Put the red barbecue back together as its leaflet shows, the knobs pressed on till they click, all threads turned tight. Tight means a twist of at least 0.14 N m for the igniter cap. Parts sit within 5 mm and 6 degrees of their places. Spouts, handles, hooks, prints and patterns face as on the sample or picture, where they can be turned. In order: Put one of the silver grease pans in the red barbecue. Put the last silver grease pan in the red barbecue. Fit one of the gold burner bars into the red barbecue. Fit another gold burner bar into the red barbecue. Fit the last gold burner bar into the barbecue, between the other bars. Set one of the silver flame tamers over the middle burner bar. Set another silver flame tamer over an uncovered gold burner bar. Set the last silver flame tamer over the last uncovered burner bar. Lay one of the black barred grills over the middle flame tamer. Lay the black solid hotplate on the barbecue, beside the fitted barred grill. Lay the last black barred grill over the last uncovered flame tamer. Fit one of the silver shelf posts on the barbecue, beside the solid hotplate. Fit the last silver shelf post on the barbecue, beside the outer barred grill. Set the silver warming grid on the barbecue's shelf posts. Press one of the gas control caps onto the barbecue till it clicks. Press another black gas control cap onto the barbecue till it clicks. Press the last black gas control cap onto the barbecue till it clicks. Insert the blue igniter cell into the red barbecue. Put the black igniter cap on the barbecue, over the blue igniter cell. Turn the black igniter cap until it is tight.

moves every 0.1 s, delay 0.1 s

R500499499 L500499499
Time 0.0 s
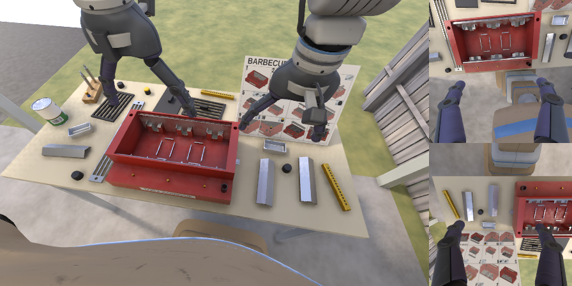C557 R532570302500600500402500520126t500426646i500574647e577488271 L471555305500600500598500481126t500575646i500426647e417479289

R500496499e501502504 L500496499e501501504
R500490498e502502508 L500489498e501499509
R501481498e503499510 L501481498e502494512
R501474499e502494509 L501474498e503489511
R501471499e500488507 L501471499e504484507
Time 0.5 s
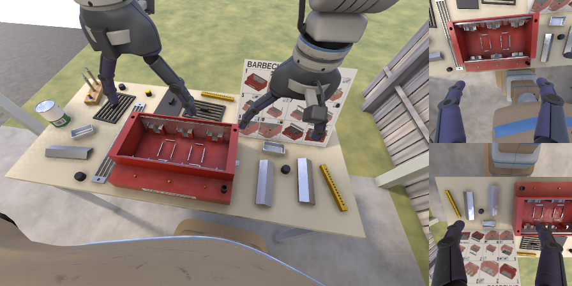C557 R532569302500600500402500520126t500426646i500574647e578492274 L471554305500600500598499481126t500575646i500426647e417483292

R500474498e498484503 L500473498e503481503
R500476498e498481501 L500476499e503480501
R500478499e498480500 L500479499e502480500
R500481499e499481500 L501481499e502481501
R500487499e500485502 L501486499e501484503
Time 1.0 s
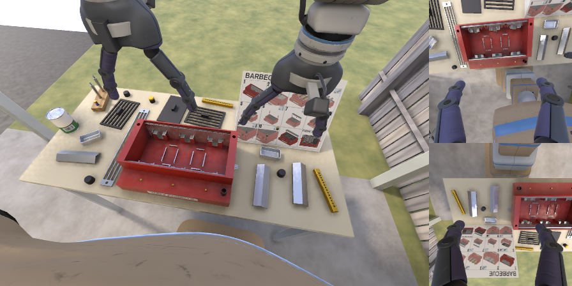C557 R532568304500600500402500520126t500426646i500574647e578495277 L471553307500600500598500481126t500575646i500426647e418485295

hold
hold
L500500498
hold
hold
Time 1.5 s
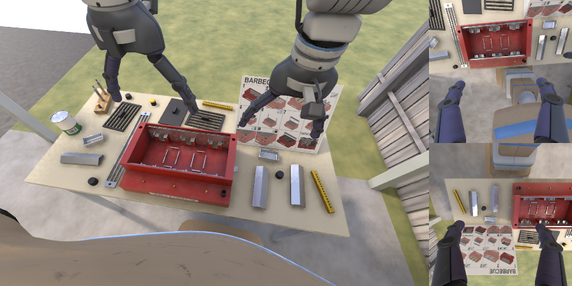C557 R532570304500600500402500520126t500426646i500574647e578495278 L471555307500600499598500481126t500575646i500426647e418485296

R509498496e508496496
R520497494e518491490
R535496490e531485481
R547496486e538482473
R553495484e541482467
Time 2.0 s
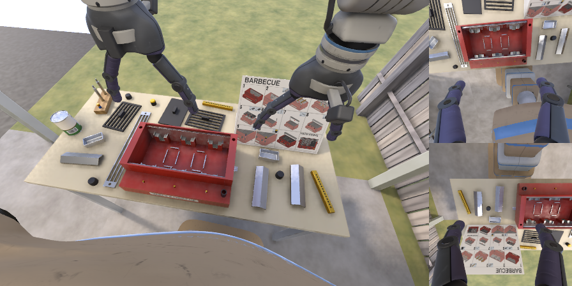C557 R542569302500600500402500520126t500426646i500574647e585492273 L471555307500600499598500481126t500575646i500426647e418485296

R555495484500500500500e539485465
R555495484e537490465
R551495485e533497469
R540496488e525501477
R527497492
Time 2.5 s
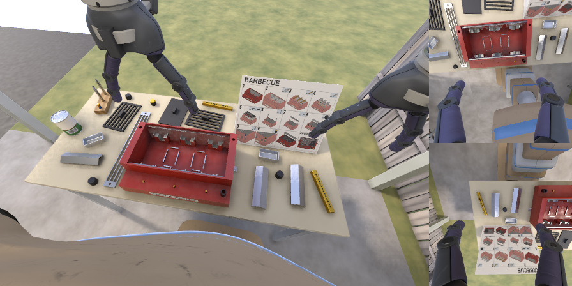C557 R569568295499600500402499520126t500426646i500574647e605486256 L471555307500600499598500481126t500575646i500426647e418484296

R513498496
R504498498
hold
hold
hold
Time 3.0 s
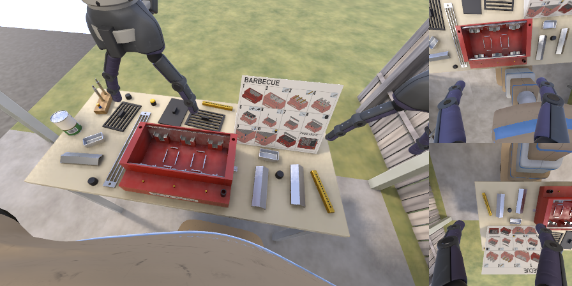C557 R574567293500600500402500520126t500426646i500574647e610486252 L471555307500600500598500481126t500575646i500426647e418484296

hold
R499498499
hold
R499498498
R499498498
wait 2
B501504501
B505515504
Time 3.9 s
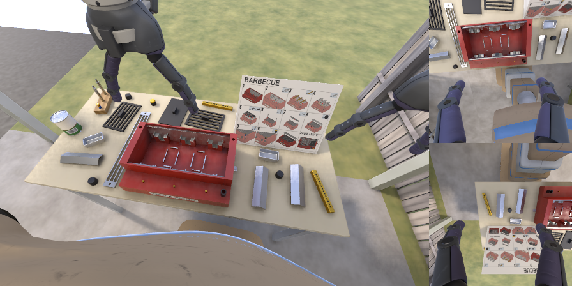C557 R574567293500600500402500520126t500426646i500574647e609486252 L471555307500600500598500481126t500575646i500426647e418484296

B511531507
B516544510
B518550512
B517549513
B514540510
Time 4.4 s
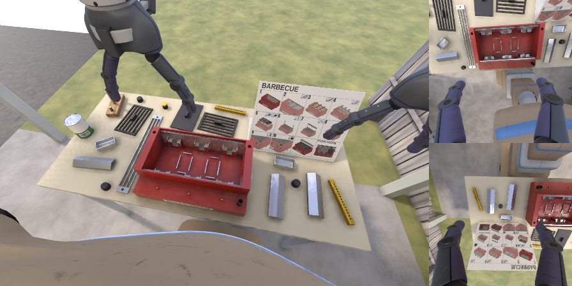C557 R573567294500600500402500520126t500426646i500574647e608486253 L470555308500600499598500481126t500575646i500426647e417485296

B509526506
hold
hold
hold
hold
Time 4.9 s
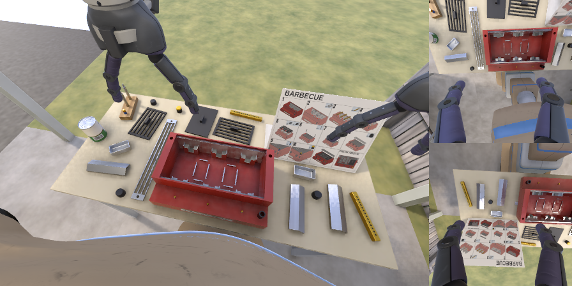C557 R574567292500600500402500520126t500426646i500574647e611486251 L472555306500600500598500481126t500575646i500426647e419484296

hold
hold
hold
hold
L496501500500497500500t500491500i500510500
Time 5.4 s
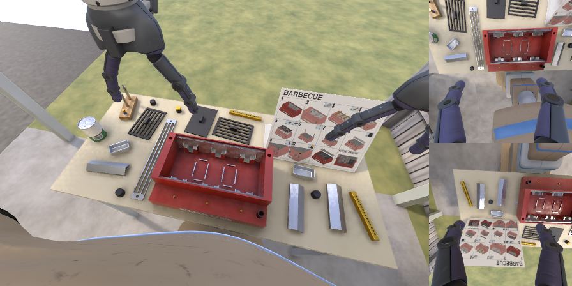C557 R574567293500600500402500520126t500426646i500574647e610486252 L471555307500600499598500481126t500575646i500426647e418484296

L492505503500493500500t500488500i500512500e494501500
L485513506500488500500t500489500i500511500e488501498
L481520509500483500500t500491499i500510499e484502497
L478524510500481500500t500493500i500511500e483504497
L477524510501481500500t500494500i500511500e484503497
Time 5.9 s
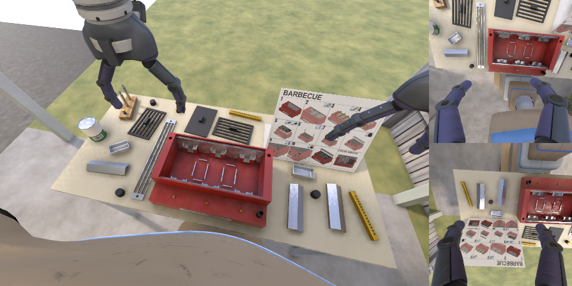C557 R574567293500600500402500520126t500426646i500574647e609486252 L466560310500600499600500496106t500562646i500439647e414485295

L477525510501480500500t500494500i500512500e484505499
L477525510501480500500t500494500i500512500e485510503
L478525510500480500500t500493500i500512500
L478525510500481500500t500492500i500512500
L477525510500480500500t500492500i500505500
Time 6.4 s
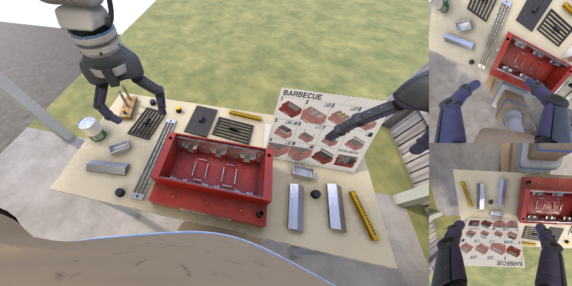C557 R574567293500600500402500520126t500426646i500574647e610486252 L455573315500600499595500531079t500552646i500457647e405489296

L478525509501481500500t500492500i500505500
L478524509501481500500t500492500i500503500
L478525510501480501500t500492500
L478525511501480501500t500497500i500508499
L478525510500481500500t500486498i500523495
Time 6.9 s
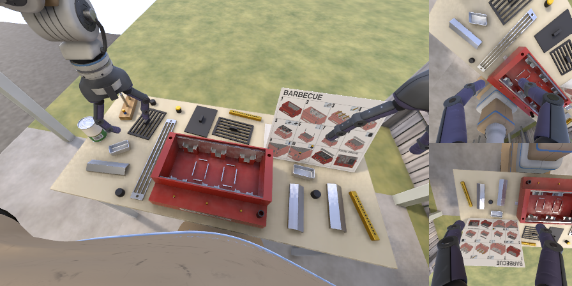C557 R574567293500600500402500520126t500426646i500574647e610486252 L444587321500600499579500562058t500539646i500464647e397499299

L478524510500481500500t500495499i500507499
L478524510501480500500t500499500i500494501
L478525510501480501500
L478525510501480500500
L478525510501480500500
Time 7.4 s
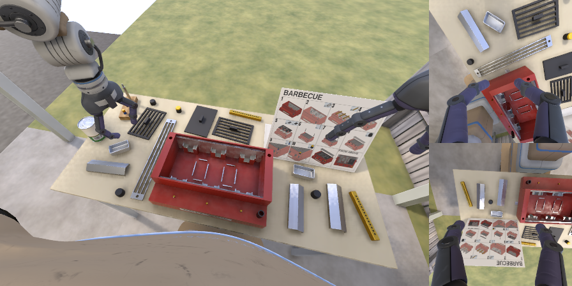C557 R574567293500600500402500520126t500426646i500574647e610486252 L432601326500600499553501585048t500534646i500469646e391509300

L479524510501481500500
L479524510501481501500e492523502
L479524510500481500500
L478525510500480500500
L478525510501480500500e494523500
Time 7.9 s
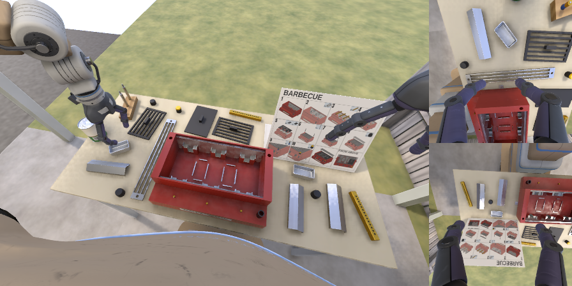C557 R574567293500600500402500520126t500426646i500574647e610486252 L421614332500600499521501598053t500535646i500465647e386520300

L478525510501480501500e496523501
L478525510501480501500
L479524510501481500500
L479524510501481500500
L479526510501480500500
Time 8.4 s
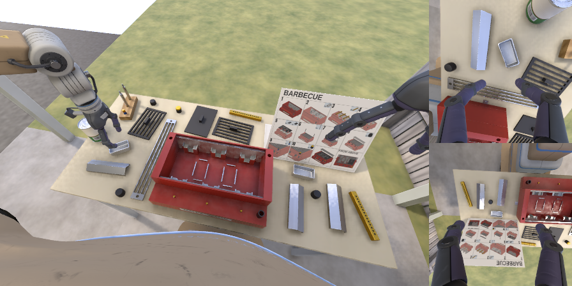C557 R574567293500600500402500520126t500426646i500574647e610486252 L409629338500600499483501598053t500535646i500465647e383531300

L480527509501481500500
L485524507501486500500
L491518504501491500500
L496509501
hold
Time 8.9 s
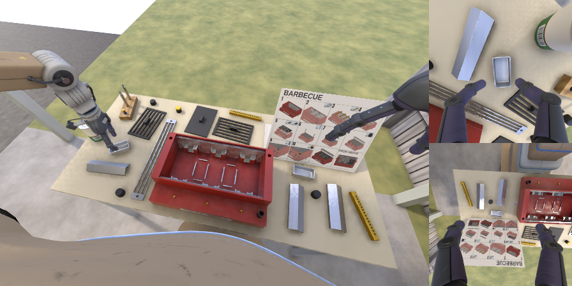C557 R574567293500600500402500520126t500426646i500574647e610486252 L401641342500600500459501591053t500535646i500465647e385538301

hold
L501498499
hold
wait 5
L501497498
L501496498
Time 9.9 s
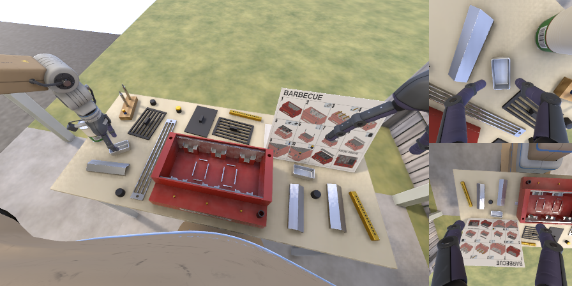C557 R574567293500600500402500520126t500426646i500574647e610486252 L400642342500600500459500591053t500535646i500465647e385538301

hold
hold
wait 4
L500504499
L499510500500499501500
L498516500
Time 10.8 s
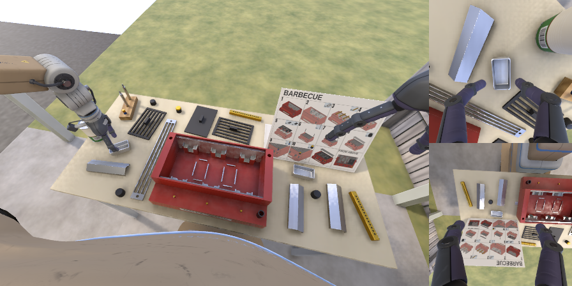C557 R574567293500600500402500520126t500426646i500574647e610486252 L400643342500600500459500591053t500535646i500465647e385539301

L498519500t500495500i500505500
L499517500
L500512500t500495500i500505500
L501506499t500495500i500505500
Lt500495500i500505500
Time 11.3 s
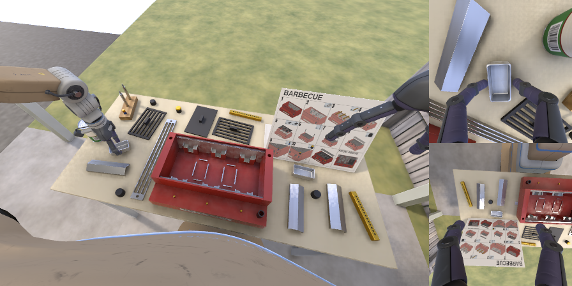C557 R574567293500600500402500520126t500426646i500574647e610486252 L400651343500600500458500591044t500530646i500470647e388544303

L501499499t500495500i500505500
Lt500499500i500502500
Lt500497499i500507498
Lt500493498i500512497
L500497499t500491497i500514496
L500490499
L500480499t500490497i500514496
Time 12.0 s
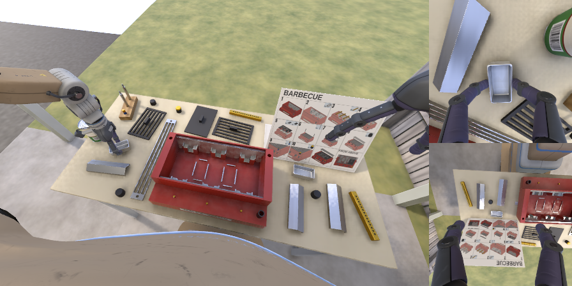C557 R574567293500600500402500520126t500426646i500574647e610486252 L400651343500600500458500591037t500527646i500473647e388544303

L501465498t500491498
L501451498
L503443498500499500500
L508442497499498500500
L521447493499494500500
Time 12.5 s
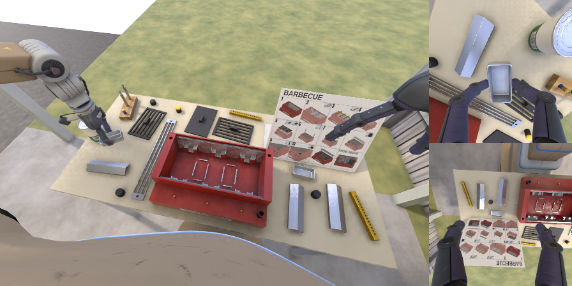C557 R574567293500600500402500520126t500426646i500574647e610486252 L400631342500600501457499590037t500527646i500473646e382535300

L535457488499489500500
L547472484499485500500e513483509
L555486482499483500500
L558495481499483500500
L559498481499482500500e531495522
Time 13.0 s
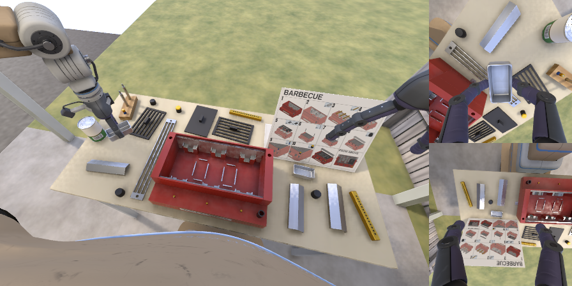C557 R574566293500600500402500520126t500426646i500574647e610486252 L423615336499600500436499577037t500527646i500473646e387525303

L558499480500482499500e535492521
L557498481500482499500e537493520
L556499481500482499500
L556498481499482499500
L558499480499482499500e548498516
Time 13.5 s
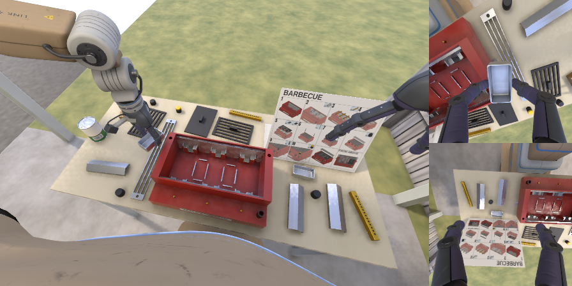C557 R574567293500600500402500520126t500426646i500574647e610486252 L450616327499600500417499556037t500527646i500473646e402523311

L556499481500483499500e551495512
L556502482500482499500e553499509
L553508482500483499500e551508506
L545522485500485499500
L536535488500488499500
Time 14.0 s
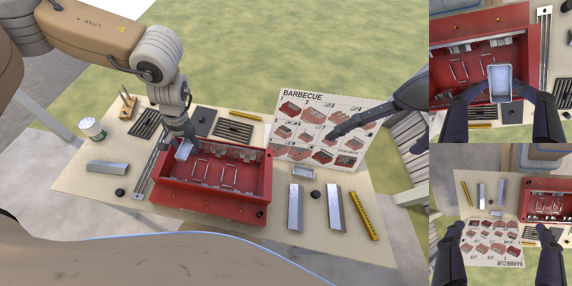C557 R574567293500600500402500520126t500426646i500574647e609486252 L479620318500600500404500527037t500527646i500473646e432525317

L522548492500493499500
L509550496500497499500
L500543499
L498529500
L498515500
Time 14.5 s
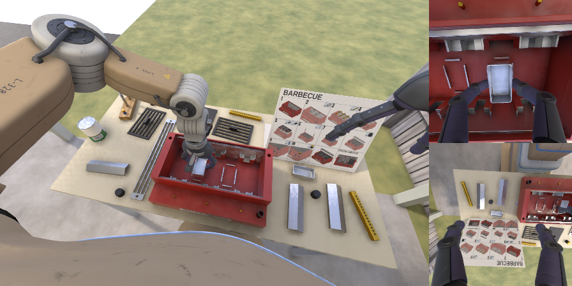C557 R574567293500600500402500520126t500426646i500574647e609486252 L486640316500600499402500520037t500527646i500473646e441540317

L498505499501500500500
hold
hold
L499498500
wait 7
L498499499
hold
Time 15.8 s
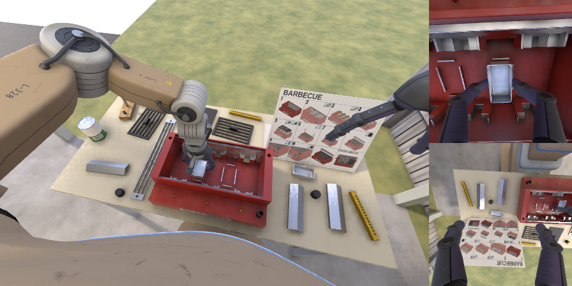C557 R574567293500600500402500520126t500426646i500574647e609486252 L485643316500600500402500520037t500527646i500473646e441543317

hold
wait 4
L499500501499500500500
L499502502498500500500
L499505501498500500500
L499508500
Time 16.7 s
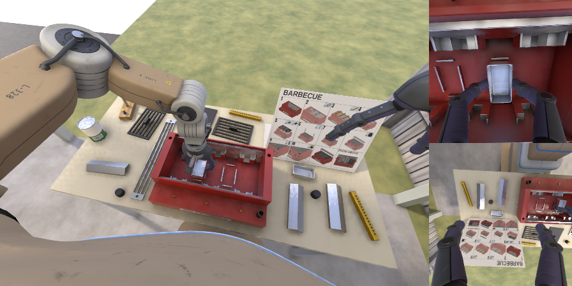C557 R574567293500600500402500520126t500426646i500574647e609486252 L485644317500600498402500520037t500527646i500473646e441544317

L499508499
L499507499
L499503499
hold
L499500499
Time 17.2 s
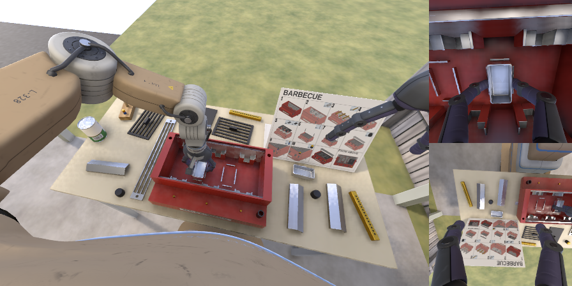C557 R574567293500600500402500520126t500426646i500574647e609486252 L485647317500600497402500520036t500526646i500473646e441546316

hold
Lt500493498i500510497
Lt500498499i500504499
L499499499t500501500i500499500
Lt500503500i500497500
Lt500505500i500495500
Lt500506500i500495500
Lt500504500
L499497499i500499500
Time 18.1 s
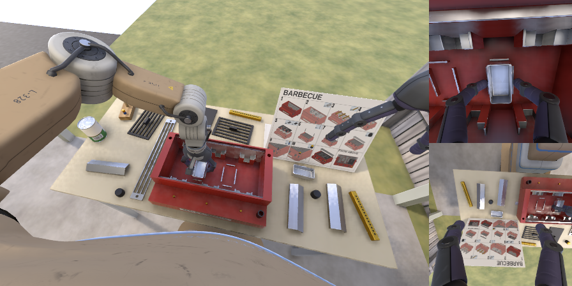C557 R574567293500600500402500520126t500426646i500574647e609486252 L485648317500600497402500520049t500533646i500468646e441546316

L499489499
L499479499501500500500
L499465499502500500500
L499453499502500500500
L499446499
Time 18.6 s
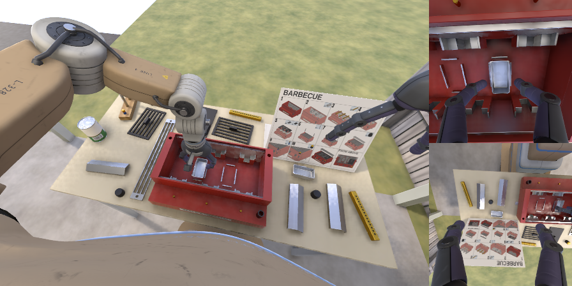C557 R574567293500600500402500520126t500426646i500574647e609486252 L485638317500600499402500520049t500533646i500467646e440541317

L498441500e494454499
L493441500e491451496
L485445500e483450493
L470453500e469457491
L457464501e457468490
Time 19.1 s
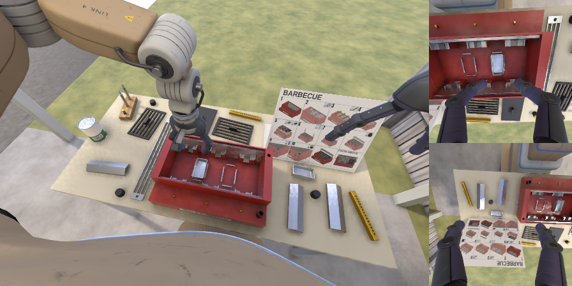C557 R574567293500600500402500520126t500426646i500574647e609486252 L481610317500600500402500520049t500533646i500467646e434520316

L448479501e450484490
L445489502e450493489
L455496501
L470499500
L485499500
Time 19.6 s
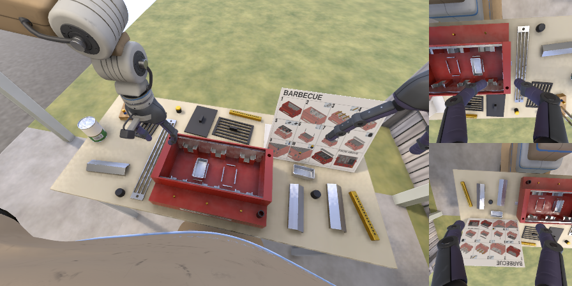C557 R574567293500600500402500520126t500426646i500574647e610486252 L458602318501600500402501520049t500533646i500468646e411510311

hold
hold
hold
hold
B500501500
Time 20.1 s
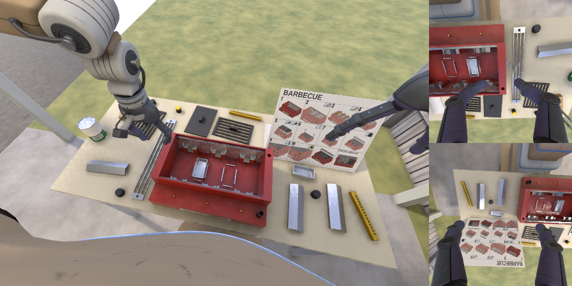C557 R574567293500600500402500520126t500426646i500574647e610486252 L455602318500600500402500520049t500533646i500468646e407511310

B500510500
B499525499
B498540498
B497547498
B498546498
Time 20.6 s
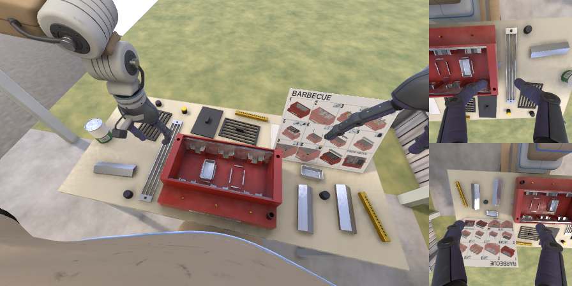C557 R573567293500600500402500520126t500426646i500574647e610486252 L454602318500600499402500520049t500533646i500468646e408511309

B498533498
B499516499
hold
hold
hold
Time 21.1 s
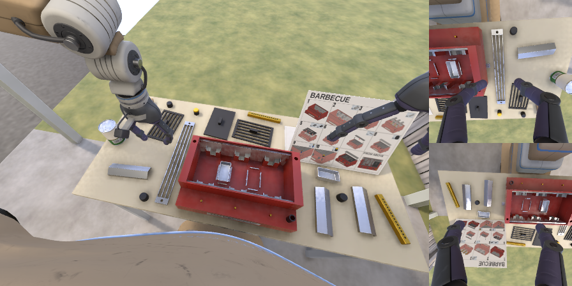C557 R575567293500600500402500520126t500426646i500574647e610486251 L456602318500600500402500520049t500533646i500468646e408510310

hold
hold
hold
hold
R503503500500497500500t500505500i500494500
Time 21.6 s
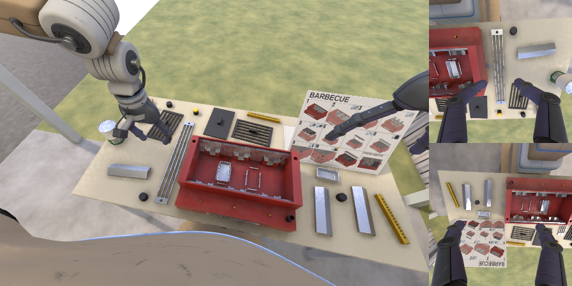C557 R574567293500600500402500520126t500426646i500574647e610486252 L455602318500600499402500520049t500533646i500468646e408511310

R505508502500493500500t500512500i500488500
R509517505500488500500
R512525506500483500500t500510500i500490500
R514531507500481500500t500507500i500489500
R515532508501480500500t500506500i500489500
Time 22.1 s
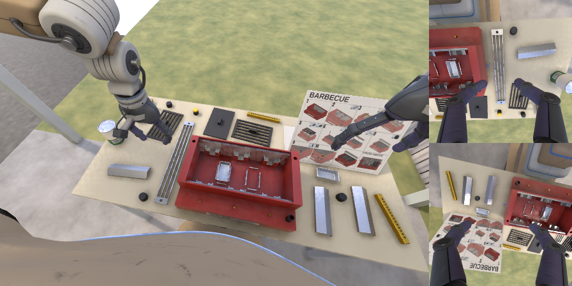C557 R578575295500600499400500500105t500439646i500560647e611490254 L456602318500600499402500520049t500533646i500468646e408511310

R515531508501480500500t500505500i500489500
R514531508501480500500t500506500i500489500
R514531508501481500500t500507500i500489500
R514532508501481500500t500508500i500489500e507524512
R515532508501480500500t500508500i500489500e509530512
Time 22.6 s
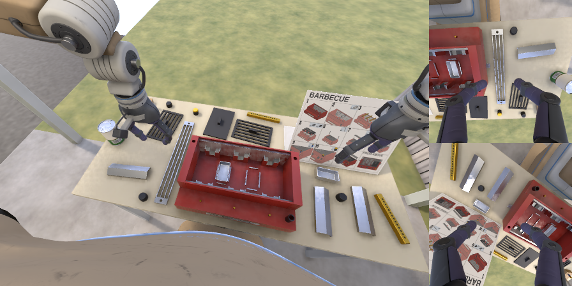C557 R585592300500600500406500466078t500449646i500544647e615499260 L455602318500600500402500520049t500533646i500468646e407510310

R515532508500480499500t500508500i500495500e508529511
R514531508501480499500t500508500i500496500e505526510
R514532508501480500500t500508500e505527509
R514532508501480500500t500504500e504526508
R515532508500480500500t500505500e502525508
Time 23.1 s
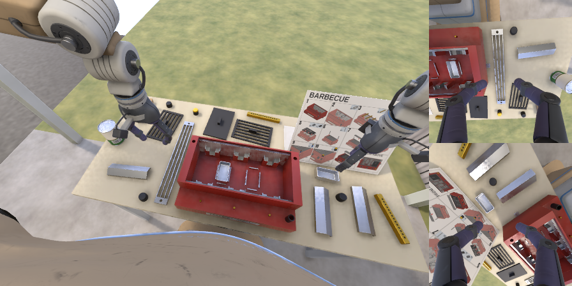C557 R593610305500600500423499436059t500461646i500536647e619513264 L455602318500600500402500520049t500533646i500468646e407511310

R514532508501480499500t500503499i500494499e502526507
R514531508501480499500t500508498i500486497e501526507
R514531508501480500500t500501500i500500499e499525507
R514532508500480500500i500504500e498525508
R514533508501481500500e495524508
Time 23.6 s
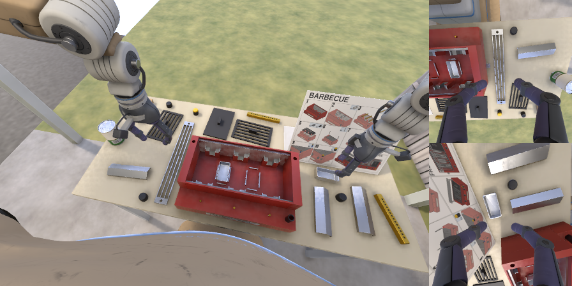C557 R600627310500600499451499413046t500466646i500529645e620526268 L455602318500600500402500520049t500533646i500468646e407511310

R513533507501481500500i500504501e495527508
R510528506501485500500e494523506
R506522502501491499500e495518504
R503511501
hold
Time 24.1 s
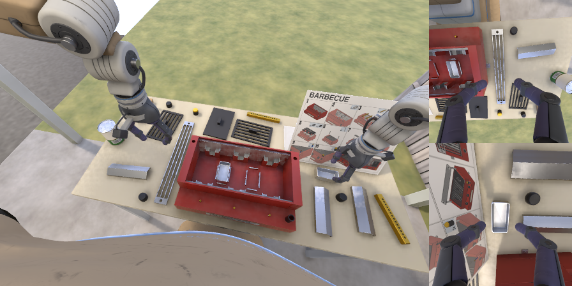C557 R606641313500600500474500404054t500465646i500535647e618537271 L455602318500600500402500520049t500533646i500468646e407510309

hold
hold
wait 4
R498504499
R497510499
R497515499500500501500
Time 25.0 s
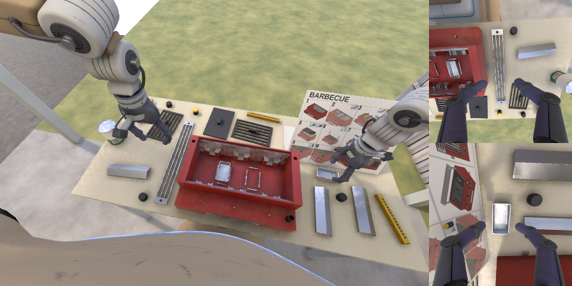C557 R606642313500600500474500404054t500465646i500535647e617538271 L455602318500600499402500520049t500533646i500468646e407510309

R498517499t500505500i500495500
R498516498
R499512498t500505500i500495500
R499507499t500506500i500495500
Rt500506500i500495500
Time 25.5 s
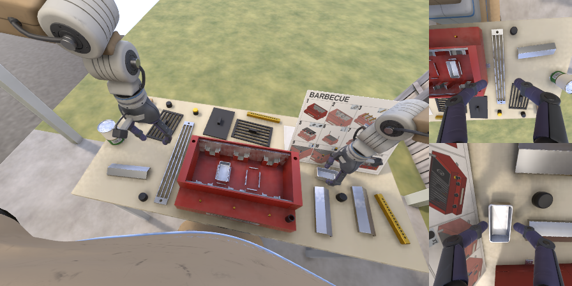C557 R605650313499600500474500404045t500469646i500531647e615544272 L455602318500600499402500520049t500533646i500468646e407510309

Rt500506500i500495500
Rt500501500i500499500
Rt500504498i500493498
Rt500507498i500488497
R500497499t500510497i500486496
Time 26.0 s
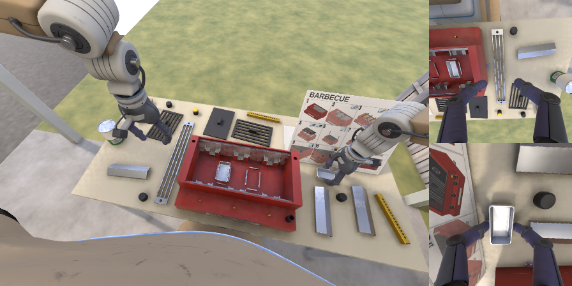C557 R605651313499600500474500404038t500473646i500528647e615545272 L455602318500600499402500520049t500533646i500468646e407510309

R500490499
R500481499i500486496
R499466499
R499453499
R498444499
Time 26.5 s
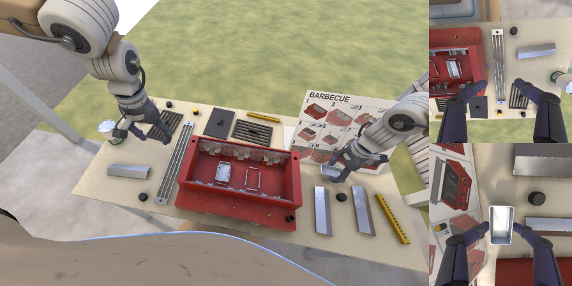C557 R605639313499600501474500404037t500474646i500527646e618537270 L455602318500600499402500520049t500533646i500468646e407510309

R495442499499503500500
R485448499499508500500
R477457498499514500500e493475503
R470474497499517500500e491487507
R468487497499519500500e489495510
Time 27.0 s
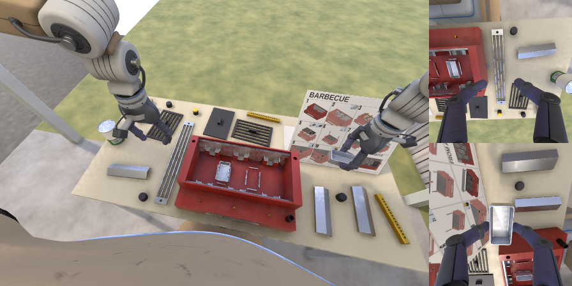C557 R598618313500600501461500408037t500474646i500527646e620525268 L455602318500600499402500520049t500533646i500468646e407511310

R467496497499520500500
R468498497500519500500
R467499496500519500500
R467499497500520501500e484500513
R467499497499520501500e481497514
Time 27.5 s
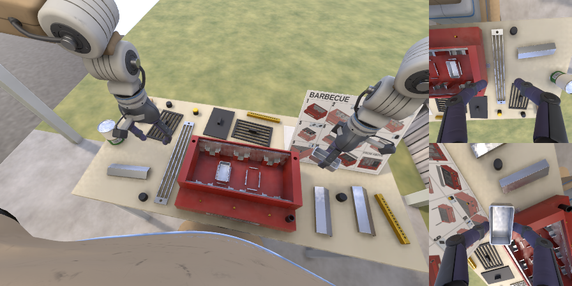C557 R580616311500600500429500429037t500474646i500527646e612524274 L455602318500600500402500520049t500533646i500468646e407510309

R469499497499520500500e480498514
R468499497500520500500
R467498497500520500500
R468499496500520501500e478498512
R468499496500520501500e475497512
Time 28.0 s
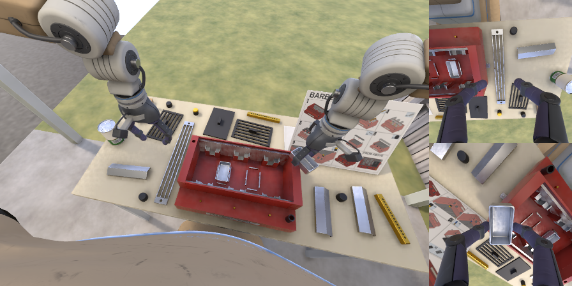C557 R566616310500600500411500454037t500474646i500527646e605524279 L455602318500600499402500520049t500533646i500468646e407510309

R468498496500520500500e477498511
R468498497500519500500
R469499497500519500500
R469499497500520500500e474497509
R468502497500520500500e472499509
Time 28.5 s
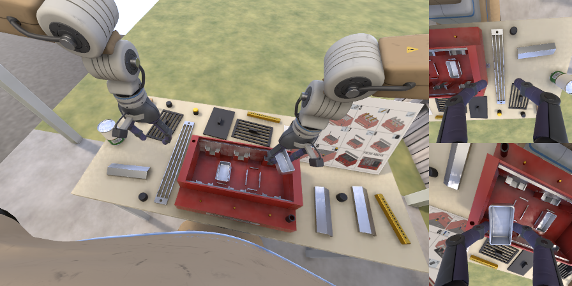C557 R549616309500600500401500487037t500474646i500527646e593524285 L455602318500600499402500520049t500533646i500468646e407510309

R469507497501519500500e472505508
R472522496500518501500
R477538497500515501500
R487548498500509501500
R495551498
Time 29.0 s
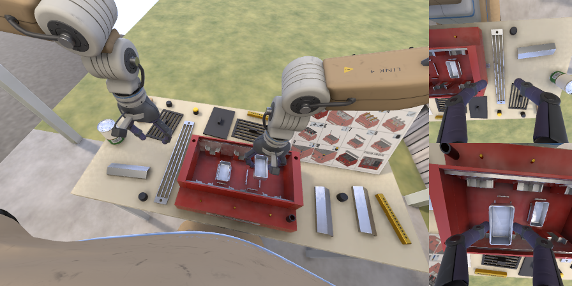C557 R535629308500600499402500519037t500474646i500527646e578533290 L456601318500600499402500520049t500533646i500468646e408510309

R500542499
R501529499501500500500
R501513499
hold
hold
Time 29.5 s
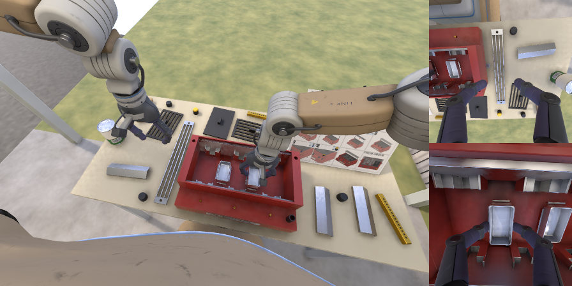C557 R535643308500600500402500519037t500474646i500527646e576543289 L456601318500600499402500520049t500533646i500468646e408510309

hold
hold
hold
R502499499
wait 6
R500500499501500499500
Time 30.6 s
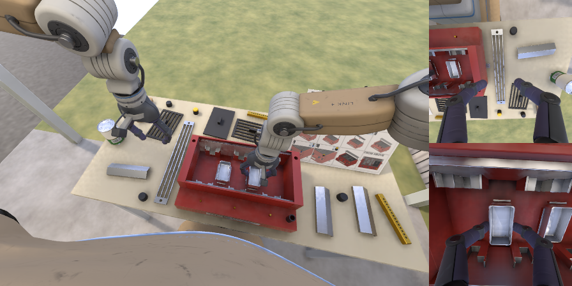C557 R535643308500600500402500519037t500474646i500527646e576543289 L456601318500600499402500520049t500533646i500468646e408510309

R500501499501501499500
R501504499
R501507499
R501508499
R500506499501500500500
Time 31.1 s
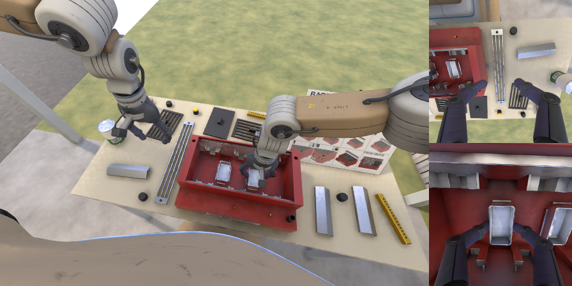C557 R535645308501600500402501520037t500474646i500527646e575544289 L456601318500600499402500520049t500533646i500468646e408510309

hold
hold
hold
Rt500505499i500494499
Rt500501500i500500501
Rt500498500i500502500
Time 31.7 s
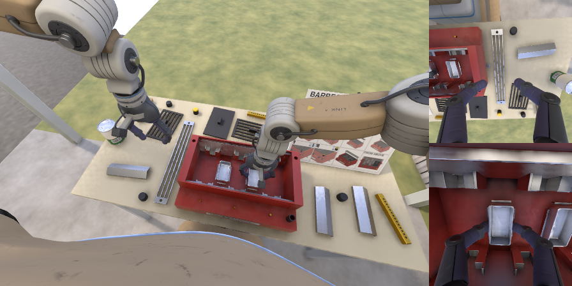C557 R535646308500600501402500520037t500473646i500526646e575545289 L456601318500600499402500520049t500533646i500468646e408510309

R501500498t500496499i500504500
Rt500496499i500505500
Rt500497500
R500498499i500505501
R500490499t500499500
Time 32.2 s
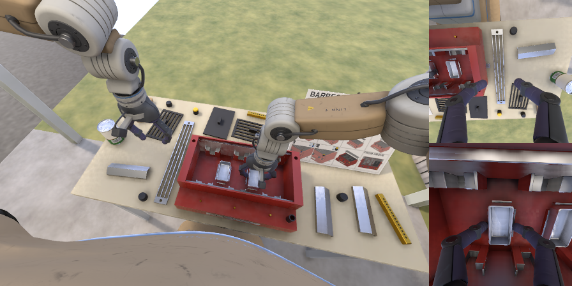C557 R535647308501600501402500520045t500468646i500530645e575546289 L456601318500600499402500520049t500533646i500468646e408510309

R500479499499500501500t500499500
R501464499i500501501
R502453499
R503446498
R507444497e510459496
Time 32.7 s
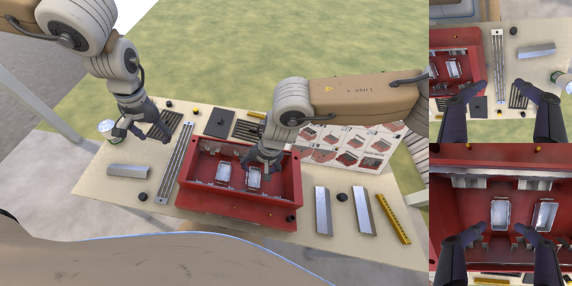C557 R535631308500600500402500520049t500467646i500533647e578537289 L456601318500600499402500520049t500533646i500468646e407510309

R520451493499499500500e519456492
R535464489499497500500t500505500i500495500e532463487
R548485485499497500500
R554499483500496500500t500505500i500495500
R556510482500496499500t500505500i500495500
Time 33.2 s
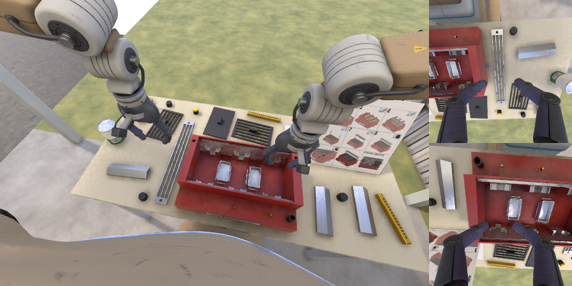C557 R550614304499600500401499517042t500471646i500529647e592520285 L456601318500600499402500520049t500533646i500468646e408510309

R556513482499496499500t500502500i500498500
R555514483499497500500t500504499i500494499
R555514483500497500500t500502500i500497500e540507471
R554513483500496499500t500503499i500495499
R554513483500496499500t500499500i500501500
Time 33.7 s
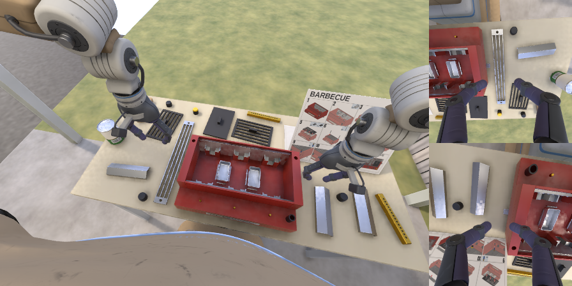C557 R581622295500600500400500509031t500476646i500523646e619524268 L455601318500600499402500520049t500533646i500468646e407510309

R553513483500496500500t500500501i500500501
R554513483500497500500t500500501i500501501e531516461
R554513483500497499500e526518462
R555514483500496499500e523519462
R554513484500496499500
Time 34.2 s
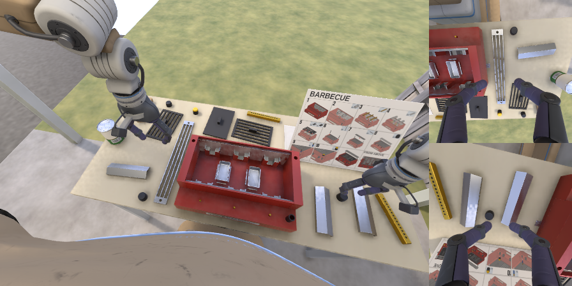C557 R606628287499600500400499504031t500476646i500524647e632530252 L455601318500600499402500520049t500533646i500468646e407510309

R553513483500496499500
R554513483500496499500
R554513483501496499500
R553514483501496499500
R548515484500496499500
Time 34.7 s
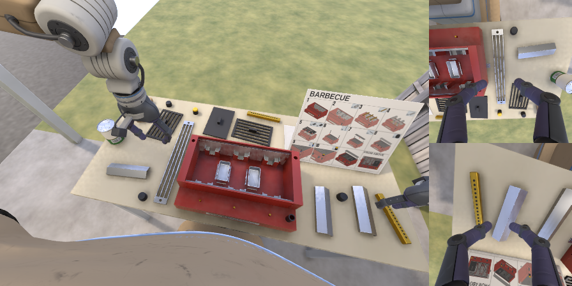C557 R634636280499600500400499497031t500476646i500524647e638535236 L455601318500600500402500520049t500533646i500468646e407510309

R536514489
R521512494
R509507497501499499500
hold
hold
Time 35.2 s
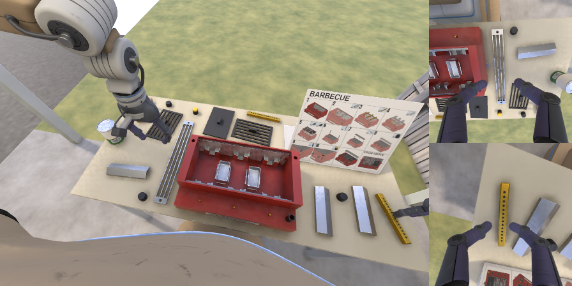C557 R647643276499600500400499494031t500476646i500524647e639538233 L455601318500600499402500520049t500533646i500468646e407510309

R499498499
hold
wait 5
R497498500
hold
hold
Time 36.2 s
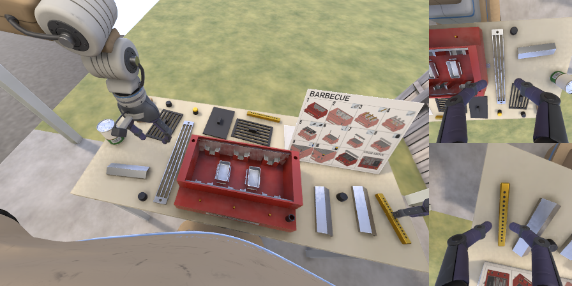C557 R647643276500600500400500494031t500476646i500524647e639539233 L455601318500600499402500520049t500533646i500468646e407510309

R498498499
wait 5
R498503499
R497509500
R496515500
R496517500t500506500i500494500
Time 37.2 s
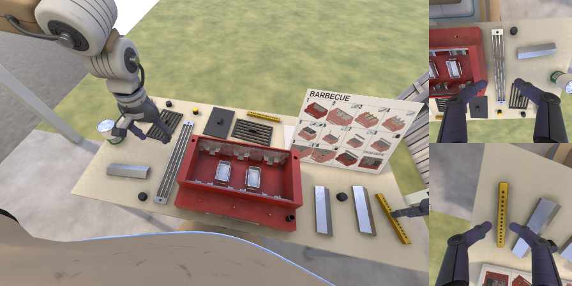C557 R647645276500600500400500494031t500476646i500524647e639539234 L455601318500600500402500520049t500533646i500468646e407510309

R497516499
R499512499t500506500i500494500
R499506499t500506500i500494500
R499501499t500506500i500494500
Rt500503500i500494500
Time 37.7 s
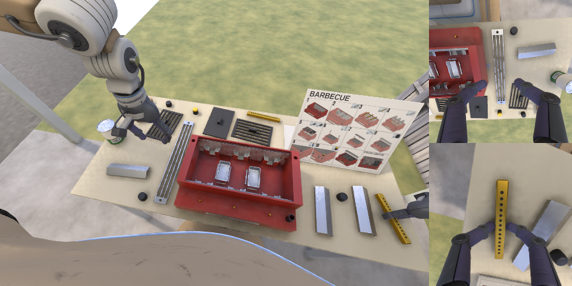C557 R646652276500600500400500494017t500484647i500517647e638543237 L455601318500600499402500520049t500533646i500468646e407510309

Rt500504498i500493497
Rt500510495i500485493
Rt500515493i500478489
Rt500516493i500477489
hold
R499494499
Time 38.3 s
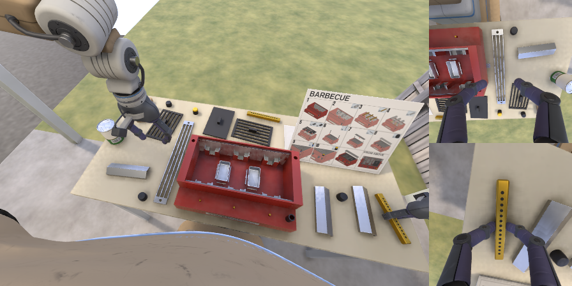C557 R646652276500600500400500494013t500485646i500515646e638543237 L455601318500600499402500520049t500533646i500468646e407510309

R498487499
R490479503500501500500
R475473507500502500500
R461471511500503500500
R452474513499504500500
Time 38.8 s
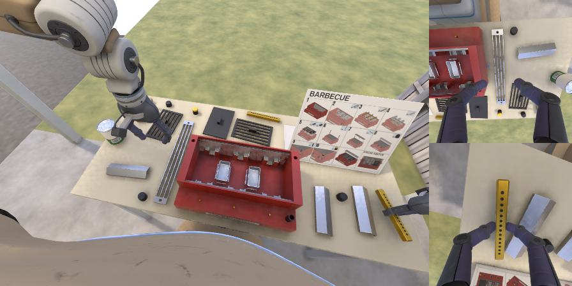C557 R637643278500600501400500496013t500485646i500515646e638539235 L455601318500600499402500520049t500533646i500468646e407510309

R449477515499504500500
R448479516500503500500
R447479515500503501500
R447479515500504501500
R449479515500504501500
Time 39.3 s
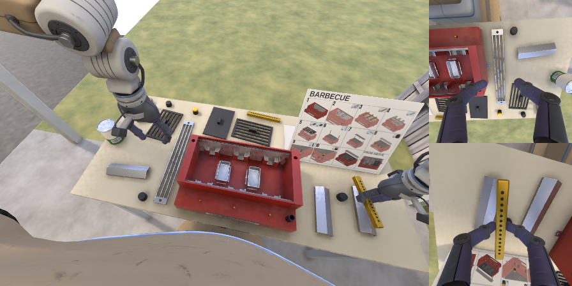C557 R611633286500600500400500503013t500485646i500515646e635536246 L455601318500600499402500520049t500533646i500468646e407510309

R448479515500504500500
R448479515499504500500
R447479515499504501500e473484541
R448479515500504501500e468480540 Le501502501
R448479515500504500500e465477538
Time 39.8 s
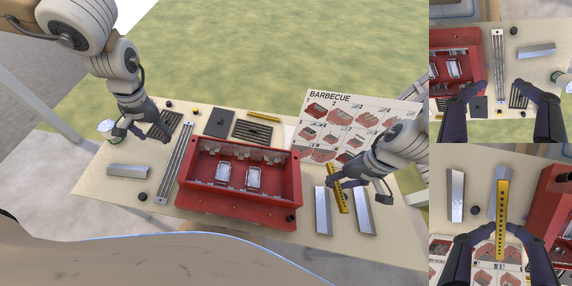C557 R588624293500600500400500509013t500485646i500515646e626533261 L455601318500600500402500520049t500533646i500468646e407510309

R448479515500504500500e462479535
R449479515500504501500e461483530
R449482514500504501500e458483527
R447486515500504501500e452485526
R453500513500503500500e457495522
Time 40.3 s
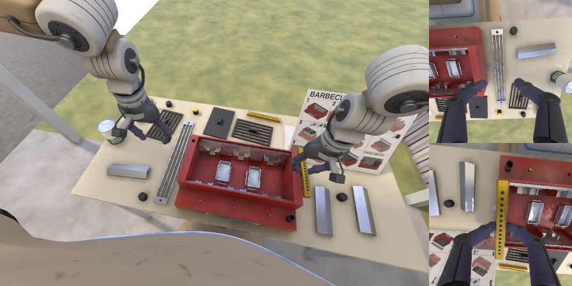C557 R562615301500600500401500516013t500485646i500515646e607523278 L455601318500600500402500520049t500533646i500468646e407510309

R461519511501503500500
R475531506
R489528503
R498518500500500501500
R500508498
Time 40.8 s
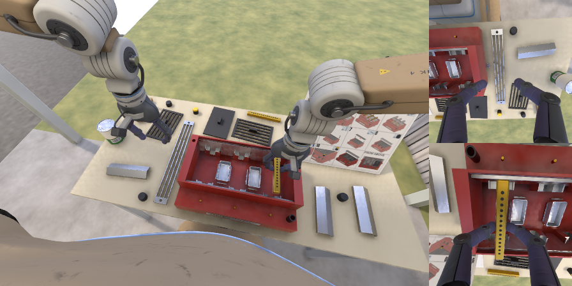C557 R548625305501600500402501519013t500485646i500515646e590527286 L456601318500600499402500520049t500533646i500468646e407510309

hold
hold
R501498499
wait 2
R502498499
hold
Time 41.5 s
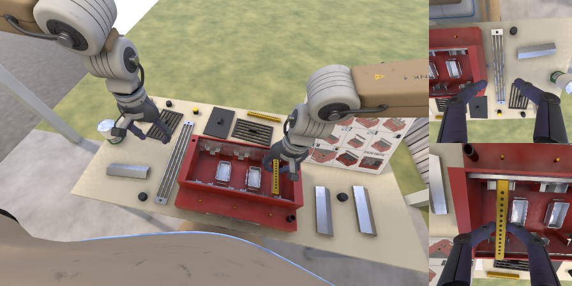C557 R548626305500600500402500519013t500485646i500515646e590529287 L455601318500600499402500520049t500533646i500468646e407510309

R502499499
hold
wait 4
R500499499
R500501499
R501503499499500500500
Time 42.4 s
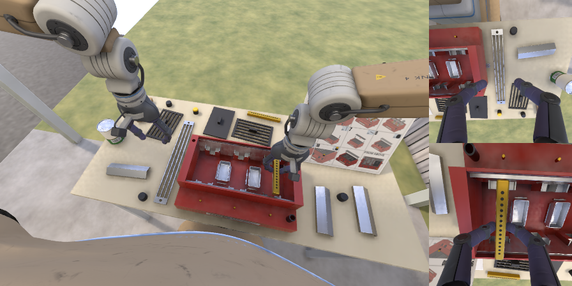C557 R548626305500600500402500519013t500485646i500515646e590529286 L455601318500600499402500520049t500533646i500468646e407510309

R501505498
R500508498
R500512499
R500516499
R500518499
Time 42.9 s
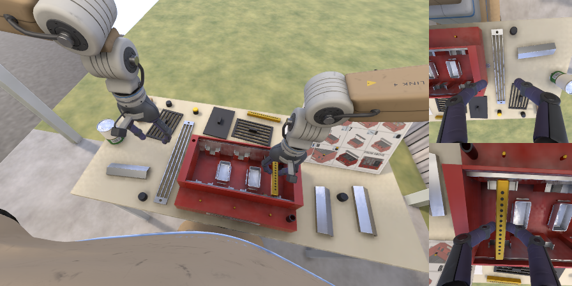C557 R548631305500600499402500519013t500485646i500515646e590532287 L455601318500600499402500520049t500533646i500468646e407510309

R500516499500500498500
R500513499500500496500
R499511499500500494500
R499512499499500494500
R500511499
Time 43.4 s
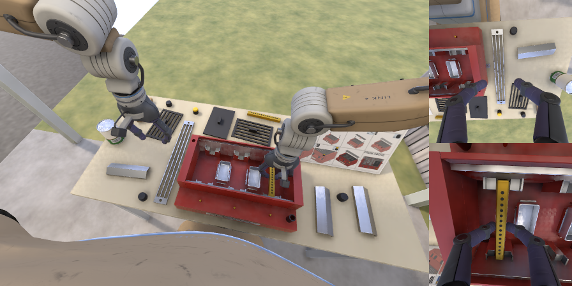C557 R548639305505600498402505519013t500485646i500515646e585538288 L455601318500600499402500520049t500533646i500468646e407510309

R500509499
hold
hold
R500499498
hold
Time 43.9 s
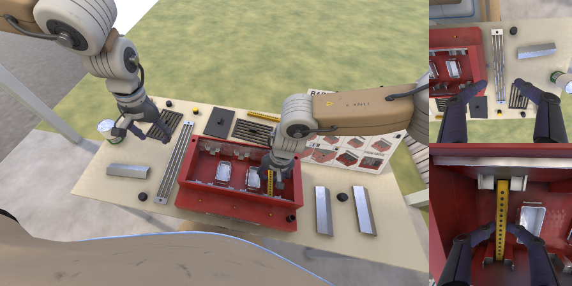C557 R548643305508600497402508519013t500485646i500515646e581541289 L455601318500600499402500520049t500533646i500468646e407510309

Rt500512495i500483493
Rt500504498i500494498
R501498499t500499500i500501500
Rt500497500i500503500
Rt500497500i500504500
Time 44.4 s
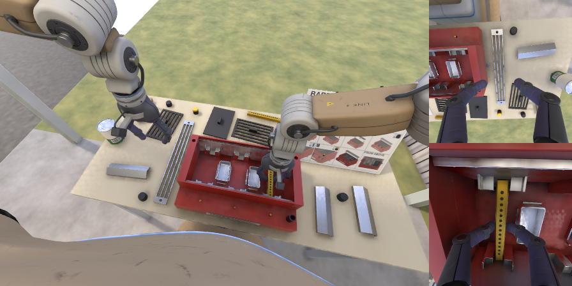C557 R548643305508600497402508519016t500483646i500516647e581541289 L455601318500600499402500520049t500533646i500468646e407510309

hold
hold
R501491499501500501500t500499500e502492500
R501482499501500503500
R501476499501501505500
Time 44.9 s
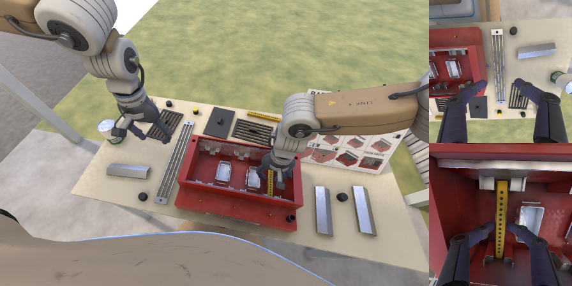C557 R548642305507600498402507519022t500481646i500520647e582541289 L456601318500600499402500520049t500533646i500468646e407510309

R502474499501501507500
R502467499501500505500
R501460498501500502500
R500462498501500500500
R500473499
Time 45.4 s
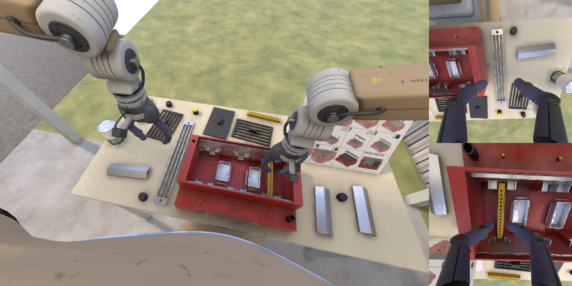C557 R548626305500600500402500520023t500480646i500520647e590531287 L455601318500600499402500520049t500533646i500468646e407510309

R500486499
R500494499
hold
hold
hold
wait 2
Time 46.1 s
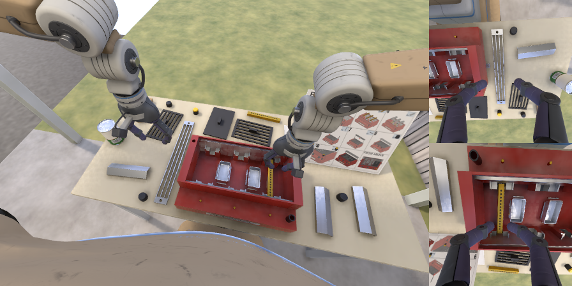C557 R548621305500600500402500520023t500480646i500520647e591526286 L455601318500600499402500520049t500533646i500468646e407510309

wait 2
B500500503
B500500511
R500499499 B500500524
B501500537
B501500549
B501500559
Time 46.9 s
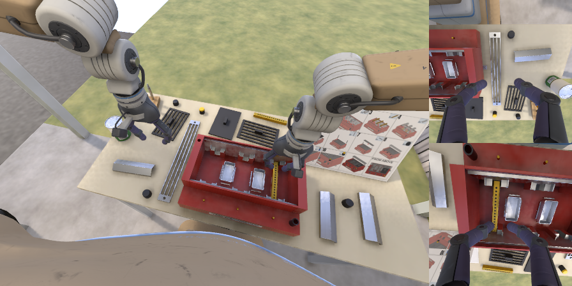C557 R548621305500600500402500520023t500480646i500520647e591526286 L455601318500600499402500520049t500533646i500468646e407510309

B501499567
R500499498 B501499575
B501500579
B501500582
B501500582
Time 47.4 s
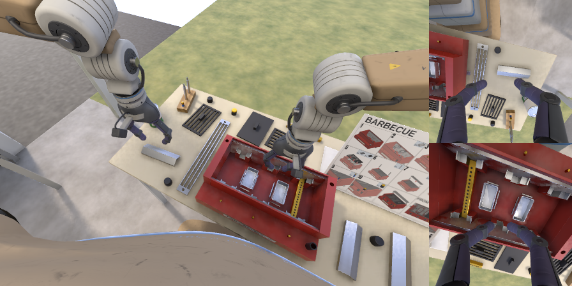C557 R548621305500600500402500520023t500480646i500520647e589526289 L455601318500600500402500520049t500533646i500468646e405510307

B501499581
B501499576
B501499568
B501500560
B501500550
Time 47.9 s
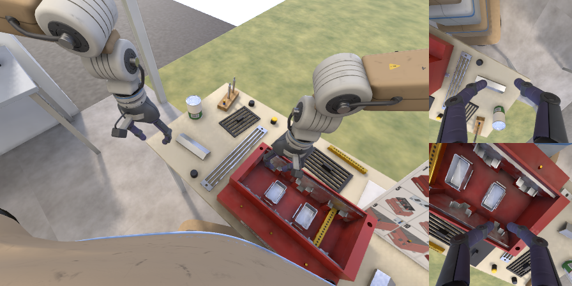C557 R548621305500600500402500520023t500480646i500520647e591526286 L456601318500600500402500520049t500533646i500468646e407510309

B501500538
B500500525
B500500512
hold
hold
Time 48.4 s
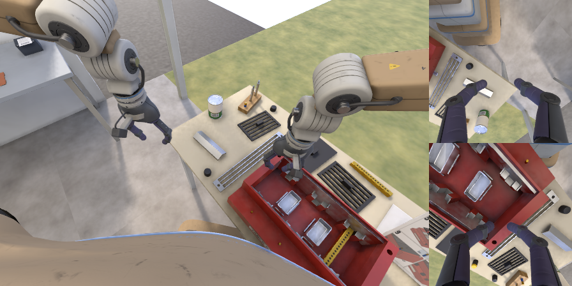C557 R548621305500600500402500520023t500480646i500520647e591526286 L456601318500600499402500520049t500533646i500468646e407510309

hold
hold
R504490499500499500500t500496500i500504500
R511483499500498500500
R528484500500494500500
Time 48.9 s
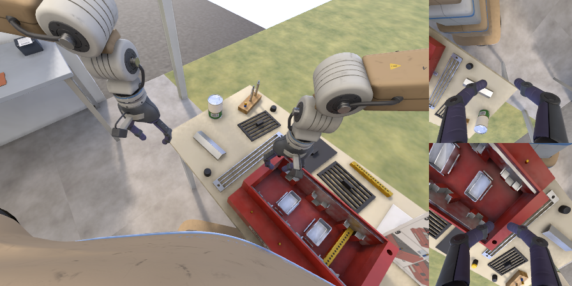C557 R549620305500600500402500519024t500480646i500520647e592525286 L456601318500600499402500520049t500533646i500468646e407510309

R545494500500490500500
R556503502500488500500t500499500
R559510501500487500500
R558514501500487500500e531505480
R558515501500487500500e528506480
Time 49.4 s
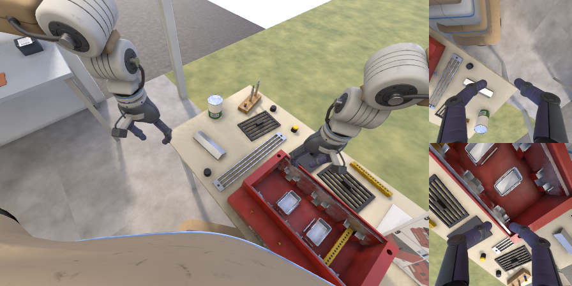C557 R573619306500600500400500500031t500476646i500523647e611524275 L455601318500600499402500520049t500533646i500468646e407510309

R556514502500487499500e522506483
R557515501501487499500e520507483
R556515502501487499500e519510484
R558515501501487500500e517514484
R557515501500487500500e514520487
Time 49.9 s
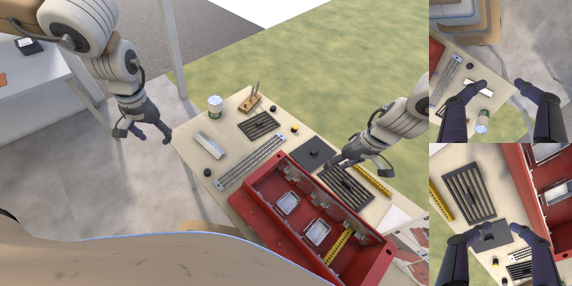C557 R599627308500600500402500480031t500476646i500523647e621527267 L455602318500600500402500520049t500533646i500468646e407511309

R556514501500487499500e509519492
R556514501501487499500e505517496
R556513502501487499500e500518500
R556516501501487499500e496523506
R550518502500488499500e486528512
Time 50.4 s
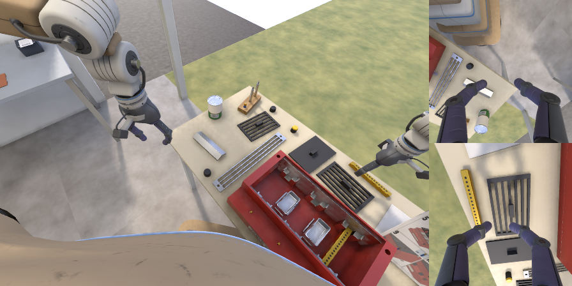C557 R629636309499600500409499459031t500476646i500523647e625536263 L455602318500600500402500520049t500533646i500468646e407511310

R537515502501491499500e484528516
R523514501501494499500e484525515
R509508500501497499500
hold
hold
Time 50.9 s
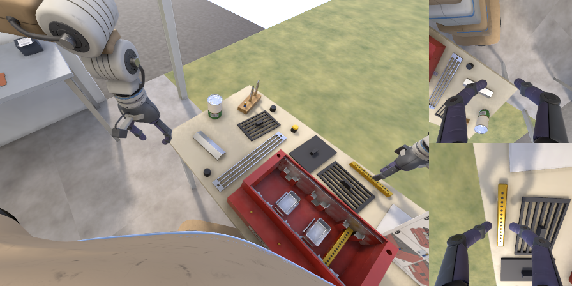C557 R646643310499600500415499447031t500476646i500523647e620547267 L455601318500600500402500520049t500533646i500468646e407510309

hold
hold
hold
R497497499
R496497499
hold
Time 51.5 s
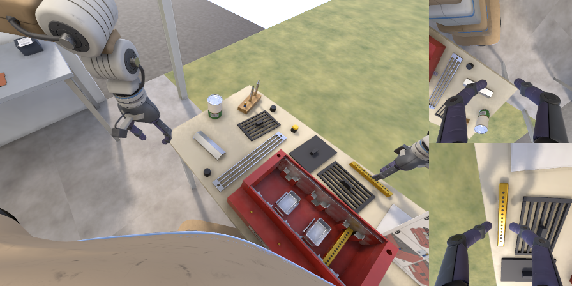C557 R646643310500600500415500447031t500476646i500523647e620546267 L455601318500600499402500520049t500533646i500468646e407510309

hold
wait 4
R498503498
R497509498500499500500
R497515497
R497517498t500505500i500495500
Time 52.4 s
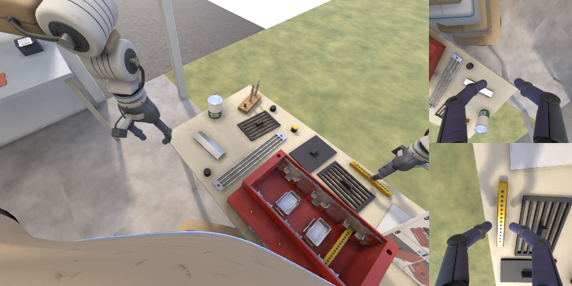C557 R645645310500600500416500446031t500476646i500523647e619548268 L455601318500600500402500520049t500533646i500468646e407510309

R498516498
R499511498t500505500i500495500
R499506498t500505500i500495500
Rt500505500i500495500
R498499498t500505500i500495500
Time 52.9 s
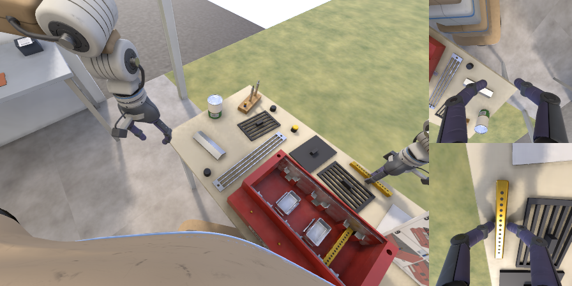C557 R645652310500600500416500446020t500482646i500518647e615555269 L455601318500600499402500520049t500533646i500468646e407510309

Rt500501500i500499500
Rt500506497i500491496
Rt500512495i500483493
Rt500516493i500477489
Ri500478490
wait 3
R498489497
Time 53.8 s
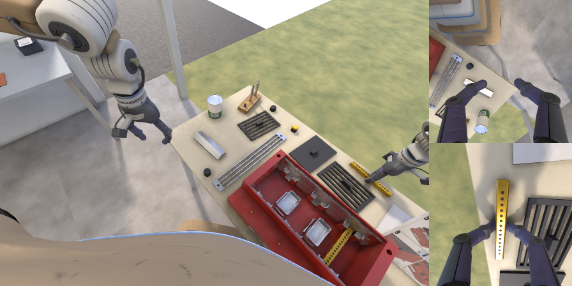C557 R645653310500600500416500446013t500485646i500515646e615555269 L455601318500600499402500520049t500533646i500468646e407510309

R496481498500501500500
R484473499500507500500
R469470500499513500500
R459469501500517500500
R456472502500518500500
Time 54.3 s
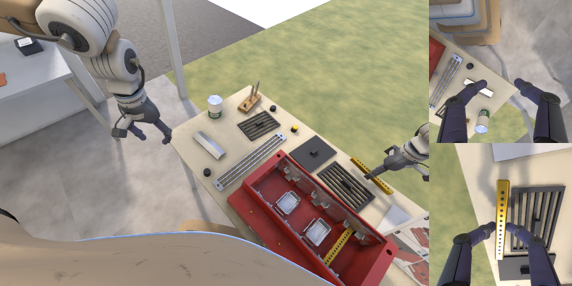C557 R635641310500600500409500459013t500485646i500515646e623544264 L455601318500600499402500520049t500533646i500468646e407510309

R455474502500519500500
R454476502499519501500
R454476501500520501500e496488507
R454477500500520501500e494485509
R455476498500519500500e491479512
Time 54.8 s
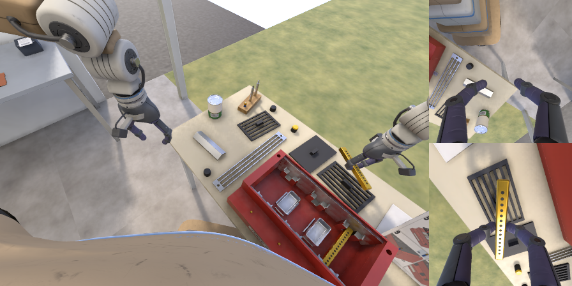C557 R612630311500600501400500492013t500485646i500515646e624538264 L455601318500600499402500520049t500533646i500468646e407510309

R455477496499519501500e489478514
R455475496500520501500e487477513 Le501501501
R457478493499520501500e486481513 Le501502501
R457476492500520500500e484479513
R457477491500519501500e482480513
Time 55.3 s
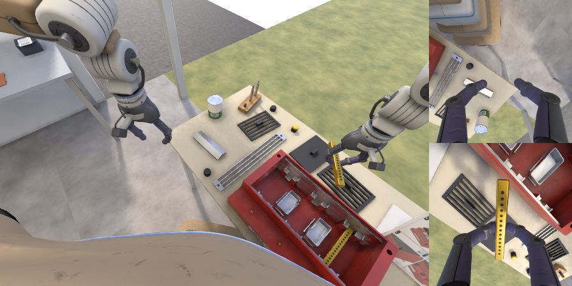C557 R591619309501600500403500526013t500485646i500515646e619527269 L455601318500600499402500520049t500533646i500468646e407510309

R456477489500520501500e482479512
R458477487499520501500e481482512
R458477486499520501500e480481511
R458477485500519501500e476480511
R459480484500519500500e476483511
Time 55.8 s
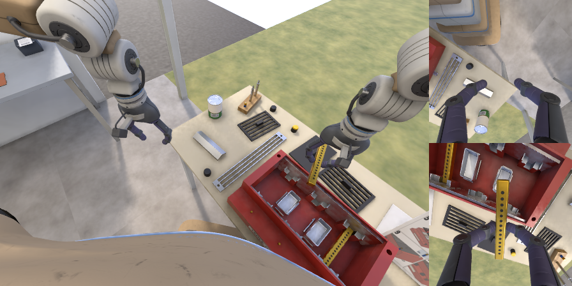C557 R571609304500600500416500554013t500485646i500515646e611518274 L455601318500600499402500520049t500533646i500468646e407510309

R459485484500520500500e474490513
R462503486499518501500
R468522488499515501500
R480540491500510501500
R492546495
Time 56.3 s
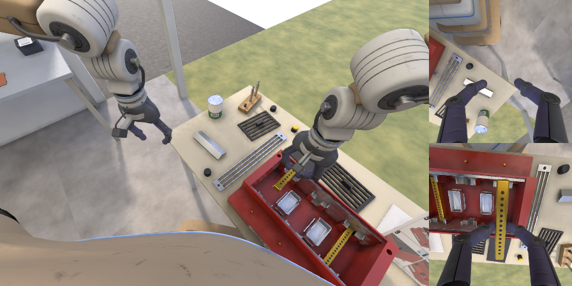C557 R553611297500600500435501576013t500485646i500515646e599517281 L456601318500600499402500520049t500533646i500468646e407511309

R499541498
R501526499
R500512499
hold
hold
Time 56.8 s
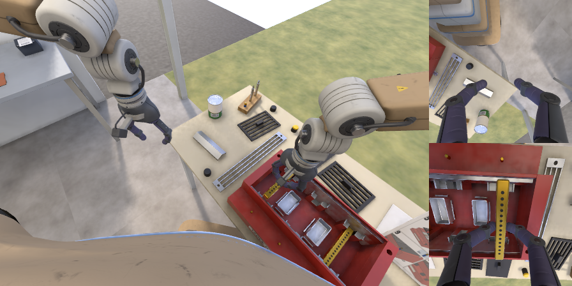C557 R551626296500600500437500578013t500485646i500515646e596530284 L455601318500600500402500520049t500533646i500468646e407511309

R501498499
hold
hold
R501499499
R502499500
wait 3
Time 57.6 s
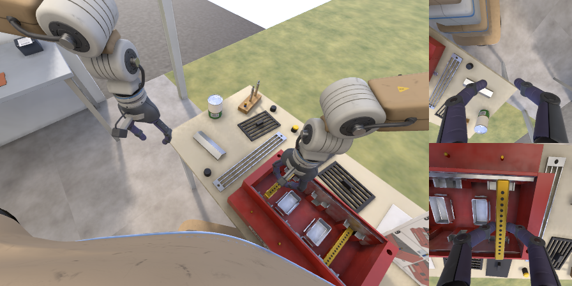C557 R552626297500600500437500578013t500485646i500515646e597530284 L455601318500600499402500520049t500533646i500468646e407511309

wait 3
R501500498499500500500
R502501498499500501500
R502503498
R502505498e501503500
R501510498e497504502
R500514499e496508502
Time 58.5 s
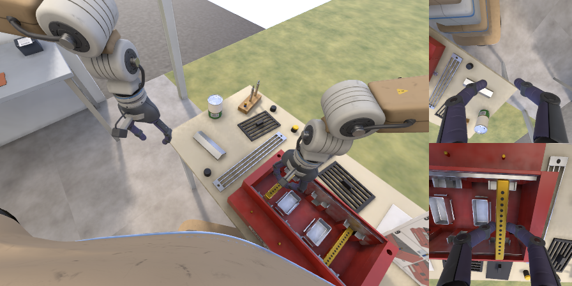C557 R553628296499600499437500578013t500485646i500515646e598531284 L455601318500600499402500520049t500533646i500468646e407511309

R500518499e497516502
R500521499e498518501
R500522499e497518501
R500520499e496515501
R501517498
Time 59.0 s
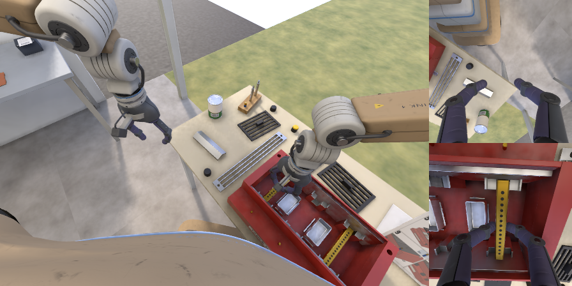C557 R553638296499600499437500577013t500485646i500515646e596538285 L455601318500600500402500520049t500533646i500468646e407510309

R500512499
R500505499
hold
hold
hold
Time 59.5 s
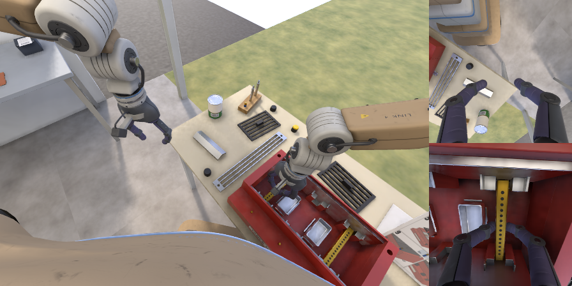C557 R553644296499600499437500577014t500485646i500515646e595542285 L455601318500600499402500520049t500533646i500468646e407510309

Rt500508497i500489496
Rt500499500i500499500
Rt500498500i500502500
Rt500497500i500503500
hold
hold
Rt500499500
Rt500499500i500501500
Rt500499500
Rt500499500
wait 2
R500489499
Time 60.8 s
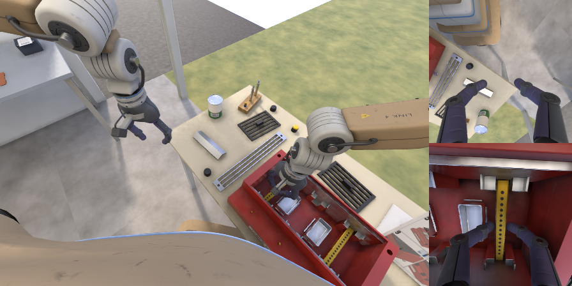C557 R553644296499600499437500578022t500480646i500519647e595542285 L455601318500600499402500520049t500533646i500468646e407510309

R500479499
R500467499
R501462499500499499500
R504460499501495499500
R507464498500489499500t500496500i500504500e506471495
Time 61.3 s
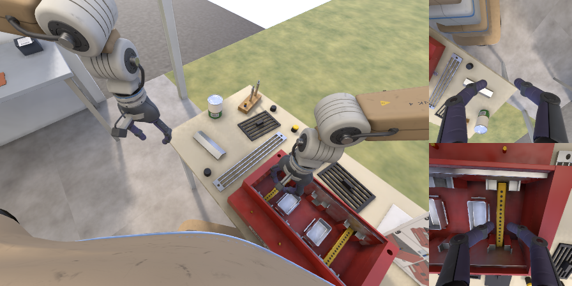C557 R553633296499600500436500577022t500480646i500519647e597534284 L455601318500600499402500520049t500533646i500468646e407510309

R510474497500484499500e509477494
R512483496500482500500e509484493
R513488496500481500500
R513490496499480500500
R513490497500479500500
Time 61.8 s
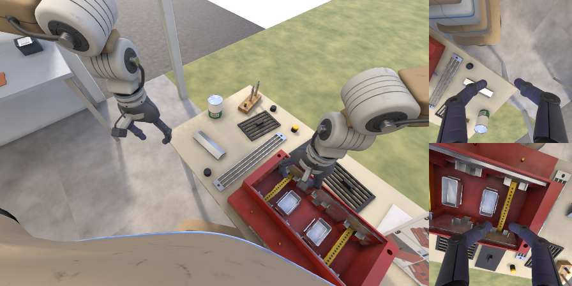C557 R558621295500600501419499558030t500477646i500523647e602523281 L456601318500600500402500520049t500533646i500468646e407510309

R513490497500480500500
R513489497500480499500
R512490496500481499500
R512490497500481500500
R512491496500481500500
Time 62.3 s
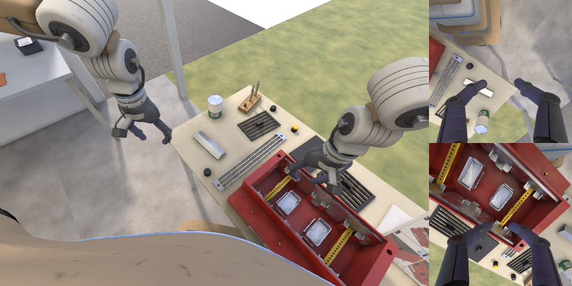C557 R564616294500600500403500525030t500476646i500523647e607519277 L455601318500600499402500520049t500533646i500468646e407511309

R510494497500485500500
R506497498500490500500
R503499499500495500500
R501499499
hold
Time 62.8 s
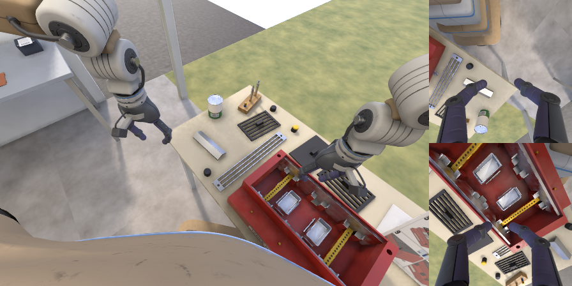C557 R568614293499600500400499502030t500476646i500523647e611518274 L455601318500600499402500520049t500533646i500468646e407511309

hold
hold
hold
R499499499
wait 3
B498500501
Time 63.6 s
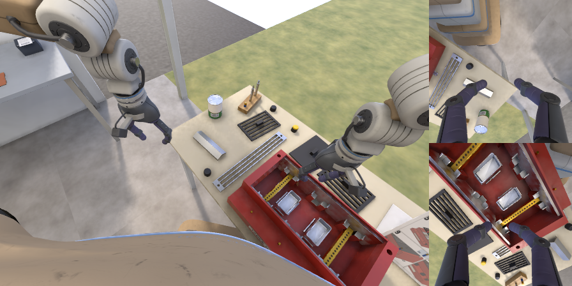C557 R568614293500600500400500502030t500476646i500523647e611518274 L455601318500600499402500520049t500533646i500468646e407511309

B494498502
B487495503
B479492504
B471490506
B464487507
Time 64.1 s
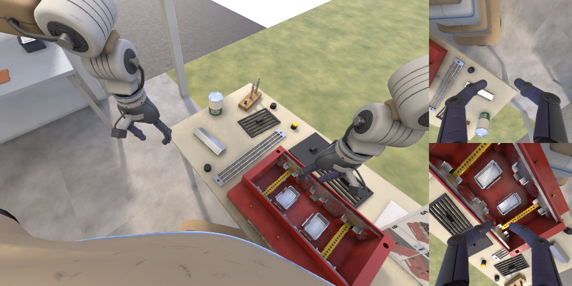C557 R568614293500600500400500502030t500476646i500523647e611517274 L455601317500600499402500520049t500533646i500468646e407510310

B459485508
B453483510
B446480511
B442479512
B437477513
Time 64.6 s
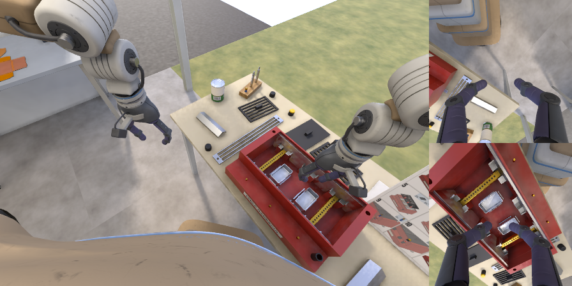C557 R568614293500600500400500502030t500476646i500523647e611517276 L455601318500600499402500520049t500533646i500468646e407510312

B433475514
R500499498 B431474514
B430474514
B428474515
B428474515
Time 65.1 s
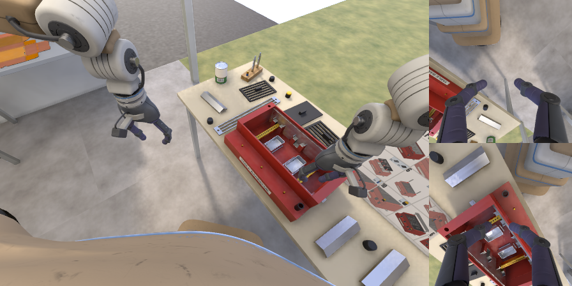C557 R568614293500600500400500502030t500476646i500523647e611518277 L455601318500600499402500520049t500533646i500468646e407510314

B428473515
B429473515
B433475514
B435476513
B438477513
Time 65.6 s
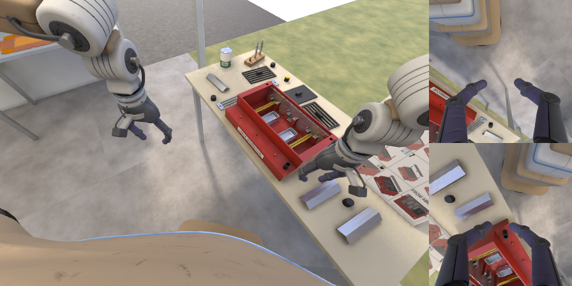C557 R568614294500600500400500502030t500476646i500523647e611518274 L455601318500600499402500520049t500533646i500468646e407511310

B442479512
B448481511
B453483510
B458485509
B465487507
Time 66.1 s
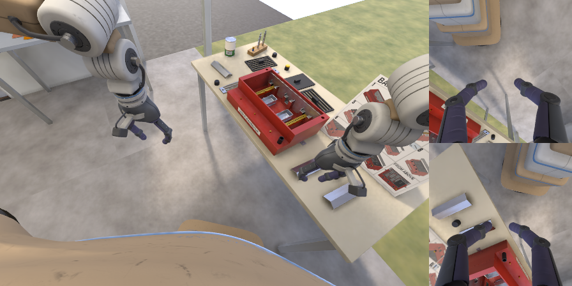C557 R568614294500600500400500502030t500476646i500523647e611518276 L455601318500600500402500520049t500533646i500468646e407511312

B472489505
B479492504
B487496503
B494498502
hold
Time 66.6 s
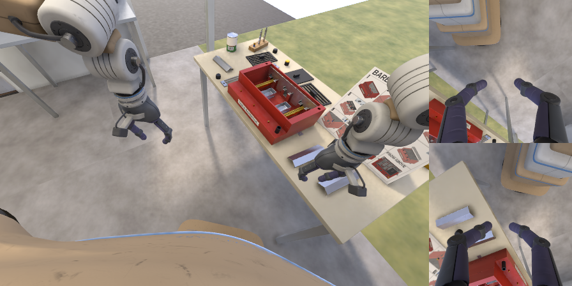C557 R568614294500600500400500502030t500476646i500523647e611518275 L455601319500600500402500520049t500533646i500468646e407511311

B499500500
B498500500
B497499500
B496498501
B495498501
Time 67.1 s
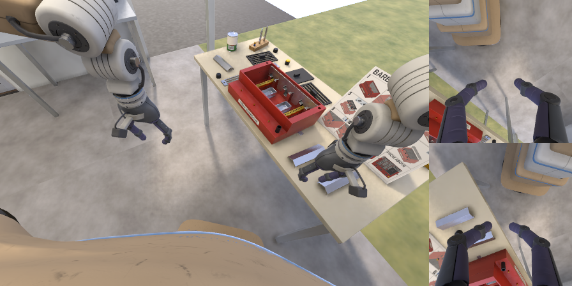C557 R568614293500600500400500502030t500476646i500523647e611518274 L455601318500600500402500520049t500533646i500468646e407510310

B495498501
B494498501
B493497502
B492497502
B491497502
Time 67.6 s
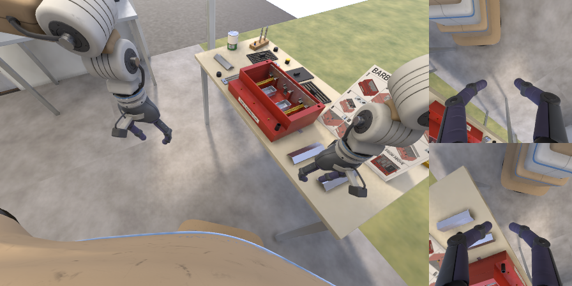C557 R568614293500600500400500502030t500476646i500523647e611518274 L455601318500600499402500520049t500533646i500468646e407510310

B491497502
B491497502
B490496502
B489496502
B489496502
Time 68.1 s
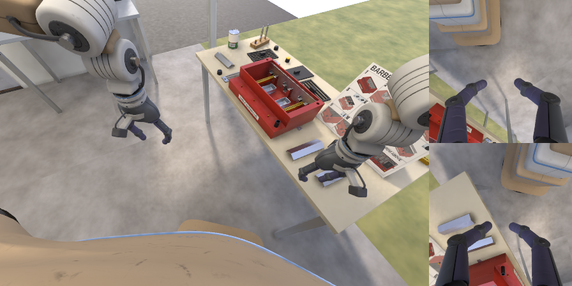C557 R568614293500600500400500502030t500476646i500523647e611518274 L455601318500600499402500520049t500533646i500468646e407510310

B489497502
B489496502
B489496502
B490496502
B490496502
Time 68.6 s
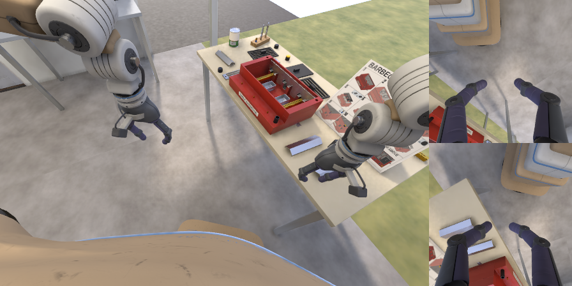C557 R568614293500600500400500502030t500476646i500523647e611518274 L455601318500600499402500520049t500533646i500468646e407511310

B490496502
B489497502
B490497502
B491497502
B492497502
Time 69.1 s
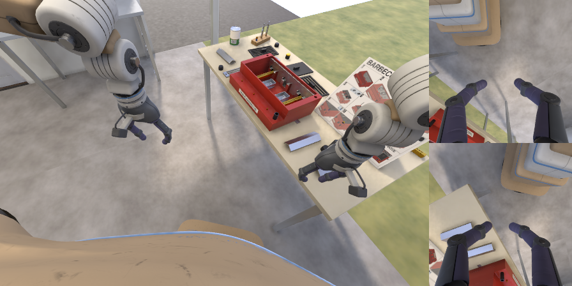C557 R568614293500600500400500502030t500476646i500523647e611518274 L456601318500600500402500520049t500533646i500468646e407511310

B492497502
B493497502
B493497501
B494498501
B495498501
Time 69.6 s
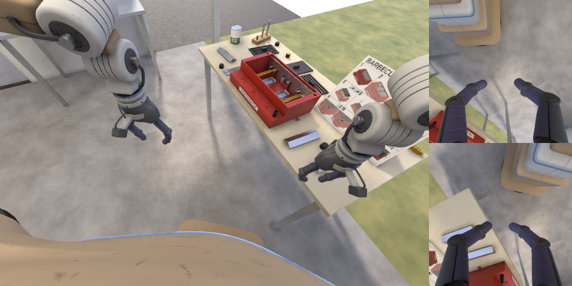C557 R568614293500600500400500502030t500476646i500523647e611518274 L455601318500600499402500520049t500533646i500468646e407510310

B496499501
B497499501
B498499500
hold
hold
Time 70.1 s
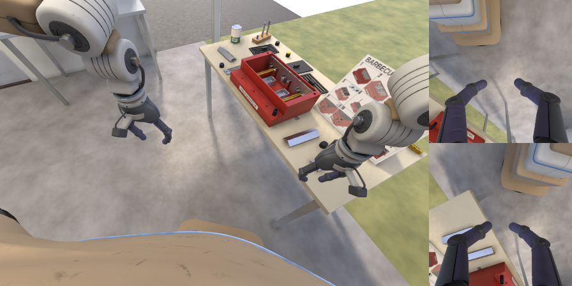C557 R568614293500600500400500502030t500476646i500523647e611518274 L455601318500600499402500520049t500533646i500468646e407511310

hold
hold
hold
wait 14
B500494500
B500482500
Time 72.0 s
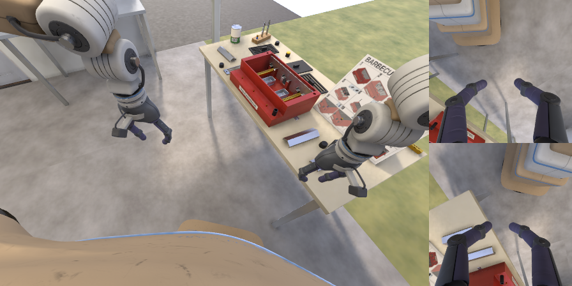C557 R568614293500600500400500502030t500476646i500523647e611518274 L455601318500600499402500520049t500533646i500468646e407511309

B500467501
B499454502
B499444502
B499437501
B499437501
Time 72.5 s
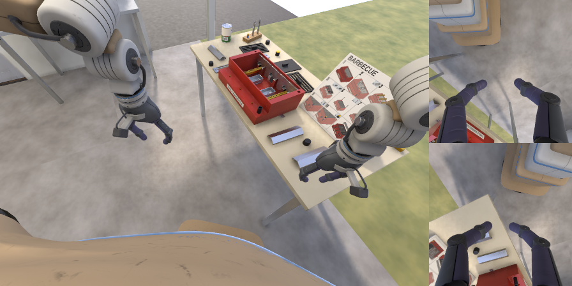C557 R569614293500600500400500502030t500476646i500523647e609518274 L456601318500600500402500520049t500533646i500468646e405510310

B499441501
B499446501
B500459501
B500472501
B500487501
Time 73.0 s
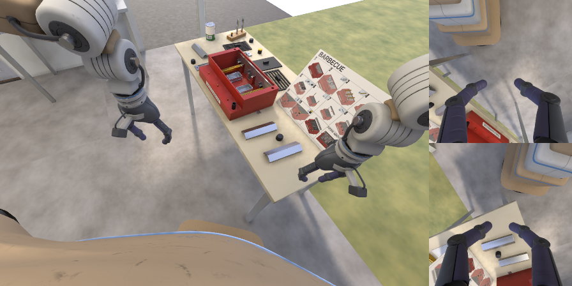C557 R568614294499600500400499502030t500476646i500523647e609518274 L455601318499600500402500520049t500533646i500468646e405511310

B499492504
B498487511
B497475520
B496465527
B495456534
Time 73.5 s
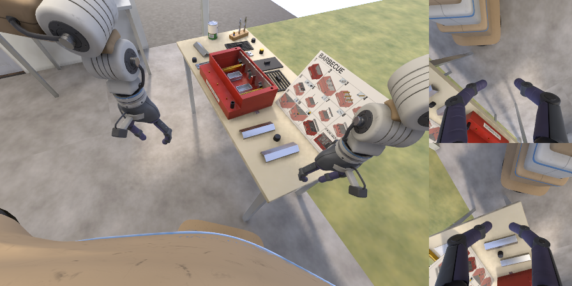C557 R569614293500600500400500502030t500476646i500523647e611518273 L456601318500600499402500520049t500533646i500468646e408510311

B495447542
B495439548
B494435551
B493431553
B494429554
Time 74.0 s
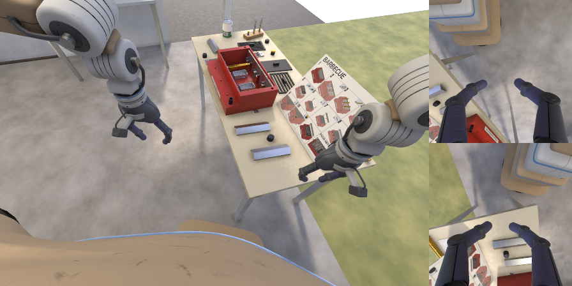C557 R568614293500600500400500502030t500476646i500523647e609518273 L456601318500600499402500520049t500533646i500468646e406510312

B494428556
B494430555
B494435550
B495440546
B495444543
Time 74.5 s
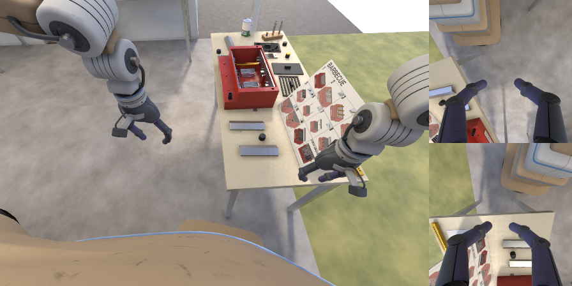C557 R568614294500600500400500502030t500476646i500523647e608518273 L455601318500600500402500520049t500533646i500468646e405511312

B495454536
B496462529
B497473521
B498484513
hold
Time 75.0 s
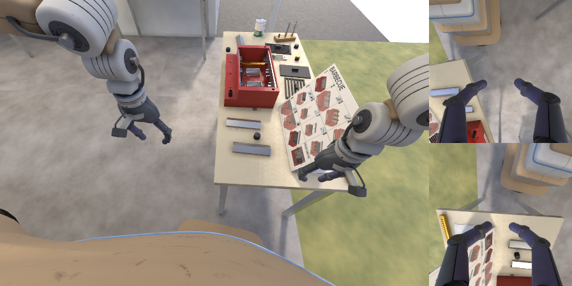C557 R568614294499600500400499502030t500476646i500523647e610518274 L455601318500600500402500520049t500533646i500468646e406511310

hold
hold
hold
hold
R508499497501500500500
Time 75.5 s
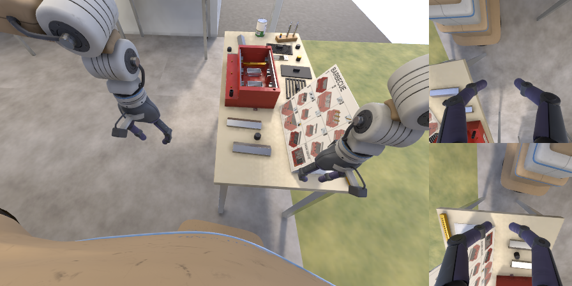C557 R568614293500600500400500502030t500476646i500523647e611518274 L455601318500600499402500520049t500533646i500468646e407511309

R517499495502500500500
R532502492503500501500
R544505489504500501500
R552508487505500501500
R553508487506500501500
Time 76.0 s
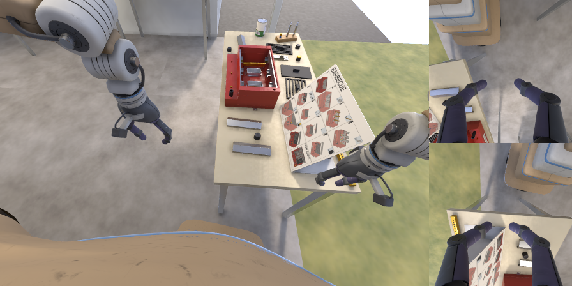C557 R583616290498600505400498502030t500476646i500523647e622520264 L455601318500600499402500520049t500533646i500468646e407511309

R553509489506500501500
R553509492506500501500
R552509497506500501500
R553510503506500501500
R550511513506500500500
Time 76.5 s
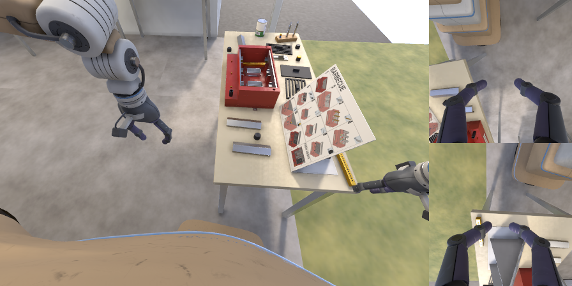C557 R609621287495599515400495502030t500476646i500523647e638528238 L455601318500600499402500520049t500533646i500468646e407511310

R544510524506500500500e502513494 Le501502501
R530508538506500500500e498509516
R516507547505500501500e493505534
R506509553505500500500e487503544
R502515552504500500500
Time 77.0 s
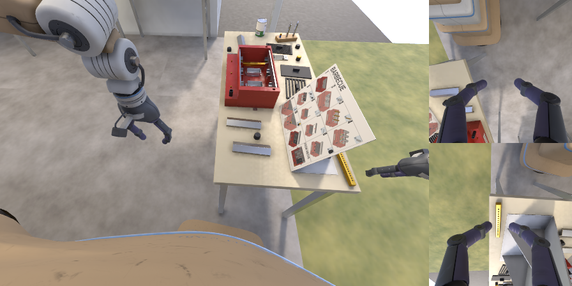C557 R626626304493597523400492502030t500476646i500523647e638533237 L455601318500600500402500520049t500533646i500468646e407511310

R500526542503500500500
R498533531503499500500
R497531517
R496524508502500500500
R496511502
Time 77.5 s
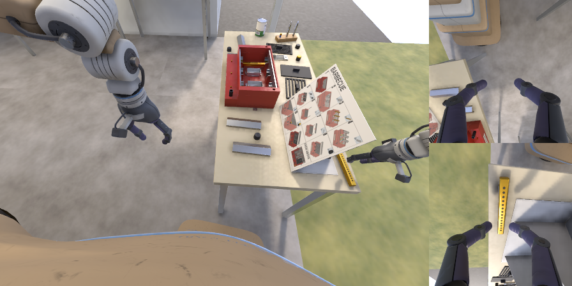C557 R628642321492596527400492501030t500476646i500523647e630542255 L455601318500600500402500520049t500533646i500468646e407511309

hold
hold
hold
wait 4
R498498500
hold
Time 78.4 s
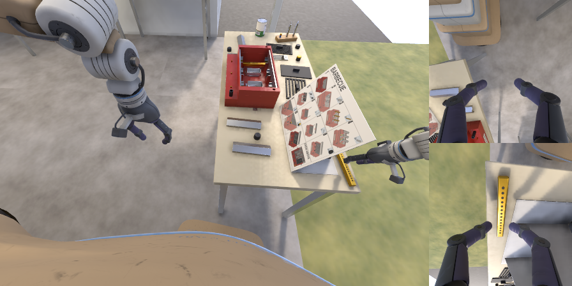C557 R627643321492596528400492501030t500476646i500523647e630543255 L455601318500600499402500520049t500533646i500468646e407511310

R499498499
hold
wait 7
R497504499
R496510499
R496515499500499500500
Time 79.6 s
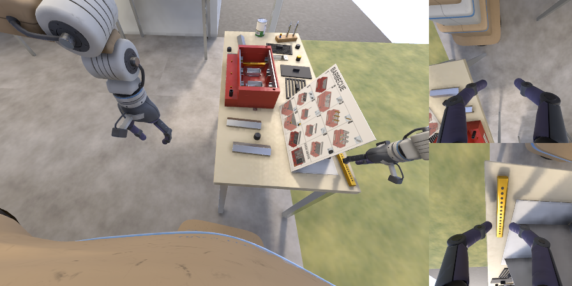C557 R627644321492596528400492501030t500476646i500523647e629543256 L455601318500600500402500520049t500533646i500468646e407511310

R498516500t500505500i500495500
R498516499
R499512499500500499500t500505500i500495500
R499506499t500505500i500495500
R499502499t500505500i500495500
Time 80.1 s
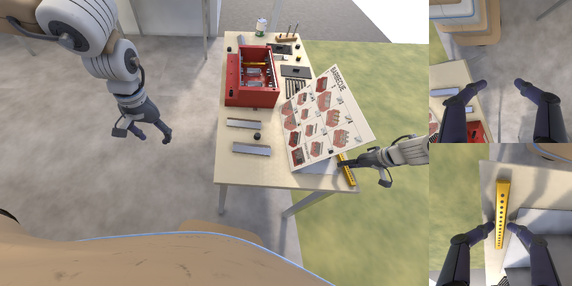C557 R626652321493596527400492500019t500482646i500518647e627549258 L455601318500600500402500520049t500533646i500468646e407511310

Rt500505500i500495500
Rt500501499i500498499
Rt500506497i500490496
Rt500511495i500482492
R499498498t500515494i500478490
R499491496
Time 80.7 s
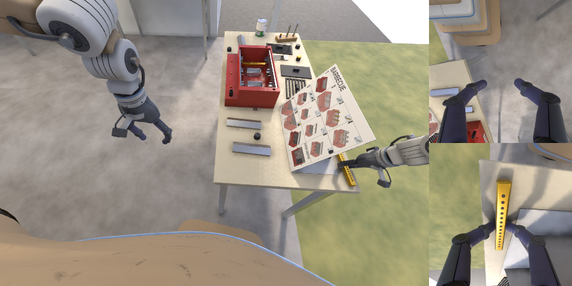C557 R626652321493596528400493500014t500484645i500515646e627549258 L455601318500600499402500520049t500533646i500468646e407511310

R500482493t500512495i500483492
R500469483t500510496i500485494
R500459472t500506498i500491497
R499453466t500507498i500489496e521471464
R497452466t500509497i500486495
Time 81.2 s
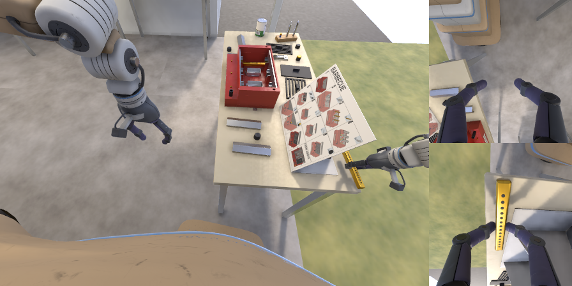C557 R626642315493596528400493500014t500485645i500515646e633542250 L455601318500600499402500520049t500533646i500468646e407511309

R496453468t500511495i500484493
R495455471t500513495i500482492
R496463477t500514494i500480491
R497475484t500514494i500479490
R498486492
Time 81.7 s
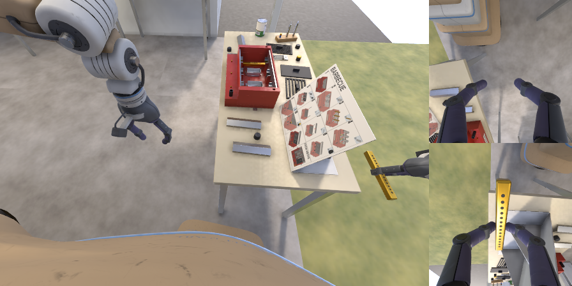C557 R625619299493596528400493500013t500485646i500515646e640532229 L455601318500600499402500520049t500533646i500468646e407511310

hold
hold
hold
B500501498
B500505493
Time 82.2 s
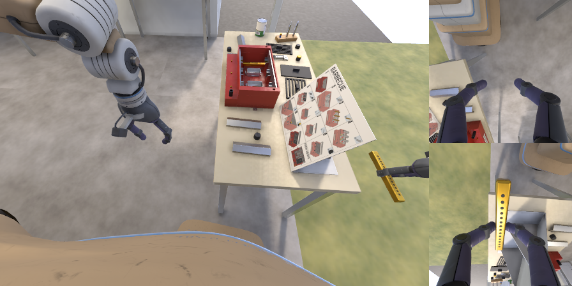C557 R625618298493596528400492500013t500485646i500515646e640532229 L455601318500600499402500520049t500533646i500468646e407511310

B500512485
B500519476
B501525467
B501532459
B501538452
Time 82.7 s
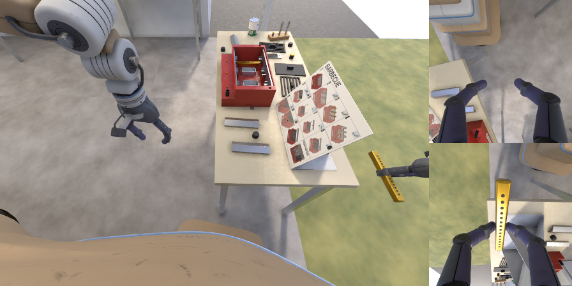C557 R624617298493596527400492500013t500485646i500515646e639532229 L455601318500600500402500520049t500533646i500468646e406511310

B502543445
B503548438
B503552432
B503557426
B504561422
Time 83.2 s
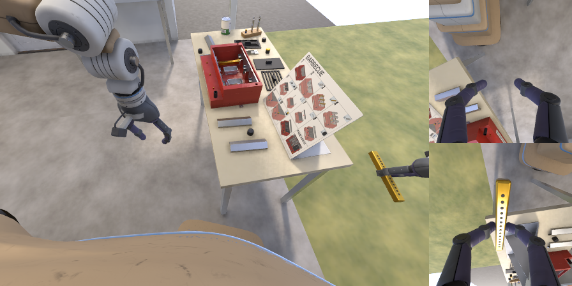C557 R624618298493596527400492500013t500485646i500515646e639532229 L455601318500600499402500520049t500533646i500468646e406511310

B504563419
B505565416
B505566414
B505568413
B505569411
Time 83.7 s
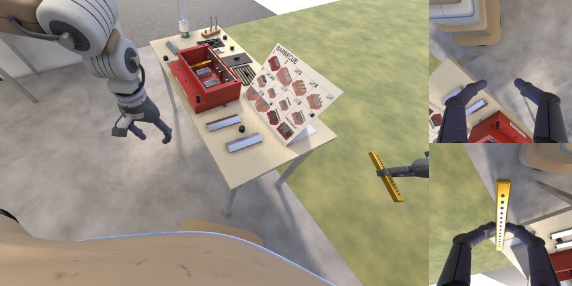C557 R625618298493596528400492500013t500485646i500515646e636532225 L455601318500600499402500520049t500533646i500468646e406511314

B505568412
B505567413
B505566414
B505563418
B504560422
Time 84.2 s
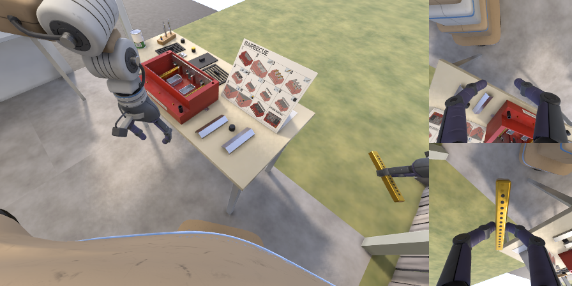C557 R625617298493596528400492500013t500485646i500515646e637532226 L455601318500600499402500520049t500533646i500468646e407511313

B503557427
B503553431
B503547439
B502543444
B501537453
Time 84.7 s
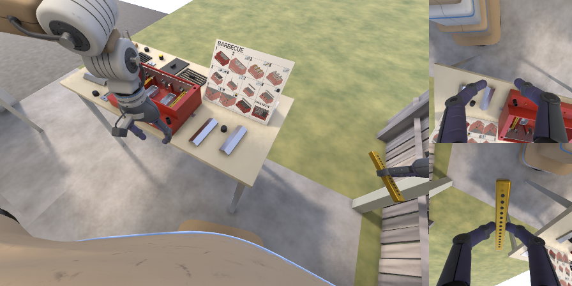C557 R625617298493596528400492500013t500485646i500515646e640532229 L455601318500600499402500520049t500533646i500468646e407511310

B501532459
B501526467
B501519476
B500512484
B500505493
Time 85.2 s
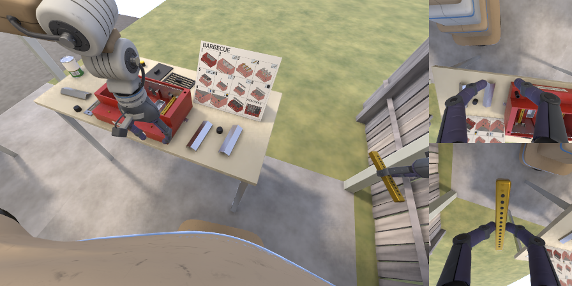C557 R625617298493596528400493500013t500485646i500515646e640532229 L456601318500600499402500520049t500533646i500468646e407511310

B501504498
B504509500
B506516500
B509523500
B512529500
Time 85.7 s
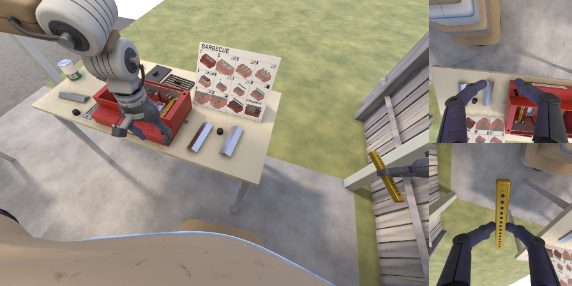C557 R624618299492596528400492500013t500485646i500515646e639532229 L455601318500600500402500520049t500533646i500468646e406511310

B515536500
B518543500
B520548500
B522553501
B523558501
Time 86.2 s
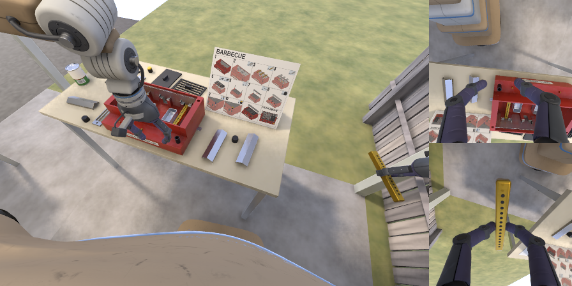C557 R624618298493596527400492500013t500485646i500515646e637532231 L455601318500600499402500520049t500533646i500468646e404511311

B525562500
B526565500
B528568500
B529570500
B528570500
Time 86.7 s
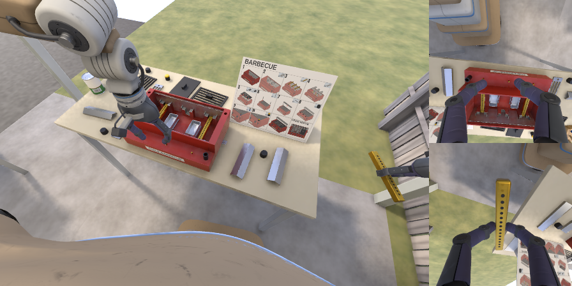C557 R624618298493596528400492500013t500485646i500515646e639532229 L455601318500600500402500520049t500533646i500468646e406511310

B529572500
B529572500
B529570500
B528568500
B526565500
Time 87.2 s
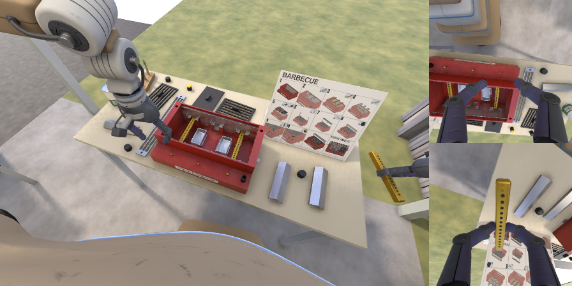C557 R625617298493596527400492500013t500485646i500515646e640532229 L455601318500600499402500520049t500533646i500468646e407511310

B525562500
R500498498 B524559500
B522554501
B520549501
B518544500
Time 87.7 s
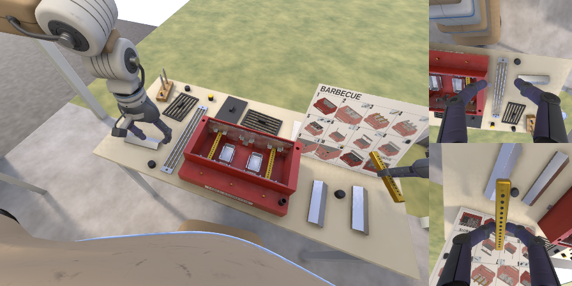C557 R625617298493596527400493500013t500485646i500515646e640532228 L455601318500600499402500520049t500533646i500468646e407511309

B515537500
B512531500
B510524500
B507518500
B504510500
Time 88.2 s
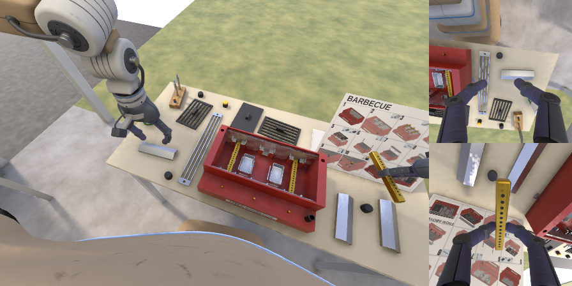C557 R625617298493596527400493500013t500485646i500515646e640532228 L455601318500600500402500520049t500533646i500468646e407511309

hold
hold
hold
hold
hold
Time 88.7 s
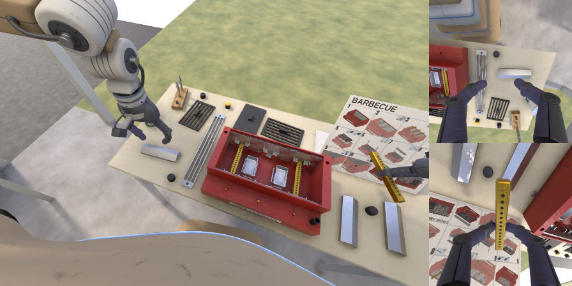C557 R625618298493596528400492500013t500485646i500515646e640532229 L455601318500600500402500520049t500533646i500468646e406511310

R491496501500501500500
R481495502500502500500
R466495505500504500500t500515493i500480491
R455496508500506500500
R447497510500507500500
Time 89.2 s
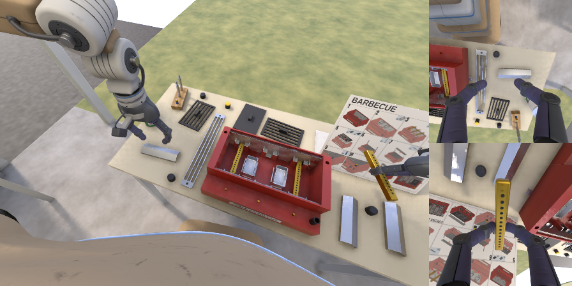C557 R618617299493596528400492503013t500485646i500515646e639532232 L455601318500600500402500520049t500533646i500468646e407511310

R445497511500506500500
R445498510500506500500e480491547
R444498510500507500500
R445497509500507500500
R445497510500507501500
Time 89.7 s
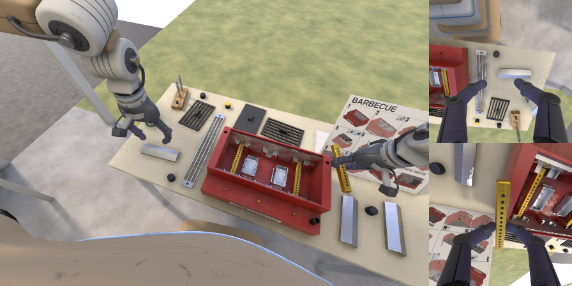C557 R591617305498596528401493515013t500485645i500515646e631528254 L455601318500600500402500520049t500533646i500468646e407511310

R445498509500507501500
R445499509500507501500
R446499510500507500500e449496540
R446501510501507500500
R449508509501506500500
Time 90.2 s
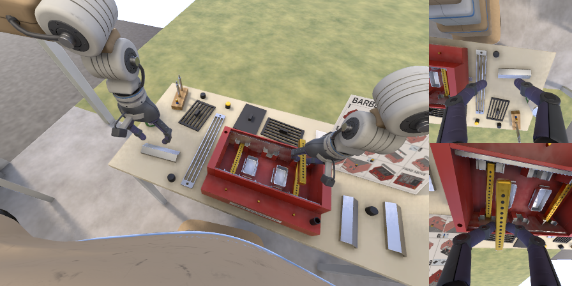C557 R561617311501596528404493528013t500485645i500515646e603527281 L455601318500600500402500520049t500533646i500468646e407511309

R456516507500505501500
R472519504500503501500
R487518501
R498511499501501500500
hold
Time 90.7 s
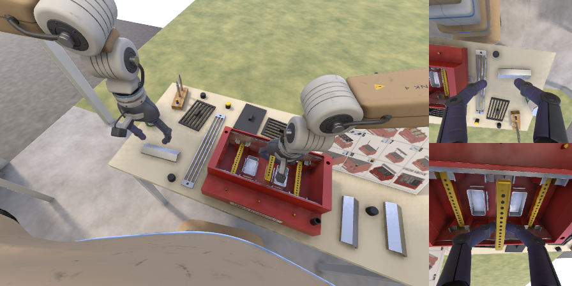C557 R545625314503596528406493534013t500485645i500515646e590534287 L456601318500600499402500520049t500533646i500468646e407510309

hold
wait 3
R501498499
hold
R501499498
hold
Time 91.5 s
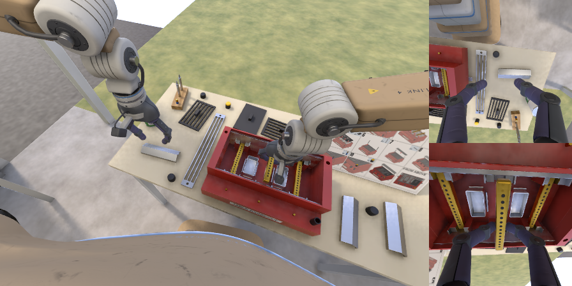C557 R546625314503596528406493534013t500485645i500515646e590534287 L455601318500600499402500520049t500533646i500468646e407511309

hold
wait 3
R501499500500500501500
R502500500499500502500
R502503499
R501505499
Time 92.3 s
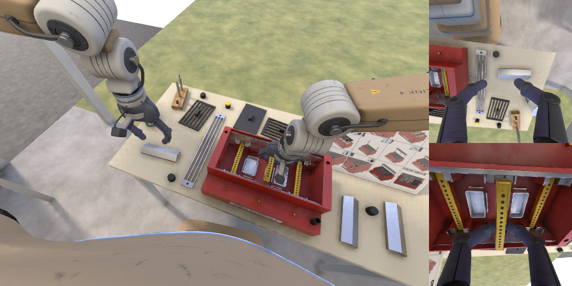C557 R546626314501596528406492534013t500485645i500515646e591534287 L455601318500600499402500520049t500533646i500468646e407511309

R500510499
R500514499
R500518498
R501520498
R501521499
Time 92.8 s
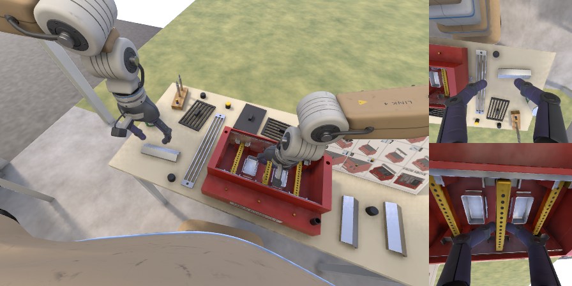C557 R546634314501596527406492534013t500485645i500515646e591539286 L455601318500600499402500520049t500533646i500468646e407511309

R500521499e495512500
R500517499e496509500
R500511499e498509499
R500505498e500507499
hold
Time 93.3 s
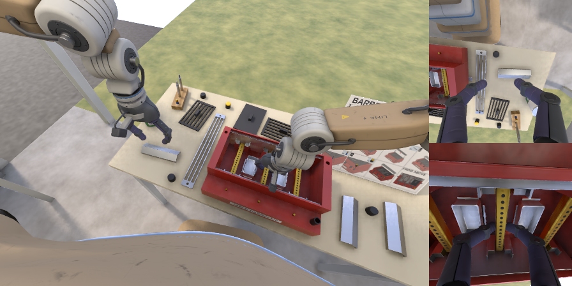C557 R546643314501596527406492534013t500485645i500515646e589546286 L455601318500600499402500520049t500533646i500468646e407511309

hold
R501499499
hold
Rt500511496i500484494
Rt500503499i500494498
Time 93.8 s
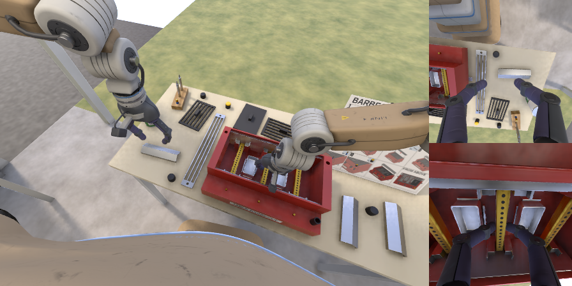C557 R546643314501596527406491534013t500485645i500515646e590546286 L455601318500600499402500520049t500533646i500468646e407511309

R500498499t500499500i500501500
Rt500497500i500503500
Rt500495500i500504500
hold
hold
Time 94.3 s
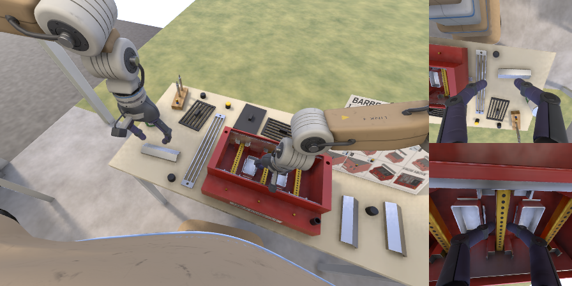C557 R546643314501596527406492534021t500481645i500519647e590546286 L455601318500600499402500520049t500533646i500468646e407511309

R500496500497500500500i500502500
R501493500493500500500t500499500
R501489500489499500500
R501486500485500501500
R500482501484500501500
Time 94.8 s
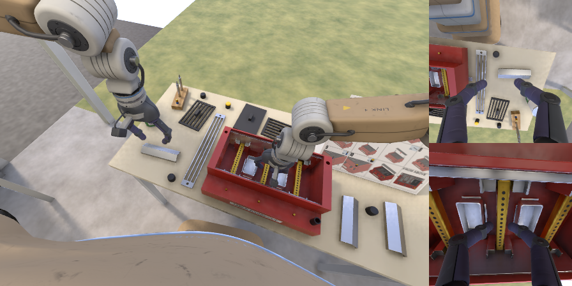C557 R546641314501599517406495534026t500479646i500521647e589544287 L455601318500600499402500520049t500533646i500468646e407511309

R502479499486500501500t500499501
R511469492491500501500
R523461485496501500500t500493500i500506500e523470494
R536465477t500483500i500517500e538471485
R546476470500501500500e548478479
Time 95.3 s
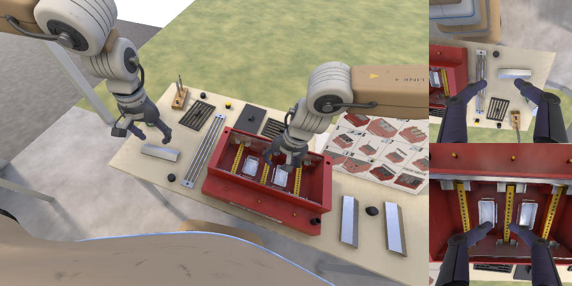C557 R552626310500600500407500536032t500475646i500523647e591535286 L456601318500600499402500520049t500533646i500468646e407510309

R550485467500502500500
R551489467
R550491467499502500500
R550490467
R550490468499502499500
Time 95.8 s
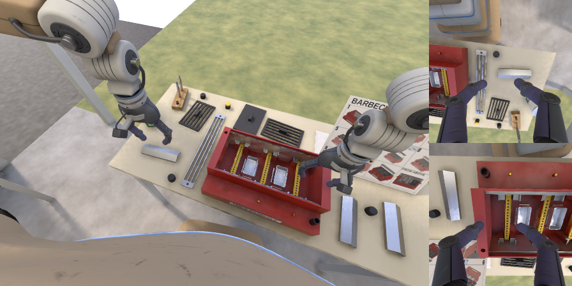C557 R577621294500600501408499538060t500461646i500538647e616529272 L455602318500600499402500520049t500533646i500468646e407511310

R550491467
R549493468
R548498468500501500500e528502446
R543513471500502500500
R536530476
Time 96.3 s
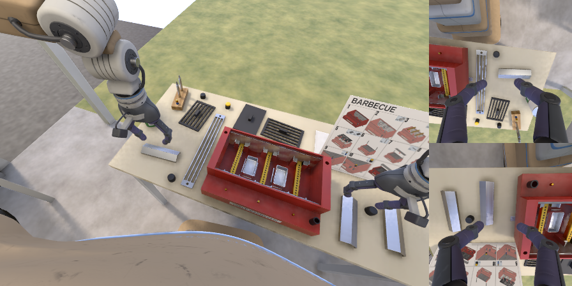C557 R602618279499600501408499540060t500461646i500538647e635528246 L455601318500600499402500520049t500533646i500468646e407511310

R522545485
R510550493
R502542498
R499530499
R498514500
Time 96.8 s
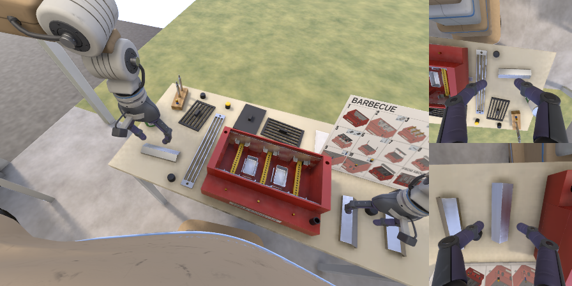C557 R610640273500600500409500541060t500461646i500538647e638538238 L455601318500600499402500520049t500533646i500468646e407511310

hold
hold
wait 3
R498498500
hold
R498498500
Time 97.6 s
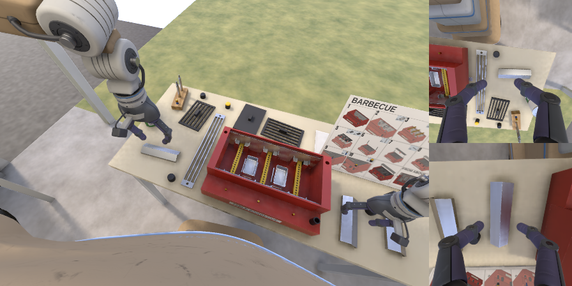C557 R610642274500600500409500541060t500461646i500538647e637540240 L455601318500600499402500520049t500533646i500468646e407511310

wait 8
R500499499
hold
hold
R499498499
hold
hold
hold
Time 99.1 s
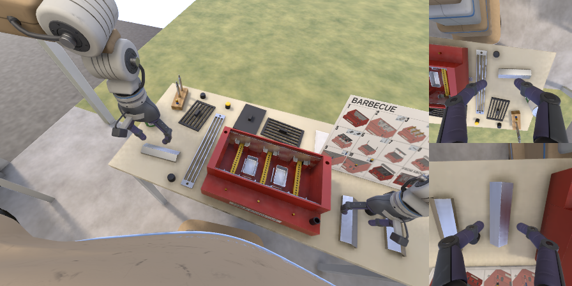C557 R610642274500600500409500541060t500461646i500538647e637540240 L455601318500600499402500520049t500533646i500468646e407511310

hold
R499505499500501499500
R500512500
R500518500
R500518500t500505500i500495500e497507508
R500517499
R499513499t500505500i500495500
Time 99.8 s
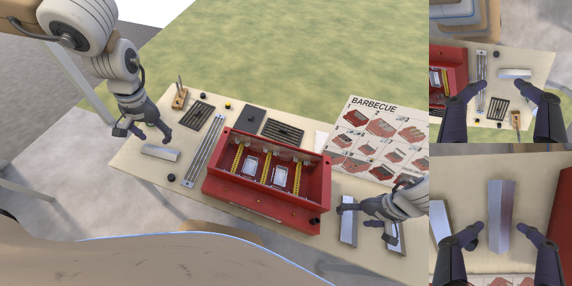C557 R610649274500600500409500542059t500462646i500537647e636543242 L455601318500600500402500520049t500533646i500468646e407511310

R499508498t500505500i500495500
R499502499t500505500i500495500e500506498
Rt500501500i500495500
R500500499t500499500i500495500
Rt500504499i500496499
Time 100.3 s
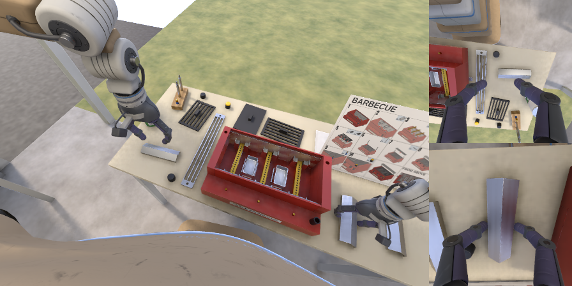C557 R610653274500600500409500542047t500468646i500532646e636546243 L455601318500600500402500520049t500533646i500468646e407511310

Rt500511497i500487497
Rt500517496i500478494
Rt500517495i500475493
Ri500474493
Rt500516495
Ri500475493
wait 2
R500492498
R500482498
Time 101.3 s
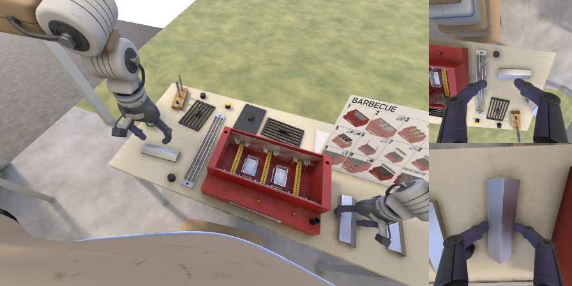C557 R610653274500600500409500542043t500471646i500530646e636546243 L455601318500600499402500520049t500533646i500468646e407511310

R500467500500500500500
R499454500
R497446501
R493444503
R484449509
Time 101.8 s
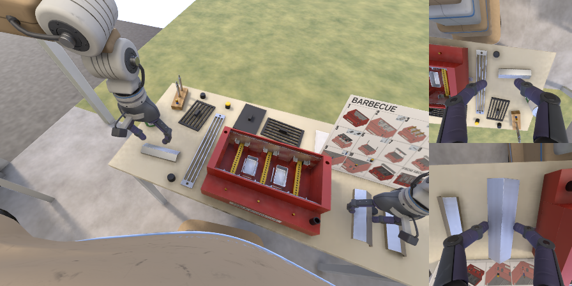C557 R609633274500600501409500542042t500471646i500530646e638538238 L455601318500600499402500520049t500533646i500468646e407511310

R473457516499499500500e491474527
R462470523e483474543
R456483527499498500500e475481551
R452493528e470492553
R451496529500498500500e467495550
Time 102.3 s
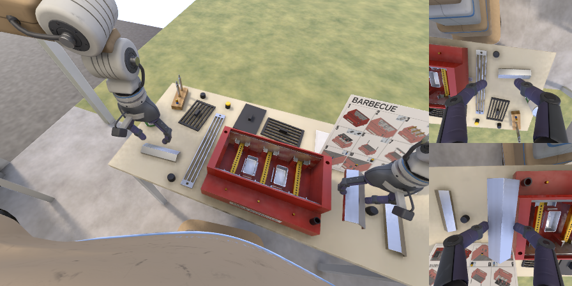C557 R593618284500600500408500540042t500471646i500530646e632527251 L455601318500600499402500520049t500533646i500468646e407511310

R451498528e461493547
R451499529501498500500e458489543
R453498529e457493537
R453498528501498501500e456500532
R452498528e454503529
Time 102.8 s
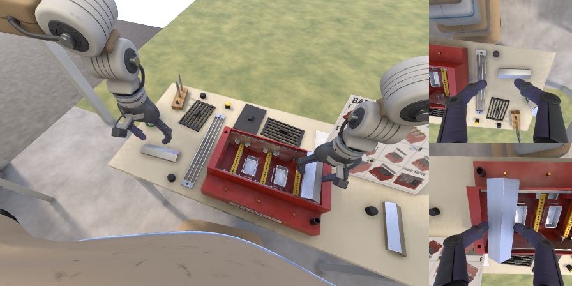C557 R567618301501600500407501537042t500471646i500530646e608524278 L455601318500600500402500520049t500533646i500468646e407511309

R453501528500499501500e454504525
R455507528500499500500
R461515523501498500500
R474517515
R489517506
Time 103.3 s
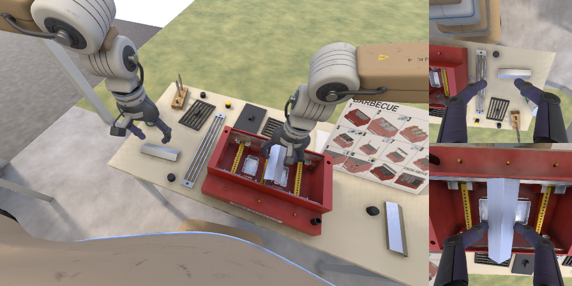C557 R547621313501600499406501535042t500471646i500530646e589526287 L455600318500600499402500520049t500533646i500468646e407510309

R498511501
hold
hold
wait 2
R501498499
R502498499
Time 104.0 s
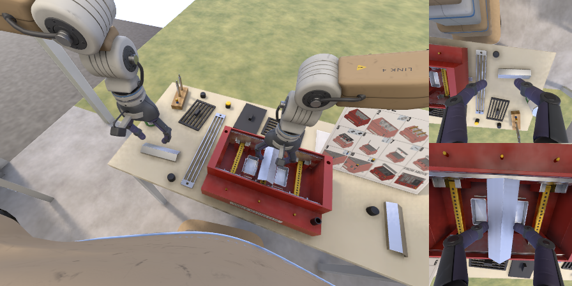C557 R545626314500600500406500535042t500471646i500530646e585530288 L455600318500600499402500520049t500533646i500468646e407510309

hold
hold
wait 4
R502499498500500501500
R503501498
R502503498499500501500
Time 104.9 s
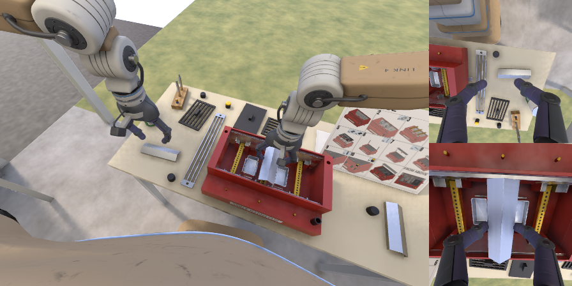C557 R546626314500600500406500535042t500471646i500530646e586530288 L455600318500600499402500520049t500533646i500468646e407510309

R501505499
R501508499
R501511499
R500514498
R500516498
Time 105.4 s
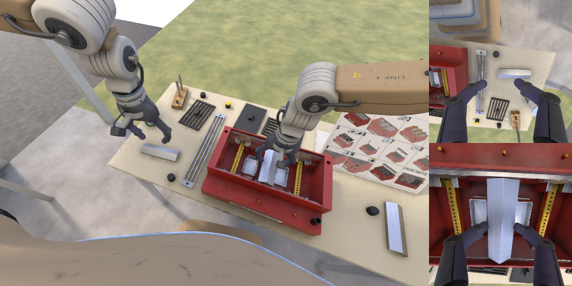C557 R546632314499600499406500535042t500471646i500530646e585534288 L455600318500600499402500520049t500533646i500468646e407510309

R501514499
R501510499
hold
hold
hold
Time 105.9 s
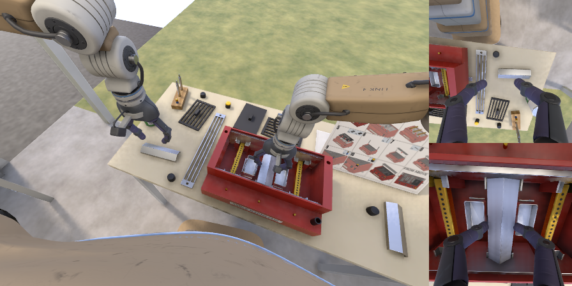C557 R546637314499600499406500535042t500471646i500530646e585538288 L455600318500600499402500520049t500533646i500468646e407510309

Rt500512497i500480495
Rt500504499i500493499
Rt500499500i500501500
Rt500497500i500503500
Rt500495500i500505500
Rt500494500i500505500
Ri500503500
Ri500501500
hold
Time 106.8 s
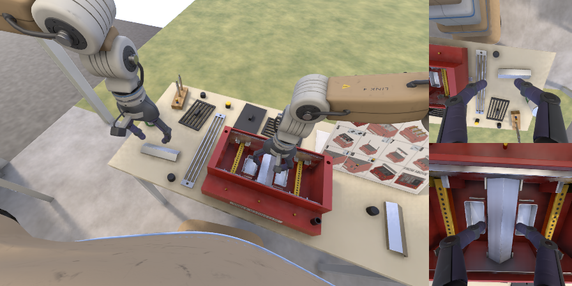C557 R546636314499600499406499535055t500464646i500536646e585538288 L455600318500600499402500520049t500533646i500468646e407510309

hold
hold
R500490499
R500479499501500499500
R503464498e504475499
R507454495e510467496
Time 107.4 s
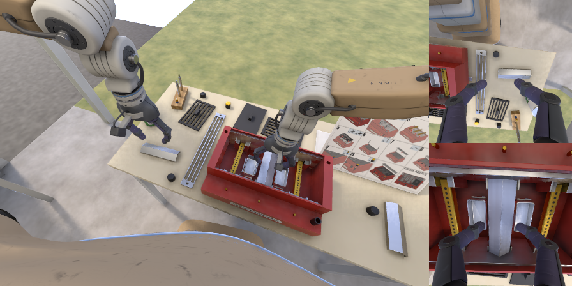C557 R546631314500600500406500535056t500463646i500536646e585535288 L455600318500600499402500520049t500533646i500468646e407510309

R519453490500501500500
R533463483t500498500i500502500
R544479479
R550493476499501500500
R552503475
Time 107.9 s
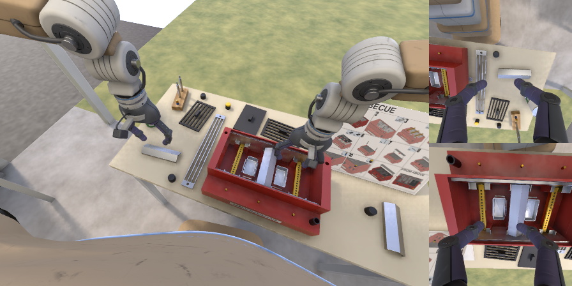C557 R561616307500600501407500536059t500462646i500537646e599524282 L456602318500600499402500520049t500533646i500468646e407511310

R551506475e540502472
R552507474500501499500e540502468
R551506475e538503465
R551507475e535505463
R551507475499501500500e531506461
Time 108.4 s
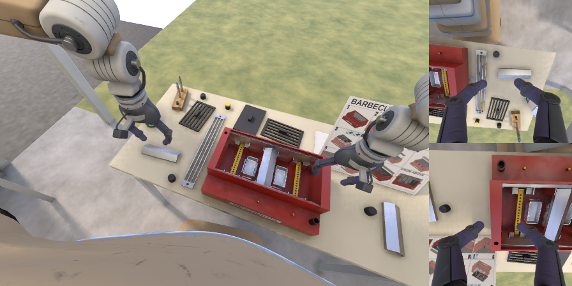C557 R587620295500600501407500537060t500462646i500538646e621525266 L455602318500600499402500520049t500533646i500468646e407511310

R550506475e527506460
R550506475500502499500e525506458
R550506476
R551506476500501499500
R550507475
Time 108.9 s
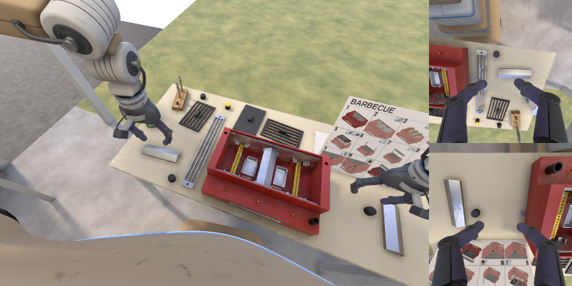C557 R613624283500600500408500539060t500462646i500538646e636529244 L455603318500600499402500520049t500533646i500468646e407512310

R551507475500501499500
R549510476500501499500
R546515477500501499500
R539526480e501516486
R530534484
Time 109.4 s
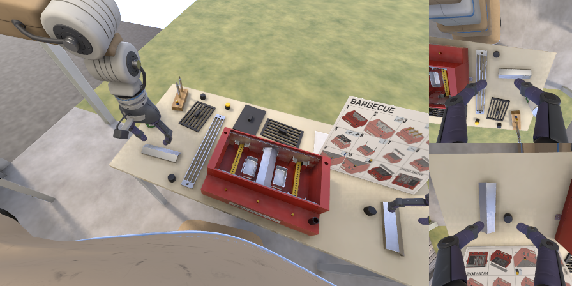C557 R639632271499600500409499541060t500462646i500538646e641535225 L455602318500600500402500520049t500533646i500468646e407512310

R517532491
R506523497
R500512499
hold
hold
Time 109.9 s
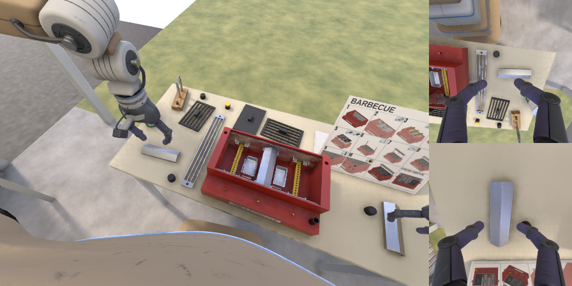C557 R644643268500600500409500541060t500462646i500538646e640539226 L455602318500600499402500520049t500533646i500468646e407511310

hold
R499498500
hold
R498498500
R497498501
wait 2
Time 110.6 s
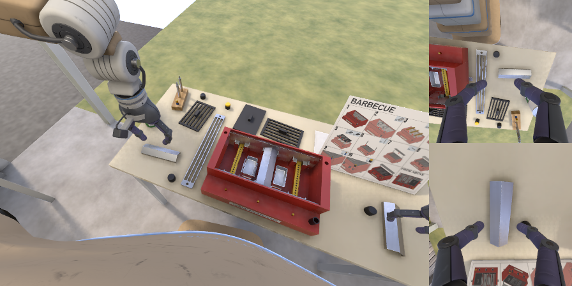C557 R644643269500600500409500541060t500462646i500538646e640539226 L455602318500600499402500520049t500533646i500468646e407511310

hold
hold
hold
hold
hold
R499498499
R499498498
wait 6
R500505499500501500500
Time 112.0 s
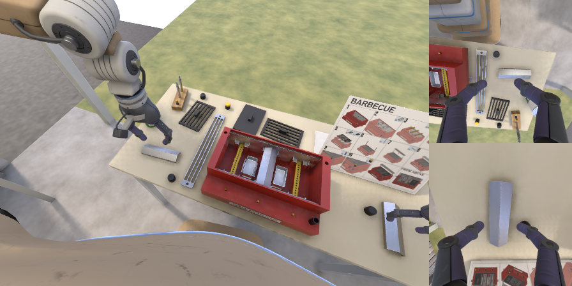C557 R644643269500600500409500541060t500462646i500538646e640539226 L455602318500600499402500520049t500533646i500468646e407511310

R500512499
R500517499
R499518499t500505500i500495500
R499516499
R499512499
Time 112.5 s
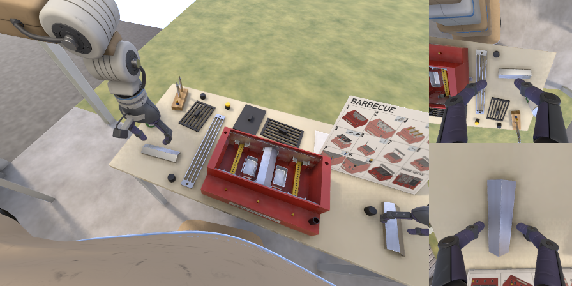C557 R644651269500600500409500542056t500464646i500536646e640542229 L455602318500600499402500520049t500533646i500468646e407511310

R499507499t500505500i500495500
Rt500505500i500495500
hold
Rt500499500i500495500
Rt500503499i500495499
R500500499t500510498i500485497
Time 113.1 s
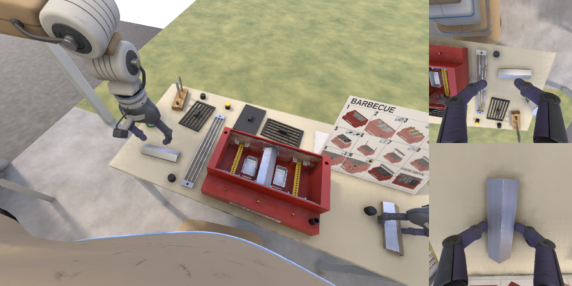C557 R644654269500600500409500542046t500468646i500531646e639543231 L455602318500600499402500520049t500533646i500468646e407511310

Rt500517496i500477494
Rt500517495i500476493
Rt500517495i500475492
R499499499
Ri500475493
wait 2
R499491499
R498480500
R494464503
R488452505
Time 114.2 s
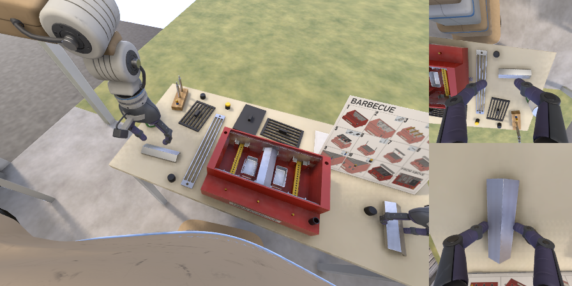C557 R643649269500600500409500542042t500471645i500530646e640541228 L455602318500600499402500520049t500533646i500468646e407511310

R477450511500499500500
R466457516
R455468522
R450477524499499500500
R446483526499498500500
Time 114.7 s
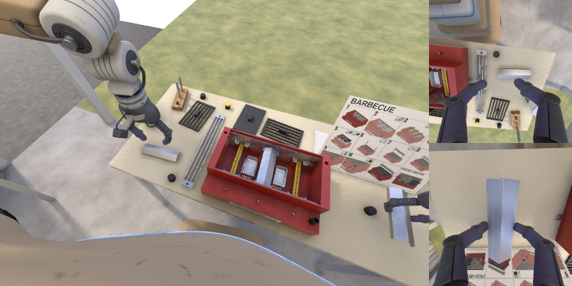C557 R631631275500600501409500541042t500471645i500530646e640536228 L455602318500600499402500520049t500533646i500468646e407511310

R447485525500498501500e488491544 Le501500500
R446486525500498501500
R446485525
R446485524500499501500e476488546
R447485525500499501500e471483546
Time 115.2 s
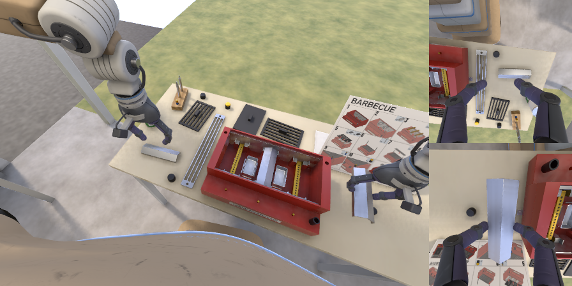C557 R602623289500600500408501538042t500471645i500530646e631531254 L455602318500600500402500520049t500533646i500468646e407511310

R447486525500498500500e465484546
R448490524e461486543
R450501523501499500500e460496539
R456513521501499501500e461507533
R472521513
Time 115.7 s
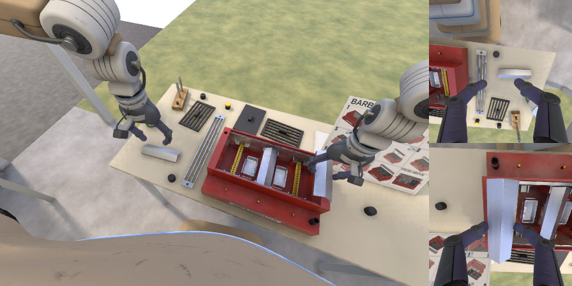C557 R576621302501600500407501536042t500471645i500530646e612527275 L455602318500600499402500520049t500533646i500468646e407511310

R488521505
R499513499
hold
hold
hold
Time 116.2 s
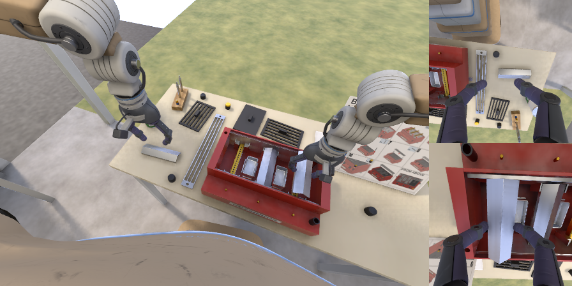C557 R571628304500600500407500536042t500471645i500530646e609531278 L455602318500600499402500520049t500533646i500468646e407511310

hold
hold
hold
hold
R501498499
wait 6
R500500498
R501501498
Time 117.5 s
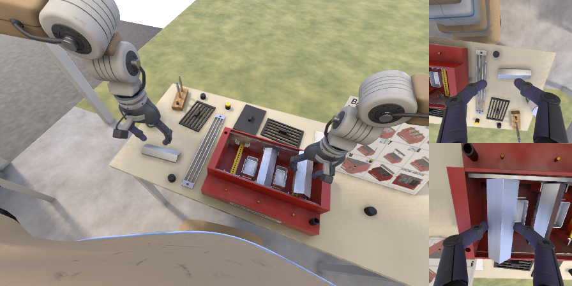C557 R571628304500600500407500536042t500471645i500530646e609531277 L455602318500600499402500520049t500533646i500468646e407511310

R501503498499500500500
R501505499
R500509499
R500512499
R499512499500500497500
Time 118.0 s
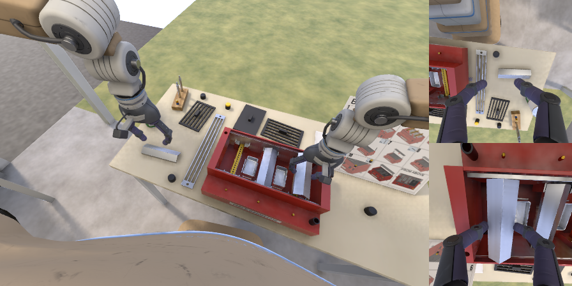C557 R572631304500600499407500536042t500471645i500530646e609533278 L455602318500600499402500520049t500533646i500468646e407511310

R498511499499500495500
R498508500498500495500
R499506500498500495500
R499504499499500496500
R499503499499500497500
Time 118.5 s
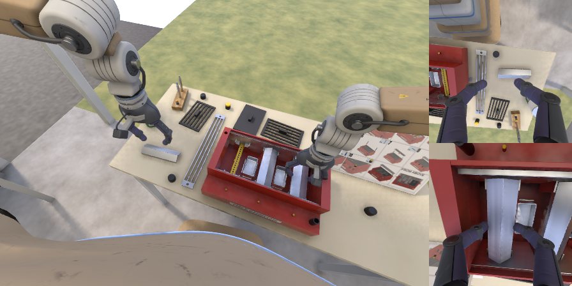C557 R572637304506600497407507535042t500471645i500530646e603537281 L455602318500600499402500520049t500533646i500468646e407511310

hold
R500499499500500499500
hold
hold
Rt500512497i500481495
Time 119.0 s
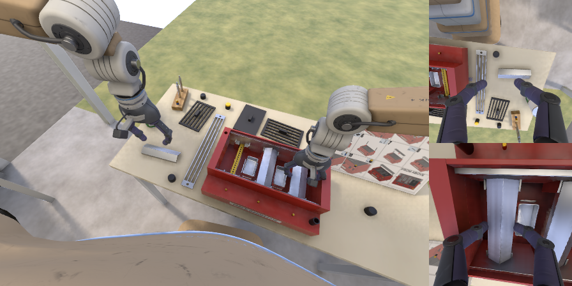C557 R571638304510599496407510535042t500471646i500530646e601538283 L455602318500600499402500520049t500533646i500468646e407511310

Rt500504499i500493499
R500498499t500499500i500501500
Rt500497500i500503500
Ri500503500
hold
Rt500498500
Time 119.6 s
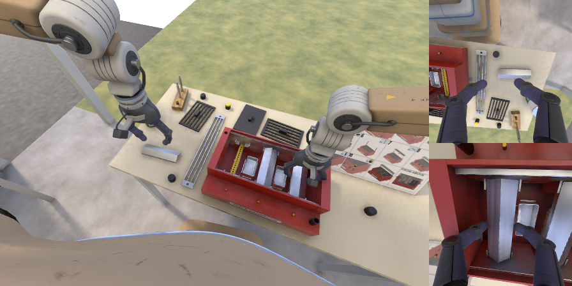C557 R571638304510599496407510535049t500467646i500533646e601538283 L455602318500600499402500520049t500533646i500468646e407511310

Ri500501500
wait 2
R501495499501500503500
R501490498502500506500
R502480498503500507500
R502471498503500506500
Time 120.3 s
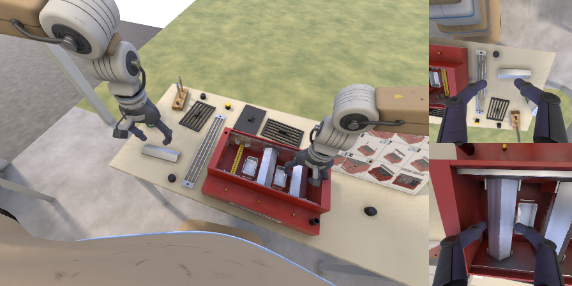C557 R572636304505600498407505535051t500466646i500533646e606536280 L455602318500600499402500520049t500533646i500468646e407511310

R501458499502500504500
R500448499
R501443499e501458492
R503444499e500456490
R506457499e499464490
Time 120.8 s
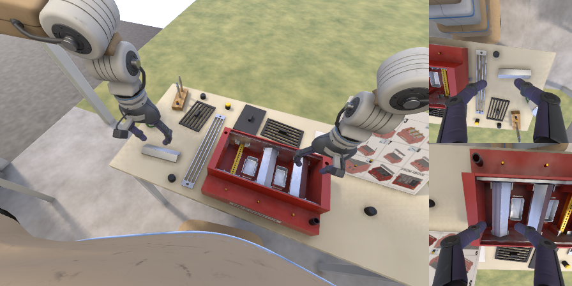C557 R572615304500600501406500535051t500466646i500533646e611523275 L455602318500600499402500520049t500533646i500468646e407511310

R508471499e499475491
R506486498e499486495
hold
hold
hold
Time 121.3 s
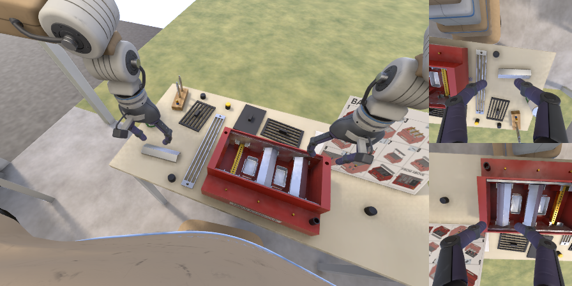C557 R574602304500600500407500535051t500466646i500533646e611511271 L455602318500600499402500520049t500533646i500468646e407511310

hold
hold
B500500496
B499500484
R500499499 B498500466
B498500449
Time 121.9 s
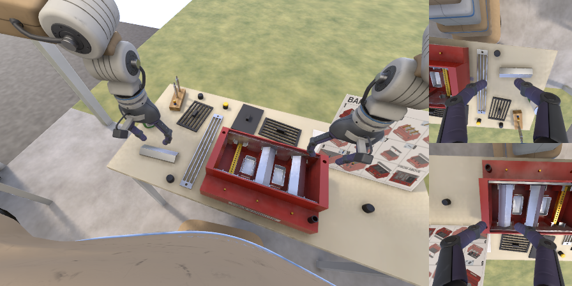C557 R575602304500600500407500535051t500466646i500533646e611511272 L456602318500600499402500520049t500533646i500468646e407511309

B497500437
B497500431
B497499431
B497499437
B497500448
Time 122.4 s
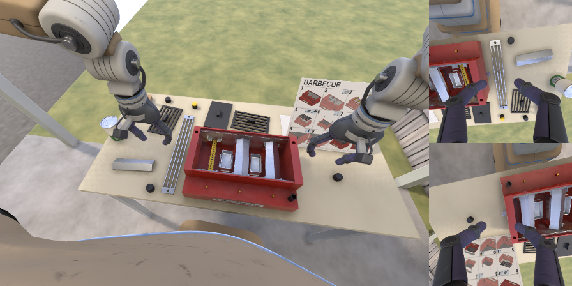C557 R574602304500600500407500535051t500466646i500533646e610511274 L455602318500600499402500520049t500533646i500468646e405511308

B498500464
B500500483
hold
hold
hold
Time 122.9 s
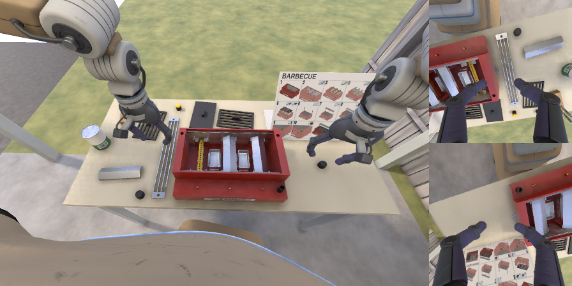C557 R574602304500600500407500535051t500466646i500533646e611511271 L455602318500600499402500520049t500533646i500468646e407511310

hold
hold
hold
L496500499500503500500t500505500i500495500
L492503498500506500500t500506500i500494500
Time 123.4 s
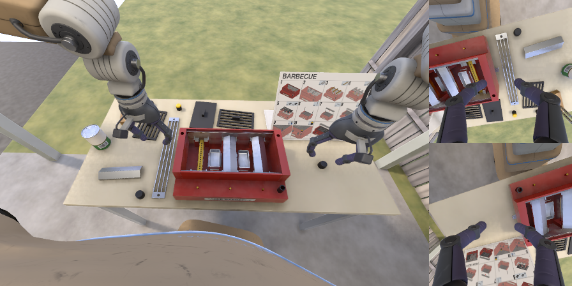C557 R574602304500600500407500535051t500466646i500533646e611511271 L455602318500600499402500520049t500533646i500467646e407511310

L485508498500512500500
L479514498500516500500
L476517497500518500500
L476519497500519500500
L476518497501519500500
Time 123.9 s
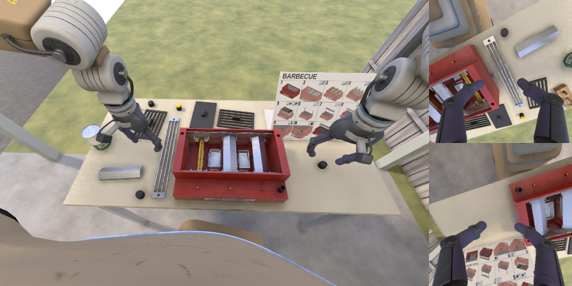C557 R574602304500600500406500535051t500466646i500533646e611511271 L446609317500600499410500543060t500539646i500462646e400515308

L476519498501520500500
L476518498501519500500
L476518498500519500500
L475518497500519500500
L476519497500520500500
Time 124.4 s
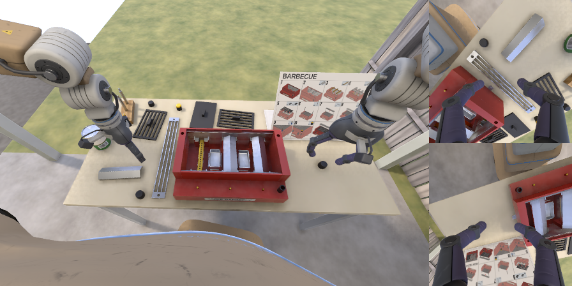C557 R575602304500600500406500535051t500466646i500533646e611511271 L434619317500600499430501571060t500539646i500462646e390522304

L476518497501520501500
L476518498501520501500
L476518498501519500500e482517487
L476519497500519500500e482521486
L476519497500519500500
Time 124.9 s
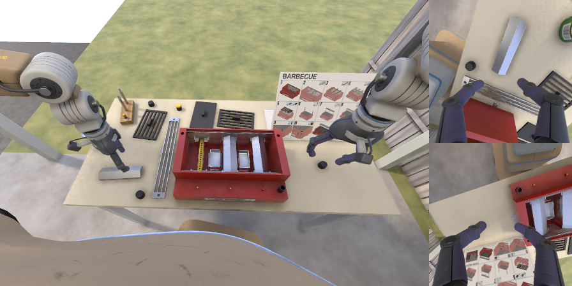C557 R575602304500600500407500535051t500466646i500533646e611511271 L422629316500600500457500590061t500539646i500462646e381530298

L477518498501519500500
L477518499501519500500e488514486
L478520497500518500500
L483519498500514500500
L490516498501509500500
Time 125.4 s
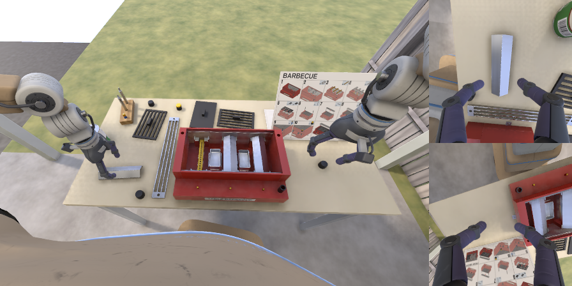C557 R575602304500600500407500535051t500466646i500533646e612511271 L410639315501600499488501599061t500539646i500462646e374537291

L496508499
hold
hold
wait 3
L502498499
hold
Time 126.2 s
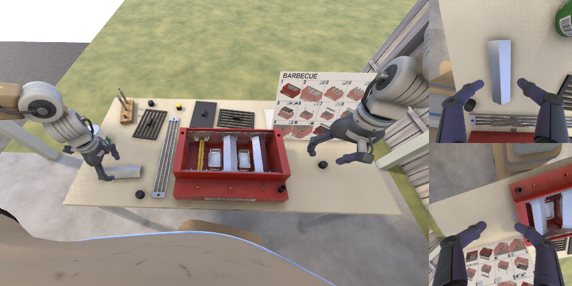C557 R575602304500600500407500535051t500466646i500533646e612511271 L408643315501600500493500600061t500539646i500462646e374539290

L502498499
hold
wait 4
L500505498500501501500
L500512498
L501517499
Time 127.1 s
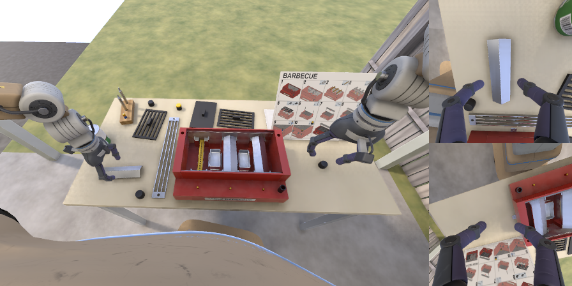C557 R575602304500600500407500535051t500466646i500533646e612511271 L409643315500600500494500600061t500539646i500462646e374539291

L501518499t500495500i500505500
L501517499
L501513499
L500507499t500496500i500505500
L500502499t500496500i500505500e500507498
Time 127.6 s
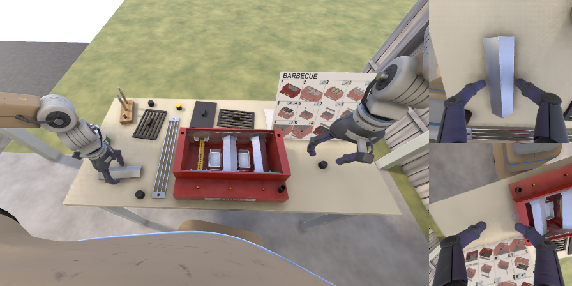C557 R575602304500600500407500535051t500466646i500533646e612511271 L409652315500600500494500600052t500535646i500466646e377544293

Lt500496500e500506498
Lt500496500i500505500
Lt500500501i500501500
Lt500494499i500510498
Lt500488497i500519495
Lt500483495i500525492
Li500524493
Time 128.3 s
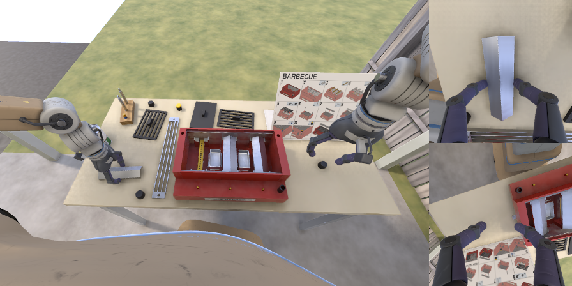C557 R575602304500600500407500535051t500466646i500533646e611511271 L408654315500600500494500600042t500530646i500471646e376546292

Lt500483495i500525492
Li500525493
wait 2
L501491499
L504482500501498500500
L514472501501492500500
L526466503500486500500
L534466504500482500500
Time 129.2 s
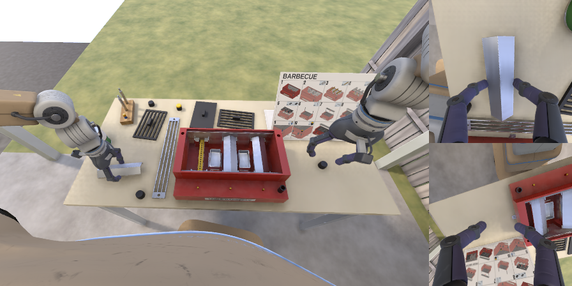C557 R575602304500600500407500535051t500466646i500533646e612511271 L412646315500600501487499599042t500530646i500471646e376544292

L536471505500481500500
L537473505499480500500e523490523
L538473505499480500500e528488525
L537474504500480500500e529488523
L537474505500480500500e529485521
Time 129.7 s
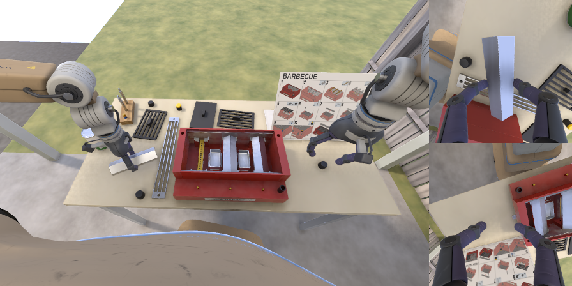C557 R575602304500600500407500535051t500466646i500533646e611511271 L432631319500600500452500588042t500530646i500471646e388537304

L537474505500479500500e532481521
L537474504500480500500e534478518
L536474504500480500500e534477515
L537473505500479499500e535474512
L537474505500479499500e534476510
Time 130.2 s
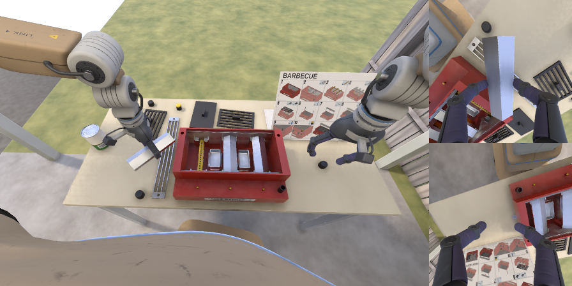C557 R574602304500600500407500535051t500466646i500533646e611511271 L448620321499600500427499568042t500530646i500471646e401528311

L537474504500480499500e535477507
L536475504500480500500e535478505
L535475504500480500500e535478502
L537473505500479499500
L536475504500480499500e534484499
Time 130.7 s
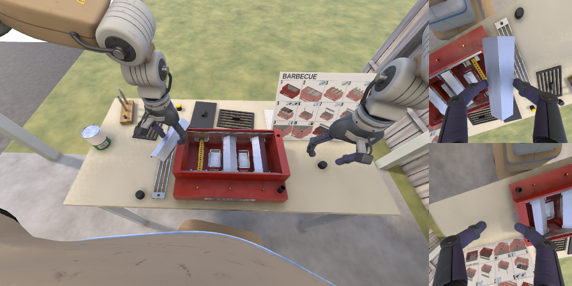C557 R574602304500600500407500535051t500466646i500533646e611511271 L467608324499600500407499538042t500530646i500471646e418516314

L537479505500480499500e535486498
L535488505500481500500e536492498
L529512504500484500500e531512503
L521536502500488500500e525529507
L510551501500493499500e517538508
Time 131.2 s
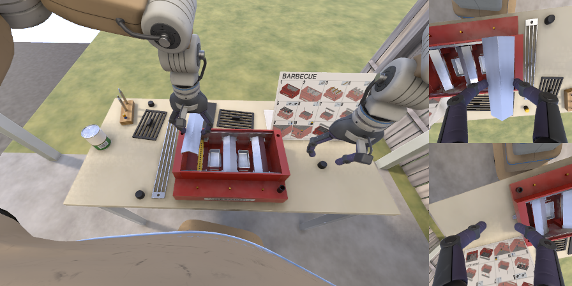C557 R574602304500600500407500535051t500466646i500533646e611511271 L484606327499600500400499506042t500530646i500471646e435512314

L503554500e510540507
L499544499
L498529498
L498514498
L498504499
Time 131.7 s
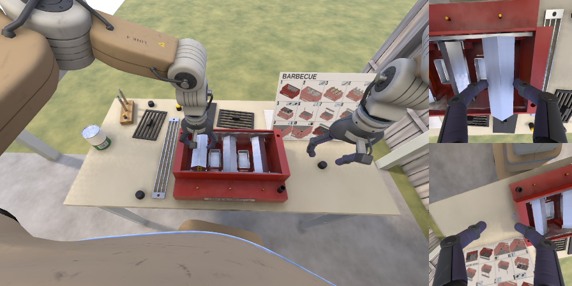C557 R574603304500600500407500535051t500466646i500533646e611511271 L486628327500600499400500502042t500530646i500471646e441530317

hold
hold
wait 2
L498498499
hold
L498499499
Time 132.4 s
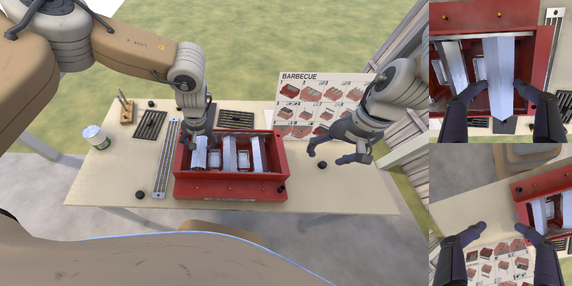C557 R574603304500600500407500535051t500466646i500533646e611511271 L485628327500600500400500502042t500530646i500471646e440530317

hold
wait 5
L498499499
L498500499500500501500
L498503499
L499505499
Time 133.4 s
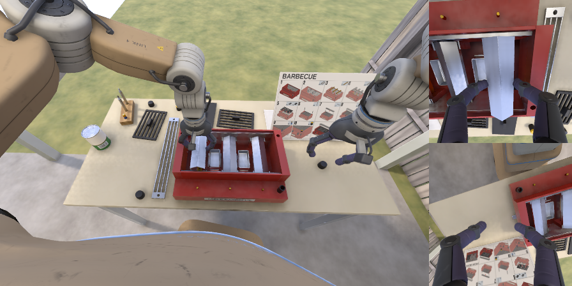C557 R574603304500600500407500535051t500466646i500533646e611511271 L485629327500600500400500502042t500530646i500471646e440530317

L499508499
L499511499
L500514499500501501500
L500515499501500502500
L501511498501500503500
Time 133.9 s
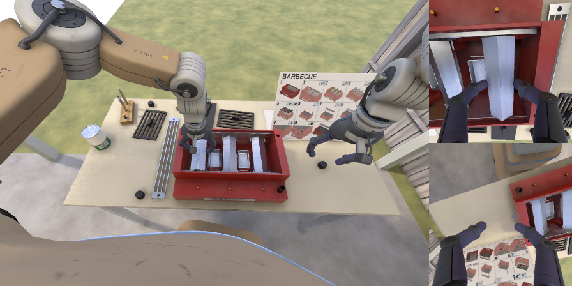C557 R574603304500600500407500535051t500466646i500533646e611511271 L485634327499600499400499503042t500530646i500471646e442534317

L500505499501500503500
L500502499500500503500
L500501499500500503500
L500500499
L499499499
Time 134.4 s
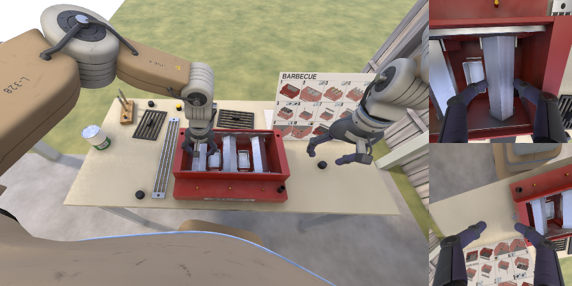C557 R574603304500600500407500535051t500466646i500533646e611511271 L485638327493600500400493503042t500530646i500471646e447537316

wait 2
Lt500487497i500519495
Lt500496499i500507499
Lt500501500i500499500
L499498499t500503500i500497500
Lt500503500i500497500
hold
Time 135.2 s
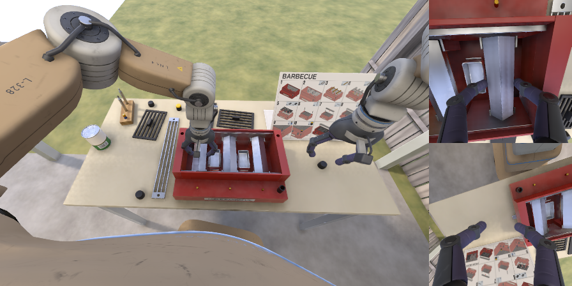C557 R574603304500600500407500535051t500466646i500533646e611511271 L485638327493600500400493503046t500532646i500469647e448537316

Li500498500
hold
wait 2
L498495499500500497500
L497488499500500494500
L497474499500500494500
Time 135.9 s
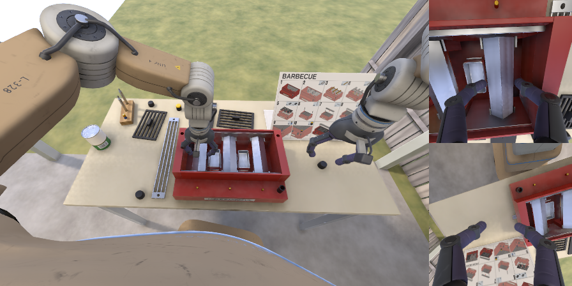C557 R574603304500600500407500535051t500466646i500533646e611511271 L485637327495600500400495503051t500534646i500467646e446537316

L499463499500500496500
L499462499
L499471499
L499483499
hold
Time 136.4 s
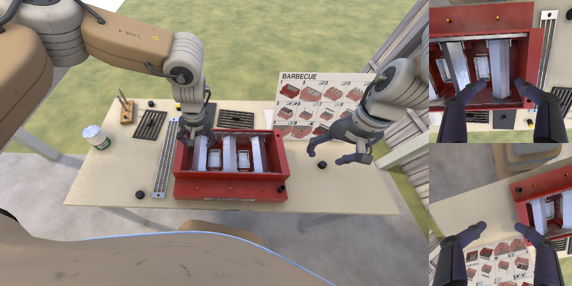C557 R574603304500600500407500535051t500466646i500533646e611511271 L485622327500600500400500503051t500534646i500467646e439528317

hold
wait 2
B500500499
B501501492
B504502480
B507504465
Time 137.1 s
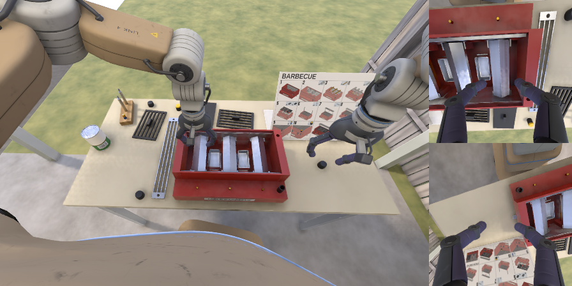C557 R574603304500600500407500535051t500466646i500533646e611511271 L485622327500600500400500503051t500534646i500467646e439527317

L500499500 B509505450
B511506439
B513506430
B515507424
B515507423
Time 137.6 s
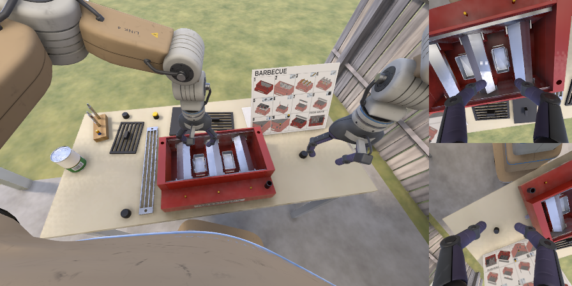C557 R574603304500600500407500535051t500466646i500533646e611511271 L485622327500600500400500503051t500534646i500467646e439527317

B514508423
B513507427
B512506435
B511505444
B508504459
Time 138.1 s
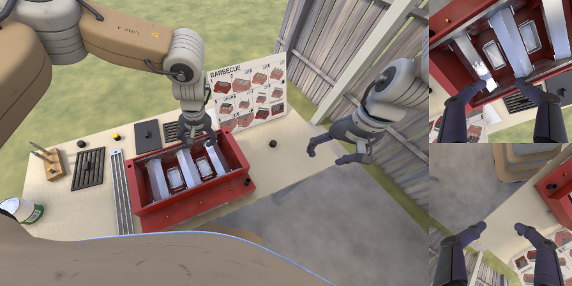C557 R574603304500600500407500535051t500466646i500533646e611511271 L485622327500600500400500503051t500534646i500467646e439527317

B505503473
B502502488
hold
hold
hold
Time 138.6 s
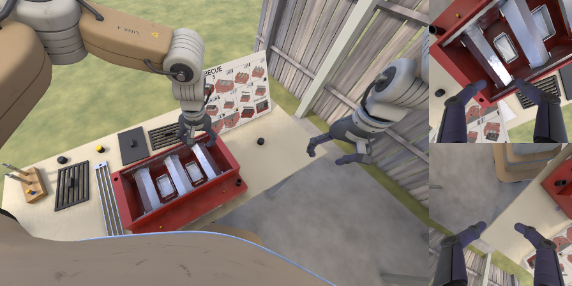C557 R574603304500600500406500535051t500466646i500533646e611511271 L485622327500600500400500503051t500534646i500467646e439527317

hold
L499490500t500494500i500506500
L497481501500502500500t500488500i500512500
L490477507500508500500i500512500
L484481513500514500500t500498499i500504499
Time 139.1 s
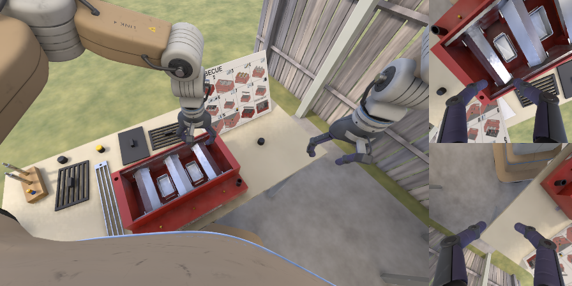C557 R574603304500600500407500535051t500466646i500533646e611511271 L485618328500600500400500504042t500529646i500471647e438525317

L479493518500518500500t500493498i500512497
L477506519500519500500t500498499i500503499
L477514520500520500500t500491498i500512497
L478516519500519500500t500500502i500498502
L478517519500520500500t500498500i500505499
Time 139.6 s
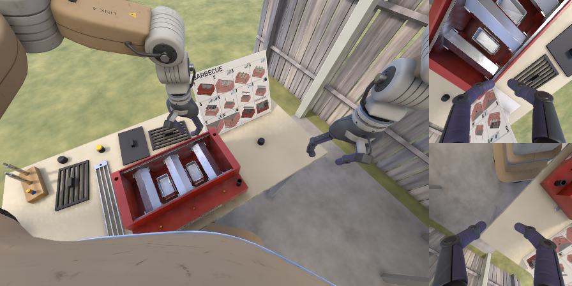C557 R574603304500600500407500535051t500466646i500533646e611511271 L474618338500600500407500536018t500519644i500484644e430523317

L478517519501520500500t500503502i500495502
L478516519501520500500
L477516519501520500500
L477516519500520500500e496517503
L478516519501519500500e496520502
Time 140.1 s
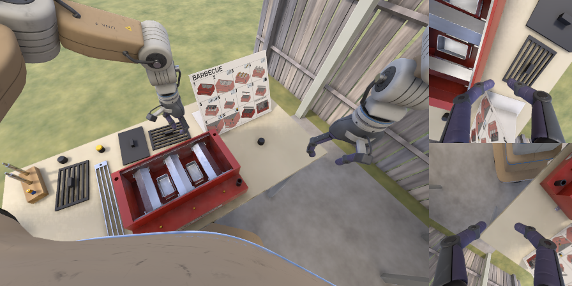C557 R574603304500600500407500535051t500466646i500533646e611511271 L463627348500600500425500566023t500521646i500481646e427528317

L478516519501520500500e498521502
L477517519501520500500e501521502
L478517519500520500500e505524500
L479518518501519500500e507523500
L485517513501514500500e509523499
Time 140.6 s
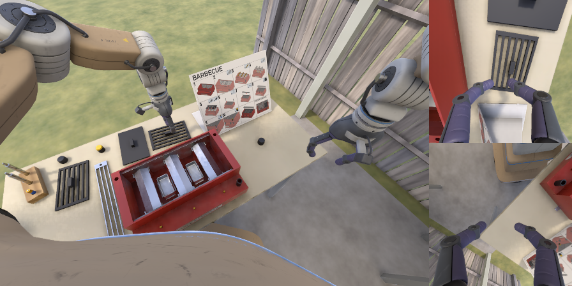C557 R574603304500600500407500535051t500466646i500533646e611511271 L453636357500600499449501586024t500521646i500480646e427537318

L490515507501509500500
L496508502
L498502500
hold
hold
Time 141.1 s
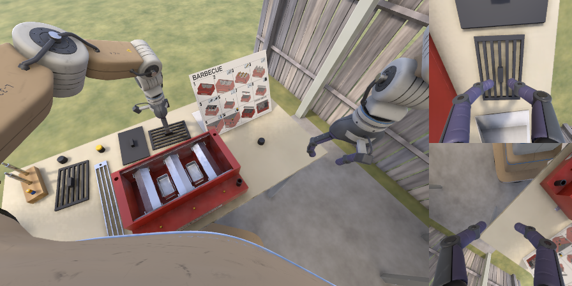C557 R574602304500600500407500535051t500466646i500533646e611511271 L448642361500600500462500592024t500521646i500480646e429543317

hold
L500498498500501500500
hold
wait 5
L500499497
hold
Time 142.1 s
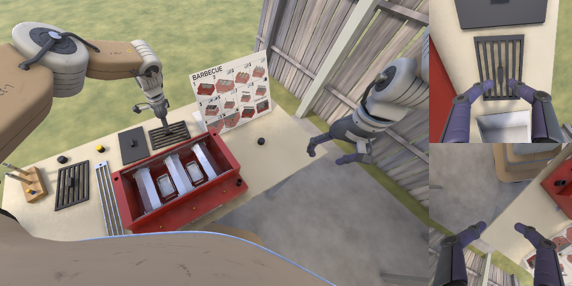C557 R574602304500600500406500535051t500466646i500533646e611511271 L448642361500600500462500593024t500521646i500480646e429543317

hold
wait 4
L499503498
L499509498
L499515498
L499518498501499501500t500495500i500504500
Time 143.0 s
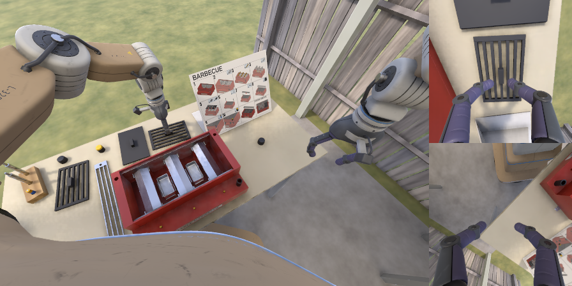C557 R574602304500600500407500535051t500466646i500533646e611511271 L448644361500600500462500593024t500521646i500480646e429545317

L499516498
L499512498501500500500t500495500i500504500
L499506498t500495500i500504500
L500502498t500495500i500504500
Lt500495500i500504500
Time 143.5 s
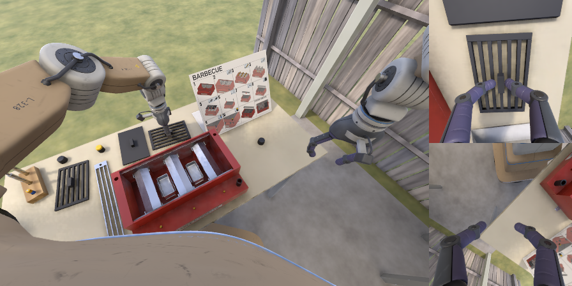C557 R574602304500600500407500535051t500466646i500533646e611511271 L448652361500600500462500592014t500515646i500484646e432551316

Lt500501499i500504500
Lt500501499i500504500
Lt500492497i500508497
Lt500479491i500524487
Lt500469483i500537475
Lt500469481i500540471
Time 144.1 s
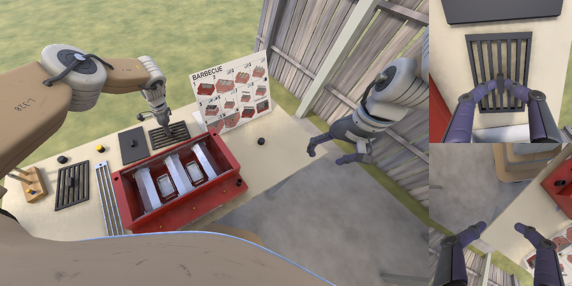C557 R574602304500600500407500535051t500466646i500533646e611511271 L448652361500600500462500592006t500512646i500489646e433551316

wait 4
L499497498
hold
hold
L499489498
L499479498
L500463499
L500448497
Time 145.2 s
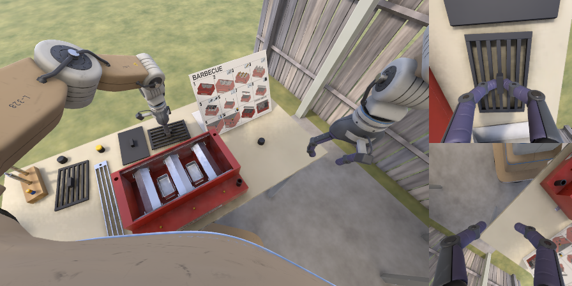C557 R574602304500600500406500535051t500466646i500533646e611511270 L448649361500600500462499592005t500510645i500489646e431549316

L501439496500501500500
L502439493499504500500
L505449485499510500500
L507460478499515500500
L508475474500518500500
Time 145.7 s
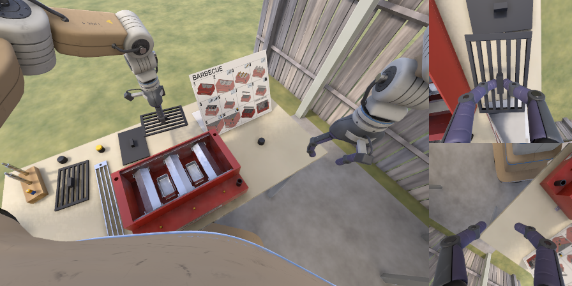C557 R574602304500600500407500535051t500466646i500533646e611511270 L449622357500600501471499596005t500510645i500489646e419527316

L509489473499519500500
L510497473499519500500
L510498473499520500500
L509498473500520500500
L509498473500519500500t500471483i500541470
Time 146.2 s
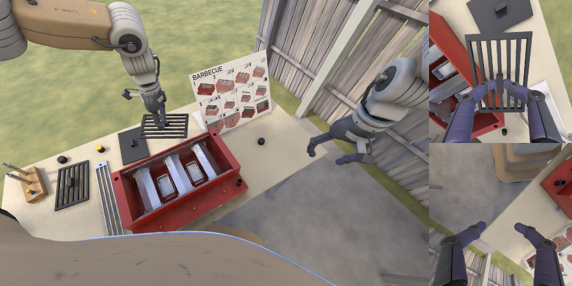C557 R574602304500600500407500535051t500466646i500533646e611511271 L454618346500600500501500600005t500510645i500489646e416524315

L509498473499519500500
L509497474499519500500
L510497474499520500500
L510498474500519500500
L510498473500519500500
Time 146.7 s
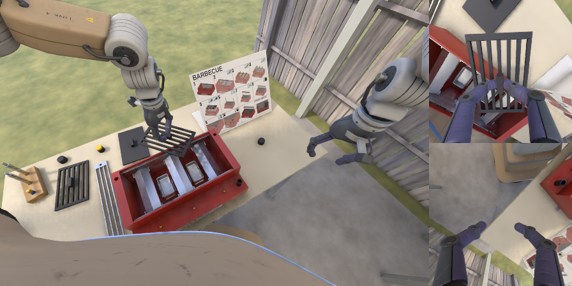C557 R574602304500600500407500535051t500466646i500533646e611511271 L458619333500600500535500594005t500510645i500489646e415523315

L509497473500519500500
L509497473499520500500
L509498474499520500500
L510498473499520500500
L510498473500519500500
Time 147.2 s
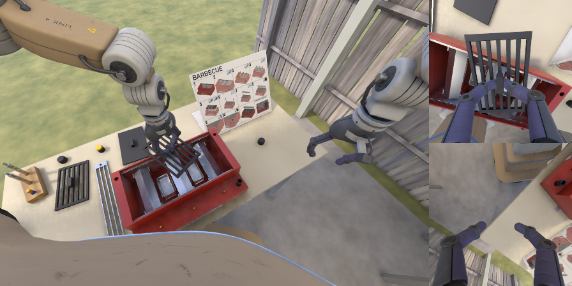C557 R574602304500600500407500535051t500466646i500533646e611511271 L463619320500600500565500576005t500510645i500489646e417522315

L509499474500519500500e512499502
L508501476500518499500e512499501
L506504480499514500500e510502502
L503506487499509500500e509506501
L502503493e504504501
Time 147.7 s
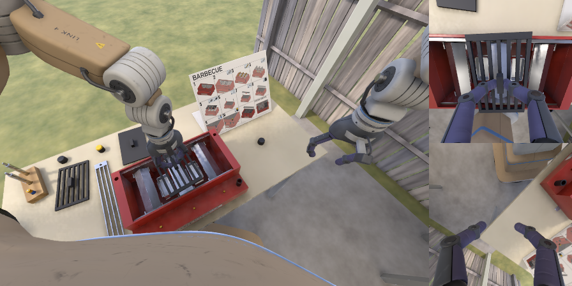C557 R574603304500600500407500535051t500466646i500533646e611511271 L467621308500600500585500552005t500510645i500489646e423523316

Le502502500
hold
hold
hold
hold
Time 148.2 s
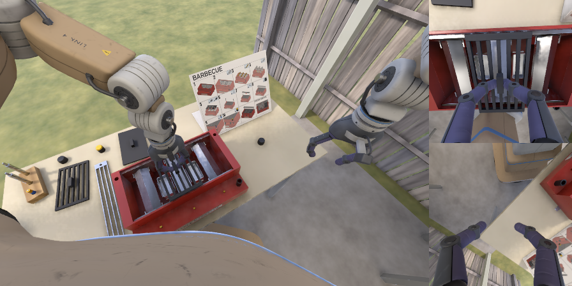C557 R574603304500600500407500535051t500466646i500533646e611511271 L468623306500600499587500549005t500510645i500489646e425524317

L500498501
hold
hold
hold
hold
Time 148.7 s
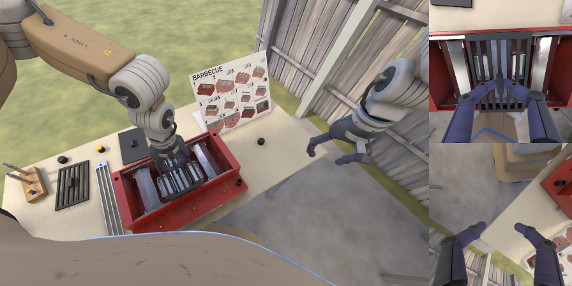C557 R574603304500600500407500535051t500466646i500533646e611511271 L468624307500600499587500549005t500510645i500489646e424525317

hold
hold
L499498499
L499499499500500501500
L499503499
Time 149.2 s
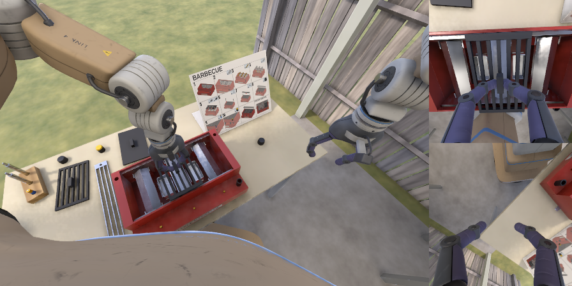C557 R574603304500600500407500535051t500466646i500533646e611511271 L468624307500600499587500549005t500510645i500489646e424525317

L500505499
L500506499
L500504499
L499501499
hold
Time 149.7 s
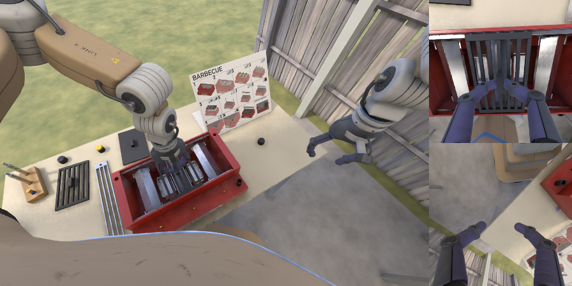C557 R574603304500600500407500535051t500466646i500533646e611511271 L468628307499600499587501549005t500510645i500489646e426527317

hold
L500497499
L500499499t500478489i500533479
Lt500492497i500513495
L500498499t500501500i500499500
Lt500503500i500497500
Lt500505500i500495500
Lt500506500i500495500
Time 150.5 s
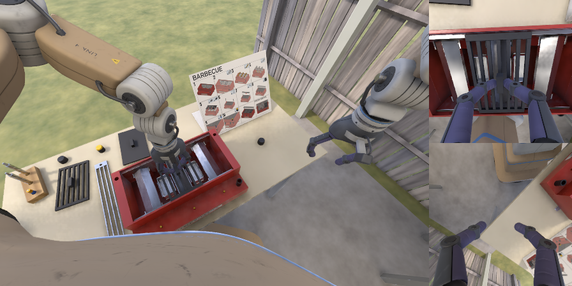C557 R574603304500600500407500535051t500466646i500533646e611511271 L468628307499600499587501549011t500513646i500486647e425528317

Lt500505500i500495500
Li500498500
L499497499
L499491499
L497483500501500499500
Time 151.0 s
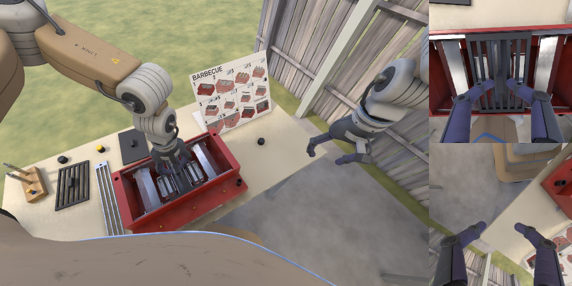C557 R574603304500600500407500535051t500466646i500533646e611511271 L468627307499600499587501549021t500519646i500482646e425528317

L486480509
L474481519500501500500t500502500i500498500
L464491526500502500500
L458501529500503500500e461499490
L456507531e463501489
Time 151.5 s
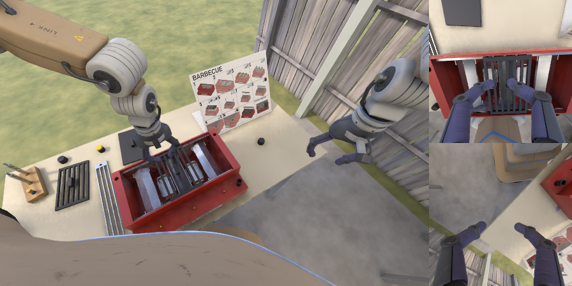C557 R574603304500600500406500535051t500466646i500533646e611511271 L457621315500600500588500548024t500520646i500480647e413522315

L457507531500502500500
L457507531501502500500
L457507531501503501500e474512490
L457508530
L457509531500502501500
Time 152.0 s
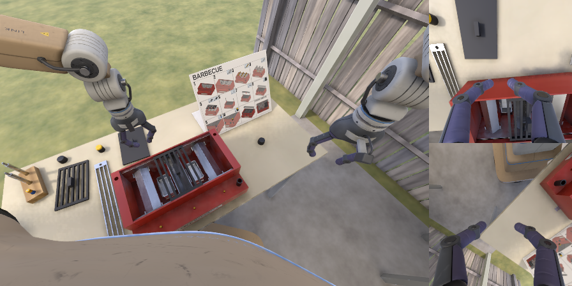C557 R575602304500600500407500535051t500466646i500533646e611511271 L435624331500600499590500544024t500521646i500480647e397524309

L458511532501503500500e490514496
L459515530501503500500e495516499
L464523525e502519503
L472530520501502501500e509522506
L485529511e509523505
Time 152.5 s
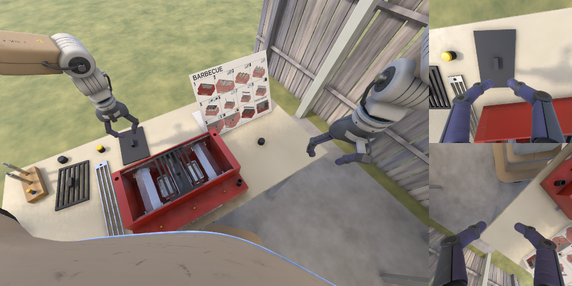C557 R575603304500600500407500535051t500466646i500533646e612511271 L414634346501600499591500541024t500521646i500480647e392532307

L495522504e506520502
L500512500
L501502499
hold
hold
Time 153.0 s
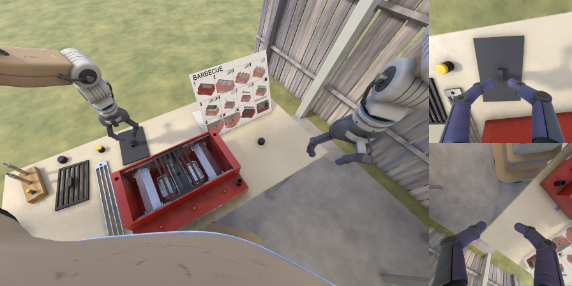C557 R575602304500600500407500535051t500466646i500533646e612511271 L411642349500600500592500540024t500521646i500480647e394540308

hold
hold
hold
L502498498
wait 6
L500503498
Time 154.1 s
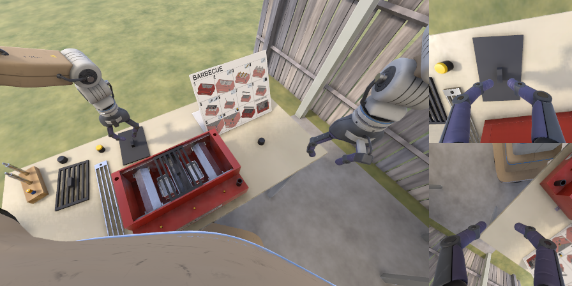C557 R575602304500600500407500535051t500466646i500533646e611511271 L412642348500600500592500540024t500521646i500480647e394539308

L499509498
L499515498500499500500
L500517498t500495500i500505500
L500516498
L500512498t500495500i500505500
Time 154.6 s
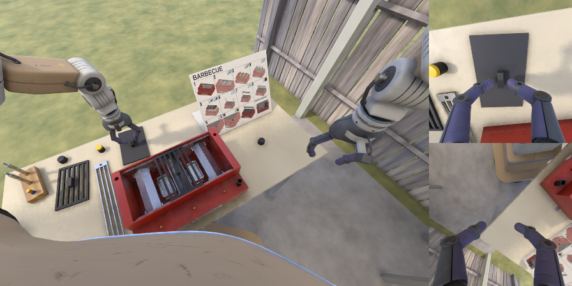C557 R575602304500600500407500535051t500466646i500533646e612511271 L412649348500600499591500541021t500519646i500481647e396543308

L500506498t500495500i500505500
L501502499501500500500t500495500i500505500
Lt500495500i500505500
Lt500501500i500505500
Lt500494497i500510496
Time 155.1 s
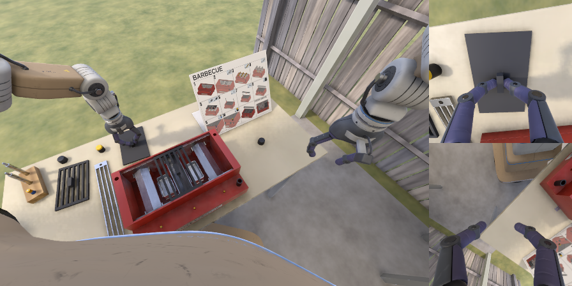C557 R575602304500600500407500535051t500466646i500533646e611511271 L412652348500600500591500541008t500513646i500488647e397546308

Lt500482491i500526486
Lt500471484i500538474
Lt500470482i500540471
Lt500470482i500541471
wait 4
L499497498
hold
hold
hold
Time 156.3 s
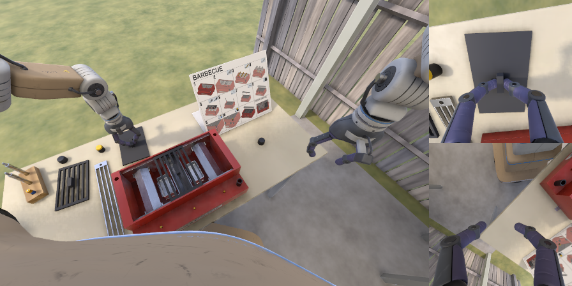C557 R575602304500600500407500535051t500466646i500533646e612511271 L411652348500600500591500541005t500511645i500489646e396546308

L501490499
L501480499
L501464500
L502450499
L502437499
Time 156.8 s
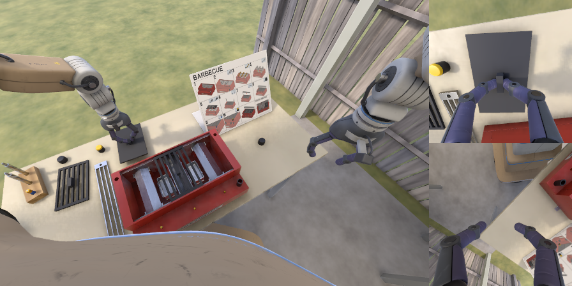C557 R575602304500600500406500535051t500466646i500533646e612511270 L411644347500600500591500541005t500510645i500489646e394542307

L505434498
L514438495t500472483i500542470
L525448491499499500500
L537462486
L547474483500498500500
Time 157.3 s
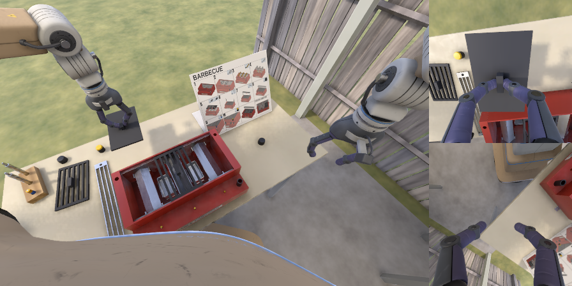C557 R575602304500600500407500535051t500466646i500533646e612511270 L418617345500600500591500541005t500510645i500489646e390527304

L553486481e527491514
L555492481500498500500e533490516
L553495480e536494516
L553497480499498499500e537499515
L554496480499498499500e539499514
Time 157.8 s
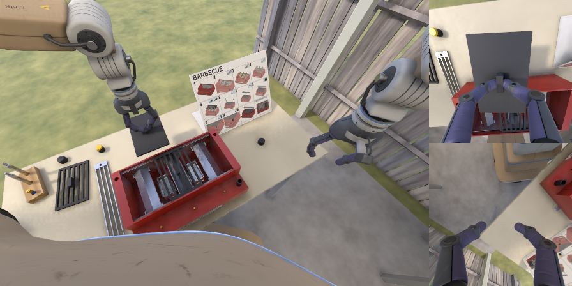C557 R575603304500600500407500536051t500466646i500533646e612511271 L446614336499600500590500544005t500510645i500489646e404523311

L554496480500498499500e542499512
L554494480e543499510
L553495480500498500500e549493507
L554495480e552492504
L551497481500498500500e551499501
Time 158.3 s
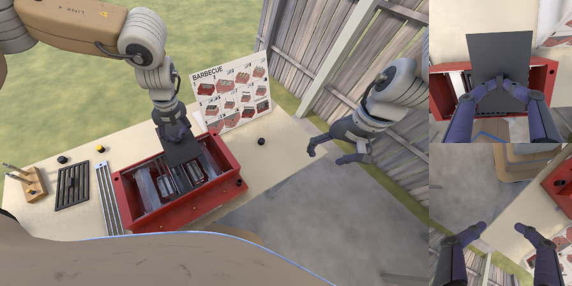C557 R574602304500600500407500535051t500466646i500533646e611511271 L473615326499600500588501547005t500510645i500489646e427521316

L550504482500498499500e546508500
L543511484e542511498
L528515489500499499500
L512514494
L502508498
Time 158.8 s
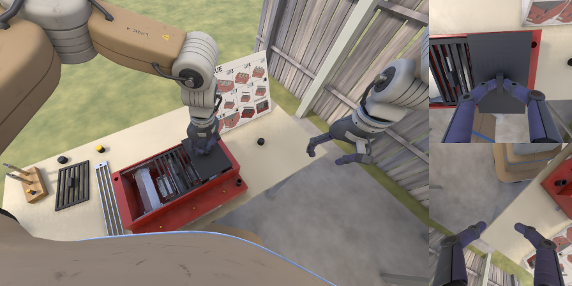C557 R574603304500600500407500535051t500466646i500533646e611511271 L491621320500600500587501549005t500510645i500489646e444526316

hold
Li500542469
hold
hold
L499495499
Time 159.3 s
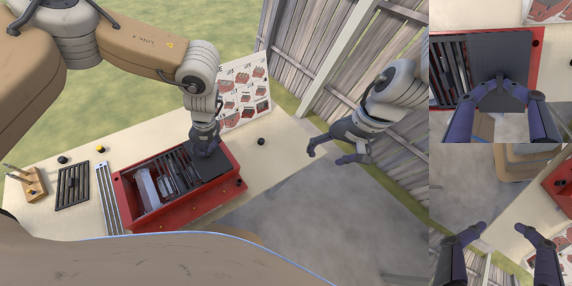C557 R574603304500600500406500535051t500466646i500533646e611511271 L492623320500600500587500549005t500510645i500489646e445528316

hold
hold
hold
L499495499500500501500
L499496499500500502500
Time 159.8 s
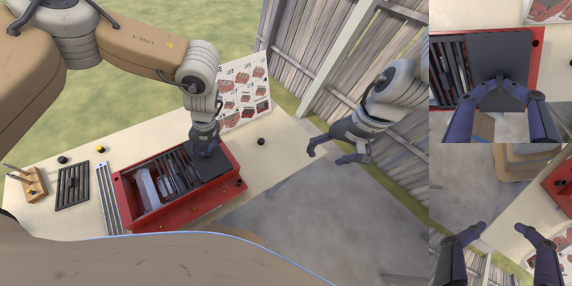C557 R574603304500600500407500535051t500466646i500533646e611511271 L492624320500600500587500549005t500510645i500489646e445528316

L500496499500500502500
L500497499500500502500
L499500499
L499503498
L499504499
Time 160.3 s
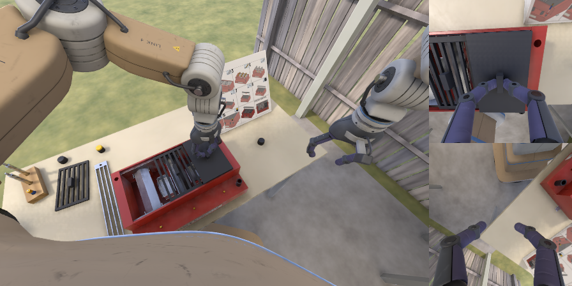C557 R574603304500600500407500535051t500466646i500533646e611511271 L492626320497600499587503549005t500510645i500489646e447529315

L500502499
L499499499
hold
L499495499
hold
L499498499t500479488i500534478
L499498499t500492497i500513495
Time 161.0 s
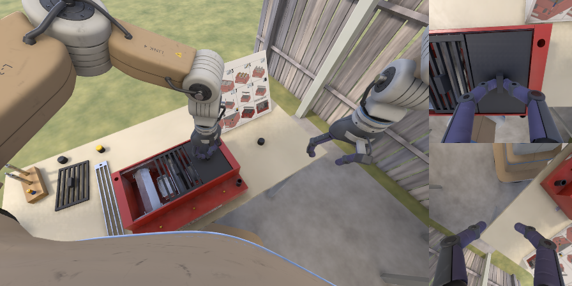C557 R574603304500600500407500535051t500466646i500533646e611511271 L492628320497600499587503549005t500510645i500489646e448531315

L499497499t500501500i500499500
Lt500503500i500497500
Lt500505500i500495500
Lt500506500i500494499
hold
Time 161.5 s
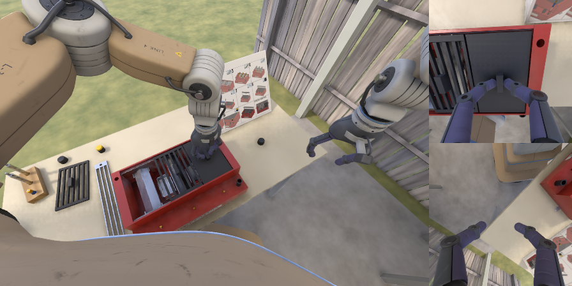C557 R574603304500600500407500535051t500466646i500533646e611511271 L492627320497600500587503549014t500515646i500485647e448531316

Li500497500
Li500499500
L498499499
L498500499i500501500
L498500499
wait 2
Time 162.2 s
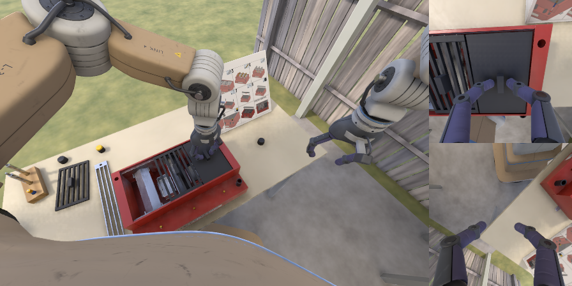C557 R574603304500600500407500535051t500466646i500533646e611511271 L492628320497600500587503549021t500519646i500482646e448531316

L499493499500501499500
L499487499500501498500
L499477499500500498500
L498471499501500498500
L498474499
L499482499
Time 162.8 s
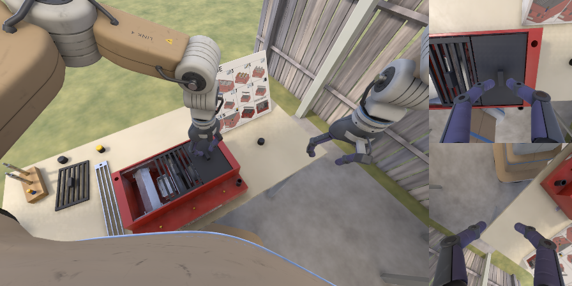C557 R574603304500600500407500535051t500466646i500533646e611511271 L492620320500600500588500548020t500519646i500482646e444526316

L500490499
hold
hold
hold
B499501505
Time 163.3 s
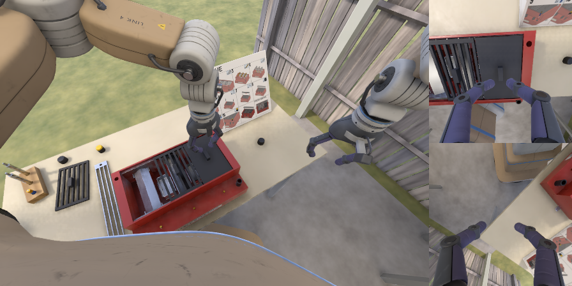C557 R574603304500600500407500535051t500466646i500533646e611511271 L492615320500600500588500548020t500519646i500482646e443523316

B496504519
L498499499 B493507537
B490509550
B490509553
B491508546
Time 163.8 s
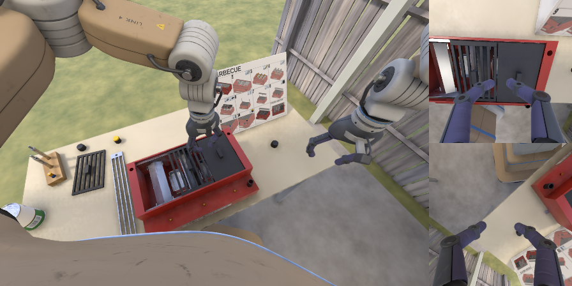C557 R574603304500600500406500535051t500466646i500533646e612511269 L491616320500600500588500548020t500519646i500482646e445523317

B494506530
hold
hold
hold
L492499501500501500500t500502500i500498500 B500500500
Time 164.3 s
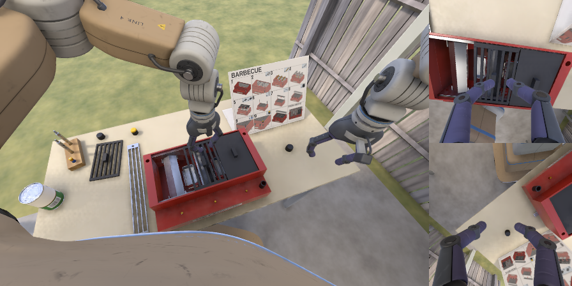C557 R574603304500600500407500535051t500466646i500533646e611511271 L492616320500600500588500548020t500519646i500482646e443523316

L482500504
L467503509500502500500
L456507512500504500500
L450510513500505500500
L448511513500504500500
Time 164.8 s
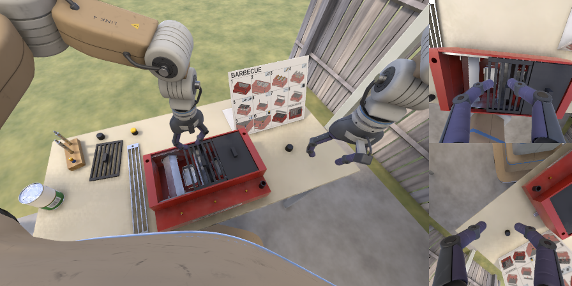C557 R574603304500600500406500535051t500466646i500533646e611511271 L478618325500600500590500544024t500521646i500480647e433524317

L448511513500504500500
L447512512500505500500
L447512511500505500500
L448511509500504501500e464503490
L447511507501504501500e466502488
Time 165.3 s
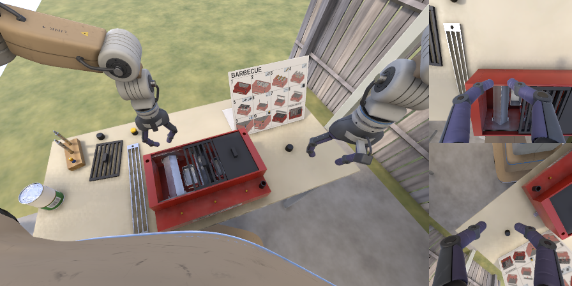C557 R574603304500600500406500535051t500466646i500533646e611511271 L451625331501600500593500537024t500521646i500480647e410527314

L447511506501504500500
L446512503500505500500e463510483
L446512501500505501500e464515482
L447511499500505501500e467517479
L447510498501504501500e469514478
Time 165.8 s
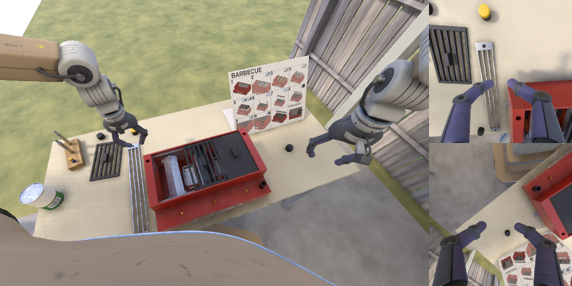C557 R575603304500600500407500535051t500466646i500533646e611512271 L424631333500600500596500530024t500521646i500480647e391531306

L448511496501504500500
L447511495500504500500
L450512494500505500500e480511480
L453513495500504501500
L464514495500503501500
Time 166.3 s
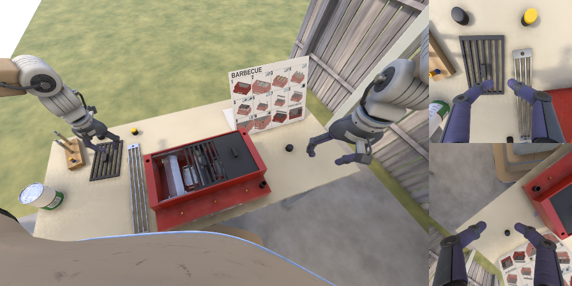C557 R575603304500600500407500535051t500466646i500533646e612511271 L395638331500600500598500522024t500521646i500480647e375537292

L478511497
L492506499501501500500
hold
hold
hold
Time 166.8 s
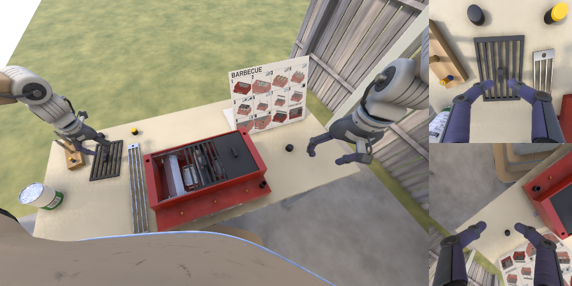C557 R575603304500600500407500536051t500466646i500533646e612511271 L389642331500600500598500520024t500521646i500480647e374539290

hold
hold
L503497499
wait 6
L500503498
L499509497
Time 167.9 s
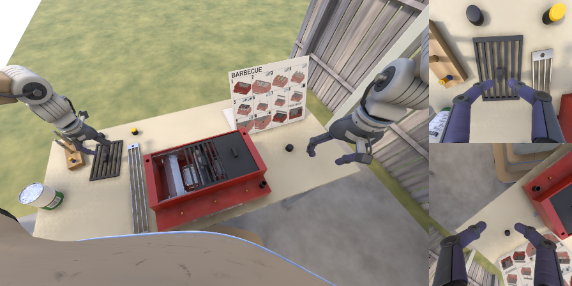C557 R575603304500600500407500535051t500466646i500533646e612511271 L390642331500600500598500520024t500521646i500480647e374538290

L499516497
L499518498500500501500t500495500i500505500
L500516498
L500512499
L501506499t500495500i500505500
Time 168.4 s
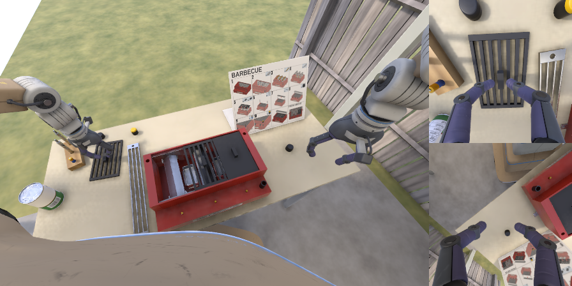C557 R575603304500600500406500535051t500466646i500533646e612511271 L389650330499600500598501520018t500517646i500483647e376542292

L500502499t500495500i500505500
L500499499i500505500
Lt500501500i500505500
Lt500494498i500508497
Lt500482492i500525487
Lt500471484i500537475
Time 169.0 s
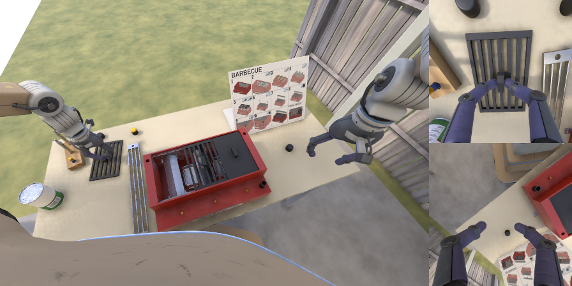C557 R575603304500600500407500535051t500466646i500533646e612511271 L389652330499600500598501520009t500514646i500488647e376543293

Lt500469481i500541470
Li500541470
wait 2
L501490499t500471482
L501481499
L501466500
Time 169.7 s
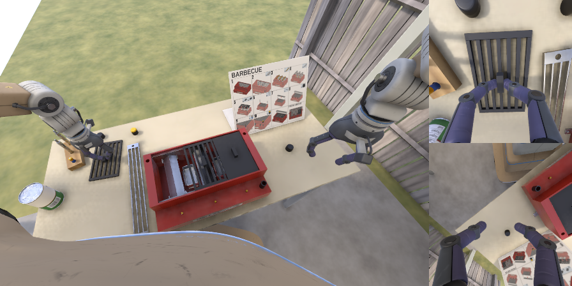C557 R575602304500600500407500535051t500466646i500533646e612511271 L389652330499600500598501520005t500511645i500489646e376543293

L502451499
L504443498
L508442497500499500500
L519448493
L531456489500498500500
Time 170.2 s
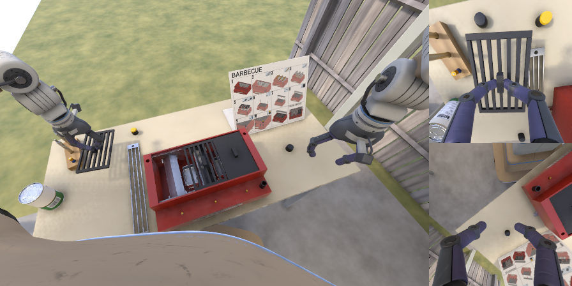C557 R575602304500600500407500535051t500466646i500533646e612511271 L391630330500600500598500520005t500511645i500489646e371535286

L542472485499498500500e508487510
L549484483499498500500
L552493482499498500500
L553498482500497499500
L553499481500497499500
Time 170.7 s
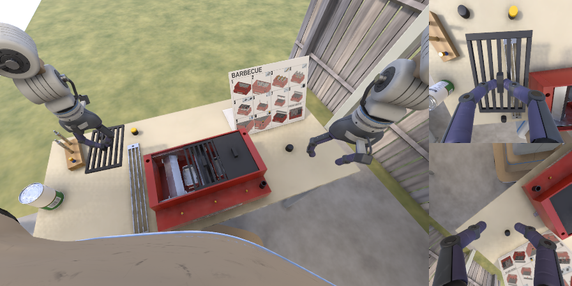C557 R575603304500600500407500535051t500466646i500533646e612511271 L411618323499600500597501524005t500511645i500489646e375530291

L554499481e532495530
L553498481500498499500e540488531
L553498482500497499500e544489530
L553497481499497499500e547493528
L552499481499497500500
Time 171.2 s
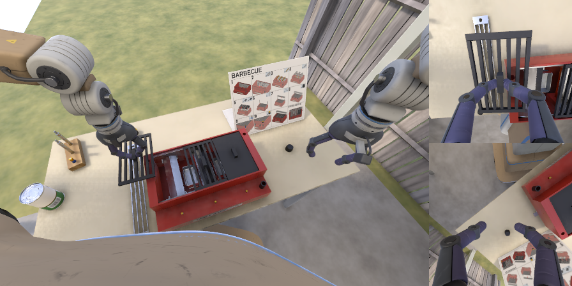C557 R575603304500600500407500535051t500466646i500533646e611511271 L440620313500600501596500528005t500511645i500489646e396526308

L552499481
L549502482500498499500
L536504487500498499500
L522505492
L509502496
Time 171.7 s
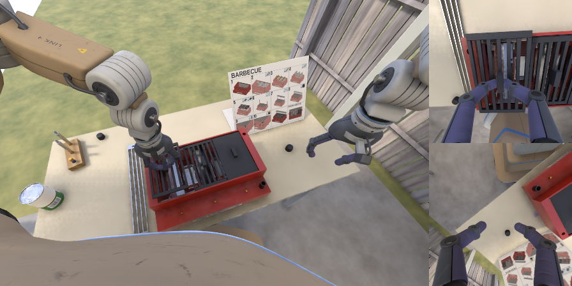C557 R574603304500600500407500535051t500466646i500533646e611511271 L462623306499600500595501532005t500511645i500489646e418529317

hold
hold
hold
hold
L499497500
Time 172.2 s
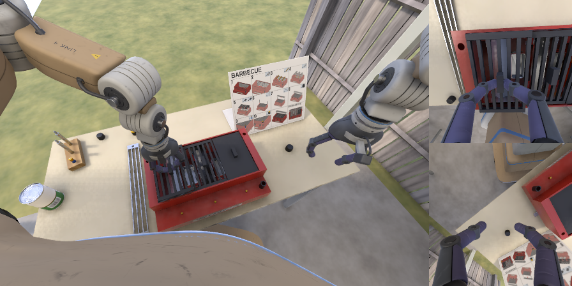C557 R574603304500600500406500535051t500466646i500533646e611511271 L464623305500600500595500532005t500511645i500489646e419530317

hold
hold
L499497499
hold
hold
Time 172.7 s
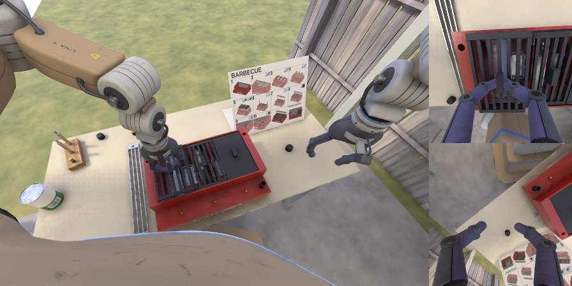C557 R574603304500600500407500535051t500466646i500533646e611511271 L464624305500600500595500532005t500511645i500489646e419530317

hold
hold
hold
hold
hold
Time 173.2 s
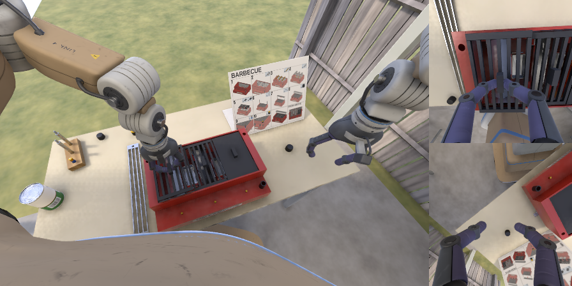C557 R574603304500600500407500535051t500466646i500533646e611511271 L464624305500600500595500532005t500511645i500489646e418530317

hold
L500497498501500501500
hold
L499498498500500502500
L499499499500500502500
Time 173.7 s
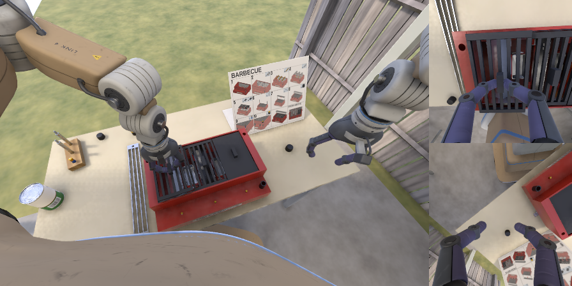C557 R574603304500600500407500535051t500466646i500533646e611511271 L464624305499600501595501532005t500511645i500489646e419530317

L499502499
L500505499
L500507498t500471483i500542469
L500505498
L500501499
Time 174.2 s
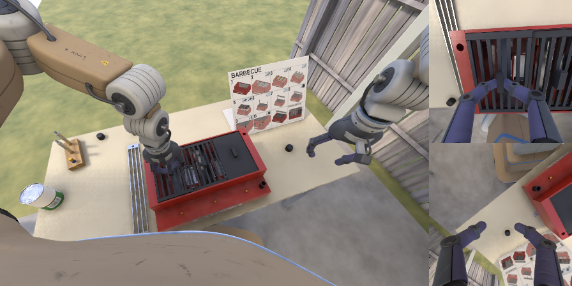C557 R574603304500600500407500535051t500466646i500533646e611511271 L463627305497600500595503532005t500511645i500489646e421532317

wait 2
L499499499t500478488i500534479
L499498499t500492497i500513495
Lt500501500i500499500
L500498499t500503500i500497500
Lt500505500i500495500
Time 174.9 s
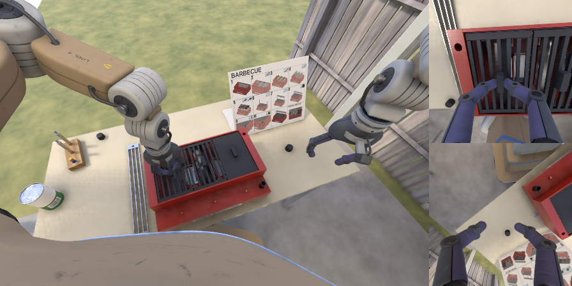C557 R574603304500600500407500535051t500466646i500533646e611511271 L463628305497600500595502532010t500513646i500487647e421533317

Lt500506500i500494500
Li500495500
Li500497500
hold
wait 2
L499489499500500499500
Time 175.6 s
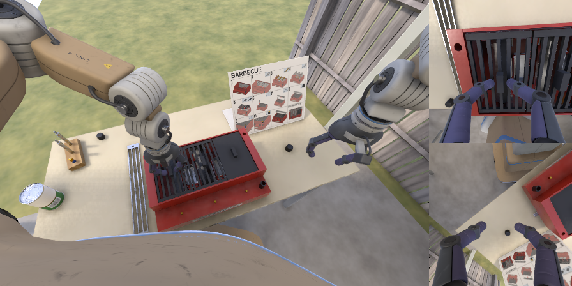C557 R574603304500600500406500535051t500466646i500533646e611511271 L463628305497600500595502532021t500519646i500481647e421533317

L496480500500499497500
L479478505500497498500e468483493
L460483510499496499500t500501500i500499500e454486486
L448490514499495500500e442492481
L442494515500494500500t500501500e440498474
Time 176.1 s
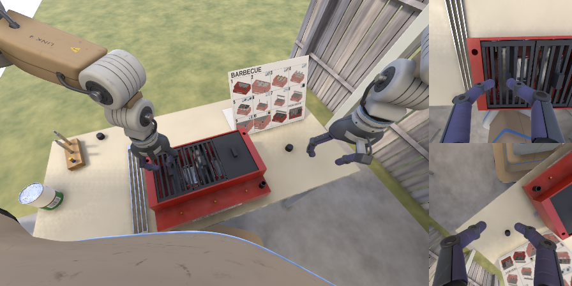C557 R574603304500600500407500535051t500466646i500533646e611511271 L456620307500600500594500535022t500519646i500481647e409527314

L441498515500493500500i500499500e445502470
L442499515500493501500
L443498516500494501500
L444499515501494501500
L442499516501493501500
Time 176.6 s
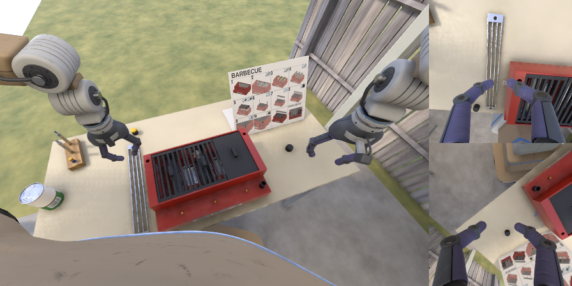C557 R575603304500600500406500535051t500466646i500533646e612511271 L427620316500600499589500545024t500520646i500480647e382528299

L443499515501494501500
L442498515500494501500
L444498515500494501500
L444498516500493501500
L444498516501494501500
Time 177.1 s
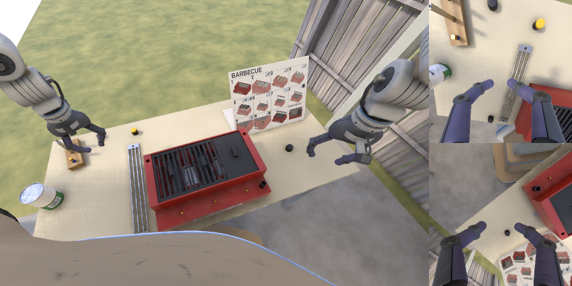C557 R575603304500600500406500535051t500466646i500533646e612511271 L398620324501600499583500555024t500520646i500480647e369531284

L443498516501494501500e500498497
L443498516501494501500
L444498517501494502500
L448499515501494502500
L458500513501495502500
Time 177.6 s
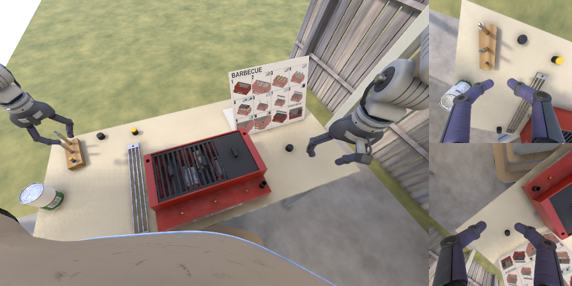C557 R575603304500600500407500535051t500466646i500533646e612511271 L369620332501600499577499564024t500520646i500480647e368531282

L472500509
L487499505501499501500
hold
L501498499500500501500
hold
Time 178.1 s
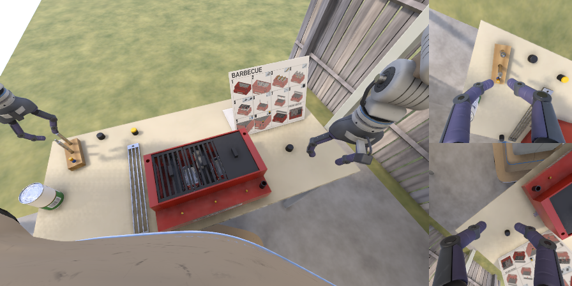C557 R575603304500600500407500535051t500466646i500533646e612511271 L355620336500600500573499568024t500520646i500480647e372532287

hold
hold
hold
L502498498
L503498498
hold
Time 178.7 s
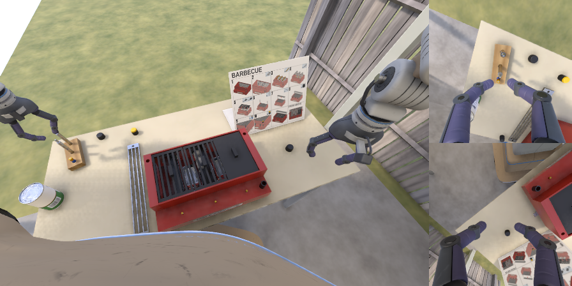C557 R575603304500600500407500535051t500466646i500533646e612511271 L356621335500600500574500568024t500520646i500480647e372532287

hold
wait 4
L500505497
L500512497
L500517497
L501518498
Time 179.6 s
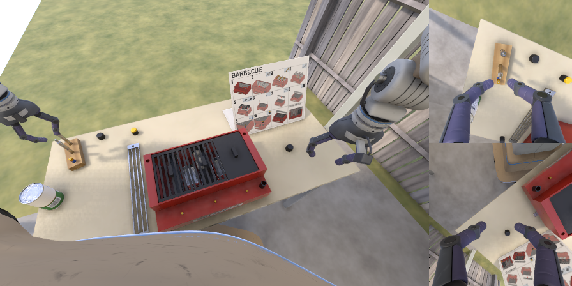C557 R575603304500600500407500535051t500466646i500533646e612511271 L355623335500600500574500568024t500520646i500480647e372533287

L501518498
L500519498
L500519499
L501518499
L501518499
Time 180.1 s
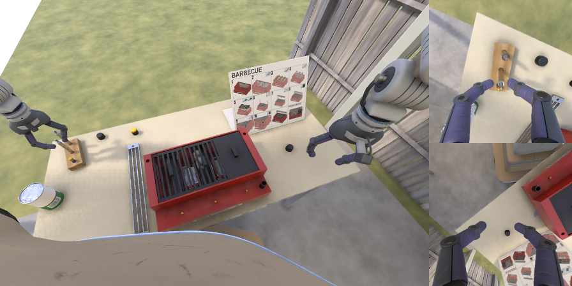C557 R575603304500600500407500535051t500466646i500533646e612511271 L355634335500600500574500568024t500520646i500480647e373538290

L501518498t500495500i500506500
L501516498
L501512499t500495500
L501507499t500495500i500506500
Lt500495500i500506500
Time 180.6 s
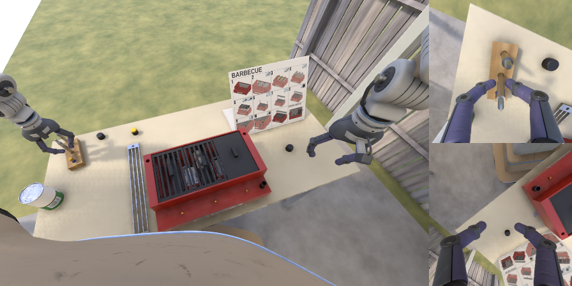C557 R575603304500600500407500535051t500466646i500533646e612511271 L355643335500600500574500568014t500516646i500485647e376543292

L501499499t500495500i500506500
L501498499500499500500t500496498i500507497
Lt500486493i500521489
Lt500478487i500533479
L501497498t500475485i500536476
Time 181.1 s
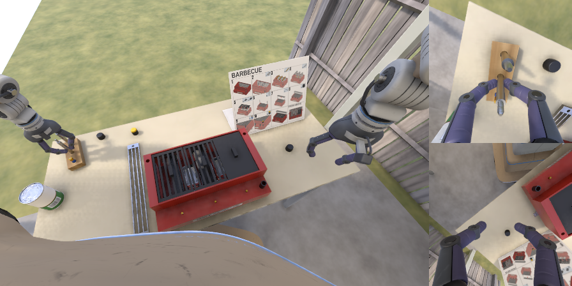C557 R575603304500600500407500535051t500466646i500533646e612511271 L355644335500600500573500568006t500512646i500489647e376544292

L501492498t500475486
L501486498i500536477
L501480499
L500477499
L500478499
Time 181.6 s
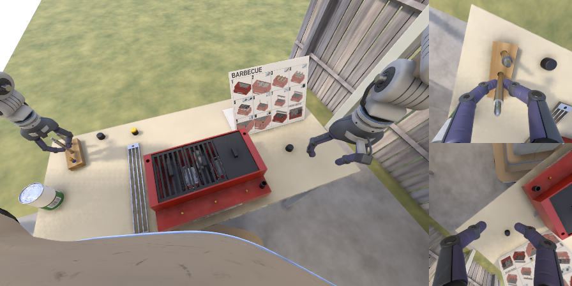C557 R575603304500600500406500535051t500466646i500533646e612511271 L355639335500600500573500568005t500511645i500489646e374540290

L501482498
L501489497
L501494498
hold
hold
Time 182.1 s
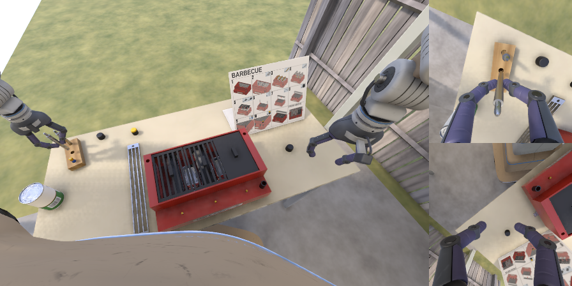C557 R575603304500600500407500535051t500466646i500533646e612511271 L355634335500600500573500568005t500511645i500489646e373538289

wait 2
B500500491
B500500475
B501501457
B501501443
B501501435
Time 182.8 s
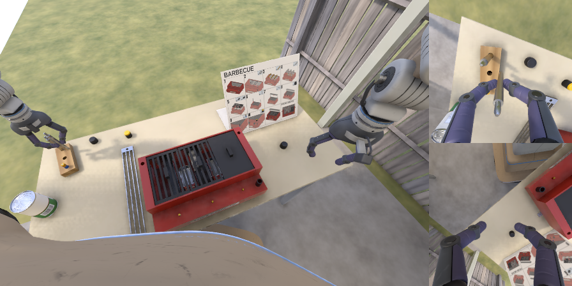C557 R575603304500600500406500535051t500466646i500533646e612511271 L356634335500600500573500568005t500511645i500489646e374538289

B501501432
B501501434
B501500441
B500500455
B500500472
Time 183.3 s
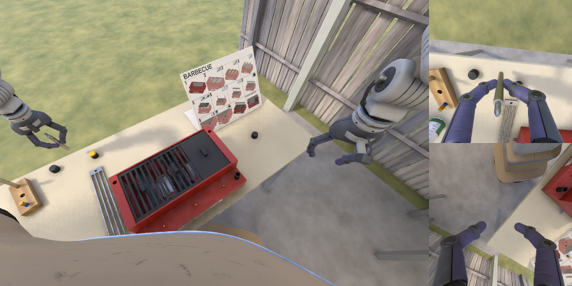C557 R575603304500600500407500535051t500466646i500533646e612511271 L355634335500600500573500568005t500511645i500489646e373538289

hold
hold
hold
hold
hold
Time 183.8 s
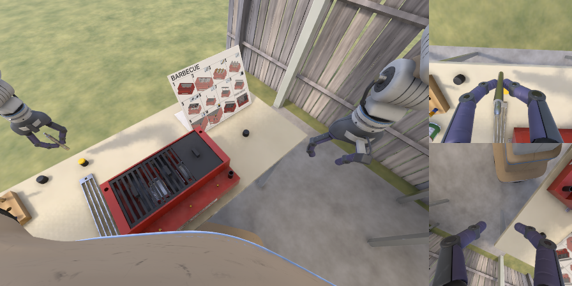C557 R575603304500600500406500535051t500466646i500533646e612511271 L355634335500600500573500568005t500511645i500489646e373538289

L507491499
L516486500
L532483501
L546483502500501500500
L554485503
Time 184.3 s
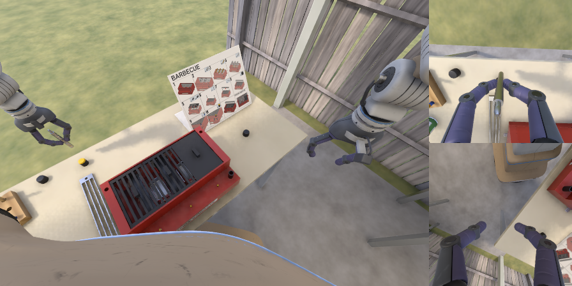C557 R575603304500600500407500535051t500466646i500533646e612511271 L364629335500600500573500568005t500511645i500489646e372536288

L558486503500501500500
L557488503500501500500
L558489503
L558489503500501499500
L557488503499501499500e521492524
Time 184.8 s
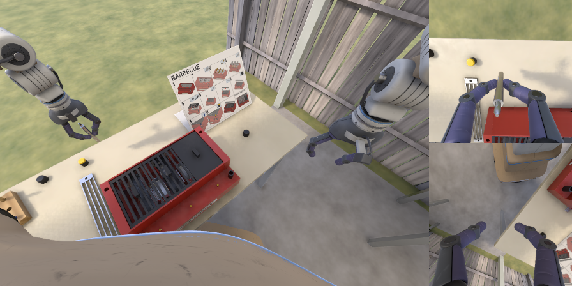C557 R575603304500600500407500535051t500466646i500533646e612511271 L392624338499600500574501567005t500511645i500489646e375533291

L558488504e525490526
L559488504500501499500e530488526
L557489503e533489525
L558488503500502500500
L557489503e539490524
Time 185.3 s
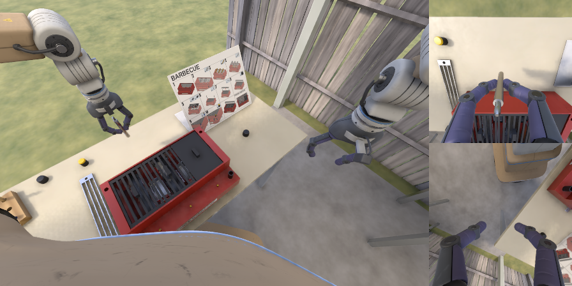C557 R575603304500600500407500535051t500466646i500533646e611512271 L421619340499600500575500566005t500511645i500489646e387529303

L558489503e543489522
L557488503500501499500t500477488i500537476e546491519
L558488503e548494517
L556489503e549497514
L556489503500501500500e551492510
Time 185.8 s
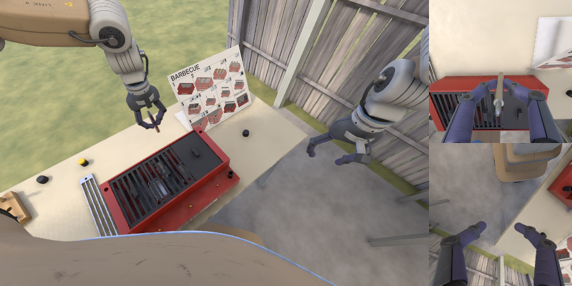C557 R574603304500600500407500535051t500466646i500533646e611511271 L453614343499600500577501564005t500511645i500490646e413523315

L557489503e555490506
L557490504501501499500e556495503
L554497504501501499500e555503500
L550506502
L534513501
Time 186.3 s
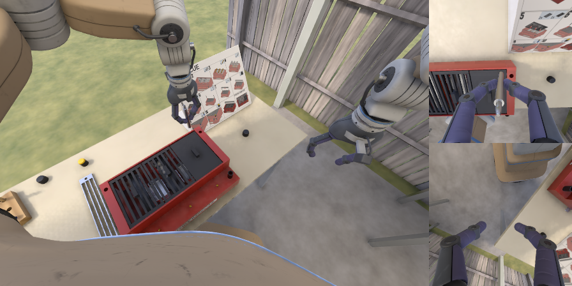C557 R574603304500600500407500535051t500466646i500533646e611511271 L481612345500600499578501563005t500511645i500490646e441522316

L516515500501501500500
L503511500
hold
hold
hold
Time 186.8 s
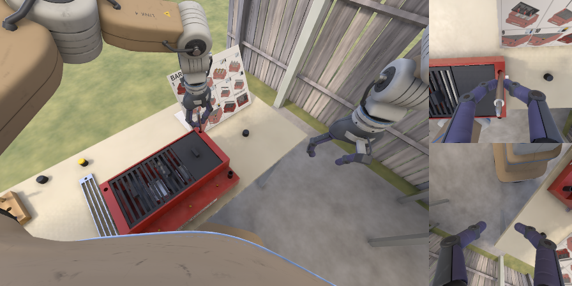C557 R574603304500600500406500535051t500466646i500533646e611511271 L486617346499600500578500562005t500511645i500490646e446525315

hold
hold
L498498499
L497498499
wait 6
L499499499499500501500
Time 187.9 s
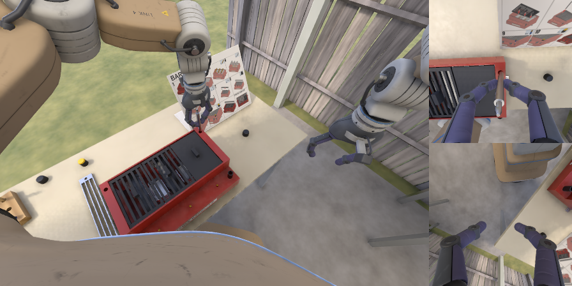C557 R574603304500600500407500535051t500466646i500533646e611511271 L485616346500600500578500562005t500511645i500490646e445525316

hold
L500499499499500502500
L499499498499500502500
L499501498
L499502498
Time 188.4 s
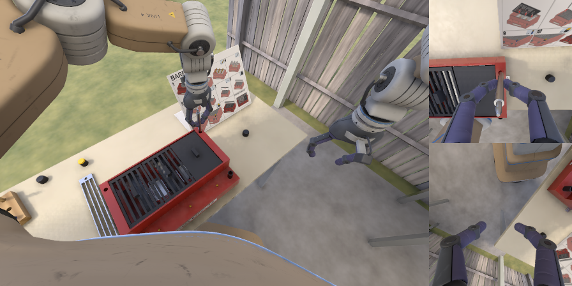C557 R574603304500600500407500535051t500466646i500533646e611511271 L485617346497600498578503562005t500511645i500490646e448526315

L499503499
L499502499
L499502498
L499502498
hold
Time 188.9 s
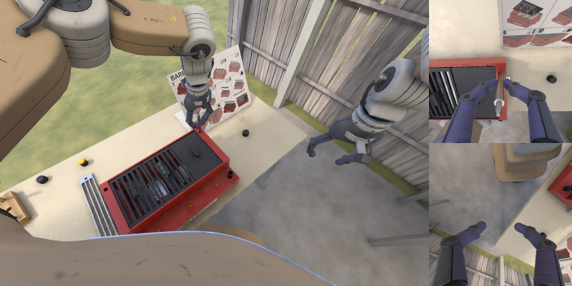C557 R574603304500600500407500535051t500466646i500533646e611511271 L485619346497600498578504562005t500511645i500490646e449527315

hold
hold
L498503499
L498507499
L499511499
L499511499
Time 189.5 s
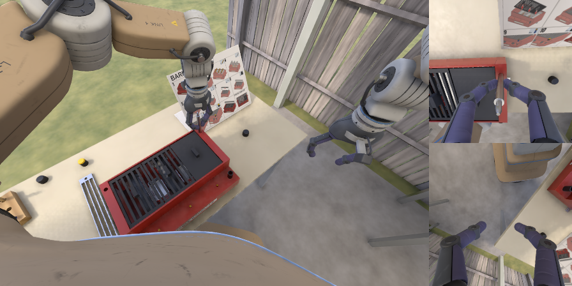C557 R574603304500600500407500535051t500466646i500533646e611511271 L485621346497600498578504562005t500511645i500490646e449529315

L499510498
L499507498
hold
hold
L499498499
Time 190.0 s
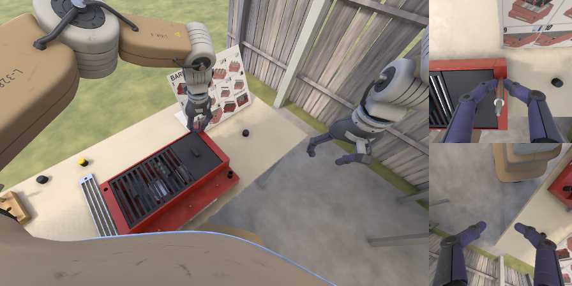C557 R574603304500600500407500535051t500466646i500533646e611511271 L485626346497600498578504562005t500511645i500490646e450532315

hold
Lt500482491i500529483
Lt500494498i500511496
Lt500501500i500499500
Lt500503500i500497500
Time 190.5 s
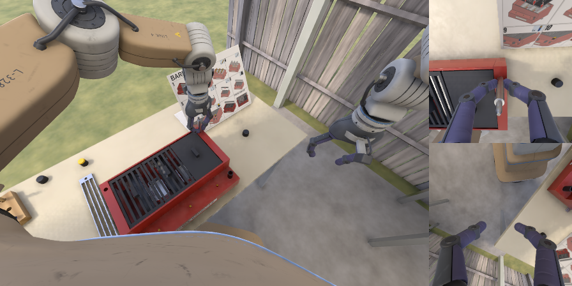C557 R574603304500600500407500535051t500466646i500533646e611511271 L485626346497600498578504562006t500512646i500489647e450532315

Lt500505499i500495499
Lt500506500i500494500
Lt500504500i500495500
Lt500502501
Li500499500
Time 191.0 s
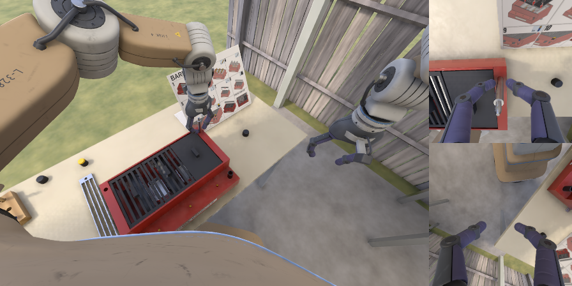C557 R574603304500600500407500535051t500466646i500533646e611511271 L485626346497600498578503562019t500518645i500483646e450532315

hold
hold
hold
hold
hold
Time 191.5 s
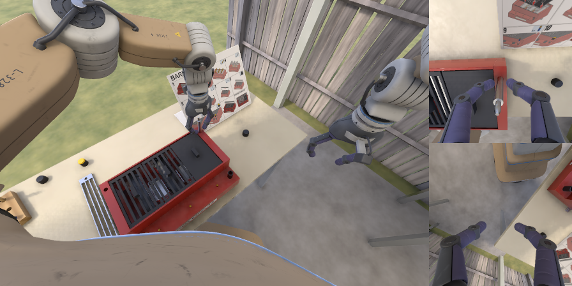C557 R574603304500600500407500535051t500466646i500533646e611511271 L485626346497600498578503562020t500519646i500482647e450532315

hold
hold
hold
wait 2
L498490498
L498480498500500499500
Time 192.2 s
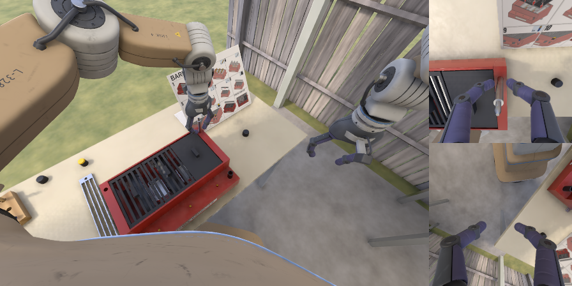C557 R574603304500600500407500535051t500466646i500533646e611511271 L485626346497600498578503562020t500519646i500482647e450532315

L498467499501500498500
L498458499
L499454499501500499500
L499455498501500499500
L499463498e500473493
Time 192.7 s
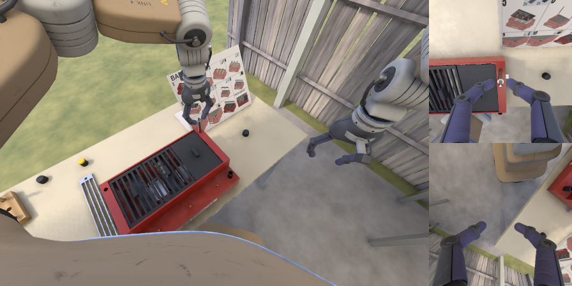C557 R574603304500600500407500535051t500466646i500533646e611511271 L485607346499600500578501562020t500519646i500482647e444518314

L499473498
L499486498
hold
hold
L499499499
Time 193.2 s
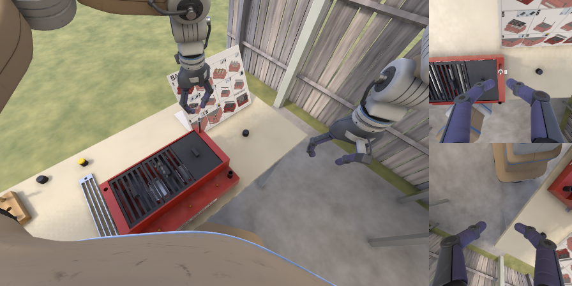C557 R574603304500600500407500535051t500466646i500533646e611511271 L485598346500600500578500562020t500519646i500482647e444512313

B499500500
B493503500
B481508500
B467514500
B455519500
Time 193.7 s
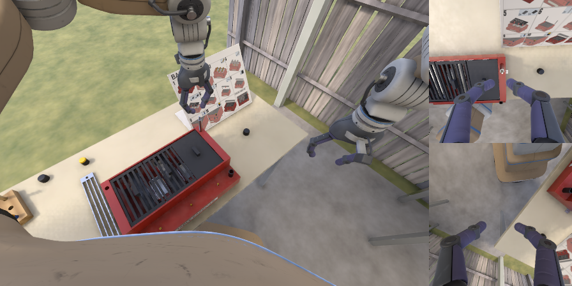C557 R574603303500600499407500535051t500466646i500533646e610511269 L485598345499600500578501562020t500519646i500482647e443512311

B446522501
L498499498 B442523501
B443523501
B448522500
B456519501
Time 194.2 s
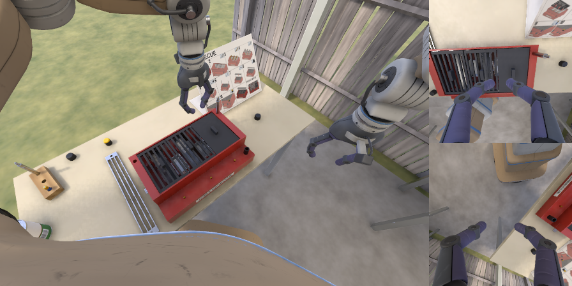C557 R574602304500600500407500536051t500466646i500533646e611511271 L485598346500600500578500562020t500519646i500482647e445512313

B466514501
B481508500
hold
hold
hold
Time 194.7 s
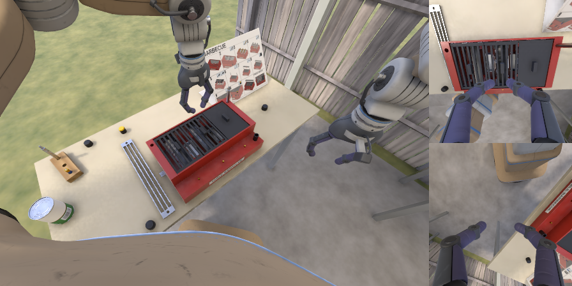C557 R575603305500600500406500535051t500466646i500533646e611511272 L486598347500600500578500562020t500519646i500482647e446513314

hold
hold
hold
hold
hold
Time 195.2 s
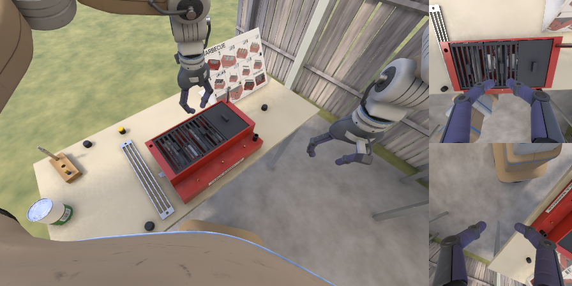C557 R574603304500600500407500536051t500466646i500533646e611511271 L485598346500600500578500562020t500519646i500482647e444512313

hold
hold
L491498497t500502500i500498500
L480498496500499500500
L464501495
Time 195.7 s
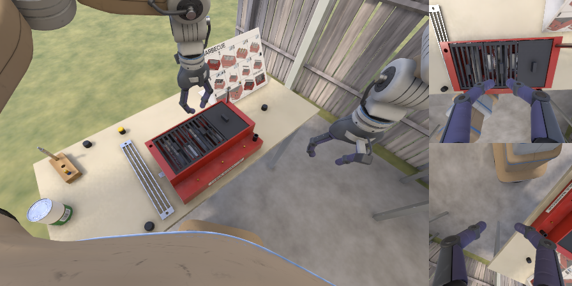C557 R574603304500600500407500535051t500466646i500533646e611511271 L484598346499600500578500562021t500519646i500482647e443512313

L453504493500498500500
L445506492500497500500
L444506491
L444507491500498500500
L445507492500498500500
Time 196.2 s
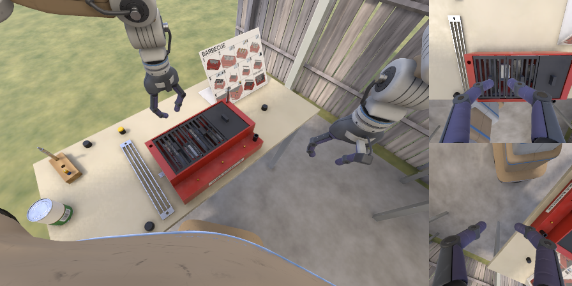C557 R574603304500600500406500535051t500466646i500533646e611511271 L462600343500600501576500565024t500521646i500480647e420512313

L445506492499497500500
L445506492
L445506492500498501500e461503482
L446507492500498501500
L445506492500497500500
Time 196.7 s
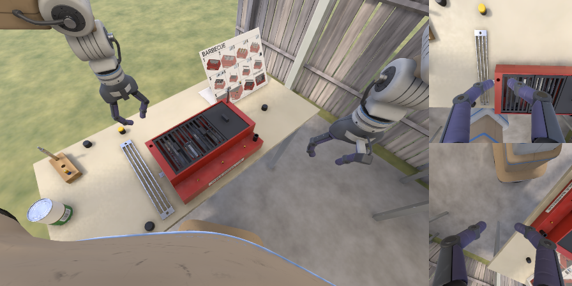C557 R575603304500600500406500535051t500466646i500533646e611511271 L434605339500600500574500568024t500521646i500480647e396515306

L445506491500497500500
L444506491
L445506492500498501500
L445506492500497501500
L445506492500497501500
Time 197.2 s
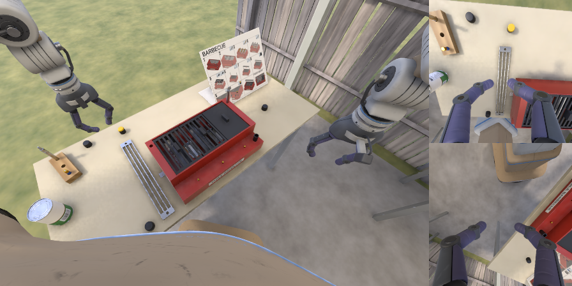C557 R575602304500600500407500535051t500466646i500533646e612511271 L406608335501600500571499571024t500521646i500480647e378520293

L445506492500498501500
L445506491500498501500e486508482
L445506491500498501500e488509484
L445506492500498501500e490511487
L446506492500498501500
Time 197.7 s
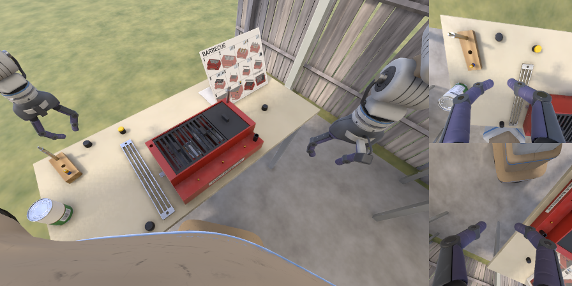C557 R575602304500600500406500535051t500466646i500533646e612511271 L377613332501600500568499574024t500521646i500480647e369526282

L446507492500497501500
L448507493
L450509493501498501500e505509509
L464510494e505509509
L478510496500499502500e505509511
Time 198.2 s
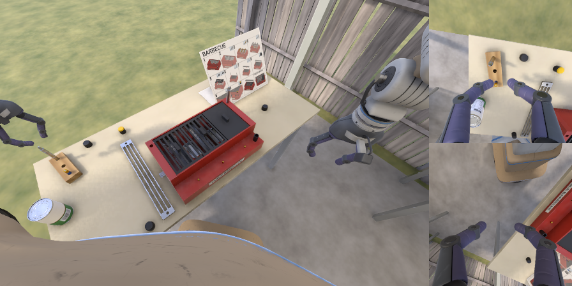C557 R575603304500600500407500535051t500466646i500533646e612511271 L348618327501600500564499577024t500521646i500480647e368531281

L491505499e505504509
L498500500
hold
L501498498
hold
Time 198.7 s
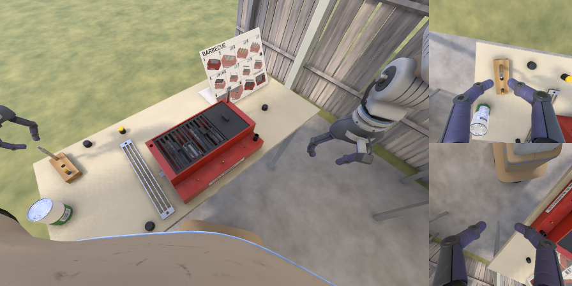C557 R575602304500600500407500535051t500466646i500533646e612511271 L344620327500600500564500577024t500521646i500480647e369532283

hold
hold
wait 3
L503498498
hold
hold
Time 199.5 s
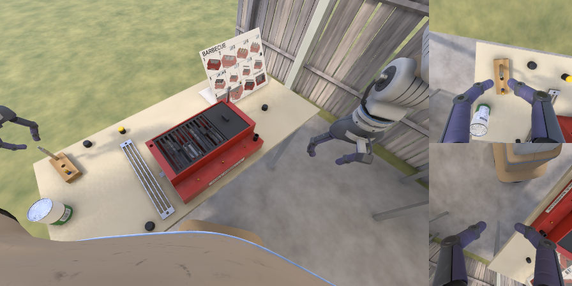C557 R575602304500600500407500535051t500466646i500533646e612511271 L344620327500600500564500577024t500521646i500480647e369532282

hold
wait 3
L502506499
L502515499501500499500
L502521499e503514505
L501522499e504516506
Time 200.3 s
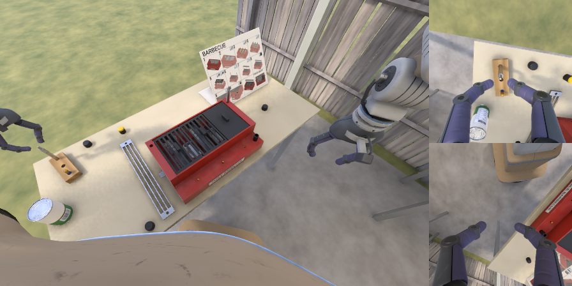C557 R575602304500600500407500535051t500466646i500533646e612511271 L345625327501600500564500577024t500521646i500480647e369533283

L501523498
L501522499
L501522499
L500522499t500495500i500505500
L501520499
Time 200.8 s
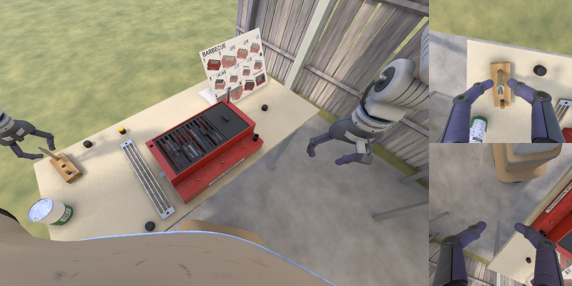C557 R575603304500600500406500535051t500466646i500533646e612511271 L345637327501600500564499577024t500521646i500480647e371541286

L501516498t500495500i500505500
L501509499t500495500i500505500
Lt500495500i500505500
L501499499t500495500i500505500
Lt500499500i500501500
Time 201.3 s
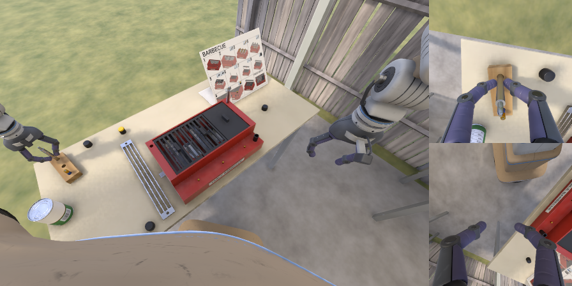C557 R575603304500600500407500535051t500466646i500533646e612511271 L344644327501600500564499577010t500513646i500487647e373545288

Lt500490495i500515493
Lt500481490i500528484
L501497498t500474485i500537476
L501490498t500476486
L502481499t500481490i500529484
L507474499t500487494i500521490
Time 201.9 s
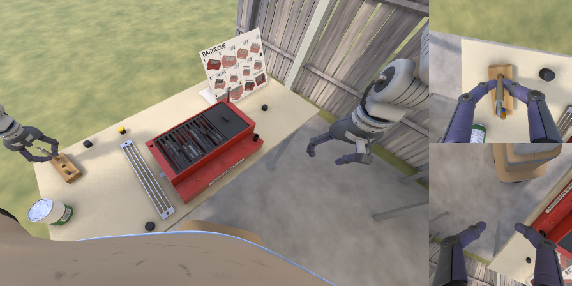C557 R575603304500600500407500535051t500466646i500533646e612511271 L345643327501600500564499577005t500510645i500489646e372544287

L515471499t500490496i500517493
L531473499t500487494i500521490
L546477499t500484492i500525487
L555481500t500481490i500528484
L557484500t500479489i500532482
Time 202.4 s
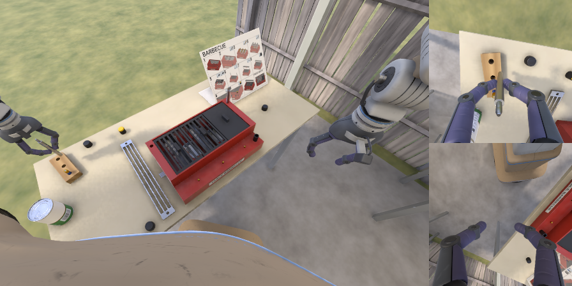C557 R575603304500600500406500535051t500466646i500533646e612511271 L356631328500600501564499577006t500511645i500488646e367537280

L558486500t500477487i500534478
L558486500t500476486i500536477
L558486499
Re498500501 L559486499e513492521
L559486500
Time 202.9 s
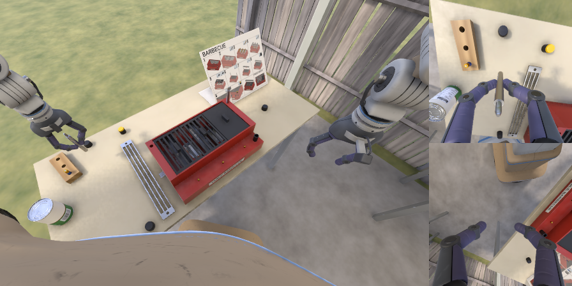C557 R575603304500600500407500535051t500466646i500533646e612511271 L384624328500600501564499577005t500510645i500489646e368535281

Re499501501 L558485500e521487529
L557486500e526485530
L556486500e530482531
L556486500e534484531
L558485499e539483531
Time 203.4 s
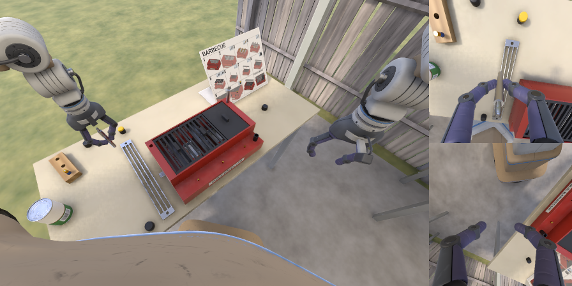C557 R575602304500600500407500536051t500466646i500533646e612511271 L413618329500600501564500577005t500510645i500489646e378528295

L558488499e541485529
L553493499
L540501500
L524506500
L510506499
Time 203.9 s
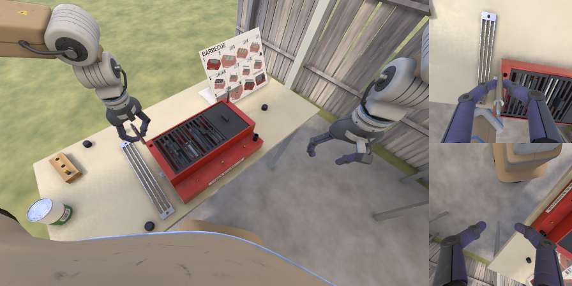C557 R574602304500600500407500535051t500466646i500533646e611511271 L441615330500600500564500577005t500510645i500489646e398523309

L503501499500500500500
L500499499
hold
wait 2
L499498499
L498498499
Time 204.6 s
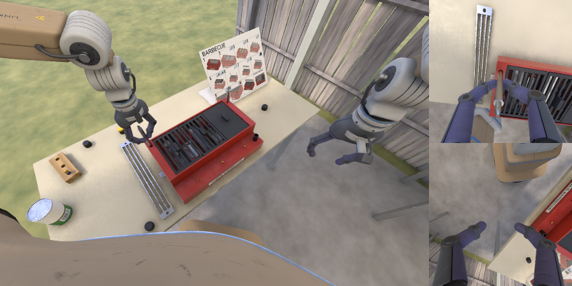C557 R574602304500600500407500535051t500466646i500533646e611511271 L442616330500600500564500577005t500510645i500489646e399523309

hold
hold
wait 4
L502499500499500501500
L503499501498500501500
L502500500498500501500
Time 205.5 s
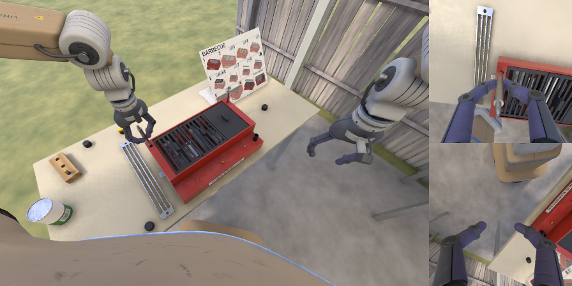C557 R575602304500600500407500535051t500466646i500533646e611511271 L442616330500600500564501577005t500510645i500489646e399523310

L501502499
L500503499
L500502499
L500502499
L500502499
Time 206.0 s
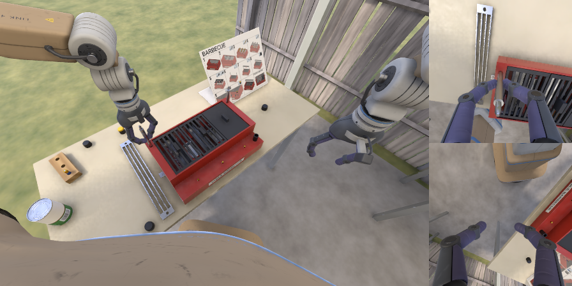C557 R574602304500600500406500535051t500466646i500533646e611511271 L443618330499600498564503577005t500510645i500489646e401524310

hold
hold
hold
L500503499
L500507499
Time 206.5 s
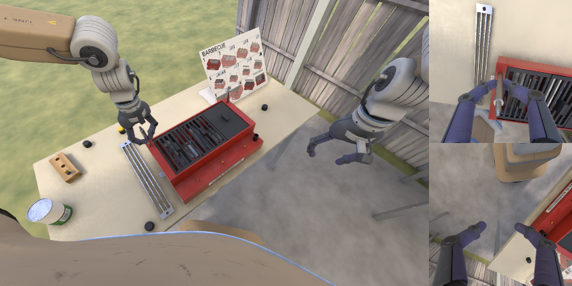C557 R574602304500600500407500535051t500466646i500533646e611511271 L442619330499600498564503577005t500510645i500489646e401525311

L500511499
L500511499
L500510498
L500506499
hold
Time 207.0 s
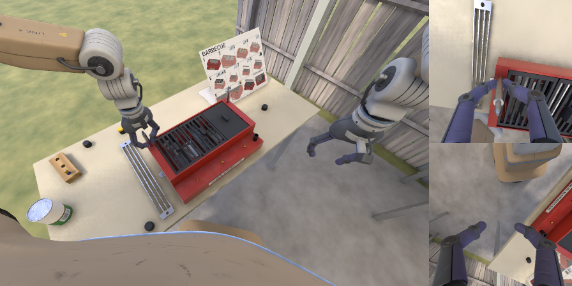C557 R574602304500600500407500535051t500466646i500533646e611511271 L442625330499600498564503577005t500510645i500489646e401528311

L500500499
L500499499
hold
Lt500482491i500528484
Lt500494498i500511496
L500498499t500501500i500499500
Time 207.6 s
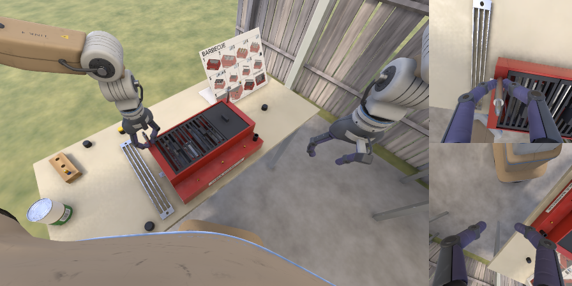C557 R574602304500600500407500535051t500466646i500533646e611511271 L442625330499600498564503577005t500510645i500489646e401529311

Lt500503500i500497500
Lt500504499i500495499
Li500497499
hold
Lt500503501i500498501
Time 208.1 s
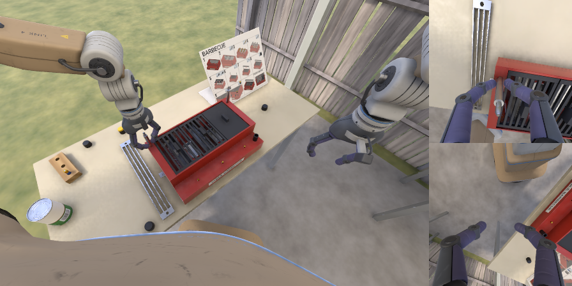C557 R574602304500600500407500535051t500466646i500533646e611511271 L442625330499600498564502577015t500515645i500484646e401529311

hold
hold
Lt500502500
Lt500501500
L500497499
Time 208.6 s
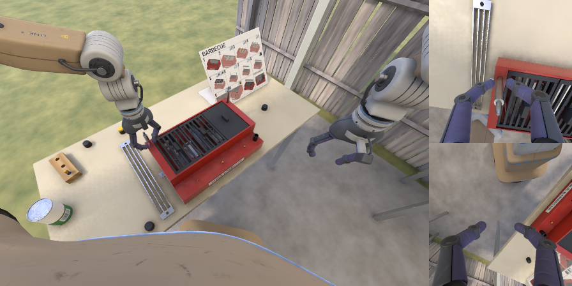C557 R574602304500600500407500535051t500466646i500533646e611511271 L442625330499600498564502577019t500518646i500482647e401529311

L500490499
L500481499501500500500
L500469499
L500459498501500499500e494474493
L497454495501501499500e494468490
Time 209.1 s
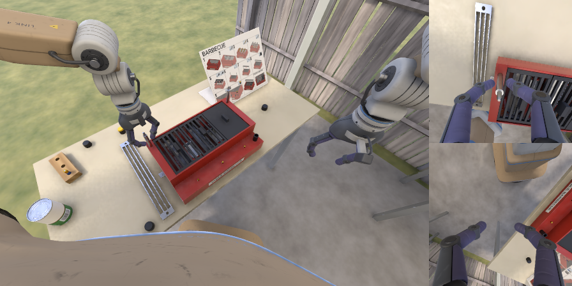C557 R574602304500600500407500535051t500466646i500533646e611511271 L442619330499600499564502577020t500518646i500482647e400525310

L493455489501503499500t500505500i500495500e491467486
L483466477500507500500t500517500i500483500e482475481
L474478465500511500500t500528500i500472500e472482475
L470498460500512501500t500529500i500470500e469497477
L473518463499511500500e473511483
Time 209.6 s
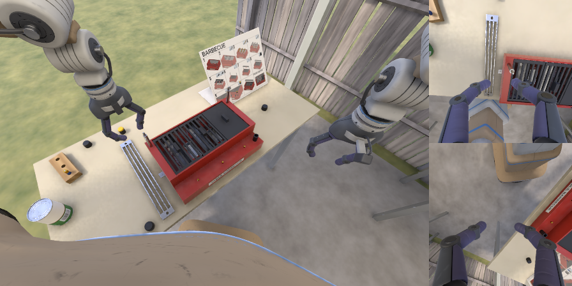C557 R574603304500600500406500535051t500466646i500533646e611511271 L436600322500600501571499571047t500533646i500469647e390511301

L481537474499508500500e483526495
L491548486499504500500e496533507
L497554494
L500555498e506539513
Re499501501 L500554499e505542510
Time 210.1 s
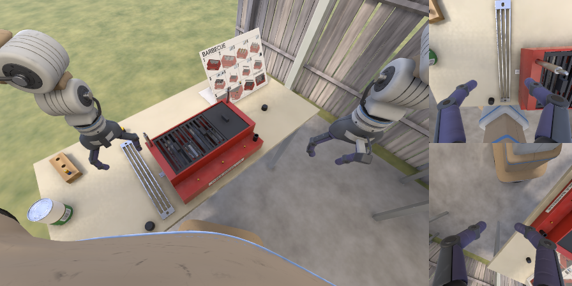C557 R575603304500600500407500535051t500466646i500533646e611511271 L428622311500600499578500562087t500552646i500448647e384527300

L501553499501500500500e507540508
L501541499
L501528499
L500513499
L500504499
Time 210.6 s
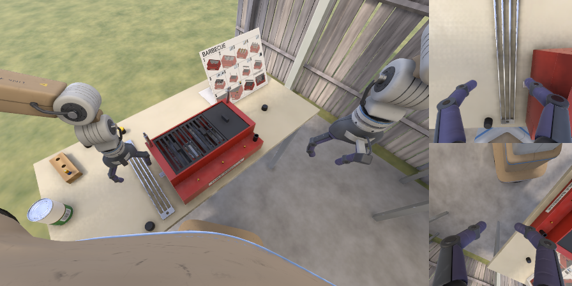C557 R575603304500600500407500535051t500466646i500533646e611511271 L428643311500600499579501562088t500552646i500448647e387540303

hold
hold
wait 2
L501498500
L502498500
hold
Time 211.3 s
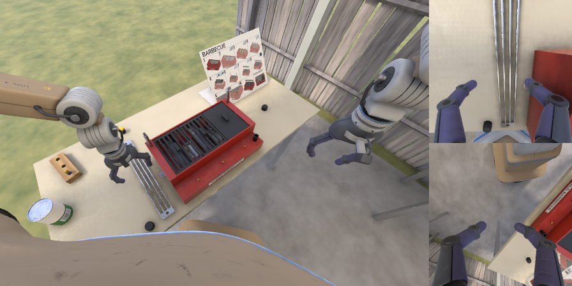C557 R575603304500600500407500535051t500466646i500533646e611511271 L428644311500600500579500562088t500552646i500448647e386541303

hold
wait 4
L500504498
L500511498
L500516498
L501517498
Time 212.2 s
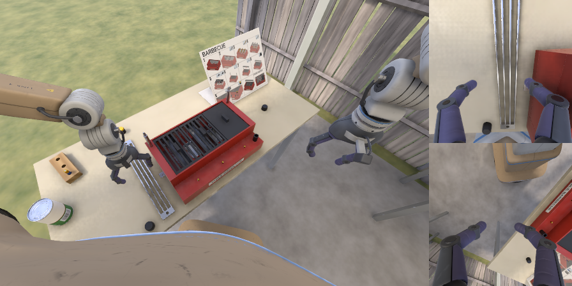C557 R575603304500600500407500535051t500466646i500533646e611511271 L428646311500600500578500562088t500552646i500448647e387542303

L501515499e503514500
L500512499e501514498
L500507499
hold
hold
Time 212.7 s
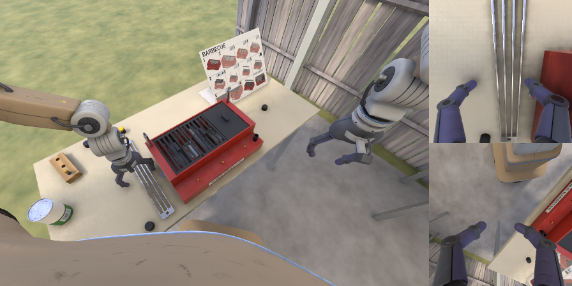C557 R575603304500600500407500535051t500466646i500533646e611511271 L428654311500600500578500562088t500552646i500448647e388548303

Lt500492500i500505500
Li500511500
Lt500494500
L500499499t500499500i500505500
Li500503500
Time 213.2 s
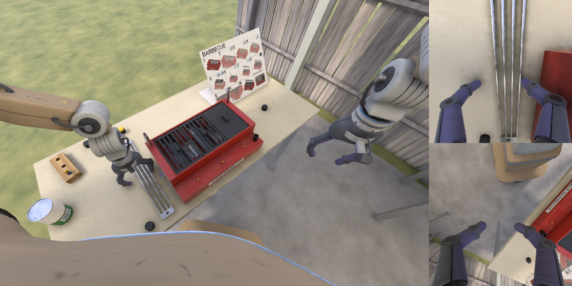C557 R575603304500600500407500535051t500466646i500533646e611511271 L429654311500600500579500562072t500546646i500457647e388548303

hold
Lt500498500
Lt500496500
Lt500495500
Lt500494500i500510499
Lt500486499i500523496
Lt500482497i500530493
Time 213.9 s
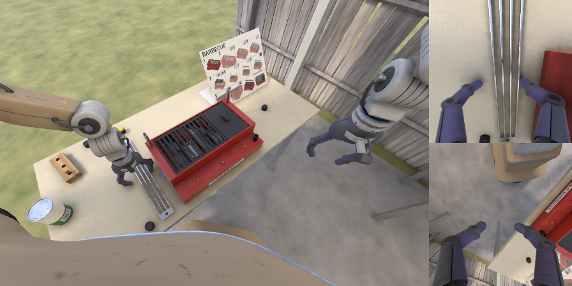C557 R575603304500600500407500535051t500466646i500533646e611511271 L428654311500600500579500562066t500542646i500460647e388548303

Lt500499500i500499501
L502498500t500504501i500486503
L503499501t500502501i500486503
L504500502t500498500i500493501
L503500502i500501500
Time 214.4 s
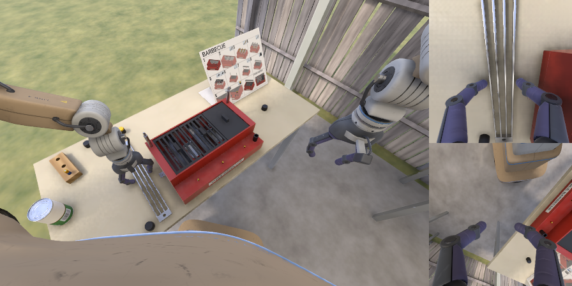C557 R575603304500600500407500535051t500466646i500533646e611511271 L429654311500600500579500562054t500537646i500466647e389548303

L503499501i500502500
Li500503500
Li500503500
L500499499t500495500i500506500
hold
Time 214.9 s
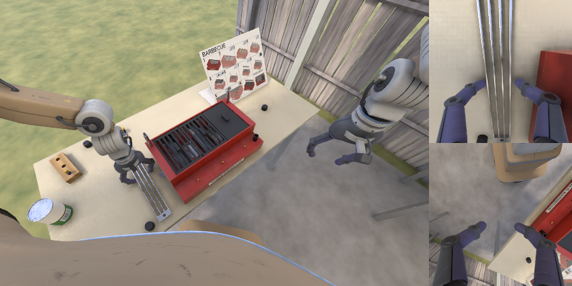C557 R575603304500600500407500535051t500466646i500533646e611511271 L430654312500600500579500562052t500534646i500465647e390548304

hold
Lt500495500i500500499
Lt500495500i500499500
Lt500499500i500502500
Lt500489497i500522495
Lt500477491i500540485
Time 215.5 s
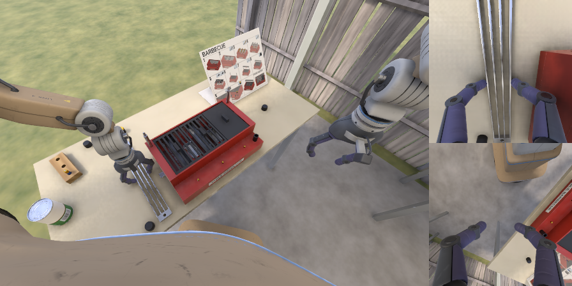C557 R575603304500600500407500535051t500466646i500533646e611511271 L430654312500600500579500562044t500528646i500467647e390548304

Lt500467485i500550474
Li500547475
Lt500474489i500540480
Lt500473488i500541479
Lt500472487i500542478
L499501499t500471486i500543477
L499496499
L499490499
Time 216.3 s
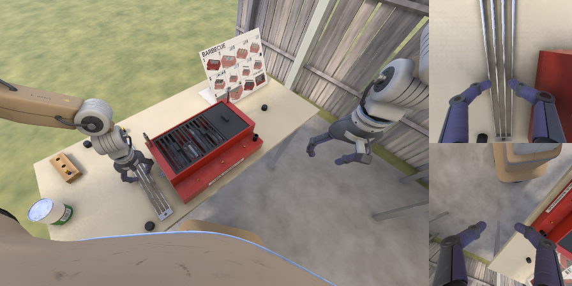C557 R575603304500600500407500535051t500466646i500533646e611511271 L430653312500600500579500562029t500522644i500476645e389548304

L500485499
L501483499i500543475
L500487499
L500492499
hold
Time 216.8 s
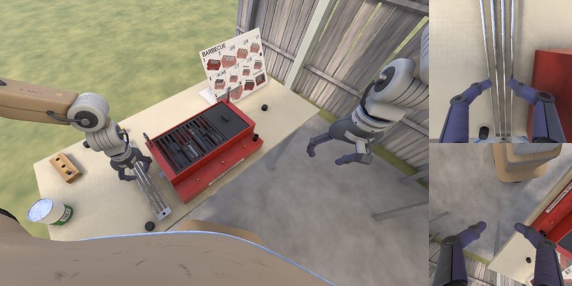C557 R575603304500600500407500535051t500466646i500533646e611511271 L430648312500600500579500562029t500522644i500476646e388545303

hold
L501488499
L501477499
L501460499
L500448499
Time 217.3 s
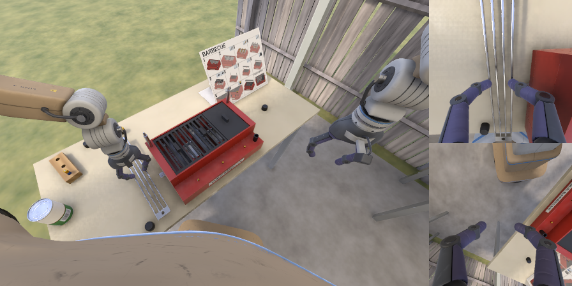C557 R575603304500600500407500535051t500466646i500533646e612511271 L430644312500600500579500562029t500522644i500476646e387543303

L500442499
Re499501501 L501440500e496465495
L501439500e499458494
L502440501500498501500e503453493
L508443506500493501500e509452495
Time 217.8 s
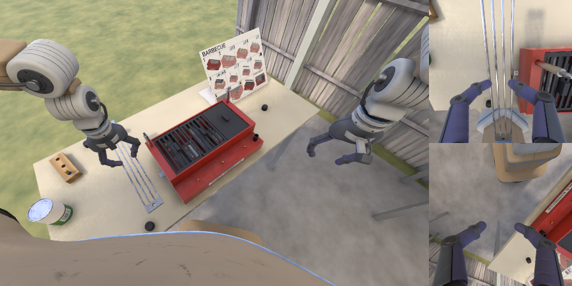C557 R575603304500600500407500535051t500466646i500533646e612511271 L430617312501600500578499562029t500522644i500476646e383526299

L513452511499488501500e515458499
L518467515499484500500e522473506
L521482518500481500500e524486512
L522494519500481500500e524494515
L522497519500481500500
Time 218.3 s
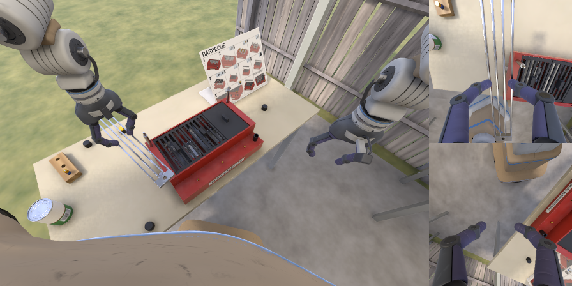C557 R575603304500600500407500535051t500466646i500533646e611511271 L437597319500600500560500580029t500522644i500476646e392509301

L522498519500480500500
L522498519501480500500
L521498519501480500500
L521498518501480500500
L521498519501480499500
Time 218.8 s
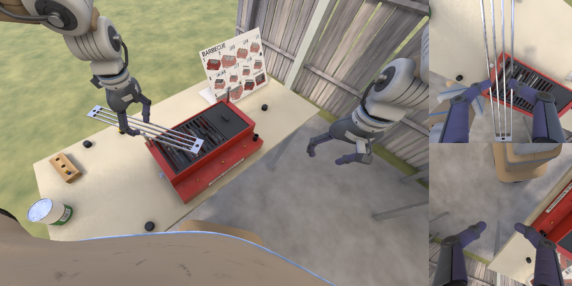C557 R574603304500600500407500535051t500466646i500533646e611511271 L448598329500600499529501596029t500522644i500476646e405509308

L521498519501481499500
L521498519501481500500
L521498518500481500500
L522498518500480500500e532497506
L521498518501480500500e532496504
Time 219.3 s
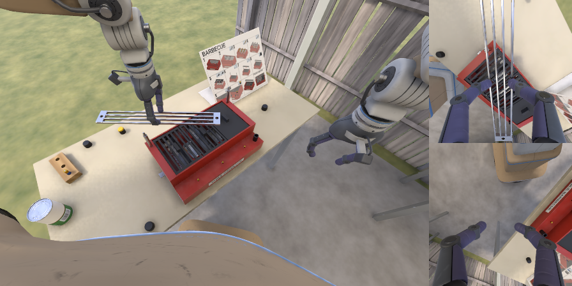C557 R574603304500600500407500535051t500466646i500533646e611511271 L458598339500600499498501600029t500522644i500476646e415511312

L520498518501481500500e531500504
L520498518501481500500
L520498519501481500500
L520498518501481500500
L520500518500481500500
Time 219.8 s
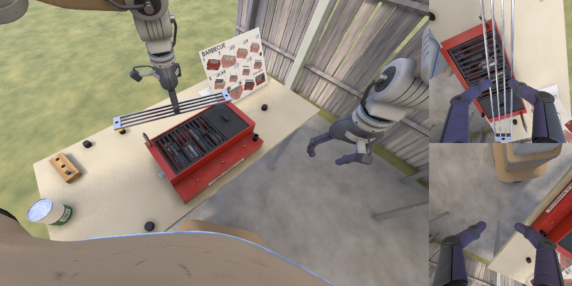C557 R574603304500600500407500535051t500466646i500533646e611511271 L468599349500600500463500593029t500522644i500476646e430512314

L520502517501481500500
L514505513501486500500
L509506508501491500500
L504503503501496500500
hold
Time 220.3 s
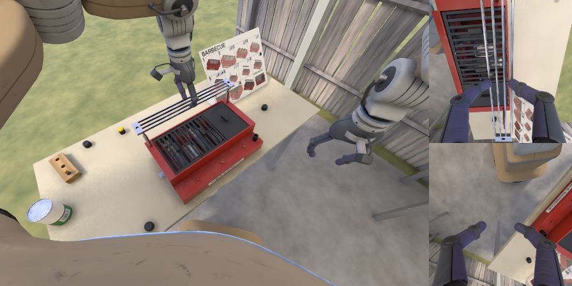C557 R574603304500600500406500535051t500466646i500533646e611511271 L477601357500600499439500579029t500522644i500476646e445518314

hold
L498498497
hold
hold
hold
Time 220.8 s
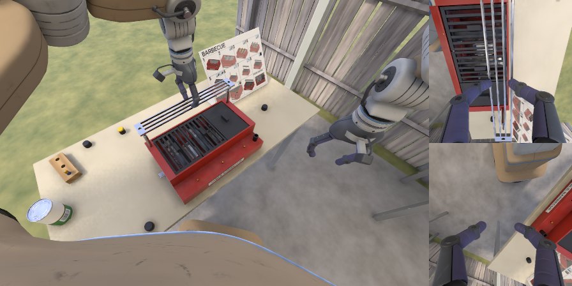C557 R574603304500600500407500535051t500466646i500533646e611511271 L477602357500600500438499579029t500522644i500476646e446518314

hold
hold
L497498497
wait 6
L499499498499500499500
L499500498
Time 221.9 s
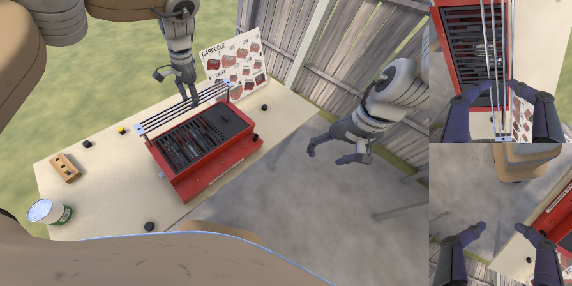C557 R574603304500600500407500535051t500466646i500533646e611511271 L477602357500600500438500579029t500522644i500476646e445518314

L499504497
L499507497
L499511498
L499512499
L499510498
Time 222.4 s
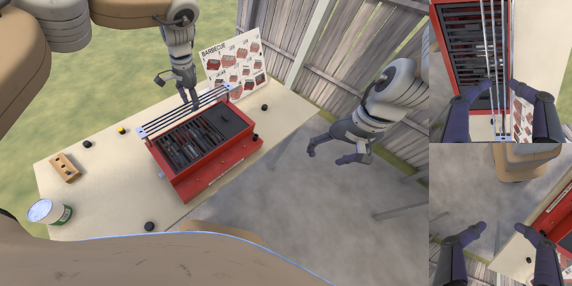C557 R574603304500600500407500535051t500466646i500533646e611511271 L477606357501600500438501579029t500522644i500476646e445521315

L498512497
L498513498
hold
hold
hold
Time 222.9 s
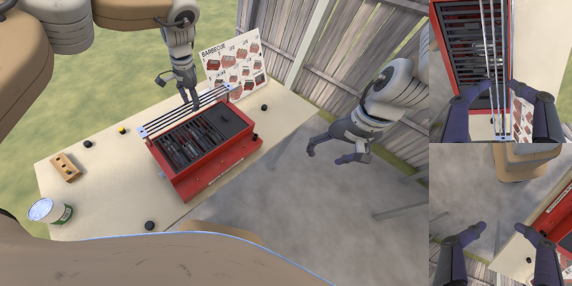C557 R574603305500600500406500535051t500466646i500533646e611511272 L477606359501600500438500579029t500521644i500476646e445522316

L498505498
L498498497
L498491498
L498484497
L499485497
hold
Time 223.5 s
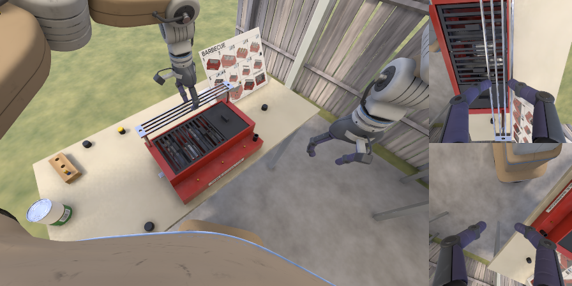C557 R574603304500600500407500536051t500466646i500533646e611511270 L477604357500600499438501579029t500521644i500476646e445520314

hold
hold
hold
hold
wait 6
L498500498499499499500
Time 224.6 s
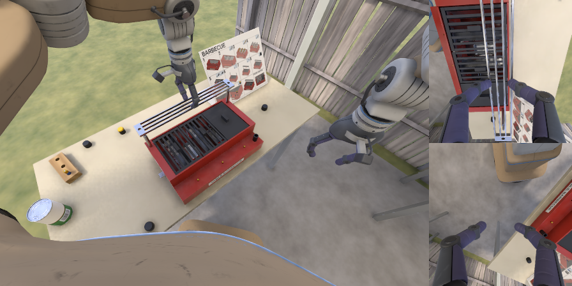C557 R574603304500600500407500535051t500466646i500533646e611511271 L477602357500600499438501579029t500521644i500476646e445519314

L498504498
L498508498
L499510498
L499511497
L499510498
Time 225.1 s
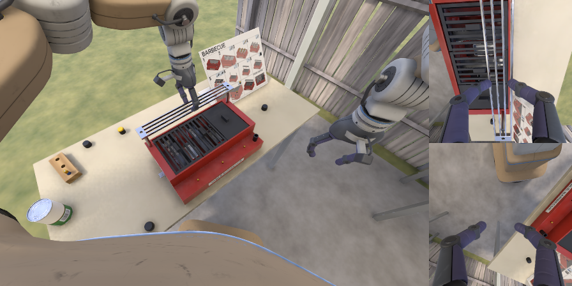C557 R574603304500600500407500535051t500466646i500533646e611511271 L477606358501600499438502578029t500521644i500476646e445521315

L499512497
hold
L498512498
hold
hold
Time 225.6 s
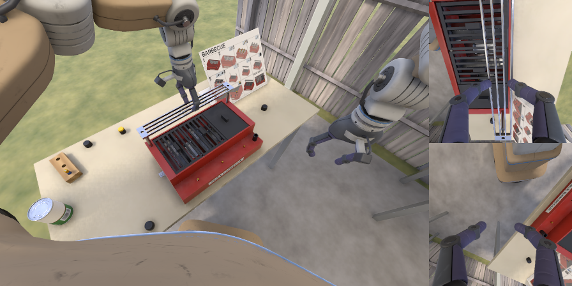C557 R574603305500600500406500535051t500466646i500533646e611511272 L477606359501600499437501578029t500521644i500476646e445522316

L498505497500501501500
L498498497
L498490498
L499484498
L499485497
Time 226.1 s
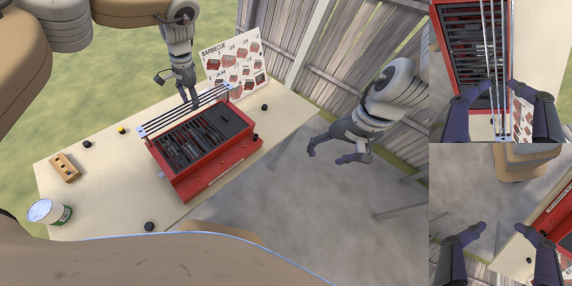C557 R574603304500600500407500536051t500466646i500533646e611511271 L477604358501600499438501579029t500521644i500476646e445521314

L499492496
hold
hold
hold
hold
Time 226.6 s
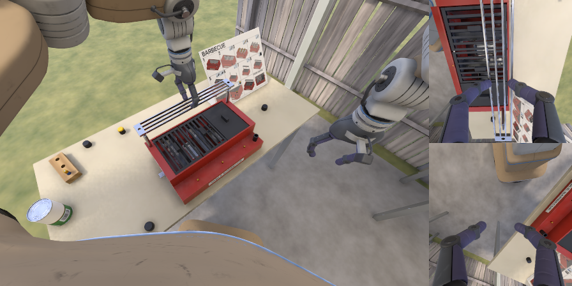C557 R574603304500600500407500535051t500466646i500533646e611511271 L477602357501600499438501579029t500521644i500476646e445519314

hold
hold
hold
hold
hold
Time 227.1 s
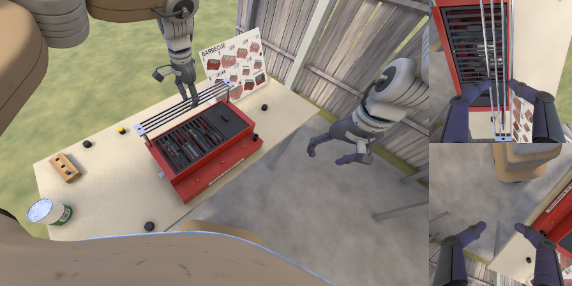C557 R574603304500600500407500535051t500466646i500533646e611511271 L477602357501600499438501579029t500521644i500476646e445519314

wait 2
L499499498
L499500498499499499500
L499504498
L499507498
L499511498
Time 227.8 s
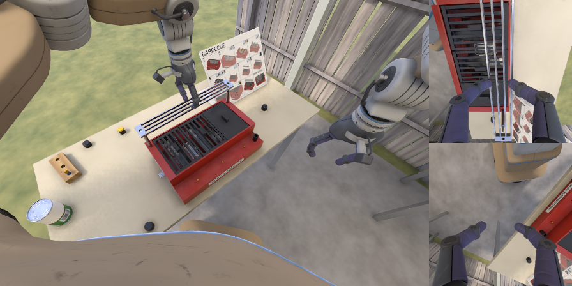C557 R574603304500600500407500535051t500466646i500533646e611511271 L477604357502600498438502578029t500521644i500476646e445520315

L499512497
L499510497
L499506498
L499502498
hold
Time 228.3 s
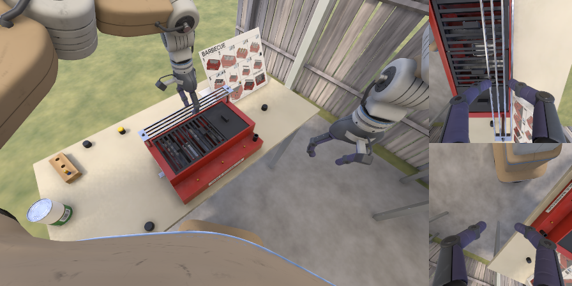C557 R574603304500600500407500535051t500466646i500533646e611511271 L477610358501600498438502578029t500521644i500476646e445524315

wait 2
L498498498
L498499498
L498498498t500481492i500533484
L499497497t500499499i500509496
Lt500513502i500491501
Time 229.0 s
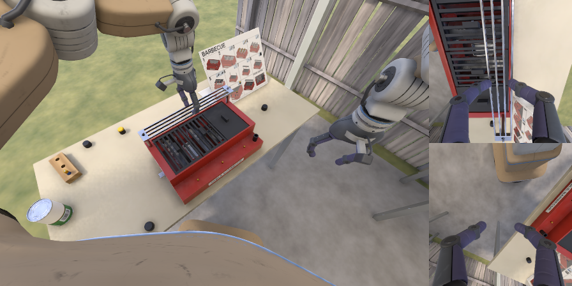C557 R574603304500600500407500535051t500466646i500533646e611511271 L477610358501600498438502578029t500521644i500476646e445524315

L499496498t500515502i500488501
Lt500515502i500484502
Lt500506500i500492500
Lt500501500
hold
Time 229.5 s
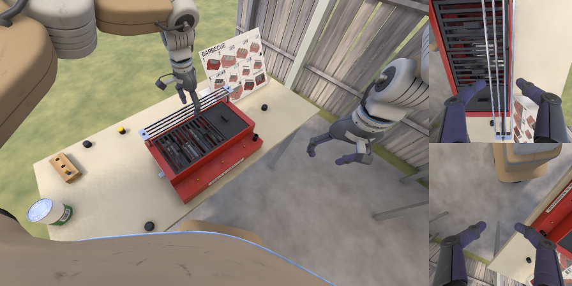C557 R574603304500600500407500535051t500466646i500533646e611511271 L477609358501600498437502578056t500537646i500464647e445524315

Li500501500
hold
hold
hold
L498490498501501501500
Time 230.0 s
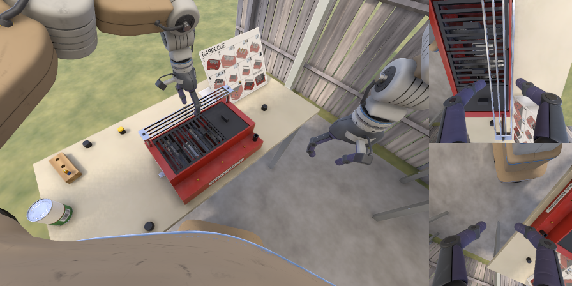C557 R574603304500600500407500535051t500466646i500533646e611511271 L477609358501600498438502578055t500536646i500465646e445524315

L494482497502502502500
L477478496502507501500
L459482494501513500500t500495500i500505500
L446492494500518500500e452484499
L442502494499520500500t500495500i500505500
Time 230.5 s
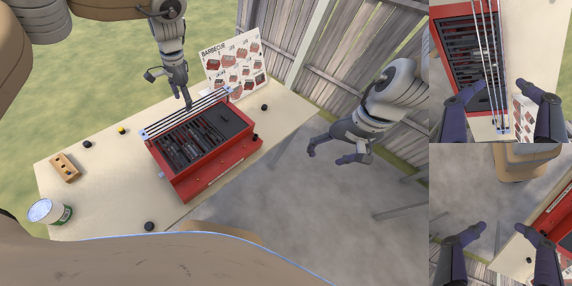C557 R574603304500600500406500535051t500466646i500533646e611511271 L469602357500600501445499584053t500536646i500466646e435517315

L441508493499520500500t500499500i500501500
L442510493500519500500t500491498i500513497
L442510494500519500500t500497500i500502500
L442510494500519501500t500490498i500514497e461509491
L443509494500520501500t500502501i500496501e462514490
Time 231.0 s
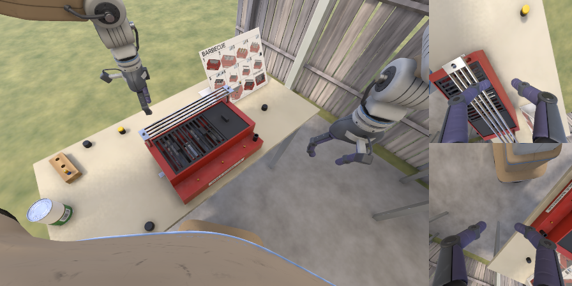C557 R574602304500600500407500535051t500466646i500533646e611511271 L440606354501600500477500597034t500526645i500476645e411515312

L443510493500520501500
L442510494500520500500
L443509494500520500500e471512486
L443509494500520501500e475513487
L444510493500520501500e477514487
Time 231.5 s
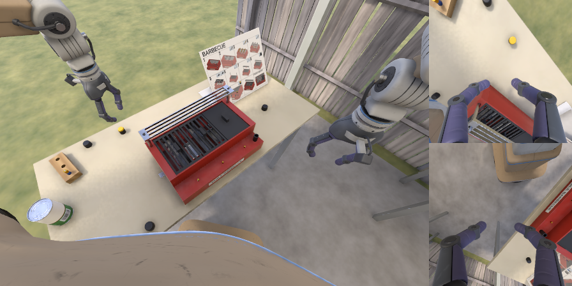C557 R575603304500600500407500535051t500466646i500533646e612511271 L411611352501600500511500599039t500528646i500472646e392520305

L444509494500520501500e482512489
L443510494500520501500e486512491
L445510495501519501500e491514494
L446513494501519500500e493518496
L452521494500517501500e501524503
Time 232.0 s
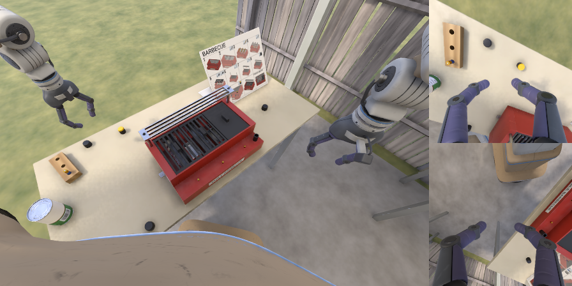C557 R575602304500600500407500535051t500466646i500533646e612511271 L382617349501600500544500590040t500528646i500472646e382527298

L458532495500515501500e509532509
L471542497501511501500
L482547497501507501500
L493540498
L499527499501502500500
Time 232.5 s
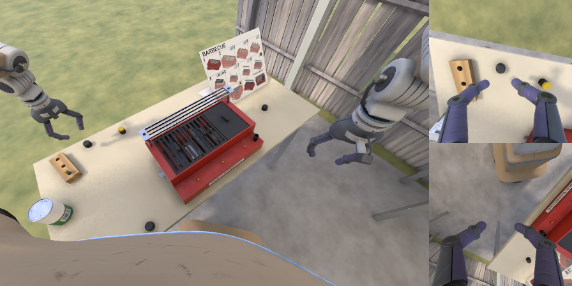C557 R575603304500600500406500535051t500466646i500533646e612511271 L362638347500600499564500577040t500528646i500472646e387545302

L502513499
hold
hold
L501498498
hold
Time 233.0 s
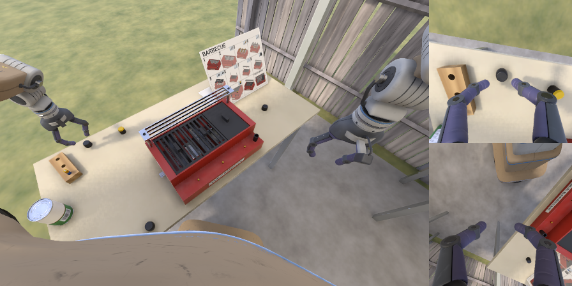C557 R575603304500600500407500535051t500466646i500533646e612511271 L362643347500600500564500576040t500528646i500472646e388548303

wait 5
L503496498
hold
L503497498
hold
hold
hold
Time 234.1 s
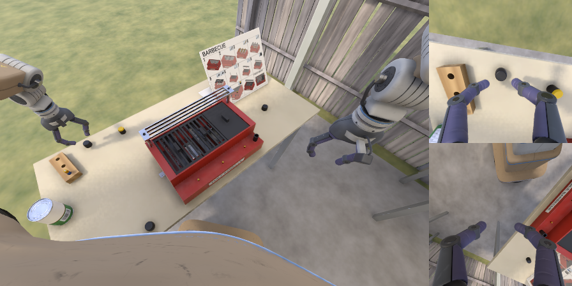C557 R575603304500600500407500535051t500466646i500533646e612511271 L363643347500600500564500577040t500528646i500472646e388548302

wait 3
L502503498500499500500
L502509498
L502515497
L502518498t500495500i500504500
L502516498
L502512498t500495500
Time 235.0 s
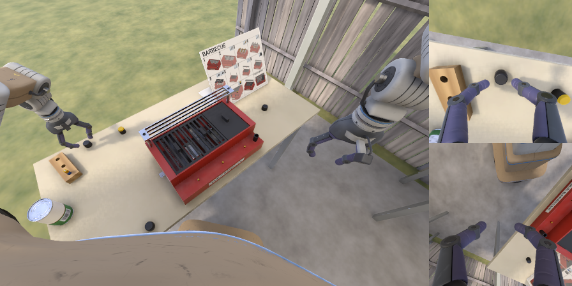C557 R575603304500600500407500535051t500466646i500533646e612511271 L363650347501600500564500577036t500526646i500473646e393556304

L501506498t500495500i500504500
Lt500495500i500504500
Lt500495500
L502498498t500498500i500501500
Lt500493497i500510497
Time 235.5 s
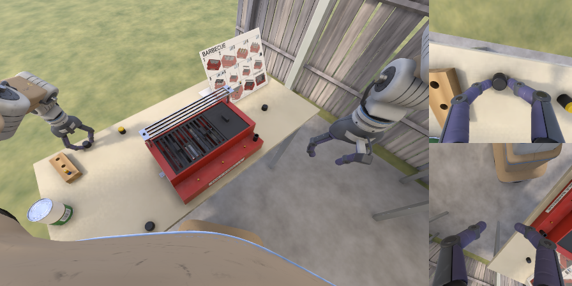C557 R575603304500600500407500535051t500466646i500533646e612511271 L363653347501600500564500577026t500520646i500477646e394558304

Lt500487494i500521492
L501496498t500481492i500529488
L501489498t500482492i500528488
L501480497t500481492i500529488
L504465496i500529487
L508454492t500480491
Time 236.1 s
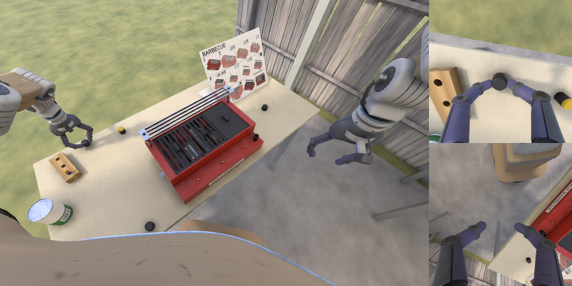C557 R575603304500600500406500535051t500466646i500533646e612511271 L363650347500600500564500577022t500518645i500480646e392554303

L518450485499500500500i500529486
L528454477
L537466470
L543477465500500500500
L546486464
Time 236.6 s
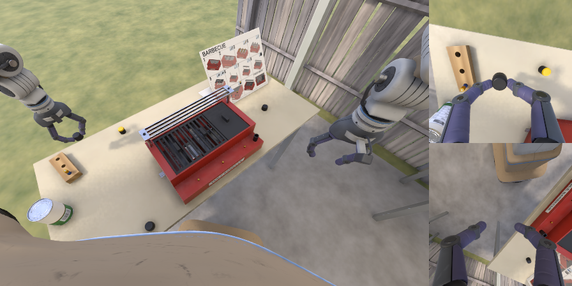C557 R575603304500600500407500535051t500466646i500533646e612511271 L373629340500600500564500577022t500518645i500480646e374536291

L548489463
L548491465
L550491465
L550491468
L553491469
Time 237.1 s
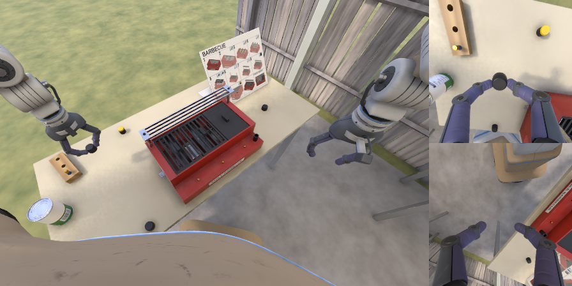C557 R575603304500600500406500535051t500466646i500533646e612511271 L397624323499600501564499577022t500518645i500480646e368535282

Re499500501 L555490472e518489525
L556491474e525481533
L554490478e534480537
L556491480e542485540
L557490483e551483540
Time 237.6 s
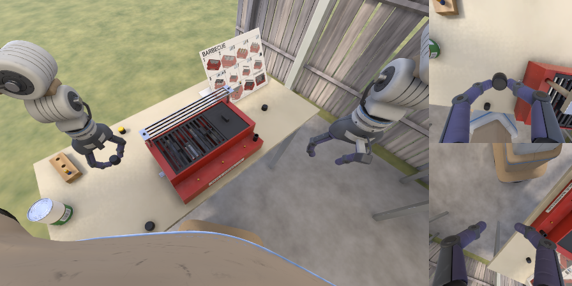C557 R575603304500600500407500536051t500466646i500533646e611511271 L423619310499600501564499577022t500518645i500480646e378529295

L558490486e557482537
L559490490e559485532
L558491493e559491525
L559490494e561490519
L557491495
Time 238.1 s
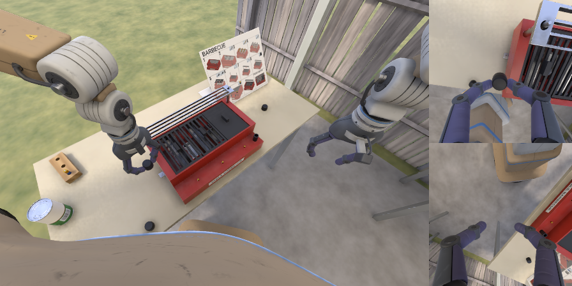C557 R574603304500600500407500535051t500466646i500533646e611511271 L452615305499600500564500577022t500518645i500480646e407521312

L557495496
L555503496
L545519496
L534533497500501499500
L518534498
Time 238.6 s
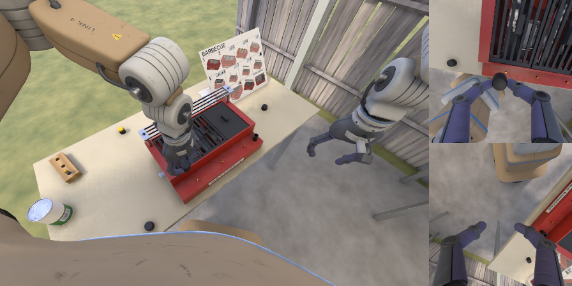C557 R574603304500600500407500535051t500466646i500533646e611511271 L480616303499600500564501577022t500518645i500480646e435522317

L506527500
L499514500
hold
hold
hold
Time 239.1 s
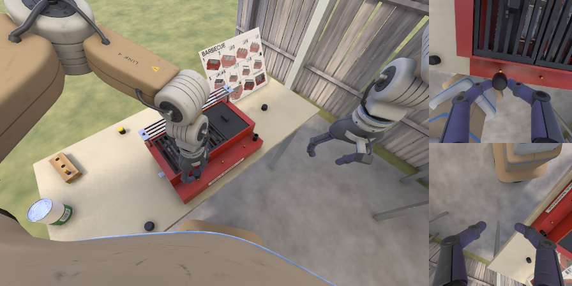C557 R574602304500600500406500535051t500466646i500533646e611511271 L485628303500600500564500577022t500518645i500480646e441531317

hold
hold
L499499500
L498500500
L497500500
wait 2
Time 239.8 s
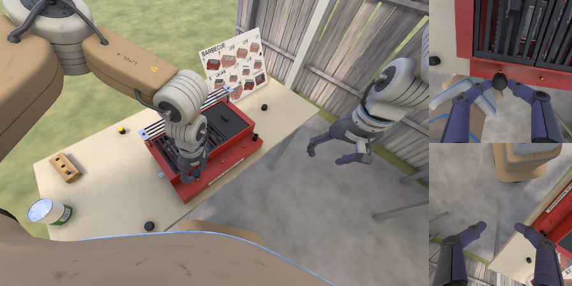C557 R574603304500600500407500535051t500466646i500533646e611511271 L484628303500600500564500577022t500518645i500480646e441531317

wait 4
L500503499500500499500
L500508500499500498500
L499514500499499497500
L499516500499499496500
L499515499499500497500
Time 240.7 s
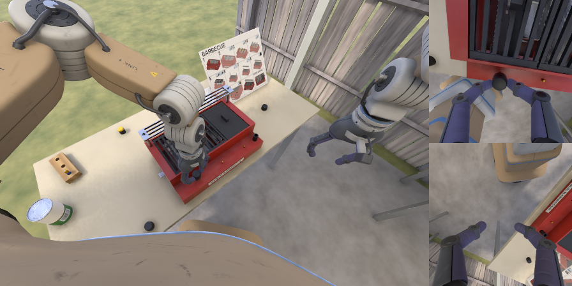C557 R574603304500600500407500535051t500466646i500533646e611511271 L484633304503600499564499577022t500518645i500480646e438536318

L500511499499500497500
L500507499
L499505499
L499503499
L499503499
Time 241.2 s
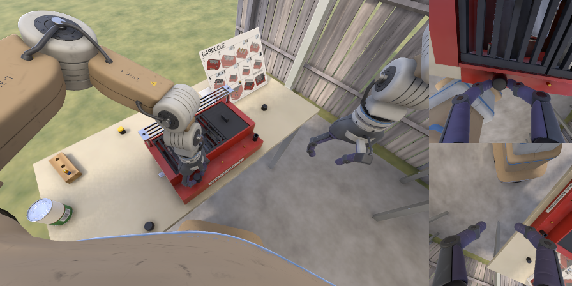C557 R574602304500600500407500535051t500466646i500533646e611511271 L485637304506600498564498577021t500518645i500480646e437539318

L500503499
L500503499
hold
L499500499
hold
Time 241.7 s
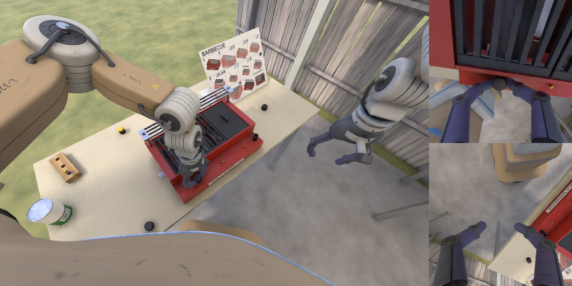C557 R574602304500600500407500535051t500466646i500533646e611511271 L485639304506600498564498577021t500518645i500480646e437541317

hold
L499503500t500476489i500535482
L499507500t500470484i500543474
L499510499t500469483i500544472e504505499
L499512499
L498511500t500469483i500543474
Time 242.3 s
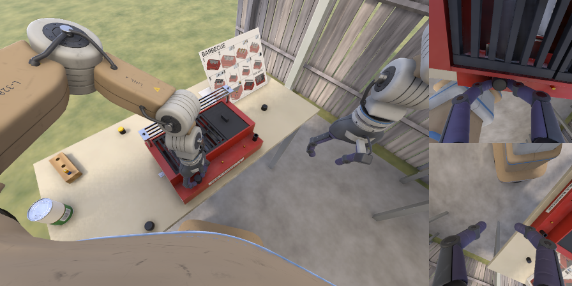C557 R574603304500600500406500535051t500466646i500533646e611511271 L485641304506600498564498577021t500517645i500480645e437542318

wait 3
L497510499
L497511499
hold
hold
L497506499
L497502499
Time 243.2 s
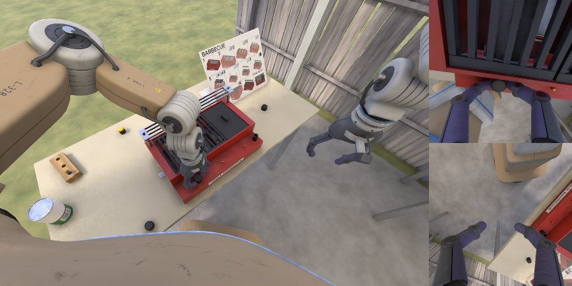C557 R574603305500600500406500535051t500466646i500533646e611511272 L485642305506600498564498577021t500516644i500479644e438542318

L497498499
L497496499
L498497499
L498497499
hold
hold
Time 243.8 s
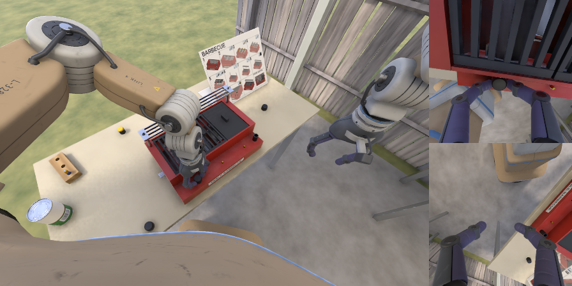C557 R574603304500600500407500535051t500466646i500533646e611511271 L485640304506600498564498577021t500517645i500480645e438541317

L498501499
L498504499
L498505499
hold
L498501499
L498499499
L498499499
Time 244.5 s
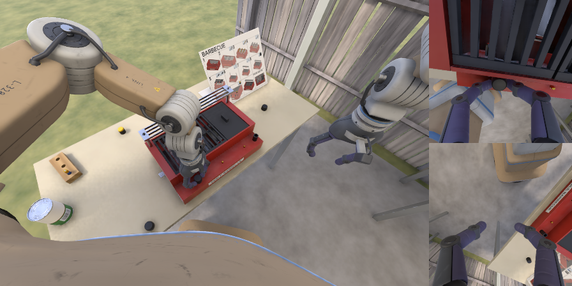C557 R574603304500600500407500535051t500466646i500533646e611511271 L485641304506600498564498577021t500517645i500480645e438541318

hold
L498499499
hold
Lt500476488i500534483
Lt500491497i500513496
L498500499t500501500i500499500
Lt500503500i500497500
Lt500503500i500497500
hold
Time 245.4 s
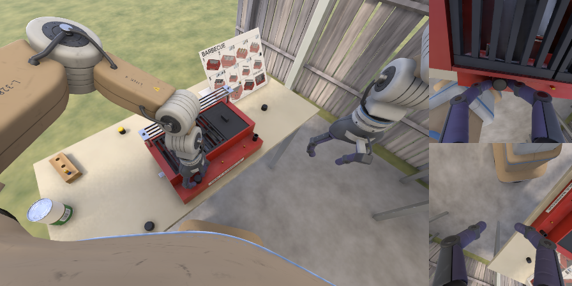C557 R574603304500600500407500535051t500466646i500533646e611511271 L485641304506600498564498577026t500520645i500477645e437541317

hold
L499491500i500501500
L500481499t500500499
L500467499t500502500
L500459499t500503501i500499501
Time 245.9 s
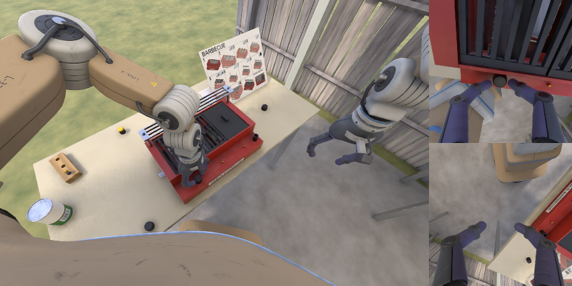C557 R574603304500600500407500535051t500466646i500533646e611511271 L485636304506600498564498577028t500521645i500477645e437539318

L499462500t500504501i500498501
L499473499
L499486499t500502500i500498501
hold
L500499499
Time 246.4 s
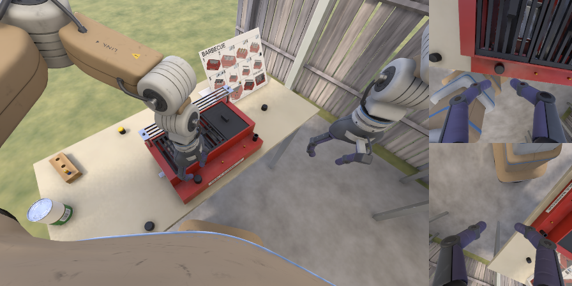C557 R574603304500600500407500535051t500466646i500533646e611511271 L485623304506600498564498577034t500526646i500475646e435529318

L500499499
hold
hold
B501498503
B503491512
B506481524
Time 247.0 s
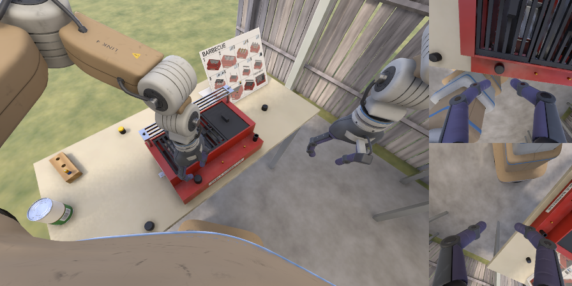C557 R575602304500600500407500535051t500466646i500533646e611511271 L485623304506600498564498577035t500526646i500474647e435528318

B510470538
B514461550
B518453560
B521447569
B523442576
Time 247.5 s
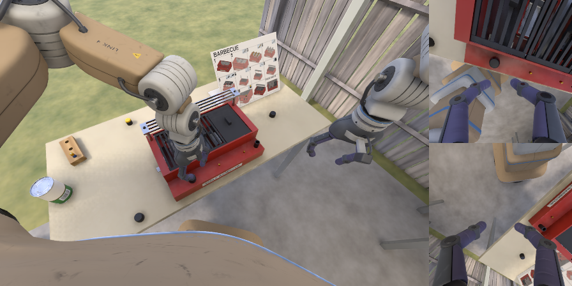C557 R575603304500600500407500535051t500466646i500533646e610511268 L485623304506600498564498577035t500526646i500474647e435529319

B523439579
B525436583
B524438581
B524440579
B522444574
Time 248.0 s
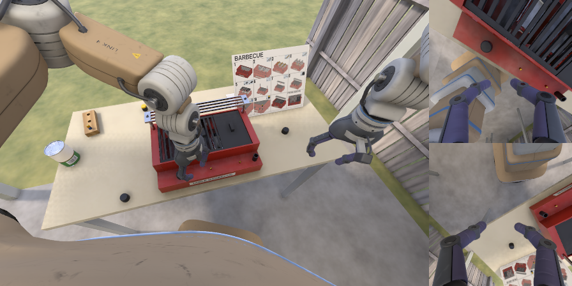C557 R574603304500600500406500535051t500466646i500533646e611511271 L485623304506600498564498577035t500526646i500474647e435529318

B520450565
B516456557
B512466543
B509475531
B505486518
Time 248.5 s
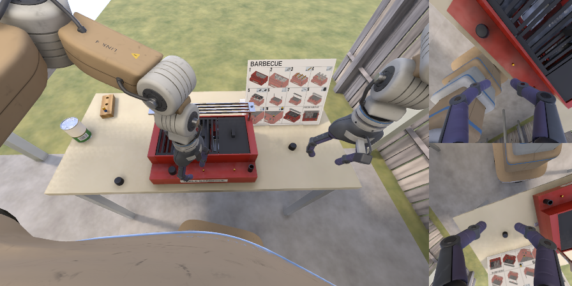C557 R574603304500600500407500535051t500466646i500533646e609511270 L484623304506600498564498577035t500526646i500474647e434529318

hold
hold
hold
hold
hold
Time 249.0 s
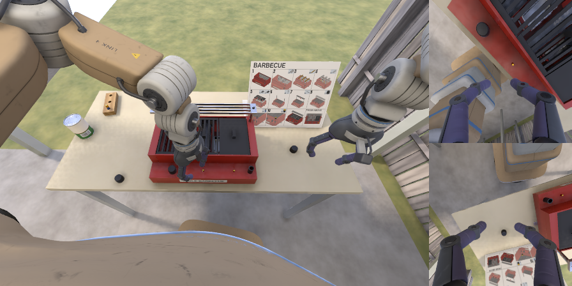C557 R574602304500600500406500535051t500466646i500533646e611511271 L485623304506600498564498577035t500526646i500474647e435528318

hold
hold
L490499500500502500500t500503500i500498500
L479501500501505500500
L463505502501509500500i500498500
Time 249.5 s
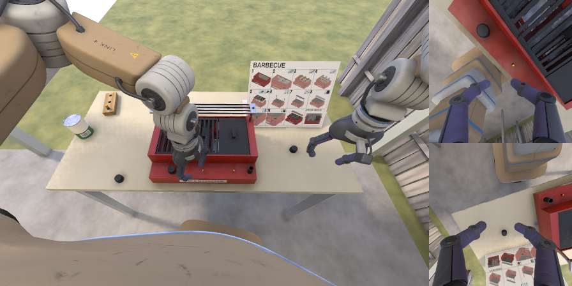C557 R574603304500600500407500535051t500466646i500533646e611511271 L482623304506600498565498576037t500527646i500474647e434528318

L451509503501512501500
L444512503501514501500i500499500
L443512503501515501500
L443512503501515502500
L443512503501514502500e450503482
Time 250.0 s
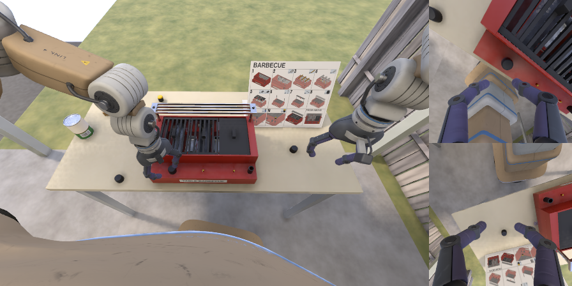C557 R574603304500600500407500535051t500466646i500533646e611511271 L457628306505600498580497559040t500529646i500472647e412531315

L444513503502514502500
L443513503502515501500
L443513503501515501500e451514466
L444512503501515502500e455514464
L445513503501514502500e461513463
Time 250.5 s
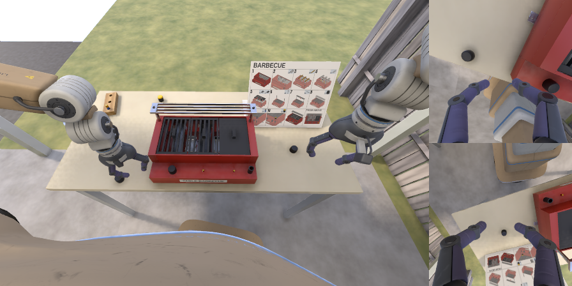C557 R575603304500600500406500535051t500466646i500533646e611511271 L429636308503600499593498538040t500529646i500472647e386535302

L449515503501514502500e470511467
L461515502501511501500
L476512501501507501500
L490507500
hold
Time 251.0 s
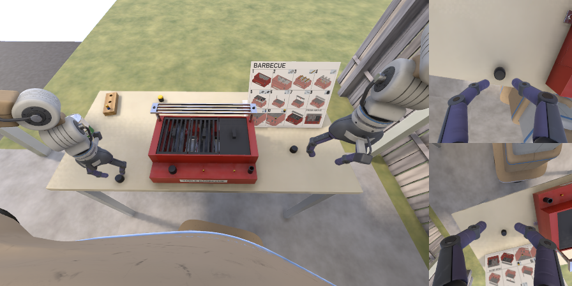C557 R575603304500600500406500535051t500466646i500533646e612511271 L409643309501600500598499520040t500529646i500472647e372540288

hold
L501498499
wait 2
L502498499
L503498499
hold
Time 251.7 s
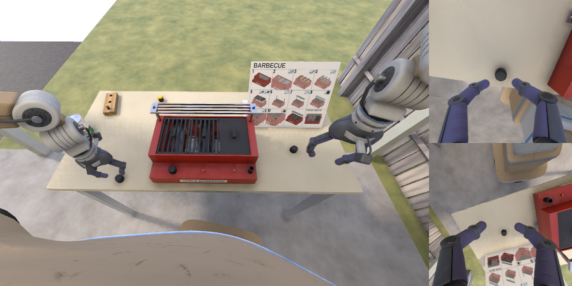C557 R575603304500600500407500535051t500466646i500533646e611511271 L409643309500600500598500520040t500529646i500472647e372540287

hold
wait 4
L500503499
L499509498
L500515498500500501500
L500518498t500496500i500505500
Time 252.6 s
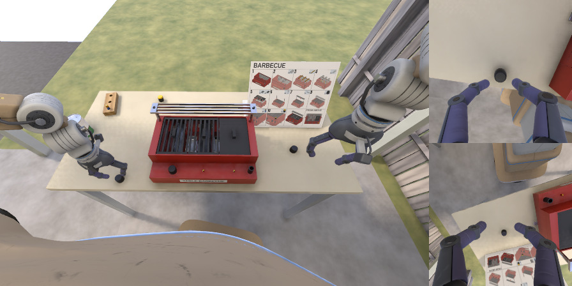C557 R575603304500600500406500535051t500466646i500533646e611511271 L409647309500600500598500520040t500529646i500472647e373542289

L500516499
L500512499t500496500i500505500
L500506499t500496500i500505500
L501502499t500496500i500505500e500506499
Lt500496500i500505500
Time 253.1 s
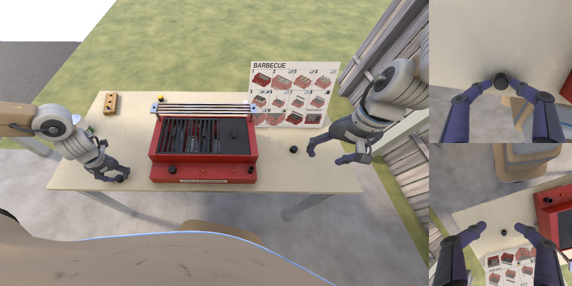C557 R575603304500600500407500535051t500466646i500533646e611511271 L409653309500600500598500520028t500523646i500479647e374545290

Lt500496500i500505500
Lt500497499i500507498
Lt500489496i500518493
L500497499t500481492i500529486
L500491499t500479491i500530485
L502483499t500478491i500530485
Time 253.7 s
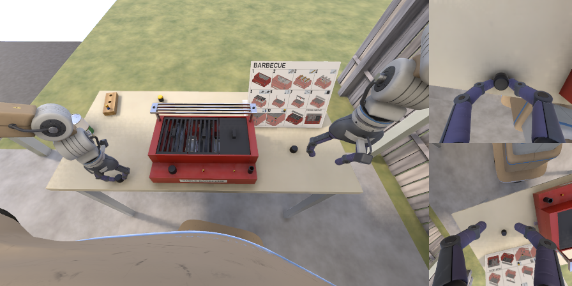C557 R575603304500600500407500535051t500466646i500533646e611511271 L409652309500600500598500520022t500521645i500482646e374545289

L507471499t500479491
L515462500
L527462500
L540467501
L549476501
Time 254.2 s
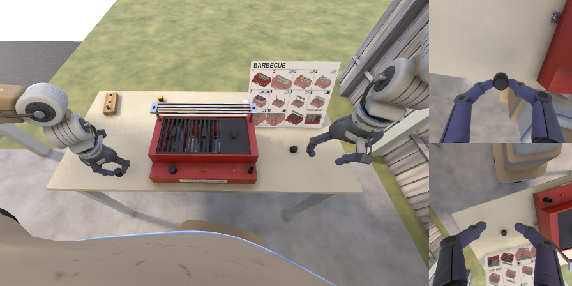C557 R575603304500600500406500535051t500466646i500533646e612511271 L419636309500600500598500520021t500520645i500482646e376540293

L553484501e542493540
L554489501
L554489501
L555489501500500499500
L554490501e552489524
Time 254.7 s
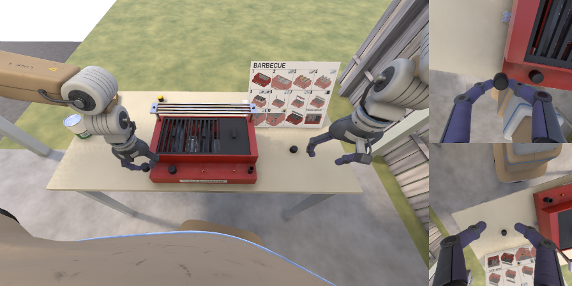C557 R574603304500600500407500535051t500466646i500533646e611511271 L443631310499600500598501520021t500520645i500482646e394538308

L555490500e558486521
L553489501e555490515
L554489501e553494510
L552491501e550494505
L552493501e552490502
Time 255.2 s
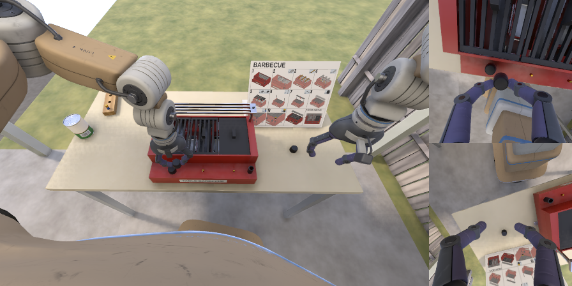C557 R574603304500600500407500535051t500466646i500533646e611511271 L470626311499600500598500520021t500520645i500482646e421533317

L549497501e549494499
L536503501e536501497
L521508500500500499500e521506498
L507507499e509506500
hold
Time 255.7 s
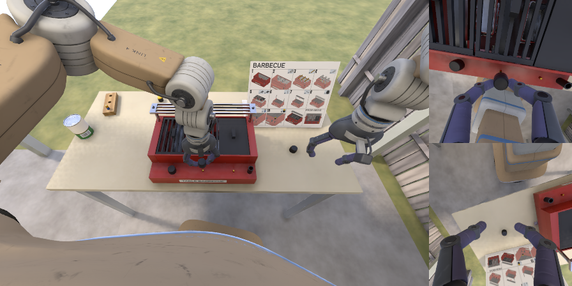C557 R574603304500600500406500535051t500466646i500533646e611511271 L489628312500600500598500520021t500520645i500482646e442531317

hold
hold
L499499500
hold
hold
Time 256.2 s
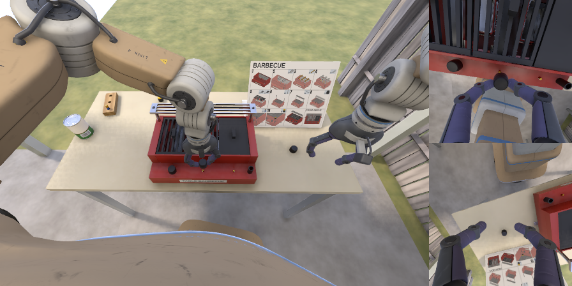C557 R574603304500600500406500535051t500466646i500533646e611511271 L489628312500600500598500520021t500520645i500482646e442532317

hold
hold
hold
hold
hold
L498499499
L497499499
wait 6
L499503499
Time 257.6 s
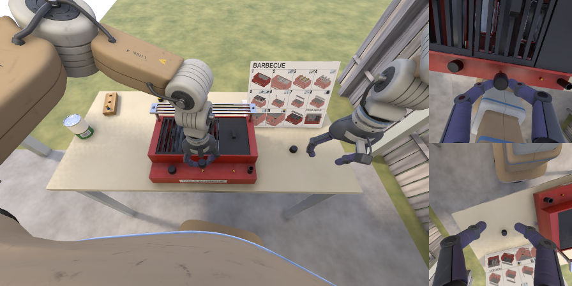C557 R574603304500600500407500535051t500466646i500533646e611511271 L488628312500600500598500520021t500520645i500482646e442532317

L499508498
L499514498499500500500
L499516498
L499514499499500501500
L499511499
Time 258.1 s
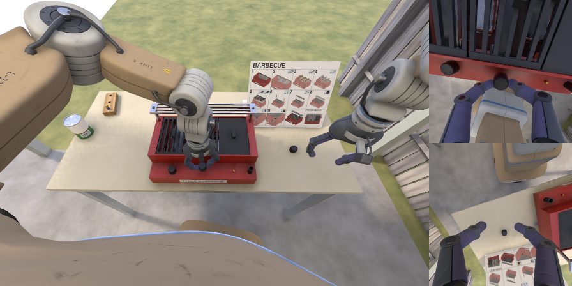C557 R574603304500600500407500535051t500466646i500533646e611511271 L488634312500600499598500520021t500520645i500482646e442536317

L499507499
L499505498
L499503499
L499503499
L499503499
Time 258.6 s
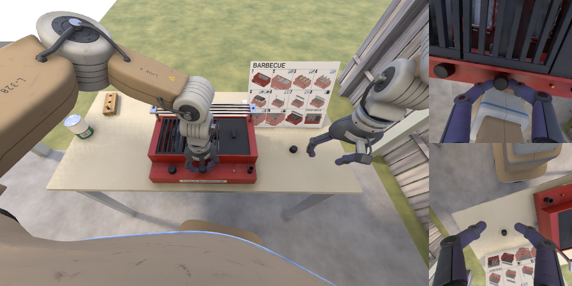C557 R574603304500600500407500535051t500466646i500533646e611511271 L488638312499600498598501520021t500520645i500482646e444539317

L500503499
hold
L499500499
hold
hold
L499503499t500476489i500534482
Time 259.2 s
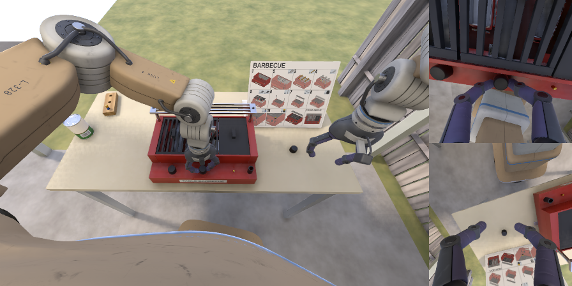C557 R574603304500600500407500535051t500466646i500533646e611511271 L488639312499600498598501520021t500520645i500482646e444540317

L499507499t500469484i500542474
L499510499t500468483i500543472
L499512499i500544472
L498511499i500545471
Li500545472
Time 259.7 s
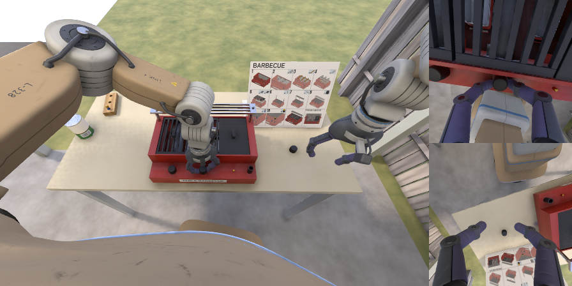C557 R574603304500600500406500535051t500466646i500533646e611511272 L489641312499600499598501520021t500518644i500481645e444542317

L497510499t500471485
hold
L497509499
L497506499
L497502499
L497498499
L497496499
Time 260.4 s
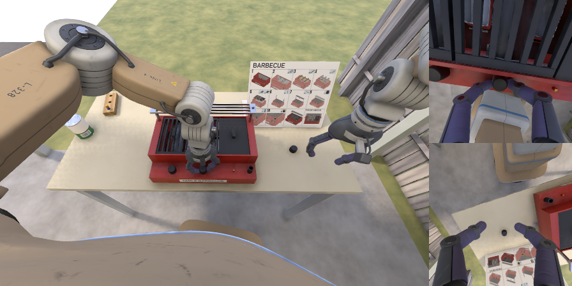C557 R574603305500600500406500535051t500466646i500533646e611511272 L488641312499600499598501520021t500518644i500481645e444542317

L498496499
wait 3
Lt500483493i500525489
L498498500t500499500i500501500
Lt500502500i500498500
Lt500504500i500496500
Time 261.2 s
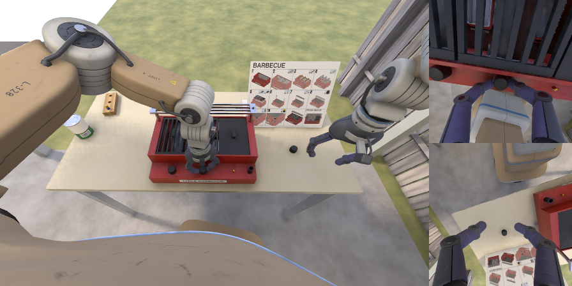C557 R574603304500600500407500535051t500466646i500533646e611511271 L488640312499600498598501520023t500521645i500481646e444541316

L499499499
hold
hold
Li500497500
L499494499t500501500i500497500
L499487499t500502501i500497500
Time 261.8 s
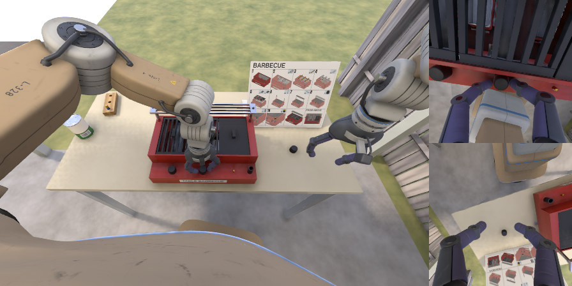C557 R574603304500600500407500535051t500466646i500533646e611511271 L488640312499600498598501520031t500524645i500477646e444541316

L499475499
L499461499
L498451500
L496448500e492459498
L489449501e488455495
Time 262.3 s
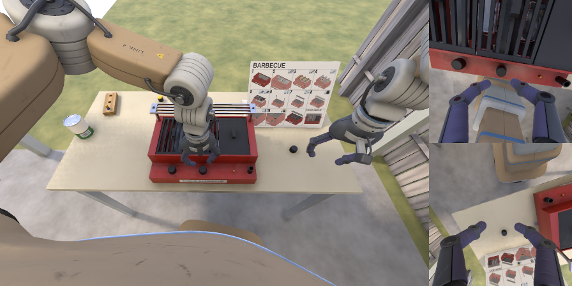C557 R574603304500600500406500535051t500466646i500533646e611511271 L488623312500600499598501520035t500526646i500475646e441531317

L479452502e477459494
L467461504500500500500
L456472506
L451485508500500500500e453485492
L448493509e454486489
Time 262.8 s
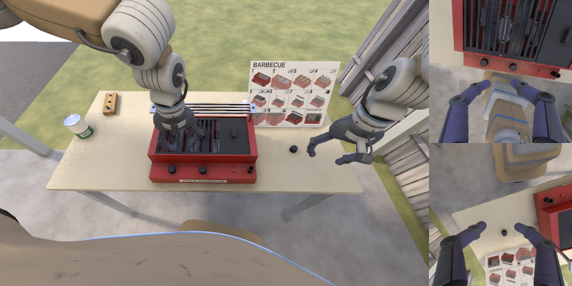C557 R574602304500600500406500535051t500466646i500533646e611511271 L473603314500600499598500520035t500526646i500475646e427513314

L455497507
L467499504500500500500
L481499502
L492499500
hold
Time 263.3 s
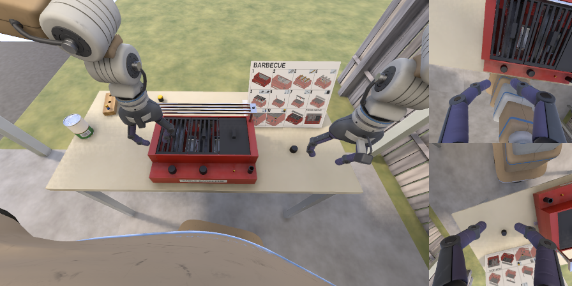C557 R575603304500600500407500535051t500466646i500533646e611511271 L456603317501600500598499520035t500526646i500475646e408510310

hold
hold
hold
hold
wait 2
B502503498
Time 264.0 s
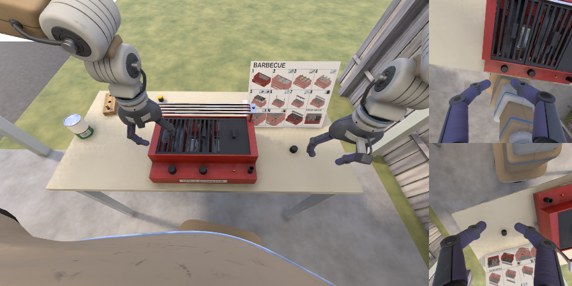C557 R574603304500600500407500535051t500466646i500533646e611511271 L456603317500600500598500520035t500526646i500475646e408510310

B507512493
L500499500 B515525485
B522538477
B528547472
B531552469
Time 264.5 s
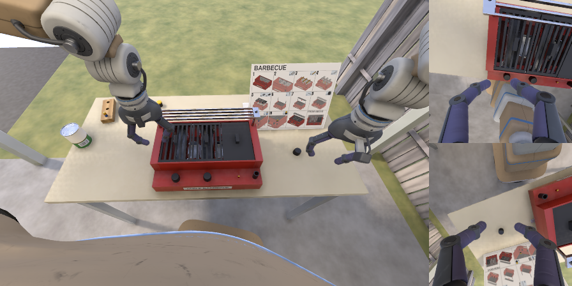C557 R574603305500600500406500535051t500466646i500533646e612511272 L456603318500600500598500520035t500526646i500475646e408510308

B531552468
B529549470
B525542474
B520532480
B511519489
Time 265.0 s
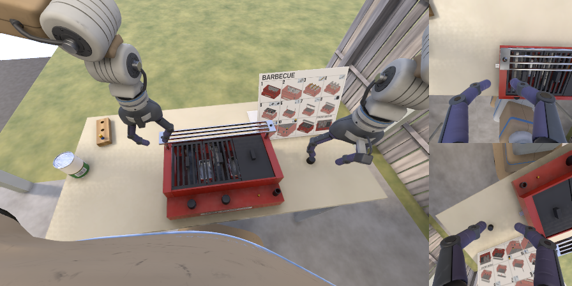C557 R575602304500600500407500536051t500466646i500533646e613511270 L457603317501600499598500520035t500526646i500475646e410510307

hold
hold
hold
hold
L498500501500500500500
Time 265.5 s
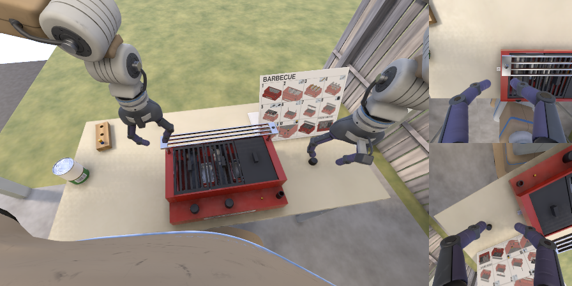C557 R574603304500600500407500536051t500466646i500533646e611511271 L456602317500600500598500520035t500526646i500475646e408510310

hold
hold
hold
R504504503t500504500i500495500
R509511508500499500500
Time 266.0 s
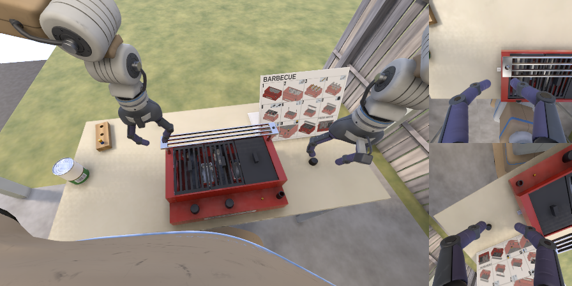C557 R575603305500600500406500535050t500467646i500533646e611511271 L456603317500600500598500520035t500526646i500475646e408510310

R516523515500498500500t500504500
R521533521500497500500i500497500
R525539524501497500500t500508499i500489498
R526541525501497500500t500503499i500495499
R526541524501497500500t500509498i500487497
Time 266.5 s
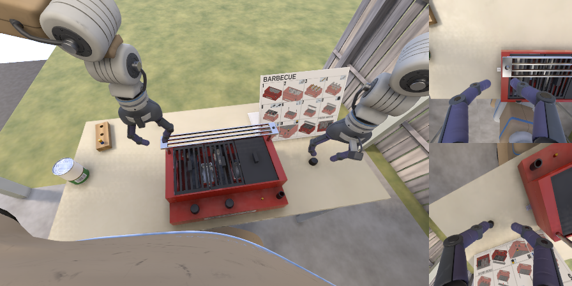C557 R584618314500600499405500532035t500473645i500525646e611520274 L456603317500600500598500520035t500526646i500475646e408510309

R525541524501497499500t500497501i500505501
R524540523501497499500
R521538522502497500500e485540510
R516532515
R510523508501499500500
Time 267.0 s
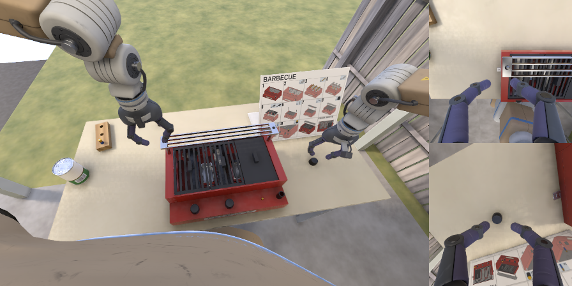C557 R597640326499600499404499527039t500472646i500527646e604540280 L456603317500600500598500520035t500526646i500475646e408510309

R503510503
R500503500
R500499499501500499500
hold
hold
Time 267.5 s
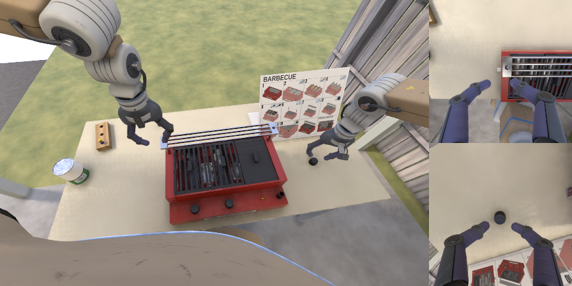C557 R598643328500600500403500526039t500472646i500528646e602543281 L456603317500600500598500520035t500526646i500475646e408510309

hold
hold
R499498498
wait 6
R499504499
R499510499
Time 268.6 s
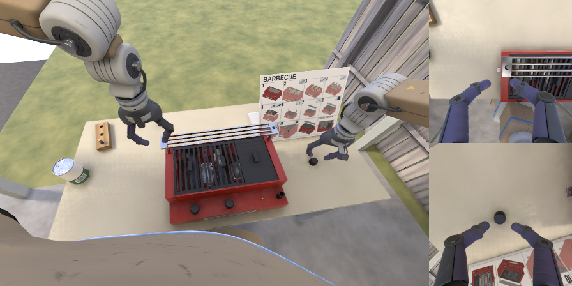C557 R598644328500600500403500526039t500472646i500528646e602543281 L456603317500600500598500520035t500526646i500475646e408510309

R500516499
R501518499t500505500i500496500
R500516499
R500512499t500505500i500496500
R499506498t500505500i500496500
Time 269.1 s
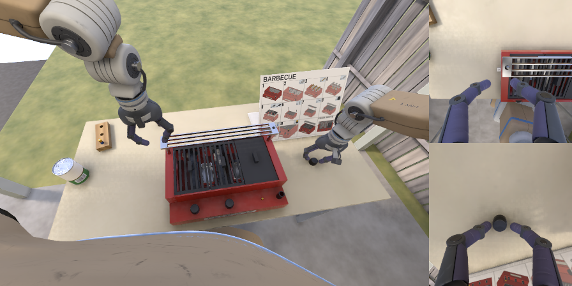C557 R598652328500600500403500526032t500476646i500525646e599549282 L456603317500600500598500520035t500526646i500475646e408510309

Rt500505500i500496500
R499500498t500505500i500496500
Rt500501500i500499500
Rt500508497i500488496
Rt500515493i500476490
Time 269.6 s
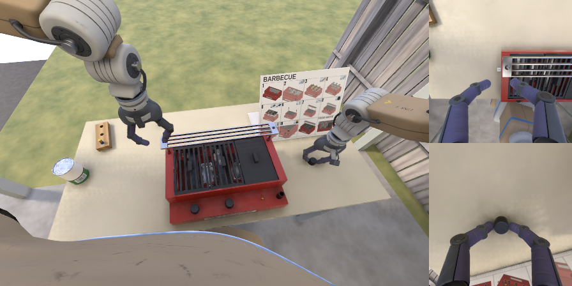C557 R598653328500600500403500526026t500480646i500523647e598551282 L456603317500600500598500520035t500526646i500475646e408510309

R500497498t500521490i500469485
R500490498i500470486
R500480499
R500465499
R500452498
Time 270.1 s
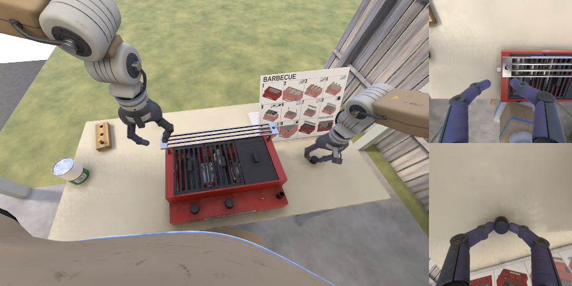C557 R597648328500600500403500526022t500482645i500521646e600548282 L456603317500600500598500520035t500526646i500475646e408510309

R496443496
R490444492500499501500
R478451484499498501500
R467463476499497500500
R458478470499496500500
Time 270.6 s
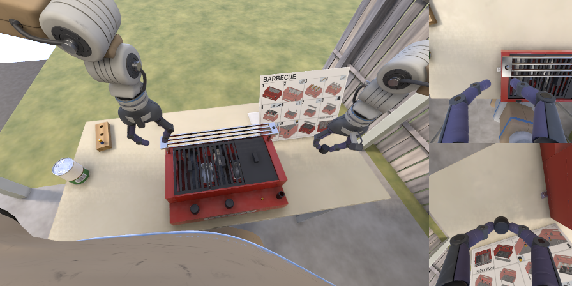C557 R592623324500600501403500524022t500482645i500521646e608531278 L456603317500600500598500520035t500526646i500475646e408510309

R453489466499495500500
R451497465499495500500
R450499465499495500500
R450499466499495501500e482494511
R451499466499495501500e476489513
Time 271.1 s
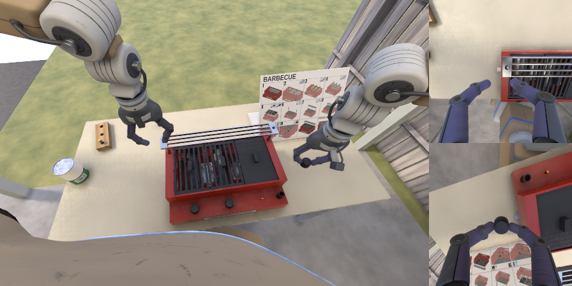C557 R568619308501600501401500516022t500482645i500521646e608527278 L456603317500600500598500520035t500526646i500475646e408510310

R451499465499495500500
R452501466499495500500
R452508466499495501500
R457515469500495501500
R471519479
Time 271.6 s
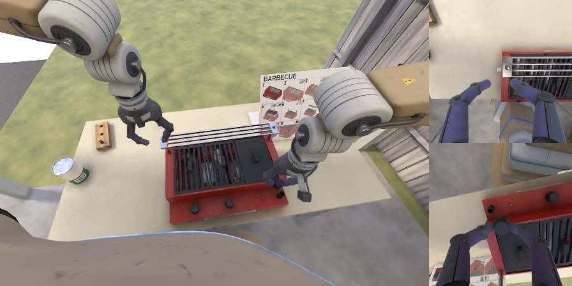C557 R542622290500600500400500506022t500482645i500521646e589528287 L456602317500600500598500520035t500526646i500475646e408510309

R486519489
R497512496
R500504498
hold
hold
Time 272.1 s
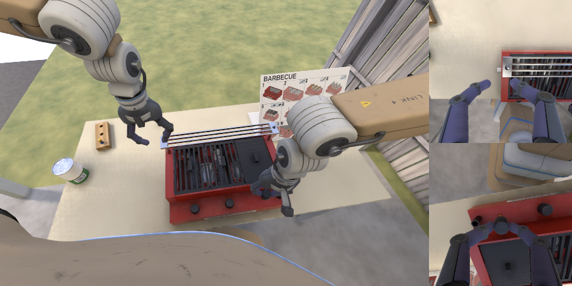C557 R538628287500600500400500506022t500482645i500521646e585533288 L456602317500600500598500520035t500526646i500475646e408510309

hold
hold
R501499500
hold
R501499499
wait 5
R501503499
R501508499
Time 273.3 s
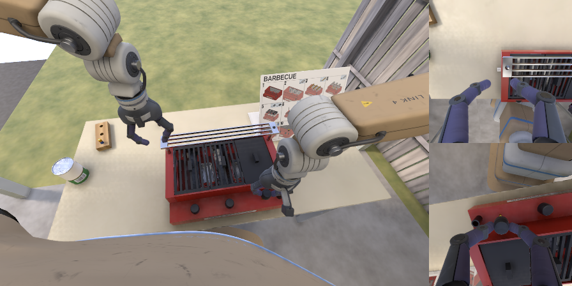C557 R539628287500600500400500506022t500482645i500521646e585533288 L456602317500600500598500520035t500526646i500475646e408510309

R501513499
R501516499
R501514499501500500500
R502511500
R501507499
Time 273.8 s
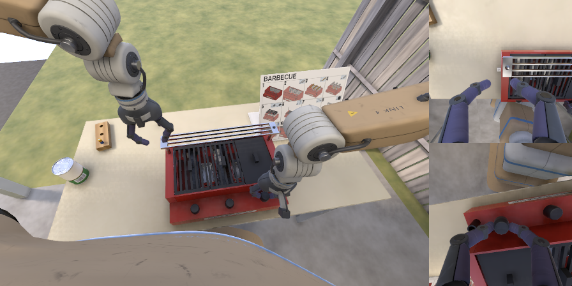C557 R539634287500600501400500506022t500482645i500521646e585538288 L456602317500600500598500520035t500526646i500475646e408510309

R501505499
R500503499e498500500
R500502499
R500503499
R501504499
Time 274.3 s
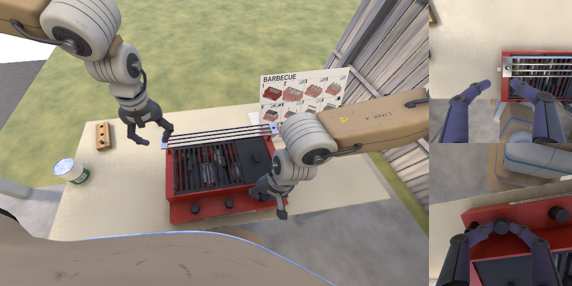C557 R539638288500600501400500506022t500482645i500521646e584540288 L456603317500600500598500520035t500526646i500475646e408510310

hold
hold
hold
R500503499t500527486i500459476
R500508499t500530484i500456473
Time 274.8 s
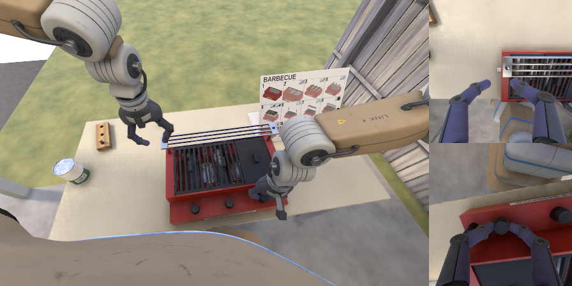C557 R539640288500600501400500506022t500482645i500521645e584541288 L456603317500600500598500520035t500526646i500475646e409510310

R500511498
R501512498
R501511498t500531483
R501510498
hold
hold
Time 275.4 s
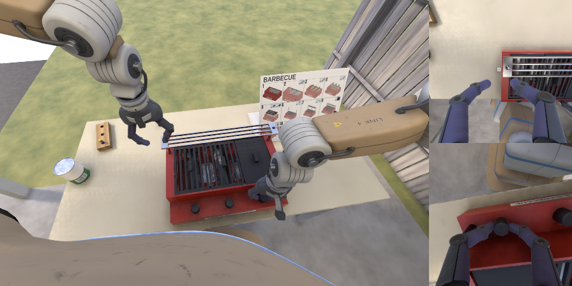C557 R539642288500600501400500505021t500483644i500521645e584543289 L456603318500600500598500520035t500526646i500475646e409510310

R500505498
R500501498
R500498498
R500496498
hold
hold
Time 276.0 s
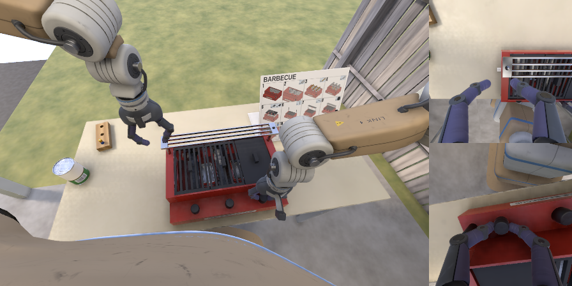C557 R539641288500600501400500506021t500483644i500520645e584542288 L456603317500600500598500520035t500526646i500475646e409510310

Rt500524489i500465483
Rt500508497i500487496
Rt500499500i500501500
Rt500497500i500503500
R501499499
hold
R501498499 L499498499t500495500i500504500
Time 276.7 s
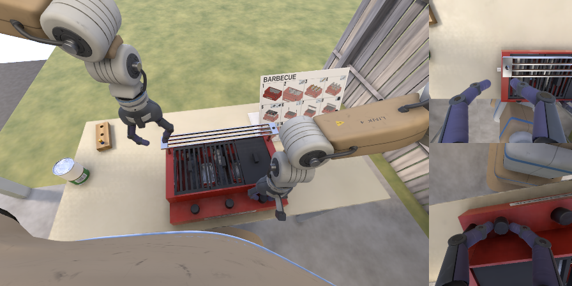C557 R539640288500600501400500506028t500479645i500524645e584542288 L456603317500600500598500520035t500526646i500475646e408510310

R500491499 L494495501
R500481499 L487493504500499500500t500495500i500504500
R500467499t500497500 L472499510500498500500t500497499i500504499
R501455499t500496501i500501501 L459508515500497500500t500489496i500516495
R502448499t500496501i500502501e508459497 L452517518500497500500t500496499i500505499
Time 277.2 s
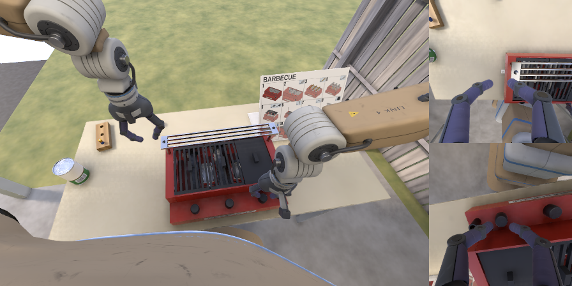C557 R539631288500600501400500506029t500478645i500524645e585537288 L448602321500600500598500522024t500520646i500480646e403510308

R505447499t500497501e508451493 L451520518501497501500t500491497i500512496
R515449497e515449486 L451521518501497501500t500506503i500493503
R526454495e527457480 L452521518501497501500t500506502
R540465493 L452521518501497500500
R548477493t500499500 L452521519501497501500
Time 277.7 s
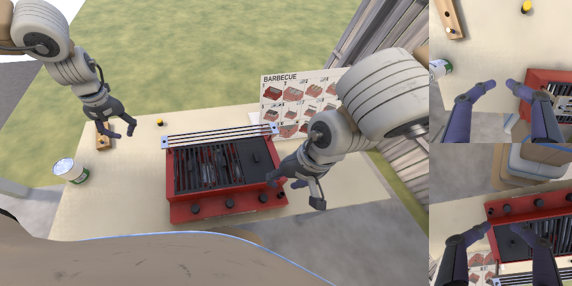C557 R547606287500600502400500506034t500474646i500525646e592514283 L424613330501600499596500527019t500519646i500483646e387519301

R552490492498500500500 L452522518501497501500
R551496492 L452521519501497501500i500499500e489520494
R539499493 L453520518501497500500e494521497
R527499495 L452521518501497500500e496522499
R514499497 L453523518501497501500e502521505
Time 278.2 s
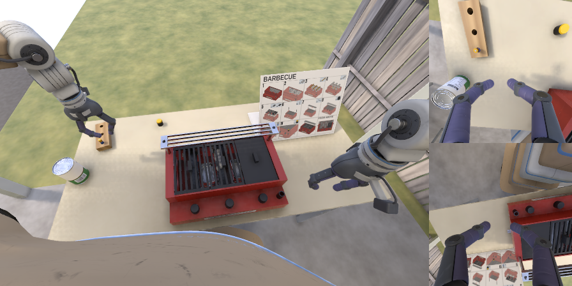C557 R570602283499600500400499506035t500473646i500525646e617512267 L396626341501600499594499533024t500520646i500480646e379530296

L457523516501497501500
L469520513
L482516507
L494508503
hold
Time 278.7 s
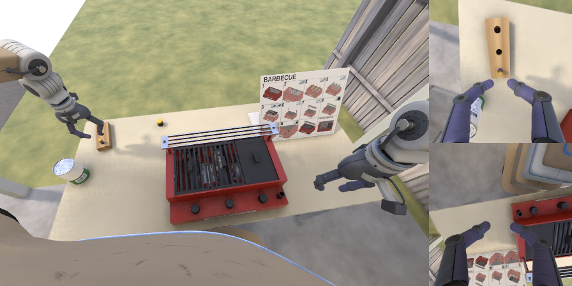C557 R572603283500600500400500506035t500473646i500525646e618512266 L381636346500600500594500535024t500520646i500480646e382537299

hold
hold
L501498499
hold
hold
L502498499
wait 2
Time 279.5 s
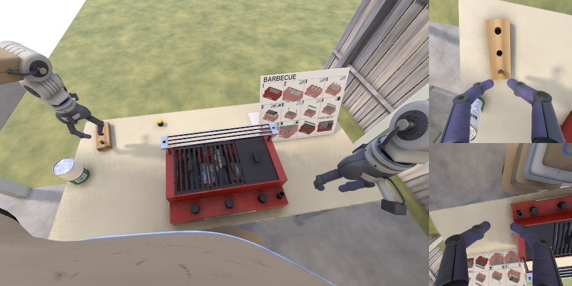C557 R571603283500600500400500506035t500473646i500525646e618512266 L382636347500600500594500535024t500520646i500480646e382537299

hold
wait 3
L501503498
L500509498500499500500
L500515498
L500517499t500495500i500505500
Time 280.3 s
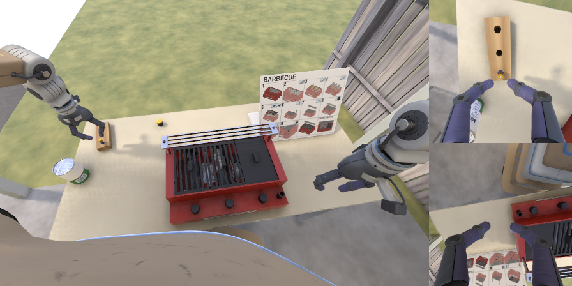C557 R571603283500600500400500506035t500473646i500525646e618512266 L382639346500600500593500536024t500520646i500480646e383538300

L501516499
L501511499
L501505499t500495500i500505500
L500502498t500496500i500505500
Lt500496500i500505500
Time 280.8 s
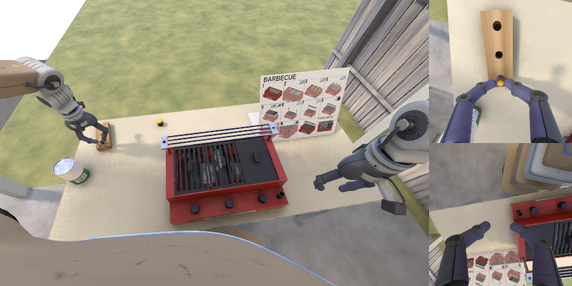C557 R571603283500600500400500506035t500473646i500525646e618512266 L382646347500600500593500536012t500514646i500486647e385543301

Lt500499500i500501500
Lt500495498i500507497
L501498499t500491496i500514494
L501497499t500487494i500519491
L501492499
L501487498
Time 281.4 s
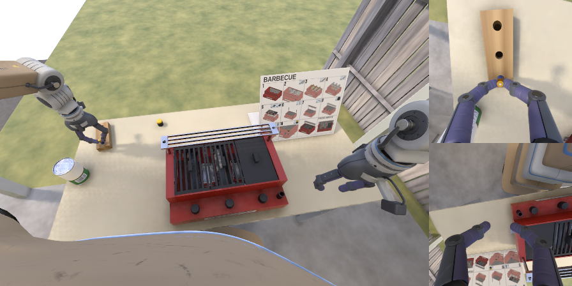C557 R571603283500600500400500506035t500473646i500525646e618512266 L382646347500600500593500536007t500512645i500488646e385543301

L500481498
L500478499
L501478499
L501482499
L501489498
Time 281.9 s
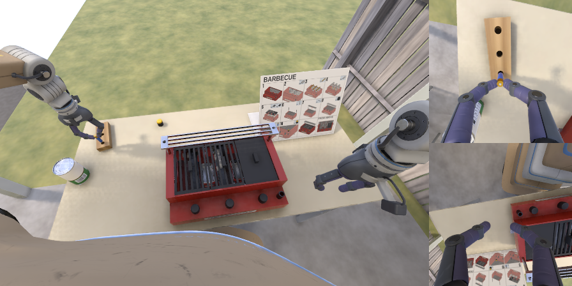C557 R571603283500600500400500506035t500473646i500525646e618512266 L382637346500600500593500536006t500511645i500489646e382537299

hold
hold
hold
B500499497
B499497487
B497494472
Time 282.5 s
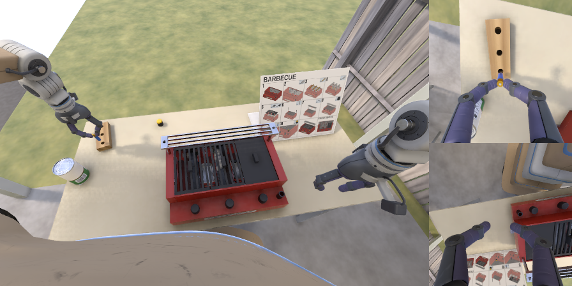C557 R571603283500600500400500506035t500473646i500525646e618512266 L382635346500600500593500536006t500511645i500489646e382537299

B495492457
B494489444
B493487434
B492485427
B492484423
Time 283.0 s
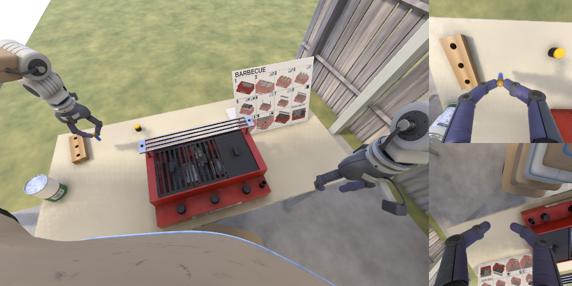C557 R572603283500600500400500506035t500473646i500525646e618512266 L382635346500600500593500536006t500511645i500489646e382537299

B492484422
L500498499 B492485424
B492486431
B494488442
B495491453
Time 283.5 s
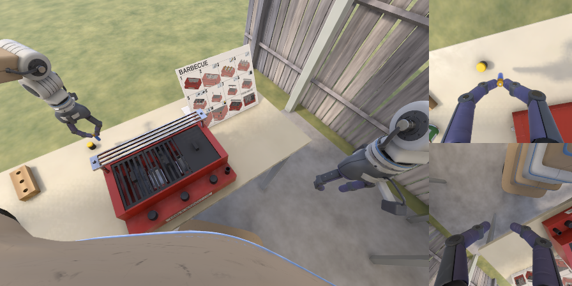C557 R571603283500600500400500506035t500473646i500525646e617512266 L381635346500600500593500536006t500511645i500489646e381537299

B497494468
B498497484
hold
hold
hold
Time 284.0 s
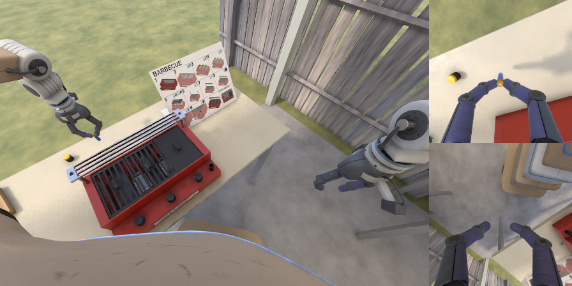C557 R571603283500600500400500506035t500473646i500525646e617512266 L381635346500600500593500536006t500511645i500489646e382537299

hold
hold
L501489499
L501478499
L501462499
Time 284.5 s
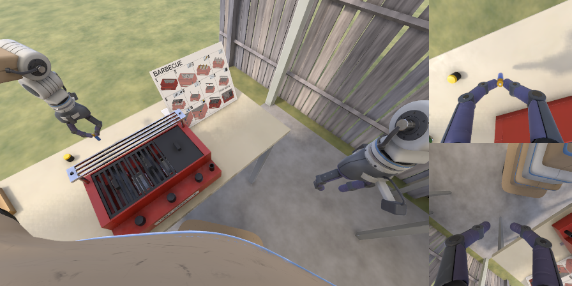C557 R571603283500600500400500506035t500473646i500525646e618512266 L382634346500600500593500536006t500511645i500489646e382537299

L501450498
L501441498
L504442497
L515444495e504471498
L526450491e506469498
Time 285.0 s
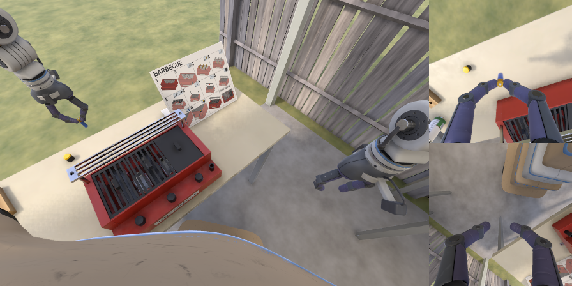C557 R571603283500600500400500506035t500473646i500525646e618512266 L382611346500600501593499536006t500511645i500489646e378526295

L539464487499501501500e507474499
L549479485499502500500e509480502
L556491483e511486506
L557496483499501500500e514491510
L558498482500501500500e517493513
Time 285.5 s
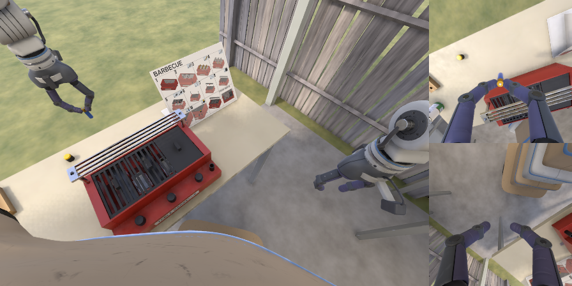C557 R571603283500600500400500506035t500473646i500525646e617512266 L402596341500600501594500534006t500511645i500489646e381514293

L557499483500502499500e522488514
L557499482e526486515
L557499482499502499500
L558499482
L557499483
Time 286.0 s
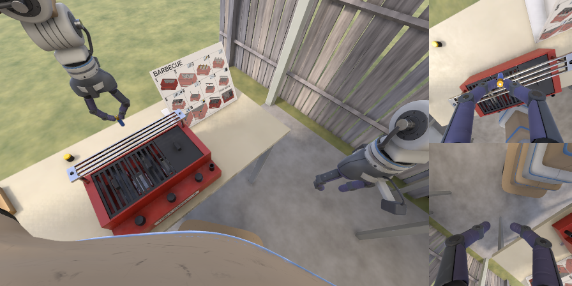C557 R571603283500600500400500506035t500473646i500525646e617512266 L433595332499600501595501532006t500511645i500489646e395508302

L558499483500501499500
L557499483500502499500
L556499483e545495514
L555499483499502499500e547496511
L555499483e549498509
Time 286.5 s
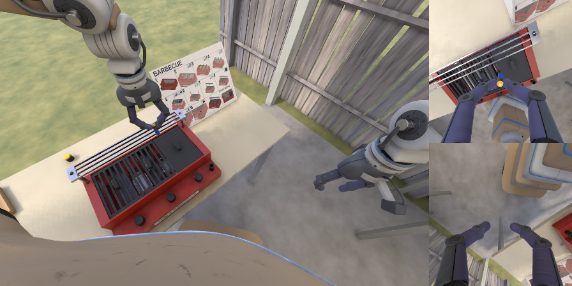C557 R571603283500600500400500506035t500473646i500525646e617512266 L459595325499600501595501530006t500511645i500489646e412506309

L555500483500501499500e549501506
L555503483500501499500e551502503
L552509483500502499500e550509502
L544522486e545519503
L534537489e539529504
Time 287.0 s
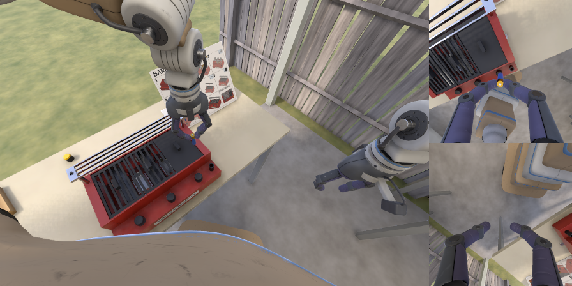C557 R571603283500600500400500506035t500473646i500525646e617512266 L489598316499600500596501527006t500511645i500489646e442508312

L519548494e527534505
L508551497e516540507
L500542499
L497527500
L498514500
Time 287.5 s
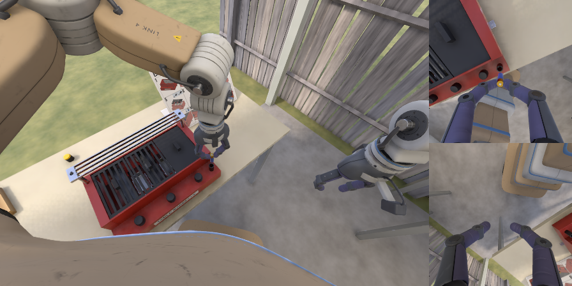C557 R571603283500600500400500506035t500473646i500525646e617512266 L497619314499600500596501527006t500511645i500489646e450522314

hold
hold
hold
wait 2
L497499499
hold
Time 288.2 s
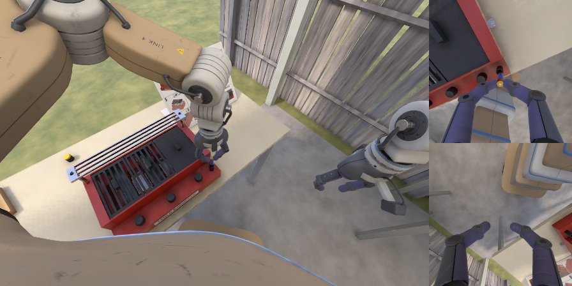C557 R571603283500600500400500506035t500473646i500525646e617512266 L496623314500600500596500527006t500511645i500489646e450525314

hold
hold
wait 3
L499502500500501501500
L499506500
L499507500500500501500
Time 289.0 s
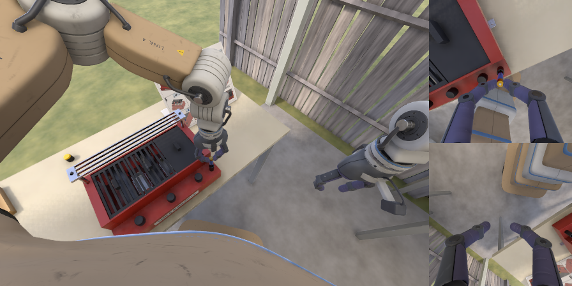C557 R571603283500600500400500506035t500473646i500525646e617512266 L496624314499600500597501526006t500511645i500489646e451525315

L499505499
L499503499
L499503499501500500500
L499503499
L499502499
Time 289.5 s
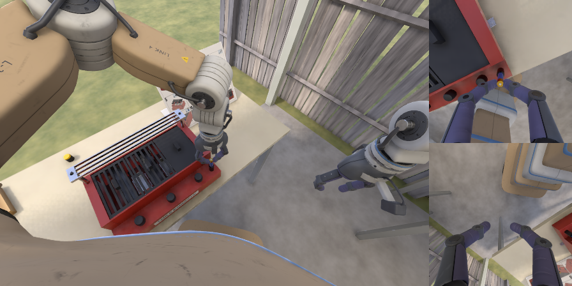C557 R571603283500600500400500506035t500473646i500525646e617512266 L496627314498600500597502526006t500511645i500489646e452527314

hold
hold
L499499499
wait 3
L499503499
L499507499
L498511499
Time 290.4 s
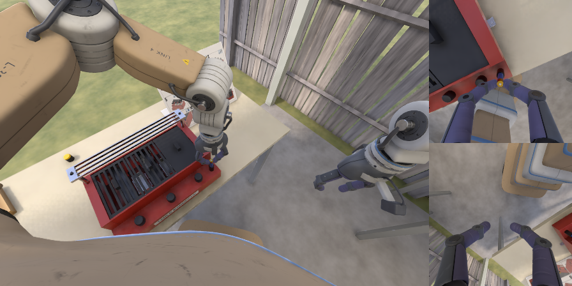C557 R571603283500600500400500506035t500473646i500525646e617512266 L496628314498600501596502526006t500511645i500489646e452528314

L498512499
L499510500
L499507500
L499503499
hold
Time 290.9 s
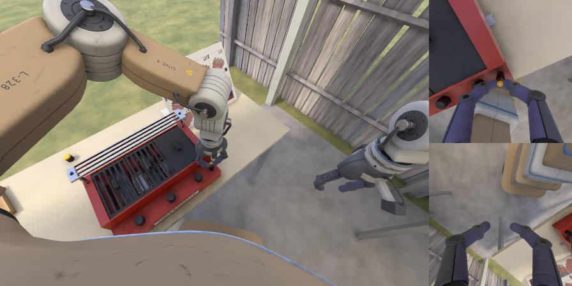C557 R571603283500600500400500506035t500473646i500525646e617512266 L496634315498600501596502526006t500511645i500489646e453533314

hold
L499498499t500491496i500514494
Lt500497499i500505498
Lt500501500i500499500
L499498499t500503500i500497500
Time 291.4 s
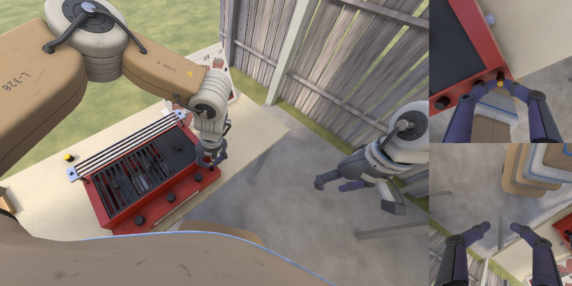C557 R571603283500600500400500506035t500473646i500525646e617512266 L496634314498600501597502526008t500512646i500488646e453533314

Lt500505500i500496500
hold
Li500497500
hold
Lt500501500i500498500
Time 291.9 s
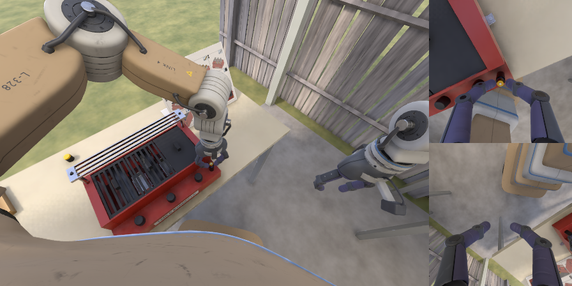C557 R571603283500600500400500506035t500473646i500525646e617512266 L496634314498600501596502526018t500517646i500483646e453533314

hold
hold
Lt500501500
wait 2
L499489499500500499500
L499477499499500498500
L498461500
L497450500
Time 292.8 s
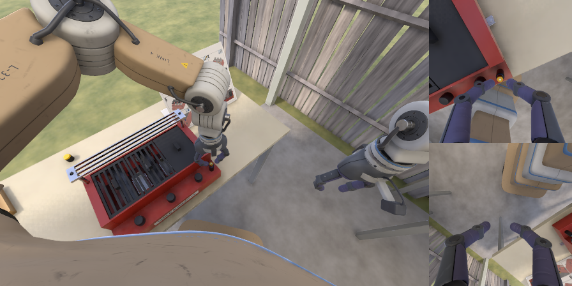C557 R571603283500600500400500506035t500473646i500525646e617512266 L496628314500600500597500526020t500519646i500482646e451530315

L490444500500499500500
L480447501500497501500
L464458504500495501500
L452472505499494500500t500506500i500493500
L443485506499493500500t500508500i500491500e445488498
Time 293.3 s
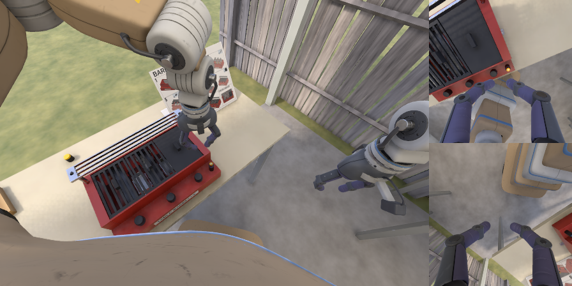C557 R571603283500600500400500506035t500473646i500525646e617512266 L486604316500600501595500531020t500519646i500482646e440513314

L441495506500493501500i500492500
L440499506500493501500
L439499506500493501500
L440499505499493500500
L440499506500492501500
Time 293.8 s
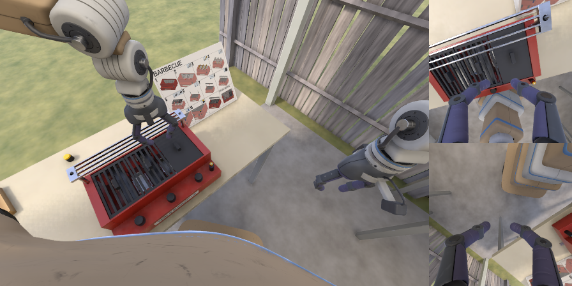C557 R571603283500600500400500506035t500473646i500525646e617512266 L457602319500600500591500542037t500527646i500473646e411511311

L440499506500492501500
L441499506500493501500e457506475
L441498506500493501500
L441498506500493501500
L442499506500492501500
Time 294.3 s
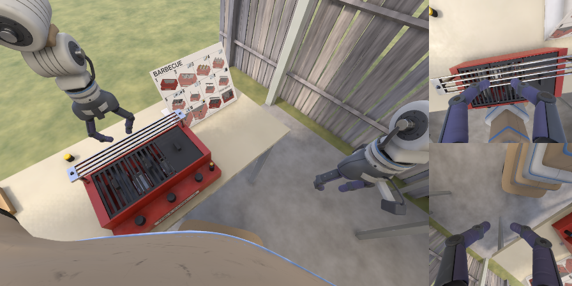C557 R571603283500600500400500506035t500473646i500525646e617512266 L423602323500600500584500555037t500527646i500473646e381516295

L442499506500492501500
L440498506500493501500
L442498506501493501500
L442498506501493501500
L441498507501492502500
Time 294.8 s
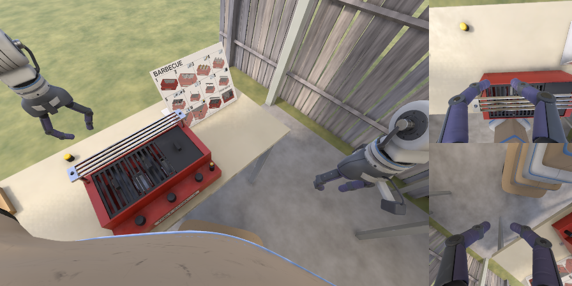C557 R571603283500600500400500506035t500473646i500525646e618512266 L396602326501600500577499564037t500527646i500473646e370522283

L441498507500492502500
L442498507500493502500
L442500507501493502500
L444504507501493502500
L450518506501494502500
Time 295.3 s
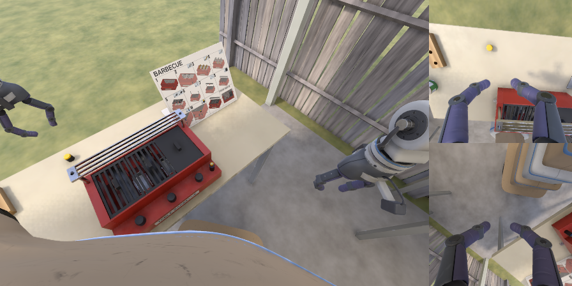C557 R571603283500600500400500506035t500473646i500525646e618512266 L366603329501600500567499574037t500527646i500473646e367523278

L460533505501495502500e507515517
L475546504e506525516
L488553502501498501500e505528514
L498556501e506531512
L501555501501500501500e509532513
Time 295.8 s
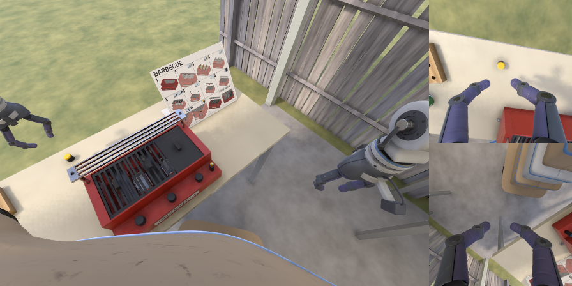C557 R572603283500600500400500506035t500473646i500525646e618513266 L351624330501600499562500578037t500527646i500473646e369532284

L502544501
L503529501
L503514500
hold
hold
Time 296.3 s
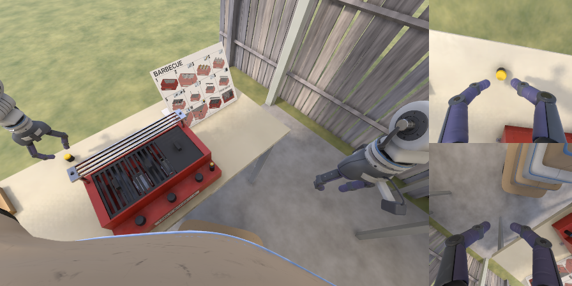C557 R572603283500600500400500506035t500473646i500525646e618512266 L352641331500600499563501578037t500527646i500473646e373542288

hold
hold
hold
L503498500
hold
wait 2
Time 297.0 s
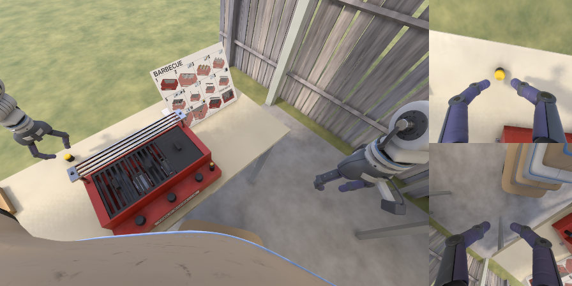C557 R572603283500600500400500506035t500473646i500525646e618512266 L352641331500600500563500578037t500527646i500473646e373542288

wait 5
L501498498
hold
hold
L501498498
hold
hold
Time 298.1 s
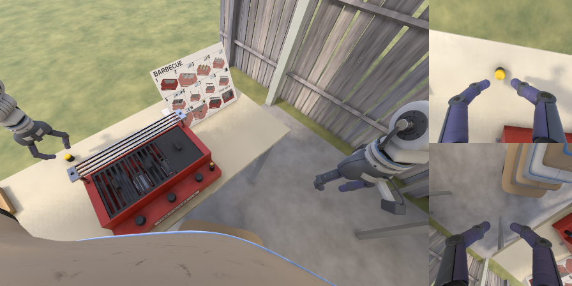C557 R572603283500600500400500506035t500473646i500525646e618512266 L352641331500600500563500578037t500527646i500473646e372542288

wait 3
L501503499
L501509498
L500515498
L500518498t500496500i500505500
L501516498
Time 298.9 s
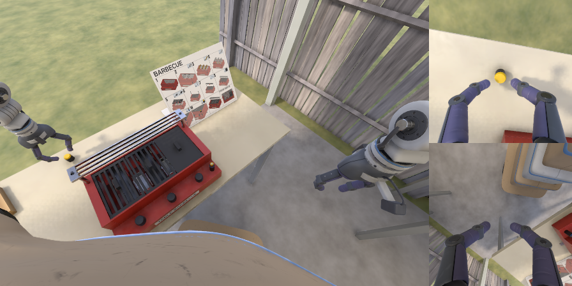C557 R572603283500600500400500506035t500473646i500525646e618512266 L352646331500600500563500578037t500527646i500473646e373544289

L501512498t500496500
L501506499t500496500i500505500
Lt500496500i500505500
Lt500496500i500505500
Lt500499500i500502500
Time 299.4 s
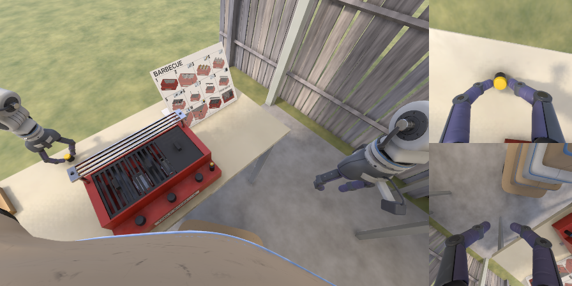C557 R572603283500600500400500506035t500473646i500525646e618512266 L352651331500600500563500578024t500520646i500480647e376549291

Lt500494498i500509497
Lt500488495i500518492
L501497499t500483493i500526488
L501490499t500483493
L500479499t500483493i500525489
L500463499t500482493
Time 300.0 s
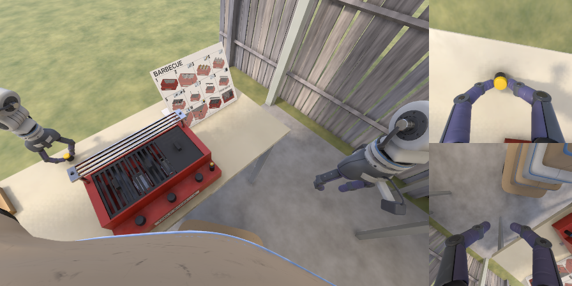C557 R572603283500600500400500506035t500473646i500525646e618512266 L352649331499600500563500578019t500519645i500483646e374546289

L501450498i500525489
L501441498i500526488
L501439498
L502438499
L503439499
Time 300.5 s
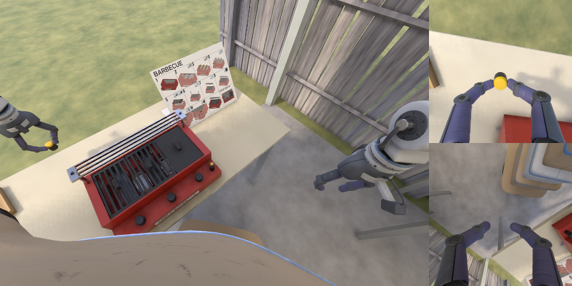C557 R572603283500600500400500506035t500473646i500525646e618512266 L352627331500600501563500578019t500518645i500483646e369536283

L509445500
L516452501499498500500
L526459502499496500500
L540469502499494500500
L552480503500492500500
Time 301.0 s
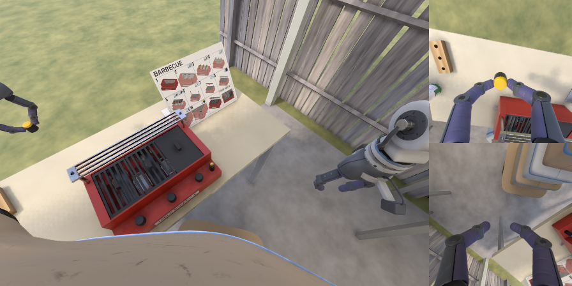C557 R572603283500600500400500506035t500473646i500525646e618513266 L360600332500600500560500580019t500518645i500483646e369520281

L559489503500491500500e508487507
L561496502500491499500e510490511
L562498500500491499500e513490515
L561499498500491499500e514491516
L562499497500491498500e517491519
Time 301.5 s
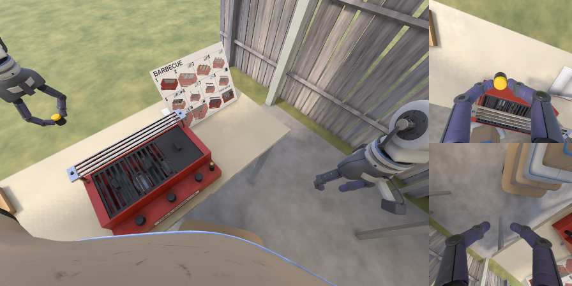C557 R571603283500600500400500506035t500473646i500525646e618512266 L385596333499600500548501587019t500518645i500483646e372515284

L563499495500491498500e520491521
L563498493500491498500e523490522
L562499491500491499500
L563499490500491499500
L562499488500491498500
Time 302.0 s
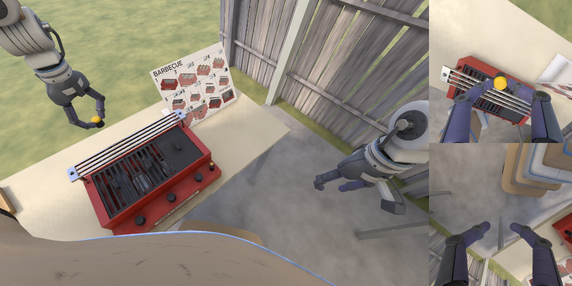C557 R571603283500600500400500506035t500473646i500525646e617512266 L416596331499600500534500594019t500518645i500483646e382510293

L562499487500491498500
L561499486500491498500e539492522
L562499486500491499500
L561498487500491499500
L561499486500491499500
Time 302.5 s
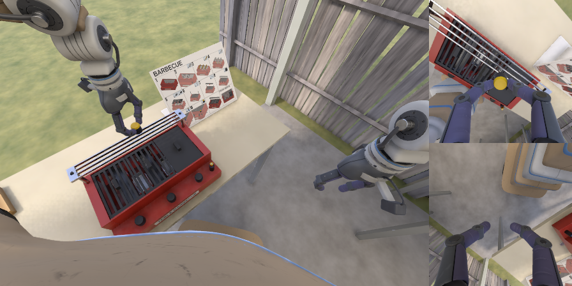C557 R571603283500600500400500506035t500473646i500525646e617512266 L446596325499600500519500598019t500518645i500483646e401506305

L560499486500491498500
L559499486500491498500
L558500486499491499500e554500506
L558503486499491499500
L553512488500492499500
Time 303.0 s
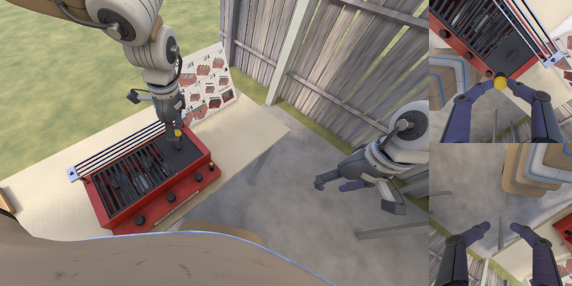C557 R571603283500600500400500506035t500473646i500525646e617512266 L476596319499600500503500600019t500518645i500483646e428505311

L545527489500493499500
L533541492501495499500
L517551495501497499500
L505549498
L499539499
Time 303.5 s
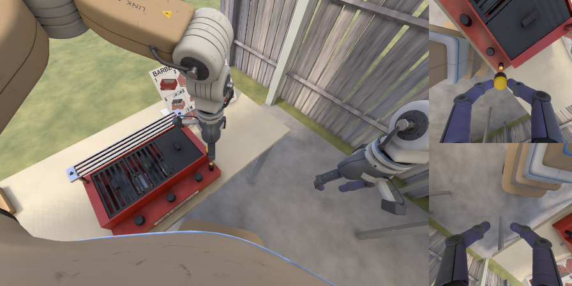C557 R571603283500600500400500506035t500473646i500525646e617512266 L496612314499600500492500600019t500518645i500483646e449517313

L499524499
L498510499
hold
hold
hold
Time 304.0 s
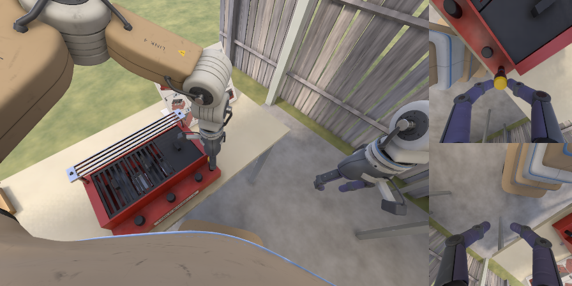C557 R571603283500600500400500506035t500473646i500525646e617512266 L497624314500600500492500600019t500518645i500483646e451525314

hold
hold
L498499500
L497499500
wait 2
L499499499
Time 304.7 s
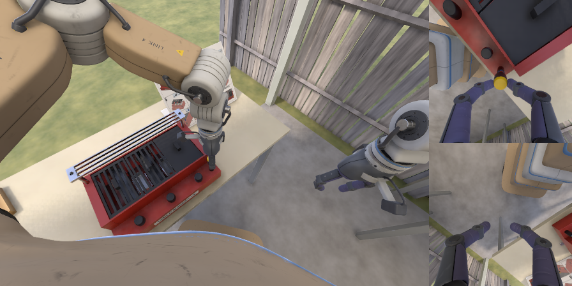C557 R571603283500600500400500506035t500473646i500525646e617512266 L496624314500600500492500600019t500518645i500483646e450525315

hold
hold
Lt500482492i500526489
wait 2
L499504499
L499509500500500501500
L499512500
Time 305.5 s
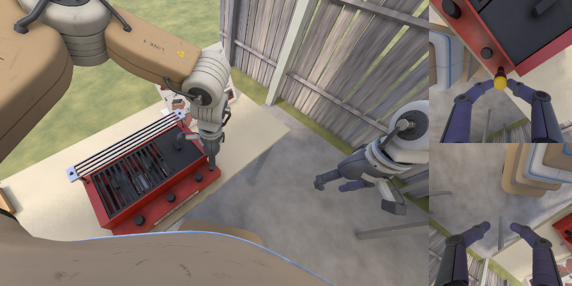C557 R571603283500600500400500506035t500473646i500525646e617512266 L496625314500600500492500600019t500518645i500482646e450526315

L499511500
L499508500
L499505499
L499503499
L499503499e503499500
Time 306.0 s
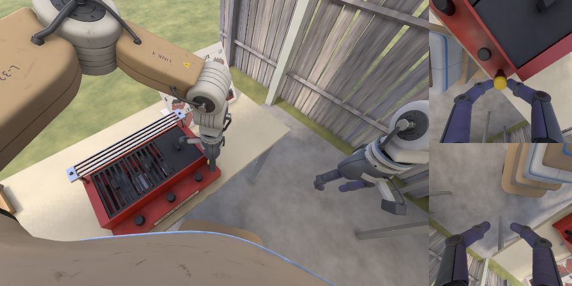C557 R571603283500600500400500506035t500473646i500525646e617512266 L496630315499600500492500600019t500518645i500482646e452530314

L499504499e503501500
L499504499
L499503499
hold
hold
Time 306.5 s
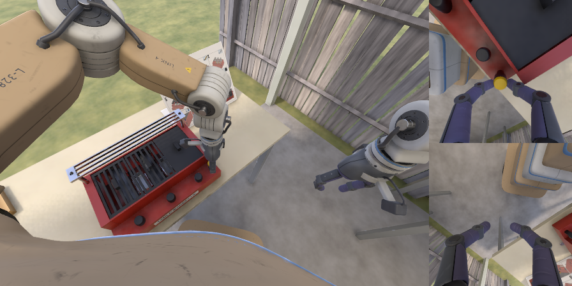C557 R571603283500600500400500506035t500473646i500525646e617512266 L496632315499600500492500600019t500518645i500482646e453531314

hold
L498499499500519500500t500483493i500524489
L498499499500538500500
L498498499500548500500t500485494i500523491
L498498499500549500500i500522491
L499499500500549500500e508488496
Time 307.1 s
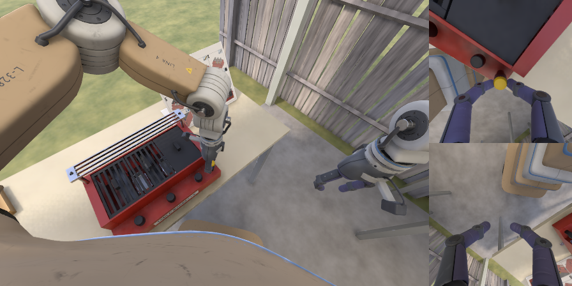C557 R571603283500600500400500506035t500473646i500525646e617512266 L496632314499600500541501591019t500518645i500482646e454527313

L499499500500549500500e506492497
L499498500500548500500
L499499500500549500500e502501499
L499498501500548500500t500486494i500521491e500501500
L499498501500546500500t500490496i500516494
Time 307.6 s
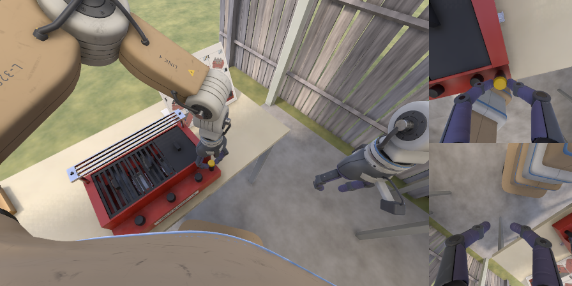C557 R571603283500600500400500506035t500473646i500525646e617512267 L496633314499600500593501537019t500518645i500482646e457525312

L499498501500530500500t500496499i500506499e500500500
Lt500501500i500499500
L499498501500502499500t500503500i500497500
L498497500500495498500t500503500i500497500
L498497500500476498500
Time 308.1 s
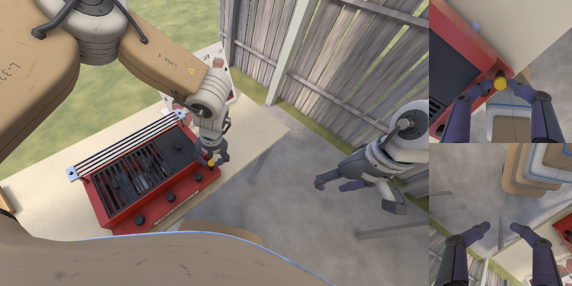C557 R571603283500600500400500506035t500473646i500525646e617512266 L496632315498600500600502493024t500520646i500480647e456524313

L499498499500455499500t500501500
L499499499500444500500i500498500
L499499499500442500500t500501500
L499499499500442500500
L499499499500441500500t500502501
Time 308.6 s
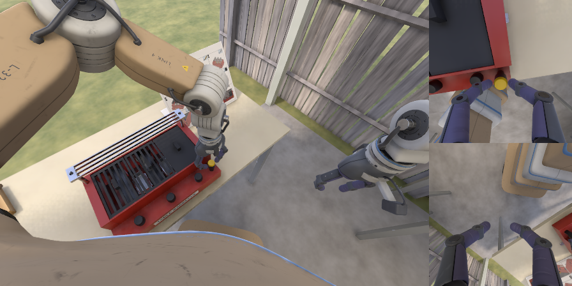C557 R571603283500600500400500506035t500473646i500525646e617512266 L496632315500600500580500560028t500522646i500477647e452529315

L499499499500441500500e497512502
L499499499500445500500t500496501i500505500
L499498500500465500500t500495500
L499499499500490500500t500494500i500505500
L499499499500521500500t500494500i500506500
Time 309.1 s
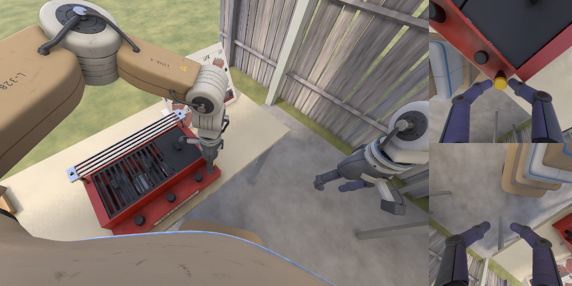C557 R571603283500600500400500506035t500473646i500525646e617512266 L496632315500600500501500600025t500521647i500479647e449535316

L499499499500544500500t500496498i500506498
L499499499500556500500t500490496i500514495
L499499499501558500500t500485493i500522490e508485498
L499499499501559500500t500484493i500523490
L499498499500559500500t500484493i500523490
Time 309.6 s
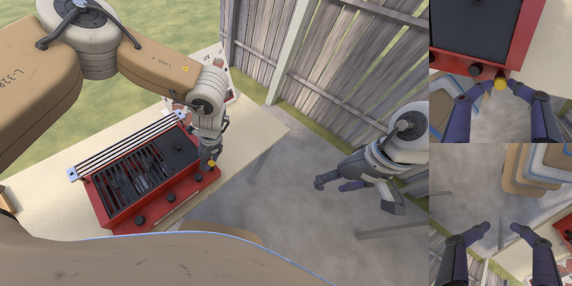C557 R571603283500600500400500506035t500473646i500525646e617512266 L496632315500600500564500577020t500519646i500482647e452531315

L499498499500559500500
L499498499500555500500t500488496i500517494
L499498499500536500500t500496499i500506498
L499498499500516500500t500501500i500499500
L498498499500503499500t500503500i500497500
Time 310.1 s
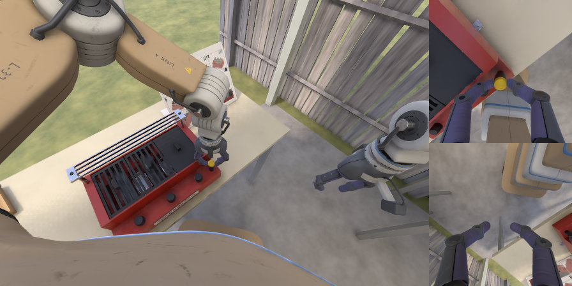C557 R571603283500600500400500506035t500473646i500525646e617512266 L496632315499600500600501496021t500519646i500481647e455525313

L498499499500495499500t500504500i500496500
L499499499500476500500
L499499499500455500500
L499499499500443500500t500501500e494511504
L499499500500442500500
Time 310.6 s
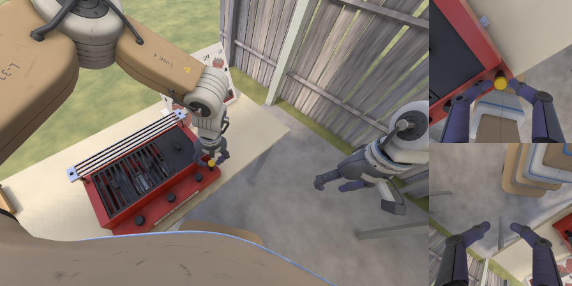C557 R571603283500600500400500506035t500473646i500525646e617512266 L496632315500600500597500524029t500523646i500477647e453527314

L500499499500441500500
L499498499500442500500t500501500
L499499499500442500500
L499499499500444500500t500494500i500506500
L499499499500464500500t500494500
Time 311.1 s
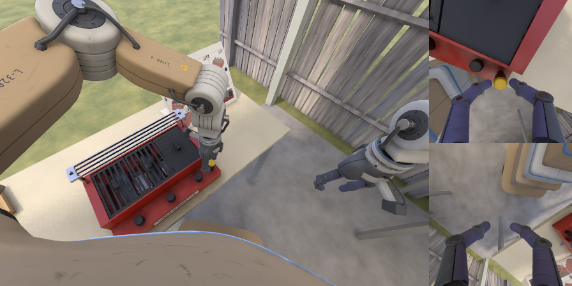C557 R571603283500600500400500506035t500473646i500525646e617512266 L496632315500600500531500595031t500524646i500477647e450533315

L499498499500491500500t500494500
L499499499500521500500t500499499i500501499e504494499
L499499499500544500500t500493497i500509496
L499499499500555500500t500488495i500518493
L499499499500558500500t500483493i500523490
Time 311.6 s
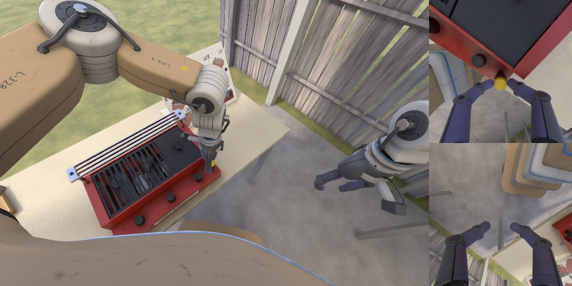C557 R571603283500600500400500506035t500473646i500525646e617512266 L496632315500600500529500596023t500520646i500481647e450534315

L499498499500559500500t500484494i500522491e508485497
L499498499500558499500
L499498499500559499500
L499498499500555500500
L499498499501535500500
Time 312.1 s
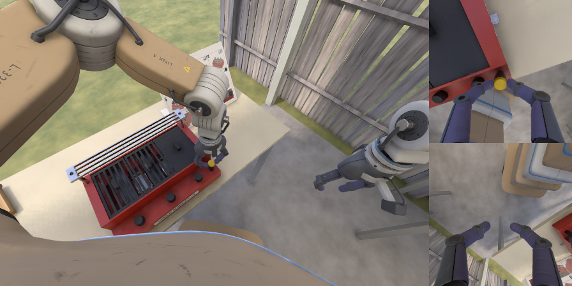C557 R571603283500600500400500506035t500473646i500525646e617512266 L496632315500600500597500525020t500518646i500482646e454527314

hold
L498498499500502500500
hold
L499498499500500500500
Lt500489496i500517494
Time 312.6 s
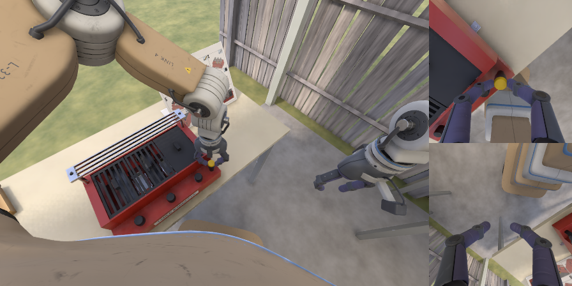C557 R571603283500600500400500506035t500473646i500525646e617512266 L496632315500600500600500494020t500518646i500482646e455525313

L499499499500501500500t500496499i500506498
Lt500501500i500499500
Lt500503500i500497500
L499499499500495499500t500504500i500496500
L499499499500476499500
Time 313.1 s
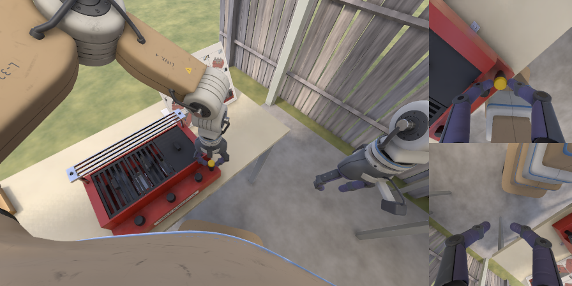C557 R571603283500600500400500506035t500473646i500525646e617512266 L496632315500600500600500494025t500521646i500479646e455525313

L498499499500456500500
L499499499500444500500t500501500e495511503
L499499500500441500500t500501500
L500498499500441500500
L499498499500441500500
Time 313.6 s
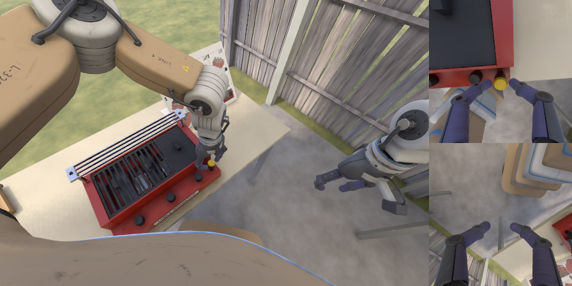C557 R571603283500600500400500506035t500473646i500525646e617512266 L496632315500600500566500575030t500524646i500477646e452530315

L499499499500441500500
L499499499500446500500t500495500i500505500
L499499499500464500500
L499499499500490500500t500495500
L499499499500521500500t500499500i500505500e504494499
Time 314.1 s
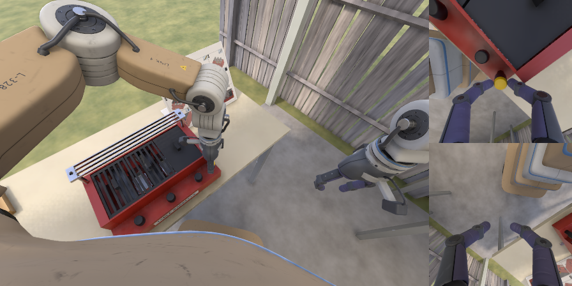C557 R571603283500600500400500506035t500473646i500525646e617512266 L496632315500600500500500600024t500520646i500480647e449535315

L499499499500544500500t500494498i500508497
L499499499500556500500t500489496i500516494
L499499499500559500500t500484493i500522490
L499498499500559500500
L499498499500558499500t500484494i500522491e507486496
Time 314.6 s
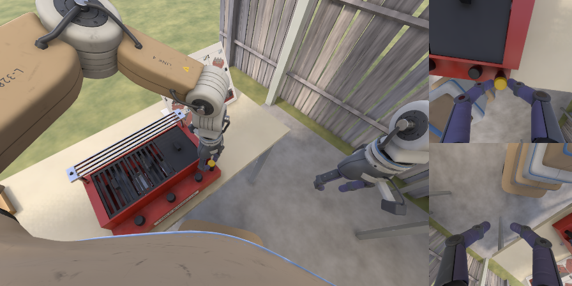C557 R571603283500600500400500506035t500473646i500525646e617512266 L496632315499600500572501570020t500519646i500482646e452531315

L499498499500559499500
L499498499500554500500t500489496i500517494
L499499499500536500500t500496499i500506498
L499499499500516500500t500501500i500499500
Lt500504500i500497500
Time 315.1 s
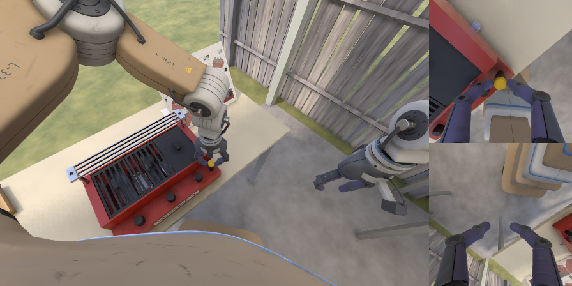C557 R571603283500600500400500506035t500473646i500525646e617512266 L496632315500600500600500494021t500519646i500481647e455525313

L498499499500496500500i500497500
L499499499501476500500
L499499500501455500500
L499499500500443499500t500501500i500499500
L499499499500441499500t500501500i500499500e493512504
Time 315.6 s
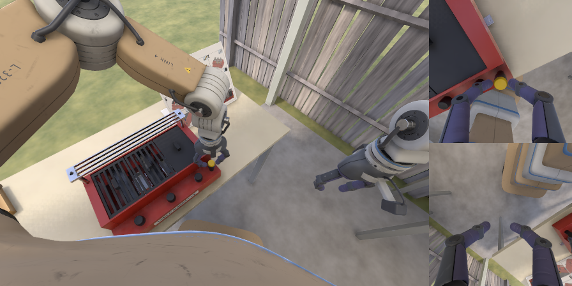C557 R571603283500600500400500506035t500473646i500525646e617512266 L496632315500600500594500533028t500522646i500478647e454527314

L499499499500441500500i500499500
L499499499500442500500t500501500i500499500
L499499499500441500500
L499498499500445500500t500496500i500505500
L499499499500465500500
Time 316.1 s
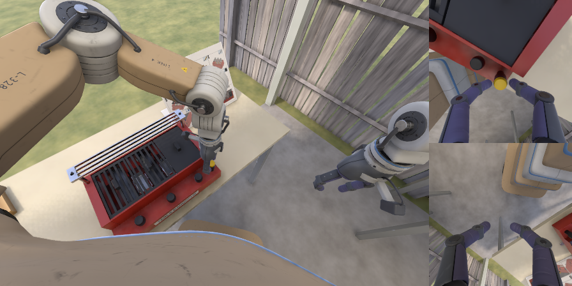C557 R571603283500600500400500506035t500473646i500525646e617513266 L496633315500600500520500598030t500524646i500477647e450534315

L499499499500490500500i500505500
L499499499500521500500t500501500i500505500
L499498499500544500500t500497499i500506498e507488499
L499499499500555500500t500491497i500514495
L499499500500559500500t500485495i500521491
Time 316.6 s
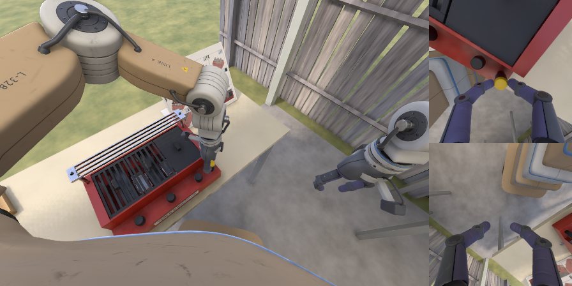C557 R571603283500600500400500506035t500473646i500525646e617512266 L496632315500600500538500593023t500521646i500482647e450534315

L499498500500558500500t500485494i500521490
L499498499500559499500t500485494i500522490
L499498499500558499500
L499498499500554500500e508487496
L499498499501536500500
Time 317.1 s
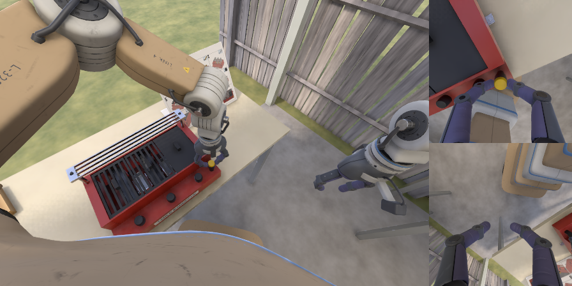C557 R571603283500600500400500506035t500473646i500525646e617512266 L496632315500600500599500516020t500519645i500482646e453528314

L499498499500515500500
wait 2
L499499499500500500500t500489496i500517493
Lt500496499i500506498
Lt500501500i500499500
L499499499501496500500t500503500i500497500
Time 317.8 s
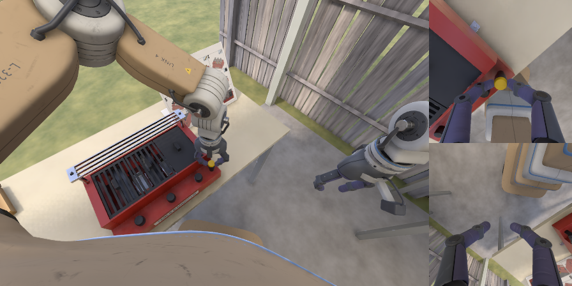C557 R571603283500600500400500506035t500473646i500525646e617512266 L496632315500600500600500494020t500519645i500482646e455526313

L499499499501477500500t500504500i500497500
L499499499500455500500
L499498499500443499500t500501500i500498500
L499499499500441500500i500498500
L499499499500442500500t500501500e495512502
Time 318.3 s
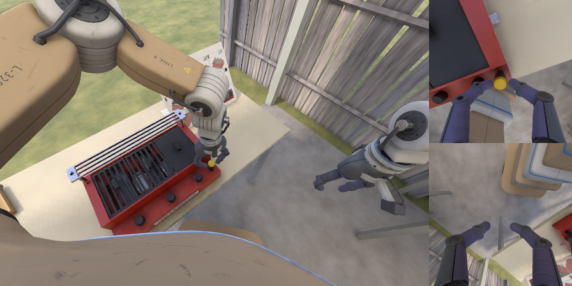C557 R571603283500600500400500506035t500473646i500525646e617512266 L496632315500600500585500553028t500523646i500478647e452531315

L499499500500442500500
L499498499500442500500
L499499499500446500500t500496501i500505500
L499499499500466500500
L499499499500491500500t500496500i500505500
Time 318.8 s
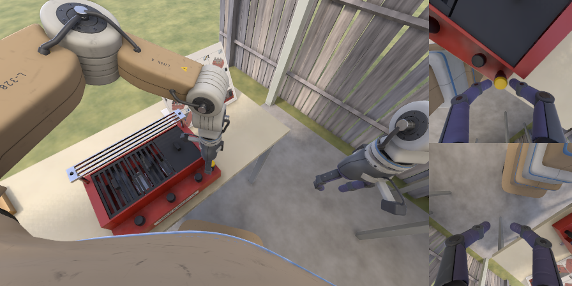C557 R571603283500600500400500506035t500473646i500525646e617512266 L496632315500600500511500599029t500523646i500477647e450535315

L499498499500521500500t500497500i500505500
L499499499500544500500t500495498i500506498e505489498
L499499499500556500500t500490497i500514495
L499499499500559500500t500485494i500521491
L499498499500558500500t500484494i500522490
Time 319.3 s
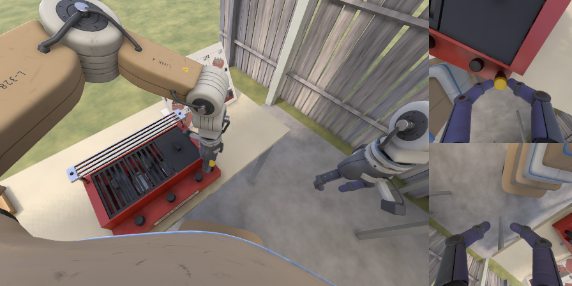C557 R571603283500600500400500506035t500473646i500525646e617512266 L496633315499600500547500588021t500519646i500481647e451533315

L499498499500557499500i500523490e506486497
L499498499500559499500t500484494
L499498499500554500500t500488495i500517493
L499498499500536500500t500496499i500506498
L499498499500515500500t500501500i500499500
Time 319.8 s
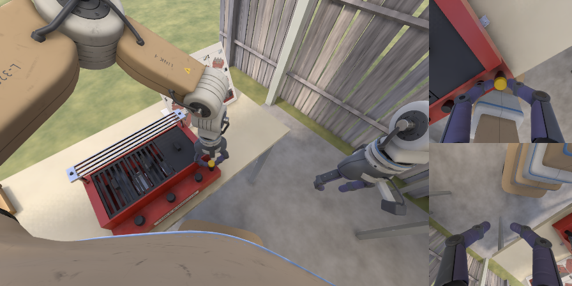C557 R571603283500600500400500506035t500473646i500525646e617512266 L496632315499600500600501500020t500519646i500482646e455526313

Lt500504500i500497500
L499499499500496500500t500505500i500496500
L499499499500476500500
L499499500500455500500t500502500
L499499500500443499500
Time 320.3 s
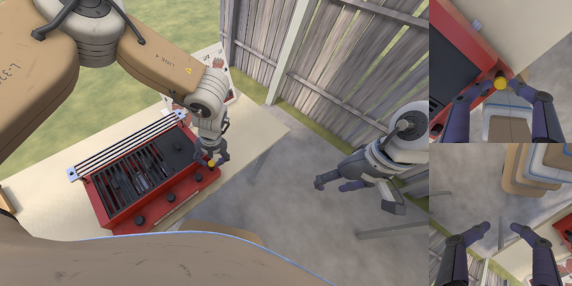C557 R571603283500600500400500506035t500473646i500525646e617512266 L496632315499600500600501505029t500524646i500478647e455526313

Re499501501 L499499499500442500500i500499500e494512503
L499499499500442500500
L499498499500441500500
L499499499500440500500
L499499499500445500500t500495500i500505500
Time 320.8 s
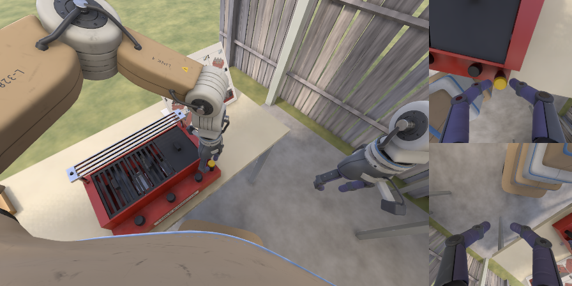C557 R571603283500600500400500506035t500473646i500525646e617512266 L496632315500600500549500587031t500524646i500476647e451533315

L499499499500465500500
L499499499500490500500t500495500i500505500
L499499499500521500500t500499500i500505500e505492499
L499498499501544500500t500496499i500505499
L499498499501556500500t500491496i500513495
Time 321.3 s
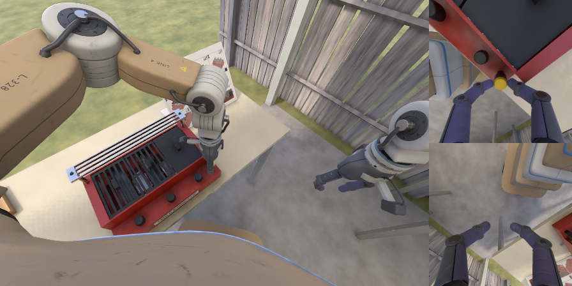C557 R571603283500600500400500506035t500473646i500525646e617512266 L496632315500600499510501599023t500520646i500480647e450535315

L499499499500558500500t500485494i500521491
L499499499500559500500t500484494i500522490
L499498499500558500500i500522490
L499498499500558500500
L499498499500554500500
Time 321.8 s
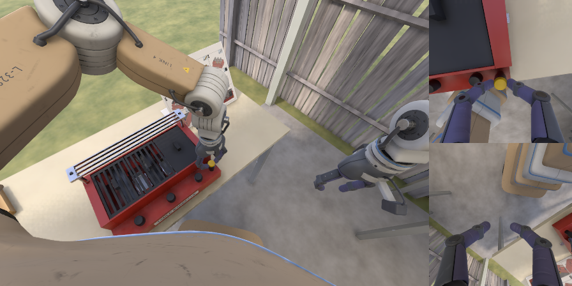C557 R571603283500600500400500506035t500473646i500525646e617512266 L496632315500600500589500545020t500518646i500482646e453529314

L499498499500536500500
L499498499500516500500
hold
hold
Lt500489496i500517494
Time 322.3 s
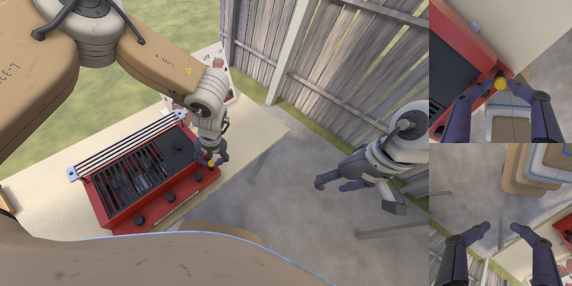C557 R571603283500600500400500506035t500473646i500525646e617512266 L496632315500600500600500494020t500518646i500482646e455526313

L499498499500501500500t500496499i500506498
L499498499500500500500t500501500i500499500
L499499499500495500500t500503500i500497500e501498500
L499499499500476499500t500504500i500496500
L498499499501456500500
L498499499500445500500
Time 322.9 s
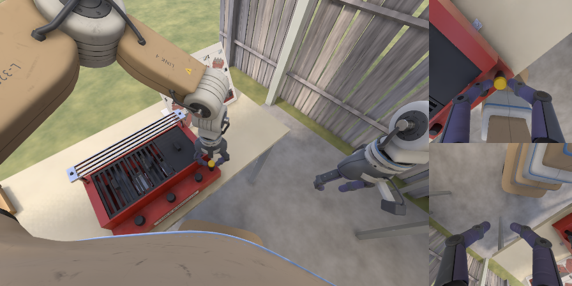C557 R571603283500600500400500506035t500473646i500525646e617512266 L496633315500600500600500506026t500521646i500479647e454526313

L499499500500441500500t500501500
L499499500500442500500t500501500
L499499499500441500500
L499499499500441500500e497512502
L499499499500444500500t500495500i500506500
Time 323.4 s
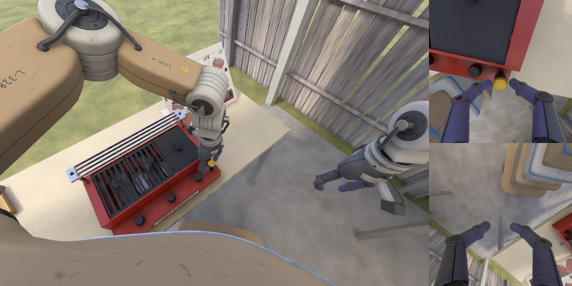C557 R571603283500600500400500506035t500473646i500525646e617512266 L496633315500600500549500587030t500524646i500477647e451533315

L499498499500465500500
L499498499500491500500t500495500
L499499499500521500500t500499500i500502500
L499499499500544500500t500494498i500510497
L499499499500556500500t500488496i500518493
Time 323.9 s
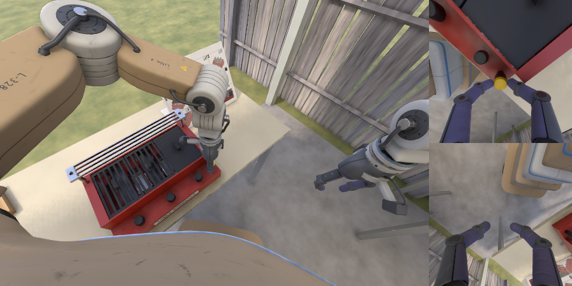C557 R571603283500600500400500506035t500473646i500525646e617512266 L496632315500600500510500599023t500520646i500480647e450535315

L499499499500559500500t500484493i500523489e508486498
L499499499500558500500
L499498499500559500500t500484493i500523490
L499498499500559499500t500484494
L499498499500554499500t500488496i500518494
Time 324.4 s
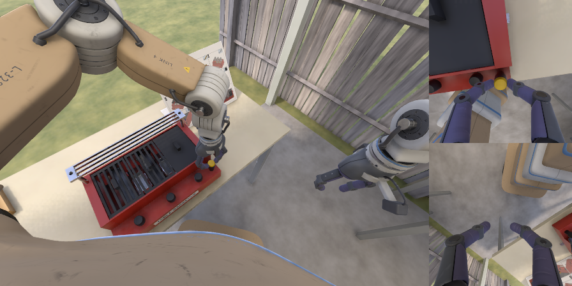C557 R571602283500600500400500506035t500473646i500525646e617512266 L496632314499600500590501544020t500518646i500482646e453528314

L499498499500536500500t500496499i500506498
L499498499501515500500t500501500i500499500
Lt500503500i500497500
L499499499500495500500t500504500i500497500
L499499499500476500500
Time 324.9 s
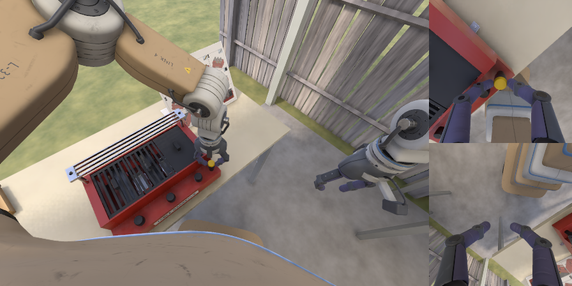C557 R571602283500600500400500506035t500473646i500525646e617512266 L496632315500600500600500493024t500520646i500480647e455525313

L499499499500455500500i500498500e495509504
L498499500500444500500
L499499500500442500500t500501500
L499499499500442500500i500499500
L499499499500442500500e496511502
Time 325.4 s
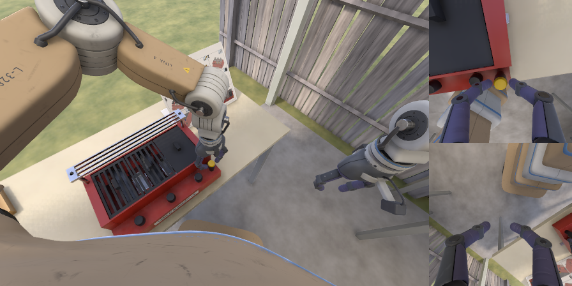C557 R571603283500600500400500506035t500473646i500525646e617512266 L496633315500600500579500561029t500523646i500477647e452531315

L499499499500441500500
L499499499500445500500t500495500i500506500
L499499499500466500500
L498499499500489500500t500495500
L499499499500520500500t500499500i500502499
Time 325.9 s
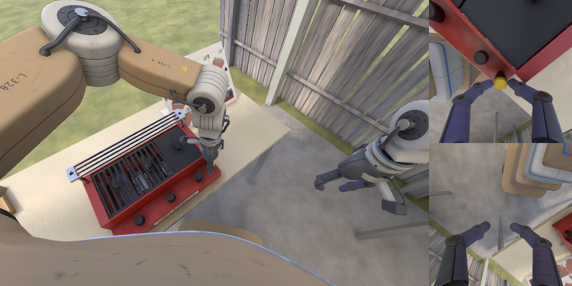C557 R571603283500600500400500506035t500473646i500525646e617512266 L496632315500600499500501600024t500521646i500480647e450536315

L499499499500544500500t500494498i500510497
L499498499500555500500t500488496i500518493
L499498499501558499500t500484494i500523490
L499498499500558499500t500485494e506485498
L499498499500557500500t500484494i500523490
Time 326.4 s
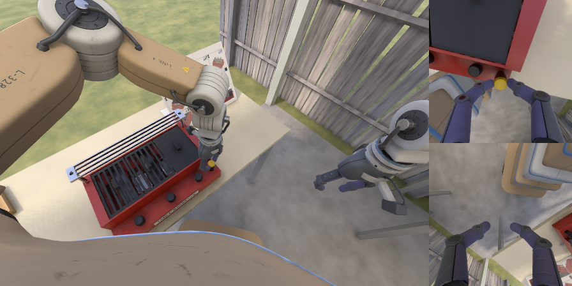C557 R571603283500600500400500506035t500473646i500525646e617512266 L496632314500600500571500570020t500519646i500482647e452530315

L499498499500558500500
L499498499500555500500t500488495i500518493
L499498499500536500500t500496499i500506498
L499498499500515500500t500501500i500499500
Lt500503500i500497500
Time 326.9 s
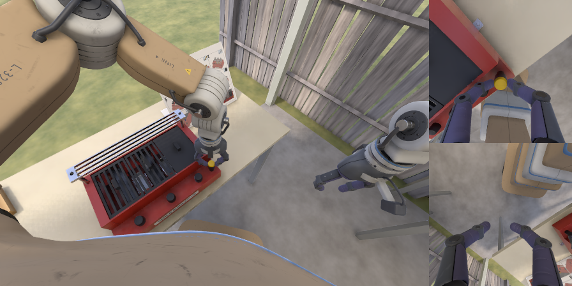C557 R571603283500600500400500506035t500473646i500525646e617512266 L496633315499600500600500496021t500519646i500482647e455526313

L499499499500496499500t500505500i500496500
L499499499500478500500
L499499499500458500500t500502500
L499499500500449500500i500498500
L499499499500449500500t500494500i500506500e496509503
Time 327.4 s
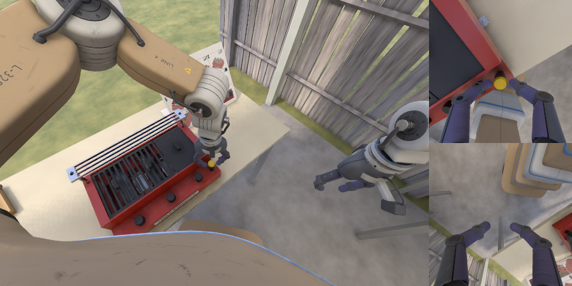C557 R571603283500600500400500506035t500473646i500525646e617512266 L496633315500600500597500523030t500524646i500477647e454528314

L499499499500468500500i500506500
L499499499501491500500
L499499499501518500500t500499499i500502499
L499499499500538500500t500493497i500510496
L499499499500548500500t500487495i500518492
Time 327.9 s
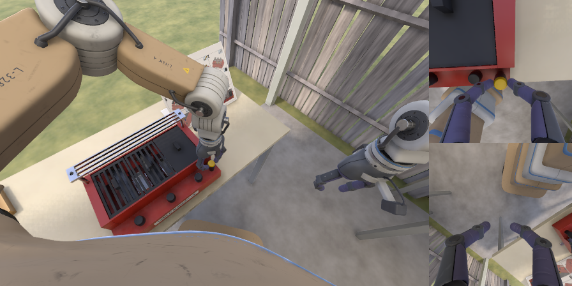C557 R571603283500600500400500506035t500473646i500525646e617512266 L496633315500600500586500551023t500520646i500480647e453529314

L499498500500547500500t500484494i500524490
L499498499500531500500
hold
Li500522491
hold
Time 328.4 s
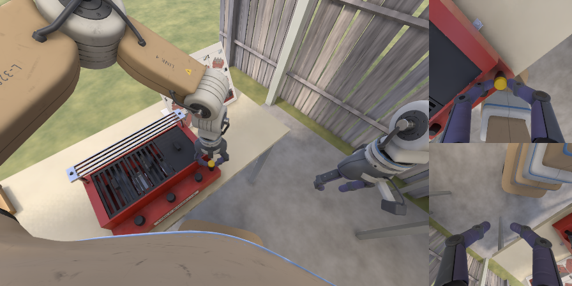C557 R571603283500600500400500506035t500473646i500525646e617512266 L496633314500600500600500500020t500518646i500482646e455526313

Lt500489496i500517494
L499498499500501500500t500496499i500506498
Lt500501500i500499500
L499500500t500503500i500497500
L499502500500496500500t500504500i500496500
L498502499500480500500
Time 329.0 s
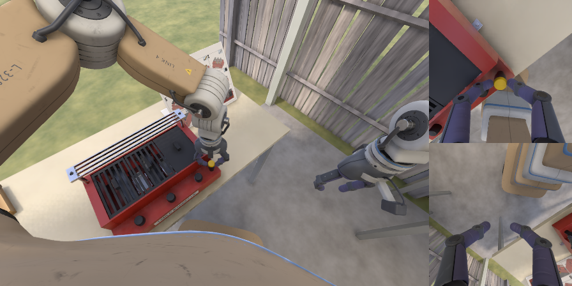C557 R571603283500600500400500506035t500473646i500525646e617512266 L496633315500600500600500500025t500521646i500479647e455526313

L499500499500463500500
L499499499500454500500t500501500
L499498499501453500500t500501500
L499499499501452500500
L499499499500452500500e496508501
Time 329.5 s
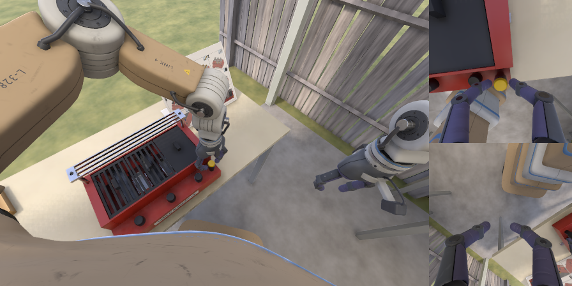C557 R571603283500600500400500506035t500473646i500525646e617512266 L496633315500600500578500562030t500524646i500477647e452531314

L499499499500451500500
L499498499500455500500t500495500i500505500
L499499499500471500500
Lt500495500i500505500
Lt500499500i500506500
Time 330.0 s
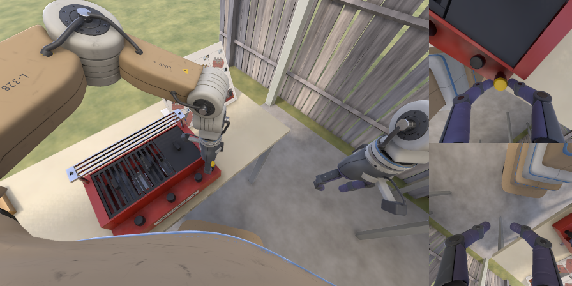C557 R571603283500600500400500506035t500473646i500525646e617512266 L496633315500600500522500598024t500520646i500480647e451535315

L499499499500503500500t500489496i500516494
L499499499500514499500t500479490i500531484
L499499499500526499500t500470484i500541474
L499498500500533500500i500540475
L499498499501532500500
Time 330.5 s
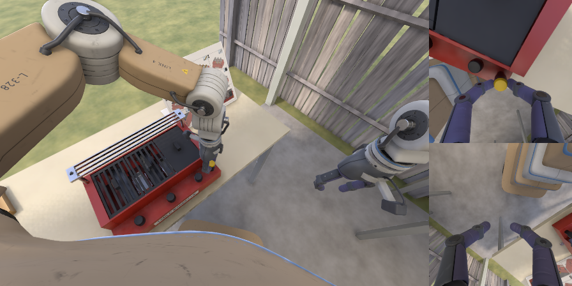C557 R571603283500600500400500506035t500473646i500525646e617512266 L496634314500600499549501587018t500518645i500483646e451534315

L499498499501522500500
Lt500472486
hold
hold
hold
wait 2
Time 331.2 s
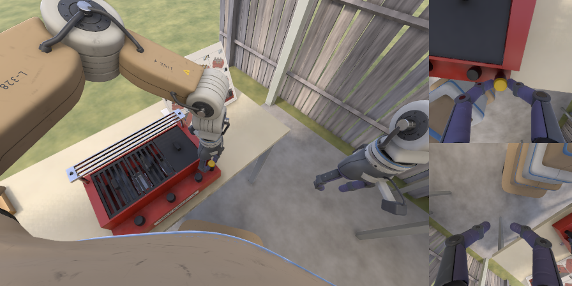C557 R571603283500600500400500506035t500473646i500525646e617512266 L496634314500600500565500576018t500518645i500483646e452533315

hold
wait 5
L499498499500512500500
L499498499500522500500
L499498499500518500500
hold
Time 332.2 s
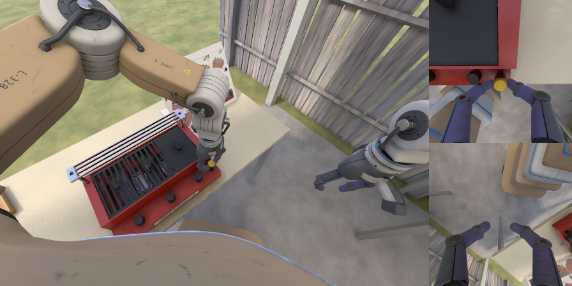C557 R571603283500600500400500506035t500473646i500525646e617512266 L496634314499600500579501562018t500518645i500483646e452532314

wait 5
L499497499t500485494i500522490
Lt500499500i500501500
Lt500502500i500498500
Lt500504500i500496500
hold
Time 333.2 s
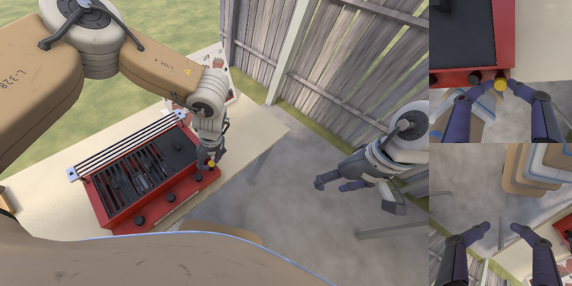C557 R571603283500600500400500506035t500473646i500525646e617512266 L496633314499600500579501561022t500520646i500481647e452531314

hold
Li500498500
Lt500501500i500498500
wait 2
Lt500501500
hold
L499497499
L499491499
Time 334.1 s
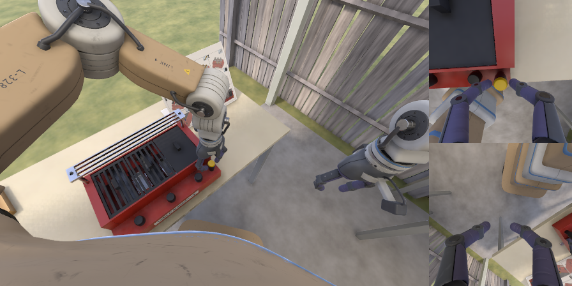C557 R571603283500600500400500506035t500473646i500525646e617512266 L496633315500600500579500561030t500524645i500477646e452531315

L499483499t500507500i500493500
L501471496t500519500i500481500
L504462492t500519500i500481500e500471496
L508457489t500513500e502468494
L509457486
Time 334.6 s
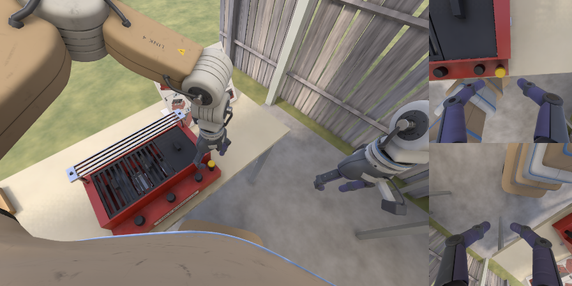C557 R571603283500600500400500506035t500473646i500525646e617512266 L497621313500600500579500561063t500541646i500461647e451524314

L508465488
L505478492
L502489496
hold
hold
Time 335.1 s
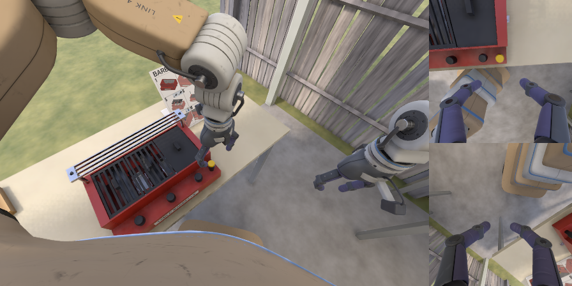C557 R571603283500600500400500506035t500473646i500525646e617512266 L501608309500600500579500561069t500543646i500457646e453514311

hold
hold
hold
hold
hold
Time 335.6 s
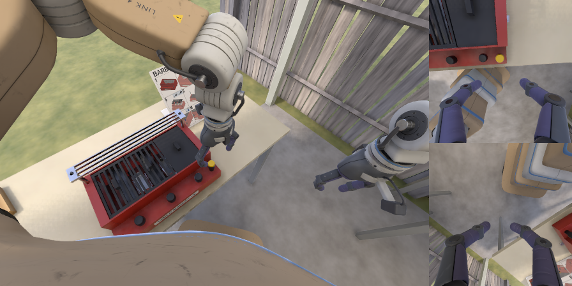C557 R571603283500600500400500506035t500473646i500525646e617512266 L501608309500600500579500561069t500543646i500457646e453514311

hold
hold
hold
hold
hold
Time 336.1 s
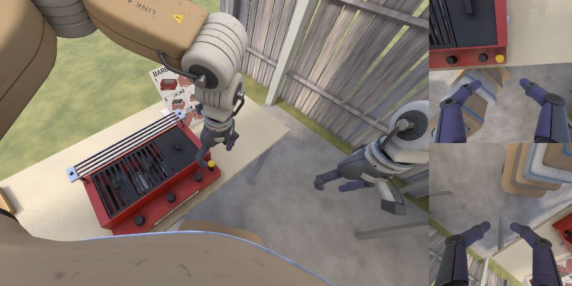C557 R571603283500600500400500506035t500473646i500525646e617512266 L501609309500600500579500561069t500543646i500457646e453514311

done
